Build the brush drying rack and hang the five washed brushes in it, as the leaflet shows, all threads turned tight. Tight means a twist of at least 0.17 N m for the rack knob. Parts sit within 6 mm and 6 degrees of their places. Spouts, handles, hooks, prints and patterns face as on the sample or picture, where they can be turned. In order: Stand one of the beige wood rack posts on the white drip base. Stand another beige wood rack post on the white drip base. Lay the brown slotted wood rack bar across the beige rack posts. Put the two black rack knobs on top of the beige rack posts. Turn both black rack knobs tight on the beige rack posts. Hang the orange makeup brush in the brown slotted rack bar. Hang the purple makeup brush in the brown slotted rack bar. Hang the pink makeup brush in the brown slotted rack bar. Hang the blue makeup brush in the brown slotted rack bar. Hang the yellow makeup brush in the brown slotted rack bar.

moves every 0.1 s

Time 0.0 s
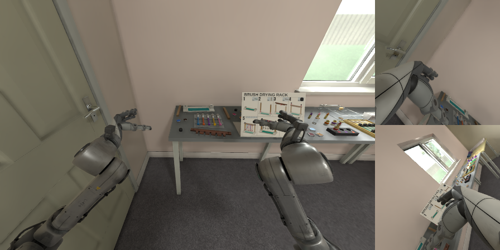C533 R581558356470509595595496530104t509490633i525612635m507613635r489613631e599632270 L449567367565521573570521432104t509510633i525388635m507387635r489387631e387625274 E505533

R500499499 L500499499
L503499501
L508500503
L518502508
L528506513
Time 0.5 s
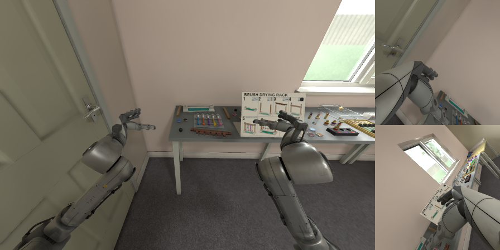C533 R581558356470509595595496530104t509490633i525612635m507613635r489613631e599632271 L455568370565521573570521432104t509510633i525388635m507387635r489387631e390626277 E505533

L535510517e529507521
L538515519499501502500
L535516518498502504500
L528515514497504507500
L520512510495506510500
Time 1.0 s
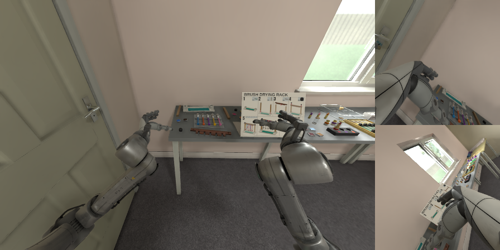C533 R581558356470509595595497530104t509490633i525612635m507613635r489613631e599632270 L472577379565529570566524428104t509510633i525388635m506387635r489387631e403628287 E505533

L513509507493507513500e485478519
L509507505492508515500
L509507505492509516500
L508507505492509516500
L509507505492509516500
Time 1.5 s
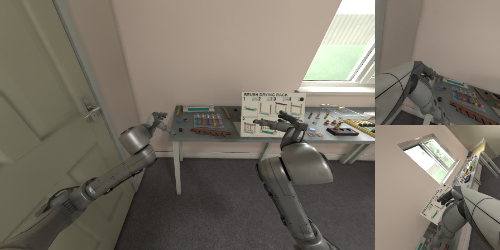C533 R581558356470509595595497530104t509490633i525612635m507613635r489613631e599632270 L477582382564554556548529417104t509510633i525388635m507387635r489387631e396615297 E505533

L508507505492508516500
L508508505492508516500
L508508504492509515500e494470520
L509508504493509515500e496471519
L508509504493510515500
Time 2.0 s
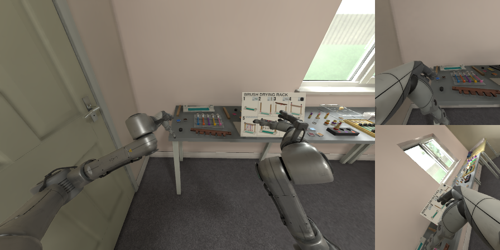C533 R581558355470509595595497530104t509490633i525612635m507613635r489613631e599632270 L482589384550579535524526407104t509510633i525388635m507387635r489387631e392600307 E505533

L508509504493511514500
L507510504494512513500
L507510504495513512500
L506511504496515511500
L506511504496516509500
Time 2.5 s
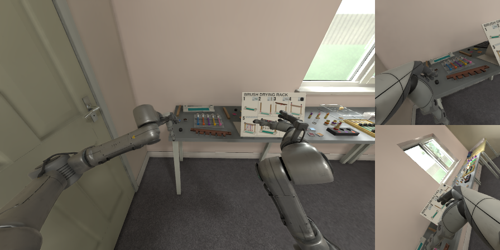C533 R581558355470509595595497530104t509490633i525612635m507613635r489613631e599632270 L485596386537592515494519402104t509510633i525388635m507387635r489387631e392589314 E505533

L506511503496516509500
L506511503496516509500
L506511503496517508500
L505512503496517508500
L505512503497516508500
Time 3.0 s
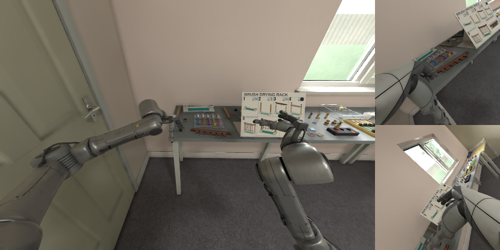C533 R581558355470509595595497530104t509490633i525612635m507613635r489613631e599632270 L488603388523597498462507408104t509510633i525388635m507387635r489387631e393581318 E505533

L506512502497516508500
L506512502496517508500
L505512502497517508500
L504513502498517506500
L504513501498518505500
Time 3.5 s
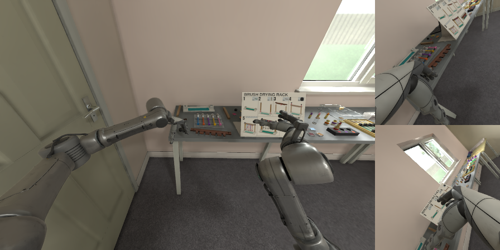C533 R581558355470509595595497530104t509490633i525612635m507613635r489613631e599632270 L490610389508599488435496424104t509510633i525388635m507387635r489387631e399576323 E505533

L503513501499518503500
L503513501500518501500
L503513501501519499500
L503513500501519499500
L502514500501519499500
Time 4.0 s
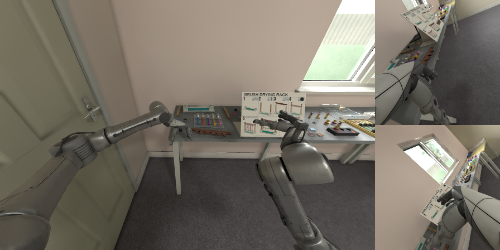C533 R581558355470509595595497530104t509490633i525612635m507613635r489613631e599632270 L491618389502599486413495452104t509510633i525388635m507387635r489387631e404576325 E505533

L502514500501519499500
L501513500501519498500
L501513500500519498500
L502514500500519499500
L502513500501519499500
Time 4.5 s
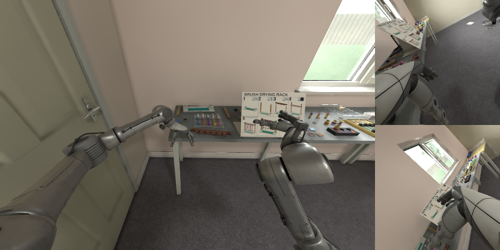C533 R581558355470509595595497530104t509490633i525612635m507613635r489613631e599632270 L492626390500599487401498486104t509510633i525388635m507387635r489387631e411578328 E505533

L501512500501518499500
L501511499501516499500
L500508499500512499500
L500505499500507499500
L500502499501504500500
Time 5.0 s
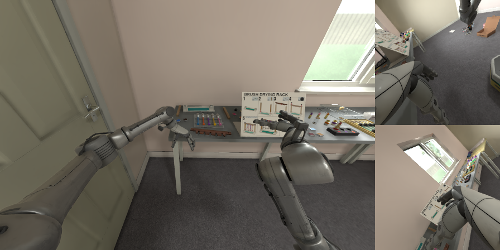C533 R581558355470509595595497530104t509490633i525612635m507613635r489613631e599632270 L493631390499599487400500508104t509510633i525388635m507387635r489387631e419580330 E505533

hold
hold
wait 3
L499498498
hold
L500498499
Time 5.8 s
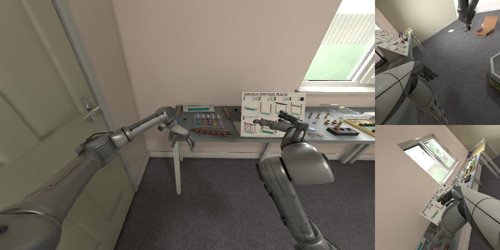C533 R581558355470509595595497530104t509490633i525612635m507613635r489613631e599632270 L492631390499599488400500509104t509510633i525388635m507387635r489387631e419580330 E505533

hold
L500499499
L499498499
R500494499e500495499 L499494499e503492501
R500486499e500487499 L500486499e503484502
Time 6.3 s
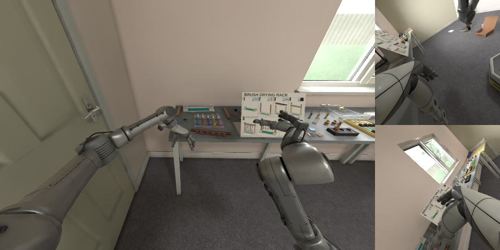C533 R581558355470509595595497530104t509490633i525612635m507613635r489613631e599633270 L492631390499599488400500509104t509510633i525388635m507387635r489387631e419580330 E505533

R499478498e500480501 L500478498e503479501
R499473498e500476505 L500473498e503477501
R500473499e500476505 L499473499e503477501
R500477499e499478502 L499477499e504478501
R499478499e499479500 L500479499e504479501
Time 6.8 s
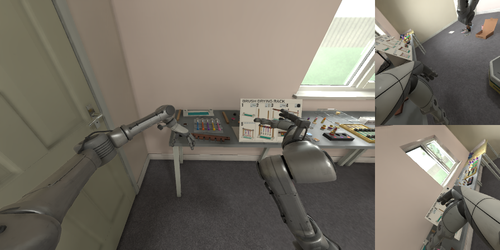C533 R581557355470509595595497530104t509490633i525612635m507613635r489613631e599631272 L492629390499599488400500509104t509510633i525388635m507387635r489387631e418578330 E505533

R499479499e500480498 L500480499e504480501
R500484499e500483493 L500484499e505482500
Re500492493
hold
hold
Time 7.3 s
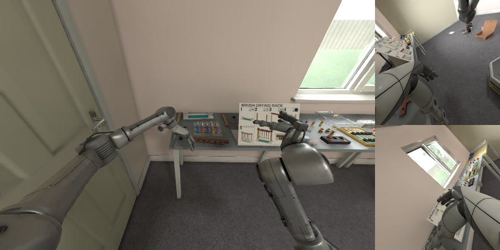C533 R581559355470509595595497530104t509490633i525612635m507613635r489613631e599632269 L492631390499599488400500509104t509510633i525388635m507387635r489387631e419579330 E505533

R499498499
hold
L499498498
B503498500
B508494500
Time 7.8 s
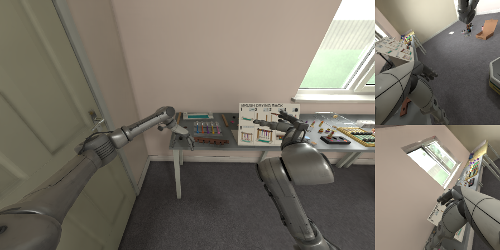C533 R581558355470509595595496530104t509490633i525612635m507613635r489613631e599632270 L492631390499599488400500509104t509510633i525388635m507387635r489387631e419579330 E505533

B514489501
B519484501
B524480501
B530476502
B535473502
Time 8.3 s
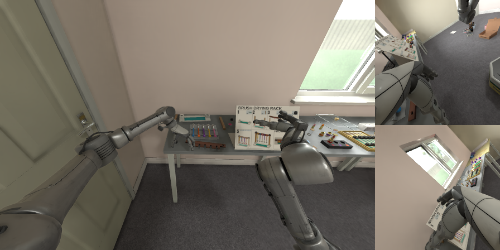C533 R581558355470509595595496530104t509490633i525612635m507613635r489613631e598632269 L492631390499599488400500509104t509510633i525388635m507387635r489387631e418579329 E505533

B539469502
B543466502
B547463503
B550461503
B552458503
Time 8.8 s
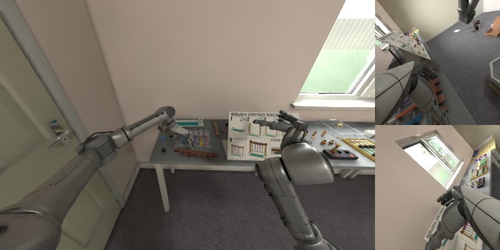C533 R581558355470509595595496530104t509490633i525612635m507613635r489613631e597632267 L492631390499599488400500509104t509510633i525388635m507387635r489387631e417579327 E505533

B554457503
B556456503
B557455503
B558454503
B557454503
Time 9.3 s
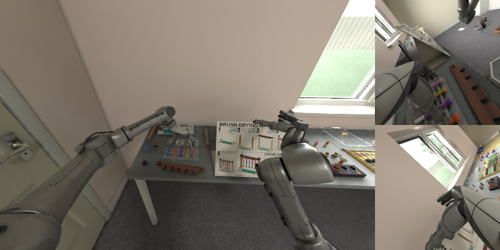C533 R581558355470509595595497530104t509490633i525612635m507613635r489613631e599632270 L492631390499599488400500509104t509510633i525388635m507387635r489387631e419579330 E505533

B556455503
B555457503
B554458503
B551460503
B547462503
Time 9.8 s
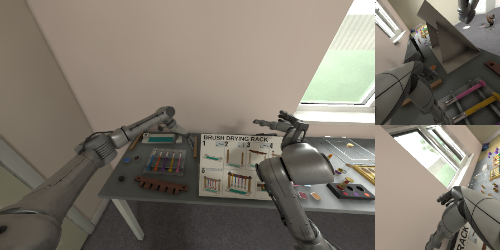C533 R580558355470509595595497530104t509490633i525612635m507613635r489613631e599632269 L492631390499599488400500509104t509510633i525388635m507387635r489387631e418579329 E505533

B544465502
B541468502
B536471502
B531475502
B526479501
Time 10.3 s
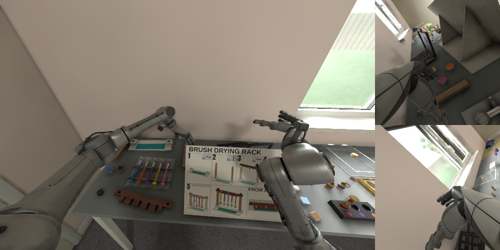C533 R580558355470509595595497530104t509490633i525612635m507613635r489613631e597632268 L492631390498599488400500509104t509510633i525388635m507387635r489387631e417579328 E505533

B521483501
B516488501
B510492501
hold
hold
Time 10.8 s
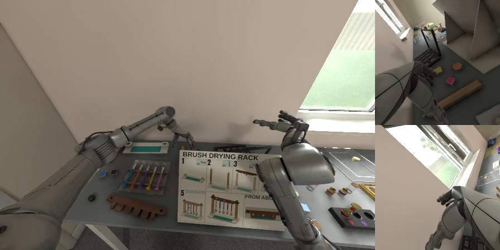C533 R580558355470509595595497530104t509490633i525612635m507613635r489613631e599632269 L492631389498599488400500509104t509510633i525388635m507387635r489387631e418579329 E505533

hold
hold
hold
hold
hold
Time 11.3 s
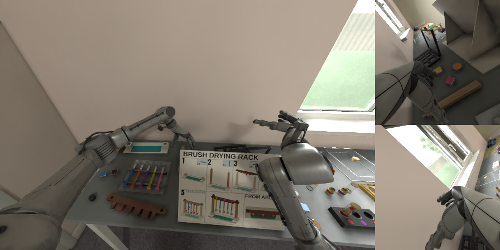C533 R581558355470509595595497530104t509490633i525612635m507613635r489613631e599632270 L492631390499599488400500509104t509510633i525388635m507387635r489387631e419579330 E505533

hold
hold
hold
E500501
E494514
E486535
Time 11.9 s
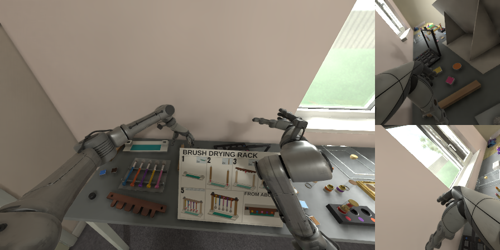C535 R579558356469509595595497531104t509490633i525612635m507613635r489613631e599631271 L490630390499599488400500508104t509510633i525388635m507387635r489387631e418578329 E504535

E480551
E481549
hold
hold
hold
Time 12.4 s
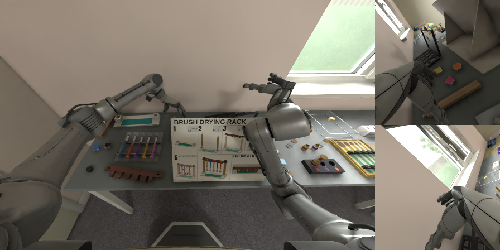C546 R569554364462509592592497538104t509490633i525612635m507613635r489613631e595627281 L479626391500599488400500501104t509510633i525388635m507387635r489387631e410574325 E500546

hold
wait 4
Lr500507501
Lr499535497
Li501500500r500565471
Lr500557448
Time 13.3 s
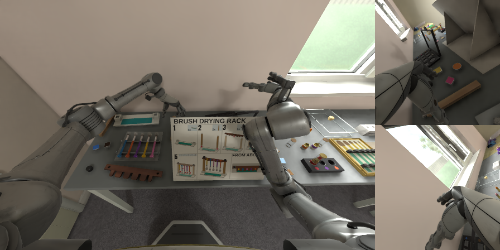C546 R569554364462509592592497539104t509490633i525612635m507613635r489613631e595627281 L478626391500599488400500500104t509510633i525388635m507387635r487441616e410574325 E500546

Lr503530447
Lr501506468
hold
hold
hold
Rr500493501
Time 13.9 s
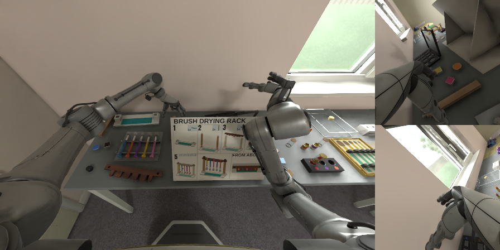C546 R569554364462509592592497539104t509490633i525612635m507613635r489613631e595627281 L478626391500599488400500500104t509510633i526388635m507387635r489457572e410574325 E500546

Rr499465497
Ri501500500r500435471
Rr500443448
Rr503470446
Rr501494473
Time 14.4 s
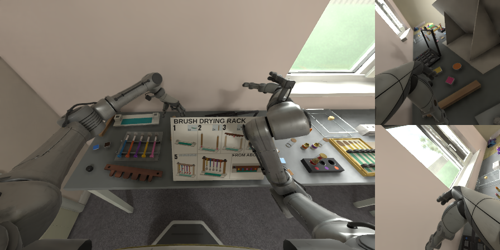C546 R569554364462509592592497538104t509490633i526612635m507613635r489544578e595627281 L478626391500599488400500500104t509510633i526388635m507387635r489457572e410574325 E500546

Rr501499492
Rr500500496
L498503499t501495501i500504501m500503500
L495512500500499500500t501492501i500507501m500507500
L494519501500498500500t502489500i500510500m500510500
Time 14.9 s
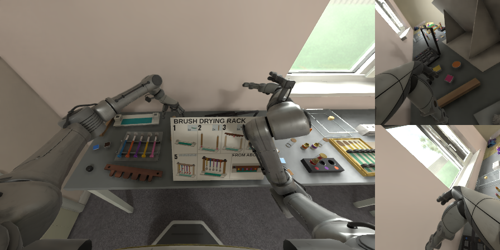C546 R569554364462509592592497539104t509490633i526612635m507613635r489543572e595627281 L477630392500599488400500499095t510504634i526394636m506392635r489457572e410576325 E500546

L495522501t502490500i500510500m500510500
L497518500t502491500i500510499m500510500
L499509499t502491500i500510500m500511500
Lt502490500i500510500m500511500
Lt502489500i500510500m500511500
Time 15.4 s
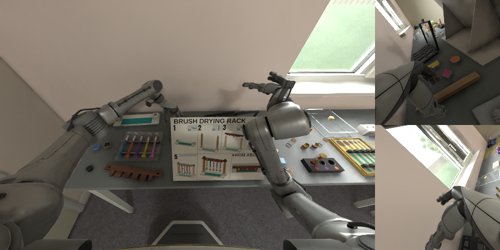C546 R569554364462509592592497538104t509490633i526612635m507613635r489543572e595627281 L476636392500599488400500499062t512488634i526410636m506409635r489457571e411579324 E500546

Lt502490500i500511500m500511500
L500499499500499500500t502490500i500511500m500511500
Lt501491500i500505500m500506500
Lt500498500i500505500m500505500
Lt500498500i500503500m500504500
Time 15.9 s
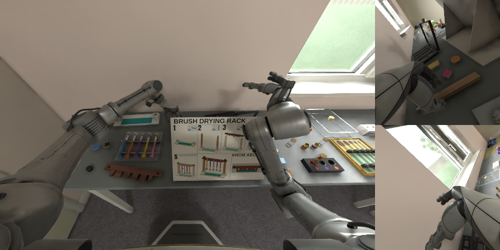C546 R569554364462509592592497538104t509490633i526612635m507613635r489543572e595627281 L476636392500599488400500498039t514477634i526422636m506422635r489457571e411579324 E500546

Lt499500500i500502500m500501500
Lt501487497i499506498m500506498r500500498
Lt500499500i500501500m500501500r500499500
L501500498501501500500t500494499i500504499m500504499r500500499
L502503498t499505501i500498501m500498501r500500501
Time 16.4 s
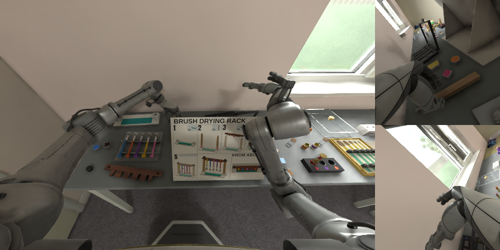C546 R569554364462509592592497539104t509490633i526612635m507613635r489543572e595627281 L476636392500599488400500499028t515471633i525427635m506427634r489456571e411579324 E500546

L502506498
L501509498
L500511498
L500511498
L500509499
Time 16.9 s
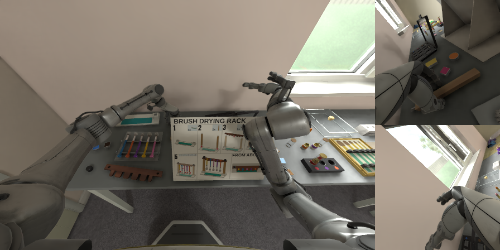C546 R569554364462509592592497538104t509490633i526612635m507613635r489543572e595627281 L477642392500599488400500499034t514474634i525425635m506425635r489457571e413582323 E500546

L500506499
L500503499
hold
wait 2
Lt500497501i500504500m500503500
Lt501496501i500505500m500505500
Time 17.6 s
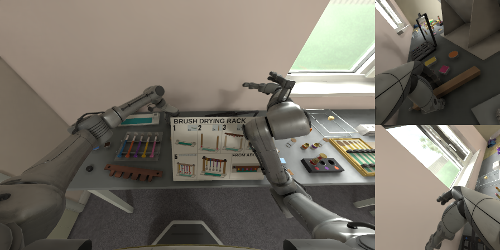C546 R569554364462509592592497539104t509490633i526612635m507613635r489543572e595627281 L477644392500599488400500499033t515474634i525426635m506425635r489457571e414583323 E500546

Lt501495500i500505500
Lt501494500i500505500m500505500
Lt501495500i500505500m500505500
Lt501496500i500505500m500505500
Lt501495500i500506500m500505500
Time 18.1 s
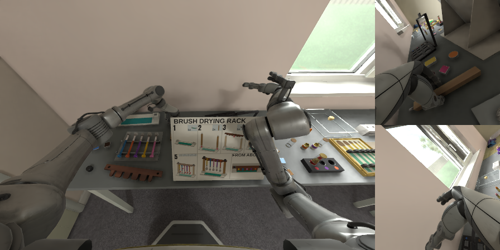C546 R569554364462509592592497538104t509490633i526612635m507613635r489543572e595627281 L477644392500599488400500499019t516467635i525433636m506432635r489457571e414583323 E500546

Lt500498500i500501500m501500500
Lt502483495i499508497m500506497r500500498
Lt504468487i498515494m499513493r500500497
Lt505459479i497521491m499519490r500500497
Lt505461480r500500497
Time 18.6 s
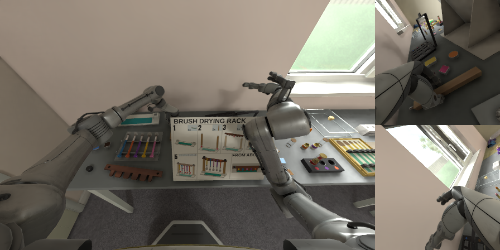C546 R569554364462509592592497539104t509490633i526612635m507613635r489543572e595627281 L477644392500599488400500499014t516464634i527435636m507434635r489457569e414583323 E500546

L500497498t505460481i495522491m499520490r500500497
L500494498t505461481m497521490r500500497
L499488499t505461481r500499497
L499480499501500500500t505460480m497520490r500499497
L499474498504500500500t505460480r500499497
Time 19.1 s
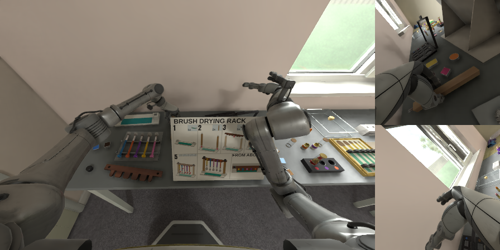C546 R569554364462509592592497539104t509490633i526612635m507613635r489543572e595627281 L477639392500599489400500499014t516465634i524435636m507435635r489456564e412581323 E500546

L499472498508500500500t505460480r500499497e483489498
L498472498511500500500t505460480
L497474498515500500500t505460480r500499498
L495476498517499500500t505460480r500499499
L494477498518499501500t505460480
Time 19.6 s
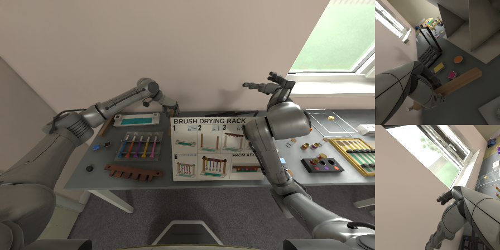C546 R569554364462509592592497539104t509490633i526612635m507613635r489543572e595627281 L476627392499600509400499498014t516465634i524435636m509435635r489454560e399577319 E500546

L494477499519500501500t505460480r500499500
L494479499519500500500t505460480
L492479500519499500500t505460480
L490481501519499501500t505460480
L489481502519500501500t506460480
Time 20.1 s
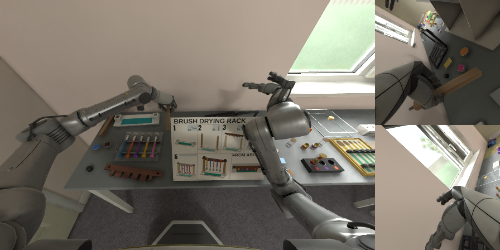C546 R569554364462509592592497539104t509490633i526612635m507613635r489543572e595627281 L471614394497589546400498496014t516465634i524435636m509435635r489453560e387578311 E500546

L489483503518500500500t506460480
L487484504518499500500t506460480i498521491
L486486504519499501500t506460480
L485487505519500501500t506460480
L484489506519500501500t506460480i495519492
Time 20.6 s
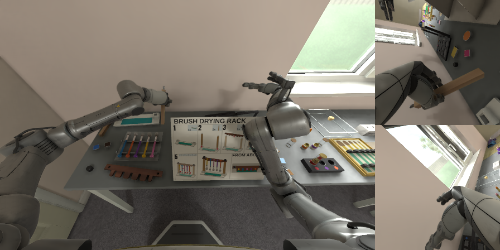C546 R569554364462509592592496539104t509490633i526612635m507613635r489543572e595627281 L464605398495568573400499495014t516465634i527436635m510435635r489453560e379583303 E500546

L483491507519499501500t506460480m496521489
L482492507519499501500t506460480
L482494507519499501500t506460480i496520491
L481495508520499501500t506459480m494521489
L481497509520499501500t507459480
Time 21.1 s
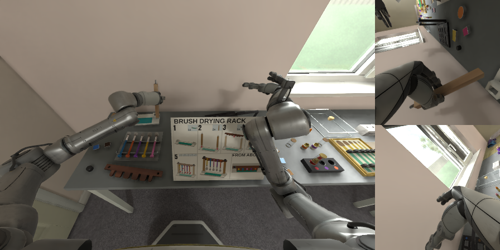C546 R569554364462509592592496539104t509490633i526612635m507613635r489543572e595627281 L456600403494543590400499493014t516465634i525436635m511435635r489453560e377594292 E500546

L482500510519499501500t507459480
L484504508516499501500t507460479
L486508506513499501500t507460479m497520489
L490509504510500500500t507460480
L496509502506500500500t507460480m496521489
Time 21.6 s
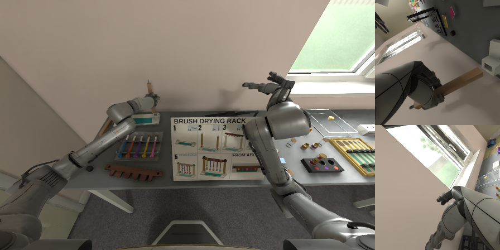C546 R569554364462509592592496539104t509490633i526612635m507613635r489543572e595627281 L446601408492514599400500492014t516465634i524436635m511435635r489453560e380606284 E500546

L499506500t507459480i498520492m494522489
L500503499t507459480
Lt507459480i497519492
Lt507459480i496518493m494523488
hold
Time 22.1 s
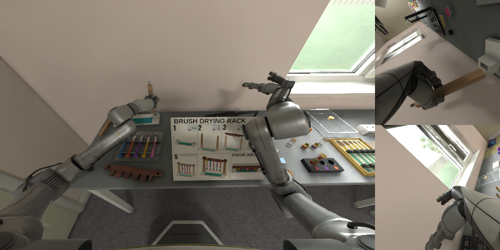C546 R569554364462509592592496539104t509490633i526612635m507613635r489543572e595627281 L446603408492512599400500492014t516465634i526436635m509435635r489453560e381609283 E500546

hold
Lt508459480i496520492m501517491
L501498499
hold
hold
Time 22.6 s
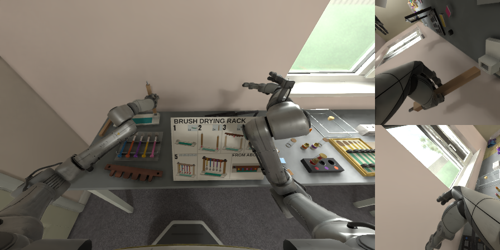C546 R569554364462509592592496538104t509490633i526612635m507613635r489543572e595627281 L446603408492512599400500492014t516465634i526435636m503435635r489453560e381609283 E500546

L501499499t507460480i496520491
Lt507460480
Lt507460480
Lt507460480i497521491
L500501500t507460480
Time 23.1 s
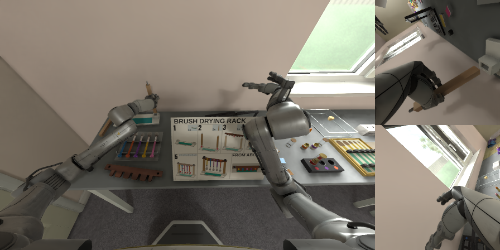C546 R569554364462509592592496539104t509490633i526612635m507613635r489543572e595627281 L446603408492512599400500492014t516465634i526435636m503435635r489453560e382609283 E500546

L500503500500501501500t507460480
L501505500t506460480m502518491
L500506500499501501500t506460480
L500507499t506460480
L500507499t506460480m500520489
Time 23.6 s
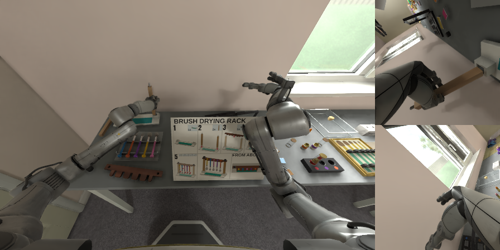C546 R569554364462509592592496538104t509490633i526612635m507613635r489543572e595627281 L446607409493512599400499493014t516465634i527436635m506435636r489453560e381608283 E500546

L501508499t506460480
L501508499t506460480i495519492m497521489
L500512499t507460480m493522488
L499516499499500500500t507459480
L499520499t505459480i495519492m497520490
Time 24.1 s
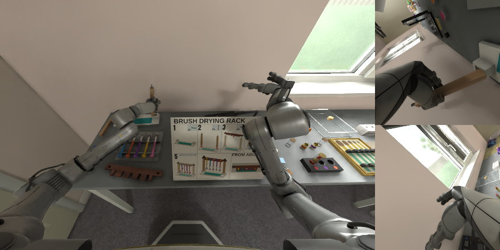C546 R569554365462509592592496539104t509490633i526612635m507613635r489543572e595628282 L446608410494511599400499494014t516465634i527437635m511435635r489453560e382610284 E500546

L498524500t505459480
L497527500t505459480m494519490
L496527500t505459480
L495528500t505459479
L495526500t505459479i499520491
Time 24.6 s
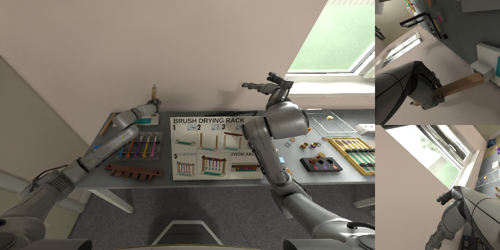C545 R569554365462509592592497539104t509490633i526612635m507613635r489543572e594628282 L447611410495509599400498495015t516466634i523437635m505433636r489453560e383612284 E500546

L494524499t505459480m501522489
L494523499t505459480i497519492
Lt505459479
Lt505459479
Lt505459480
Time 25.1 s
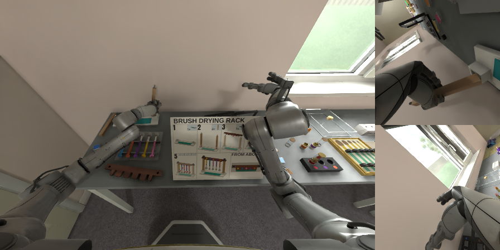C546 R569554365462509592592497538104t509490633i526612635m507613635r489543572e594628282 L447613410495509599400498495014t516466634i524437635m508433636r489453560e384612284 E500546

Lt505459480
L495517500t505459480
L495516500t505459480
L495512499t505459480
L495508499t505459480
L496503499t505459480
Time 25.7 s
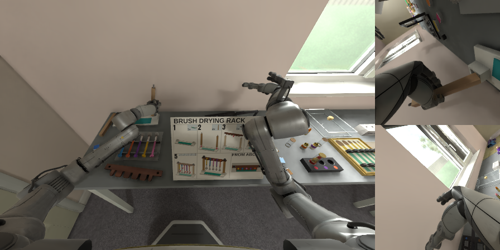C546 R569554365462509592592497538104t509490633i526612635m507613635r489543572e595627282 L446612410494511599400498494014t516466634i524437635m508434636r489453560e383611283 E500546

L497499499t505459480
L499495499t505459480
L500492498t505459480
L500491498t505459480
L500493498t505459480
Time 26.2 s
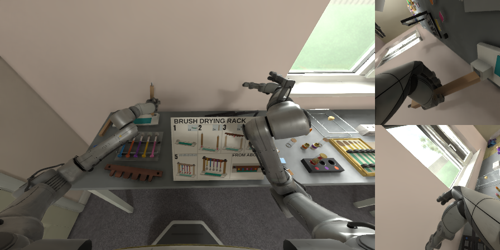C546 R569553364462509592592496538104t509490633i526612635m507613635r489543572e595627281 L446610409494512599400499494014t516465634i524437635m508434636r489453560e382609282 E500546

Lt505459480m497520490
Lt505459480
Lt505459480i497520491
Lt505459480
Lt505459480i498521491
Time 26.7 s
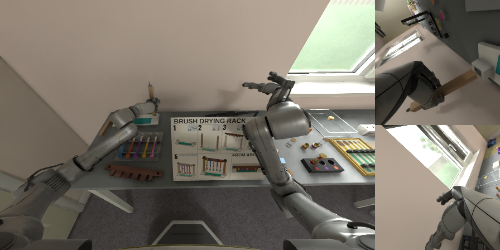C546 R569553364462509592592496538104t509490633i526612635m507613635r489543572e595627281 L446609409494512599400499494014t516465634i522436635m505435635r489453560e382609283 E500546

L500500498501500499500t505459480
L499500498502500497500t505459480
L499501497504501495500t505459480
L498502497505501494500t504459480
L498502497505501495500t504459480
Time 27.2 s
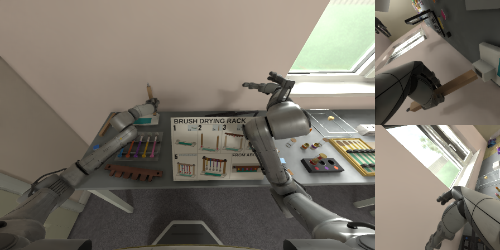C546 R569554364462509592592496539104t509490633i526612635m507613635r489543572e595627281 L445610408496507600400507495014t516465634i523436635m505435635r489453560e384613280 E500546

L498503497504500496500t504459480
L499502498502500497500t504459480
L500501499t504459480
Lt504459480
Lt503459480
Lt503459480
Lt503459480
Lt503459480
L500499499500500501500t503459480
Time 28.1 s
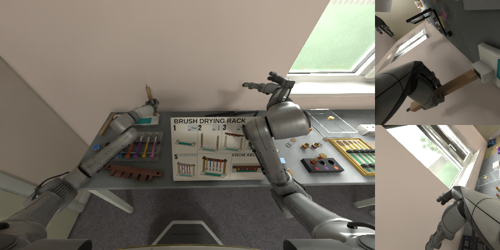C546 R569554364462509592592496539104t509490633i526612635m507613635r489543572e595627281 L445611408496505600401510496014t516465634i523436635m505435635r489453560e386617278 E500546

L500500498500501502500t503459480
L500501498499501503500t502459480
L499502499t502460480
L500503499t502460480
L500504499500500501500t502460480
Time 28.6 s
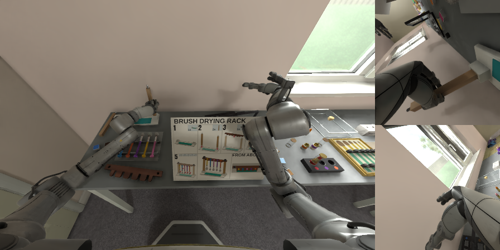C546 R569554364462509592592496539104t509490633i526612635m507613635r489543572e595627281 L445612408497506600400507496014t516465634i523436635m505435635r489453560e385615278 E500546

L500504499t502460480
L500504499t501460480
L500505499t501460480i499522490
Lt501460480
Lt501460480
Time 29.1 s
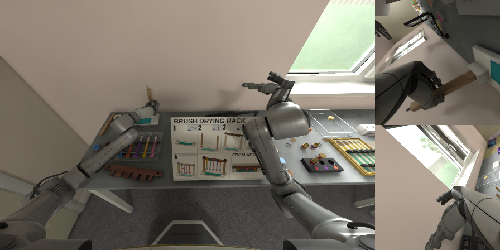C546 R569554365462509592592496539104t509490633i526612635m507613635r489543572e595627281 L445613408497505600400506497014t516465634i526436635m505435635r489453560e385616279 E500546

Lt501460480
Lt501460480
Lt501459480m500519490
Lt501459480
Lt501459480
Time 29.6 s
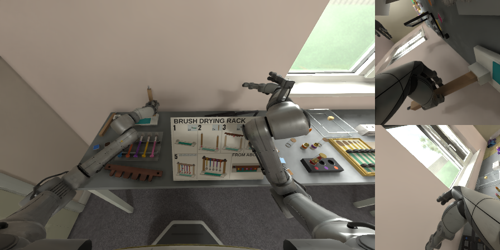C546 R569554365462509592592497538104t509490633i526612635m507613635r489543572e595627281 L445613408497505600400507497014t516466634i529437635m506435635r489453560e385616278 E500546

Lt501459480
Lt501459480i492521490
Lt502459480
L500499499500500500500t502459480
Lt502459480i503520492m500518491
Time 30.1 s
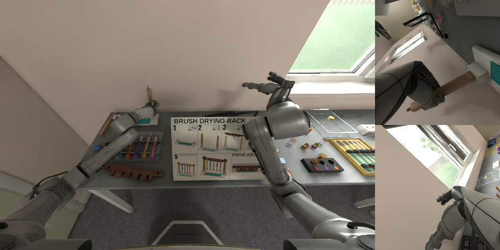C546 R569554365462509592592496539104t509490633i526612635m507613635r489543572e595627281 L445614408497506600400506496014t516466634i518437635m505435635r489453560e385615278 E500546

Lt501459480
Lt501459480i502521491
Lt501459480i497522490
Lt501459480m499517491
L500499499500500500500t501459480
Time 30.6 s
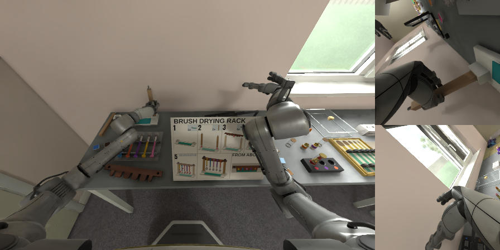C546 R569554364462509592592497539104t509490633i526612635m507613635r489543572e595627281 L445613408497505600400507497014t516465634i526437635m507435635r489453560e385616278 E500546

Lt501459480
Lt501459480m498517492
Lt501459480
Lt501459480
L500499499500500500500t501459480
Lt501459480
Lt501459480
Lt501459480
Lt500472489i497515494m498511495
Lt500493498i499504499m500503499
Lt500501500i500499500m501500500
Lm501500500
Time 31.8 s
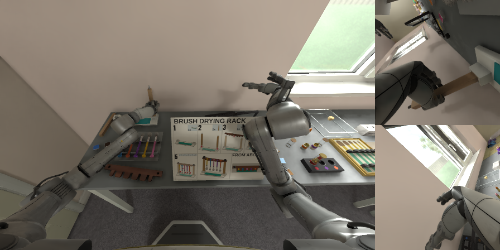C546 R569554364462509592592497539104t509490633i526612635m507613635r489543572e595627281 L445613408497505600400508497017t516467634i526436636m509433636r489453560e385616278 E500546

Li500499500m500499500
Lt500500499
Lt500503499i500497499m500496499
Lt499506499i500492499m499493499r500502504
Lt499508500i500489500m498491499r500501505
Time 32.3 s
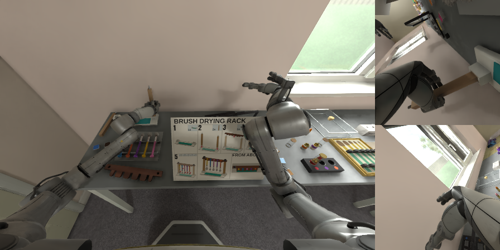C546 R569554364462509592592496539104t509490633i526612635m507613635r489543572e595627281 L445613408497505600400507497027t515472633i526429635m509427635r489455562e385616278 E500546

Li500491501m498493500r500501506
Lr500501506
Lr500501505
Lr500501504
Lr500501502
hold
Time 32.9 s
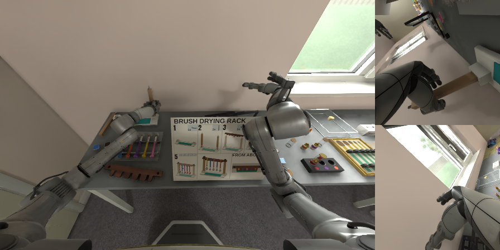C546 R569554364462509592592496539104t509490633i526612635m507613635r489543572e595627281 L445613408497505600400507497038t514477634i526423636m507422635r489456571e385616278 E500546

hold
L500499499499500501500
L499499499497500502500
L500494499496499503500
L501487500494499504500
L502482500492499505500
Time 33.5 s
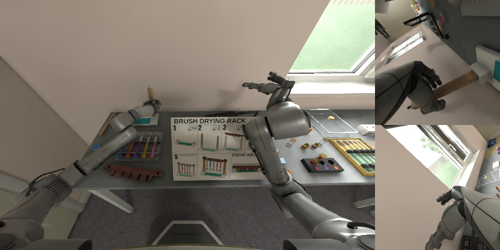C546 R569554364462509592592496538104t509490633i526612635m507613635r489543572e595627281 L445611408496511599400503495038t514477634i526423636m507422635r489457571e382611280 E500546

L502481499491499505500
L502482499491499505500
L501484499492499504500
L501489499495499503500
L501493499497500502500
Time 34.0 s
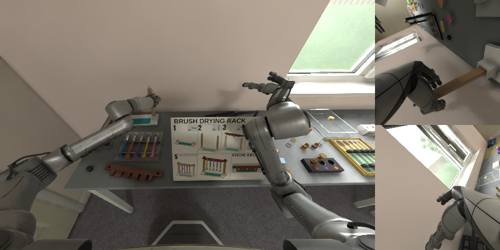C546 R569554364462509592592496538104t509490633i526612635m507613635r489543572e595627281 L445604408492524597400494493038t514477634i526423636m507422635r489457571e375596288 E500546

hold
hold
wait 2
Lt500497500i499504499m500503500
Lt501496501i499506500m500505501
Lm500505500
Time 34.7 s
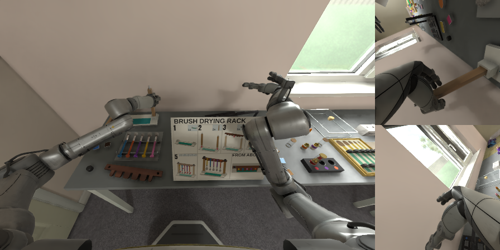C546 R569554364462509592592496539104t509490633i526612635m507613635r489543572e595627281 L446603408492526596400493494033t514474634i525426635m507425635r489457571e374594288 E500546

Lt501496500i500504500m500505500
Lt501495500i500505500m500506500
Lt501495500i500505500m500505500
Lt501496500i500505500m500505500
Lt501496500i500506500m500506500
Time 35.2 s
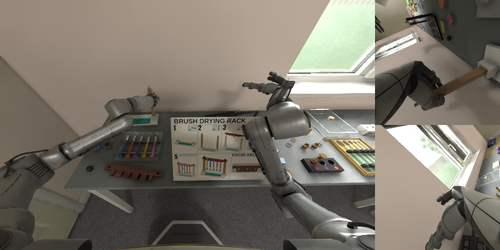C546 R569554364462509592592496539104t509490633i526612635m507613635r489543572e595627281 L446603408492526596400493494019t515468634i525433636m507432636r489457571e374594288 E500546

L500498499t501495500i500500499
Lt501493498i500504498m500503498
Lt502477492i498511496m499509495r500500498
Lt504464483i497519493m499517490r500500497
Lt505460481i496521492m499519490r500500497
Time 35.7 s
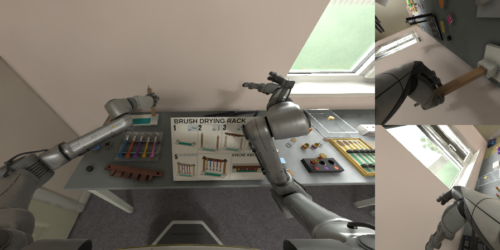C546 R569554364462509592592496538104t509490633i526612635m507613635r489543572e595627281 L446603408492526596400493494014t516465634i526435635m507435635r489457569e374594288 E500546

Lt505461481i496521491m498520490r500500497
Lt505462481r500500497
Lt505462481r500500497
Lt504461481r500499497
Lt504461481i499522491r500499497
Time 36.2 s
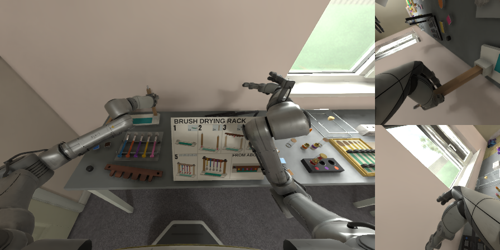C546 R569554364462509592592496538104t509490633i526612635m507613635r489543572e595627281 L446603408492526596400493494014t516465634i522434635m502436635r489456564e374594288 E500546

Lt504461481r500499497
Lt503461481r500499497
Lt503461481
L501499499t503461481r500499499
Lt503461481r500499499
L501501499t502461481
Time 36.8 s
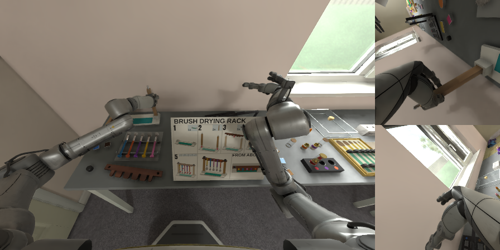C546 R569554364462509592592496539104t509490633i526612635m507613635r489543572e595627281 L446603408492526596400493494014t516465634i524434635m502437635r489454560e374594288 E500546

L500504499t502461481
L500508499t502461481
L501511499t501461481
L501515500t501461481
L500517501t501461481
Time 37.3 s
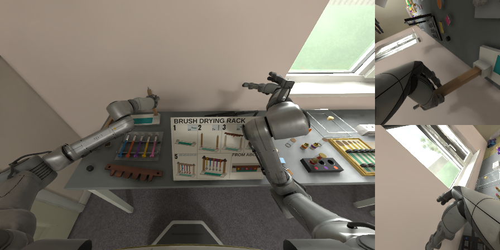C546 R569554365462509592592496539104t509490633i526612635m507613635r489543572e595628282 L446606409492524597400493494014t516466634i524435635m502437635r489454560e375596289 E500546

L500518501t501461480
L500516500t500460480
L500514500t500460481
L500511500t500460481
Lt505460481m504517491
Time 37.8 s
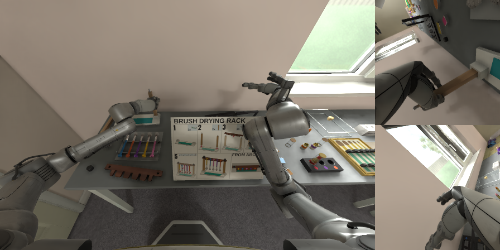C546 R569554365462509592592496539104t509490633i526612635m507613635r489543572e595628282 L446609409492524597400493494014t516466634i524436635m502437634r489454560e376599289 E500546

Lt505460481
Lt505460481
Lt505460481
Lt505460481
L497510499t502478493i499510497m498509496
L497507499t500499500i499500500m500501500
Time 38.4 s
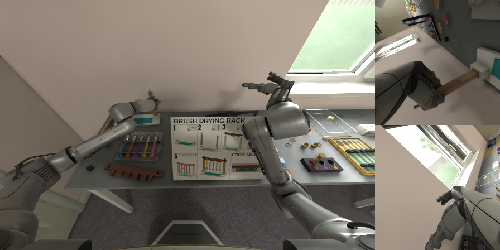C546 R569554365462509592592497538104t509490633i526612635m507613635r489543572e595628282 L446609409492524597400494494015t516467634i524435635m509437635r489454560e376599289 E500546

L497504499t500501500i500499500m500499500
L498501499
L499497499t500500499i500499499
L500496498i500499500m500499500
L500495498t499504500i500496500m500495500r500500501
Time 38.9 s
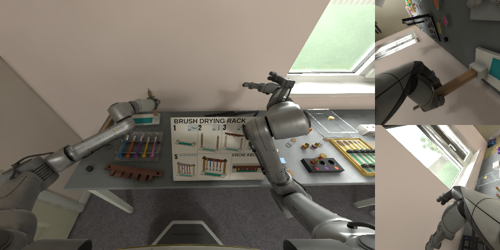C546 R569553364462509592592497538104t509490633i526612635m507613635r489543572e595627281 L446609408492526596400493494019t515469634i524433635m509434635r489454560e376598288 E500546

Lt499507500i501491500m500490499r500502505
L500498498t499508500i501489500m499489500r500501506
L501497495t499505500i501493500r500501506
L501495489t500502500m498497500r500501506
L501493483499499499500m498499500r500501505
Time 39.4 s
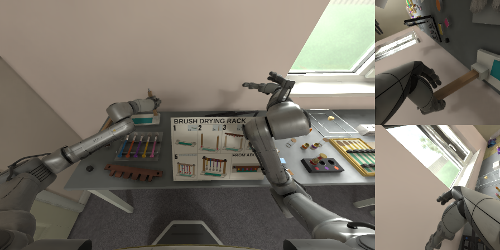C546 R569554364462509592592496539104t509490633i526612635m507613635r489543572e595627281 L446607405492526596400493494038t514477634i525422635m508423635r489456569e375597287 E500546

L500490480499497498500t500499500
L498489478498494497500
L496489479496491494500
L492490482495487492500
L489491485495485491500
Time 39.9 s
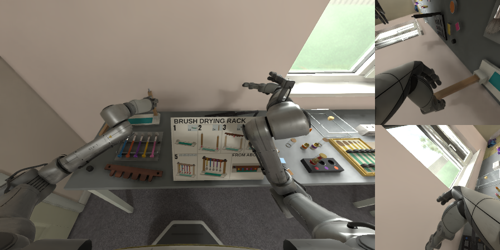C546 R569554364462509592592496539104t509490633i526612635m507613635r489543572e595627281 L443602395480534592403503478038t514476634i525422635m507422635r489456571e375603280 E500546

L487492487495484490500
L485492489494484490500
L484493490494484490500
L484493491494484491500e514515500
L483495492494484491500
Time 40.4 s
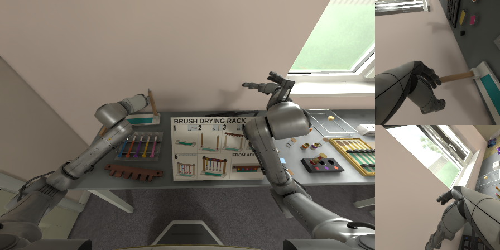C546 R569553365462509592592496539104t509490633i526612635m507613635r489543572e595627281 L434599389463549579415516450038t514476634i525422635m507422635r489456571e380612277 E500546

L482496494494484490500
L481496495494484490500
L480496495494484490500
L481497495494484490500
L481498496495484491500
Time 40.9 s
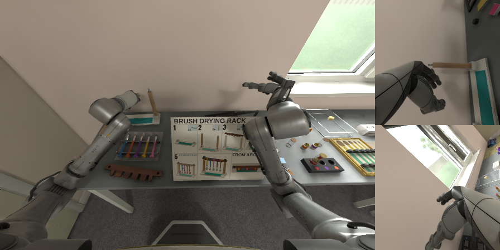C546 R569553365462509592592496538104t509490633i526612635m507613635r489543572e595627281 L423598386453565560437523426038t514476634i525422635m507422635r489456571e386616278 E500546

L481498497496484491500
L481499497497484490500
L481500498498484490500
L481500498499483490500
L481500499499483491500
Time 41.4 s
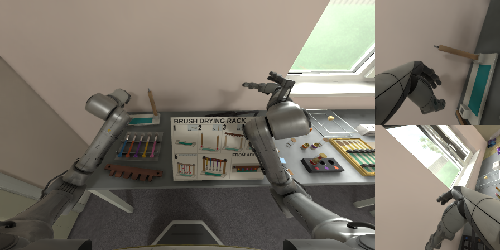C546 R569553364462509592592496538104t509490633i526612635m507613635r489543572e595627281 L412599384452576543466529410038t514476634i525422635m507422635r489456571e392619281 E500546

L481501499499483491500
L481501499500483490500
L481502500500483490500
L481502500499484491500
L481503500499484491500
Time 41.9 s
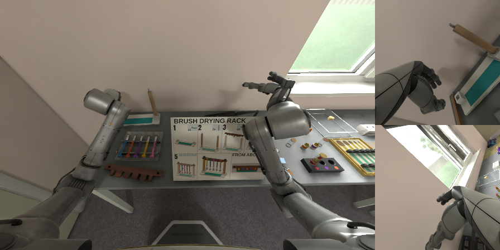C546 R569553364462509592592497538104t509490633i526612635m507613635r489543572e595627281 L402601384456586527501530405038t514476634i525422635m507422635r489456571e399621284 E500546

L481503501500483491500
L481504501500483490500
L481505501499484490500
L481506502499484491500
L482506502500483492500
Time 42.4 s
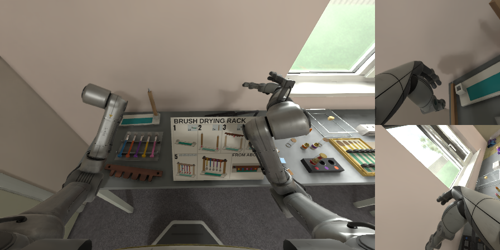C546 R569553364462509592592496538104t509490633i526612635m507613635r489543572e595627281 L391605385466593514535526410038t514476634i525422635m507422635r489456571e404621289 E500546

L482507502500483492500
L482507503500482492500
L483508503501482493500
L483509503501482495500
L484510504501482495500
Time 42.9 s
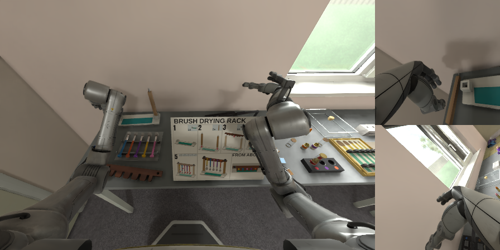C546 R569553364462509592592497538104t509490633i526612635m507613635r489543572e595627281 L382610386476597505566520427038t514476634i525422635m507422635r489456571e409619295 E500546

L485511504501482495500
L485511505501482495500
L486512505501481495500
L487513505502481495500
L488513506502482495500
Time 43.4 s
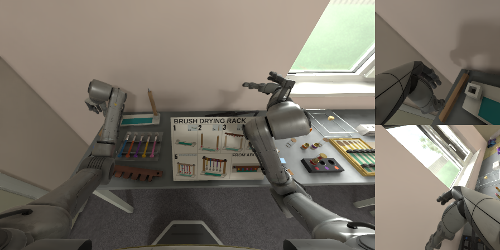C546 R569553364462509592592497538104t509490633i526612635m507613635r489543572e595627281 L375617389486599501588513455038t514476634i525422635m507422635r489456571e414615301 E500546

L489513506501482495500
L490514506501482495500
L491516506501482494500
L492517507501482494500
L494518506501485496500
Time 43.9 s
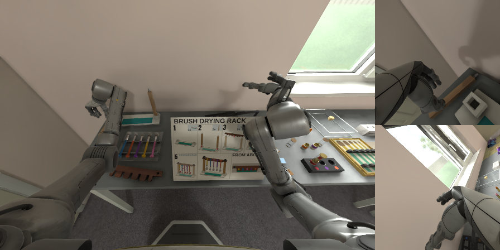C546 R569553364462509592592496538104t509490633i526612635m507613635r489543572e595627281 L370626393497600499599503487038t514476634i525422635m507422635r489456571e417608309 E500546

L496518504501488497500
L497516502501492498500
L498512501501495499500
L500507500
L501502499
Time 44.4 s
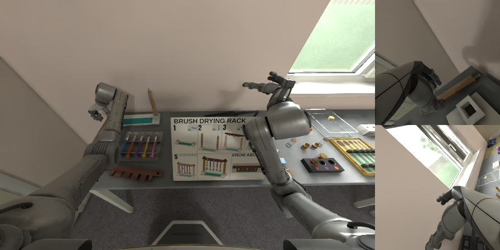C546 R569553364462509592592496538104t509490633i526612635m507613635r489543572e595627281 L369634395500600500600500498038t514476634i525422635m507422635r489456571e419605312 E500546

hold
hold
L499501499
L499503499
L499506499
L500510500500501499500
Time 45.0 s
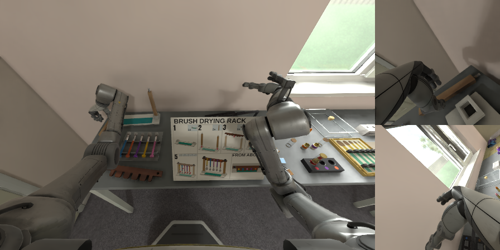C546 R569553364462509592592496539104t509490633i526612635m507613635r489543572e595627281 L369635395500600500600500497038t514476634i525422635m507422635r489456571e419606311 E500546

L500513499
L500515499
L500514499
L500511499
L501507499
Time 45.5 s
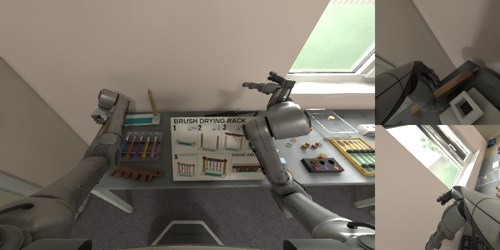C546 R569553364462509592592496539104t509490633i526612635m507613635r489543572e595627281 L369643395501600500600499497038t514476634i525422635m507422635r489456571e419607310 E500546

L501504499
hold
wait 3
Lt500499500i501501500m500501500
Lt501496500i500504500m500504500
hold
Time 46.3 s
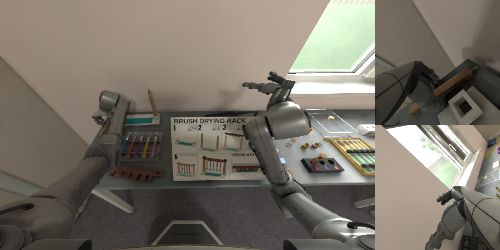C546 R569553364462509592592497538104t509490633i526612635m507613635r489543572e595627281 L369644395500600500600500497033t515474634i526424635m507425635r489456571e419608310 E500546

Li500504500m500504500
Lt500497500i500504500m500504500
Li500504500m500504500
Lt500497500i500504500m500504500
Lt500497500i500505500m500504500
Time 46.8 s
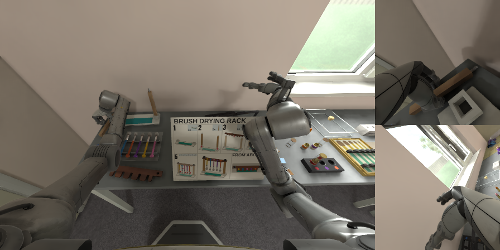C546 R569553364462509592592497539104t509490633i526612635m507613635r489543572e595627281 L369644395500600500600500497024t515470634i526429635m507431635r489456571e419608310 E500546

Lt500497500i500505500m500504500
Lt500497500i500505500m500504500
Lt500497500i500505500m500504500
Lt500501500i500505500m500499500
Li500506500m500499500
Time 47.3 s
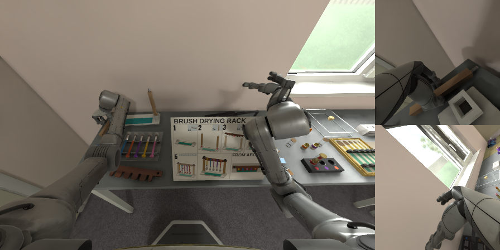C546 R569553364462509592592497539104t509490633i526612635m507613635r489543572e595627281 L369644395500600500600500497019t515469634i526435636m507434635r489456571e419608310 E500546

Lt501485496i499507497m500507497r500500499
Lt504468488i497513494m499515493r500500497
Lt505458480i496518491m499519490
L500499498t505460481m499518491r500500497
L500495498t505461482i497519492r500500497
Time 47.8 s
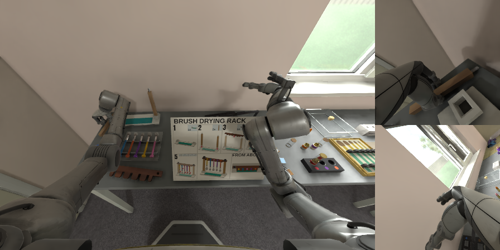C546 R569553364462509592592497539104t509490633i526612635m507613635r489543572e595627281 L369644395501600500600499497014t516465633i525436635m507435634r489456567e419608310 E500546

L500490499t504462482i497520492m499519491r500500497
L500481499t504462482r500499497e495494503
L500476499t504462482i496519492r500499497
L500479499t505462481r500499497
L501485499t505461481m495520490r500499497
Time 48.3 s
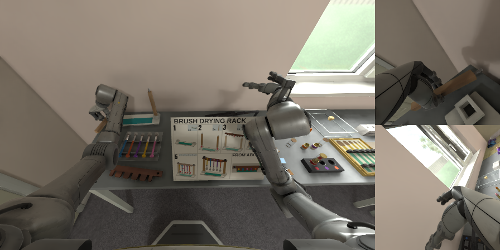C546 R569553364462509592592496538104t509490633i526612635m507613635r489543572e595627281 L369635395501600500600499497014t516466634i527437635m511435635r489455562e418606311 E500546

Lt505461481i495518492
L500497499t505462481r500499498
Lt505462481r500499499
Lt506462481m494520489
L500498499t506462481
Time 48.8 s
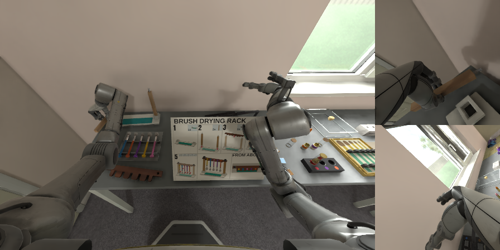C546 R569553364462509592592496538104t509490633i526612635m507613635r489543572e595627281 L369634395501600500600499497014t516465633i526436635m509435635r489453560e418605311 E500546

R500495499e500496499 L500495499t506462482e501494501
R500489499e500489499 L501488499t506462482m497520490e501488501
R500481498e500482500 L501481499t506462482e501481501
R501476498e499478503 L500475498t506462482e500477502
R501472498e499476506 L500472499t506462482m501519491e500475503
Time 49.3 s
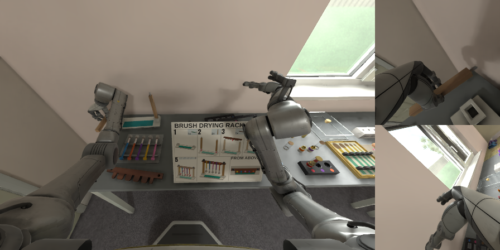C546 R569552364462509592592496538104t509490633i526612635m507613635r489543572e595628282 L369633395501600500600499497014t516465633i526436635m505436635r489453560e418606311 E500546

R500475499e499478504 L500475499t506462482e500476502
R500479499e500479500 L501478499t506462482m500519490e501477502
R500480499e500480498 L501479499t506462482m496520489e501478501
R500478498e500479500 L501477499t506462482m495521488e501477502
R500479499e499480499 L500478498t506462482e500478501
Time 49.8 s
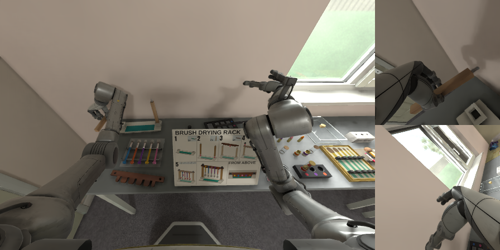C546 R569552364462509592592496538104t509490633i526612635m507613635r489543572e595627283 L369633395501600500600499497014t516465634i526436635m503436634r489453560e418606311 E500546

R500479499e499480500 L500478499t506462482m498520489e500477501
R501479499e500480499 L500479499t506461481m505516492e501478502
R501480498e500480499 L500480499t506461482m506515493e501478502
R501484498e500483495 L501483498t505461481m505516492e501480500
R500491498e500489493 L501490498t505462482m500519490e501485500
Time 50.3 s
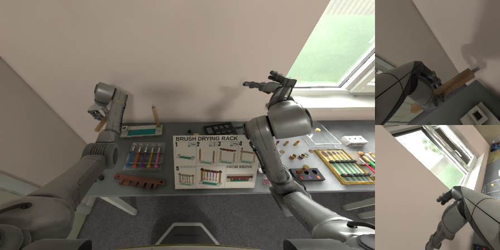C546 R569553364462509592592496539104t509490633i526612635m507613635r489543572e595628282 L369634395501600500600499497014t516465634i526436635m508435635r489453560e418606311 E500546

Lt505462482m498520489
L500499499t505462482
Lt505462482
Lt505462482
Lt505462482
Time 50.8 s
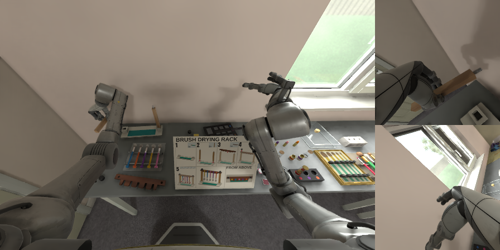C546 R569554364462509592592497539104t509490633i526612635m507613635r489543572e595628280 L369635395501600500600499497014t516466634i526437635m509435635r489453560e418605311 E500546

L500498498501501501500t506462482
L500498498503502501500t506462482i496518493
L500498498507504501500t506462482m496521489
L500497497510506501500t506462482
L499496496513507501500t506462481
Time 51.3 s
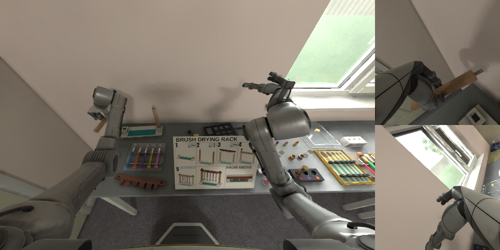C546 R569554364462509592592497539104t509490633i526612635m507613635r489543572e595627280 L369634395499600509600502491014t516466634i526437635m511435635r489453560e417611306 E500546

L498496496516509502500t506461481m494521488
L498496496517510502500t506461481
L498496496517510502500t506461481i496517492
L498496496517510502500t507461481i496516493
L498497496517510501500t507461481m494522488
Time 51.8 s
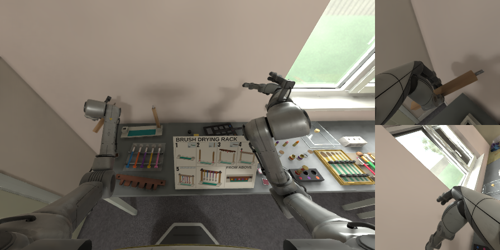C546 R569554364462509592592496539104t509490633i526612635m507613635r489543572e595628281 L368632395501591541596511474014t516466634i526437635m511435635r489453560e415624291 E500546

L496496496516511501500
L495495497516512501500
L495494497516512500500t507462481i497519492m501519490
L494493497515513499500t507461481m502518490
L493492498514514500500t507462482
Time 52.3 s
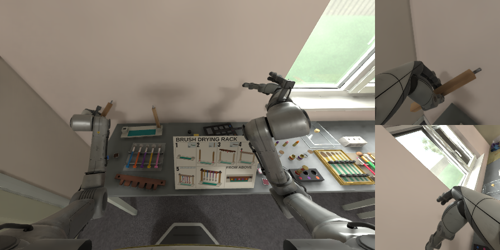C546 R569554364462509592592496539104t509490633i526612635m507613635r489543572e595628281 L365629395512576563588521457014t516465634i525436635m510435635r489453560e410631277 E500546

L493492498514514500500t507462481i498518492m495521488e476501476
L493492498514514499500t507462481
L492492498514514498500t507462482i497517493
R501499499 L492492499515514498500t507461482i495515494m495522488
L493491499515514499500
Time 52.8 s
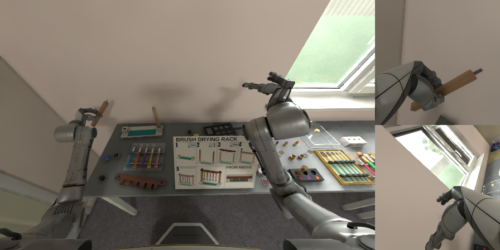C546 R569554364462509592592496539104t509490633i526612635m507613635r489543572e595628281 L363625395531558575575534443014t516466634i526437635m510435635r489453560e397630264 E500546

L493491499515514499500
L493492500515513498500t507461481i497517493
L494492500516512497500
L496493501516511496500
L495495500516509495500
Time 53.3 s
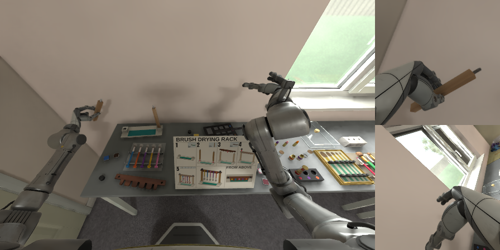C546 R569554364462509592592496539104t509490633i526612635m507613635r489543572e596628281 L361620397551533580564548440014t516466634i525436635m509435635r489453560e373615256 E500546

L494497499516506494500e466453514
L496498499516503493500e492481520
L503499501517501492500e509503522
L507500502516498490500
L509503502514495489500
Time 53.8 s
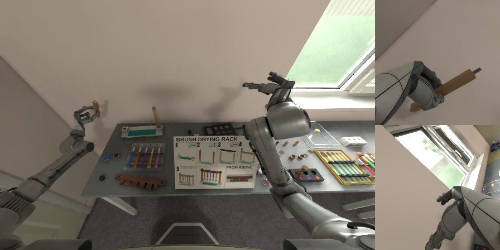C546 R569554364462509592592496538104t509490633i526612635m507613635r489543572e596627281 L361619397555500584570554454014t516466634i525436635m509435635r489453560e368606263 E500546

L512505502512492488500
L514507503509490487500
L516508503506488486500
L518509502504487486500
L519509502501486486500
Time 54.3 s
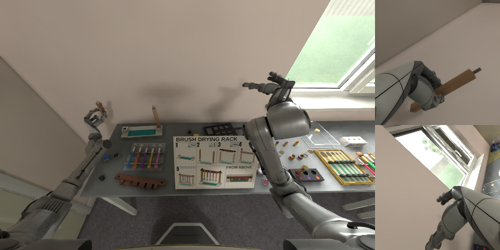C546 R569554364462509592592496538104t509490633i526612635m507613635r489543572e595627281 L368623399534478592589539477014t516466634i525436635m509435635r489453560e386622266 E500546

L519509502498486486500i497516493m496523487
L519510502496487486500
L519510503494488486500e547522503
L519510503492489487500i498517493m499520488
L519509503491490487500
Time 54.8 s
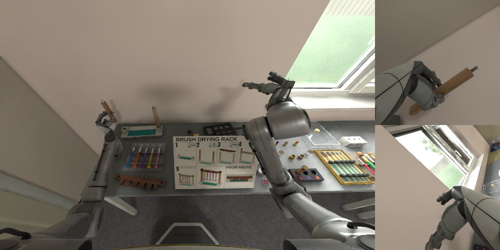C546 R569554364462509592592497538104t509490633i526612635m507613635r489543572e595627281 L376629401506483598599513496014t516466634i526436635m504436634r489453560e410636265 E500546

L518510503490491487500m500519490
L518511503488493487500m502517492
L516513503489495489500m504515492
L512515502491497491500
L508514501494498494500t507462481m501519490
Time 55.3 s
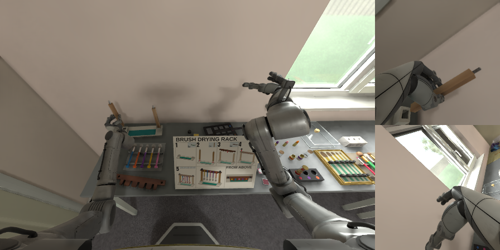C546 R569554364462509592592497538104t509490633i526612635m507613635r489543572e595627281 L383637403493500600599492507014t516465633i527436635m507435635r489453560e419638268 E500546

L504511500496499497500t507462482i496516494m499522489
L502507499
Lt507462481i496517493m505516492
L500499499t507461481i497518492m506514493
Lt506462482m504516492
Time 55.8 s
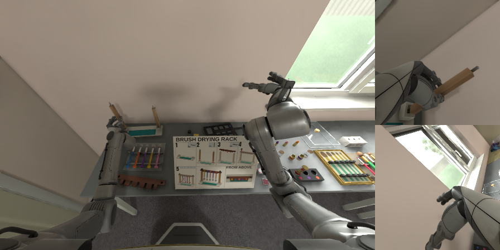C546 R569554364462509592592496538104t509490633i526612635m507613635r489543572e595627281 L384640403493503600599491507014t516465633i526435635m506435635r489453560e420638268 E500546

Lt506463482m500521488
Lt506463482i495517493
L500499500500500501500t506463482m502520489
L500500500501499504500t506462482i496518493m506515493
L500501500501499506500t506462482i497519492
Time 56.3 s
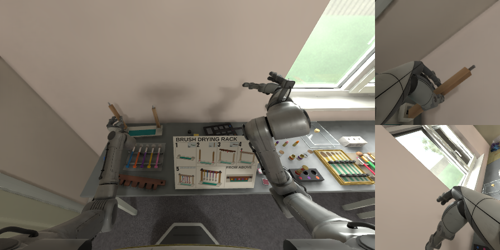C546 R569554364462509592592496538104t509490633i526612635m507613635r489543572e595627281 L384641404492502600600495508014t516465633i525435635m504436634r489453560e421638269 E500546

L501502499501499505500t505462482i498520492m504517492e503499504
L501502499501499503500t505463482m500520489e498498504
L500503499501499502500t505463482i497519492e498498504
L500504499t505463482i495518493
L500504499t505462482m506516492
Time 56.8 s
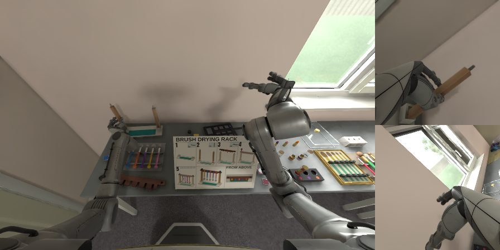C546 R569554364462509592592496538104t509490633i526612635m507613635r489543572e595627281 L384643404491501600600499509013t516465633i525435635m500437634r489453560e421637269 E500546

L500504499t504462482i497519492e496498503
L500505499t504463483i497520492m504518491e494497503
L500505499t504463483m499520489
L499504499t504463482i497519492
L499505498t504463483
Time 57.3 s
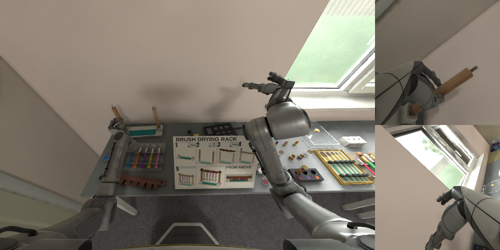C546 R569554365462509592592497539104t509490633i526612635m507613635r489543572e595628281 L384645404491500600600500509014t516465633i526435635m500436634r489453560e419637271 E500546

L500505499t504463482m505519490
Lt503462482
Lt503462482
Lt503462482
Lt503462482i495517493m495520489
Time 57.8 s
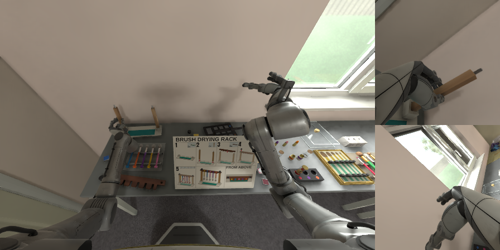C546 R569554365462509592592497539104t509490633i526612635m507613635r489543572e595628281 L384646404491500600600499509014t516466633i528437635m511435634r489453560e419637270 E500546

Lt503462482
Lt504462482
Lt504462482
L498501498500500499500t504462482
L498502498500500498500t504462482
L497503498500500497500t504462482
L496504498500500496500t505462482m495521489
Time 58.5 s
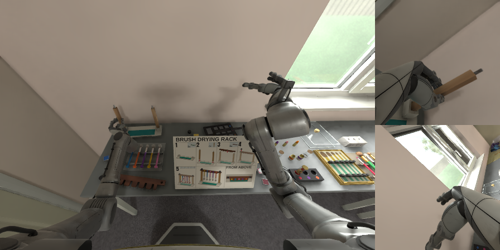C546 R569554364462509592592497539104t509490633i526612635m507613635r489543572e595628281 L384646404491500600600496509014t516466634i527437635m511435634r489453560e419637270 E500546

L495505498500500496500t505462482
L496508498500500496500t505462482
L499511498t505462482m504519490
L500513498t505462482i496518492m506517491
L499516498499501499500t505461482i496520492
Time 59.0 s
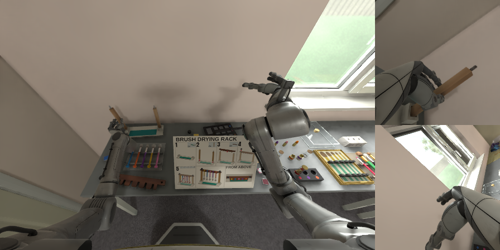C546 R569554365462509592592497538104t509490633i526612635m507613635r489543572e595628282 L382646405492499600599492508014t516465633i526435635m503436634r489453560e418637271 E500546

L498519498t505462482
L497520498t505462482
L496519497498499500500t505461482
L496515497t505461482
Lt505461481
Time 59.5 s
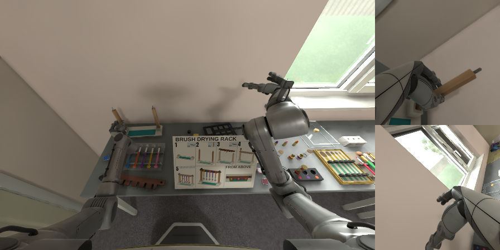C546 R569554365462509592592497539104t509490633i526612635m507613635r489543572e594628282 L382650405492499600599491508014t516466634i525437635m507436634r489453560e419637272 E500546

L497509497t505461481
Lt505461482
Lt505461482
Lt504462483i497518492m498518491
L498508498t502481494i499509497m499509497
L499506498t500501500i500500501m501500500
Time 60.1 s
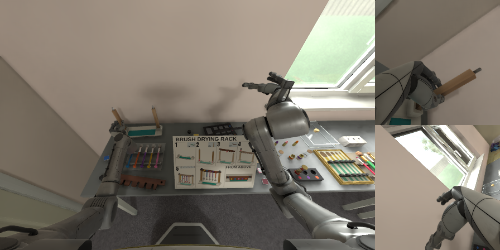C546 R569554365462509592592497538104t509490633i526612635m507613635r489543572e594628282 L382650405492499600599491508014t516466634i525437635m506436635r489453560e419637272 E500546

L500504499i500499500
L500500499m501499500
L500496499t500500499i500499499m500499499
L501495498i500498500
Lt499504500i500494500m500495500r500501501
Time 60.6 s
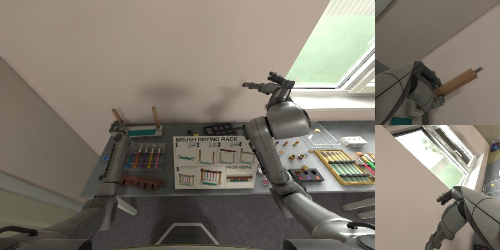C546 R569554364462509592592497538104t509490633i526612635m507613635r489543572e595627281 L383651404492500600599491508019t515469633i525434635m508433635r489453560e420637270 E500546

L500497499t499507500i500491500m499491500r500502505
L500497497t499509500i500489500m499488500r500501506
L500497494t499509500i500489500m499488500r500501506
L501495489t498509500i500489500m500489500r500501506
L502491483500501501500t498510501i500489500m500490501
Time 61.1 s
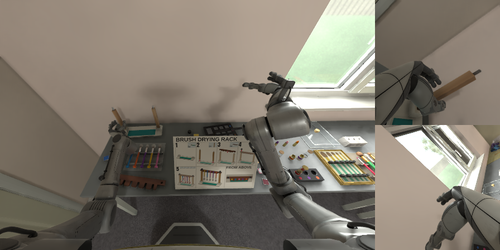C546 R569554364462509592592497539104t509490633i526612635m507613635r489543572e595627281 L383649402492500600599491508046t514480634i525419635m507417635r489456568e419638267 E500546

L502488477501503503500t499509500i500491500m500492500r500501503
L502486473501506505500m500495500
L502487471501508509500r500500501
L503489471501510512500
L504492471500512514500
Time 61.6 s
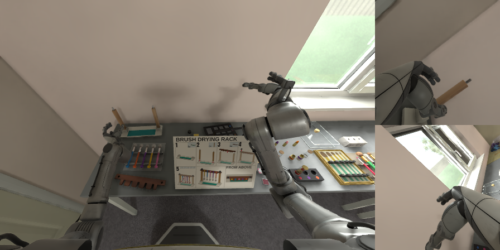C546 R569554364462509592592496539104t509490633i526612635m507613635r489543572e595627281 L385643388503500600600504497063t512489634i525410635m507409635r489456571e412640250 E500546

L506495471499512515500
L505498474498512515500
L504499478498512515500
L502500483499513514500
L501500487499514513500
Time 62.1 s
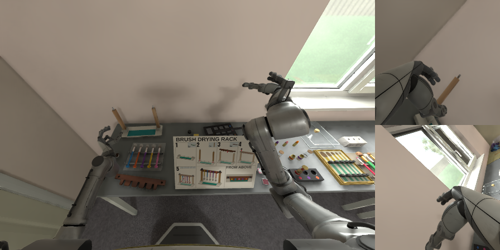C546 R569554365462509592592496539104t509490633i526612635m507613635r489543572e595628281 L388643376524507597592530475064t512489634i525410635m507409635r489456571e400637234 E500546

L501499490499515512500
L501499490499515512500e490495491
L501499489499515512500e482490492
L502499489498515512500e462477495
L503499488498515512500
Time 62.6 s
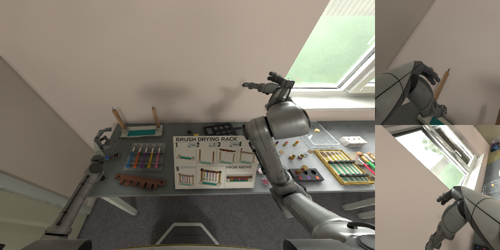C546 R569554365462509592592497539104t509490633i526612635m507613635r489543572e595627281 L390643370547518586573547450064t512489634i525410635m507409635r489456571e389631229 E500546

L503499488498515512500
L503499487498515511500
L504498486497515511500
L506498485496515512500
L508499484494514512500
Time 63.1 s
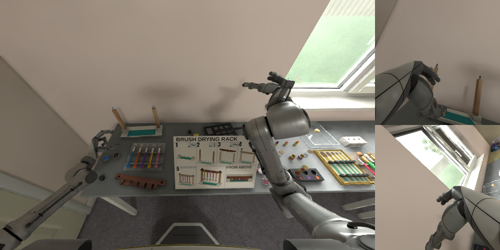C546 R569553365462509592592496539104t509490633i526612635m507613635r489543572e596627281 L392644363563535570545557431064t512489634i525410635m507409635r489456571e365608231 E500546

L508499483492512511500
L509500482490510511500
L511500481488508512500
L513500480487507512500
L515500479486507511500
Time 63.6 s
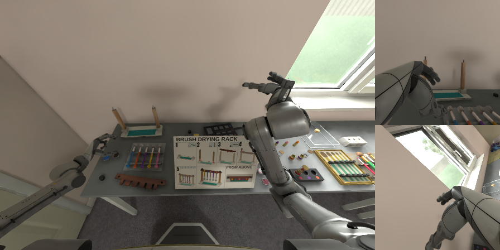C546 R569553365462509592592496539104t509490633i526612635m507613635r489543572e596627281 L397646352563560549520548415064t512489634i525410635m507409635r489456571e357596227 E500546

L516501479486507511500
L518502478486507511500
L519503477486508511500
L522505475487507512500
L525508472488504513500
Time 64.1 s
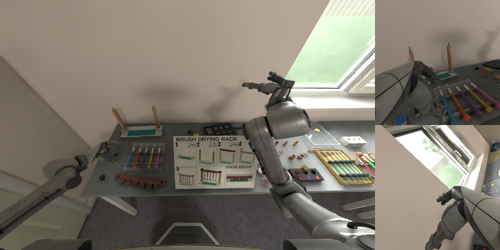C546 R569553365462509592592496538104t509490633i526612635m507613635r489543572e595627281 L406649339553582523500526404064t512489634i525410635m507409635r489456571e358597220 E500546

L529510469490502514500
L532511468491500516500
L533512469492499517500
L533513472493499518500
L533514475494501518500
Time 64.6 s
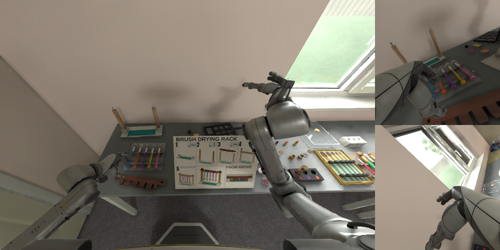C546 R569553365462509592592496538104t509490633i526612635m507613635r489543572e595627282 L419656325529595509496511401064t512489634i525410635m507409635r489456571e371613213 E500546

L532513478495504517500
L528513482496505515500
L523514486497505512500
L515513492497504508500
L508511495498502504500
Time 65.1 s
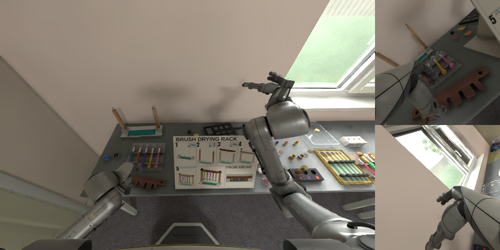C546 R569554365462509592592497538104t509490633i526612635m507613635r489543572e595627282 L433664315501600501488501401064t512489634i525410635m507409635r489456571e380623216 E500546

L503507498
hold
hold
L501499499
hold
hold
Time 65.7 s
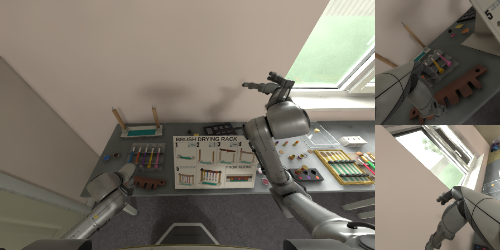C546 R569554365462509592592496539104t509490633i526612635m507613635r489543572e595627282 L434666314501600500487500401064t512489634i525410635m507409635r489456571e382624216 E500546

L500501499500500501500
L501503499
L501506499
L501508500
L501511500
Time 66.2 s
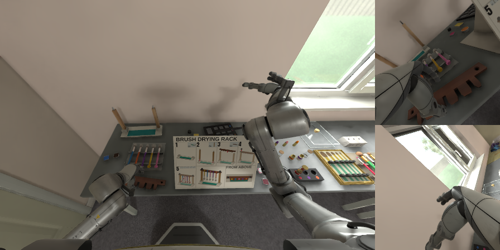C546 R569554365462509592592496538104t509490633i526612635m507613635r489543572e595627282 L434669314500600500487500401064t512489634i525410635m507409635r489456571e383625216 E500546

L502513500
L501512499
L501509499
L500506499
L500503499
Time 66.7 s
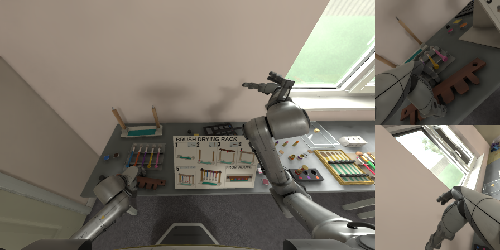C546 R569554365462509592592496539104t509490633i526612635m507613635r489543572e595627282 L435674314500600500487500401063t512489634i525410635m507409635r489456571e385626215 E500546

hold
hold
Lt501497500i500502500m500502500
Lt501494500i500505500m500505500
hold
Lt501495500i500505500m500505500
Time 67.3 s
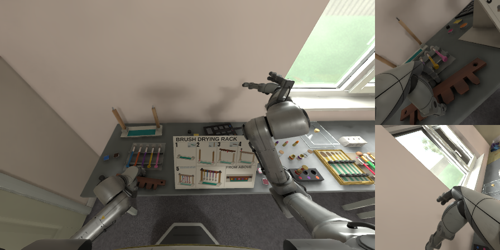C546 R569554365462509592592497538104t509490633i526612635m507613635r489543572e595627282 L435674315500600500487500401058t513486634i526412635m507412635r489456571e385626214 E500546

Lt501496500i500505500m500504500
Lt501496500i500505500m500504500
Li500505500m500504500
Lt501497500i500505500m500504500
Lt500497500i500505500m500504500
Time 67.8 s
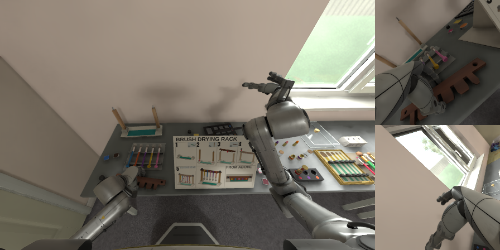C546 R569554365462509592592497539104t509490633i526612635m507613635r489543572e595627282 L435674315500600500487500401047t513481634i526417635m507419635r489456571e385626214 E500546

Lt500501500i500505500m500499500
Li500505500
Li500505500
Li500506500
hold
Lt500496500i499502499m500501500
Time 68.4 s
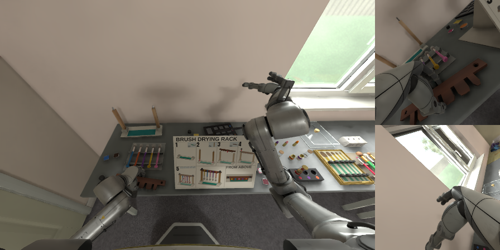C546 R569554365462509592592497539104t509490633i526612635m507613635r489543572e595627282 L435674315500600501487501401047t513483634i526421636m507418635r489456571e385626214 E500546

Lt501490499i499504499m500504499r500500498
Lt501484498i499507498m500506498r500500497
Lt501486498m500506499r500500497
Lt501487498i499510498m500506499r500500497
Lt500487498r500500497
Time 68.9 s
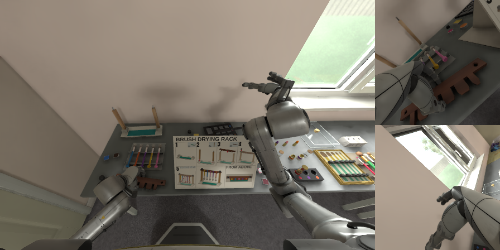C546 R569554365462509592592497539104t509490633i526612635m507613635r489543572e595627282 L435674315500600500487500401042t514479634i526421635m507421635r489456568e385626214 E500546

Lt501486498i499509499r500500497
Lt501486498r500499497
Lt501486498r500499497
Lt501486498r500499497
L499497498t501486498r500499497
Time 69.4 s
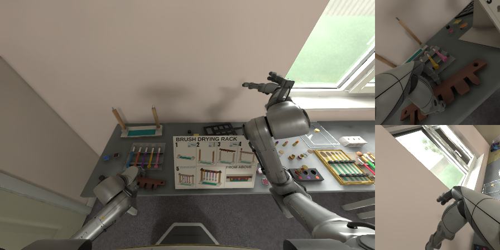C546 R569554365462509592592497538104t509490633i526612635m507613635r489543572e595627282 L435674314500600500487500401042t514479634i526422636m507421635r489455562e385626215 E500546

L499492499t501486498
L500483502t501486498r500499498
L499476506t501486498r500499499
L497471515t501486498e487494526
L495469525t501486498
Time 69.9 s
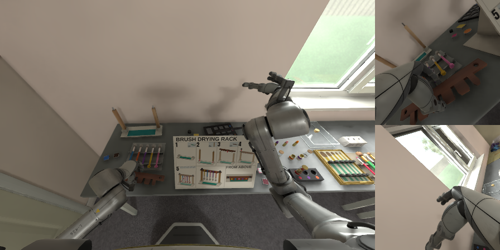C546 R569553365462509592592496538104t509490633i526612635m507613635r489543572e595627282 L433663319500600500487500401042t514479634i526422636m507421635r489454560e381624220 E500546

L493468535t501486497
L491469541t501486497
L491470544t501486497
L491470545500499500500t501486498
L491470545500498500500t501486498
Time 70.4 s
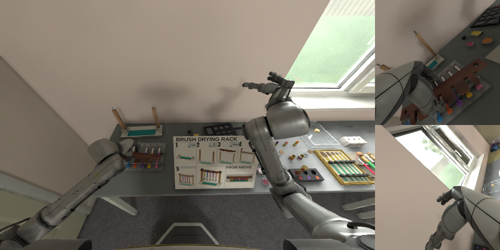C546 R569554365462509592592496538104t509490633i526612635m507613635r489543572e595627281 L428648342500600499488499401042t514479634i526422636m507421635r489454560e376620245 E500546

L491470545500497500500t501486498
L491470546501497501500t501486498
L491470546501496501500t501486498
L490470545501496500500t501486497
L490470545501496500500t501486497
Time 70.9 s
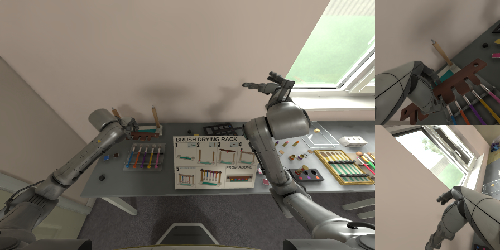C546 R569554364462509592592496538104t509490633i526612635m507613635r489543572e595627281 L423633367500600499494499400042t514479634i526422636m507421635r489454560e377613269 E500546

L491470545501496500500t501486497
L491470544500496500500t501487498
L491470544501496500500t501487498
L491470545501496501500t501486498
L491472544501496501500t501486498
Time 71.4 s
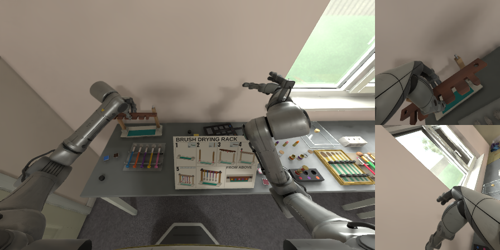C546 R569554364462509592592496538104t509490633i526612635m507613635r489543572e595627281 L418617391500600498502498400042t514479634i526422636m507421635r489454560e382602291 E500546

L491475541501496501500t501486498
L493482534501496500500t501486498
L495490525t501486498
L497498514t501486497
L498502506501499501500t501486497
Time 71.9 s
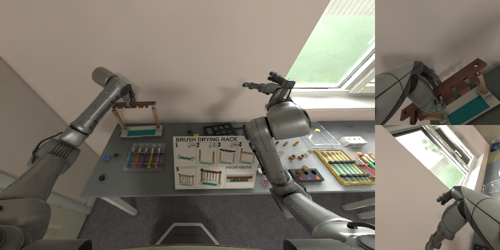C546 R569554364462509592592497538104t509490633i526612635m507613635r489543572e595627281 L415612406500600498506498400042t514479634i526422636m507421635r489454560e388593303 E500546

L499502501t501486497
Lt501486498
L501500499501500500500t501487498
Lt501487498
Lt501486498
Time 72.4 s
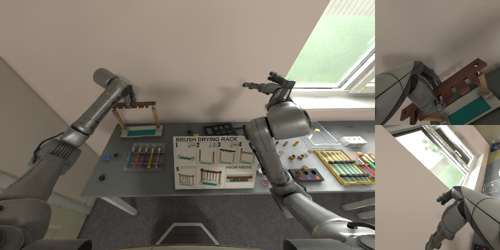C546 R569554364462509592592496539104t509490633i526612635m507613635r489543572e595627281 L415612406500600499507499400042t514479634i526422636m507421635r489454560e389594303 E500546

L500498498t501486498
L500498497t501486498
L500499497501499500500t501486497
L500501497t501486497
L500503497501500500500t501486497
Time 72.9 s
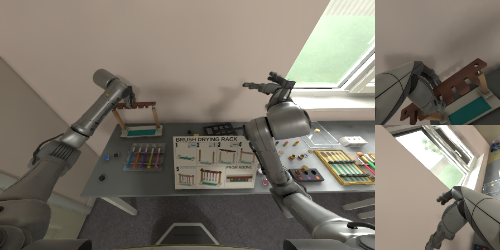C546 R569554364462509592592496539104t509490633i526612635m507613635r489543572e595627281 L414613406500600500507500400042t514479634i526422636m507421635r489454560e388595303 E500546

L501504497501500500500t501486498
L501505498t501486498
L501506499t501486498
L501507499t501486498
L501506499t501486498
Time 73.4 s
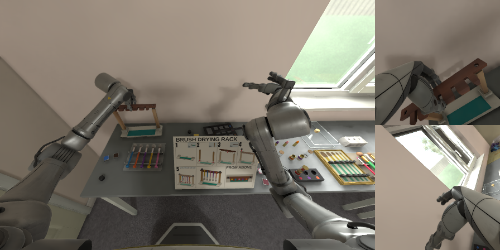C546 R569554364462509592592496539104t509490633i526612635m507613635r489543572e595627281 L415617405500600501507501400042t514479634i526422636m507421635r489454560e388597301 E500546

L502505499t501486498
L503504498t501486497
L504504498t501486497
L504504499t501486497
L503504499t501487498
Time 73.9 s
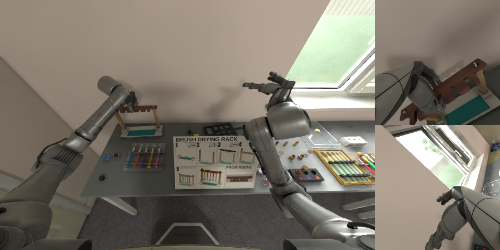C546 R569554364462509592592496538104t509490633i526612635m507613635r489543572e595627281 L416620405500600501507501400042t514479634i526422636m507421635r489454560e389598301 E500546

L502503499t501487498
L501501499t501486498
L501500499t501486498
Lt501486498
Lt501486498
Lt501486498
Lt501487498
Lt500493499i499502500m500500499r500501503
Lt499504500i500493500m500492501r500503507
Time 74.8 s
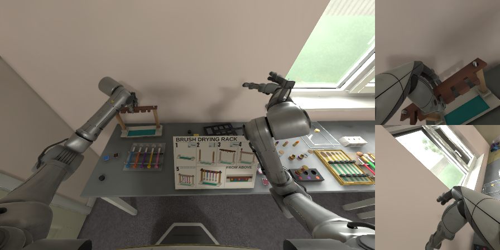C546 R569554364462509592592496539104t509490633i526612635m507613635r489543572e595627281 L416621406500600501507501400042t514479634i526421636m507421635r489454561e390599301 E500546

Lt498510500i500487500m500488501r500502507
Lt498511500i500487500m500489501r500501506
Lt499509500i500493500r500500505
Lt500503500
hold
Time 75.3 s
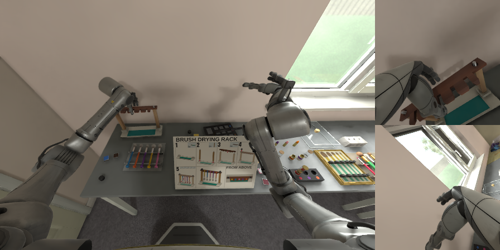C546 R569554364462509592592496539104t509490633i526612635m507613635r489543572e595627281 L416621405500600501507501400066t512491634i526408636m507408636r489456571e390599301 E500546

hold
L500495499
L500490499
L500483499
L501479498
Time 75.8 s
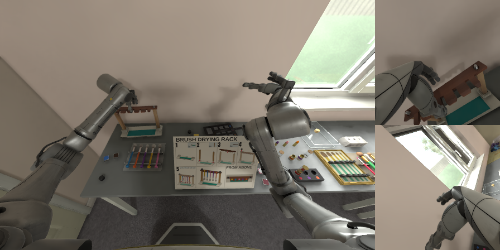C546 R569554364462509592592496538104t509490633i526612635m507613635r489543572e595627281 L416616406500600501507501400066t512490634i526408636m507408636r489456571e389598301 E500546

L501482498
L500488499
hold
hold
L501499499
hold
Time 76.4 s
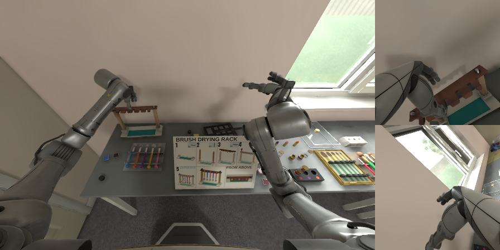C546 R569554364462509592592496538104t509490633i526612635m507613635r489543572e595627281 L416612406500600501507501400066t512490634i526408636m507408636r489456571e389595303 E500546

L502498498t500498500m500502500
L506496498500502500500t501495500i500504500m500506500
L513494498500504500500t501492500i500508500m500509500
L525491499500507500500t502490500i500510500m500511500e506494508
L536489498500511500500t502490500i500510500m500505500
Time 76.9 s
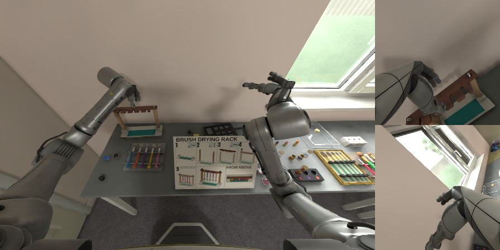C546 R569554364462509592592496538104t509490633i526612635m507613635r489543572e595628281 L424610405500600501500501400047t513481634i526417636m507419636r489456571e390594304 E500546

L546490498500513500500t501497500i500505500m500505500
L553494497500515500500t500497500i500504500
L555498498500516500500i500503499m500503499
L555503498500516499500t500493499i500505499m500504499r500500498
L555508498500515499500t500500499i500501500m500501500r500500501
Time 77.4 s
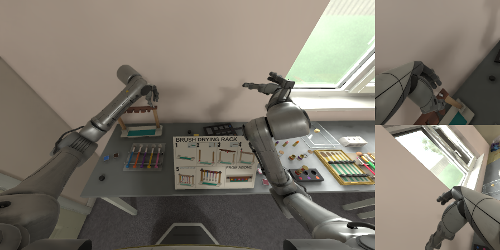C546 R569554364462509592592497538104t509490633i526612635m507613635r489543572e595628281 L452609405500600501472501404034t514475634i526425635m507424635r489456570e400594311 E500546

L554511497500515499500t500501500i500499500m500499500r500500501
L552516497500516500500t500502500i500498500
L551519498500516500500m500499500
L548524498500515499500
L546528497500515499500
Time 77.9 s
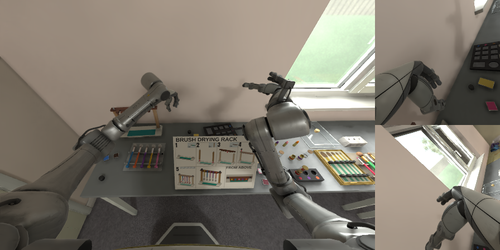C546 R569554364462509592592497538104t509490633i526612635m507613635r489543572e595628281 L477618404500600500448500415038t514476634i526423635m507422635r489456572e413596316 E500546

L542533497500515499500
L539537498501516500500
L534542498501516500500
L529545498500515499500
L523548498500515499500
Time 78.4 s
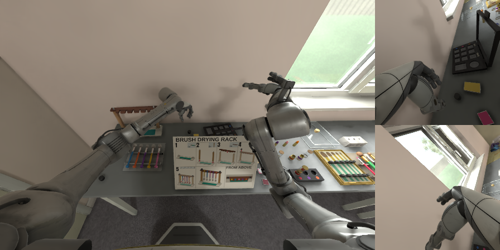C546 R569554364462509592592497538104t509490633i526612635m507613635r489543572e595628281 L499642404500600499424500436038t514476634i526423635m507422635r489456572e427600317 E500546

L518549499501514499500
L513546499501511500500
L507539499500508500500
L503527498500505500500
L500516498
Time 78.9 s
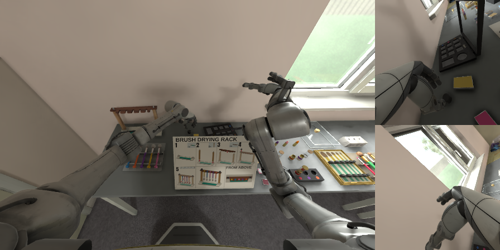C546 R569554364462509592592497538104t509490633i526612635m507613635r489543572e595627280 L504663404500600499414500449038t514476634i526423635m507422635r489456572e438601317 E500546

L499506499501501499500
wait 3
L499499498
hold
L499500498
L499501499
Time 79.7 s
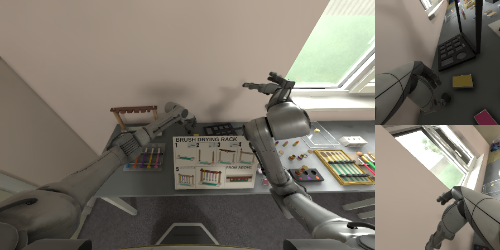C546 R569554364462509592592497539104t509490633i526612635m507613635r489543572e595628280 L504664404501600500414501449038t514476634i526423635m507422635r489456572e438602317 E500546

L499504499500500501500
L498508499500499501500
L498511499
L498513499
L498513499
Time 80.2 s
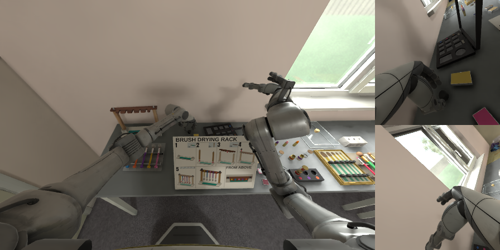C546 R569554364462509592592497538104t509490633i526612635m507613635r489543572e595628280 L504669404500600500414500449038t514476634i526423635m507422635r489456572e441603317 E500546

L499512498
L499508498
L499504498
L499502498
hold
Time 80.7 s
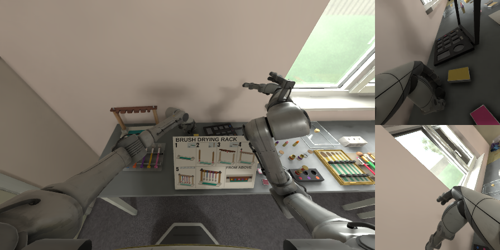C546 R569554364462509592592497538104t509490633i526612635m507613635r489543572e595628280 L504674404500600500414500449038t514476634i526423635m507422635r489456572e443603316 E500546

hold
L500498499
hold
Lt500499500i500501500m500502500
Lt501496500i500504500m500505500
hold
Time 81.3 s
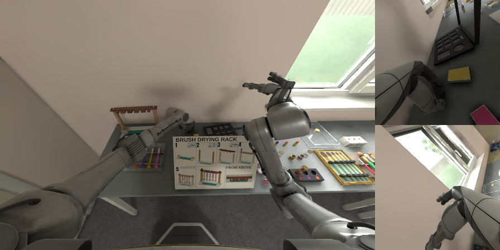C546 R569554364462509592592497538104t509490633i526612635m507613635r489543572e595628280 L504674404500600500414500449036t514476634i526423635m507423635r489456572e444603316 E500546

Li500504500m500505500
Lt500497500i500504500m500505500
Li500504500m500505500
Li500504500m500505500
Lt500497500i500504500m500505500
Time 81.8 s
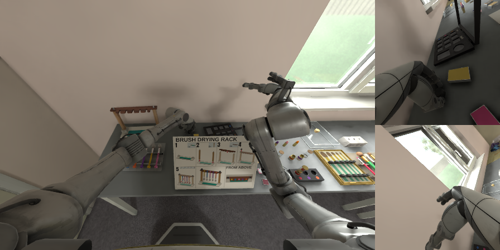C546 R569554364462509592592497539104t509490633i526612635m507613635r489543572e595628280 L504674404500600500414500449024t515471634i526431635m507432635r489456572e444603316 E500546

Li500504500m500502500
Lt500501500i500504500m500499500
Li500505500
Lt500495499i499501499m500504498r500500499
Lt501487498i499503499m500507498r500500497
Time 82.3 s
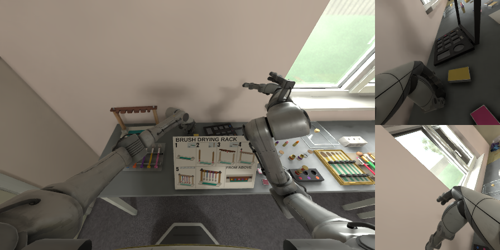C546 R569554364462509592592497539104t509490633i526612635m507613635r489543572e595628280 L504674404500600500414500449022t515472634i526435636m507433635r489456571e444603316 E500546

Lt501487498i499502499
L499498498t501491498m500504499r500500497
L499495498t501490498i499505499m499506498r500500497
L499490498t501489497i499505498m499507497r500500497
L499481498t501488497i499506498r500500497
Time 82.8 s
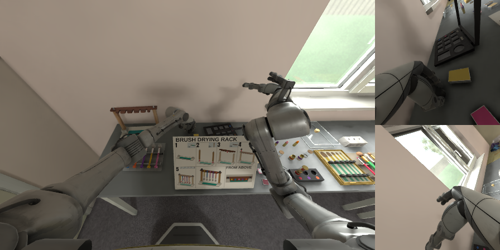C546 R569554364462509592592497539104t509490633i526612635m507613635r489543572e595628280 L504672404500600500414500449019t515469634i525434636m506434635r489456566e442603316 E500546

L499472497t501488497r500499497
L499462494t501488496r500499497
L499456489t501487496r500499497e478494503
L499453483t501485496i499507498m500508497r500499497
L499453476t501484496
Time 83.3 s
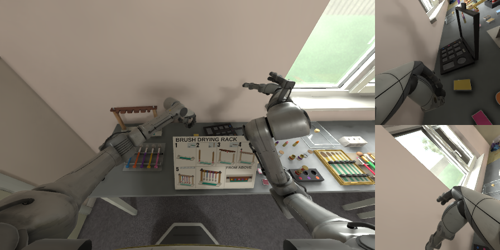C546 R569554364462509592592497539104t509490633i526612635m507613635r489543572e595628280 L504652400499600501414500449019t515469634i525434635m506434635r489455562e431602316 E500546

L500456468t501484496r500499499
L500461461t501484496r500499499
L500469455t501484495m500509496
L500477452t501484495
L500485454t500484495
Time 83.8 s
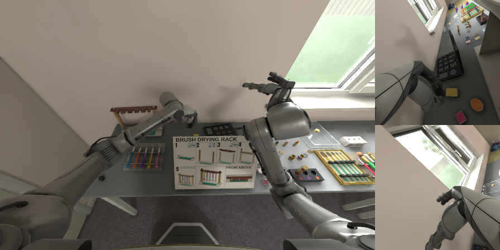C546 R569554364462509592592497539104t509490633i526612635m507613635r489543572e595628280 L504634380500600501414500448019t515469634i526434635m507434635r489453560e418606311 E500546

L500490460t500485495
L500495471t500485495
L500498482t500484495
L500500491t500484496
Lt500484496
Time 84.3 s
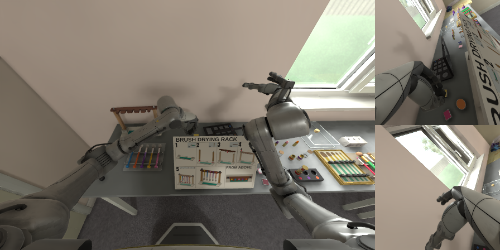C546 R569554364462509592592497539104t509490633i526612635m507613635r489543572e595628281 L504631367500600501414500449019t515469633i526434635m507434635r489453560e414609307 E500546

Lt500484496
Lt500484496
Lt500484495
Lt500484495
L499499499t500484495
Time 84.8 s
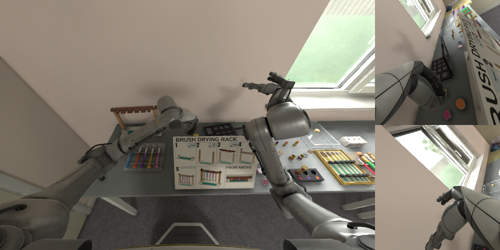C546 R569554364462509592592497539104t509490633i526612635m507613635r489543572e595628281 L504631366500600500414500449019t515469634i526434635m507434635r489453560e414609307 E500546

Lt500484495
Lt500484496
Lt500485496
Lt500485496
Lt500484495
Lt500484495 B500503500
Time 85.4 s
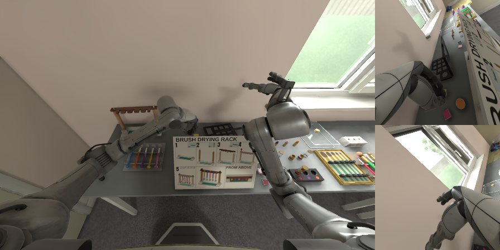C546 R569554364462509592592497539104t509490633i526612635m507613635r489543572e595628281 L504631366500600500414500449019t515469634i526434635m507434635r489453560e414609307 E500546

Lt500484495 B500511500
Lt500484496 B500523500
Lt500485496 B500535501
Lt500485496 B500544501
Lt500484495 B499552501
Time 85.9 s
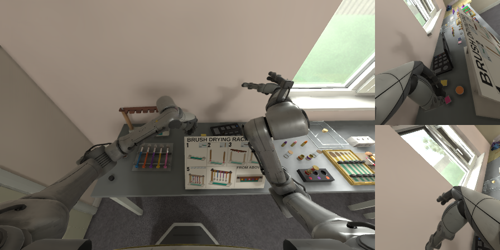C546 R568554364462509592592496539104t509490633i526612635m507613635r489543572e597627281 L503631366500600500414500449019t515469634i526434635m507434635r489453560e416609307 E500546

Lt500484495 B499559501
Lt500484495 B499564501
Lt500485496 B500566501
L499500499t500485496 B500567502
Lt500485496 B500565502
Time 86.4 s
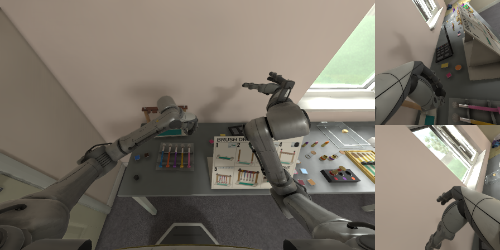C546 R569554364462509592592497539104t509490633i526612635m507613635r489543572e599628280 L504631366500600500414500449019t515469634i526434635m507434635r489453560e418609307 E500546

Lt500484496 B499561501
Lt500484496m499509496 B499556501
Lt500484496 B500548501
Lt500484495 B500539501
Lt500484495 B500528500
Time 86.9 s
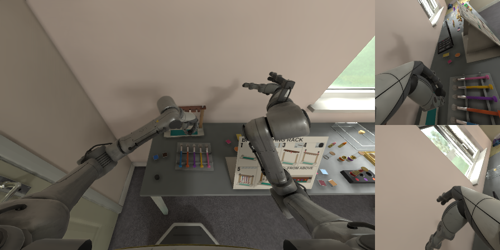C546 R569554364462509592592496538104t509490633i526612635m507613635r489543572e598628281 L504631366500600500414500449019t515469634i526434635m507434635r489453560e417609307 E500546

Lt500484495 B500517500
Lt500485496
Lt500485496
Lt499485496
Lt499485496
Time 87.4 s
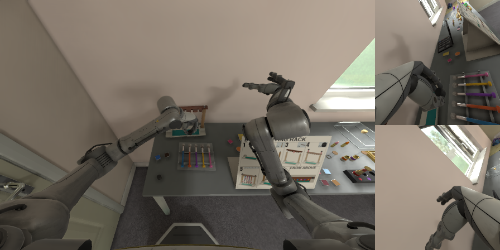C546 R569554364462509592592497538104t509490633i526612635m507613635r489543572e594628281 L504631366500600500414500449019t515469634i526434635m507434635r489453560e414609307 E500546

Lt499484496
Lt499484496
Lt499484496
L500499499t499484495
Lt499484495
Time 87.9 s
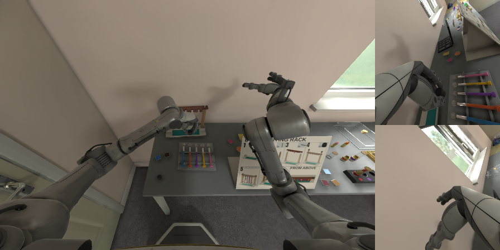C546 R569554364462509592592497538104t509490633i526612635m507613635r489543572e595628281 L504631366500600500414500449019t515469634i526434635m507434635r489453560e414609307 E500546

Lt499484495
R499500499t501504501i500497501m500498500 Lt499485495
R497504501501499498500t501508501i500494501m500494500 Lt499485495
R495511503502498495500t502510500i500491500m500491500 Lt499485496
R491519504503496492500t502510500i500490500m500489500 Lt499485496
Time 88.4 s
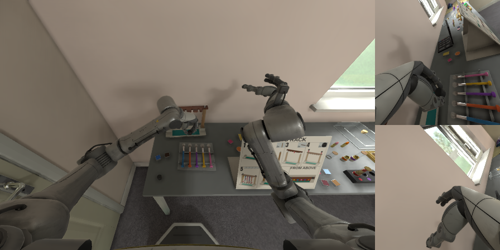C546 R568557366461510591591491540089t510500634i526603636m506605635r489543572e596629277 L504631366500600500414500449019t515469634i526434635m507435635r489453560e414609307 E500546

R486527505503494489500t502510500i500491499m500489500e511510468 Lt499485496
R481532504503492487500t502510500i500491500m500489500e515507467 Lt499484496
R476534501502490485500t502510500i500490500m500489500e516504469 Lt499484496
R473533498500489484500t502511500i500489500m500489500e516501474 Lt499484496
R472531495499488484500t502510500i500489500m500489500e517497480 Lt499484496
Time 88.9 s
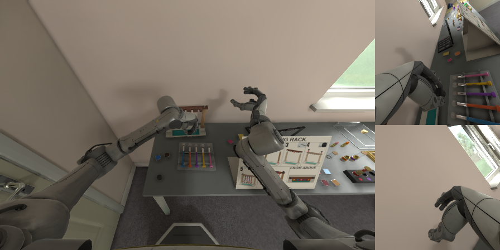C546 R556575367450519584578468553056t513515634i526587636m506588635r489543572e602632262 L504631367500600500414500449019t515469634i526434635m507435635r489453560e414609307 E500546

R471529492498488485500t502510500i500489500m500489500e517495485 Lt499484496
R470528490498488485500t500504500i500497500m500497500e517493489 Lt498484495
R470527488498488484500t500497500i500499500m500499500e517492494 Lt498484495
R470527487497488484500t500499500i500497500m500498500e517491498 Lt498484495
R469527486497489484500t501503500m500496500e515490502 Lt498485496
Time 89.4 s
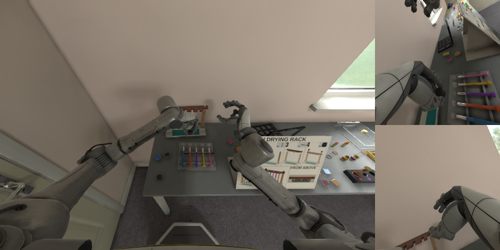C546 R540591361442538572553451569044t513519634i526579636m506580635r489543572e611629256 L504631367500600500414500449019t515469634i526434635m507435635r489453560e414609307 E500546

R469526486497489484500t501517497i499492498m500493498r500500498 Lt498485496
R469526485496489484500t500500501i500499500m500499500r500500499 Lt498485496
R468526483496489484500t500499500r500500501 Lt498484496
R468526482496489484500t499495501r500500501e507490515 Lt498484496
R468526482496489484500e505490519 Lt498484495
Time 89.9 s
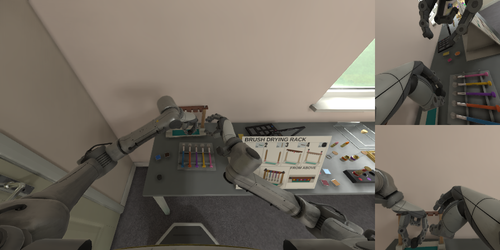C546 R523607352444559558523444580037t514524634i526577636m506578635r489543571e615626260 L504631367500600500414500449019t515469634i526434635m507435635r489453560e414609307 E500546

R468526482496489484500e501492521 Lt498484495
R467526481496489484500e496494523 Lt498484495
R466526481496489484500e492495525 Lt498485496
R466526481495489484500e489496526 Lt498485496
R465526481495489484500e485496528 Lt498485496
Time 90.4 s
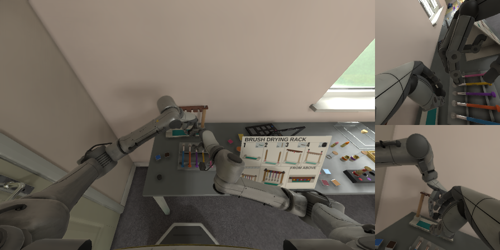C546 R508621343453576545494447585038t514524634i526577636m506578635r489543571e611623270 L504631367500600500414500449019t515469634i526434635m507435635r489453560e414609307 E500546

R464526481495488485500e482497529 Lt498484496
R464525481495488486500e479497529 Lt498484496
R464524482494488486500 Lt498484495
R463524483494487487500 Lt498484495
R463524484494486488500 Lt498484495
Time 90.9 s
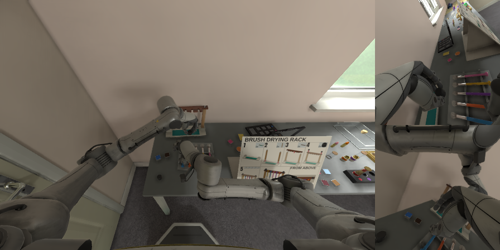C546 R489636333467590528463460584038t514524634i526577636m506578635r489543571e599623285 L504631367500600500414500449019t515469634i526434635m507435635r489453560e414609307 E500546

R463523485494485488500e474491531 Lt497485495
R464521486494485489500e473488532 Lt497485496
R465520487494485490500e473488529 Lt497485496
R467520488494484491500e473488527 Lt497484496
R469519489495484491500e474486526 Lt497484496
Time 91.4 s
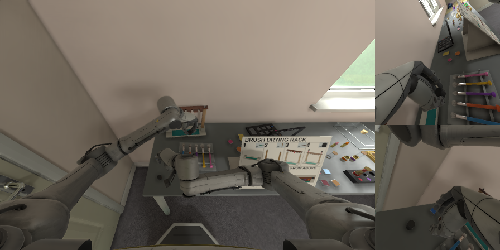C546 R471649325481598511435479573038t514524634i526577636m506578635r489543571e584618299 L504631366500600500414500449019t515469634i526434635m507435635r489453560e415609307 E500546

R473518490495484491500 Lt497484496
R479518490496484490500 Lt497484495
R485517491496486491500 Lt497484495
R491517493497489493500 Lt497484495
R497516495498492495500 Lt497484496
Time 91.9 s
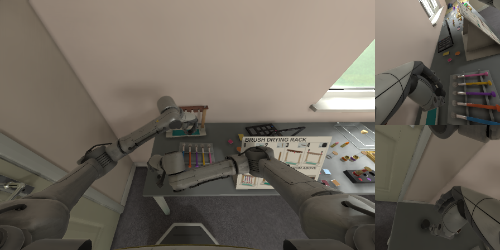C546 R461660320498600501415498552038t514524634i526577636m506578635r489543571e573611310 L504631366500600500414500449019t515469634i526434635m507435635r489453560e415609307 E500546

R499513497499495497500 Lt497484496
R500509498 Lt497484496
Lt497484495
Lt497484495
R501499499 Lt497484495
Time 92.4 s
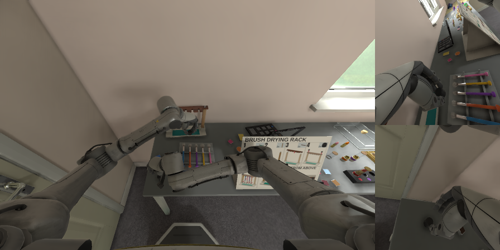C546 R461664319500600500413500550038t514524634i526577636m506578635r489543571e571611310 L504631366500600500414500449019t515469634i526434635m507435635r489453560e415609307 E500546

Lt497484495
Lt497484496
Lt496484496
Lt496484496
R500499498 Lt496484495
Lt496484495m500508497
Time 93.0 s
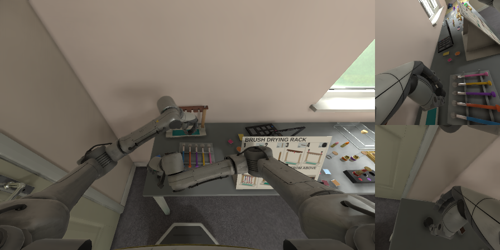C546 R461664319500600500413500550038t514524634i526577636m506578635r489543571e571611310 L504631366500600500414500449019t515469634i526434635m507435635r489453560e415609307 E500546

Lt496484495
R501499499 Lt496484495
Lt496485495
R501500500 Lt496485495
R501502500 Lt496485495
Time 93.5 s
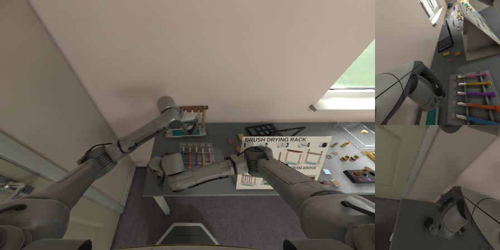C546 R461664319500600500413500550038t514524634i526577636m506578635r489543571e571611310 L504631366500600500414500449019t515469634i526434635m507434635r489453560e415609307 E500546

R501506500 Lt496484496
R501509500 Lt496485496
R501512500 Lt496485496
R501514500e499503498 Lt496484495
R501514499 Lt496484495
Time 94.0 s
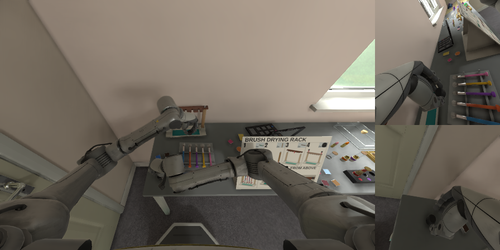C546 R461669320500600500413500550038t514524634i526577636m506578635r489543571e572613308 L504631366500600500414500449019t515469634i526434635m507434635r489453560e415609307 E500546

R500512499 Lt496484495
R501509499 Lt496485495
R501505499 Lt496485495
Lt496485496
R500500499 Lt496485496
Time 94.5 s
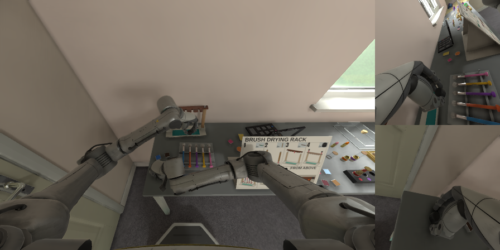C546 R461674320500600500413500550038t514524634i526577636m506578635r489543571e571615307 L504631366500600500414500449019t515469634i526434635m507434635r489453560e415609307 E500546

Lt496485496
Lt496484496
Rt500501500i500499500m500499500 Lt496484496
Rt501504500i500495500m500496500 Lt496484496
Rt501505500i500494500m500495500 Lt496484495
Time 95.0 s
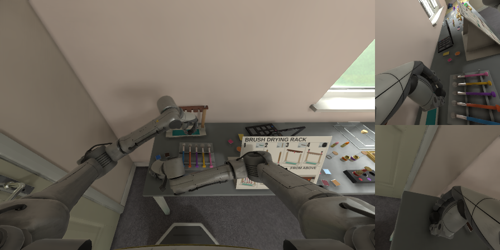C546 R461674320500600500413500550035t514525634i526576636m506577635r489543571e571615306 L504631366500600500414500449019t515469634i526434635m507434635r489453560e415609307 E500546

Ri500494500m500495500 Lt496484495
Rt501504500i500494500m500495500 Lt496485495
Ri500494500m500495500 Lt495485496
Rt501503500i500494500m500495500 Lt495485496
Rt500499500i500499500m500495500 Lt495485496i499506498
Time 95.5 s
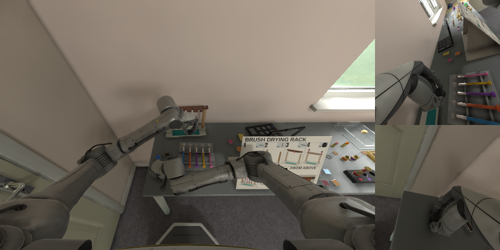C546 R461674320500600500413500550022t515529634i526568636m506568635r489543571e571615306 L504631366500600500414500449019t515469634i526434635m507435635r489453560e415609307 E500546

Rm500495500 Lt495484495
Rm500495500 Lt495484495
Rt501506499i499495499m500499499 Lt495484495
Rt501512498i499493498m500498498r500500497 Lt495485496m499509496
Rt501511498 Lt495485496
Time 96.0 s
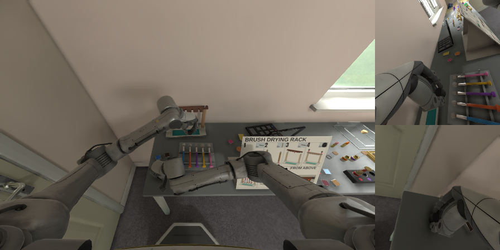C546 R461674320500600500413500550020t515529634i526566636m506565635r489543571e571615306 L504631366500600500414500449019t515469634i526434635m507434635r489453560e415609307 E500546

R500497499t501510498r500500497 L498497501500499500500t495485496
R500493499t501511497i499493498m500496498r500500497 L494494504500497500500t495485495
R502487498501501499500t501513497r500500497 L487489510500493500500t495484495
R504483495t501512497i499492498r500500497 L479483516500490500500t495484495
R509485487503503497500t501512497r500501497 L472477523500487500500t495485496
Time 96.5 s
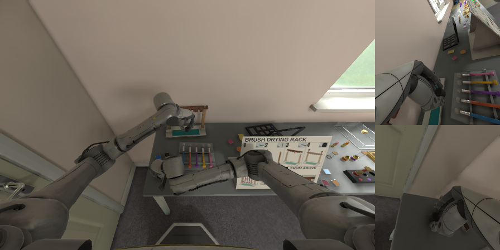C546 R462669319500600501414500551019t515530634i526566636m507565635r489544566e572613308 L499627371500600500419500441019t515469634i526434635m506435635r489453560e412607308 E500546

R515492479505505494500t501512497r500501497 L466474527501484500500t495485496
R524498472507507491500t501513496m500495498r500501497 L464471529501483500500t495485496
R533500468507508488500t501515496i498491497r500501497e504509490 L464471529500482501500t495484495
R539495472505508486500t501517495i498489496m500494497e505503496 L467473527500482501500t495484495
R542486481502506484500t501517495r500501499e505496503 L471476525501482501500t495484495
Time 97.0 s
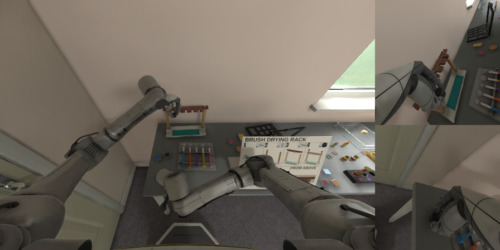C546 R477666307518598510421508561019t515531634i526566636m507565635r489545561e575618303 L480613386500600500442500419019t515469634i526434635m506435635r489453560e407599311 E500546

R542476492498504484500t501517496m500494498r500501499e507488510 L477482521501482500500t495485496
R541467502495503485500t501517495e510481516 L484487517500482500500t494485496
R538462511493500488500t501517495e516474520 L491493512500482501500t494485496
R535459517490498490500t502517495m499494498e521469520 L496496508501481501500t494484495
R532458521489497493500t502517496e525465519 L498498506501481501500t494484495
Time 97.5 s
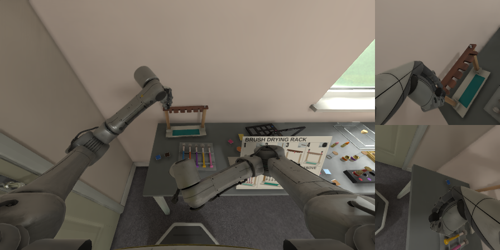C546 R496652307538592503427528562018t515531634i527566636m507565635r489546560e583607310 L472607395500600499469500405019t515470634i526434635m506435635r489453560e410597314 E500546

R529457525488496496500t502517495 L498498506500481501500t494484495
R526457528488495498500t502517495 L498498506500481501500t494485495
R524456531489495499500t502517495 L498498506501481500500t494485495
R523457533491494501500t502517495 L497499506501481500500t494485496
R522458534492493503500t502517495 L497498507500481501500t494485496
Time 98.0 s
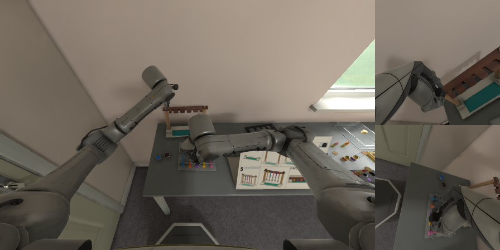C546 R512627323543589487423544547018t515531634i527566636m506564635r489546560e597587318 L469607399500600500508500400019t515469634i526434635m506435635r489453560e417597316 E500546

R521459536494492506500t502517495i497489496 L497497507500481501500t494485496
R520460537496491510500t502517495 L497498506500482501500t494484495
R519463539497490512500t502517495 L497498506500482500500t494484495
R518465541498489513500t502517495 L497497506501481500500t494484495
R516468544499489514500t502517495 L497499506501481501500t494485496
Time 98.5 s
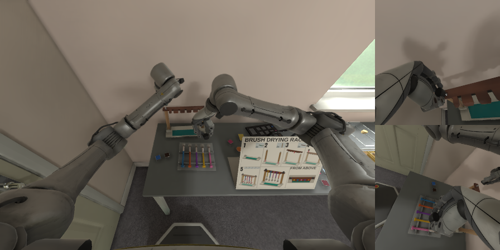C546 R522607344529595486409531528018t515531634i526566636m506564635r489546560e610572316 L468606403501600500542500409019t515469634i526434635m506435635r489453560e426595320 E500546

R515471545500489514500t502517495 L497501506500482501500t494485496
R513476548502491512500t502517495 L497504506500485500500t494485496
R511481550503493509500t502517495 L497507504500488500500t494484495
R507488551504495506500t502517495 L498508502500492501500t494484495
R504495552505496504500t502517495 L498508500500496501500t494484495
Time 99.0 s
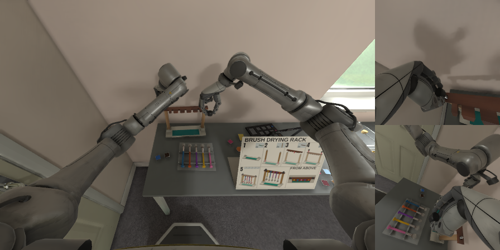C546 R527596368511599491402513514018t515531634i526566636m506564635r489546560e609567318 L466609406500600500563500422019t515469634i526434635m506435635r489453560e433594321 E500546

R501502552505497503500t502517495 L499506499t494485496
R500509552505497502500t502517495m500495498 Lt494485496
R500516551505496502500t501517495 Lt494485495m500508496
R500519550505494503500t501517495 Lt494484495
R500522542503494504500t501517495 Lt494484495
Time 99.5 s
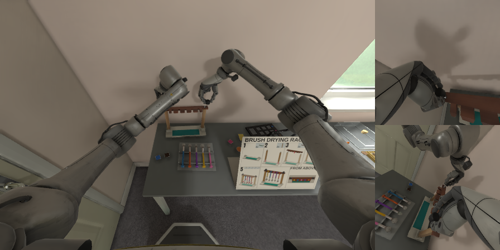C546 R528602400504600498400504506018t515531634i526566636m507564635r489546560e592566327 L466611406499600500564500423019t515469634i526434635m506435635r489453560e433595321 E500546

R500522532502494503500t501517495 Lt494485496
R500519520502496501500t501517495 Lt494485496m500508497
R500514509502498500500t501517495 Lt494485496
R500508501t501517495 Lt494484496
Rt501513497i498490497m500497499 Lt494484496
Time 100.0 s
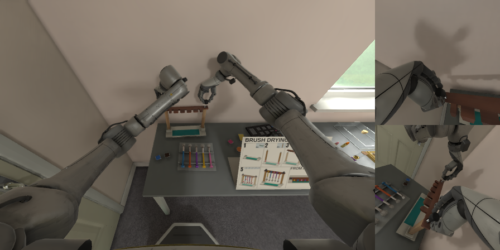C546 R529610411500600500400500500018t515531634i526566636m507564635r489546560e580565330 L467611406499600500564500423019t515470634i526434635m507435635r489453560e433595321 E500546

Rt501511497i498491497 Lt494484495
Rt501512497 L499499499t494484495
Rt501512497 Lt494484495
Rt501512497 Lt494485495
Rt501512497 Lt494485495
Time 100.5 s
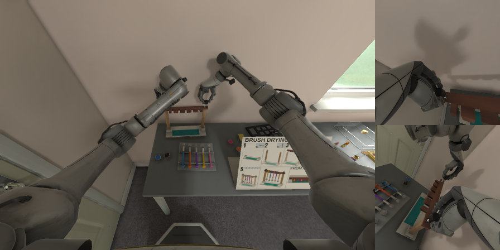C546 R528611411500600500400500500019t515530634i525566636m507565635r489546560e580565330 L466611406499600500564500423019t515469634i526434635m507435635r489453560e433595321 E500546

R499499497t501512497m500497499 Lt494485495
Rt501512497 Lt494485496
Rt501512497 Lt494485496
Rt501512497 Lt494485496
Rt501512497 Lt494484495
Rt501512497 Lt494484495
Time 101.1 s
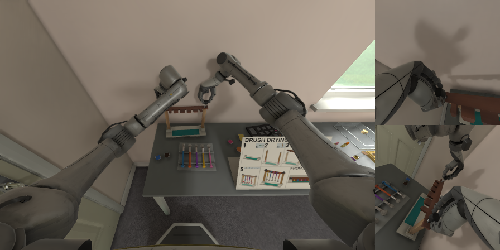C546 R528611411500600500400500500019t515530634i525566636m507565635r489546560e580565330 L466611406499600500564500423019t515469634i526434635m507435635r489453560e433595321 E500546

R499499497t501512497 L499500498500500499500t494484495
R498500497500499500500t501512497 L498501498t494485496
R498502498t501512497 L498502499t494485496
R497504498t500512497 L498504499t494485496e498499501
R498506498t500512497 L498506499t494484495e497500500
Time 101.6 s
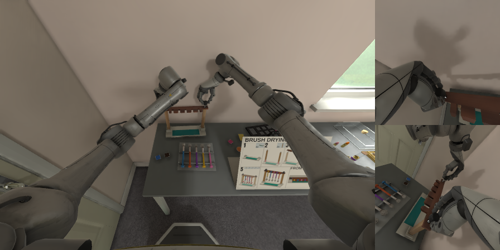C546 R527612410500600500400500499019t515530634i525566636m507565635r489546560e579565331 L466612406500600500564500423019t515470634i526434635m507435635r489453560e432595320 E500546

R499506498t500512497 L498507499t494484495
R500506498t500512497 L499507499t494484495
R500507498t500512497 L500507498t494485496
R500506498t500512497 L500506498t494485496
R499504497t500512497i499492498 L500504499t494485496
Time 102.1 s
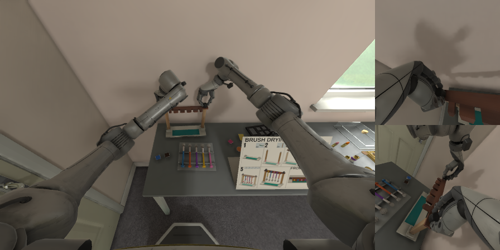C546 R527616411500600500400500499019t515530634i525566636m507565635r489546560e577567330 L465616406500600499564500423019t515470634i526434635m507435635r489453560e432597319 E500546

R499502497t500512497 L500502499t494484495
R500501498t500512497 Lt494484495
Rt500512497 L500500498t494484495
Rt500513496i498491497m500496498 Lt494484495
Rt501515496i498490497 Lt494485495
Rt501517495i498489496m500495497 Lt494485495
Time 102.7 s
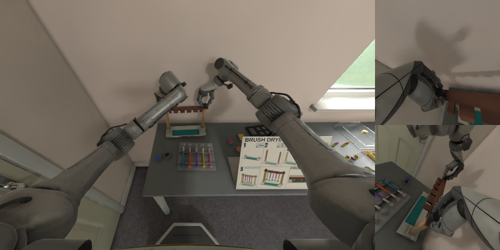C546 R527617411500600500400500499019t515530634i526566636m507565635r489546560e577568331 L466617406500600500564500423019t515470634i526434635m507435635r489453560e432597319 E500546

R500500498500506500500t501517495m500495498 L500500499500506499500t494485496
R500500498500524500500t501516495 L500500499500524499500t494485496
R501500498500541500500t501516496m500496499 L499501499500541500500t494485496
R500500497500550500500t501516496i498490497 L499501498500549500500t494485496i499505498e455498490
R499501497501552501500t501516496 L499500498500552499500t494485496
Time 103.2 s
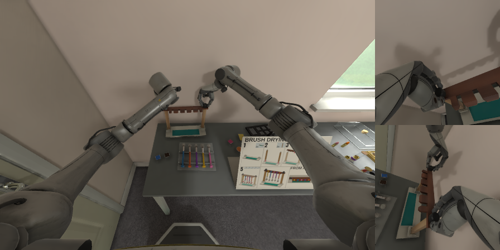C546 R528617411501600499413501548019t515530634i526566636m507565635r489546560e591576324 L466617407499600499519499402019t515470634i526435635m507435635r489453560e418598316 E500546

R498501498501552501500t501516496 L498501499500552499500t494485496m500507497
R499501499501552500500t501516496 L498501499500552498500t494485496
R499501499501552500500t501516496 L499500499500552498500t494485496
R499501499501552500500t501516496 L499500499500552498500t494485496
R499501499500552500500t501515496 L499500500500552499500t494485496
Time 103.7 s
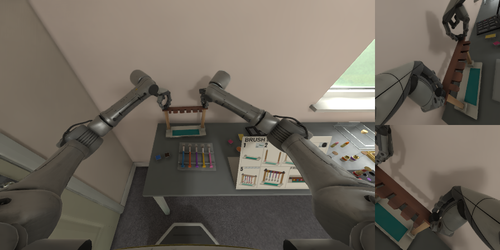C546 R528617411499600500489500599019t515531634i526566636m507565635r489546560e590587321 L466617406499600499430499428019t515470634i525435635m507435634r489453560e404588317 E500546

R500501499500553499500t501515496e456505511 L499500500500552499500t494485496
R500501499500553499500t501515496 L500500499500552498500t494485496
R499500498500548499500t501515496 L501500499500548498500t494485496i500504499
R499500498500529498500t501515496 L501500499500529499500t494485496
Rt501515495 Lt494485496
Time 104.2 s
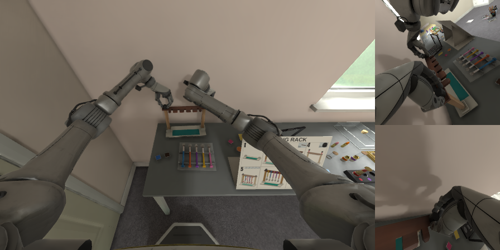C546 R527617410499600500565500576019t515530634i526566636m507565635r489546560e569588325 L466617407501600500400501502019t515470634i526435635m507435634r489453560e416573327 E500546

Rt501515495 Lt494485496
Rt501515496 L501500497t494485496
Rt501514496 L501500498500501500500t494485496
Rt500511498i499492497m499498499 Lt494485496
Rt500508498i499494498m500498499 Lt496490497i499503499m500505498
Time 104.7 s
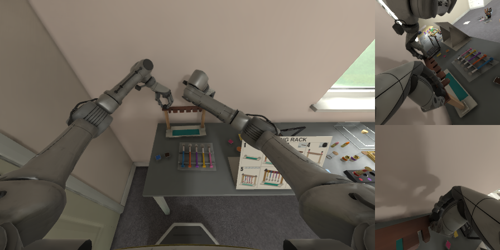C546 R528617410500600501566499575019t515530634i526566636m507565635r489546560e568587325 L466617407501600500400501504019t515470634i526435635m507435634r489453560e417573327 E500546

R499500498499499501500t500502500i500498500m500499500 L499499497499499501500t499497500i500501500m500501500
R498500498t500500499i500501500m501500500 L499499497499498501500t500501500i500499500m500499500
R499500498500498501500m500501500 L499499498500498501500
R500499499500498500500t500499500i499501500m500501500 L500499498500498500500i500499500m500499500
R501498499500498500500t500499500i499501500m500502500 L501498498500498500500t500500499i500498500m500499500
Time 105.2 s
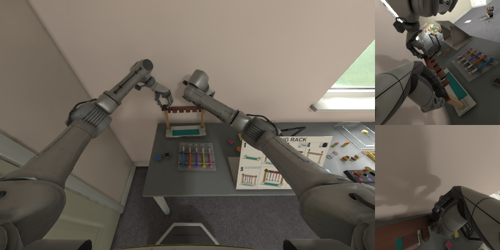C546 R527617410499600500564501576022t515529633i526568636m507566635r489546560e568588325 L465617406500600500400500501022t515472634i526434635m507434635r489453560e416573327 E500546

R500498499500493500500t499497500i500503500m500504500 L500497498500493500500t500503500i500496500m500496500
R501498499500476500500t499494500i500510499m500511500r500499504 L500498498500476500500t499506500i500492500m500490500r500502504
R501498498500459500500t499496500m500511500r500499506e541498493 L500499498500458500500t499505500m500492500r500503507
R502498497500451501500i500505500m500506500r500499506 L501499497501451500500t500501500i499495500r500502508e474529478
R502498498500449502500t500501500m500501500r500499506 L502498497501450500500t500498500r500501506
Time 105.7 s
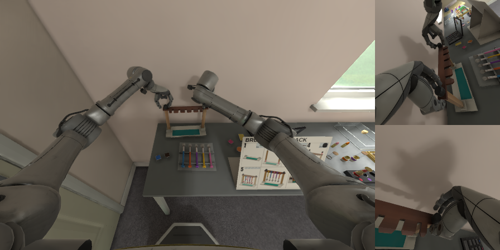C546 R527617410501600499518501598038t514524634i526577635m507577635r489545565e583587322 L465617406499600499413499451036t514477634i526425635m507425635r489456566e405582319 E500546

R502499499500449502500m500499500r500499505 L502499498501449500500r500500504
R502499500501449502500r500499504 L501500499501449500500i500499501r500500503
R502499500501449502500 L501500499501449500500
R502498500500449502500 L501499499501449501500
R501497500500449501500 L502500499500449501500
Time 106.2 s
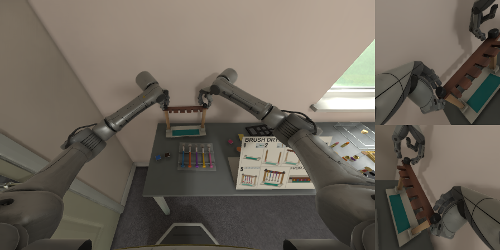C546 R527618410501600499431501572036t514525634i526577636m507577635r489544571e595579322 L465617406500600499488499401035t514475634i526424636m507424635r489456571e408594315 E500546

R500497500501450501500 L502501499500450501500
R499498500500452502500 L501501499501451501500m499499501
R499499500500455502500 L500500499500455502500
R498498498500470501500 L500499499500470502500
R497497496500488500500
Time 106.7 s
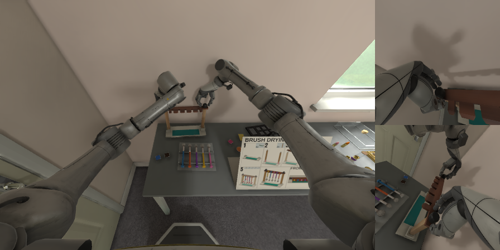C546 R527618411499600500400499502036t514525634i526577636m507577635r489544571e578567330 L465617406501600500562499422035t514475634i526424636m506423636r489456571e429596319 E500546

R499497496
hold
hold
hold
hold
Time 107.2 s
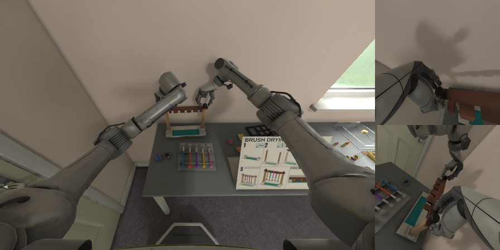C546 R527617411499600500400499500036t514525634i526577636m507577635r489544571e578567331 L465617406500600500564500423035t514475634i526424636m506423636r489456571e429596320 E500546

L499500499
hold
hold
hold
R501498497500501500500t500502500i500496500m500497500 L501498499t500498501i500505500m500504500
R502498496501502500500t501504501i500494500m500495500 L502496499500501500500t501496501i500506500m500506500
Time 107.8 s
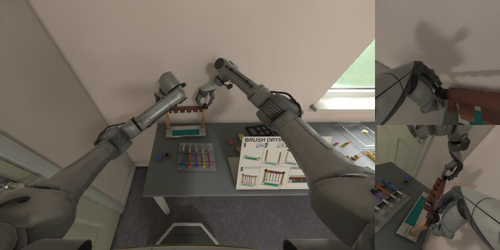C546 R527617410500600499400500500035t514525634i526576636m507576635r489544571e578567330 L465617406500600500564500423034t514475634i526425636m506424636r489456571e430596320 E500546

R502498496501502500500i500494500 L501497499500502500500t501496500i500507499
R501499497500502500500t501504500i500494500m500495500 L500498499500503500500t501494500i500507500m500506500
R500499498500502500500t501505500i500494500m500495500 Lt501495500i500506500m500506500
R499499498500502500500t501505500i500494500m500495500 L499499499500502499500t501496500i500505500m500506500
R500499498500502500500t500499500i500499500m500495500 L500499499500502499500t500497499i500502499m500502499
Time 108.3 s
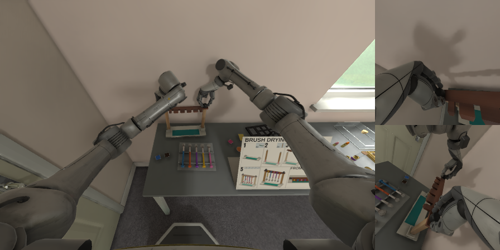C546 R528617410500600500400500504021t515530635i526567636m507568635r489544571e581568329 L466617406500600499560499420021t515470635i526434636m506432636r489456571e429596320 E500546

R500499498500502500500t500502499i499497499m500499500 L500499498500502500500t501490497i499504498m500503497r500500498
R500499498500502500500t501509498i499495499m500498499r500500499 L500499499500502500500t502484495i499506498m500506497r500500497
R500499498500506500500t502516496i499493498m499496498r500500497 L499499499501506500500t502483495i499507498m500507497r500500497
R501499499500522500500t502516496i499493498m499495498 L499499499501522500500t501484495i499508497m500508497r500500497
R501499498500539500500t501515496i498491497m500493497r500500497 L499499498500539500500t501485496i498509497r500500497
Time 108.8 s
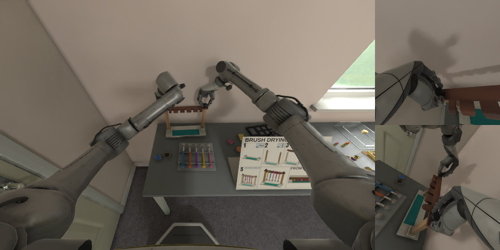C546 R528617410500600499402500520019t515532634i526566636m506567635r489544568e586571327 L466617406500600500547500412019t516468634i526434635m507432635r489456568e424596318 E500546

R500499496501548500500t501516496i498490497r500500497 L499499497500548500500t501485496r500500497e458496491
R499500496501550500500t501517496m500493497r500500497 L499499498500550499500t501485496r500499497
R498500498501550500500t501517495r500500497 L498499499500551499500t501485496r500499497
R498500499500550501500t501517495r500501497 L498499499500550499500t501485496r500499497
R498500499500550500500t501517495r500501497 L498499499500550499500t501485496r500499497
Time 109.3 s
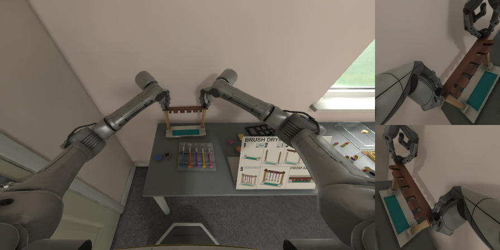C546 R528617410499600499455500589018t515532634i526566636m507567635r489544564e597581321 L466617406498600500460499409019t516468634i526434635m507432635r489455563e405591315 E500546

R499500498501550499500t501516495r500501497 L499499500499550498500t501484496
R499500498501551499500t501516495r500501498 L499499500499550498500t501484496r500499498
R499500499500551500500t501516495 L499499500500550499500t501484496r500499499
R499500500500550499500t501516495r500502499 L500499499500550499500t501484495
R499500499500547498500t501517496 L501499499499547499500t501484495
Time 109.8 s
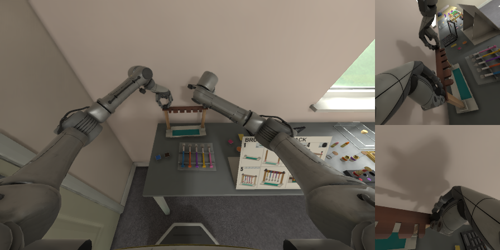C546 R528617410498600500544501590018t515532634i526566636m507567635r489546561e578587324 L465617407499600500403499477019t515468634i526434635m507433635r489454560e409577323 E500546

R499499498500530498500t501517496 L502499498499530499500t501484495
Rt501516496 L502498498500512500500t501485496
R500499497499502499500t501517495 L501498497t501485496
Rt501517495 L501499497500500500500t501485496
R500499498500500500500t501517495 Lt501484496i499508498
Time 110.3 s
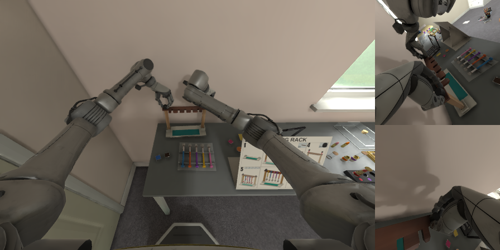C546 R527617410500600500566500575018t515532635i526566636m507567635r489547560e569587325 L465617406500600500400500504019t515468634i526434635m507432635r489454560e416572327 E500546

Rt501517495 Lt501484496
Rt501517495 Lt501484495
Rt501517495 Lt501484495
Rt501517495 Lt501485495
R501500499t501517495 L501499497t501485495
R502500500t501517495 L501498496t501485495
Rt501516495 Lt501485495
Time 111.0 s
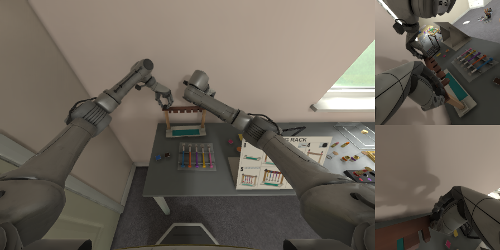C546 R528617410500600500566500575018t515532635i526566636m507567635r489547560e570587325 L466617406500600500400500503019t516468634i526434636m507432635r489454560e416572327 E500546

Rt501516495 Lt501485495
Rt500516495 Lt501485496
Rt500517495 Lt501485496
R500499498t500508498i499495499m500497499 Lt500492498i499504499m500504499
R500499497500499500500t500500501i500499500m500499500 L501499499500499500500t500499500i500499500m500500501
R500499497500498500500t500499500i500501500m500501500 L501499499500498500500t500501500m500499500
R500499498500498500500 L500499498500497501500i500499500
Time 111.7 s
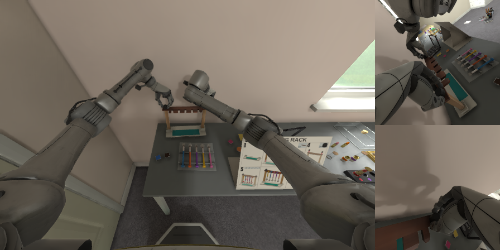C546 R528617410500600500565500576021t515530635i526567636m507567635r489547560e570587325 L466617406500600500400500502022t515470634i526433636m507431636r489454560e416572327 E500546

R501499499500498500500t500500499i500501499m500501499 L500498498m500499499
R501498499500498500500t500499500i500501500m500501500 L500497498500498500500t500501500i500499500m500499500
R501497499500487500500t499496500i500505500m500505500e514497499 L501497498500487500500t499505500i500495500m500495500
R501497499500468500500t499494500i499510500m500508501r500498505 L500498498501468500500t499507500i500491500m500493500r500502505
R502498498500454501500t499496499i499508499m500506500 L500499497501454500500t499505500r500503507
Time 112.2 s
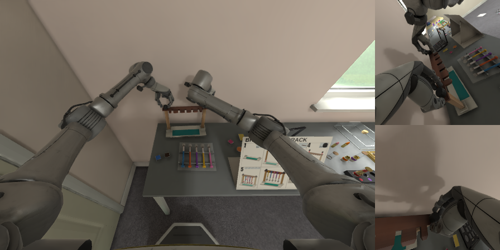C546 R528617410500600500546500589030t514526635i526572636m507573635r489546561e577586324 L466616406499600499402499478031t514474634i526428636m507426635r489454561e409576323 E500546

R502498497500449501500t500499499i499504499r500499506e544495490 L501498497501450500500t500501500i499496500m500497500r500502508
R502498498500449501500t500501500r500499506 L502499498501449500500r500501506e490526484
R502499499500449501500r500499505 L502500499501449499500r500500504
R502499500501449502500r500499504 L501500499501449499500t500499500
R501498501501449502500r500499502 L501499499501450500500r500500501
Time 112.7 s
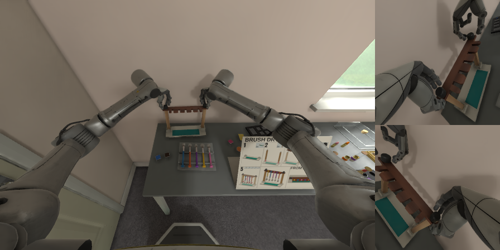C546 R528617410501600499455501589035t514525634i525576635m507576635r489544570e596581321 L466616406500600499460499408036t514475634i525423636m507423635r489456571e403589315 E500546

R501498500500449501500 L501500499500450501500
R501498500500450501500 L501500499500449501500
R501499500500450501500 L501501499500449501500
R500499500500449501500 L501501499500449502500
R498498499500459502500 L501500499500460502500
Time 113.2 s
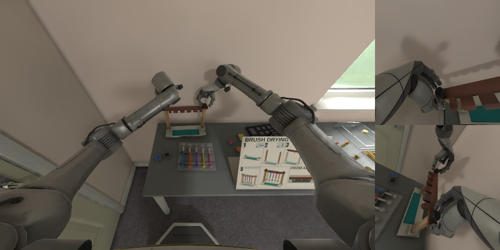C546 R529617410501600500402501518035t514525634i525576635m507576635r489543571e586569328 L466617406501600500550499413035t514475634i525423636m507423635r489457571e423595319 E500546

R497497497500480501500 L500499498500480502500
R498497496500495500500
L500498497500499501500
L500499498
L500500499
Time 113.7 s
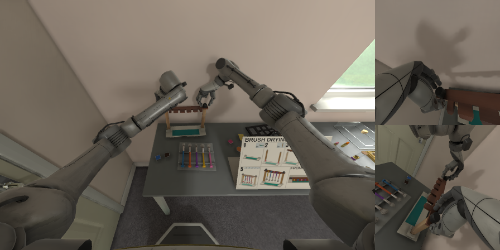C546 R528617410499600500400499500035t514525634i525576635m507576635r489543571e580566330 L466616406500600500564500424035t514475634i525423636m507423635r489457571e429594321 E500546

hold
hold
R498499497 L498499500
hold
hold
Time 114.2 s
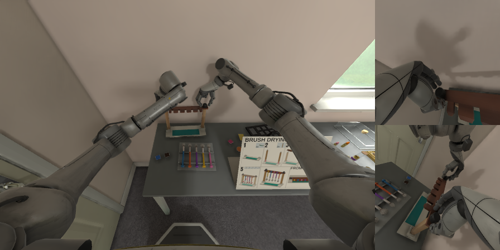C546 R528617410499600500400499500035t514525634i525576635m507576635r489543571e580566330 L466617406500600500564500423035t514475634i525423636m507423635r489457571e429594320 E500546

hold
R500498499t501504500i500498500m500497500 L500500499500501500500t500497500i500505500m500504500
R500498499500502500500t501505500i500497500m500496500 L501500498500502499500t501495500i500506500m500505500
R500498498t501505500i500497500m500496500 L500500498500502499500i500506500m500505500
R501499497500502499500t501504500i500497500m500496500 L500499498500502500500t501496500i500507500m500505500
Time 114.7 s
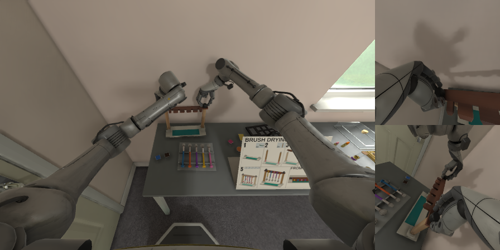C546 R528617410499600500400499502027t515530634i525574635m507572635r489543571e580566330 L466617406501600500563499422026t515471634i525429636m507428635r489457571e428595320 E500546

R500498498500502499500t501504500i500497500m500496500 L500499498500502500500t501497501i500506500m500505500
R500499498500502500500t501504500i500497500m500496500 L500499499500503500500t501497500i500507499m500505499
R500499498501502500500t500499500i500497500m500498500 L500499499t500499500i500503499m500501500
R500499498501503500500i500496501m500501500 L500499499500502500500t501493498i499504499m500502499
Rm500501500 L500499498500502500500t501486496i499506498m500505498r500500497
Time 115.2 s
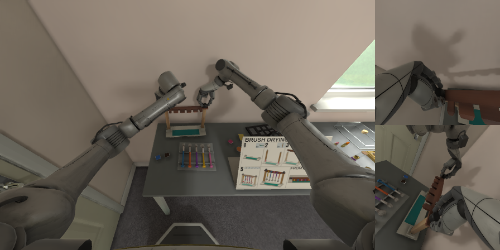C546 R528617410500600501400500506023t515530635i525569636m507570635r489543571e582567329 L466617406500600499559499419021t515470634i526433636m507432636r489457571e427595320 E500546

R500499498500505500500t500502500i501500500m500499500 L500499498501506500500t502482495i499509497m500507497
R500499498500522500500t501507499i500499499m500496499r500500499 L499499499501522500500t501484495r500500497e478498496
R500500497500540500500t501510498i500498499m500495499r500500497 L499499499500539500500t501484495i498510497m500508497r500500497
R500499496500548500500t501509498i499496499 L499499498500548499500t501484495r500500497
R499499497501550501500t501509497m500496498r500500497 L499499498500550499500t501484495r500500497
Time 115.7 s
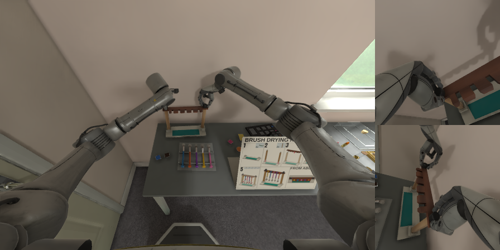C546 R528617410501600499415501552020t516533634i526569636m507568636r489543569e595573324 L466618406499600499514500401019t515468634i526434636m507432635r489457566e414594317 E500546

R498500498501550501500t501510497i499494498m500495498r500500497 L498499499500550499500t501484496m499508497r500499497
R498500498501549501500t501512497m499494498r500500497 L498499499500550499500t501484496r500499497
R498499499501550500500t501513497i499493498m499494498r500500497 L498499499500550498500t501484495r500499497
R498499499501550500500t501515496m499493497r500501497 L498499500500550498500t502483495r500499498
R499499499500550500500t501515495r500501497 L498499500500550499500t502483495r500499498
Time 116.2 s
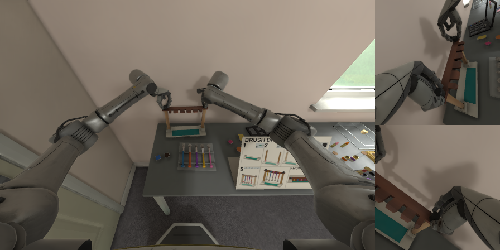C546 R528617410499600500499500600019t516533634i526569635m506568635r489544564e593582321 L466618406499600500423499436019t515469634i526435636m506433635r489455561e402585317 E500546

R499499499500550499500t501516495i498492497m500492497r500501497 L499499500500550499500t501484495r500498499
R499499499500551499500t501515495 L500499500500550499500t501484495
R499499499500547499500t501515496r500501498 L501498499499547499500t501484495
R499499498500530498500t501515496i499491498 L501498498499530499500t501484495
Rt501516495i499492498r500502499 Lt501484495
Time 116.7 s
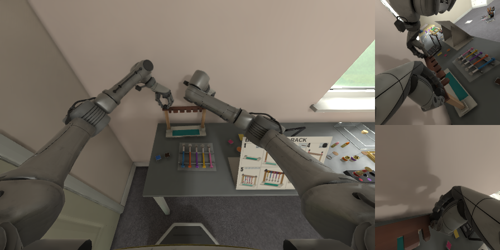C546 R527617410499600500566500576018t516533634i525568635m506567635r489546561e572586325 L466618406501600500400501502019t515469634i526435636m506433635r489453560e415571326 E500546

Rt501516495 L501498497t501484496
Rt501513496i499493498m500494498 Lt501483495
Rt500511497i499494498m500495498 Lt501483495
R501499499t500511497 Lt501483495
R502499499t500511497 L501498498t501483495
R502499499t500511497 L502497497t501483495
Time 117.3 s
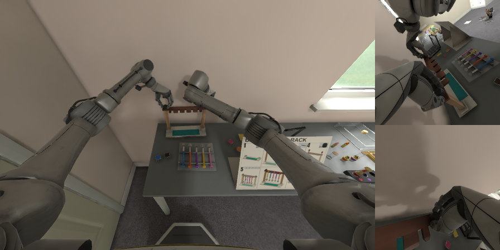C546 R528617410500600500566500575019t516533634i526569635m506567635r489547560e571585325 L466617406500600499400500502019t515469634i526435636m506433635r489453560e416571327 E500546

R502499499t500511497i499494499 Lt501483495
Rt500511497e499496502 Lt501483495
Rt500511497 L500499498t501483495
Rt500511497 Lt501483495
Rt500506499i499497499m500498499 Lt500492498i499504499m500504499
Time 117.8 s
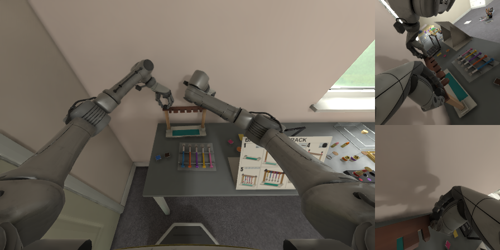C546 R528617410500600500566500575019t516533634i526569635m506567635r489547560e572585326 L466617406500600499400500502019t515469634i526435636m506433635r489453560e415571327 E500546

R500498499500499501500t500499500i500500499m500499500 L500497499501499501500t500499500i500501500m500501500
R500498499500498501500i500501500m500501500 Lt500501500i500499500m500499500
R501498499500498500500i500501500 L500498498501498500500
R501498498500498500500t500500499m500501500 L501498498t500500499i500499500m500499500
R500497498500498500500t500499500i500501500m500501500 L500497498500498500500t500501500i500499500m500499500
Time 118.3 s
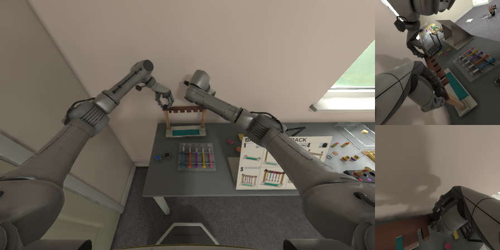C546 R528617410499600500563500578023t515531634i526570635m506569635r489547560e572585326 L466617406500600500400500500024t515471634i526433636m506431636r489453560e414572326 E500546

R500497498500487500500t499495500i500505500m500506500 L501496498500487500500t499504500i500495500m500495500
R501498499500468500500t499494500i500506500m500507500r500498505 L500498498500468500500t499506500i500491499m500493499r500502505
R502499498500455500500t499496500e543497491 L500499497501454500500t499504500r500503507
R502498498500450501500r500499506 L501499497501450500500t500501500m500497500r500503507
R502498498500449501500r500499506 L502499498501450499500t500499500r500501506
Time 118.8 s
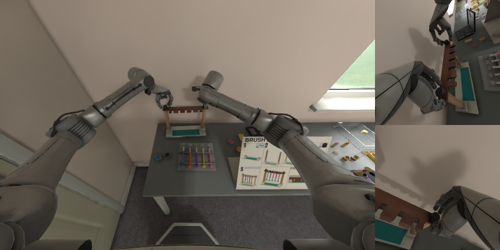C546 R528617410501600499501501600035t514525634i526576635m506576635r489545566e588583323 L466616406499600500423499437036t514476634i526424635m506424635r489457568e402580319 E500546

R502498500501449502500r500499505 L502500499501449499500e501525490
R502499500501449502500r500499504 L502500499501449499500t500499500
R502499500500449501500 L502500499501450500500r500500501
R501498500500449501500 L501500499501450501500
R500498500500449502500 L501500499501449501500
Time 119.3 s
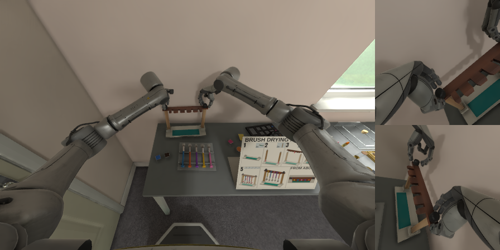C546 R529617410501600500420501560035t514525634i526576635m506576635r489544571e597574322 L466616406500600500505500400035t514475634i526423635m506423635r489457571e407591316 E500546

R500498500500450502500 L501500499500449500500
R499499500500451501500 L501500499500451501500
R498498499500460501500 L500500498500460502500
R497498497500479501500 L500499498500479502500
L500499497500494501500
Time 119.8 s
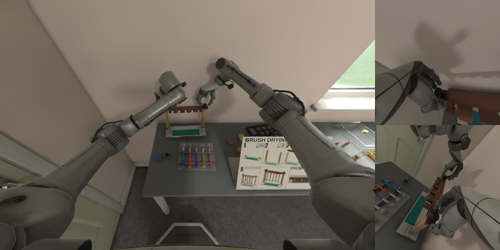C546 R528617410499600500400499500035t514525634i526576635m506576635r489544571e580565330 L466617406500600500564500423035t514475634i526423635m506423635r489457571e427593320 E500546

hold
L500499498
hold
hold
R499499498 L499500500
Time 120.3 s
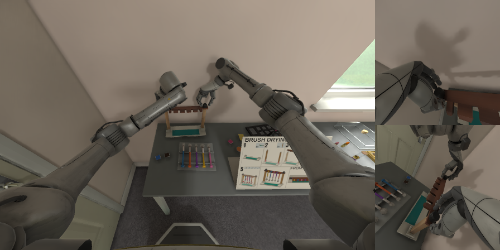C546 R528617411499600500400499500035t514525634i526576635m506576635r489544571e579565330 L466617406500600500564500423035t514475634i526423635m506423635r489457571e427593321 E500546

R498499497 L498500500
hold
hold
Rm500499500
R500499497t501504500i500496500m500496500 L500499498t501497500i500503500m500504500
R500498496500501500500t501505500i500495500m500495500 L500498497499501500500t501496500i500504500m500505500
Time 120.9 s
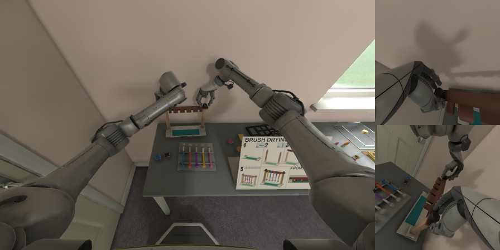C546 R528617410499600500400499500031t515527634i526574635m506574636r489544571e580565330 L466617406500600500563500423032t515473634i526425635m506426635r489457571e427593321 E500546

R500498496500502500500i500495500m500495500 L500498497499502500500t501496500i500504500m500505500
R500499497501502500500t501504500i500495500m500495500 L500498498500503500500t501497500i500504500m500505500
R500499498501502500500t501504500i500495500m500495500 Lt500497500i500504500m500505500
R500498498500502500500i500495500m500495500 L499499498500502500500t500497500i500504500m500505500
R500499498500503500500t500501500i500499500m500499500 L499499499500502500500t500501500i500504500m500500499
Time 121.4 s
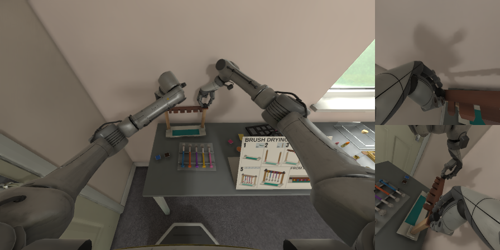C546 R528617410500600500400500504021t515531635i526568636m506568636r489544571e582566330 L466617406500600500560500420023t515470634i526431635m506432636r489457571e426593321 E500546

Rt501507498i499497499m500497498r500500499 L500499499500502499500i500504500m500500499
R500499498500502500500t501513496i499495498m500495497r500500497 L500499499500502500500i500504500
R500499498500506500500t501516495i499493497m500493496 L500499498500506500500i499505500e494497500
R500499498500522499500t501515496m500493497r500500497 L500500498500522500500t501494499i499501499m500502499
R500498497500539499500t501515496i499492498m500492497r500500497 L499500498500539499500t501489498i499502499m500504499r500500497
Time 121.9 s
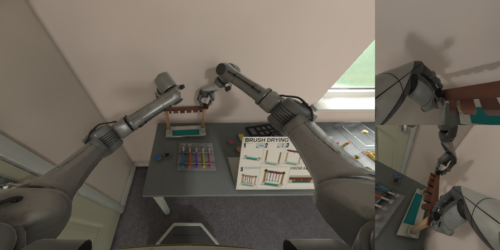C546 R528617410501600500404501528019t516533634i526568635m507568635r489544568e587569327 L466617406499600499540500408022t515471634i526434635m506432635r489457571e421593319 E500546

R500498496501548501500t501515496r500500497 L498499498500548499500t501490498m500503499
R499499497501550501500t501515496r500500497 L498499498500550499500t500491498i499504499r500500497e460489491
R498499498501550501500t501515496r500501497 L498499499500550499500t500491498i499505498m500505498r500500497
R498499499501550501500t501515496r500501497 L498499500500550499500t500489497i499506498m500506498r500500497
R499499499501550500500t501515496r500501497 L498499500500550498500t500488497i499506498r500500497
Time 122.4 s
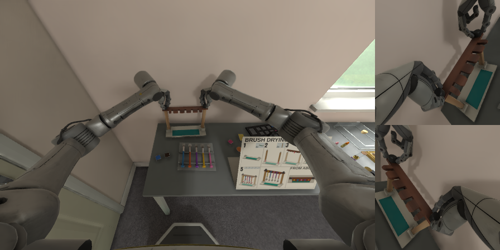C546 R528617410499600500463500593019t516533634i526568635m507568635r489545563e598577321 L466618406498600499452498413020t515469634i525434635m507432635r489456566e402587316 E500546

R499499499500551500500t501515496 L499499499500550498500t501486496i499506498m500507497r500499497
R499499499500551500500t501515496r500501498 L499498499500550498500t500486496r500499497
R499499499500551499500t501515496 L499498500500550499500t500486496r500499497
R499499499500550498500t501515496r500501499e451503513 L500499500500550499500t500486496
R500499498500547498500t501515496 L501498499500547499500t500487496r500499498
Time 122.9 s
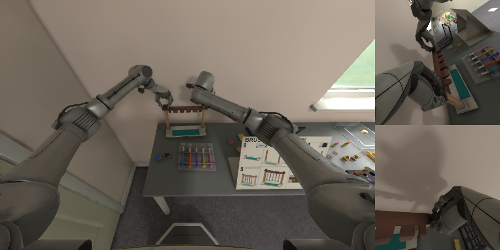C546 R528617410499600500552501585019t516533634i526568635m507567635r489546560e581583325 L465617407499600500401500485019t516468634i525434635m507432634r489455561e407574323 E500546

R500499498500530499500t501515496 L502498498500530499500t500487497
R500499498500512499500t501515496 L502498498499512500500t500487497r500498499
Rt501515496 Lt500489497i499505499m500506498
Rt501515496 L501498497500500500500t499490497i500504499m500505498
Rt501515496 Lt499491498
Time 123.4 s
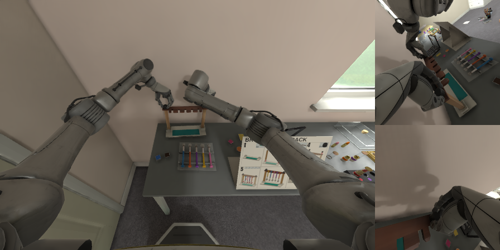C546 R528617409500600500567500574019t516533634i526568635m507567635r489546560e572583326 L466617406500600500400500503020t515469634i526434635m507432635r489453560e415570327 E500546

Rt501515495m499493498 Lt499491498m499505498
Rt501515495 Lt499491498
Rt501515495 Lt499491497i499503499
Rt501515495 L501498497t499491497
R501498499t501515495 L502497496t499491498
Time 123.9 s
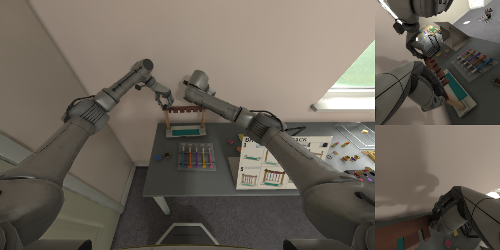C546 R528617409500600500567500574018t516533634i526568635m506567635r489546560e572583326 L466617406500600500400500503020t515469633i526434635m506432635r489453560e415570327 E500546

Rt501515496 Lt499491498
Rt501515496 Lt499491498
Rt501515496 Lt499491498
Rt501515495 Lt499491498
Rt501512497i499494498m500495498 Lt499493498m500504498
R501498498500499500500t500504499i499498499m500498499 L501498499500499500500t500498500i500501500m500501500
R501498498500498500500t500499500i500501500m500501500 L501498500500498500500t500501500i500499500m500499500
R501499499500498500500 L500498500501498500500
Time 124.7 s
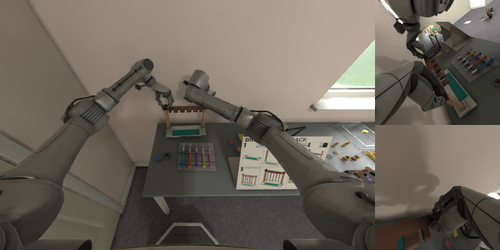C546 R528617409500600500566500575020t515532634i526568635m506568636r489546560e573583326 L466617406500600499400500502021t515470634i526434635m506431635r489453560e415570327 E500546

R501499499500498500500i500501500m500501500 L500498499501498500500t500501500i500499500m500499500
R501497498500498500500t500499500i500501500m500501500 L500497498500498500500i500499500m500499500
R501497498500494500500t500497500i500503500m500503500 L501497497500495500500t500503500i500497500m500497500
R501497499500478501500t499493500i500507500m500507500r500499503 L501498498500478501500t499505500i500493500m500495500r500501503
R501499499500460501500t499495500i500506500r500498506e539496492 L500499498500460501500t499504500i500493500r500503506
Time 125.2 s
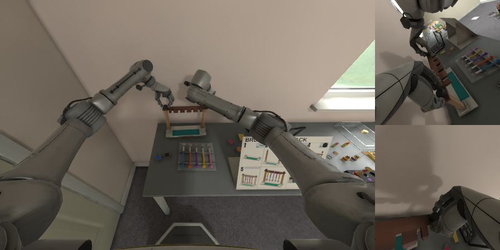C546 R528616409500600500559500581026t515529634i526571636m506571636r489546560e577583325 L466616406500600500400500493027t515472634i526431635m506428635r489453560e410572325 E500546

R502499498500451500500r500498508 L500499497501451500500t500502500i500495500r500503507e469523479
R502498497500449501500r500498507 L501498496501449499500m500499500r500502507
R502499498500449501500i499500500r500499505 L502500497501449499500i500499500
R502499500500449501500 L502500499501449500500r500500503
R501499501500449502500m501500500 L502500499501449500500r500500502
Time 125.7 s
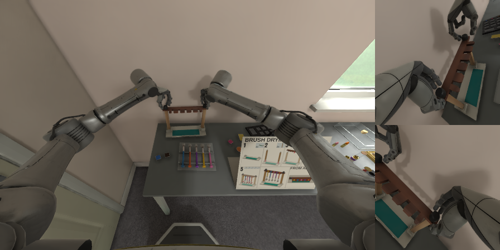C546 R528617410502600499464501593035t514525634i526576636m506576636r489543571e597578321 L466616406499600499451499413035t514475634i526424635m506424635r489457570e400583317 E500546

R501498500500449502500 L501500499501449500500
R501498500501449502500 L501500499501449500500
R501498500500449501500 L501500499501449501500
R499499500500450501500 L501500499500450501500
R498499499500453501500 L501500499500453501500
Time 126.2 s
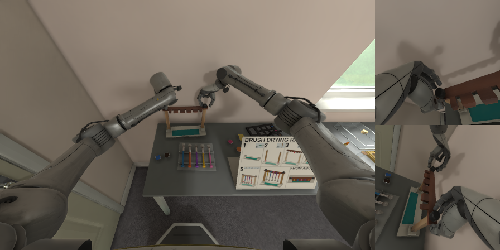C546 R529617411501600500404501527035t514525634i525576635m507576636r489543571e590568327 L466617406501600500541499409035t514475634i526424635m506424635r489457571e417591320 E500546

R497499498500469501500 L500500499500469502500
R497498496499487501500 L500499498
hold
hold
hold
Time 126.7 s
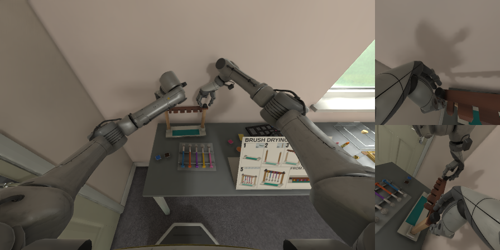C546 R528617410499600500400499499035t514525634i525576635m507576636r489543571e580565330 L466617406500600500564500423035t514475634i526424635m506424635r489457571e426591322 E500546

hold
L499500500
R499499498 L499501500
hold
hold
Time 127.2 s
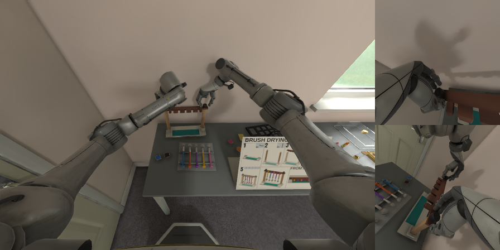C546 R528617410499600500400499499035t514525634i525576635m507576636r489543571e580565330 L466617406500600500564500423035t514475634i526424635m506424635r489457571e426591321 E500546

R499498497501501500500t500501500i500499500m500498500 L499498498
R499498497501502499500t501504500i500496500m500495500 L499498497500501499500t501496500i500504500m501504500
R499499497501502499500t501505500i500495500m500494500 L499499497500502499500t501495500
R499499498500502500500i500495500m500494499 L499499498500502500500i500504500m500505500
R499499498500502500500t501504500i500495500m500494499 L499499499500502500500t501496500i500505500m500505500
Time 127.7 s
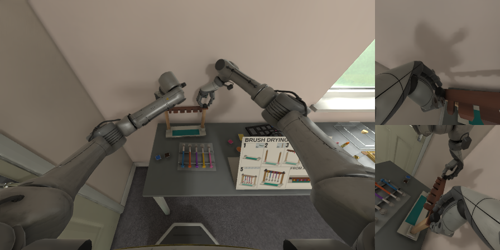C546 R528617410500600501400500502025t515529634i525571636m507570636r489543571e582565330 L466617406500600500562500422026t515471634i526428635m507428635r489457571e424592321 E500546

R500499498500502500500t501504500i500495500m500494500 L500499500500503500500t501497500m500505500
R500499498500502500500t500499500i500495500m499500500 Lt501497500i500505500m500505500
R500499498500502500500 L499499498500502500500t500501500i500505500m500499500
R500499498500502500500t501507498i500498499m500497498 L499499498500502500500t500499500i500501500m500501500
R500499498501506500500t501514497i499496498m500493498r500500497 L500499499500505500500t501492498i499502499m500503498r500500499
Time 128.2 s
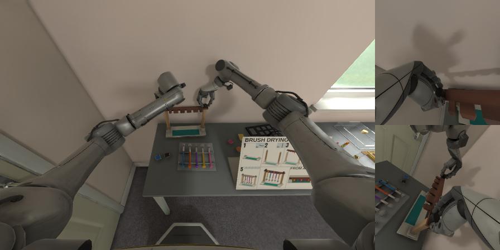C546 R528617410500600500400500506022t515529634i526567636m506568635r489543571e583566329 L465617406500600500559500419022t515471634i526433636m507432635r489457571e423592321 E500546

R500499498501523500500t501512498i500497499m500495499 L500499499500522500500t501486497i499503499m500506498r500500497
R501499498500540500500t501511498i499495499m500495499r500500497 L500499498500540499500t501490497m500505498e462497491
R500499496500548501500t501511497i499494498m500494498r500500497 L499499497501548499500t501489497i499505498r500500497
R499499496501550501500t501513497i499493498m500493497r500500497 L498499498501550499500t501489497i499506498m499506498r500500497
R498500497501550501500t501515496m499492497r500500497 L498499499500550499500t501487497i499507498m499507498r500500497
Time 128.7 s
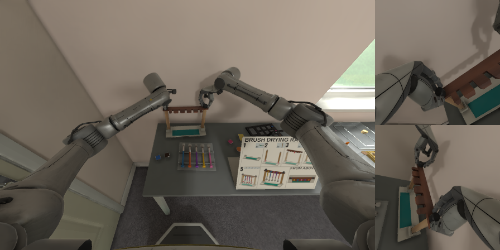C546 R528617410501600500426501567020t515531634i526567635m507567635r489543566e599572323 L466617406499600500496500400020t516468634i526432635m507432635r489457567e406590317 E500546

R498500499501550501500t501516496i499493498r500501497 L498499500500550499500t501485496i499507498m499508497r500500497
R498500499501550501500t501515496r500501497 L499499500500550499500t501485496m500507497r500499497
R499499499501551500500t501515496r500501497 L499499499500550499500t501485496r500499497
R499499499500551500500t501515496m500492497r500501498 L499499499500550499500t501485496r500499497
R499500499500551499500t501515496e457507512 L499499500500550499500t501485496
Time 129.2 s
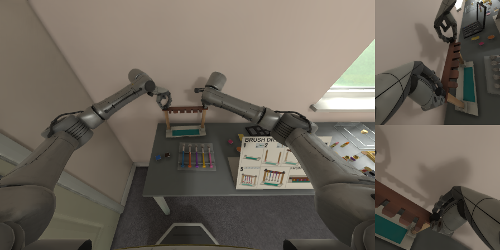C546 R528617410499600500509500600019t515532634i526567635m506567635r489545561e591581323 L465617406499600500418499442019t516468634i526433635m507433635r489455562e400578319 E500546

R499500499500551499500t501515496r500502499 L500499500499550499500t501485496r500499498
R500499499500547499500t501515496 L501498499499547499500t501485496
R500500498500530499500t501515496 L502498498500530499500t501485496r500498499
Rt501515496 L502498497500512499500t501485496
Rt501515496 L501498497t500486496
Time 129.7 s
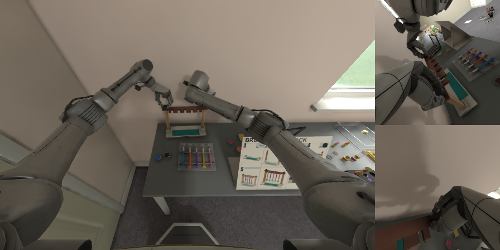C546 R528617409499600501567500575019t515532634i526567635m506567635r489547560e574582326 L465617406501600500400501502019t516468634i526433635m507433635r489453560e414569326 E500546

Rt501515496 Lt500485496
Rt501510497i499495498m500494497 Lt500485496
Rt501510497 Lt500485496
Rt501510497m500495498 Lt500485496
Rt501511497i499496499 L501498497t500485496
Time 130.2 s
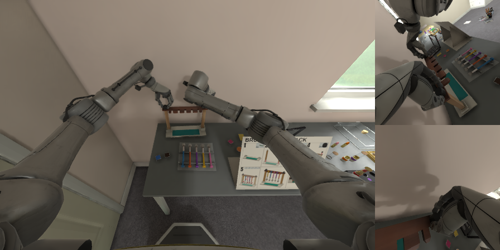C546 R528617409500600501567499575019t515531634i526566635m507567635r489547560e573582327 L466617406501600500400501503019t516468634i526433635m507433635r489453560e414569327 E500546

L501497496t500485496
Lt500485496
L501498498t500485496
Lt500485496
Lt500485496
Lt500485496
Rt500505499i499498499m500497499 Lt500493498i499503499m500503499
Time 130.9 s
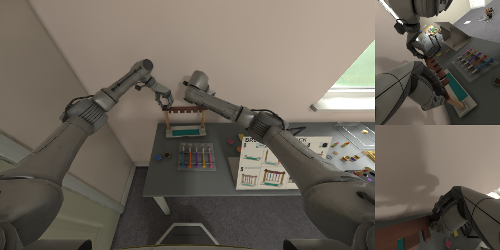C546 R528617409500600501566499575020t515531634i526567635m507567635r489547560e573582327 L466617406501600500400501503019t516468634i526433635m507433635r489453560e414569327 E500546

R501499498499499500500t500499500i500499500m500499500 L500499498500499501500t500500499i500501500m500501500
R501498498499498500500i500501500m500501500 L500499498500498501500t500501500i500499500m500499500
R500498498500498501500 L501499497500497500500
R500499498500498501500t500500499i500502500m500501500 L501498497t500500501i500499500m500499500
R501498498500498500500t500499500m500501500 L500497498500498500500t500501500i500498500m500499500
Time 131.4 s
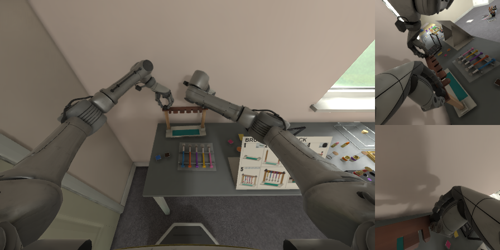C546 R528617409499600500564501577023t515529634i526569635m507569635r489547560e574582326 L466617406500600500400500499023t515471635i526431635m507431635r489453560e413570326 E500546

R501497499500487500500t499495500i500505500m500506500 L500497499500487501500t499504500i500495500m500495500
R501498499500468500500t499495500i500507500m500508500r500498505e531496495 L500498499501468501500t499505500i500493500m500493500r500502505
R501498498500455500500t499497500m500506500r500497507 L500499497501455500500
R502498498501450501500r500497507 L501498496501450499500t500501500r500501506
R502498499501448501500t500501500r500499506 L502499497501449499500r500501506
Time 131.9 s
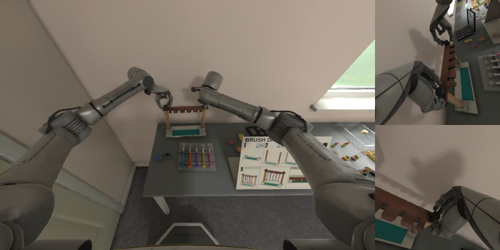C546 R528617409501600500502500600035t514525634i526576635m507576635r489543568e590580323 L465616406499600499423499436035t514475634i526424635m507424635r489455566e399576319 E500546

R502498500500449501500e530485493 L502500498501449499500r500501505
R502499500500449502500 L502501499501449500500r500501504e511523496
R502499500500449502500r500500501 L501500499501450500500
R501498500500449502500 L502500499501450500500
R501498500500450501500 L501500499501449501500
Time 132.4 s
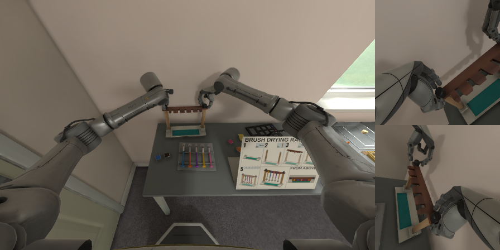C546 R528617410501600500420501560035t514525634i526576635m507576635r489543571e599571323 L466617406501600500505500400035t514475634i526424635m507424635r489456571e404587317 E500546

R500498500500449501500 L501501499500449501500
R499499500500449501500 L500501499500449501500
R497498499500460502500 L500501499500460502500
R497498497500479501500 L500499498500480502500
R498497496500494500500
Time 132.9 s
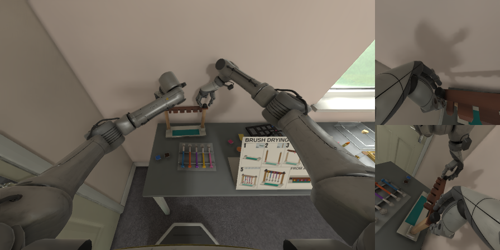C546 R528618410499600500400499500035t514525634i526576635m507576635r489543571e582564330 L466617405500600500564500423035t514475634i526424635m507424635r489456571e423590321 E500546

hold
R500498497 L501498498500500501500
hold
hold
hold
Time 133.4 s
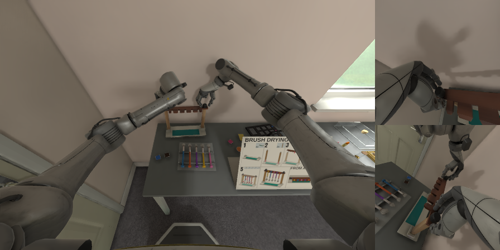C546 R528617410499600500400499500035t514525634i526576635m507576635r489543571e581564330 L466617406499600500564500423035t514475634i526424635m507424635r489456571e424590322 E500546

hold
R499497497 L498499499
hold
hold
hold
R500500499500501500500t500502500i500497500m500496500 L500499499500501499500t501496500i500504500m500504500
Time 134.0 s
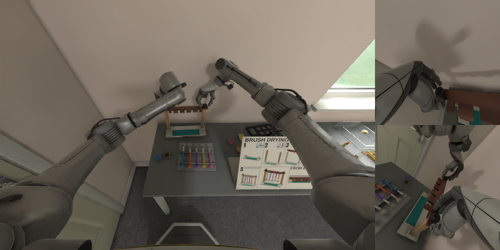C546 R528617410500600500400500500035t514525634i526576635m507576635r489543571e581564330 L466617406499600500564500423035t514475634i526424635m507424635r489456571e424590322 E500546

R500500500500502500500t501504500i500495500m500495500 L500499499t501494500i500505500m500505500
R499499499500502500500m500495500 L500499499500502499500i500505500m500505500
R499498498500502500500t500503500i500495500m500495500 L500500499500503500500t501495500i500505500m500505500
R500499497500502500500t500503500i500495500m500495500 Lt501496500i500505500m500505500
R500499498501502500500i500495500m500495500 L500499498500502500500t500498500i500505500m500505500
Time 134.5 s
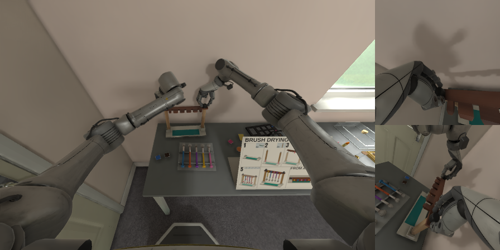C546 R528617410499600500400499504023t515530634i526569635m507569635r489543571e582564330 L466617406500600500561500421022t515468635i526431636m507431636r489456571e423590322 E500546

R500499498501502500500t500499500i500495500m500495500 L500499499500502500500i499501499m500501499e498496502
R500499498500502500500t500503499i499499499m500499499 L500499499500502500500t501491498i499503499m500503498r500500499
R500499498500502500500t501510498i499497499m500497498r500500498 L499499499500502500500t502485495i499505498m500505497r500500497
R500499498500506500500t502517496i499496498m500496497r500500497 L499499499500506500500t502483495i499508498m500507497
R501499498500523499500t501516496i499493498m500494497r500500497 L499499499500522500500t501484495m500508497r500500497
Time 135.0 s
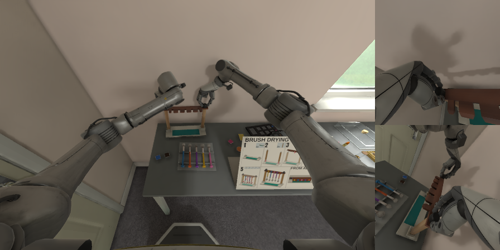C546 R528617410500600500400500509020t515531634i526568635m507567635r489543569e585565329 L466617406500600500557500418019t516467634i526432635m507431635r489456569e421589321 E500546

R501499498500540499500t501515496i499492498m500493498r500500497 L500499498500539499500t501485495r500500497
R500499496500548500500t501514496r500500497 L499499497500548499500t501485495r500500497
R499499496501550501500t501515496r500500497 L499499498500550499500t501485495m499508497r500500497e462488490
R498500498501551501500t501515496r500500497 L498499499500550499500t501485496r500499497
R498500498501551501500t501515496m499493497r500501497 L498499499500550499500t501485496r500499497
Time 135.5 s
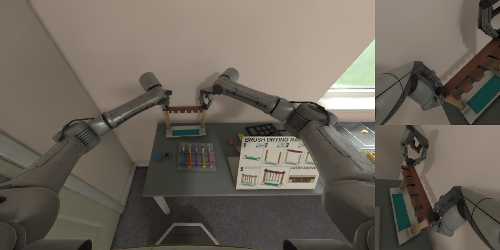C546 R528617410500600499441501580019t515531634i526567635m507566635r490543565e600571322 L466618406499600499478499403019t516467634i526432635m506432635r489456564e402585317 E500546

R498500498501551500500t501515496r500501497 L499499499500550498500t501485496r500499497
R499500499501551499500t501515496 L499499499500550498500t501484496
R499500499500551499500t501515496r500501498 L499499500500550498500t501484496r500499498
R499500499500551499500t501515496m500494498 L499499500500550499500t501484496
R499500499500551499500t501515496r499502499e450504513 L501499500500550499500t501484495r500499499
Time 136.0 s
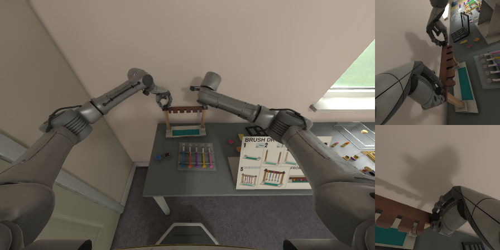C546 R528617410499600500520500598019t515531634i526567635m506566635r489545561e587579325 L465618406499600500413499450019t516467634i526432635m506432635r489454561e401574321 E500546

R499500499500548499500t501515496 L502499499500547499500t501484495
R500500498500530499500t501515496 L502499498500530499500t501485495
R500499497500511499500t501515496 Lt501485495
R500499497t501515496i498492497 L502498497499502500500t501484495m500507498
R499500498499500499500t501515496 Lt501484495
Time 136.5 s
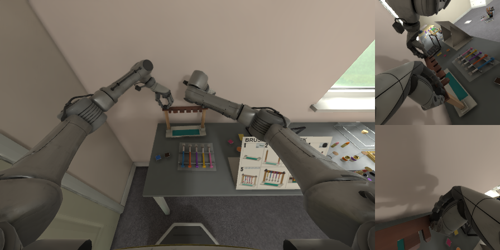C546 R528617409499600501569500573019t515532634i526567636m506566635r489546560e574580327 L465617406501600500400501502019t516467634i526432635m506432635r489454560e413568327 E500546

Rt501515496 Lt500484496
Rt501514496 Lt500484495
R500499498t500514496 Lt500484495
Rt500511497i499493498m500495498 Lt500488496i499505498m500505498
Rt500504499i500498499m500498499 L501498498501499501500t500496499i500502499m500502499
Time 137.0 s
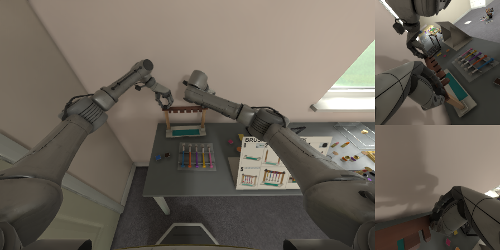C546 R528617409500600500569500573019t515531634i526568635m506566635r488546560e573579328 L466617406501600499400501502019t516468634i526433635m506432635r489454560e414568327 E500546

R500499499500498501500t500499500i500501500m500501500 Lt500501500i500499500m500499500
L501498497501498501500
R500499499500498500500t500499500i500501500m500501500 L501498497500498500500i500499500m500499500
R500498498500498500500t500499500m500501500 L500498498500498500500t500500499i500498500m500499500
R500497498500494500500t500497500i500503500m500503500 L500497499500494500500t500502500i500497500m500497500
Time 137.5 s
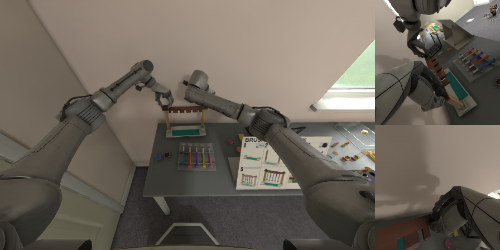C546 R527617409500600500565500576024t515530634i526570635m506569636r488546560e574579327 L466617406500600500400500498024t515470634i526431635m506431635r489454560e412569326 E500546

R501498499500477500500t499495500i499507500m500508500r500499503 L500497499500478500500t499505500i500493500m500493500r500501503
R502498499500459500500m500509500r500499506e539497492 L500498498501460500500t499506500r500502506
R502498498500451501500t500498500i500504500m500505500 L500499496501451500500t499503500r500503507
R502498498500449501500r501499506e541491489 L502498496501450499500r500502507
R502499499501448501500i500499500r501499505 L502499498501450499500e492521488
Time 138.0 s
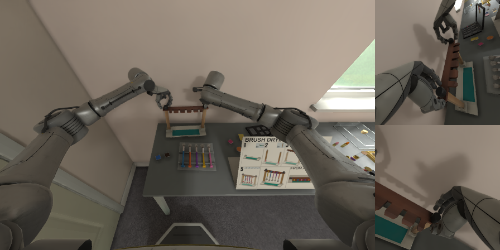C546 R527617410501600499493501600035t514525634i526577635m506577636r489545568e592577324 L465616406499600500429499429035t514475634i526424635m506424635r489457569e397575319 E500546

R503499500501448502500r500498504 L502501499501450499500r500500503
R502499500500449502500r500499502 L502501499501449500500
R502498500500449501500 L502500499501449500500
R502499500500449501500 L501500499501449501500r500500501
R501499501500449501500 L500500499501450501500
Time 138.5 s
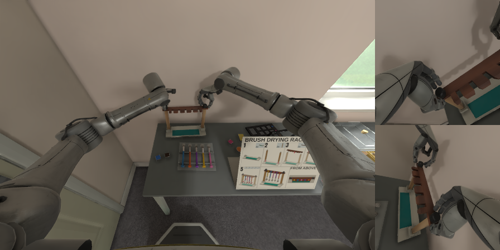C546 R528617410501600499421501561035t514525634i525576635m506577636r489544571e598568324 L466617406500600500506500400035t514475634i526424635m506424635r489457571e405586318 E500546

R500499500500449501500 L501500499500450501500
R498498499500452501500 L500500499500453501500e549502515
R497498498500469502500 L500500498500469502500
R497498496500487501500
L500499497500498501500
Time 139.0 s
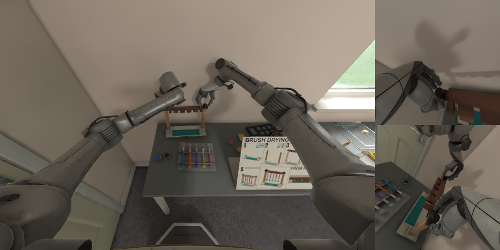C546 R528617410499600500400499499035t514525634i525576635m506577636r489544571e581563330 L466617406500600500564500423035t514475634i526424635m506424635r489457571e422588322 E500546

hold
hold
hold
R500500499 L500500500
hold
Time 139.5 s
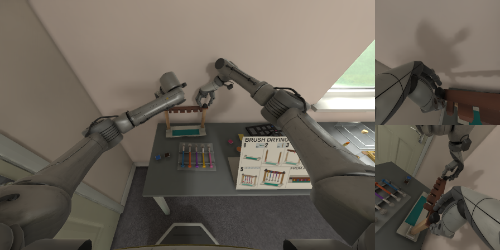C546 R527617410499600500400499499035t514525634i525576635m506577636r489544571e580563330 L466617406500600500564501423035t514475634i526424635m506424635r489457571e422588323 E500546

L500499499
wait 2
R501499498500501500500t500501500i500499500m501498500 L499499498t500498500i500501500m500502500
R501498498500502500500t501504500i500495500m501495500 L499498498499501499500t501494500i500504500m500505500
R501498497500502500500m500495500 L499498498499502499500
R500498497500502500500t501504500i500495500m500494500 L500498498500503500500t501495500i500504500m500505500
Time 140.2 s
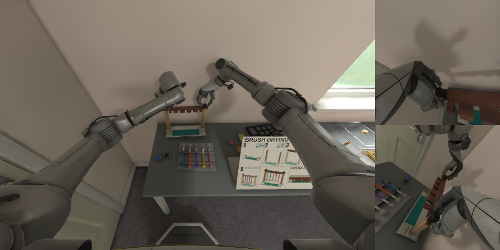C546 R528617410499600500400499501028t515528634i525572635m507573636r489544571e581563330 L466617406500600499563499422027t515471634i526427635m506428635r489457571e422588322 E500546

R500498498500502500500t500503500i500495500m500494500 Lt501496500i500504500m500505500
R500498498500503500500t500503500i500495500m500494500 L500499499500502500500t501496500i500504500m500505500
R500499498t500503501i500495500m500494500 L500500499500502500500t500500499i500504500m500501500
R500499498501502500500t500502499i500499499m500498499 L500499499500502500500t500499499i499500500m500501499
R500499498501502500500t501509498i500497499m500497498r500500499 L499499499500502500500t501492498i499502499m500504498r500500499
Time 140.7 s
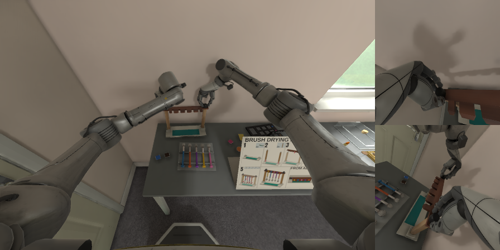C546 R528617410499600500400499505021t515529635i526567636m507566636r489544571e583564330 L466617406500600499560500420022t515469634i526431635m506431636r489457571e421588322 E500546

R500500498500506500500t501515495i499495498m499495497r500500497 L499499499500506500500t501486497i499504499m500506498r500500497
R500499498500522499500t501516496i499493498m499493497 L500499499500522500500t501487497
R501499498500540499500t501515496i499492498m499492497r500500497 L499499498500539499500t501489497i499505499m500506498r500500497e464495491
R501499496500549500500t501515496m500492497r500500497 L499499497500548499500t501489497i499506498r500500497
R499499496501550501500t501515496r500500497 L499500498500550499500t501487497i499507498m500507497r500500497
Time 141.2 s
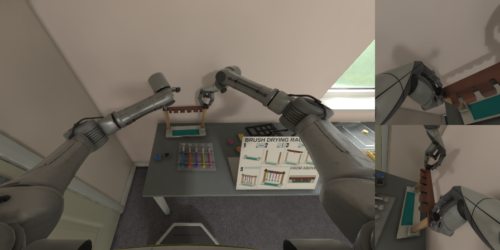C546 R528617410501600499415501553019t515532634i526567635m506566635r489544567e597566324 L466617406499600499515499401019t516467634i525431635m507432635r489457567e408586319 E500546

R498500497501550501500t501515496r500500497 L499500499500550499500t501486496m500508497r500500497
R498500499501550501500t501515496r500501497 L498499500500550498500t501485496i499507498r500499497
R498500499501551500500t501515495r500501497 L498499500500550498500t501485495r500499497
R498499499500551500500t501515495 L499499500500549498500t501485495r500499497
R499499499500551500500t501515495r500501498 L499499499500549499500t501485496r500499498
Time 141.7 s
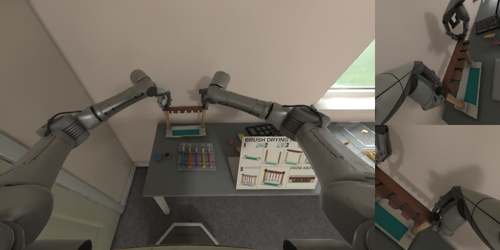C546 R528617410499600499492501600019t515532634i526567635m507566635r489545562e596574323 L466618406499600499430499428019t516467634i526431635m507432635r489456562e397577318 E500546

R500500499500551499500t501515496 L500499500500550499500t501485496r500499498
R499499499500551499500t501515496r500501499e451504514 L501499500500550499500t501485496r500498499
R499499498500547499500t501515496r500501499 L501499499499547499500t501485496
R500499498500530498500t501515496 L501498498499530499500t501485496
Rt501515496 L502499497t500485496
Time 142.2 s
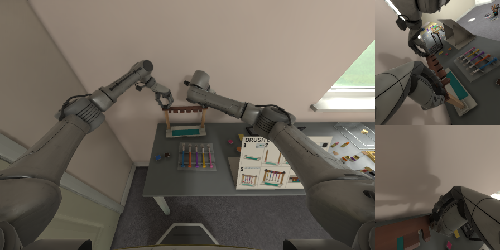C546 R528617410499600501566501575019t515532634i526567635m507566635r489546560e576577328 L465617406500600500400500500019t516467634i526431635m507432635r489454561e413567327 E500546

Rt501515496 Lt500488497i499506499m500507498
Rt501515496 Lt500486496i499507498m500508497
Rt501515496i498492497 Lt500487496i499506498m500507497
Rt501515496 Lt500490497i499505498m499506498r500500499
R500499500t501515496 L501499498t500490497i499504499
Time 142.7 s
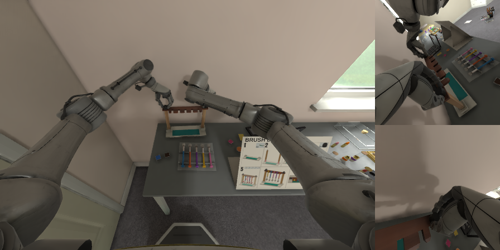C546 R528617410500600500567500574019t515531634i526566635m507566635r489546560e575577328 L466617406500600499400500501019t516467634i526431635m507432635r489454560e413567327 E500546

R501499500t501516496 L502498497t500489497
Rt501516496 Lt500489497m500505498
Rt501516496 Lt500489497
Rt501516496 Lt500489498
Rt501516496 Lt500489497
R500499498t500508498i499496499m500497499 Lt500495499i500502499m500503499
R500498498500499500500t500500499i500499500m500499500 L500499498501499500500t500500499i500501500m500501500
R500498498500498500500t500499500i500501500m500501500 L501499497501498500500t500501500i500499500m500499500
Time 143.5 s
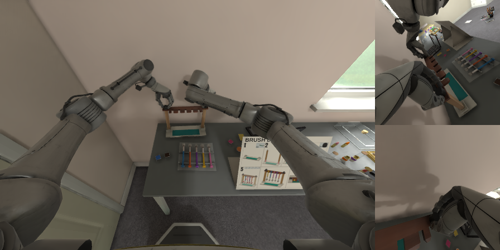C546 R528617410500600500567500574020t515531634i526567635m507567636r489546560e575577328 L466617406500600500400500501021t515468634i526431635m506432636r489454560e413568327 E500546

R500498498500498500500 L501498497501498500500
R501498498500498501500t500499500i500501500m500501500 L501498498500498500500t500501500i500498500m500498500
R501497498500498501500i500501500m500501500 L501497498500498500500i500498500
R501497499500487500500t499496500i500505500m500505500r500500501 L501497498500487500500t499504500i500495500m500495500r500500501
R501498499500468500500t499495500i500507500m500508500r500498505 L500498498500468500500t499505500i500495500m500494500r500502505
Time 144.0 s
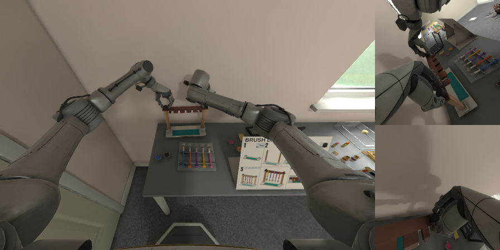C546 R528617410499600500559501580025t515528634i526570635m507570636r489546560e578576327 L466617406500600500400500491027t515471634i526428635m506429636r489454560e409569325 E500546

R501499498500454500500t499497500r500499506e542494490 L499499498500455500500r500503508
R502499497501449501500r500499506 L501499497501450499500r500502508
R502498498501449501500r500499506 L502499497501450499500r500501506
R502499499500449501500 L502499498501450499500
R502499501500449501500r500499503 L501500499501449500500r500500502
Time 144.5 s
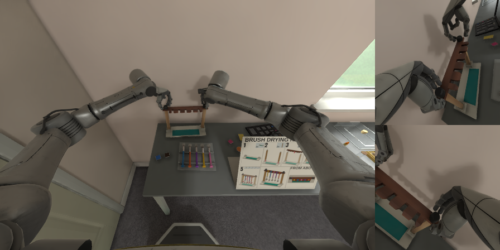C546 R528617410501600499474501597035t514525634i526576635m507576636r489544570e598572323 L466617406500600499444500417035t514475634i526424635m506424636r489457570e396576317 E500546

R502499501500448502500 L501500499501449500500
R502499500500449502500r500500501 L502499499501450500500r500500501
R501498500500451501500 L501500499501451501500
R500498500500452501500 L501501499500452501500
R498499500500451501500 L500501500500452501500
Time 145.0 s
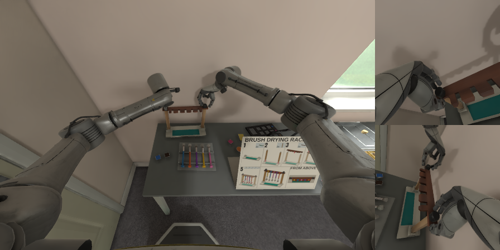C546 R529617410501600500408501538035t514525634i526576635m507576636r489544571e594565326 L466617406501600500531500405035t514475634i526424635m506424636r489457571e409585320 E500546

R497499498500458502500 L500500499500459501500
R497499497500476501500 L500499498500477502500
hold
L500498497500499501500
R500498496
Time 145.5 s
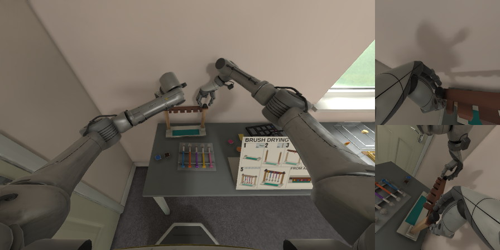C546 R528617410500600500400500500035t514525634i526576635m507576636r489544571e581562331 L466617405500600501564500423035t514475634i526424635m506424636r489457571e421586323 E500546

hold
hold
hold
hold
R499498496 L499498499
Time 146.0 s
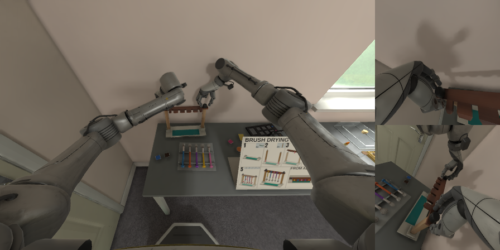C546 R528617410500600500400500500035t514525634i526576635m507576636r489544571e581562330 L466617405500600500564500423035t514475634i526424635m506424636r489457571e421586323 E500546

R499498496
L499499499
hold
hold
R499499498500501501500t500501500i500499500m500498500 L499499499500501500500t500498500i500501500m501502500
Rt501505500i500495500m500494500 L499499500499502500500t501495500i500504500m501505500
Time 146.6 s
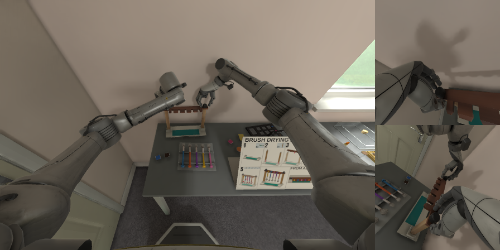C546 R528617410499600500400499501034t514525634i526575635m507576636r489544571e581563330 L466617406500600500564500423034t514475634i526424635m507425636r489457571e421586323 E500546

R499498498500502500500 Lt501495500i500505500m500506500
Rt501505500i500495500m500494499 L500498499500502500500t501495500i500505500m500506500
R500499498500502500500t501504500i500495500m500494499 Lt501496500i500505500m500506499
R500499498500503500500t501504500i500495500m500494500 L500499499500502500500t501496500i500505500m500503499
Rt500499500i500494500m500500501 L500499499500503500500t500501500i500505500m500501499
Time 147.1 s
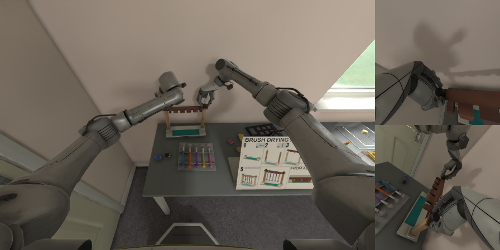C546 R528617410499600500400499505021t515530634i526568636m507568636r489544571e583563330 L466617406500600499561500421022t515470635i526431636m507431636r489457571e420586323 E500546

R500499498501502500500t500503499i499498499m500499499 Lt500498499i500501499m500502499
R500499498501503500500t501510497i499497498m500497497r500500498 L499499498500502500500t501491498i499503499m500505499r500500499
R500499498500506500500t502516496i499496498m500494497r500500497 L500499498500506500500t502485496i499504498m499507498r500500497
R501499498500522499500t501512497m500496498r500500497 L500499499500522499500t501487497m499506498e478496495
R501499498500540499500t501510498r500500497 L499500499500539499500t501488497i499506498r500500497
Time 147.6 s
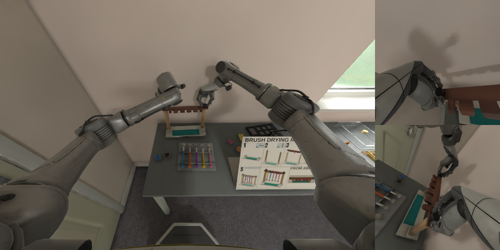C546 R528617410500600500402500521019t516532634i526567635m507567635r489544568e589564328 L466617406500600499547499412020t516468634i526432635m506432636r489457569e415585321 E500546

R499499496500548501500t501511498m499495499r500500497 L499499497500548499500t501488497m500507498r500500497
R498499496500548501500t501513496i499493498m499494498r500500497e521516487 L499499497500549499500t501485496i499507498m500508497r500500497
R498499497500549501500t501515496m499493498r500500497 L498499499500550499500t501484496r500500497
R498500499501551501500t501515496r500501497 L498499500500550498500t501484495r500499497
R499499499501551500500t501515496i498491498m500492498r500501497 L499499500500550498500t501484495r500499497
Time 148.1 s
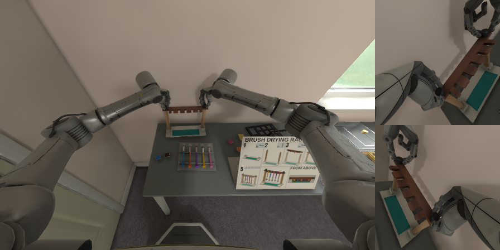C546 R528617410499600499455500589019t516532634i526567635m506567635r489544564e600571322 L466617406499600499460498408019t516468634i526433635m506433635r489456564e398579317 E500546

R499499498500551499500t501515496r500501497 L499499499500551498500t501484496r500499497
R499500498500551499500t501515496m500493497r500501498 L499499500500551499500t501485496r500499498
R499500499500552499500t501516495 L499499500500550499500t501485496r500499498
R499500499500552499500t501516495i499492497r500502499e451500515 L501499500500551499500t500485495r500499499
R499500499500549499500t501516495 L501499499500549499500t500485495r500498499
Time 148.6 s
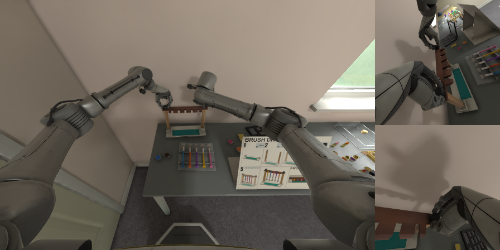C546 R528617410498600500538501593018t515532634i526567636m506566635r489546561e583577327 L465618407499600500405499468019t516468634i526433635m506433635r489455561e405569324 E500546

R500500498500532498500t501516495 L502499498499533499500t500485495
R500499497499513498500t501515496 Lt500485496
R500499497t501515496 Lt500485496
Rt500515496 L501498497500500500500t500485496
Rt500516496 Lt500485496
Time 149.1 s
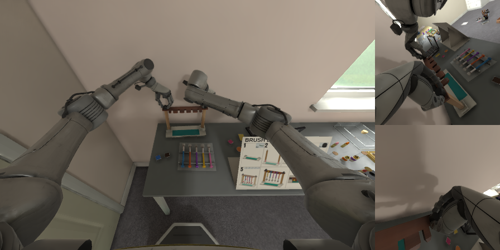C546 R527617409499600500570500572018t516532634i526567635m506567635r489547560e574577328 L466618406500600500400500506019t516468634i526433635m506433635r489453560e415566328 E500546

R500499499500500500500t500516496 Lt500484496
Rt500516496 Lt500484496
Rt500515495 L502498497t500484496
Rt500515495 Lt500484495
Rt500515495 Lt500484495
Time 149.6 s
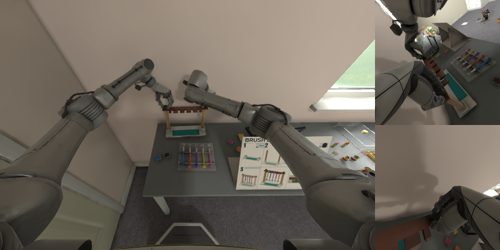C546 R527617409500600500570500572018t516532634i526567635m506567635r489547560e574577328 L466618406500600500400500506019t515468634i526433635m506433635r489453560e415566328 E500546

Rt500515496 Lt500484495
Rt500515496 Lt500484495
Rt500509498i499495499m500496499 Lt500491498i499504499m500504498
R500499498500499500500t500501500i500499500m500499500 L501498498501499500500t500499500i500501500m500501500
R501499498500498500500t500499500i500501500m500501500 L501498498501498500500t500501500i500499500m500499500
R501500499500498501500 L500498498500498500500
R500499499500498501500i500501500m500501500 L500498498500498500500t500500499i500498500m500499500
R500498499500498500500t500499500i500501500m500501500 L500497498500498500500m500499500
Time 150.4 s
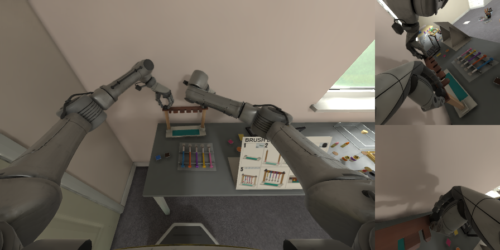C546 R528617410499600500568501573022t515530634i526568636m506568635r489547560e575577328 L466617406500600500400500503023t515470634i526432635m506431636r489453560e413566327 E500546

R501497498500488500500t499496500i500505500m500505500 L500497499500488501500t499504500i500496500m500495500
R501498498501469500500t499493500i499508500m500509500r500498505e531496495 L500498499500469501500t499506500i500494500m500493500r500502505
R501498498501454500500t499496500m500507500r500497507 L500499497501455500500t499504500r500503507
R502498498500449501500i500503500m500503500r500497507 L501499496501450499500t500501500i500496500r500503507
R502498499500448501500r500499506e538490489 L502499496501449499500r500501506
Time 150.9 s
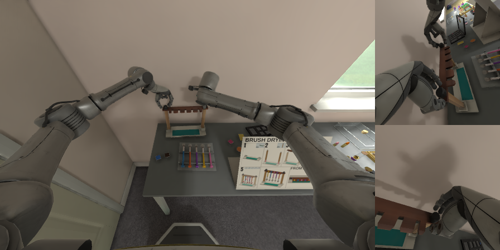C546 R527617409500600500515500599036t514525634i526577636m506577635r489544567e591575325 L466617406499600500415499447035t514476634i526425635m506424636r489456567e398571320 E500546

R502499499501448501500 L502500498501449499500
R503499500501449501500r500500503 L502500499501449499500r500500503
R502499500500450502500 L502500499501450500500
R502498501500451502500 L501500499501451500500
R501498501500451501500i499500500 L500501499500451501500
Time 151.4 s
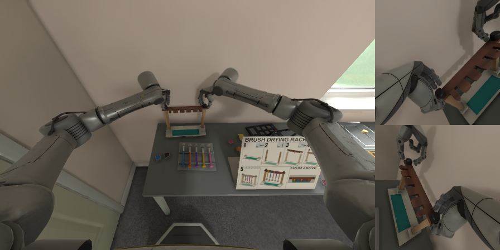C546 R528617410500600499429501571035t514525634i526576636m506577635r489544571e601566323 L466616406501600500491500400035t514475634i526424635m506424636r489456571e400579318 E500546

R500498500500451501500 L500501499500450501500
R499499499500450501500 L501500499500450501500
R499499499500455501500 L501501498500455501500e546503514
R497499497500472501500 L500500498500473502500
hold
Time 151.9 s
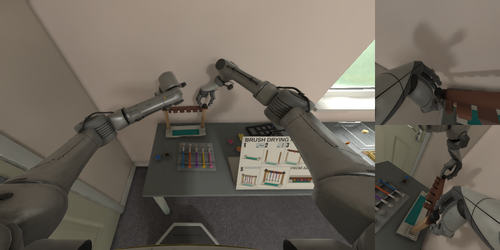C546 R528617410499600500400499501035t514525634i525577636m506577635r489544571e582562330 L466617406501600500563500422035t514475634i526424635m506424636r489456571e419583323 E500546

hold
hold
hold
hold
R500500499 L499500500
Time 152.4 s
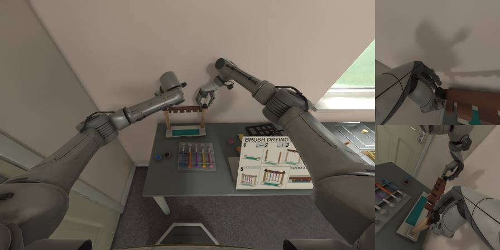C546 R528617410499600500400499500035t514525634i525577636m506577635r489544571e581562331 L466617406500600500564500423035t514475634i526424635m506424636r489456571e419583324 E500546

L499500500
hold
hold
L500499498
hold
Rt501504500i500496500m500497500 Lt501497500i500503500m500504499
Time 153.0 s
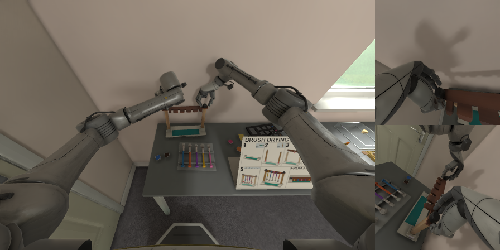C546 R528617410499600500400499500035t514525634i525576636m506576635r489544571e581562331 L466617406500600500564500423035t514475634i526424635m506424636r489456571e419583324 E500546

R499498497500501500500t501505500i500494500m500495500 L499498498500501499500t501495500i500504500m500506499
R499497497501502500500t501505500 L498498498500502499500i500504500
R500497497501502500500t501505500i500494500m500495500 L499499498500502500500t501496500i500504500m500504500
R500498498500502500500t501504500i500494500m500495500 L500499498500502500500t501497500i500504500m500504500
R500499498500502500500t500501500i500497500m500495500 L500499499500502500500t501497500i500504500m500504500
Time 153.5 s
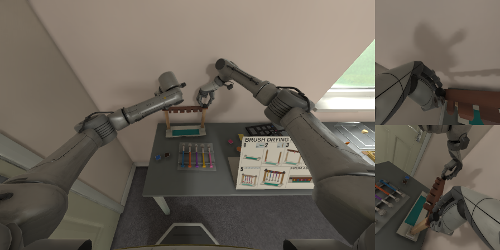C546 R527617410499600500400499503022t515531635i526569636m506569636r489544571e583562330 L466617406500600500561500421023t515469634i526430635m506431635r489456571e418583324 E500546

R500499498500502500500t500499500i500500499m500495500 L499499499500502500500t500501500i500504500m500499500
R500499498500503500500t500502499i500497499m500499499 L499499499500502500500i500504500
Rt502517495i499491497m500495497r500500499 L500499499500502500500t501492498i499502499m500504498
R500499498500502500500t503528491i498486496m500490495r500500497 L500499498500502500500t502478493i498507497m500511496r500500497
R500499498500509500500t503528490i498486495m500489495 L500499498500510500500t502476493i498508497m500511496
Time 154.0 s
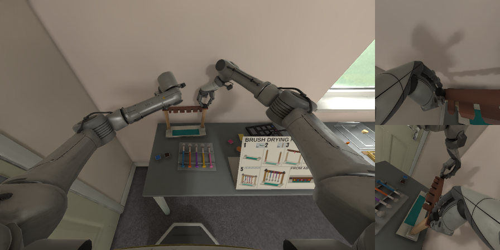C546 R528617410499600500400499508018t516533634i526568635m507566634r489544569e584562330 L466617406500600500557500418020t516468634i525432635m507432635r489456570e417583323 E500546

R500499498500522499500t503527491i498485495r500500497 L500499498500522500500t502476493i499511497m500511496r500500497
R501499497500531500500t503528489i497483494m499489495r500500497 L499499498500531500500t502474491i498513496m499513495r500500497
R500499497501533500500t503532487i496482493m499487494r500500497e528501488 L499499498500534499500t503471489i498515495m499515494r500500497
R500499498501534500500t504535485i496480492m499486493r500500497 L499499499500535499500t503468487i497516494m499517493r500500497
R499499498500534501500t504535485i496479492r500501497 L499499499501535499500t503467485i497517493m500517492r500499497
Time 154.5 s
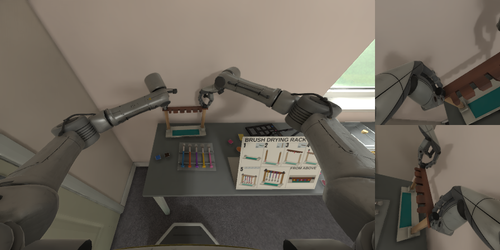C546 R528617410500600500421500561017t516533634i526568635m506566634r489544565e599564324 L466617406499600500503500400018t516467634i526433635m506433635r489456565e404581319 E500546

R499499498500533501500t504535485r500501497 L499499499501535499500t503467485r500499497e479490494
R499499498501533500500t504535485m500486494r500501497 L499499499500534499500t503467485i497516494r500499497
R499499498501534500500t504535485 L499499499500534499500t503467485
R499499498500534500500t504535485r500501498 L499499499500535499500t503467486i498516494r500499498
R498499498500534500500t504535485 L499499499500535499500t503467486
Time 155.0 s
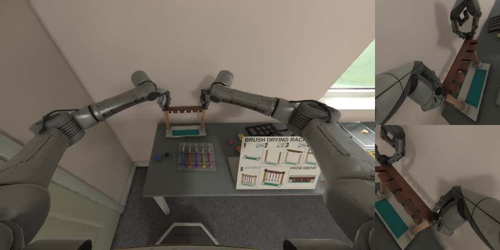C546 R528617410499600500464500593017t516533634i525568635m506565634r489545561e601568323 L465617406499600500448500414018t516467633i525433635m507433635r489455561e395575317 E500546

R499499499500534500500t504535485r499502499 L500499500500534499500t503466486r500499499
R499500499500534500500t503535485 L500499500500534499500t503466486m498517492
R499500499500534499500t503535485 L500499499499534500500t503466486
R499499498500534499500t503535485e470504510 L500499499500534500500t503467486
R499499499499534499500t503535485 L500499499500535500500t502474490i497512496m500513494r500499499
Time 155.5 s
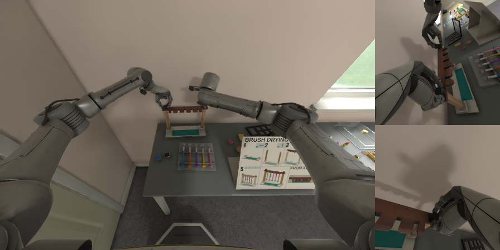C546 R528617410499600501526499597017t516533634i525568635m506565635r488547560e590573326 L465617406500600500408500461017t516466633i526433635m505433635r489454560e400569321 E500546

R499499499499534500500t503535485 L501499499500535500500t502474490
R499499499500534500500t503536484 L501499499500535500500t502470488i497515495m500515493
R500500498500527499500t503536484 L501499498500527500500t503467486i497517494m500516493
R500500498499514499500t503536484 L502499497500514501500t503467486r500500501
Rt503536485 Lt503467486i498517494
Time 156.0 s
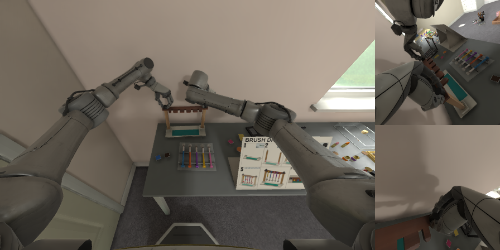C546 R528617409499600501568500574017t516533634i525566635m507566635r488547560e577574329 L465617407501600500401501511017t516466633i525432635m505434635r489453560e416564329 E500546

Rt503535485 L501499497500501501500t502467486
Rt503535484 Lt502467487
Rt503536484 Lt502467486
R500499499t501519494i499490497m500492497 L501498497t501483495i499508498m501508497
R500498499t500500501i500499500m500499500 Lt500500499i499500500m500501500
Rt500499500i500501500m500501500 L501498497t500501500i500499500m500499500
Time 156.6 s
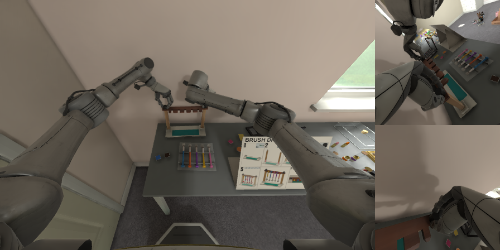C546 R528617409499600501568500574019t515531635i526567635m507567635r488547560e576574329 L465617406501600500401501511019t516468634i525432635m505433635r489453560e416564329 E500546

Ri499501500
Rt500501499i499501500m500501500 Lt500499500i500499500m500499500
Rt500500499i499501500 Lt500499500i500499500m500499500
Rt499496499i500505499m500504499 L501498498t499504500i500495500m500495500
Rt499493499i500510499m500509499r500498505 Lt499506500i500493500m501491500r500502505
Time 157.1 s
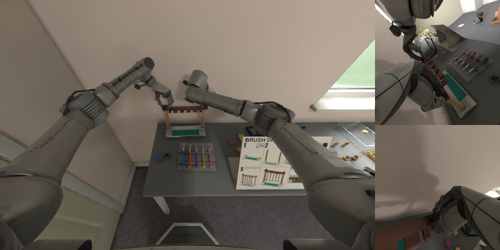C546 R527617409499600500568500573026t515528634i525571635m507571635r488547560e576574329 L466617406500600500401500511027t515471634i525428635m505429635r489453561e416564329 E500546

Rt499495500m500509500r500499505 Lt499506500i500495500m501493500
Ri500504501m500504501r501499506 Lt500503500r500501506
Rt500500501i501499501r501499506 Li500499500m501500500r500501506
R501498498t500501500 L500498496t500499500
Rt500501500i500499500r500498504 Lr500501504
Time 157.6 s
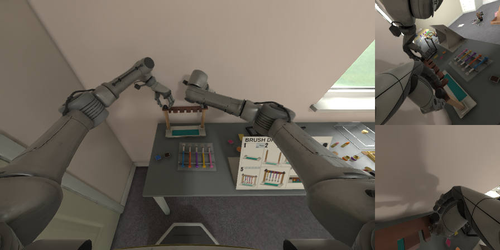C546 R527617409499600500568500573035t514525634i526576636m507577636r489544569e576574329 L465617406500600500401500511035t514475634i525424635m507424635r489456570e416564329 E500546

Lr500501502
hold
hold
R501496499 L501496498
R501491499 L501492497
R501484498e499490503 L501486494
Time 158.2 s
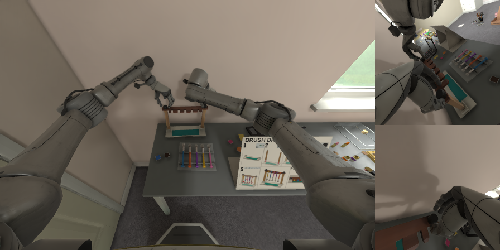C546 R528615409499600500568500573035t514525634i525576636m507576636r489543571e576573329 L466615406500600500401500511035t514475634i525424635m507424635r489457572e415564328 E500546

R500479498e498487504 L500482490
R500481498 L499482482
R500488498 L500485473
R500494499 L500491468e471503487
R500497499 L500496467
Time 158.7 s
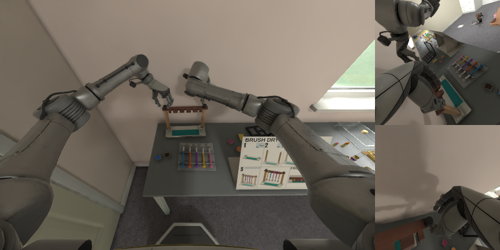C546 R528608409499600500568500573035t514525634i525576636m507576636r489543571e577569330 L466608394500600501401500511035t514475634i525424635m507424635r489457571e402563324 E500546

L500498474
L501499483
L501500492
hold
hold
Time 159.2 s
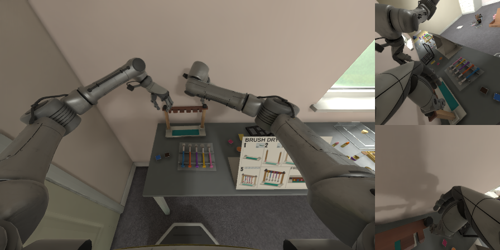C546 R528608409499600500568500573035t514525634i525576636m507576636r489543571e577569330 L465608388500600500401500511035t514475634i525424635m507424635r489457571e395565320 E500546

hold
hold
L501498499
hold
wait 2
B500497500
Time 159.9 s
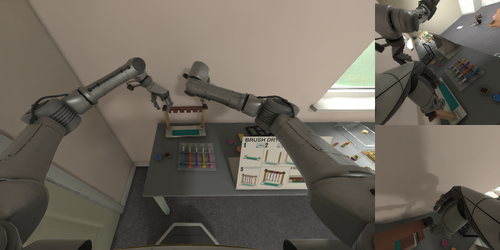C546 R528608409500600500568500573035t514525634i525576636m507576636r489543571e577569330 L466608389500600500401500511035t514475634i525424635m507424635r489457571e396565320 E500546

B500488500
B500475500
B500461501
B500450501
B499443500
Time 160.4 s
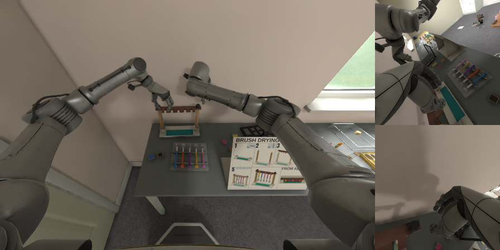C546 R529608409500600500568500573035t514525634i525576636m507576636r489543571e579569330 L467608389500600500401500511035t514475634i525424635m507424635r489457571e398565320 E500546

B499439500
B499436501
B500438501
B500443500
B500450500
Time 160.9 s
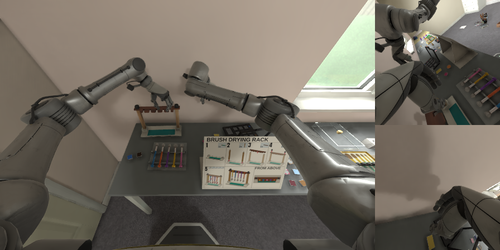C546 R527608410499600500568500573035t514525634i525576636m507576636r489543571e576569330 L465608389500600500401500511035t514475634i525424635m507424635r489457571e395565320 E500546

B500459500
B500472500
B499486500
hold
hold
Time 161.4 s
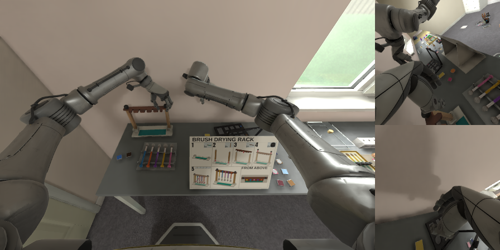C546 R527608409499600500568500573035t514525634i525576636m507576636r489543571e575569330 L465608388500600500401500511035t514475634i525424635m507424635r489457571e394565320 E500546

hold
hold
hold
hold
hold
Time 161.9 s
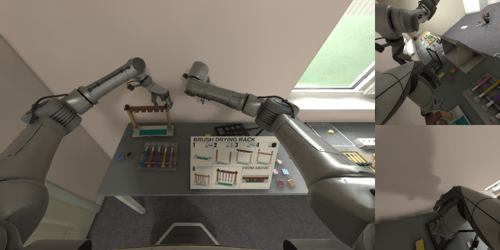C546 R528608409499600500568500573035t514525634i525576636m507576636r489543571e576569330 L466608388500600500401500511035t514475634i525424635m507424635r489457571e395565320 E500546

hold
L498504495501500499500t500499500i500501500m500501500
L496509491503499499500t501496500i500504500m500504500
L492518484505498498500m500504500
L488528477508497496500t501496500i500504500m500504500
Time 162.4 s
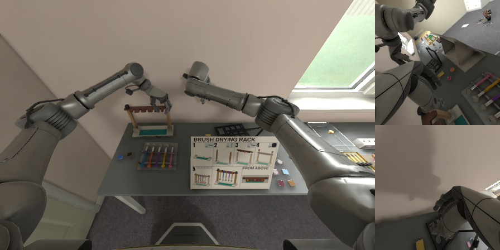C546 R528608409499600500568500573035t514525634i525576636m507576636r489543571e577569330 L464612385502600504400501510028t515471634i525427635m507427635r489457571e390568316 E500546

L484536470510497495500i500501500m500501500
L481540467511497495500t501487497i499506499m500506498r500500498
L481542466511497494500t500499500i500502500m500501500r499500500
L482543465511497494500t500493498i500504499m500504499r500500499
L483543466510497495500t499506502i501498501m500498502r500500501e475522455
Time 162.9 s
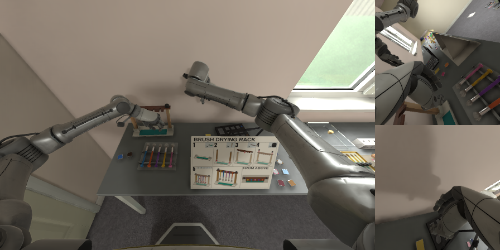C546 R528608410500600500568500573035t514525634i525576636m507576636r489543571e577569330 L455634370510597524401510505017t516465633i525431635m507431634r489457571e371583292 E500546

L483543467509497496500m500498501
L483543467506498497500m500498501
L483542468503499498500
L486538474
L490534480
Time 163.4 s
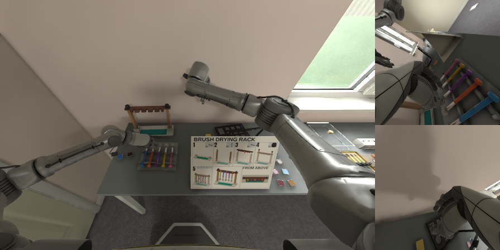C546 R528608410500600500568500573035t514525634i525576636m507576636r489543571e577569331 L446656354514593534401514502023t515469634i526430636m507430635r489457571e363592272 E500546

L494525487
L497515493
L500506497
L501501498501500501500
hold
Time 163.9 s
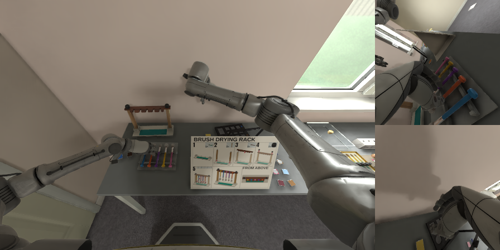C546 R528608410500600500568500573035t514525634i525576636m507576636r489543571e577569330 L444664351514593534401514503023t515469634i526430636m507430635r489457571e363594269 E500546

hold
hold
hold
L501499500
hold
L502498500
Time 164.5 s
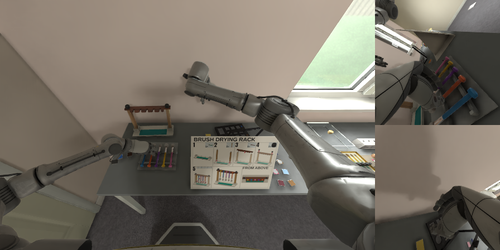C546 R528608410500600500568500573035t514525634i525576636m507576636r489543571e577569331 L444664351514593534401514503023t515469634i526430636m507430635r489457571e363594269 E500546

hold
L501499499
hold
L501500499
L501502499
L501505499
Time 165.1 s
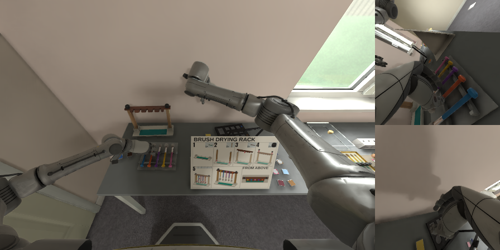C546 R528608410500600500568500573035t514525634i525576636m507576636r489543571e577569331 L444665351514593534401514503023t515469634i526430636m507430635r489457571e364595269 E500546

L502509498
L502511498
L502512499500499500500
L501510499
L501507499500500500500
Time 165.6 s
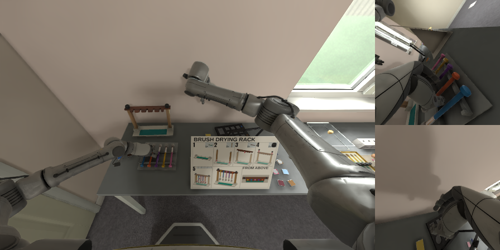C546 R528608410500600500568500573035t514525634i525576636m507576636r489543571e577569330 L444671351514593534401514502023t515469634i526430636m507430635r489457571e365598269 E500546

L501503499
hold
hold
Lt501497500i500503500m500502500
Lt501494500i500506500m500505500
Lt501494500i500506500m500505500
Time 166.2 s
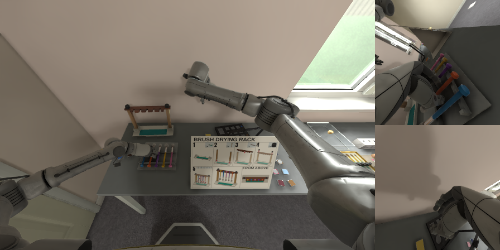C546 R528608410500600500568500573035t514525634i525576636m507576636r489543571e577569331 L444672351514593534401514502016t516465635i526434636m507433636r489457571e366598269 E500546

Lt501495500i500507500m500505500
Lt501495500i500506500m500505500
Lt501495500i500507500m500505500
Lt500499500i500507500m500506500
Lt500495498i499503498m500502498
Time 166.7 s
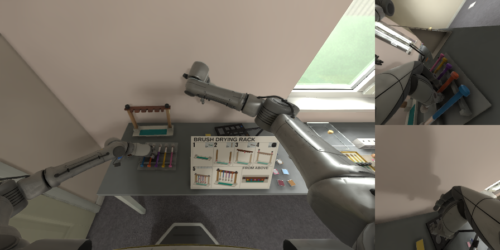C546 R528608410500600500568500573035t514525634i525576636m507576636r489543571e577569331 L444672351514593534401514502006t516463635i527441637m507439636r489457571e366598269 E500546

Lt501489496i498505497m500504497r500500497
Lt502482494i498505497m500505497
Lt502485495r500500497
Lt501486495m499507497r500500497e499493507
Lt501487495i498507497r500500497e497487512
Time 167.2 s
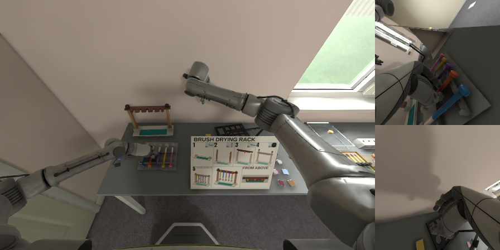C546 R528608410500600500568500573035t514525634i525576636m507576636r489543571e577569331 L444672351514593534401514502004t517459634i526441636m507438635r489456567e365597270 E500546

Lt501487495r500500497e497485513
L501496498t501487496r500499497
L501492498t501486496i499506498r500499497
L501486499t501486495r500499497
L501480500499499499500t501486495r500499497
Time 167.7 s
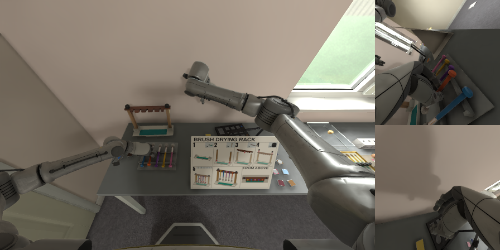C546 R528608410500600500568500573035t514525634i525576636m507576636r489543571e577569331 L444668351514593534401514502003t517459634i525442635m506439635r489455562e363592272 E500546

L501478502498496496500t501487495
L502479504497494494500t500487496r500499499
L503484506496491491500t500487496r500499499e499497501
L503489509496489489500t500487495
L503492509495487488500t500486495
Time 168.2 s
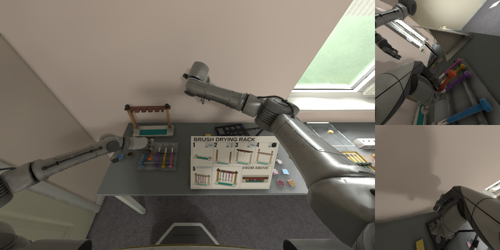C546 R528608410500600500568500573035t514525634i525576636m507576636r489543571e577569331 L445660354523592530405528485003t517459634i525442635m506439635r489454560e361589271 E500546

L503493509495487487500t500486495
L503493508495487487500t500487495i499505498
L503493509495487487500t500487495
L503493509495487488500t500487495
L504493508495487488500t500486495
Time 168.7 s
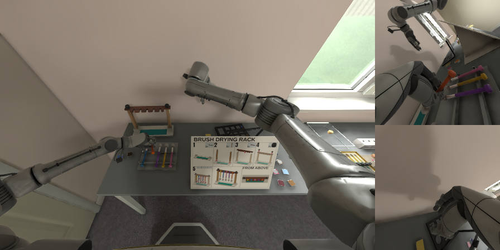C546 R528608410500600500568500573035t514525634i525576636m507576636r489543571e577569331 L447656360537588528421546460003t517459634i525442635m506439635r489454560e362593268 E500546

L504493508495487487500t500486496
L504494508495487487500t499487496
L503494508495487487500t499486495e502503501
L504493508495487487500t499487495e499492509
L504492509495487488500t499486495e495474523
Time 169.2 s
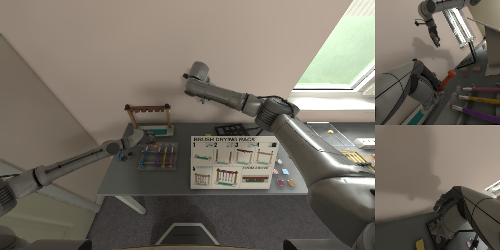C546 R528608410500600500568500573035t514525634i525576636m507576636r489543571e577569331 L449653365552580530446558438003t517459634i525442635m506439635r489454560e363594268 E500546

L504493508495487488500t499487495e497470528
L502494509494487488500t499487495e501481521
L503494507494487487500t499487495e503494512
L504493507495487488500t499486496
L504493507495487488500t499487496
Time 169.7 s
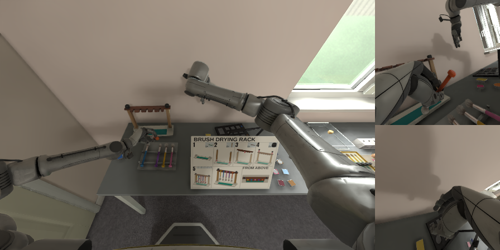C546 R528608410500600500568500573035t514525634i525576636m507576636r489543571e577569330 L450650369560571536474560424003t517459634i525442635m506439635r489454560e362584277 E500546

L504493508495488488500t499486496
L505494508495488488500t498487495
L504494508494487487500t498487495
L504493508494487487500t498487495i499504499
L505493507495487488500t498487496
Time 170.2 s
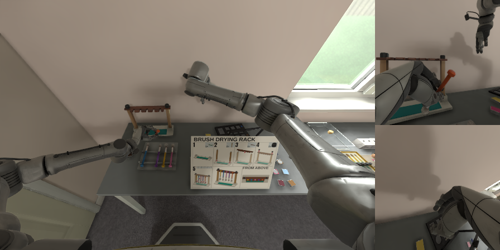C546 R528608410500600500568500573035t514525634i525576636m507576636r489543571e577569330 L452646375567559545511552415003t517459634i525442635m506439635r489454560e364587279 E500546

L505493507495487488500t498487495
L505494508495487488500t498487495
L505494508494487487500t498487495
L504494507494487487500t498487495
L505493507495487488500t498487495
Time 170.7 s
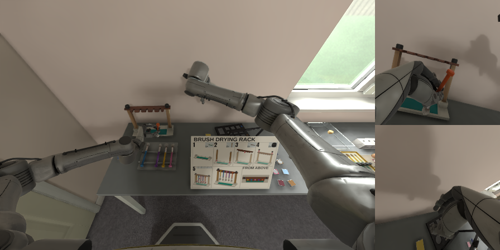C546 R528608410500600500568500573035t514525634i525576636m507576636r489543571e577569330 L454643380568548555542537417002t517459634i525442635m506439635r489454560e368591282 E500546

L505493508495487488500t497487495
L505493508495487488500t497487495
L504493508495487488500t497487496
L505494507494487487500t497487496
L505494508494487487500t497487495
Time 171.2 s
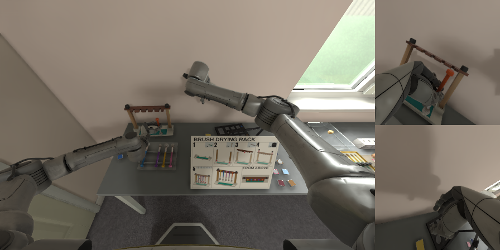C546 R528608410500600500568500573035t514525634i525576636m507576636r489543571e577569330 L456639385563539567567515428002t517459634i525442635m506439635r489454560e374597285 E500546

L505493509495488488500t497487495
L505493511496489490500t497487495
L504494513497491493500t496488495
L503496511498495496500t496488495
L501497508499498498500t496488496e506498509
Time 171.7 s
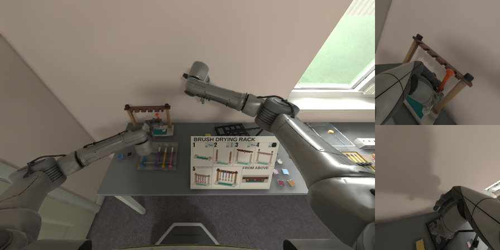C546 R528608410500600500568500573035t514525634i525576636m507576636r489543571e577569330 L457637392558535574579500438002t517459633i525442635m506439635r489454560e380601289 E500546

L500498504t496487496i500504498m500506498e503496506
Lt496487496e502498504
Lt496487496
Lt496488495i499503499m500506497
Lt496488496
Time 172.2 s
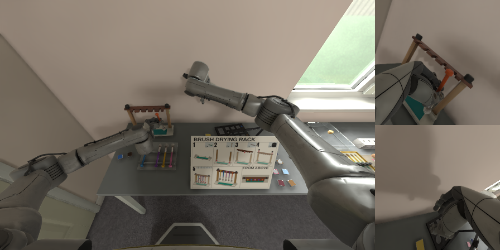C546 R528608410500600500568500573035t514525634i525576636m507576636r489543571e577569330 L457637393558535574579500438002t517459634i526442635m507439635r489454560e380600290 E500546

L500499499t496488496
Lt496488496e503506497
L500499499500499501500t496488495
Lt496488495e502500503
Lt495488496
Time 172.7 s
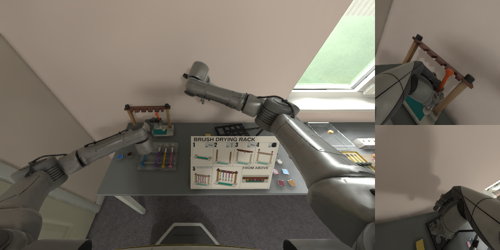C546 R528608410500600500568500573035t514525634i525576636m507576636r489543571e577569330 L457637393557535574579501439002t517459633i526442635m507439635r489454560e381601290 E500546

Lt495488496
Lt495488496
L500498499t495488496
Lt495488496
Lt495488496
Lt495488496
L501499499500499501500t495488495
L502499499500496501500t495488495e509508501
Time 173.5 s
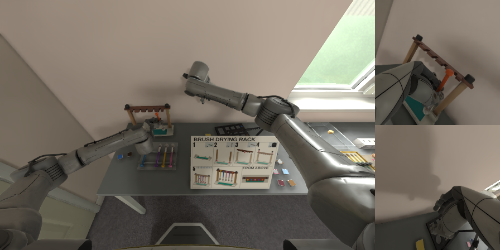C546 R528608410500600500568500573035t514525634i525576636m507576636r489543571e577569330 L457637393556536575580501440002t517459634i526442635m507439635r489454560e381601290 E500546

L503498499499493502500t495488496e516519497
L504498499498489503500t495488496
L504498500497486504500t495488496
L505497501497485505500t495488496
L505498500497484505500t495488496
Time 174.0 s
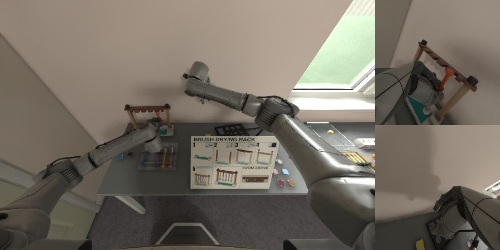C546 R528608410500600500568500573035t514525634i525576636m507576636r489543571e577569330 L457637393538542583590504457002t517459634i526442635m507439635r489454560e390609292 E500546

L505498499497484504500t495488496e533519507
L504498499497486504500t495488496m499507497e534522501
L503498499498489503500t495488495e529519499
L503498500499493502500t495488495e521513499
L502499500500496501500t495488495
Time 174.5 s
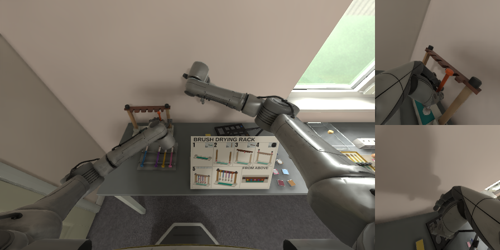C546 R528608410499600500568500573035t514525634i525576636m507576636r489543571e576569330 L458636394517547586597508477002t517459633i526442635m507439635r489454560e404618293 E500546

Lt495488496
Lt495488496
Lt495488496
Lt495488496
Lt495488496
Lt495488496
L499499498t495488496
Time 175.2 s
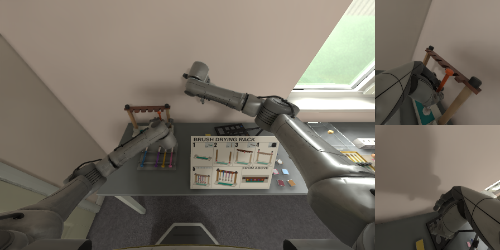C546 R528608410499600500568500573035t514525634i525576636m507576636r489543571e576569330 L458637394515547587597508478002t517459634i525442635m507439635r489454560e406618293 E500546

Lt495488496
L500499499t495488496
Lt495488496
Lt495488496
Lt495488495e503502499
L500499500t495488495
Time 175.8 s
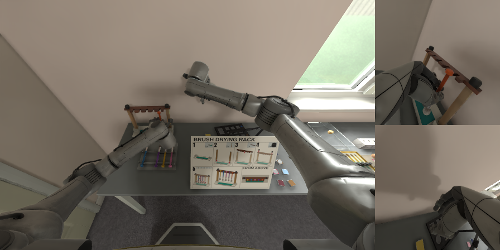C546 R528608410499600500568500573035t514525634i525576636m507576636r489543571e576569330 L458637394515547587597508478002t517459634i526442635m507439635r489454560e406619292 E500546

L500499501500500501500t495488496e507505498
L500499504t495488496e509506498
L501499506500500501500t495488496e510505500
L501498509t495488496e509501504
L500499512t495488496
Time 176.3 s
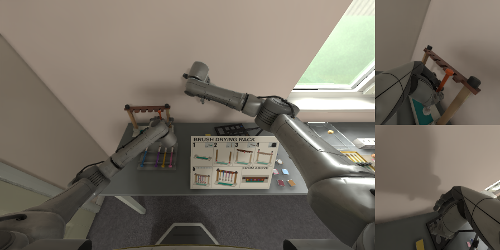C546 R528608410499600500568500573035t514525634i525576636m507576636r489543571e576569330 L458637397515548587597510478002t517459634i525442635m507439635r489454560e409621291 E500546

L500499513t495488496
L500499513t495488496e510501505
L500500510t495488496e512504501
L499501507t495488496e511504500
L500500504t495488496e507502501
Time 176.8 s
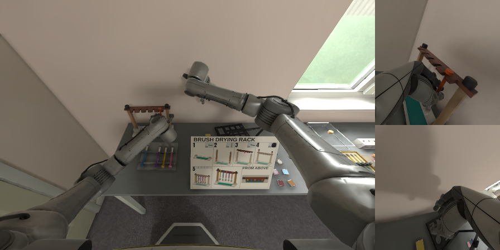C546 R528608410499600500568500573035t514525634i525576636m507576636r489543571e576569330 L457637404515548587597510478002t517459634i525442635m507439635r489454560e413622293 E500546

L500500502t495488495
Lt495488495
Lt495488496
Lt495488496
Lt495488496
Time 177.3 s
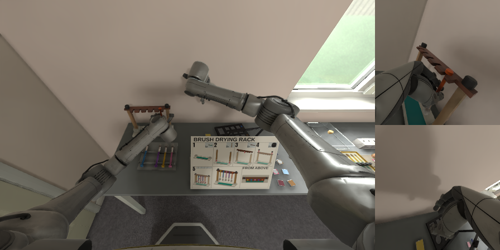C546 R528608410499600500568500573035t514525634i525576636m507576636r489543571e576569330 L457638405515548587597510478002t517459634i525442635m507439635r489454560e414622293 E500546

Lt495488496
Lt495490496i500503499m500506497
Lt498496499i500501500m500502499
Lt500501500i500499500m500499500
hold
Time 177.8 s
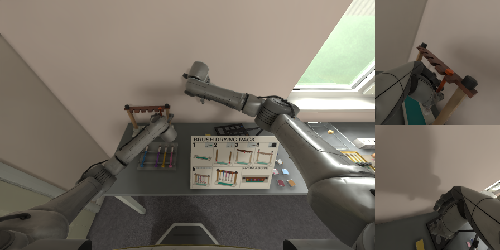C546 R528608410499600500568500573035t514525634i525576636m507576636r489543571e577569330 L457638405515548587597510478004t517460634i526441635m507438635r489454560e414622293 E500546

Li500499500m500499500
Lt500501500i500499500
Lt500502500i500497500m500498500
Lt499507500i500493500m500494500r500501502
Lt499507500i500491500m500493500r500501506
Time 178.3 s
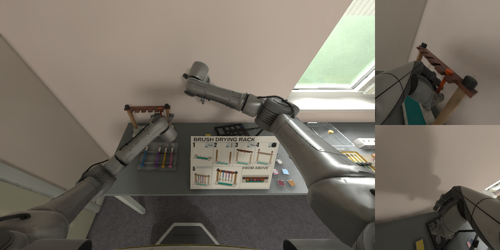C546 R528608410499600500568500573035t514525634i525576636m507576636r489543571e576569330 L457638405515548587597510478010t516463634i526438635m507435635r489454560e414622293 E500546

Li500492500r500502508
Lr500502507
Lt500501500r500501505
hold
L500499496r500500502
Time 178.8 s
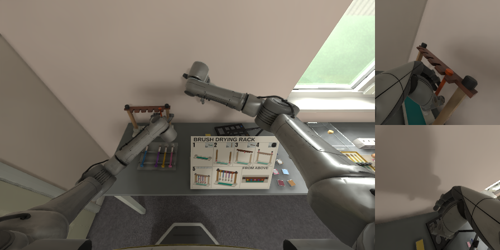C546 R528608410499600500568500573035t514525634i525576636m507576636r489543571e576569330 L457637405515548587597510478022t515468634i526430635m507430635r489456570e414622293 E500546

L499499492
L498498484
L497498477501500501500
L499498472505501501500
L502496470508502501500
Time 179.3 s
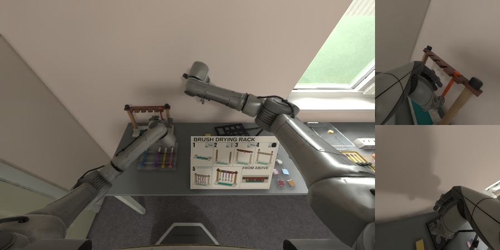C546 R528608410499600500568500573035t514525634i525576636m507576636r489543571e577569330 L457637396515545588597511478022t515468634i526430635m507430635r489457571e410625286 E500546

L505495470512503502500
L509494472515505504500e490507480
L511493474516508505500
L511493475516510506500
L510493475515511507500
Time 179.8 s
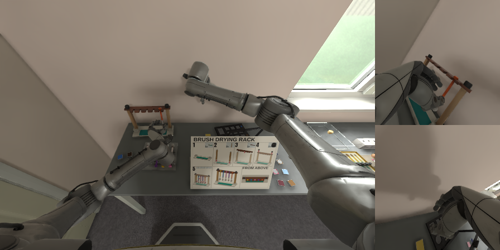C546 R528608410499600500568500573035t514525634i525576636m507576636r489543571e576569330 L461633382523524594593524471022t515468634i526430635m507430635r489457571e403629275 E500546

L509493475514512508500
L509494476513513509500
L509494478511513510500
L508494479510513511500
L507494479510513511500e477487496
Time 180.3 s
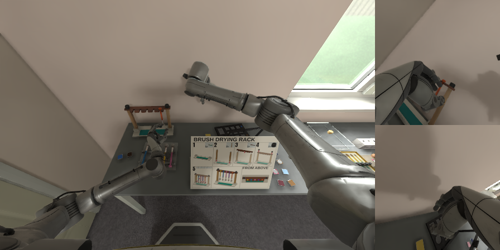C546 R528608410499600500568500573035t514525634i525576636m507576636r489543571e576569331 L466629369542510590578547459022t515468634i526430635m507430635r489457571e392626267 E500546

L506494480509514512500
L506495481508514513500
L505496482507513513500
L505496483506512513500
L504496484506512514500
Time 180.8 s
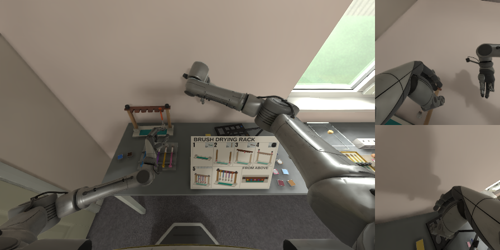C546 R528608410499600500568500573035t514525634i525576636m507576636r489543571e577569331 L470627359560510579553569451022t515468634i526430635m507430635r489457571e380618266 E500546

L504497485506512515500
L503498486505512515500
L502500487505512515500
L501500489504512515500
L501501489504511516500
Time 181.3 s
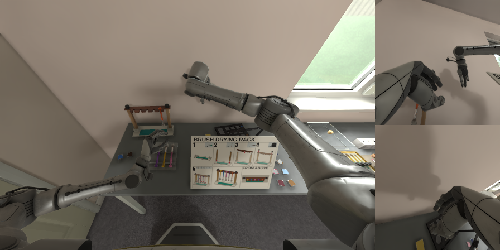C546 R528608410500600500568500573035t514525634i525576636m507576636r489543571e577569331 L472628352571522566521584450022t515468634i526430635m507430635r489457571e370606266 E500546

L500502490504511516500e485474509
L500502492504511516500
L499504493503510516500
L498505493503510517500
L498505494503510517500
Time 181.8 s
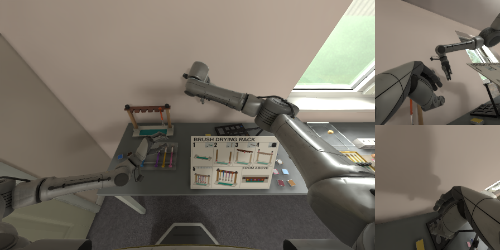C546 R528608410500600500568500573035t514525634i525576636m507576636r489543571e577569331 L471631347573541555485588455022t515468634i526430635m507430635r489457571e363593270 E500546

L497506496502510517500
L497507497502509517500
L496509498503509517500
L495510498503509517500
L495510499502509517500e498481512
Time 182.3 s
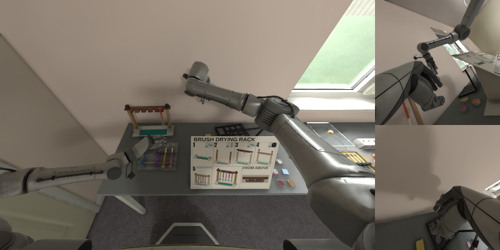C546 R528608410500600500568500573035t514525634i525576636m507576636r489543571e577569331 L468637346566560545451580465022t515468634i526430635m507430635r489457571e359583273 E500546

L494511500502509518500
L494512501502509518500
L493513502502509517500
L493513502502508518500
L493514502502508518500
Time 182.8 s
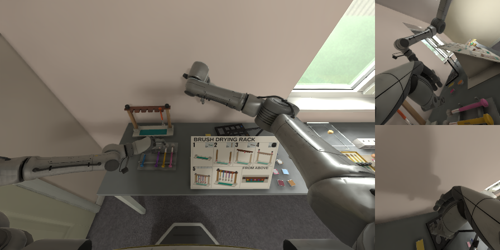C546 R528608410500600500568500573035t514525634i525576636m507576636r489543571e577569330 L464645347550578539423560478023t515468634i526430635m507430635r489457571e359575277 E500546

L494514502501509517500e504503505
L493515504501509518500e504511501
L492516504501508518500
L491516504502508518500
L491517504502508517500
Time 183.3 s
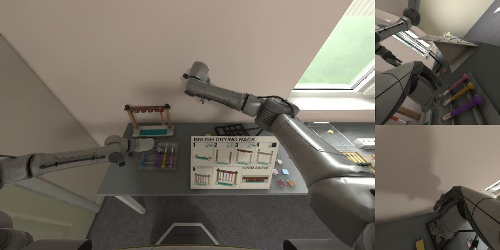C546 R528608410500600500568500573035t514525634i525576636m507576636r489543571e577569331 L459653349530589535407535491023t515468634i526430635m507430635r489457571e361578279 E500546

L493518504501507515500
L495518503500506512500
L497514501501504508500
L499511499501502504500
L501506499500500502500
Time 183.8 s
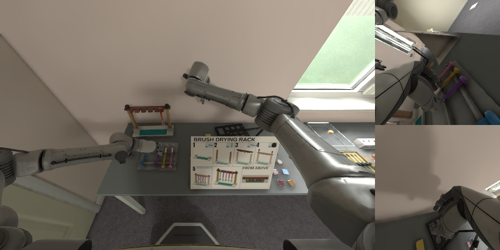C546 R528608410500600500568500573035t514525634i525576636m507576636r489543571e577569330 L454663350514593534401514502023t515468634i526430635m507430635r489457571e364580284 E500546

L501501499
hold
hold
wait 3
L502498499
hold
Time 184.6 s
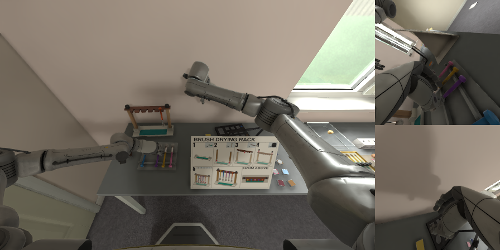C546 R528608410500600500568500573035t514525634i525576636m507576636r489543571e577569330 L454664351513593534401513502023t515468634i526430635m507430635r489457571e364580284 E500546

L502499498
hold
hold
L501501499
L502504499
L502508499
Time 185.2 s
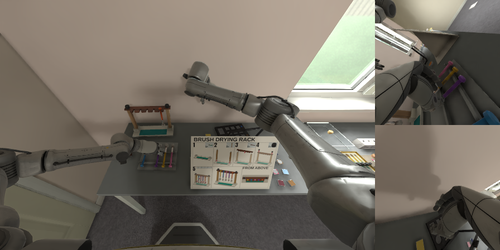C546 R528608410500600500568500573035t514525634i525576636m507576636r489543571e577569330 L454665351513593534401514502023t515468634i526430635m507430635r489457571e364581284 E500546

L502511499
L502512498
L502512498
L501509499501500500500
L501504499
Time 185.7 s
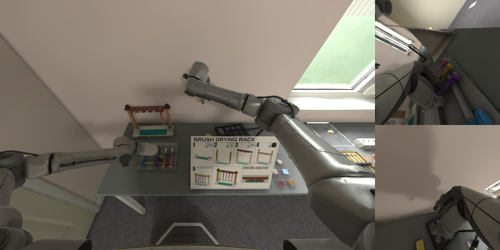C546 R528608410500600500568500573035t514525634i525576636m507576636r489543571e577569330 L455671351514593534401514502023t515468634i526430635m507430635r489457571e366584284 E500546

L502501498
hold
L501499499
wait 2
Lt500499500m500501500
Lt501496500i500504500m500505500
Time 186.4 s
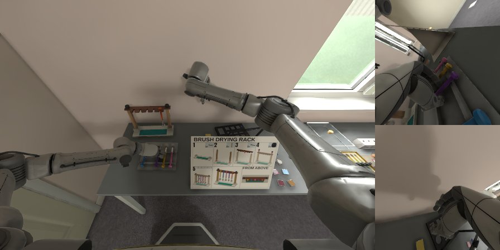C546 R528608410500600500568500573035t514525634i525576636m507576636r489543571e577569330 L455672351514593534401514502022t516468634i526430635m507430635r489457571e366585284 E500546

hold
Li500504500m500505500
Lt500497500i500504500m500505500
Li500504500m500505500
Lt500497500i500504500m500505500
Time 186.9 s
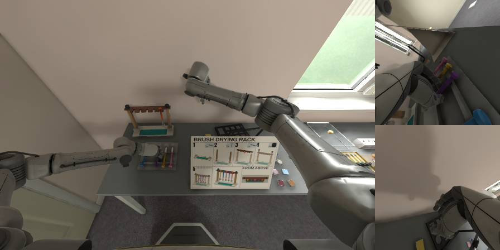C546 R528608410500600500568500573035t514525634i525576636m507576636r489543571e577569330 L455672351514593534401514502010t516463634i526437635m507438635r489457571e366585284 E500546

Lt500497500i500504500m500505500
Lt500501500i500504500m500500499
Li500505500m500499499
Li500505500
Lt500499500i500502500
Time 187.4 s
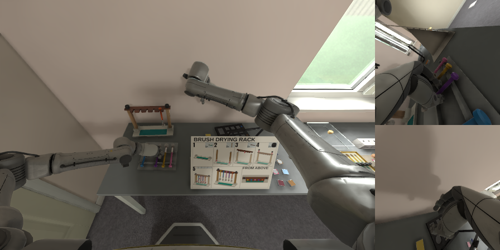C546 R528608410500600500568500573035t514525634i525576636m507576636r489543571e577569330 L455672351514593534401514502008t516465634i526442636m507439635r489457571e366585284 E500546

Lt501492498i499501499m500503499r500500499
Lt501488497i498502498m500505498r500500497
L502498499t501493498i499501499m500503499
L502495499t500494499i499503499m499503499r500500497
L501491498t500493498i499504498m499504498r500500497
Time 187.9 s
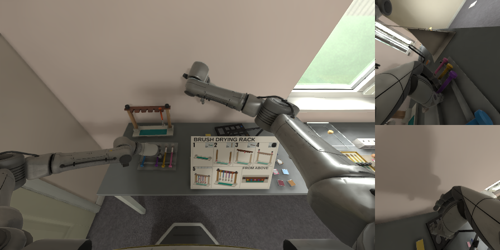C546 R528608410500600500568500573035t514525634i525576636m507576636r489543571e577569330 L455671351514593534401514502006t517462634i525441635m507439635r489456568e366585284 E500546

L501484498500500499500t500492498i499505498r500500497
L502478498501499498500t500491497m500505498r500500497
L503477498502498494500t500490497r500499497
L504479497503497490500t500490497i499505499m500505498r500499497
L505484497503495487500t500489497m500506498r500499497
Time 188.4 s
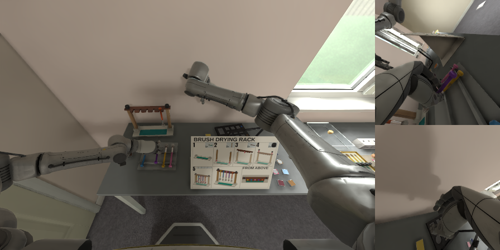C546 R528608410500600500568500573035t514525634i525576636m507576636r489543571e577569330 L456661350521591537402522500005t517461634i525442635m507440635r489456563e363580281 E500546

L507489495504494484500t500488496i499506498r500499498
L507491495505493483500t500487496m499507497e498488505
L507491496505492483500t500487496i499507498r500498499e500488508
L508491495504492483500t500486496i499506498
L508492495504491483500t500486496
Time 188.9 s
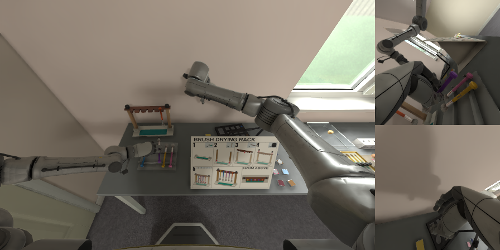C546 R528608410500600500568500573035t514525634i525576636m507576636r489543571e577569330 L459655349542576549416553489004t517462634i526443635m506440635r489453560e361577280 E500546

L507493496503490483500t500486495
L507492497502489484500t500486495
L507492498502488485500t500486495
L506492498501487485500t500487496e505522489
L506493499500487485500t499487496e506521491
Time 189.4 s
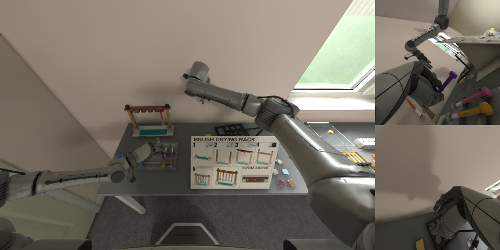C546 R528608410500600500568500573035t514525634i525576636m507576636r489543571e577569331 L463651349550561561439575475004t517461634i526443635m506440635r489453560e361588273 E500546

L506493500500487485500t499487496e507522491
L504493501500487485500t499486496e508522491
L504493501499488485500t499486495
L504493502498487485500t499486495
L503494503498487486500t499487495
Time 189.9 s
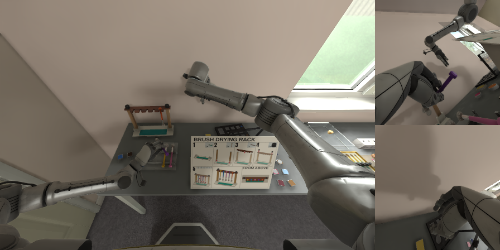C546 R528608410500600500568500573035t514525634i525576636m507576636r489543571e577569331 L464647351550549572470587461004t517461634i526443635m506440635r489453560e365599267 E500546

L503494504498487486500t499487496
L502493506498487485500t499487496m500507497
L501494506497487485500t499487496
L500494507496488486500t499486496
L500494508496488486500t499486495
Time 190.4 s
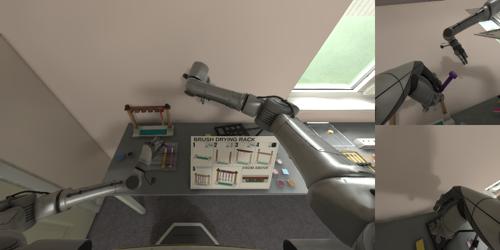C546 R528608410500600500568500573035t514525634i525576636m507576636r489543571e577569331 L464644355544540580504588453004t517462634i526443635m507440635r489453560e371609264 E500546

L500495509496487486500t499486495
L499495510496487486500t498486495e516517502
L498494510496488486500t498487496e516515503
L497494511496488485500t498487496e517514503
L496495512495488485500t498487496
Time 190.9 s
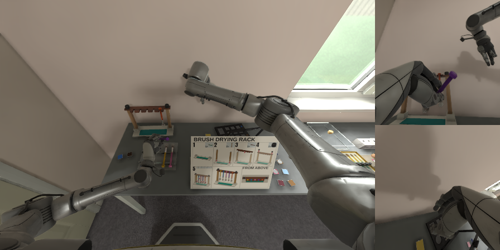C546 R528608410500600500568500573035t514525634i525576636m507576636r489543571e577569331 L462641362536536586539578451004t517462634i526443635m507441635r489453560e379618263 E500546

L495495513495488486500t498486495
L495495514495488486500t498486495
L495496515495488486500t498486495
L494496516494488486500t498487496
L494496516494488486500t498487496
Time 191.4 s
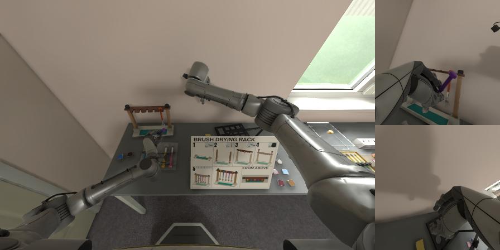C546 R528608410500600500568500573035t514525634i525576636m507576636r489543571e576569331 L458640370527536589568559456004t517462634i526443635m507441635r489453560e388624265 E500546

L493495516494488486500t498487496
L492495517494488485500t498486495
L492496518494488485500t498486495
L492496518494488486500t498486495
L492495519493488487500t498487496
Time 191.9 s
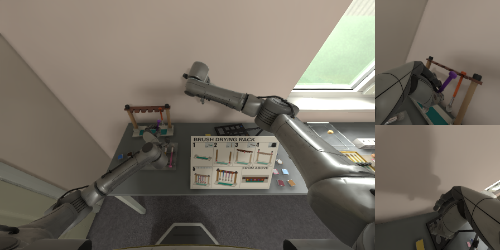C546 R528608410500600500568500573035t514525634i525576636m507576636r489543571e576569331 L454638379518540590587536467004t517462634i526443635m507441635r489453560e398628270 E500546

L491496520493488487500t497487496
L491495520494489487500t497487496e518499521
L493496520495491489500t497486495i499505498
L494496520496493491500t497486495
L496496516497495495500t497486495
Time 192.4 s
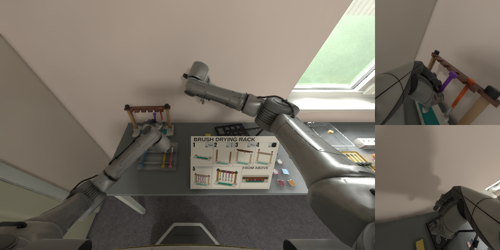C546 R528608410499600500568500573035t514525634i525576636m507576636r489543571e576569330 L449637392511546588598511482004t517462634i526443635m507441635r489453560e407628279 E500546

L498496510498497498500t497487496
L500498505t497487496
Lt497487496
Lt497486495
Lt497486495
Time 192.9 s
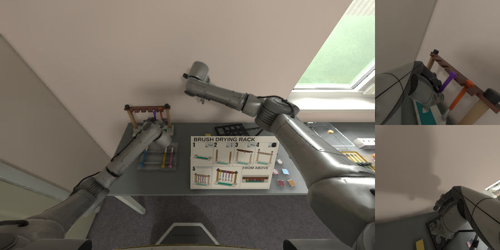C546 R528608410499600500568500573035t514525634i525576636m507576636r489543571e577569330 L448637394510547588598510483004t517462634i526443635m507441635r489453560e409627282 E500546

Lt497486495
L499499499501500499500t497487496
L498499499503500498500t497487496
L498499501504500496500t497487496
L497499503505501495500t497486495
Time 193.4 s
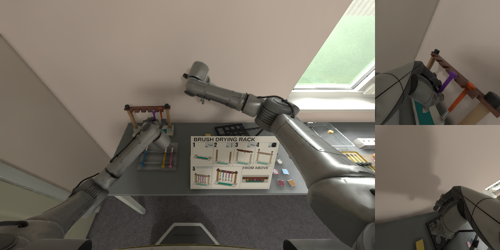C546 R528608410499600500568500573035t514525634i525576636m507576636r489543571e577569330 L448636394511544589598507484004t517462634i526443635m507441635r489453560e408628281 E500546

L497499505505501496500t497486495
L497499507504500497500t497486495
L498499510t496487496
L499499511t496487496
L500499511t496487496
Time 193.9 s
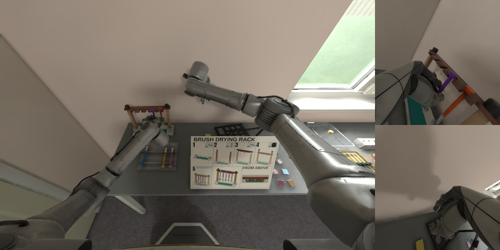C546 R528608410499600500568500573035t514525634i525576636m507576636r489543571e576569330 L446636400514539591599504483004t517462634i526443635m507441635r489453560e409627282 E500546

L501499510t496486496
L501500507t496486496
L500500505t496486495
L500499503t496487495
L500499501t496487495
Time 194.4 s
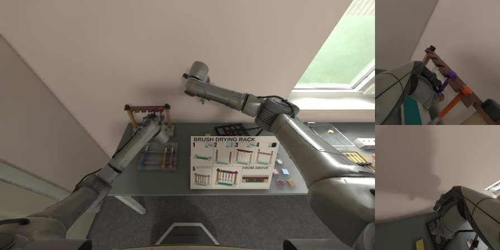C546 R528608410499600500568500573035t514525634i525576636m507576636r489543571e577569330 L446637404514539591599504483004t517462634i526443635m507440635r489453560e411626285 E500546

Lt496487496
L501499499t496487496
Lt496487496
Lt496487496
Lt496487496
Lt496487496
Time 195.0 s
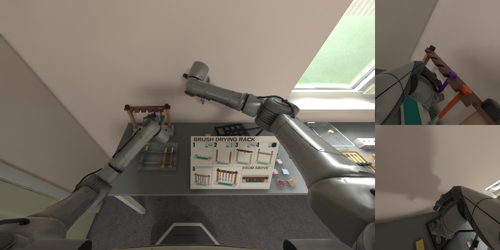C546 R528608410499600500568500573035t514525634i525576636m507576636r489543571e576569330 L446637404514539591599504483004t517462634i526443635m507441635r489453560e411626285 E500546

Lt497490497i499503499m500505498
L500499499t499497499i500501500m500502499
Lt500501500i500499500m500499500
hold
Li500499500m500499500
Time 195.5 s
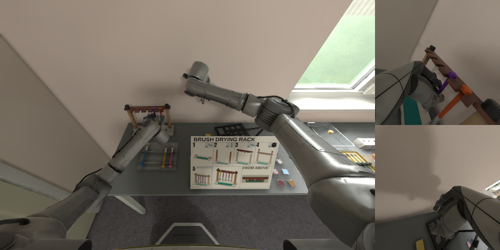C546 R528608410499600500568500573035t514525634i525576636m507576636r489543571e577569330 L446637404514539591599504483007t516464634i526442635m507439635r489453560e411626285 E500546

Lt500501500i500499500m500499500
Lt500503500i500497500m500497500
Lt499507500i500491500m500493500r500501503
Li500490500m500492500r500501506
Lt500503500i500492500r500501506
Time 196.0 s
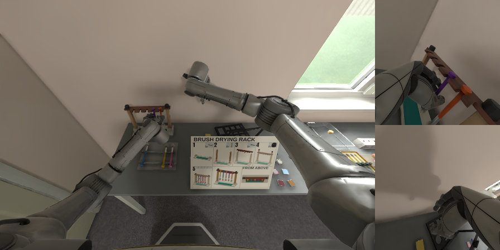C546 R528608410499600500568500573035t514525634i525576636m507576636r489543571e577569330 L446637404514539591599504483020t515469634i526434635m507432635r489454563e411626285 E500546

Lr500501506
Lt500499500r500502505
Lr500502504
L500499495
L499499490
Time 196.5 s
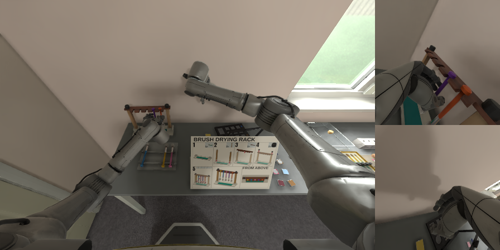C546 R528608410499600500568500573035t514525634i525576636m507576636r489543571e576569330 L446637403514539591599504483023t515469634i526430635m507430635r489457571e410626284 E500546

L498498483501500500500e492502491
L499498476502501500500
L502498471504503502500
L507496470507505504500
L513495471510508505500
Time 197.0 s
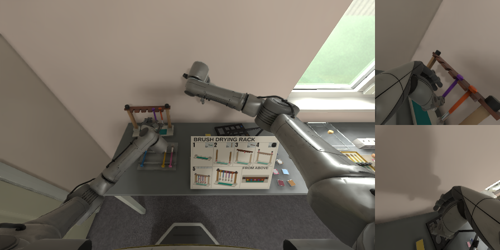C546 R528608410499600500568500573035t514525634i525576636m507576636r489543571e577569330 L447636393516535592598506481023t515469634i526430635m507430635r489457571e405629275 E500546

L516494472512510506500
L518493474513512508500
L519493475513512509500
L519494475513513509500e486498486
L519494476512513509500e485496488
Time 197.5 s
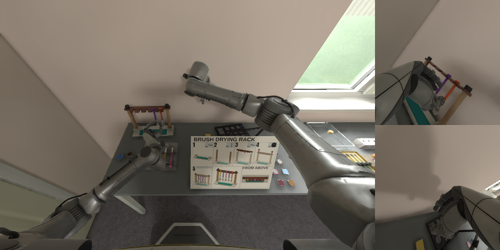C546 R528608410499600500568500573035t514525634i525576636m507576636r489543571e576569331 L457632377533517593589527464023t515469634i526430635m507430635r489457571e398631264 E500546

L517494476512513510500e486495490
L517494477512513511500
L517495478511513511500
L516495479510513511500
L514495480509513512500
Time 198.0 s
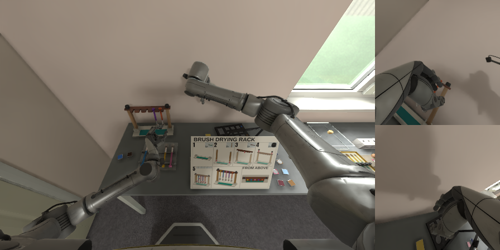C546 R528608410499600500568500573035t514525634i525576636m507576636r489543571e576569331 L466630367550508586573550453023t515469634i526430635m507430635r489457571e390628258 E500546

L514495481509513512500
L514496482509513512500
L513497483508512513500
L512497484508512513500
L511498485508513513500
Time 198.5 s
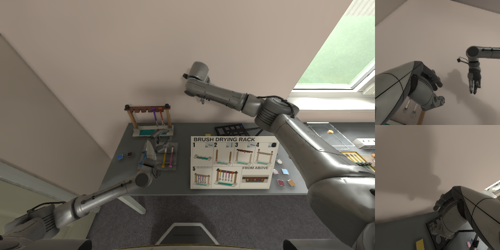C546 R528608410499600500568500573035t514525634i525576636m507576636r489543571e576569331 L474628356568510573545573449023t515469634i526430635m507430635r489457571e382622258 E500546

L510500486507513514500
L509500488506512514500
L509500489506511514500e486481514
L508502489506511515500
L507502491506511516500
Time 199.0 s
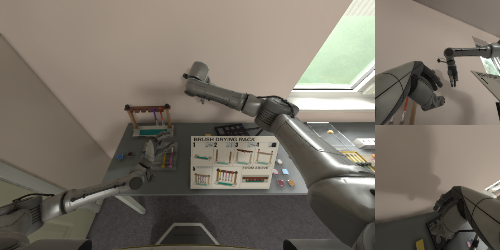C546 R528608410500600500568500573035t514525634i525576636m507576636r489543571e577569331 L480629349578522559512587452023t515469634i526430635m507430635r489457571e374612263 E500546

L506503492506511516500
L505503493505511515500
L505505494504511516500
L504506495504510516500
L503506496505510516500
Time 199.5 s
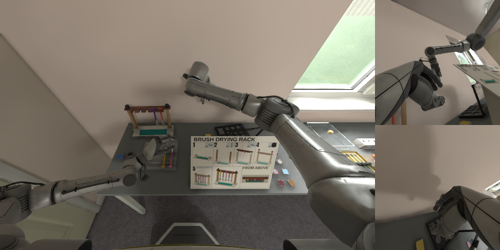C546 R528608410500600500568500573035t514525634i525576636m507576636r489543571e577569331 L482633345579541546477589461023t515469634i526430635m507430635r489457571e368602269 E500546

L502507497505510517500
L502509498504509518500
L501509499503509517500
L500509500503509517500e498480518
L500511500503508518500e499483517
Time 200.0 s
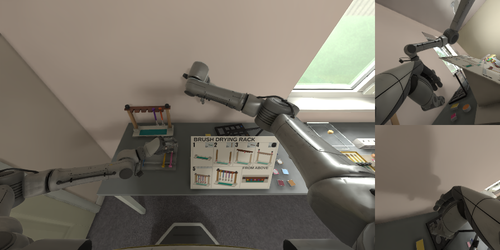C546 R528608410500600500568500573035t514525634i525576636m507576636r489543571e577569331 L482639345570561537445579474023t515469634i526430635m507430635r489457571e366593276 E500546

L500512501504508518500e500487514
L499512502503508518500e502492511
L498512503503507518500
L498514503503506518500
L498514503503506518500e507509504
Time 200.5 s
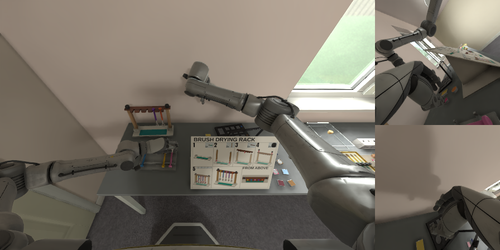C546 R528608410500600500568500573035t514525634i525576636m507576636r489543571e577569331 L480647346551579534419557488023t515469634i526430635m507430635r489457571e367591280 E500546

L497515504502506519500
L497515504502506519500
L497516504503505519500
L497517504503505518500
L497518504502504515500
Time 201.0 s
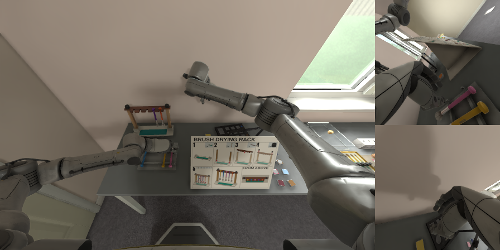C546 R528608410500600500568500573035t514525634i525576636m507576636r489543571e577569330 L476657349525591534404527499023t515469634i526430635m507430635r489457571e371594284 E500546

L498517503501503512500
L500513501501501508500
L501510500501500504500
L500505499500500502500
hold
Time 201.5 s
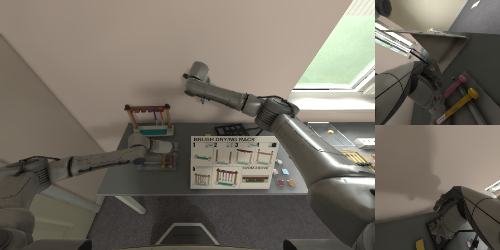C546 R528608410500600500568500573035t514525634i525576636m507576636r489543571e577569330 L475664350514593534401514502023t515469634i526430635m507430635r489457571e375596287 E500546

hold
hold
L502501499
L502503499
L502507498
L503511498
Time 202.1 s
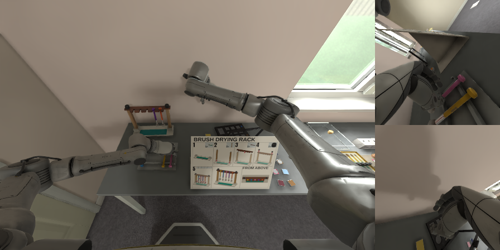C546 R528608410500600500568500573035t514525634i525576636m507576636r489543571e577569330 L475666350514593534401514502023t515469634i526430635m507430635r489457571e375597287 E500546

L503512499
L501511499
L500508499
L501505498
hold
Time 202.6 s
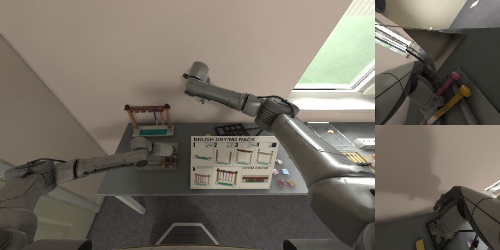C546 R528608410500600500568500573035t514525634i525576636m507576636r489543571e577569330 L476671350514593534401514502023t515469634i526430635m507430635r489457571e377600286 E500546

L501500499
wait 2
Lt500498500i499501500m500502500
Lt501495500i499504500m500505500
Li500504500m500505500
Lt501495500i500504500m500505500
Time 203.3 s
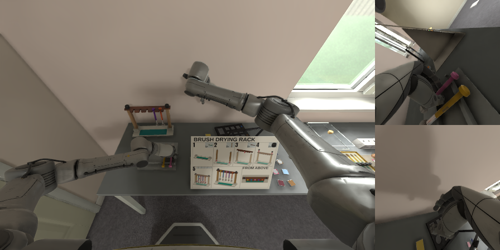C546 R528608410500600500568500573035t514525634i525576636m507576636r489543571e577569330 L476672350514593534401514502016t516465634i525433635m507434635r489457571e377600286 E500546

Lt501496500i500504500m500505500
Lt501496500i500504500m500505500
Lt501496500i500505500m500505500
Lt500501500i500505500m500500499
Li500505500
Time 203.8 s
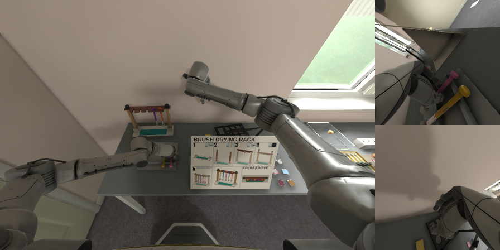C546 R528608410500600500568500573035t514525634i525576636m507576636r489543571e577569330 L476672350514593534401514502008t516462635i526439636m507438636r489457571e377600286 E500546

Lt501495499i500501500m500503499
Lt501488497i499501499m499507499r500500498
Lt502483495i499503498m499508498r500500497
L501498499t502484495i498506497m499508496r500500497
L501495499t501485495i499507497m500509496r500500497
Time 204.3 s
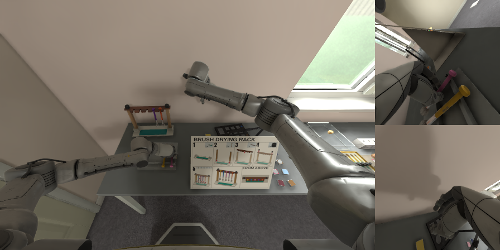C546 R528608410500600500568500573035t514525634i525576636m507576636r489543571e577569330 L476671350514593534401514502004t517460634i525440635m506439636r489457568e377600286 E500546

L501491499t501486495r500500497
L501484498500500499500t501486495r500500497
L502478497499500497500t501486495m499509496r500499497
L504475495497499494500t501486495r500499497
L507474493496499491500t501486495r500499497
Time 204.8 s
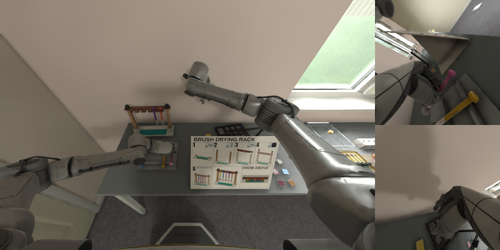C546 R528608410500600500568500573035t514525634i525576636m507576636r489543571e577569330 L476664350517593533401517502004t517460634i526441635m507439636r489456564e374596287 E500546

L508477491495498487500t501486495r500499497
L509480489494497485500t501486495
L510482487494496483500t501486495i499505498r500499499
L511483487495495482500t501486495r500498499
L511484487495494482500t501486495m499509495
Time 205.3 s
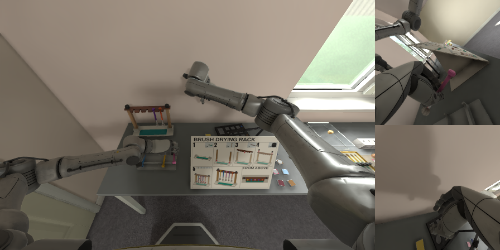C546 R528608410500600500568500573035t514525634i525576636m507576636r489543571e577569330 L482652344542587525411545492004t517460634i526440635m507440636r489454560e370593283 E500546

L510484488495493482500t501486495
L509485489496493482500t501486496
L509485489496492483500t501486496
L509486490496491484500t501486496
L508486489496491483500t501485495e501514486
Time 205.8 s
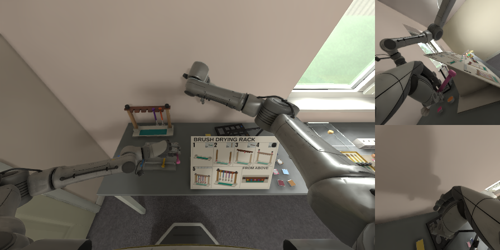C546 R528608410500600500568500573035t514525634i525576636m507576636r489543571e577569330 L487644339564572526432569476004t517460634i526441635m507440635r489453560e368598275 E500546

L507486491497491483500t501485495i499505499e501509491
L506487493497490484500t501485495e503514487
L505489494496490484500t501486495e505519482
L504489495496489484500t500486495e507520482
L503490496496489485500t500486495
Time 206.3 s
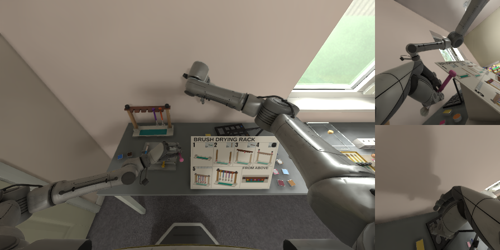C546 R528608410500600500568500573035t514525634i525576636m507576636r489543571e577569331 L490637336577553535461583461004t517460634i526440635m507440635r489453560e369605266 E500546

L501491498496488485500t500486495
L499492500496488485500t500485495
L498493501496488486500t500486495
L496493503496488486500t500486495
L495494504496487486500t500486495
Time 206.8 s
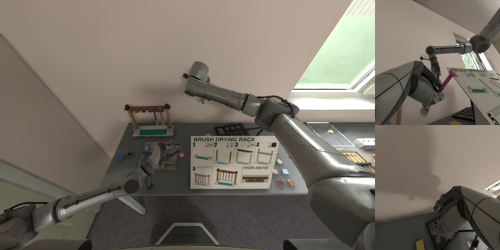C546 R528608410500600500568500573035t514525634i525576636m507576636r489543571e577569331 L489633337580536548491586449004t517460634i526440635m506440635r489453560e374615256 E500546

L494495506495487487500t500486495
L493496507494487487500t500486495
L491497509494486487500t500486495
L489497510495486488500t500486496
L488498512494486488500t500486496m500509496
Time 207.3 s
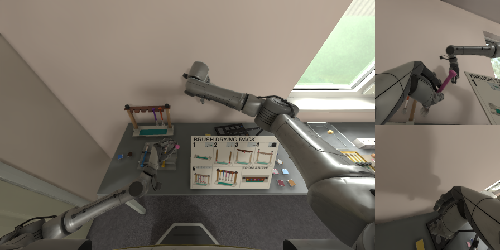C546 R528608410500600500568500573035t514525634i525576636m507576636r489543571e576569331 L483630343573522565528577443004t517460634i526441635m506440635r489453560e382624248 E500546

L487499514494486488500t500486496
L485499515493486488500t500485495
L484500516493486489500t500485495e514510500
L483501518493486489500t500486495
L481501520492486490500t500486495
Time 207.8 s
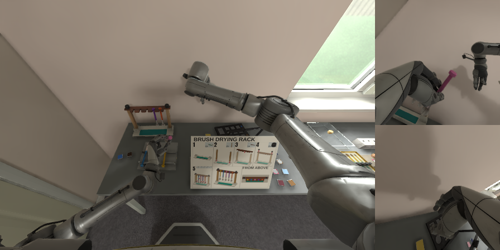C546 R528608410500600500568500573035t514525634i525576636m507576636r489543571e576569331 L475630351560516578555563445004t517460634i526441635m508440635r489453560e390631245 E500546

L480502520491486490500t500486495
L479502521491486490500t500486495
L479502523491485490500t500486495
L478502524491485491500t500486495
L477503525491486491500t500486495
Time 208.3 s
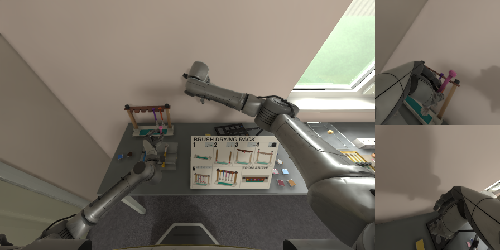C546 R528608410500600500568500573035t514525634i525576636m507576636r489543571e576569331 L461632366539521589581539455004t517460634i526441635m508440635r489453560e397634249 E500546

L475503526490486491500t500486495
L474503527489486491500t500486495
L474503527489486491500t500486495
L474503528489487492500t500486496
L475503529489487493500t500486496
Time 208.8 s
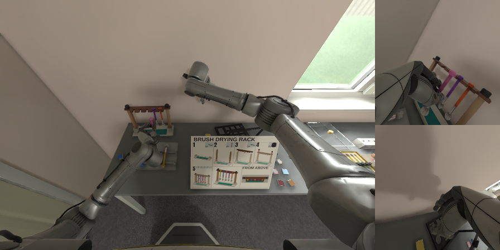C546 R528608410500600500568500573035t514525634i525576636m507576636r489543571e576569331 L446635381521533592595517472004t517460634i526441635m508440635r489453560e404635260 E500546

L479502528491489494500t500486496m499510495
L484501525493492495500t500486495
L489499519496495497500t500486495
L495498512498497499500t500486495m498510495
L499498505t500486495
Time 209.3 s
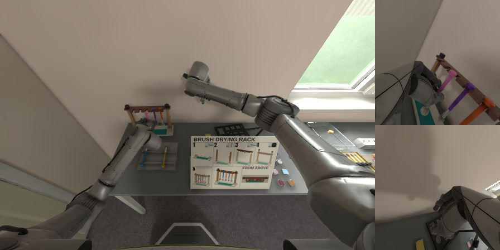C546 R528608410500600500568500573035t514525634i525576636m507576636r489543571e577569330 L438636393512542590598506484004t517460634i526441635m508440635r489453560e408633271 E500546

Lt500486495
Lt500486495
Lt500486495
Lt500486495
Lt500486495
L500499499501500500500t500486495
L499500500502501501500t500486496
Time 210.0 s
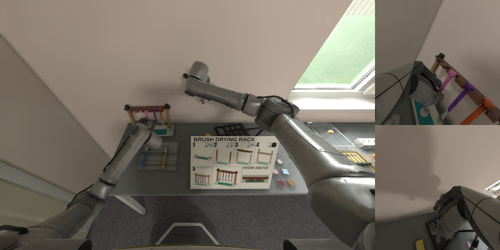C546 R528608410499600500568500573035t514525634i525576636m507576636r489543571e577569330 L438636393512542590598507484004t517460634i526441635m506440635r489453560e408632272 E500546

L499500502504501502500t500486496
L499500504505501502500t500486496
L499501507505500502500t500486495
L499501510504500501500t500486495
L500500512t500486495
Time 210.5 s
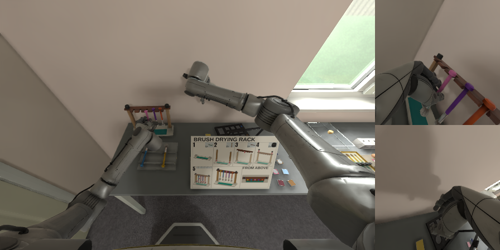C546 R528608410500600500568500573035t514525634i525576636m507576636r489543571e577569331 L437637397512535593598511483004t517460634i526441635m506440635r489453560e409632272 E500546

L499499512t500486495e502494514
L500499511t500486495
L500500509t499486496
L500500506t499486496
L500499503t499486496
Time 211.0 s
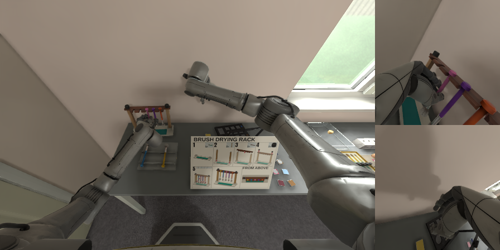C546 R528608410500600500568500573035t514525634i525576636m507576636r489543571e577569330 L436637403512535593598511484004t517461634i526441635m506440635r489453560e410631277 E500546

Lt499486495
Lt499486495
Lt499486495
Lt499486495
Lt499486495
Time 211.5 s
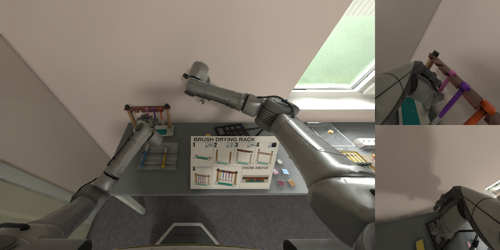C546 R528608410499600500568500573035t514525634i525576636m507576636r489543571e577569330 L436637403512535593598511484004t517460634i526441635m506440635r489453560e410630277 E500546

Lt499493498i499502499m500505498
Lt500500501i500501500m500501500
Lt500501500i500499500m500499500
hold
Lt500500499i500499499m500499499
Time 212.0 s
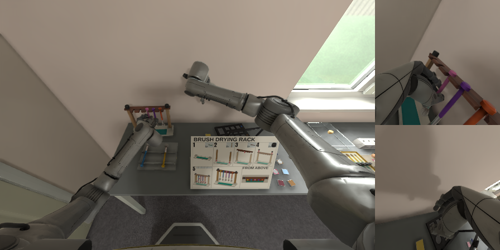C546 R528608410499600500568500573035t514525634i525576636m507576636r489543571e577569330 L436637403512535593598511484007t516463635i526439635m507439635r489453560e410630277 E500546

Lt500501500i500498500m500499500
Lt499505500i500494500m500495500
Lt499508499i500491500m500491500r500502505
Lt499506500i500493500
Lt500502500m500496500r500501506
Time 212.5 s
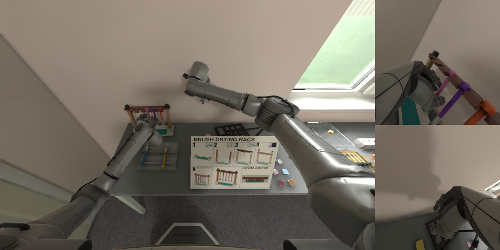C546 R528608410499600500568500573035t514525634i525576636m507576636r489543571e577569330 L436637403512535593598511484023t515470634i526431635m507430635r489455564e410630277 E500546

Lr500501506
Lr500501505
L500499497r500501504
L500499494r500501502
L499499488501500501500
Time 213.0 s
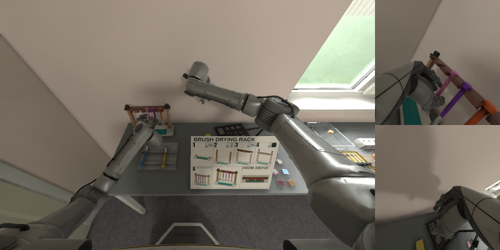C546 R528608410499600500568500573035t514525634i525576636m507576636r489543571e576569330 L436638402512535593598511484023t515469634i526430635m507430635r489456571e410631276 E500546

L499498481
L500498477502502502500
L503498478503504505500
L505499483505506508500
L508498490508509510500
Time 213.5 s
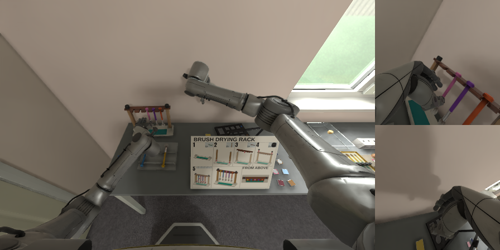C546 R528608410499600500568500573035t514525634i525576636m507576636r489543571e577569331 L437637392515531594595521478023t515469634i526430635m507430635r489457571e405633267 E500546

L510498494509511510500
L511498495509513511500
L511498496509513512500
L511498496508513512500
L510498496507514511500
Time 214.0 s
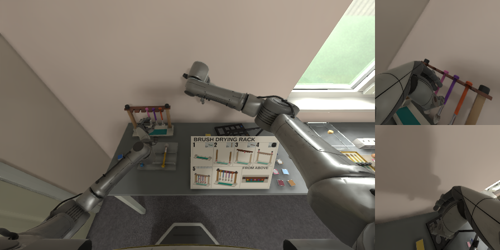C546 R528608410499600500568500573035t514525634i525576636m507576636r489543571e577569331 L444636390532521592581545462023t515469634i526430635m507430635r489457571e398631263 E500546

L509498496506514512500
L508498496506514513500
L508498495505514513500e482487504
L507499495504514513500e482486505
L507498495504513513500e483486505
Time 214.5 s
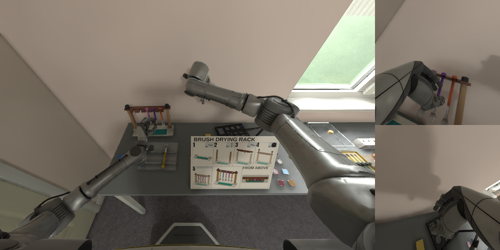C546 R528608410500600500568500573035t514525634i525576636m507576636r489543571e577569331 L448636388548523585559564450023t515469634i526430635m507430635r489457571e388625263 E500546

L506499494504513514500
L506499494503513514500
L505500494503513514500
L504500493503513514500
L503500492503512515500
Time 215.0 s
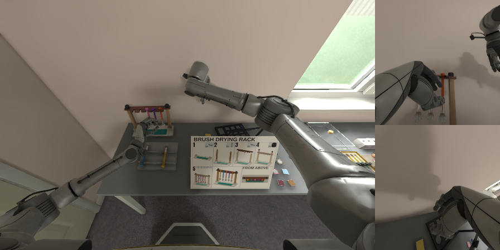C546 R528608410500600500568500573035t514525634i525576636m507576636r489543571e577569331 L451637384560533572524579444023t515469634i526430635m507430635r489457571e379617265 E500546

L502500492502512515500
L502502491502512515500
L501502491502512515500
L500503491502511516500
L499503490502511516500
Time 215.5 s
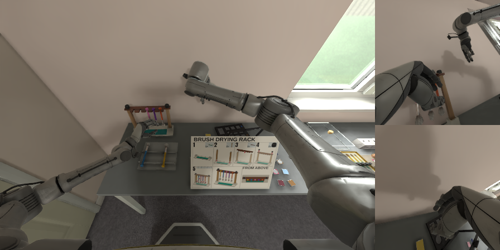C546 R528608410500600500568500573035t514525634i525576636m507576636r489543571e577569331 L451639380562549561488583446023t515469634i526430635m507430635r489457571e371607267 E500546

L499503489502511515500
L498504489502511515500
L497504489502511516500
L496505488501512516500
L495506487501511516500
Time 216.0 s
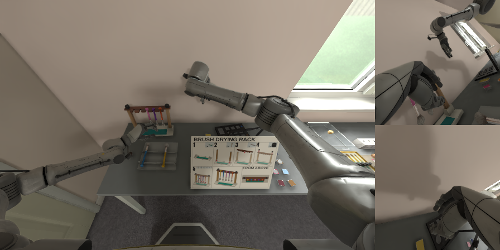C546 R528608410500600500568500573035t514525634i525576636m507576636r489543571e577569331 L450643374558563551457577453023t515469634i526430635m507430635r489457571e364593273 E500546

L495506486501511516500
L495507486501511516500
L493507486502511516500
L493508485502511516500
L492508484501511516500
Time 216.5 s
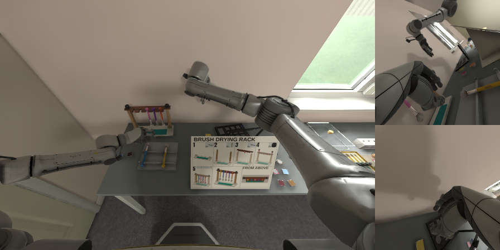C546 R528608410500600500568500573035t514525634i525576636m507576636r489543571e577569330 L445648367546578543428561467023t515469634i526430635m507430635r489457571e360578278 E500546

L492509484501511516500
L491510485501512516500
L491510484500512516500
L490510484500511516500
L490511484501511516500
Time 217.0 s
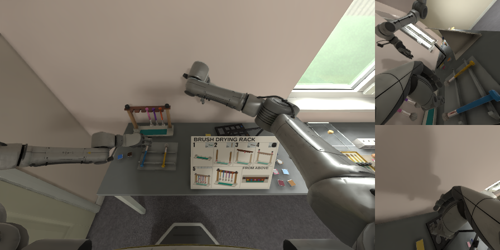C546 R528608410500600500568500573035t514525634i525576636m507576636r489543571e577569330 L438655358527589537407534486023t515469634i526430635m507430635r489457571e359564284 E500546

L491512483501512515500
L491513485500511514500
L492514488499508512500
L496513491499506508500
L499510494500504504500
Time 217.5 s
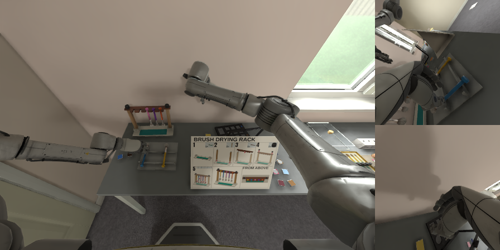C546 R528608410500600500568500573035t514525634i525576636m507576636r489543571e577569330 L433663352514593534401514502023t515469634i526430635m507430635r489457571e362557290 E500546

L500506497
L501502498500500501500
hold
hold
hold
L501501499
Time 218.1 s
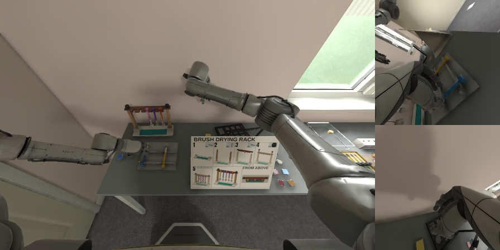C546 R528608410500600500568500573035t514525634i525576636m507576636r489543571e577569330 L433664351513593534401513502023t515469634i526430635m507430635r489457571e362557290 E500546

L501503499
L502507499
L502511498
L502512498
L502511499500500499500
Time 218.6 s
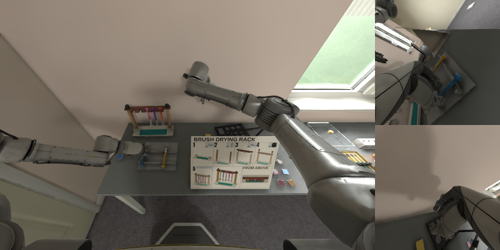C546 R528608410500600500568500573035t514525634i525576636m507576636r489543571e577569330 L434669351513593534401513502023t515469634i526430635m507430635r489457571e363562291 E500546

L501508499
L501505498500500500500
hold
hold
hold
Lt501496500i500503500m500503500
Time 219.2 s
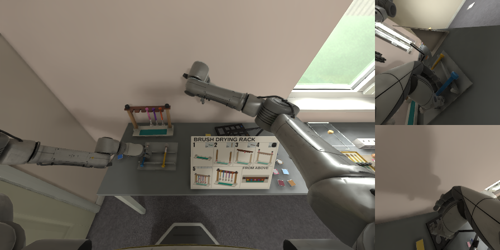C546 R528608410500600500568500573035t514525634i525576636m507576636r489543571e577569330 L434672351514593534401514502022t515469634i526430635m507430635r489457571e364564291 E500546

Lt501495500i500504500m500504500
Lt501495500i500504500m500505500
Lt501496500i500504500m500505500
Lt501496500i500504500m500505500
Lt501496500i500505500m500505500
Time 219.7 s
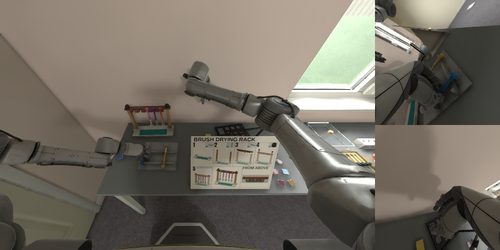C546 R528608410500600500568500573035t514525634i525576636m507576636r489543571e577569330 L434672351514593534401514502009t516462634i526437635m507437635r489457571e364564291 E500546

Lt501496500i500505500m500505500
Lt500501500i500505500m500499500
Lt500496499i499501500m500502499
Lt501490497i499502499m500504498r500500498
Lt502484495i498504498m500507497r500500497
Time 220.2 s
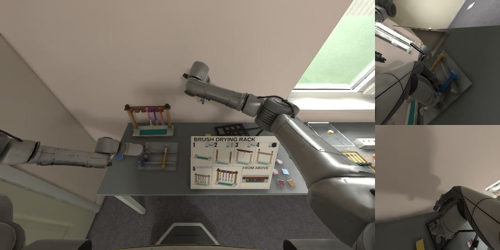C546 R528608410500600500568500573035t514525634i525576636m507576636r489543571e577569330 L434672351514593534401514502006t517461634i526439636m507438636r489457570e364564291 E500546

Lt502484495i499506497r500500497
L501497499t501485495i499507497m499508496r500500497
L501493499t501486495r500500497
L501487499t501486495r500500497
L502481500501499499500t501486495m500508497r500499497
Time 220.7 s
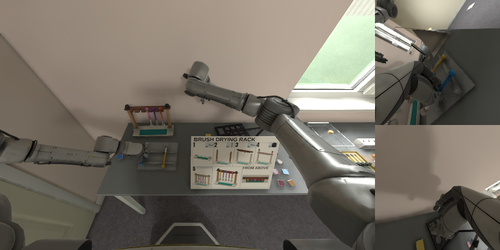C546 R528608410500600500568500573035t514525634i525576636m507576636r489543571e577569330 L434668351514593534401514502004t517459634i526440635m506439635r489456565e363562291 E500546

L502478501501498496500t501486495r500499497e496490496
L502478501502496493500t501486495r500499497e494495492
L503482503503494490500t501486495r500499497e492508485
L504487505504492486500t501486495e491521479
L503490506504491484500t501486495r500499499
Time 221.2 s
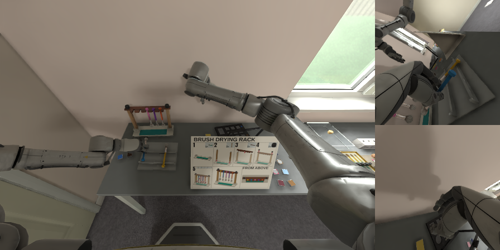C546 R528608410500600500568500573035t514525634i525576636m507576636r489543571e577569331 L436659354527588540405532493004t517459634i526440635m507439636r489455561e359563283 E500546

L503491506504491483500t501486495r500498499
L503492507504491483500t501486495
L504492507503490483500t501486495
L504492506502490483500t501486495
L504492506502490483500t501486495
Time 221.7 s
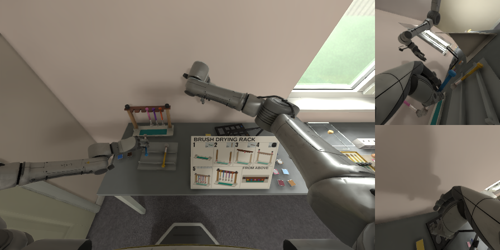C546 R528608410499600500568500573035t514525634i525576636m507576636r489543571e577569331 L438654358544574550422560480004t517459634i526440635m507439636r489453560e357576273 E500546

L504493506502490483500t501486495
L504493506501489484500t501486495
L503493506500489484500t501486495
L503493506500489484500t501486495e507521494
L503493506500489484500t501486495
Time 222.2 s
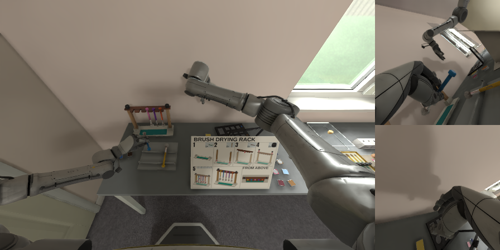C546 R528608410500600500568500573035t514525634i525576636m507576636r489543571e577569331 L439650362553561559446578468004t517459634i526440635m507439636r489453560e359587267 E500546

L503493506500489484500t501486495i498505498
L502494506499489484500t501486495
L502494507498489485500t501486495
L502494507498488485500t501487495i499506498
L502493506498488485500t500487496
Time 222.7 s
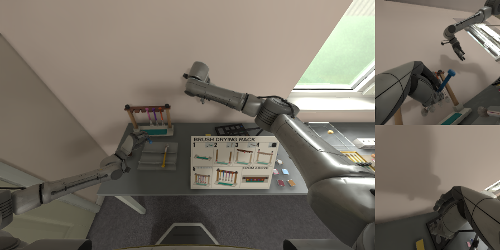C546 R528608410500600500568500573035t514525634i525576636m507576636r489543571e577569331 L440647367556545570482589457004t517459634i525440635m507439636r489453560e363599262 E500546

L501494506498488485500t500487496
L500494506497488485500t500486496m499508496e511517496
L500494507496488485500t500486495
L500494507496489485500t500486495
L500495507496488485500t500486495
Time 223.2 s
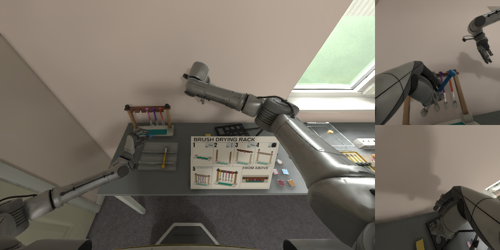C546 R528608410500600500568500573035t514525634i525576636m507576636r489543571e577569331 L439644372551534579518586451004t517460634i525440635m507439635r489453560e369608259 E500546

L499495507496488486500t500486495
L498494507496488486500t500486495
L498495506495488486500t500486495
L498495507494488486500t500486495
L497494507495488486500t500486495e510509506
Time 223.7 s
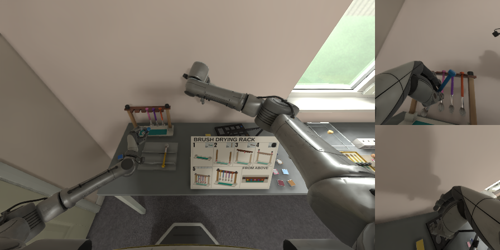C546 R528608410500600500568500573035t514525634i525576636m507576636r489543571e577569331 L437642376542530586547574451004t517460634i525440635m507439635r489453560e375615257 E500546

L497495507495488486500t500486495
L496495508494488486500t500486495
L496495508494488486500t500486495
L496495507494488486500t500486495
L496495507494488486500t500486495i499505498
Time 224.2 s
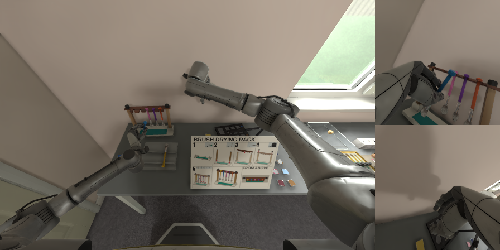C546 R528608410500600500568500573035t514525634i525576636m507576636r489543571e577569331 L434639380531529591574552458004t517460634i525440635m507439635r489453560e380620260 E500546

L495495508493489486500t499486495
L495495508493489487500t499486495
L495495508493488487500t499486495
L494495508494488487500t499486495
L494496509494488487500t499486495
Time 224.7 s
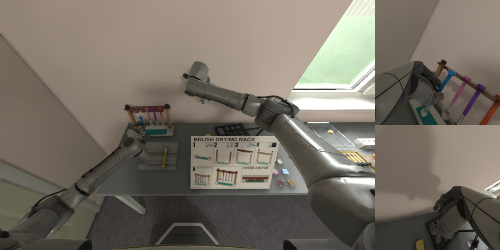C546 R528608410500600500568500573035t514525634i525576636m507576636r489543571e577569331 L429638386518534592593524473004t517459634i525440635m507439635r489453560e387623265 E500546

L495495511494489488500t499486495
L496495513495491490500t499486495
L497496512496494494500t499486495i499505499
L498497511498497497500t499486495
L500497507t499487495
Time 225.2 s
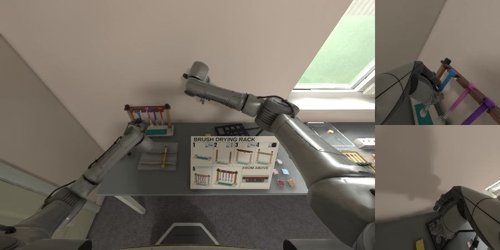C546 R528608410500600500568500573035t514525634i525576636m507576636r489543571e577569330 L427637392512539591598509484004t517459634i525439635m507439635r489453560e393624272 E500546

Lt499487495
Lt499487495
Lt499486495
Lt499486495
L500500499t499486496
L500500500502500501500t498486496
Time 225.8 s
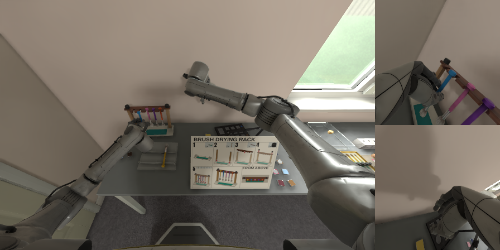C546 R528608410500600500568500573035t514525634i525576636m507576636r489543571e577569330 L427636393512538592598509484004t517460634i525440635m507439635r489453560e393624273 E500546

L500500502503500502500t498486495
L500500505504500502500t498486495
L500499508t498486495
L500500510502500501500t498486495
L500499512t498487495
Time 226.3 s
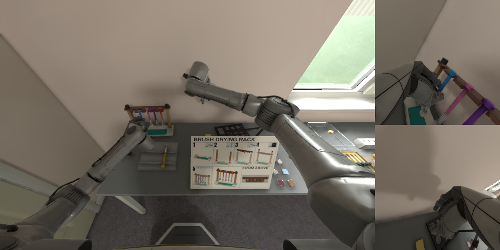C546 R528608410500600500568500573035t514525634i525576636m507576636r489543571e577569330 L427637397511534593598513484004t517460634i525439635m507439635r489453560e395624274 E500546

L500500512t498487495
L500499511t498486495e504495513
L500500509t498486496
L500500506t498486496
Lt498486495i500505498
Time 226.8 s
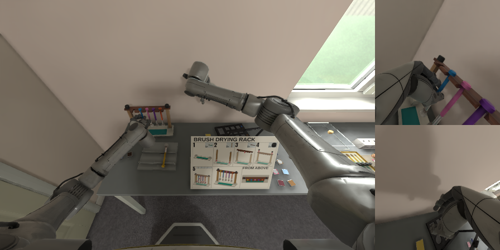C546 R528608410500600500568500573035t514525634i525576636m507576636r489543571e577569330 L426637403511534593598513484004t517460634i525440635m507439635r489453560e397623279 E500546

L500499500t498486495
Lt498486495
Lt498487495
Lt498487496i499504499
Lt498487496
Lt499493498i499502499m500504498
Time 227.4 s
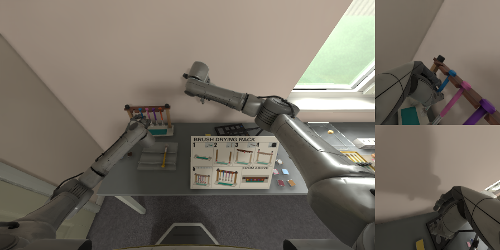C546 R528608410500600500568500573035t514525634i525576636m507576636r489543571e577569330 L426638403511534593598513484004t517460634i526440635m507439635r489453560e397623279 E500546

Lt500500499i500501500m500501500
Lt500501500i500500499m500499500
Li500499500
Lt500501500m500499500
Li500498500m500499500
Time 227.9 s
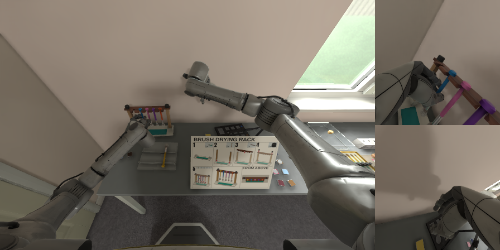C546 R528608410500600500568500573035t514525634i525576636m507576636r489543571e577569330 L426638403511534593598513484008t516462634i526438635m507438635r489453560e397623279 E500546

Lt499504500i500495500m500495500
Lt499507500i500492500m500492500r500502505
Lt499506500
Lr500501506
Li499499500m500499500r500501506
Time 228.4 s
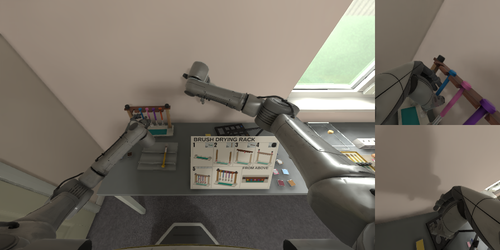C546 R528608410500600500568500573035t514525634i525576636m507576636r489543571e577569330 L426638403511534593598513484023t515469634i526430635m507430635r489455565e397623279 E500546

Lr500501505
L501499497r500502504
L500499493r500501502
L500498486
L500498479501501501500
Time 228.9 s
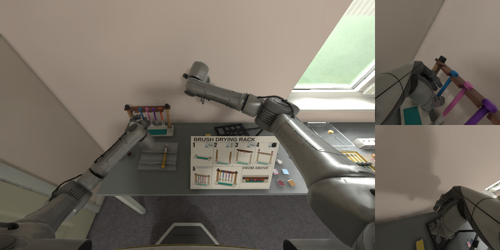C546 R528608410499600500568500573035t514525634i525576636m507576636r489543571e577569330 L426638400511534593598513484023t515469634i525430635m507430635r489457571e396624277 E500546

L503497473503503501500
L508496468504506502500
L514495467506509504500
L521494468508512505500e485499476
L524493469509514507500e484497478
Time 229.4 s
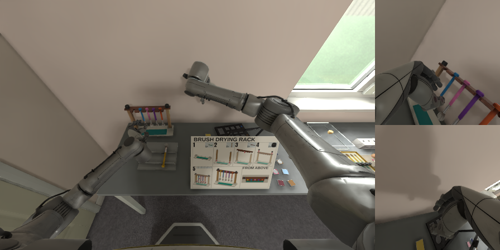C546 R528608410499600500568500573035t514525634i525576636m507576636r489543571e577569331 L432635384521527594594520473023t515469634i525430635m507430635r489457571e389625264 E500546

L526493470510516508500
L525493471510516508500
L525493471509515509500
L525493472509515510500
L524493473509515510500
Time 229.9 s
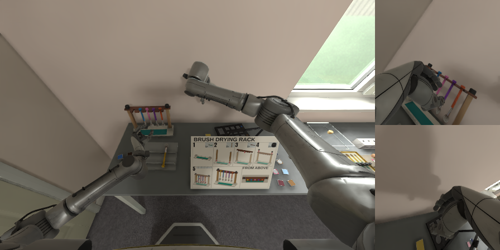C546 R528608410500600500568500573035t514525634i525576636m507576636r489543571e577569331 L446632369543518589579541454023t515469634i525430635m507430635r489457571e381623253 E500546

L523494474508515511500
L522495475508515511500
L521495477508515511500
L520495478507514512500
L519496479507514513500
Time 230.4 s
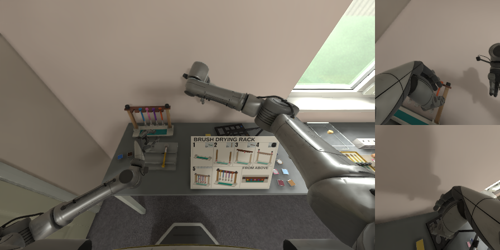C546 R528608410500600500568500573035t514525634i525576636m507576636r489543571e577569331 L458629356562518577554562443023t515469634i525430635m507430635r489457571e375618248 E500546

L518497480507514513500
L517498482507513513500
L516498484506513513500
L514499485506513514500
L513500486506513514500
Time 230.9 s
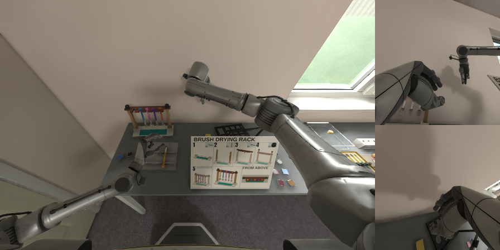C546 R528608410500600500568500573035t514525634i525576636m507576636r489543571e577569331 L467629346573527563522578442023t515469634i525430635m507430635r489457571e369612249 E500546

L512501488506513514500e489482514
L511502490505512515500
L509502492505512515500
L508503493505512515500
L507505494505511516500
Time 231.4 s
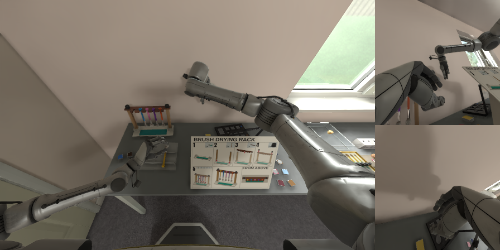C546 R528608410500600500568500573035t514525634i525576636m507576636r489543571e577569331 L472632341576542549487585449023t515469634i525430635m507430635r489457571e364603255 E500546

L506506496505511516500
L505507497504511516500
L503508499504511516500
L502508500504510516500
L501509501504510517500
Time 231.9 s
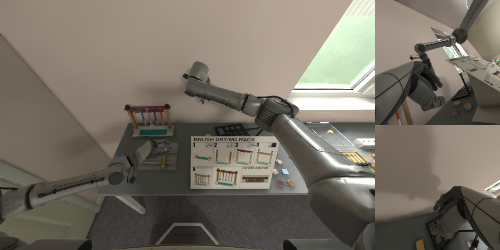C546 R528608410500600500568500573035t514525634i525576636m507576636r489543571e577569331 L474637339570560539453579462023t515469634i525430635m507430635r489457571e361595263 E500546

L500510502504510517500
L500511503503509517500
L499512505503509517500
L498513505504509517500
L497513507504508517500e504497514
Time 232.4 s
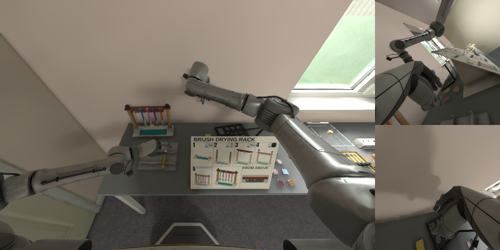C546 R528608410500600500568500573035t514525634i525576636m507576636r489543571e577569331 L472645342554577533425562478023t515469634i525430635m507430635r489457571e361589271 E500546

L496514507503508518500e506502512
L495515508503508518500e507501515
L496515509504508518500e508499518
L495516509504507518500
L495517509503507518500
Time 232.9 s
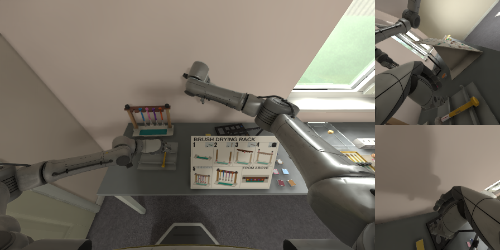C546 R528608410500600500568500573035t514525634i525576636m507576636r489543571e577569331 L468654347531589533407535493023t515469634i525430635m507430635r489457571e365590277 E500546

L495518508503506516500
L496518507503505514500
L497516504502503510500
L499512501501501506500
L500507500
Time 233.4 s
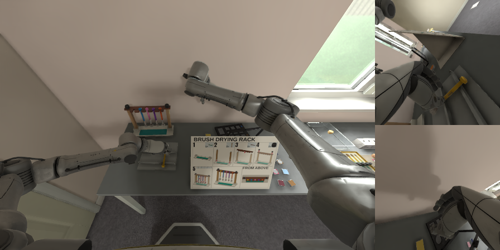C546 R528608410500600500568500573035t514525634i525576636m507576636r489543571e577569330 L465663350514593534401514502023t515469634i525430635m507430635r489457571e369592283 E500546

hold
hold
L501499499
L501499499500501500500
hold
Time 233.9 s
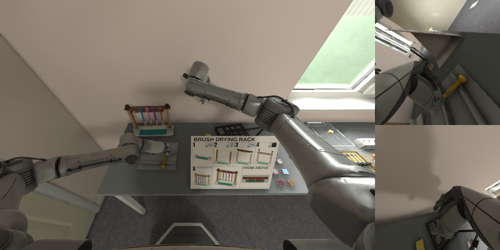C546 R528608410500600500568500573035t514525634i525576636m507576636r489543571e577569331 L465664351514593534401513502023t515469634i525430635m507430635r489457571e369592283 E500546

hold
hold
L501501499
L502503499
L502507498
L502510498500499500500
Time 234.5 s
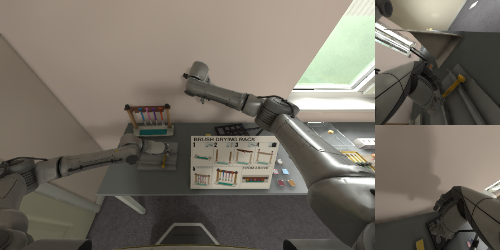C546 R528608410500600500568500573035t514525634i525576636m507576636r489543571e577569331 L465665351514593534401514503023t515469634i525430635m507430635r489457571e370593283 E500546

L501512499
L501511499
L501508499
L501504499
L501501499
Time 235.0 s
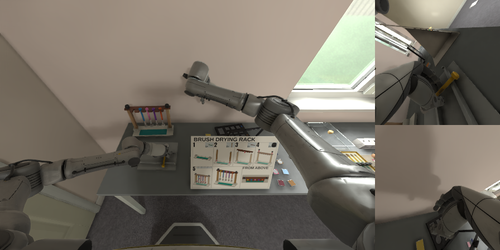C546 R528608410500600500568500573035t514525634i525576636m507576636r489543571e577569330 L465671350513593534401514502023t515469634i525430635m507430635r489457571e371595283 E500546

hold
hold
Lt500498500i500501500m500502500
Lt501495500i500505500m500505500
Lm500505500
Lt501495500i500505500m500505500
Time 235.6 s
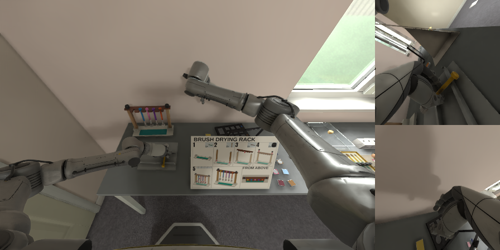C546 R528608410500600500568500573035t514525634i525576636m507576636r489543571e577569330 L465671351513593534401514502014t516465634i525434635m507434636r489457571e371596283 E500546

Lt501496500i500505500m500506500
Lt501496500i500505500m500505500
Lt501496500i500505500m500506500
Lt500501500i500505500m500500499
Lt500497499i500501499m500502498
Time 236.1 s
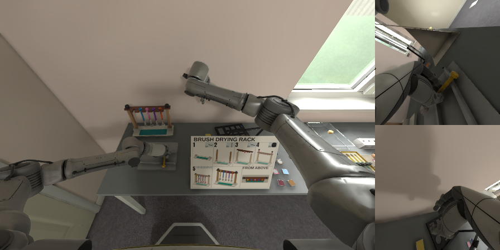C546 R528608410500600500568500573035t514525634i525576636m507576636r489543571e577569331 L465671351513593534401514502008t516463635i526440636m507439636r489457571e371596283 E500546

Lt501491497i499503498m499504497r500500499
Lt502485495i499504498m499507497r500500497
Lt502484495i499506498m499508497
Lt501486495r500500497
L501495498t501487496r500500497
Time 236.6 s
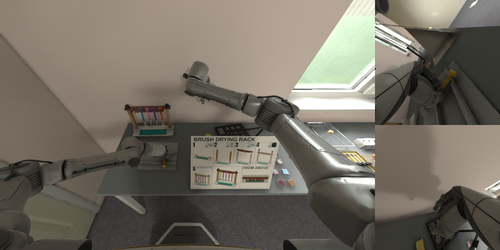C546 R528608410500600500568500573035t514525634i525576636m507576636r489543571e577569330 L465671350513593534401514502004t517460634i526440635m506439635r489457567e371596283 E500546

L501490499t501487496r500500497
L502483499500500499500t501487496r500500497
L503477500499500498500t501487496r500499497
L505472500498499494500t501487495r500499497
L507471502497498490500t501487495r500499497
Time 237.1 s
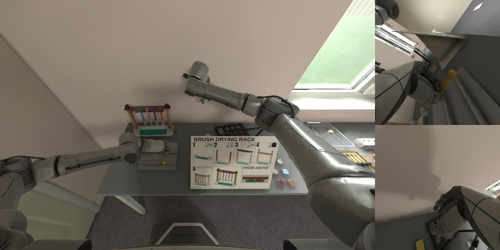C546 R528608410500600500568500573035t514525634i525576636m507576636r489543571e577569330 L467660351519593533402520500004t517460634i526441635m506440635r489456563e369591283 E500546

L511472503496498486500t501487495r500499498
L512474504496497483500t501487496
L514474505496496482500t500487496r500498499
L513475504496494482500t500487496
L513476503497493482500t500487496
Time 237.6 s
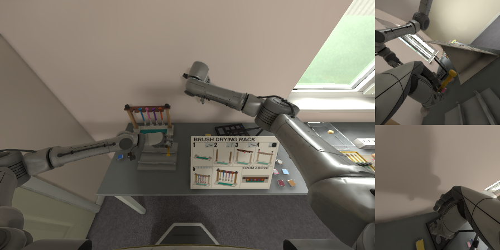C546 R528608410500600500568500573035t514525634i525576636m507576636r489543571e577569330 L473648353542586529412546492004t517460634i526441635m506440635r489453560e367585285 E500546

L513478503497492483500t500487496
L512478503497490484500t500487496
L511479503498489484500t500486496
L510480503498489484500t500486496
L509481503498488484500t500487496
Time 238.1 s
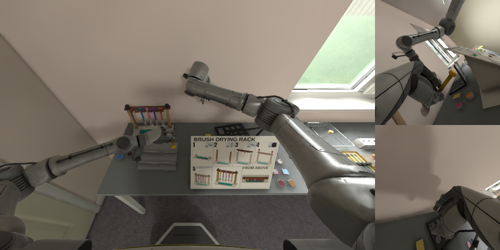C546 R528608410500600500568500573035t514525634i525576636m507576636r489543571e577569331 L479635356562570536435571473004t517460634i526441635m506440635r489453560e367594278 E500546

L507482503497488485500t500487495m500507497
L506483504497488485500t500487495
L505485504498487485500t500487495e507519489
L503486504498487485500t500487496e508520489
L500487504497487486500t500487496e508519490
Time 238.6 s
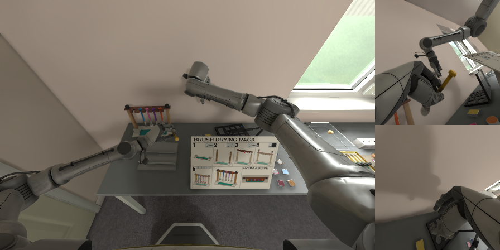C546 R528608410500600500568500573035t514525634i525576636m507576636r489543571e577569331 L481627360569554548465583457004t517460634i526441635m507440635r489453560e369600274 E500546

L499488504497487486500t500487496e508519490
L497490505497487486500t500487496
L495492506497487486500t500487496
L493493506496486487500t500487495
L492494506496486487500t500487495
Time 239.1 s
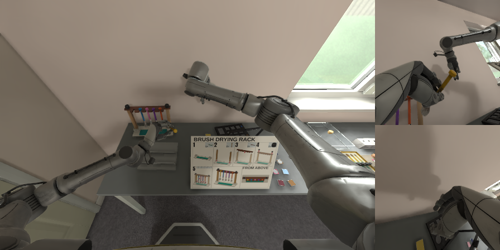C546 R528608410500600500568500573035t514525634i525576636m507576636r489543571e577569331 L478622364568540562499584446004t517460634i526441635m507439635r489453560e373609268 E500546

L490496506496486487500t500487495
L487497507496486487500t500487496
L485499507496486487500t499487496
L483500507496486487500t499487496
L482501507495486487500t499487496
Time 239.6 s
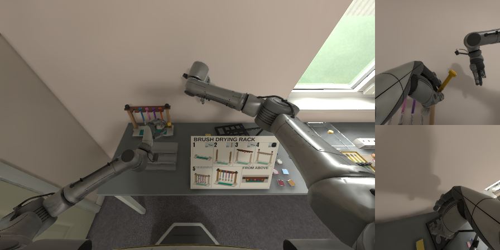C546 R528608410500600500568500573035t514525634i525576636m507576636r489543571e577569331 L469621369559530575533576444004t517460634i526441635m507440635r489453560e379618262 E500546

L480502508495486487500t499487496
L478503509495486487500t499487496
L477505508494486488500t499487496
L475506509494486488500t499487496
L473507509494486488500t499487495
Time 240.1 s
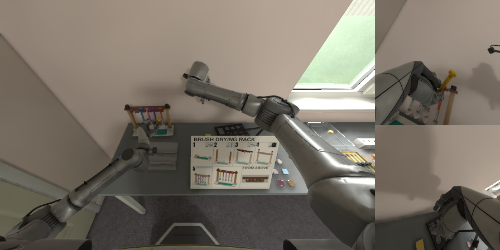C546 R528608410500600500568500573035t514525634i525576636m507576636r489543571e577569331 L455624375545526585563558449004t517460634i526441635m507439635r489453560e385624257 E500546

L472508510494486488500t499487495
L470508510494485488500t499487495
L469509510494485488500t499487496
L468510510494486488500t499487496i498506498
L467511511493486488500t499487496
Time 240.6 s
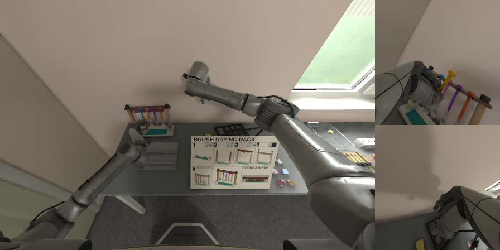C546 R528608410500600500568500573035t514525634i525576636m507576636r489543571e576569331 L437629381528528592586536463004t517460634i525441635m507440635r489453560e389628256 E500546

L466511511493486488500t499487496
L467510512493486489500t499487496m500506498
L468510512493487489500t499487496
L472508514494489491500t499487495
L478506515496491493500t499487496m499507497
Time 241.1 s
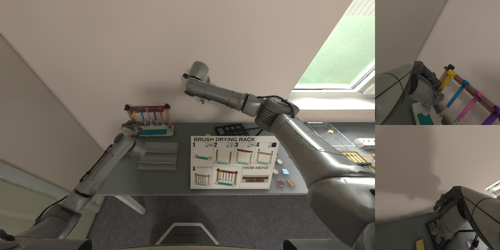C546 R528608410500600500568500573035t514525634i525576636m507576636r489543571e577569331 L420635388514535593597514481004t517460634i525441635m508439636r489453560e393629260 E500546

L487502513497494496500t499487496
L494499509t499487496
L499498504t499487496
L500498501500499500500t499487496
Lt499487496
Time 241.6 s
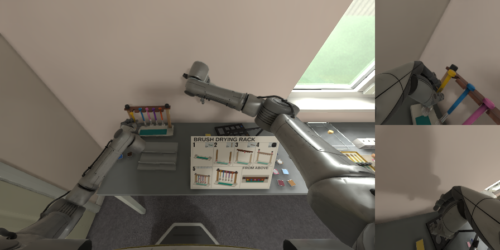C546 R528608410500600500568500573035t514525634i525576636m507576636r489543571e577569331 L417636392511536593598511484004t517460634i525441635m507439636r489453560e394628264 E500546

L501499499t499487495
Lt498487495
L501499500t498487495
L500499502499501500500t498487496
L500499505498501501500t498487496
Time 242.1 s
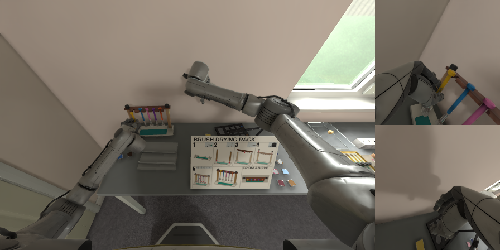C546 R528608410500600500568500573035t514525634i525576636m507576636r489543571e577569331 L417636393511537592598511484004t517460634i525441635m507440636r489453560e394628265 E500546

L500499507498500501500t498487496
L500500510498500500500t498487496
L500499512t498487496
L500499513t498487496
L500500512t498487496
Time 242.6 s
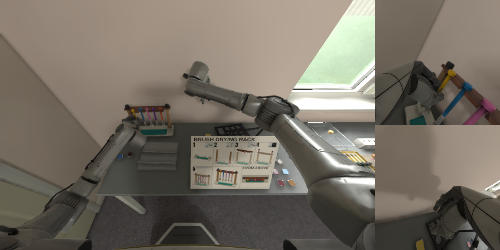C546 R528608410500600500568500573035t514525634i525576636m507576636r489543571e577569330 L416637398511539591598511484004t517460634i525441635m507440636r489453560e395627270 E500546

L501499510t498487495
L501499507t498487495
L501500504t498487495
Lt498487496
L501499500t497487496
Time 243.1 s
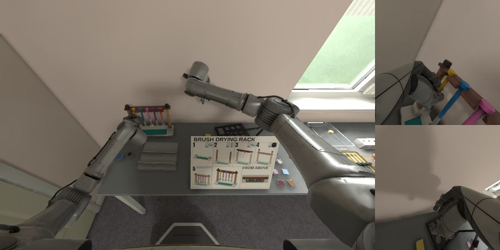C546 R528608410500600500568500573035t514525634i525576636m507576636r489543571e577569330 L416637402511539591598511484004t517460634i525441635m507440636r489453560e397626273 E500546

Lt497487496
Lt497487496i499505498
Lt497487496
Lt498490497i500504499m500505498
Lt499497499i500502500m500502499
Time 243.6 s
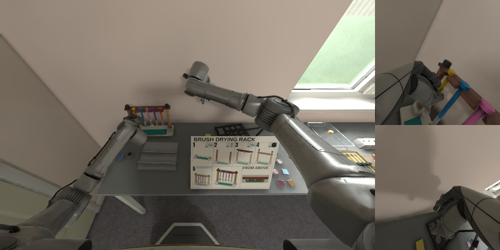C546 R528608410500600500568500573035t514525634i525576636m507576636r489543571e577569330 L416637403511539591598511484005t517460634i525440635m507439636r489453560e397626274 E500546

Lt500501500i499500500m500499500
Li499500500
Li500499500m500499500
Lt500501500m500499500
Lt500503499i500497499m500497499
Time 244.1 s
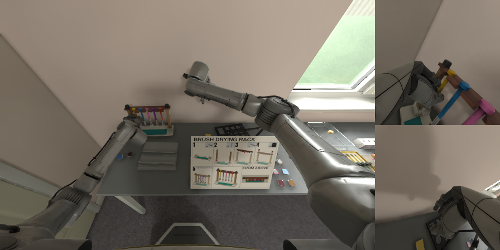C546 R528608410500600500568500573035t514525634i525576636m507576636r489543571e577569330 L416637403511539591598511484008t516462634i525439636m507437636r489453560e397626274 E500546

Lt499507499i500493499m500493499r500501503
Lt499507500i500492500m500492500r500501506
Lt499504500m500495500r500501506
L501499498t500501501r500501506
L500499495i501499500r500502505
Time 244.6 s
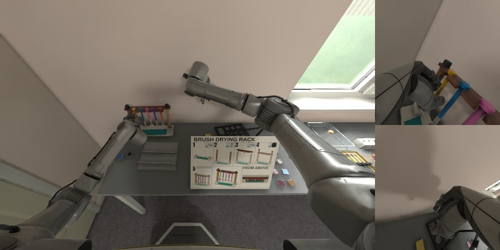C546 R528608410500600500568500573035t514525634i525576636m507576636r489543571e577569330 L416637402511539591598511484023t515469634i525431635m507430635r489455567e397626274 E500546

L500499491r500502504
L500498483
L501498476
L506498471
L514497469
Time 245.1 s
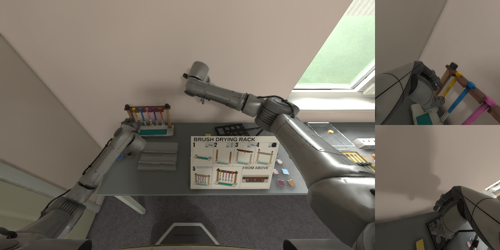C546 R528608410500600500568500573035t514525634i525576636m507576636r489543571e577569331 L418637391511539591598511484023t515469635i526430635m507430635r489457571e394628266 E500546

L523496469
L530496470
L534497471
L535496471
L532496474
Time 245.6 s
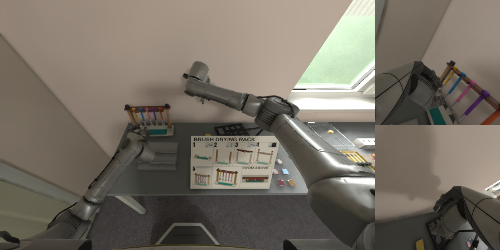C546 R528608410500600500568500573035t514525634i525576636m507576636r489543571e576569331 L433635376511539591598511484023t515469635i526430635m507430635r489457571e400634257 E500546

L527497478
L519498484
L512498490
L506499495
hold
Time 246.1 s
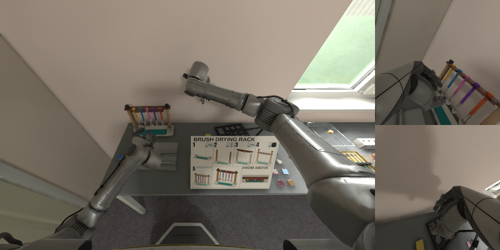C546 R528608410499600500568500573035t514525634i525576636m507576636r489543571e576569331 L441635370511539591598511484023t515469635i526430635m507430635r489457571e405637254 E500546

hold
hold
hold
hold
hold
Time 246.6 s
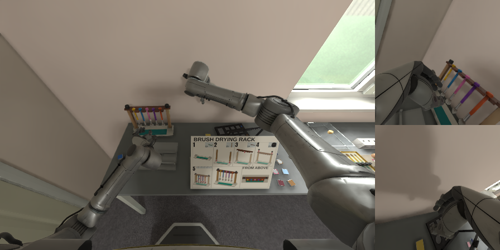C546 R528608410499600500568500573035t514525634i525576636m507576636r489543571e576569331 L441635370511539591598511484023t515469635i526430635m507430635r489457571e405637253 E500546

hold
hold
hold
hold
hold
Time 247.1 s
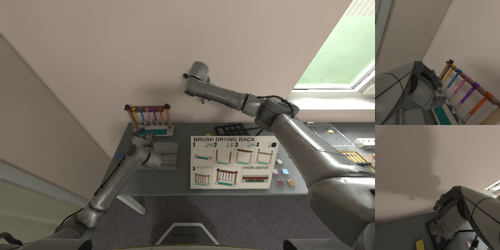C546 R528608410499600500568500573035t514525634i525576636m507576636r489543571e576569331 L441635370511539591598511484023t515469635i526430635m507430635r489457571e405637253 E500546

done
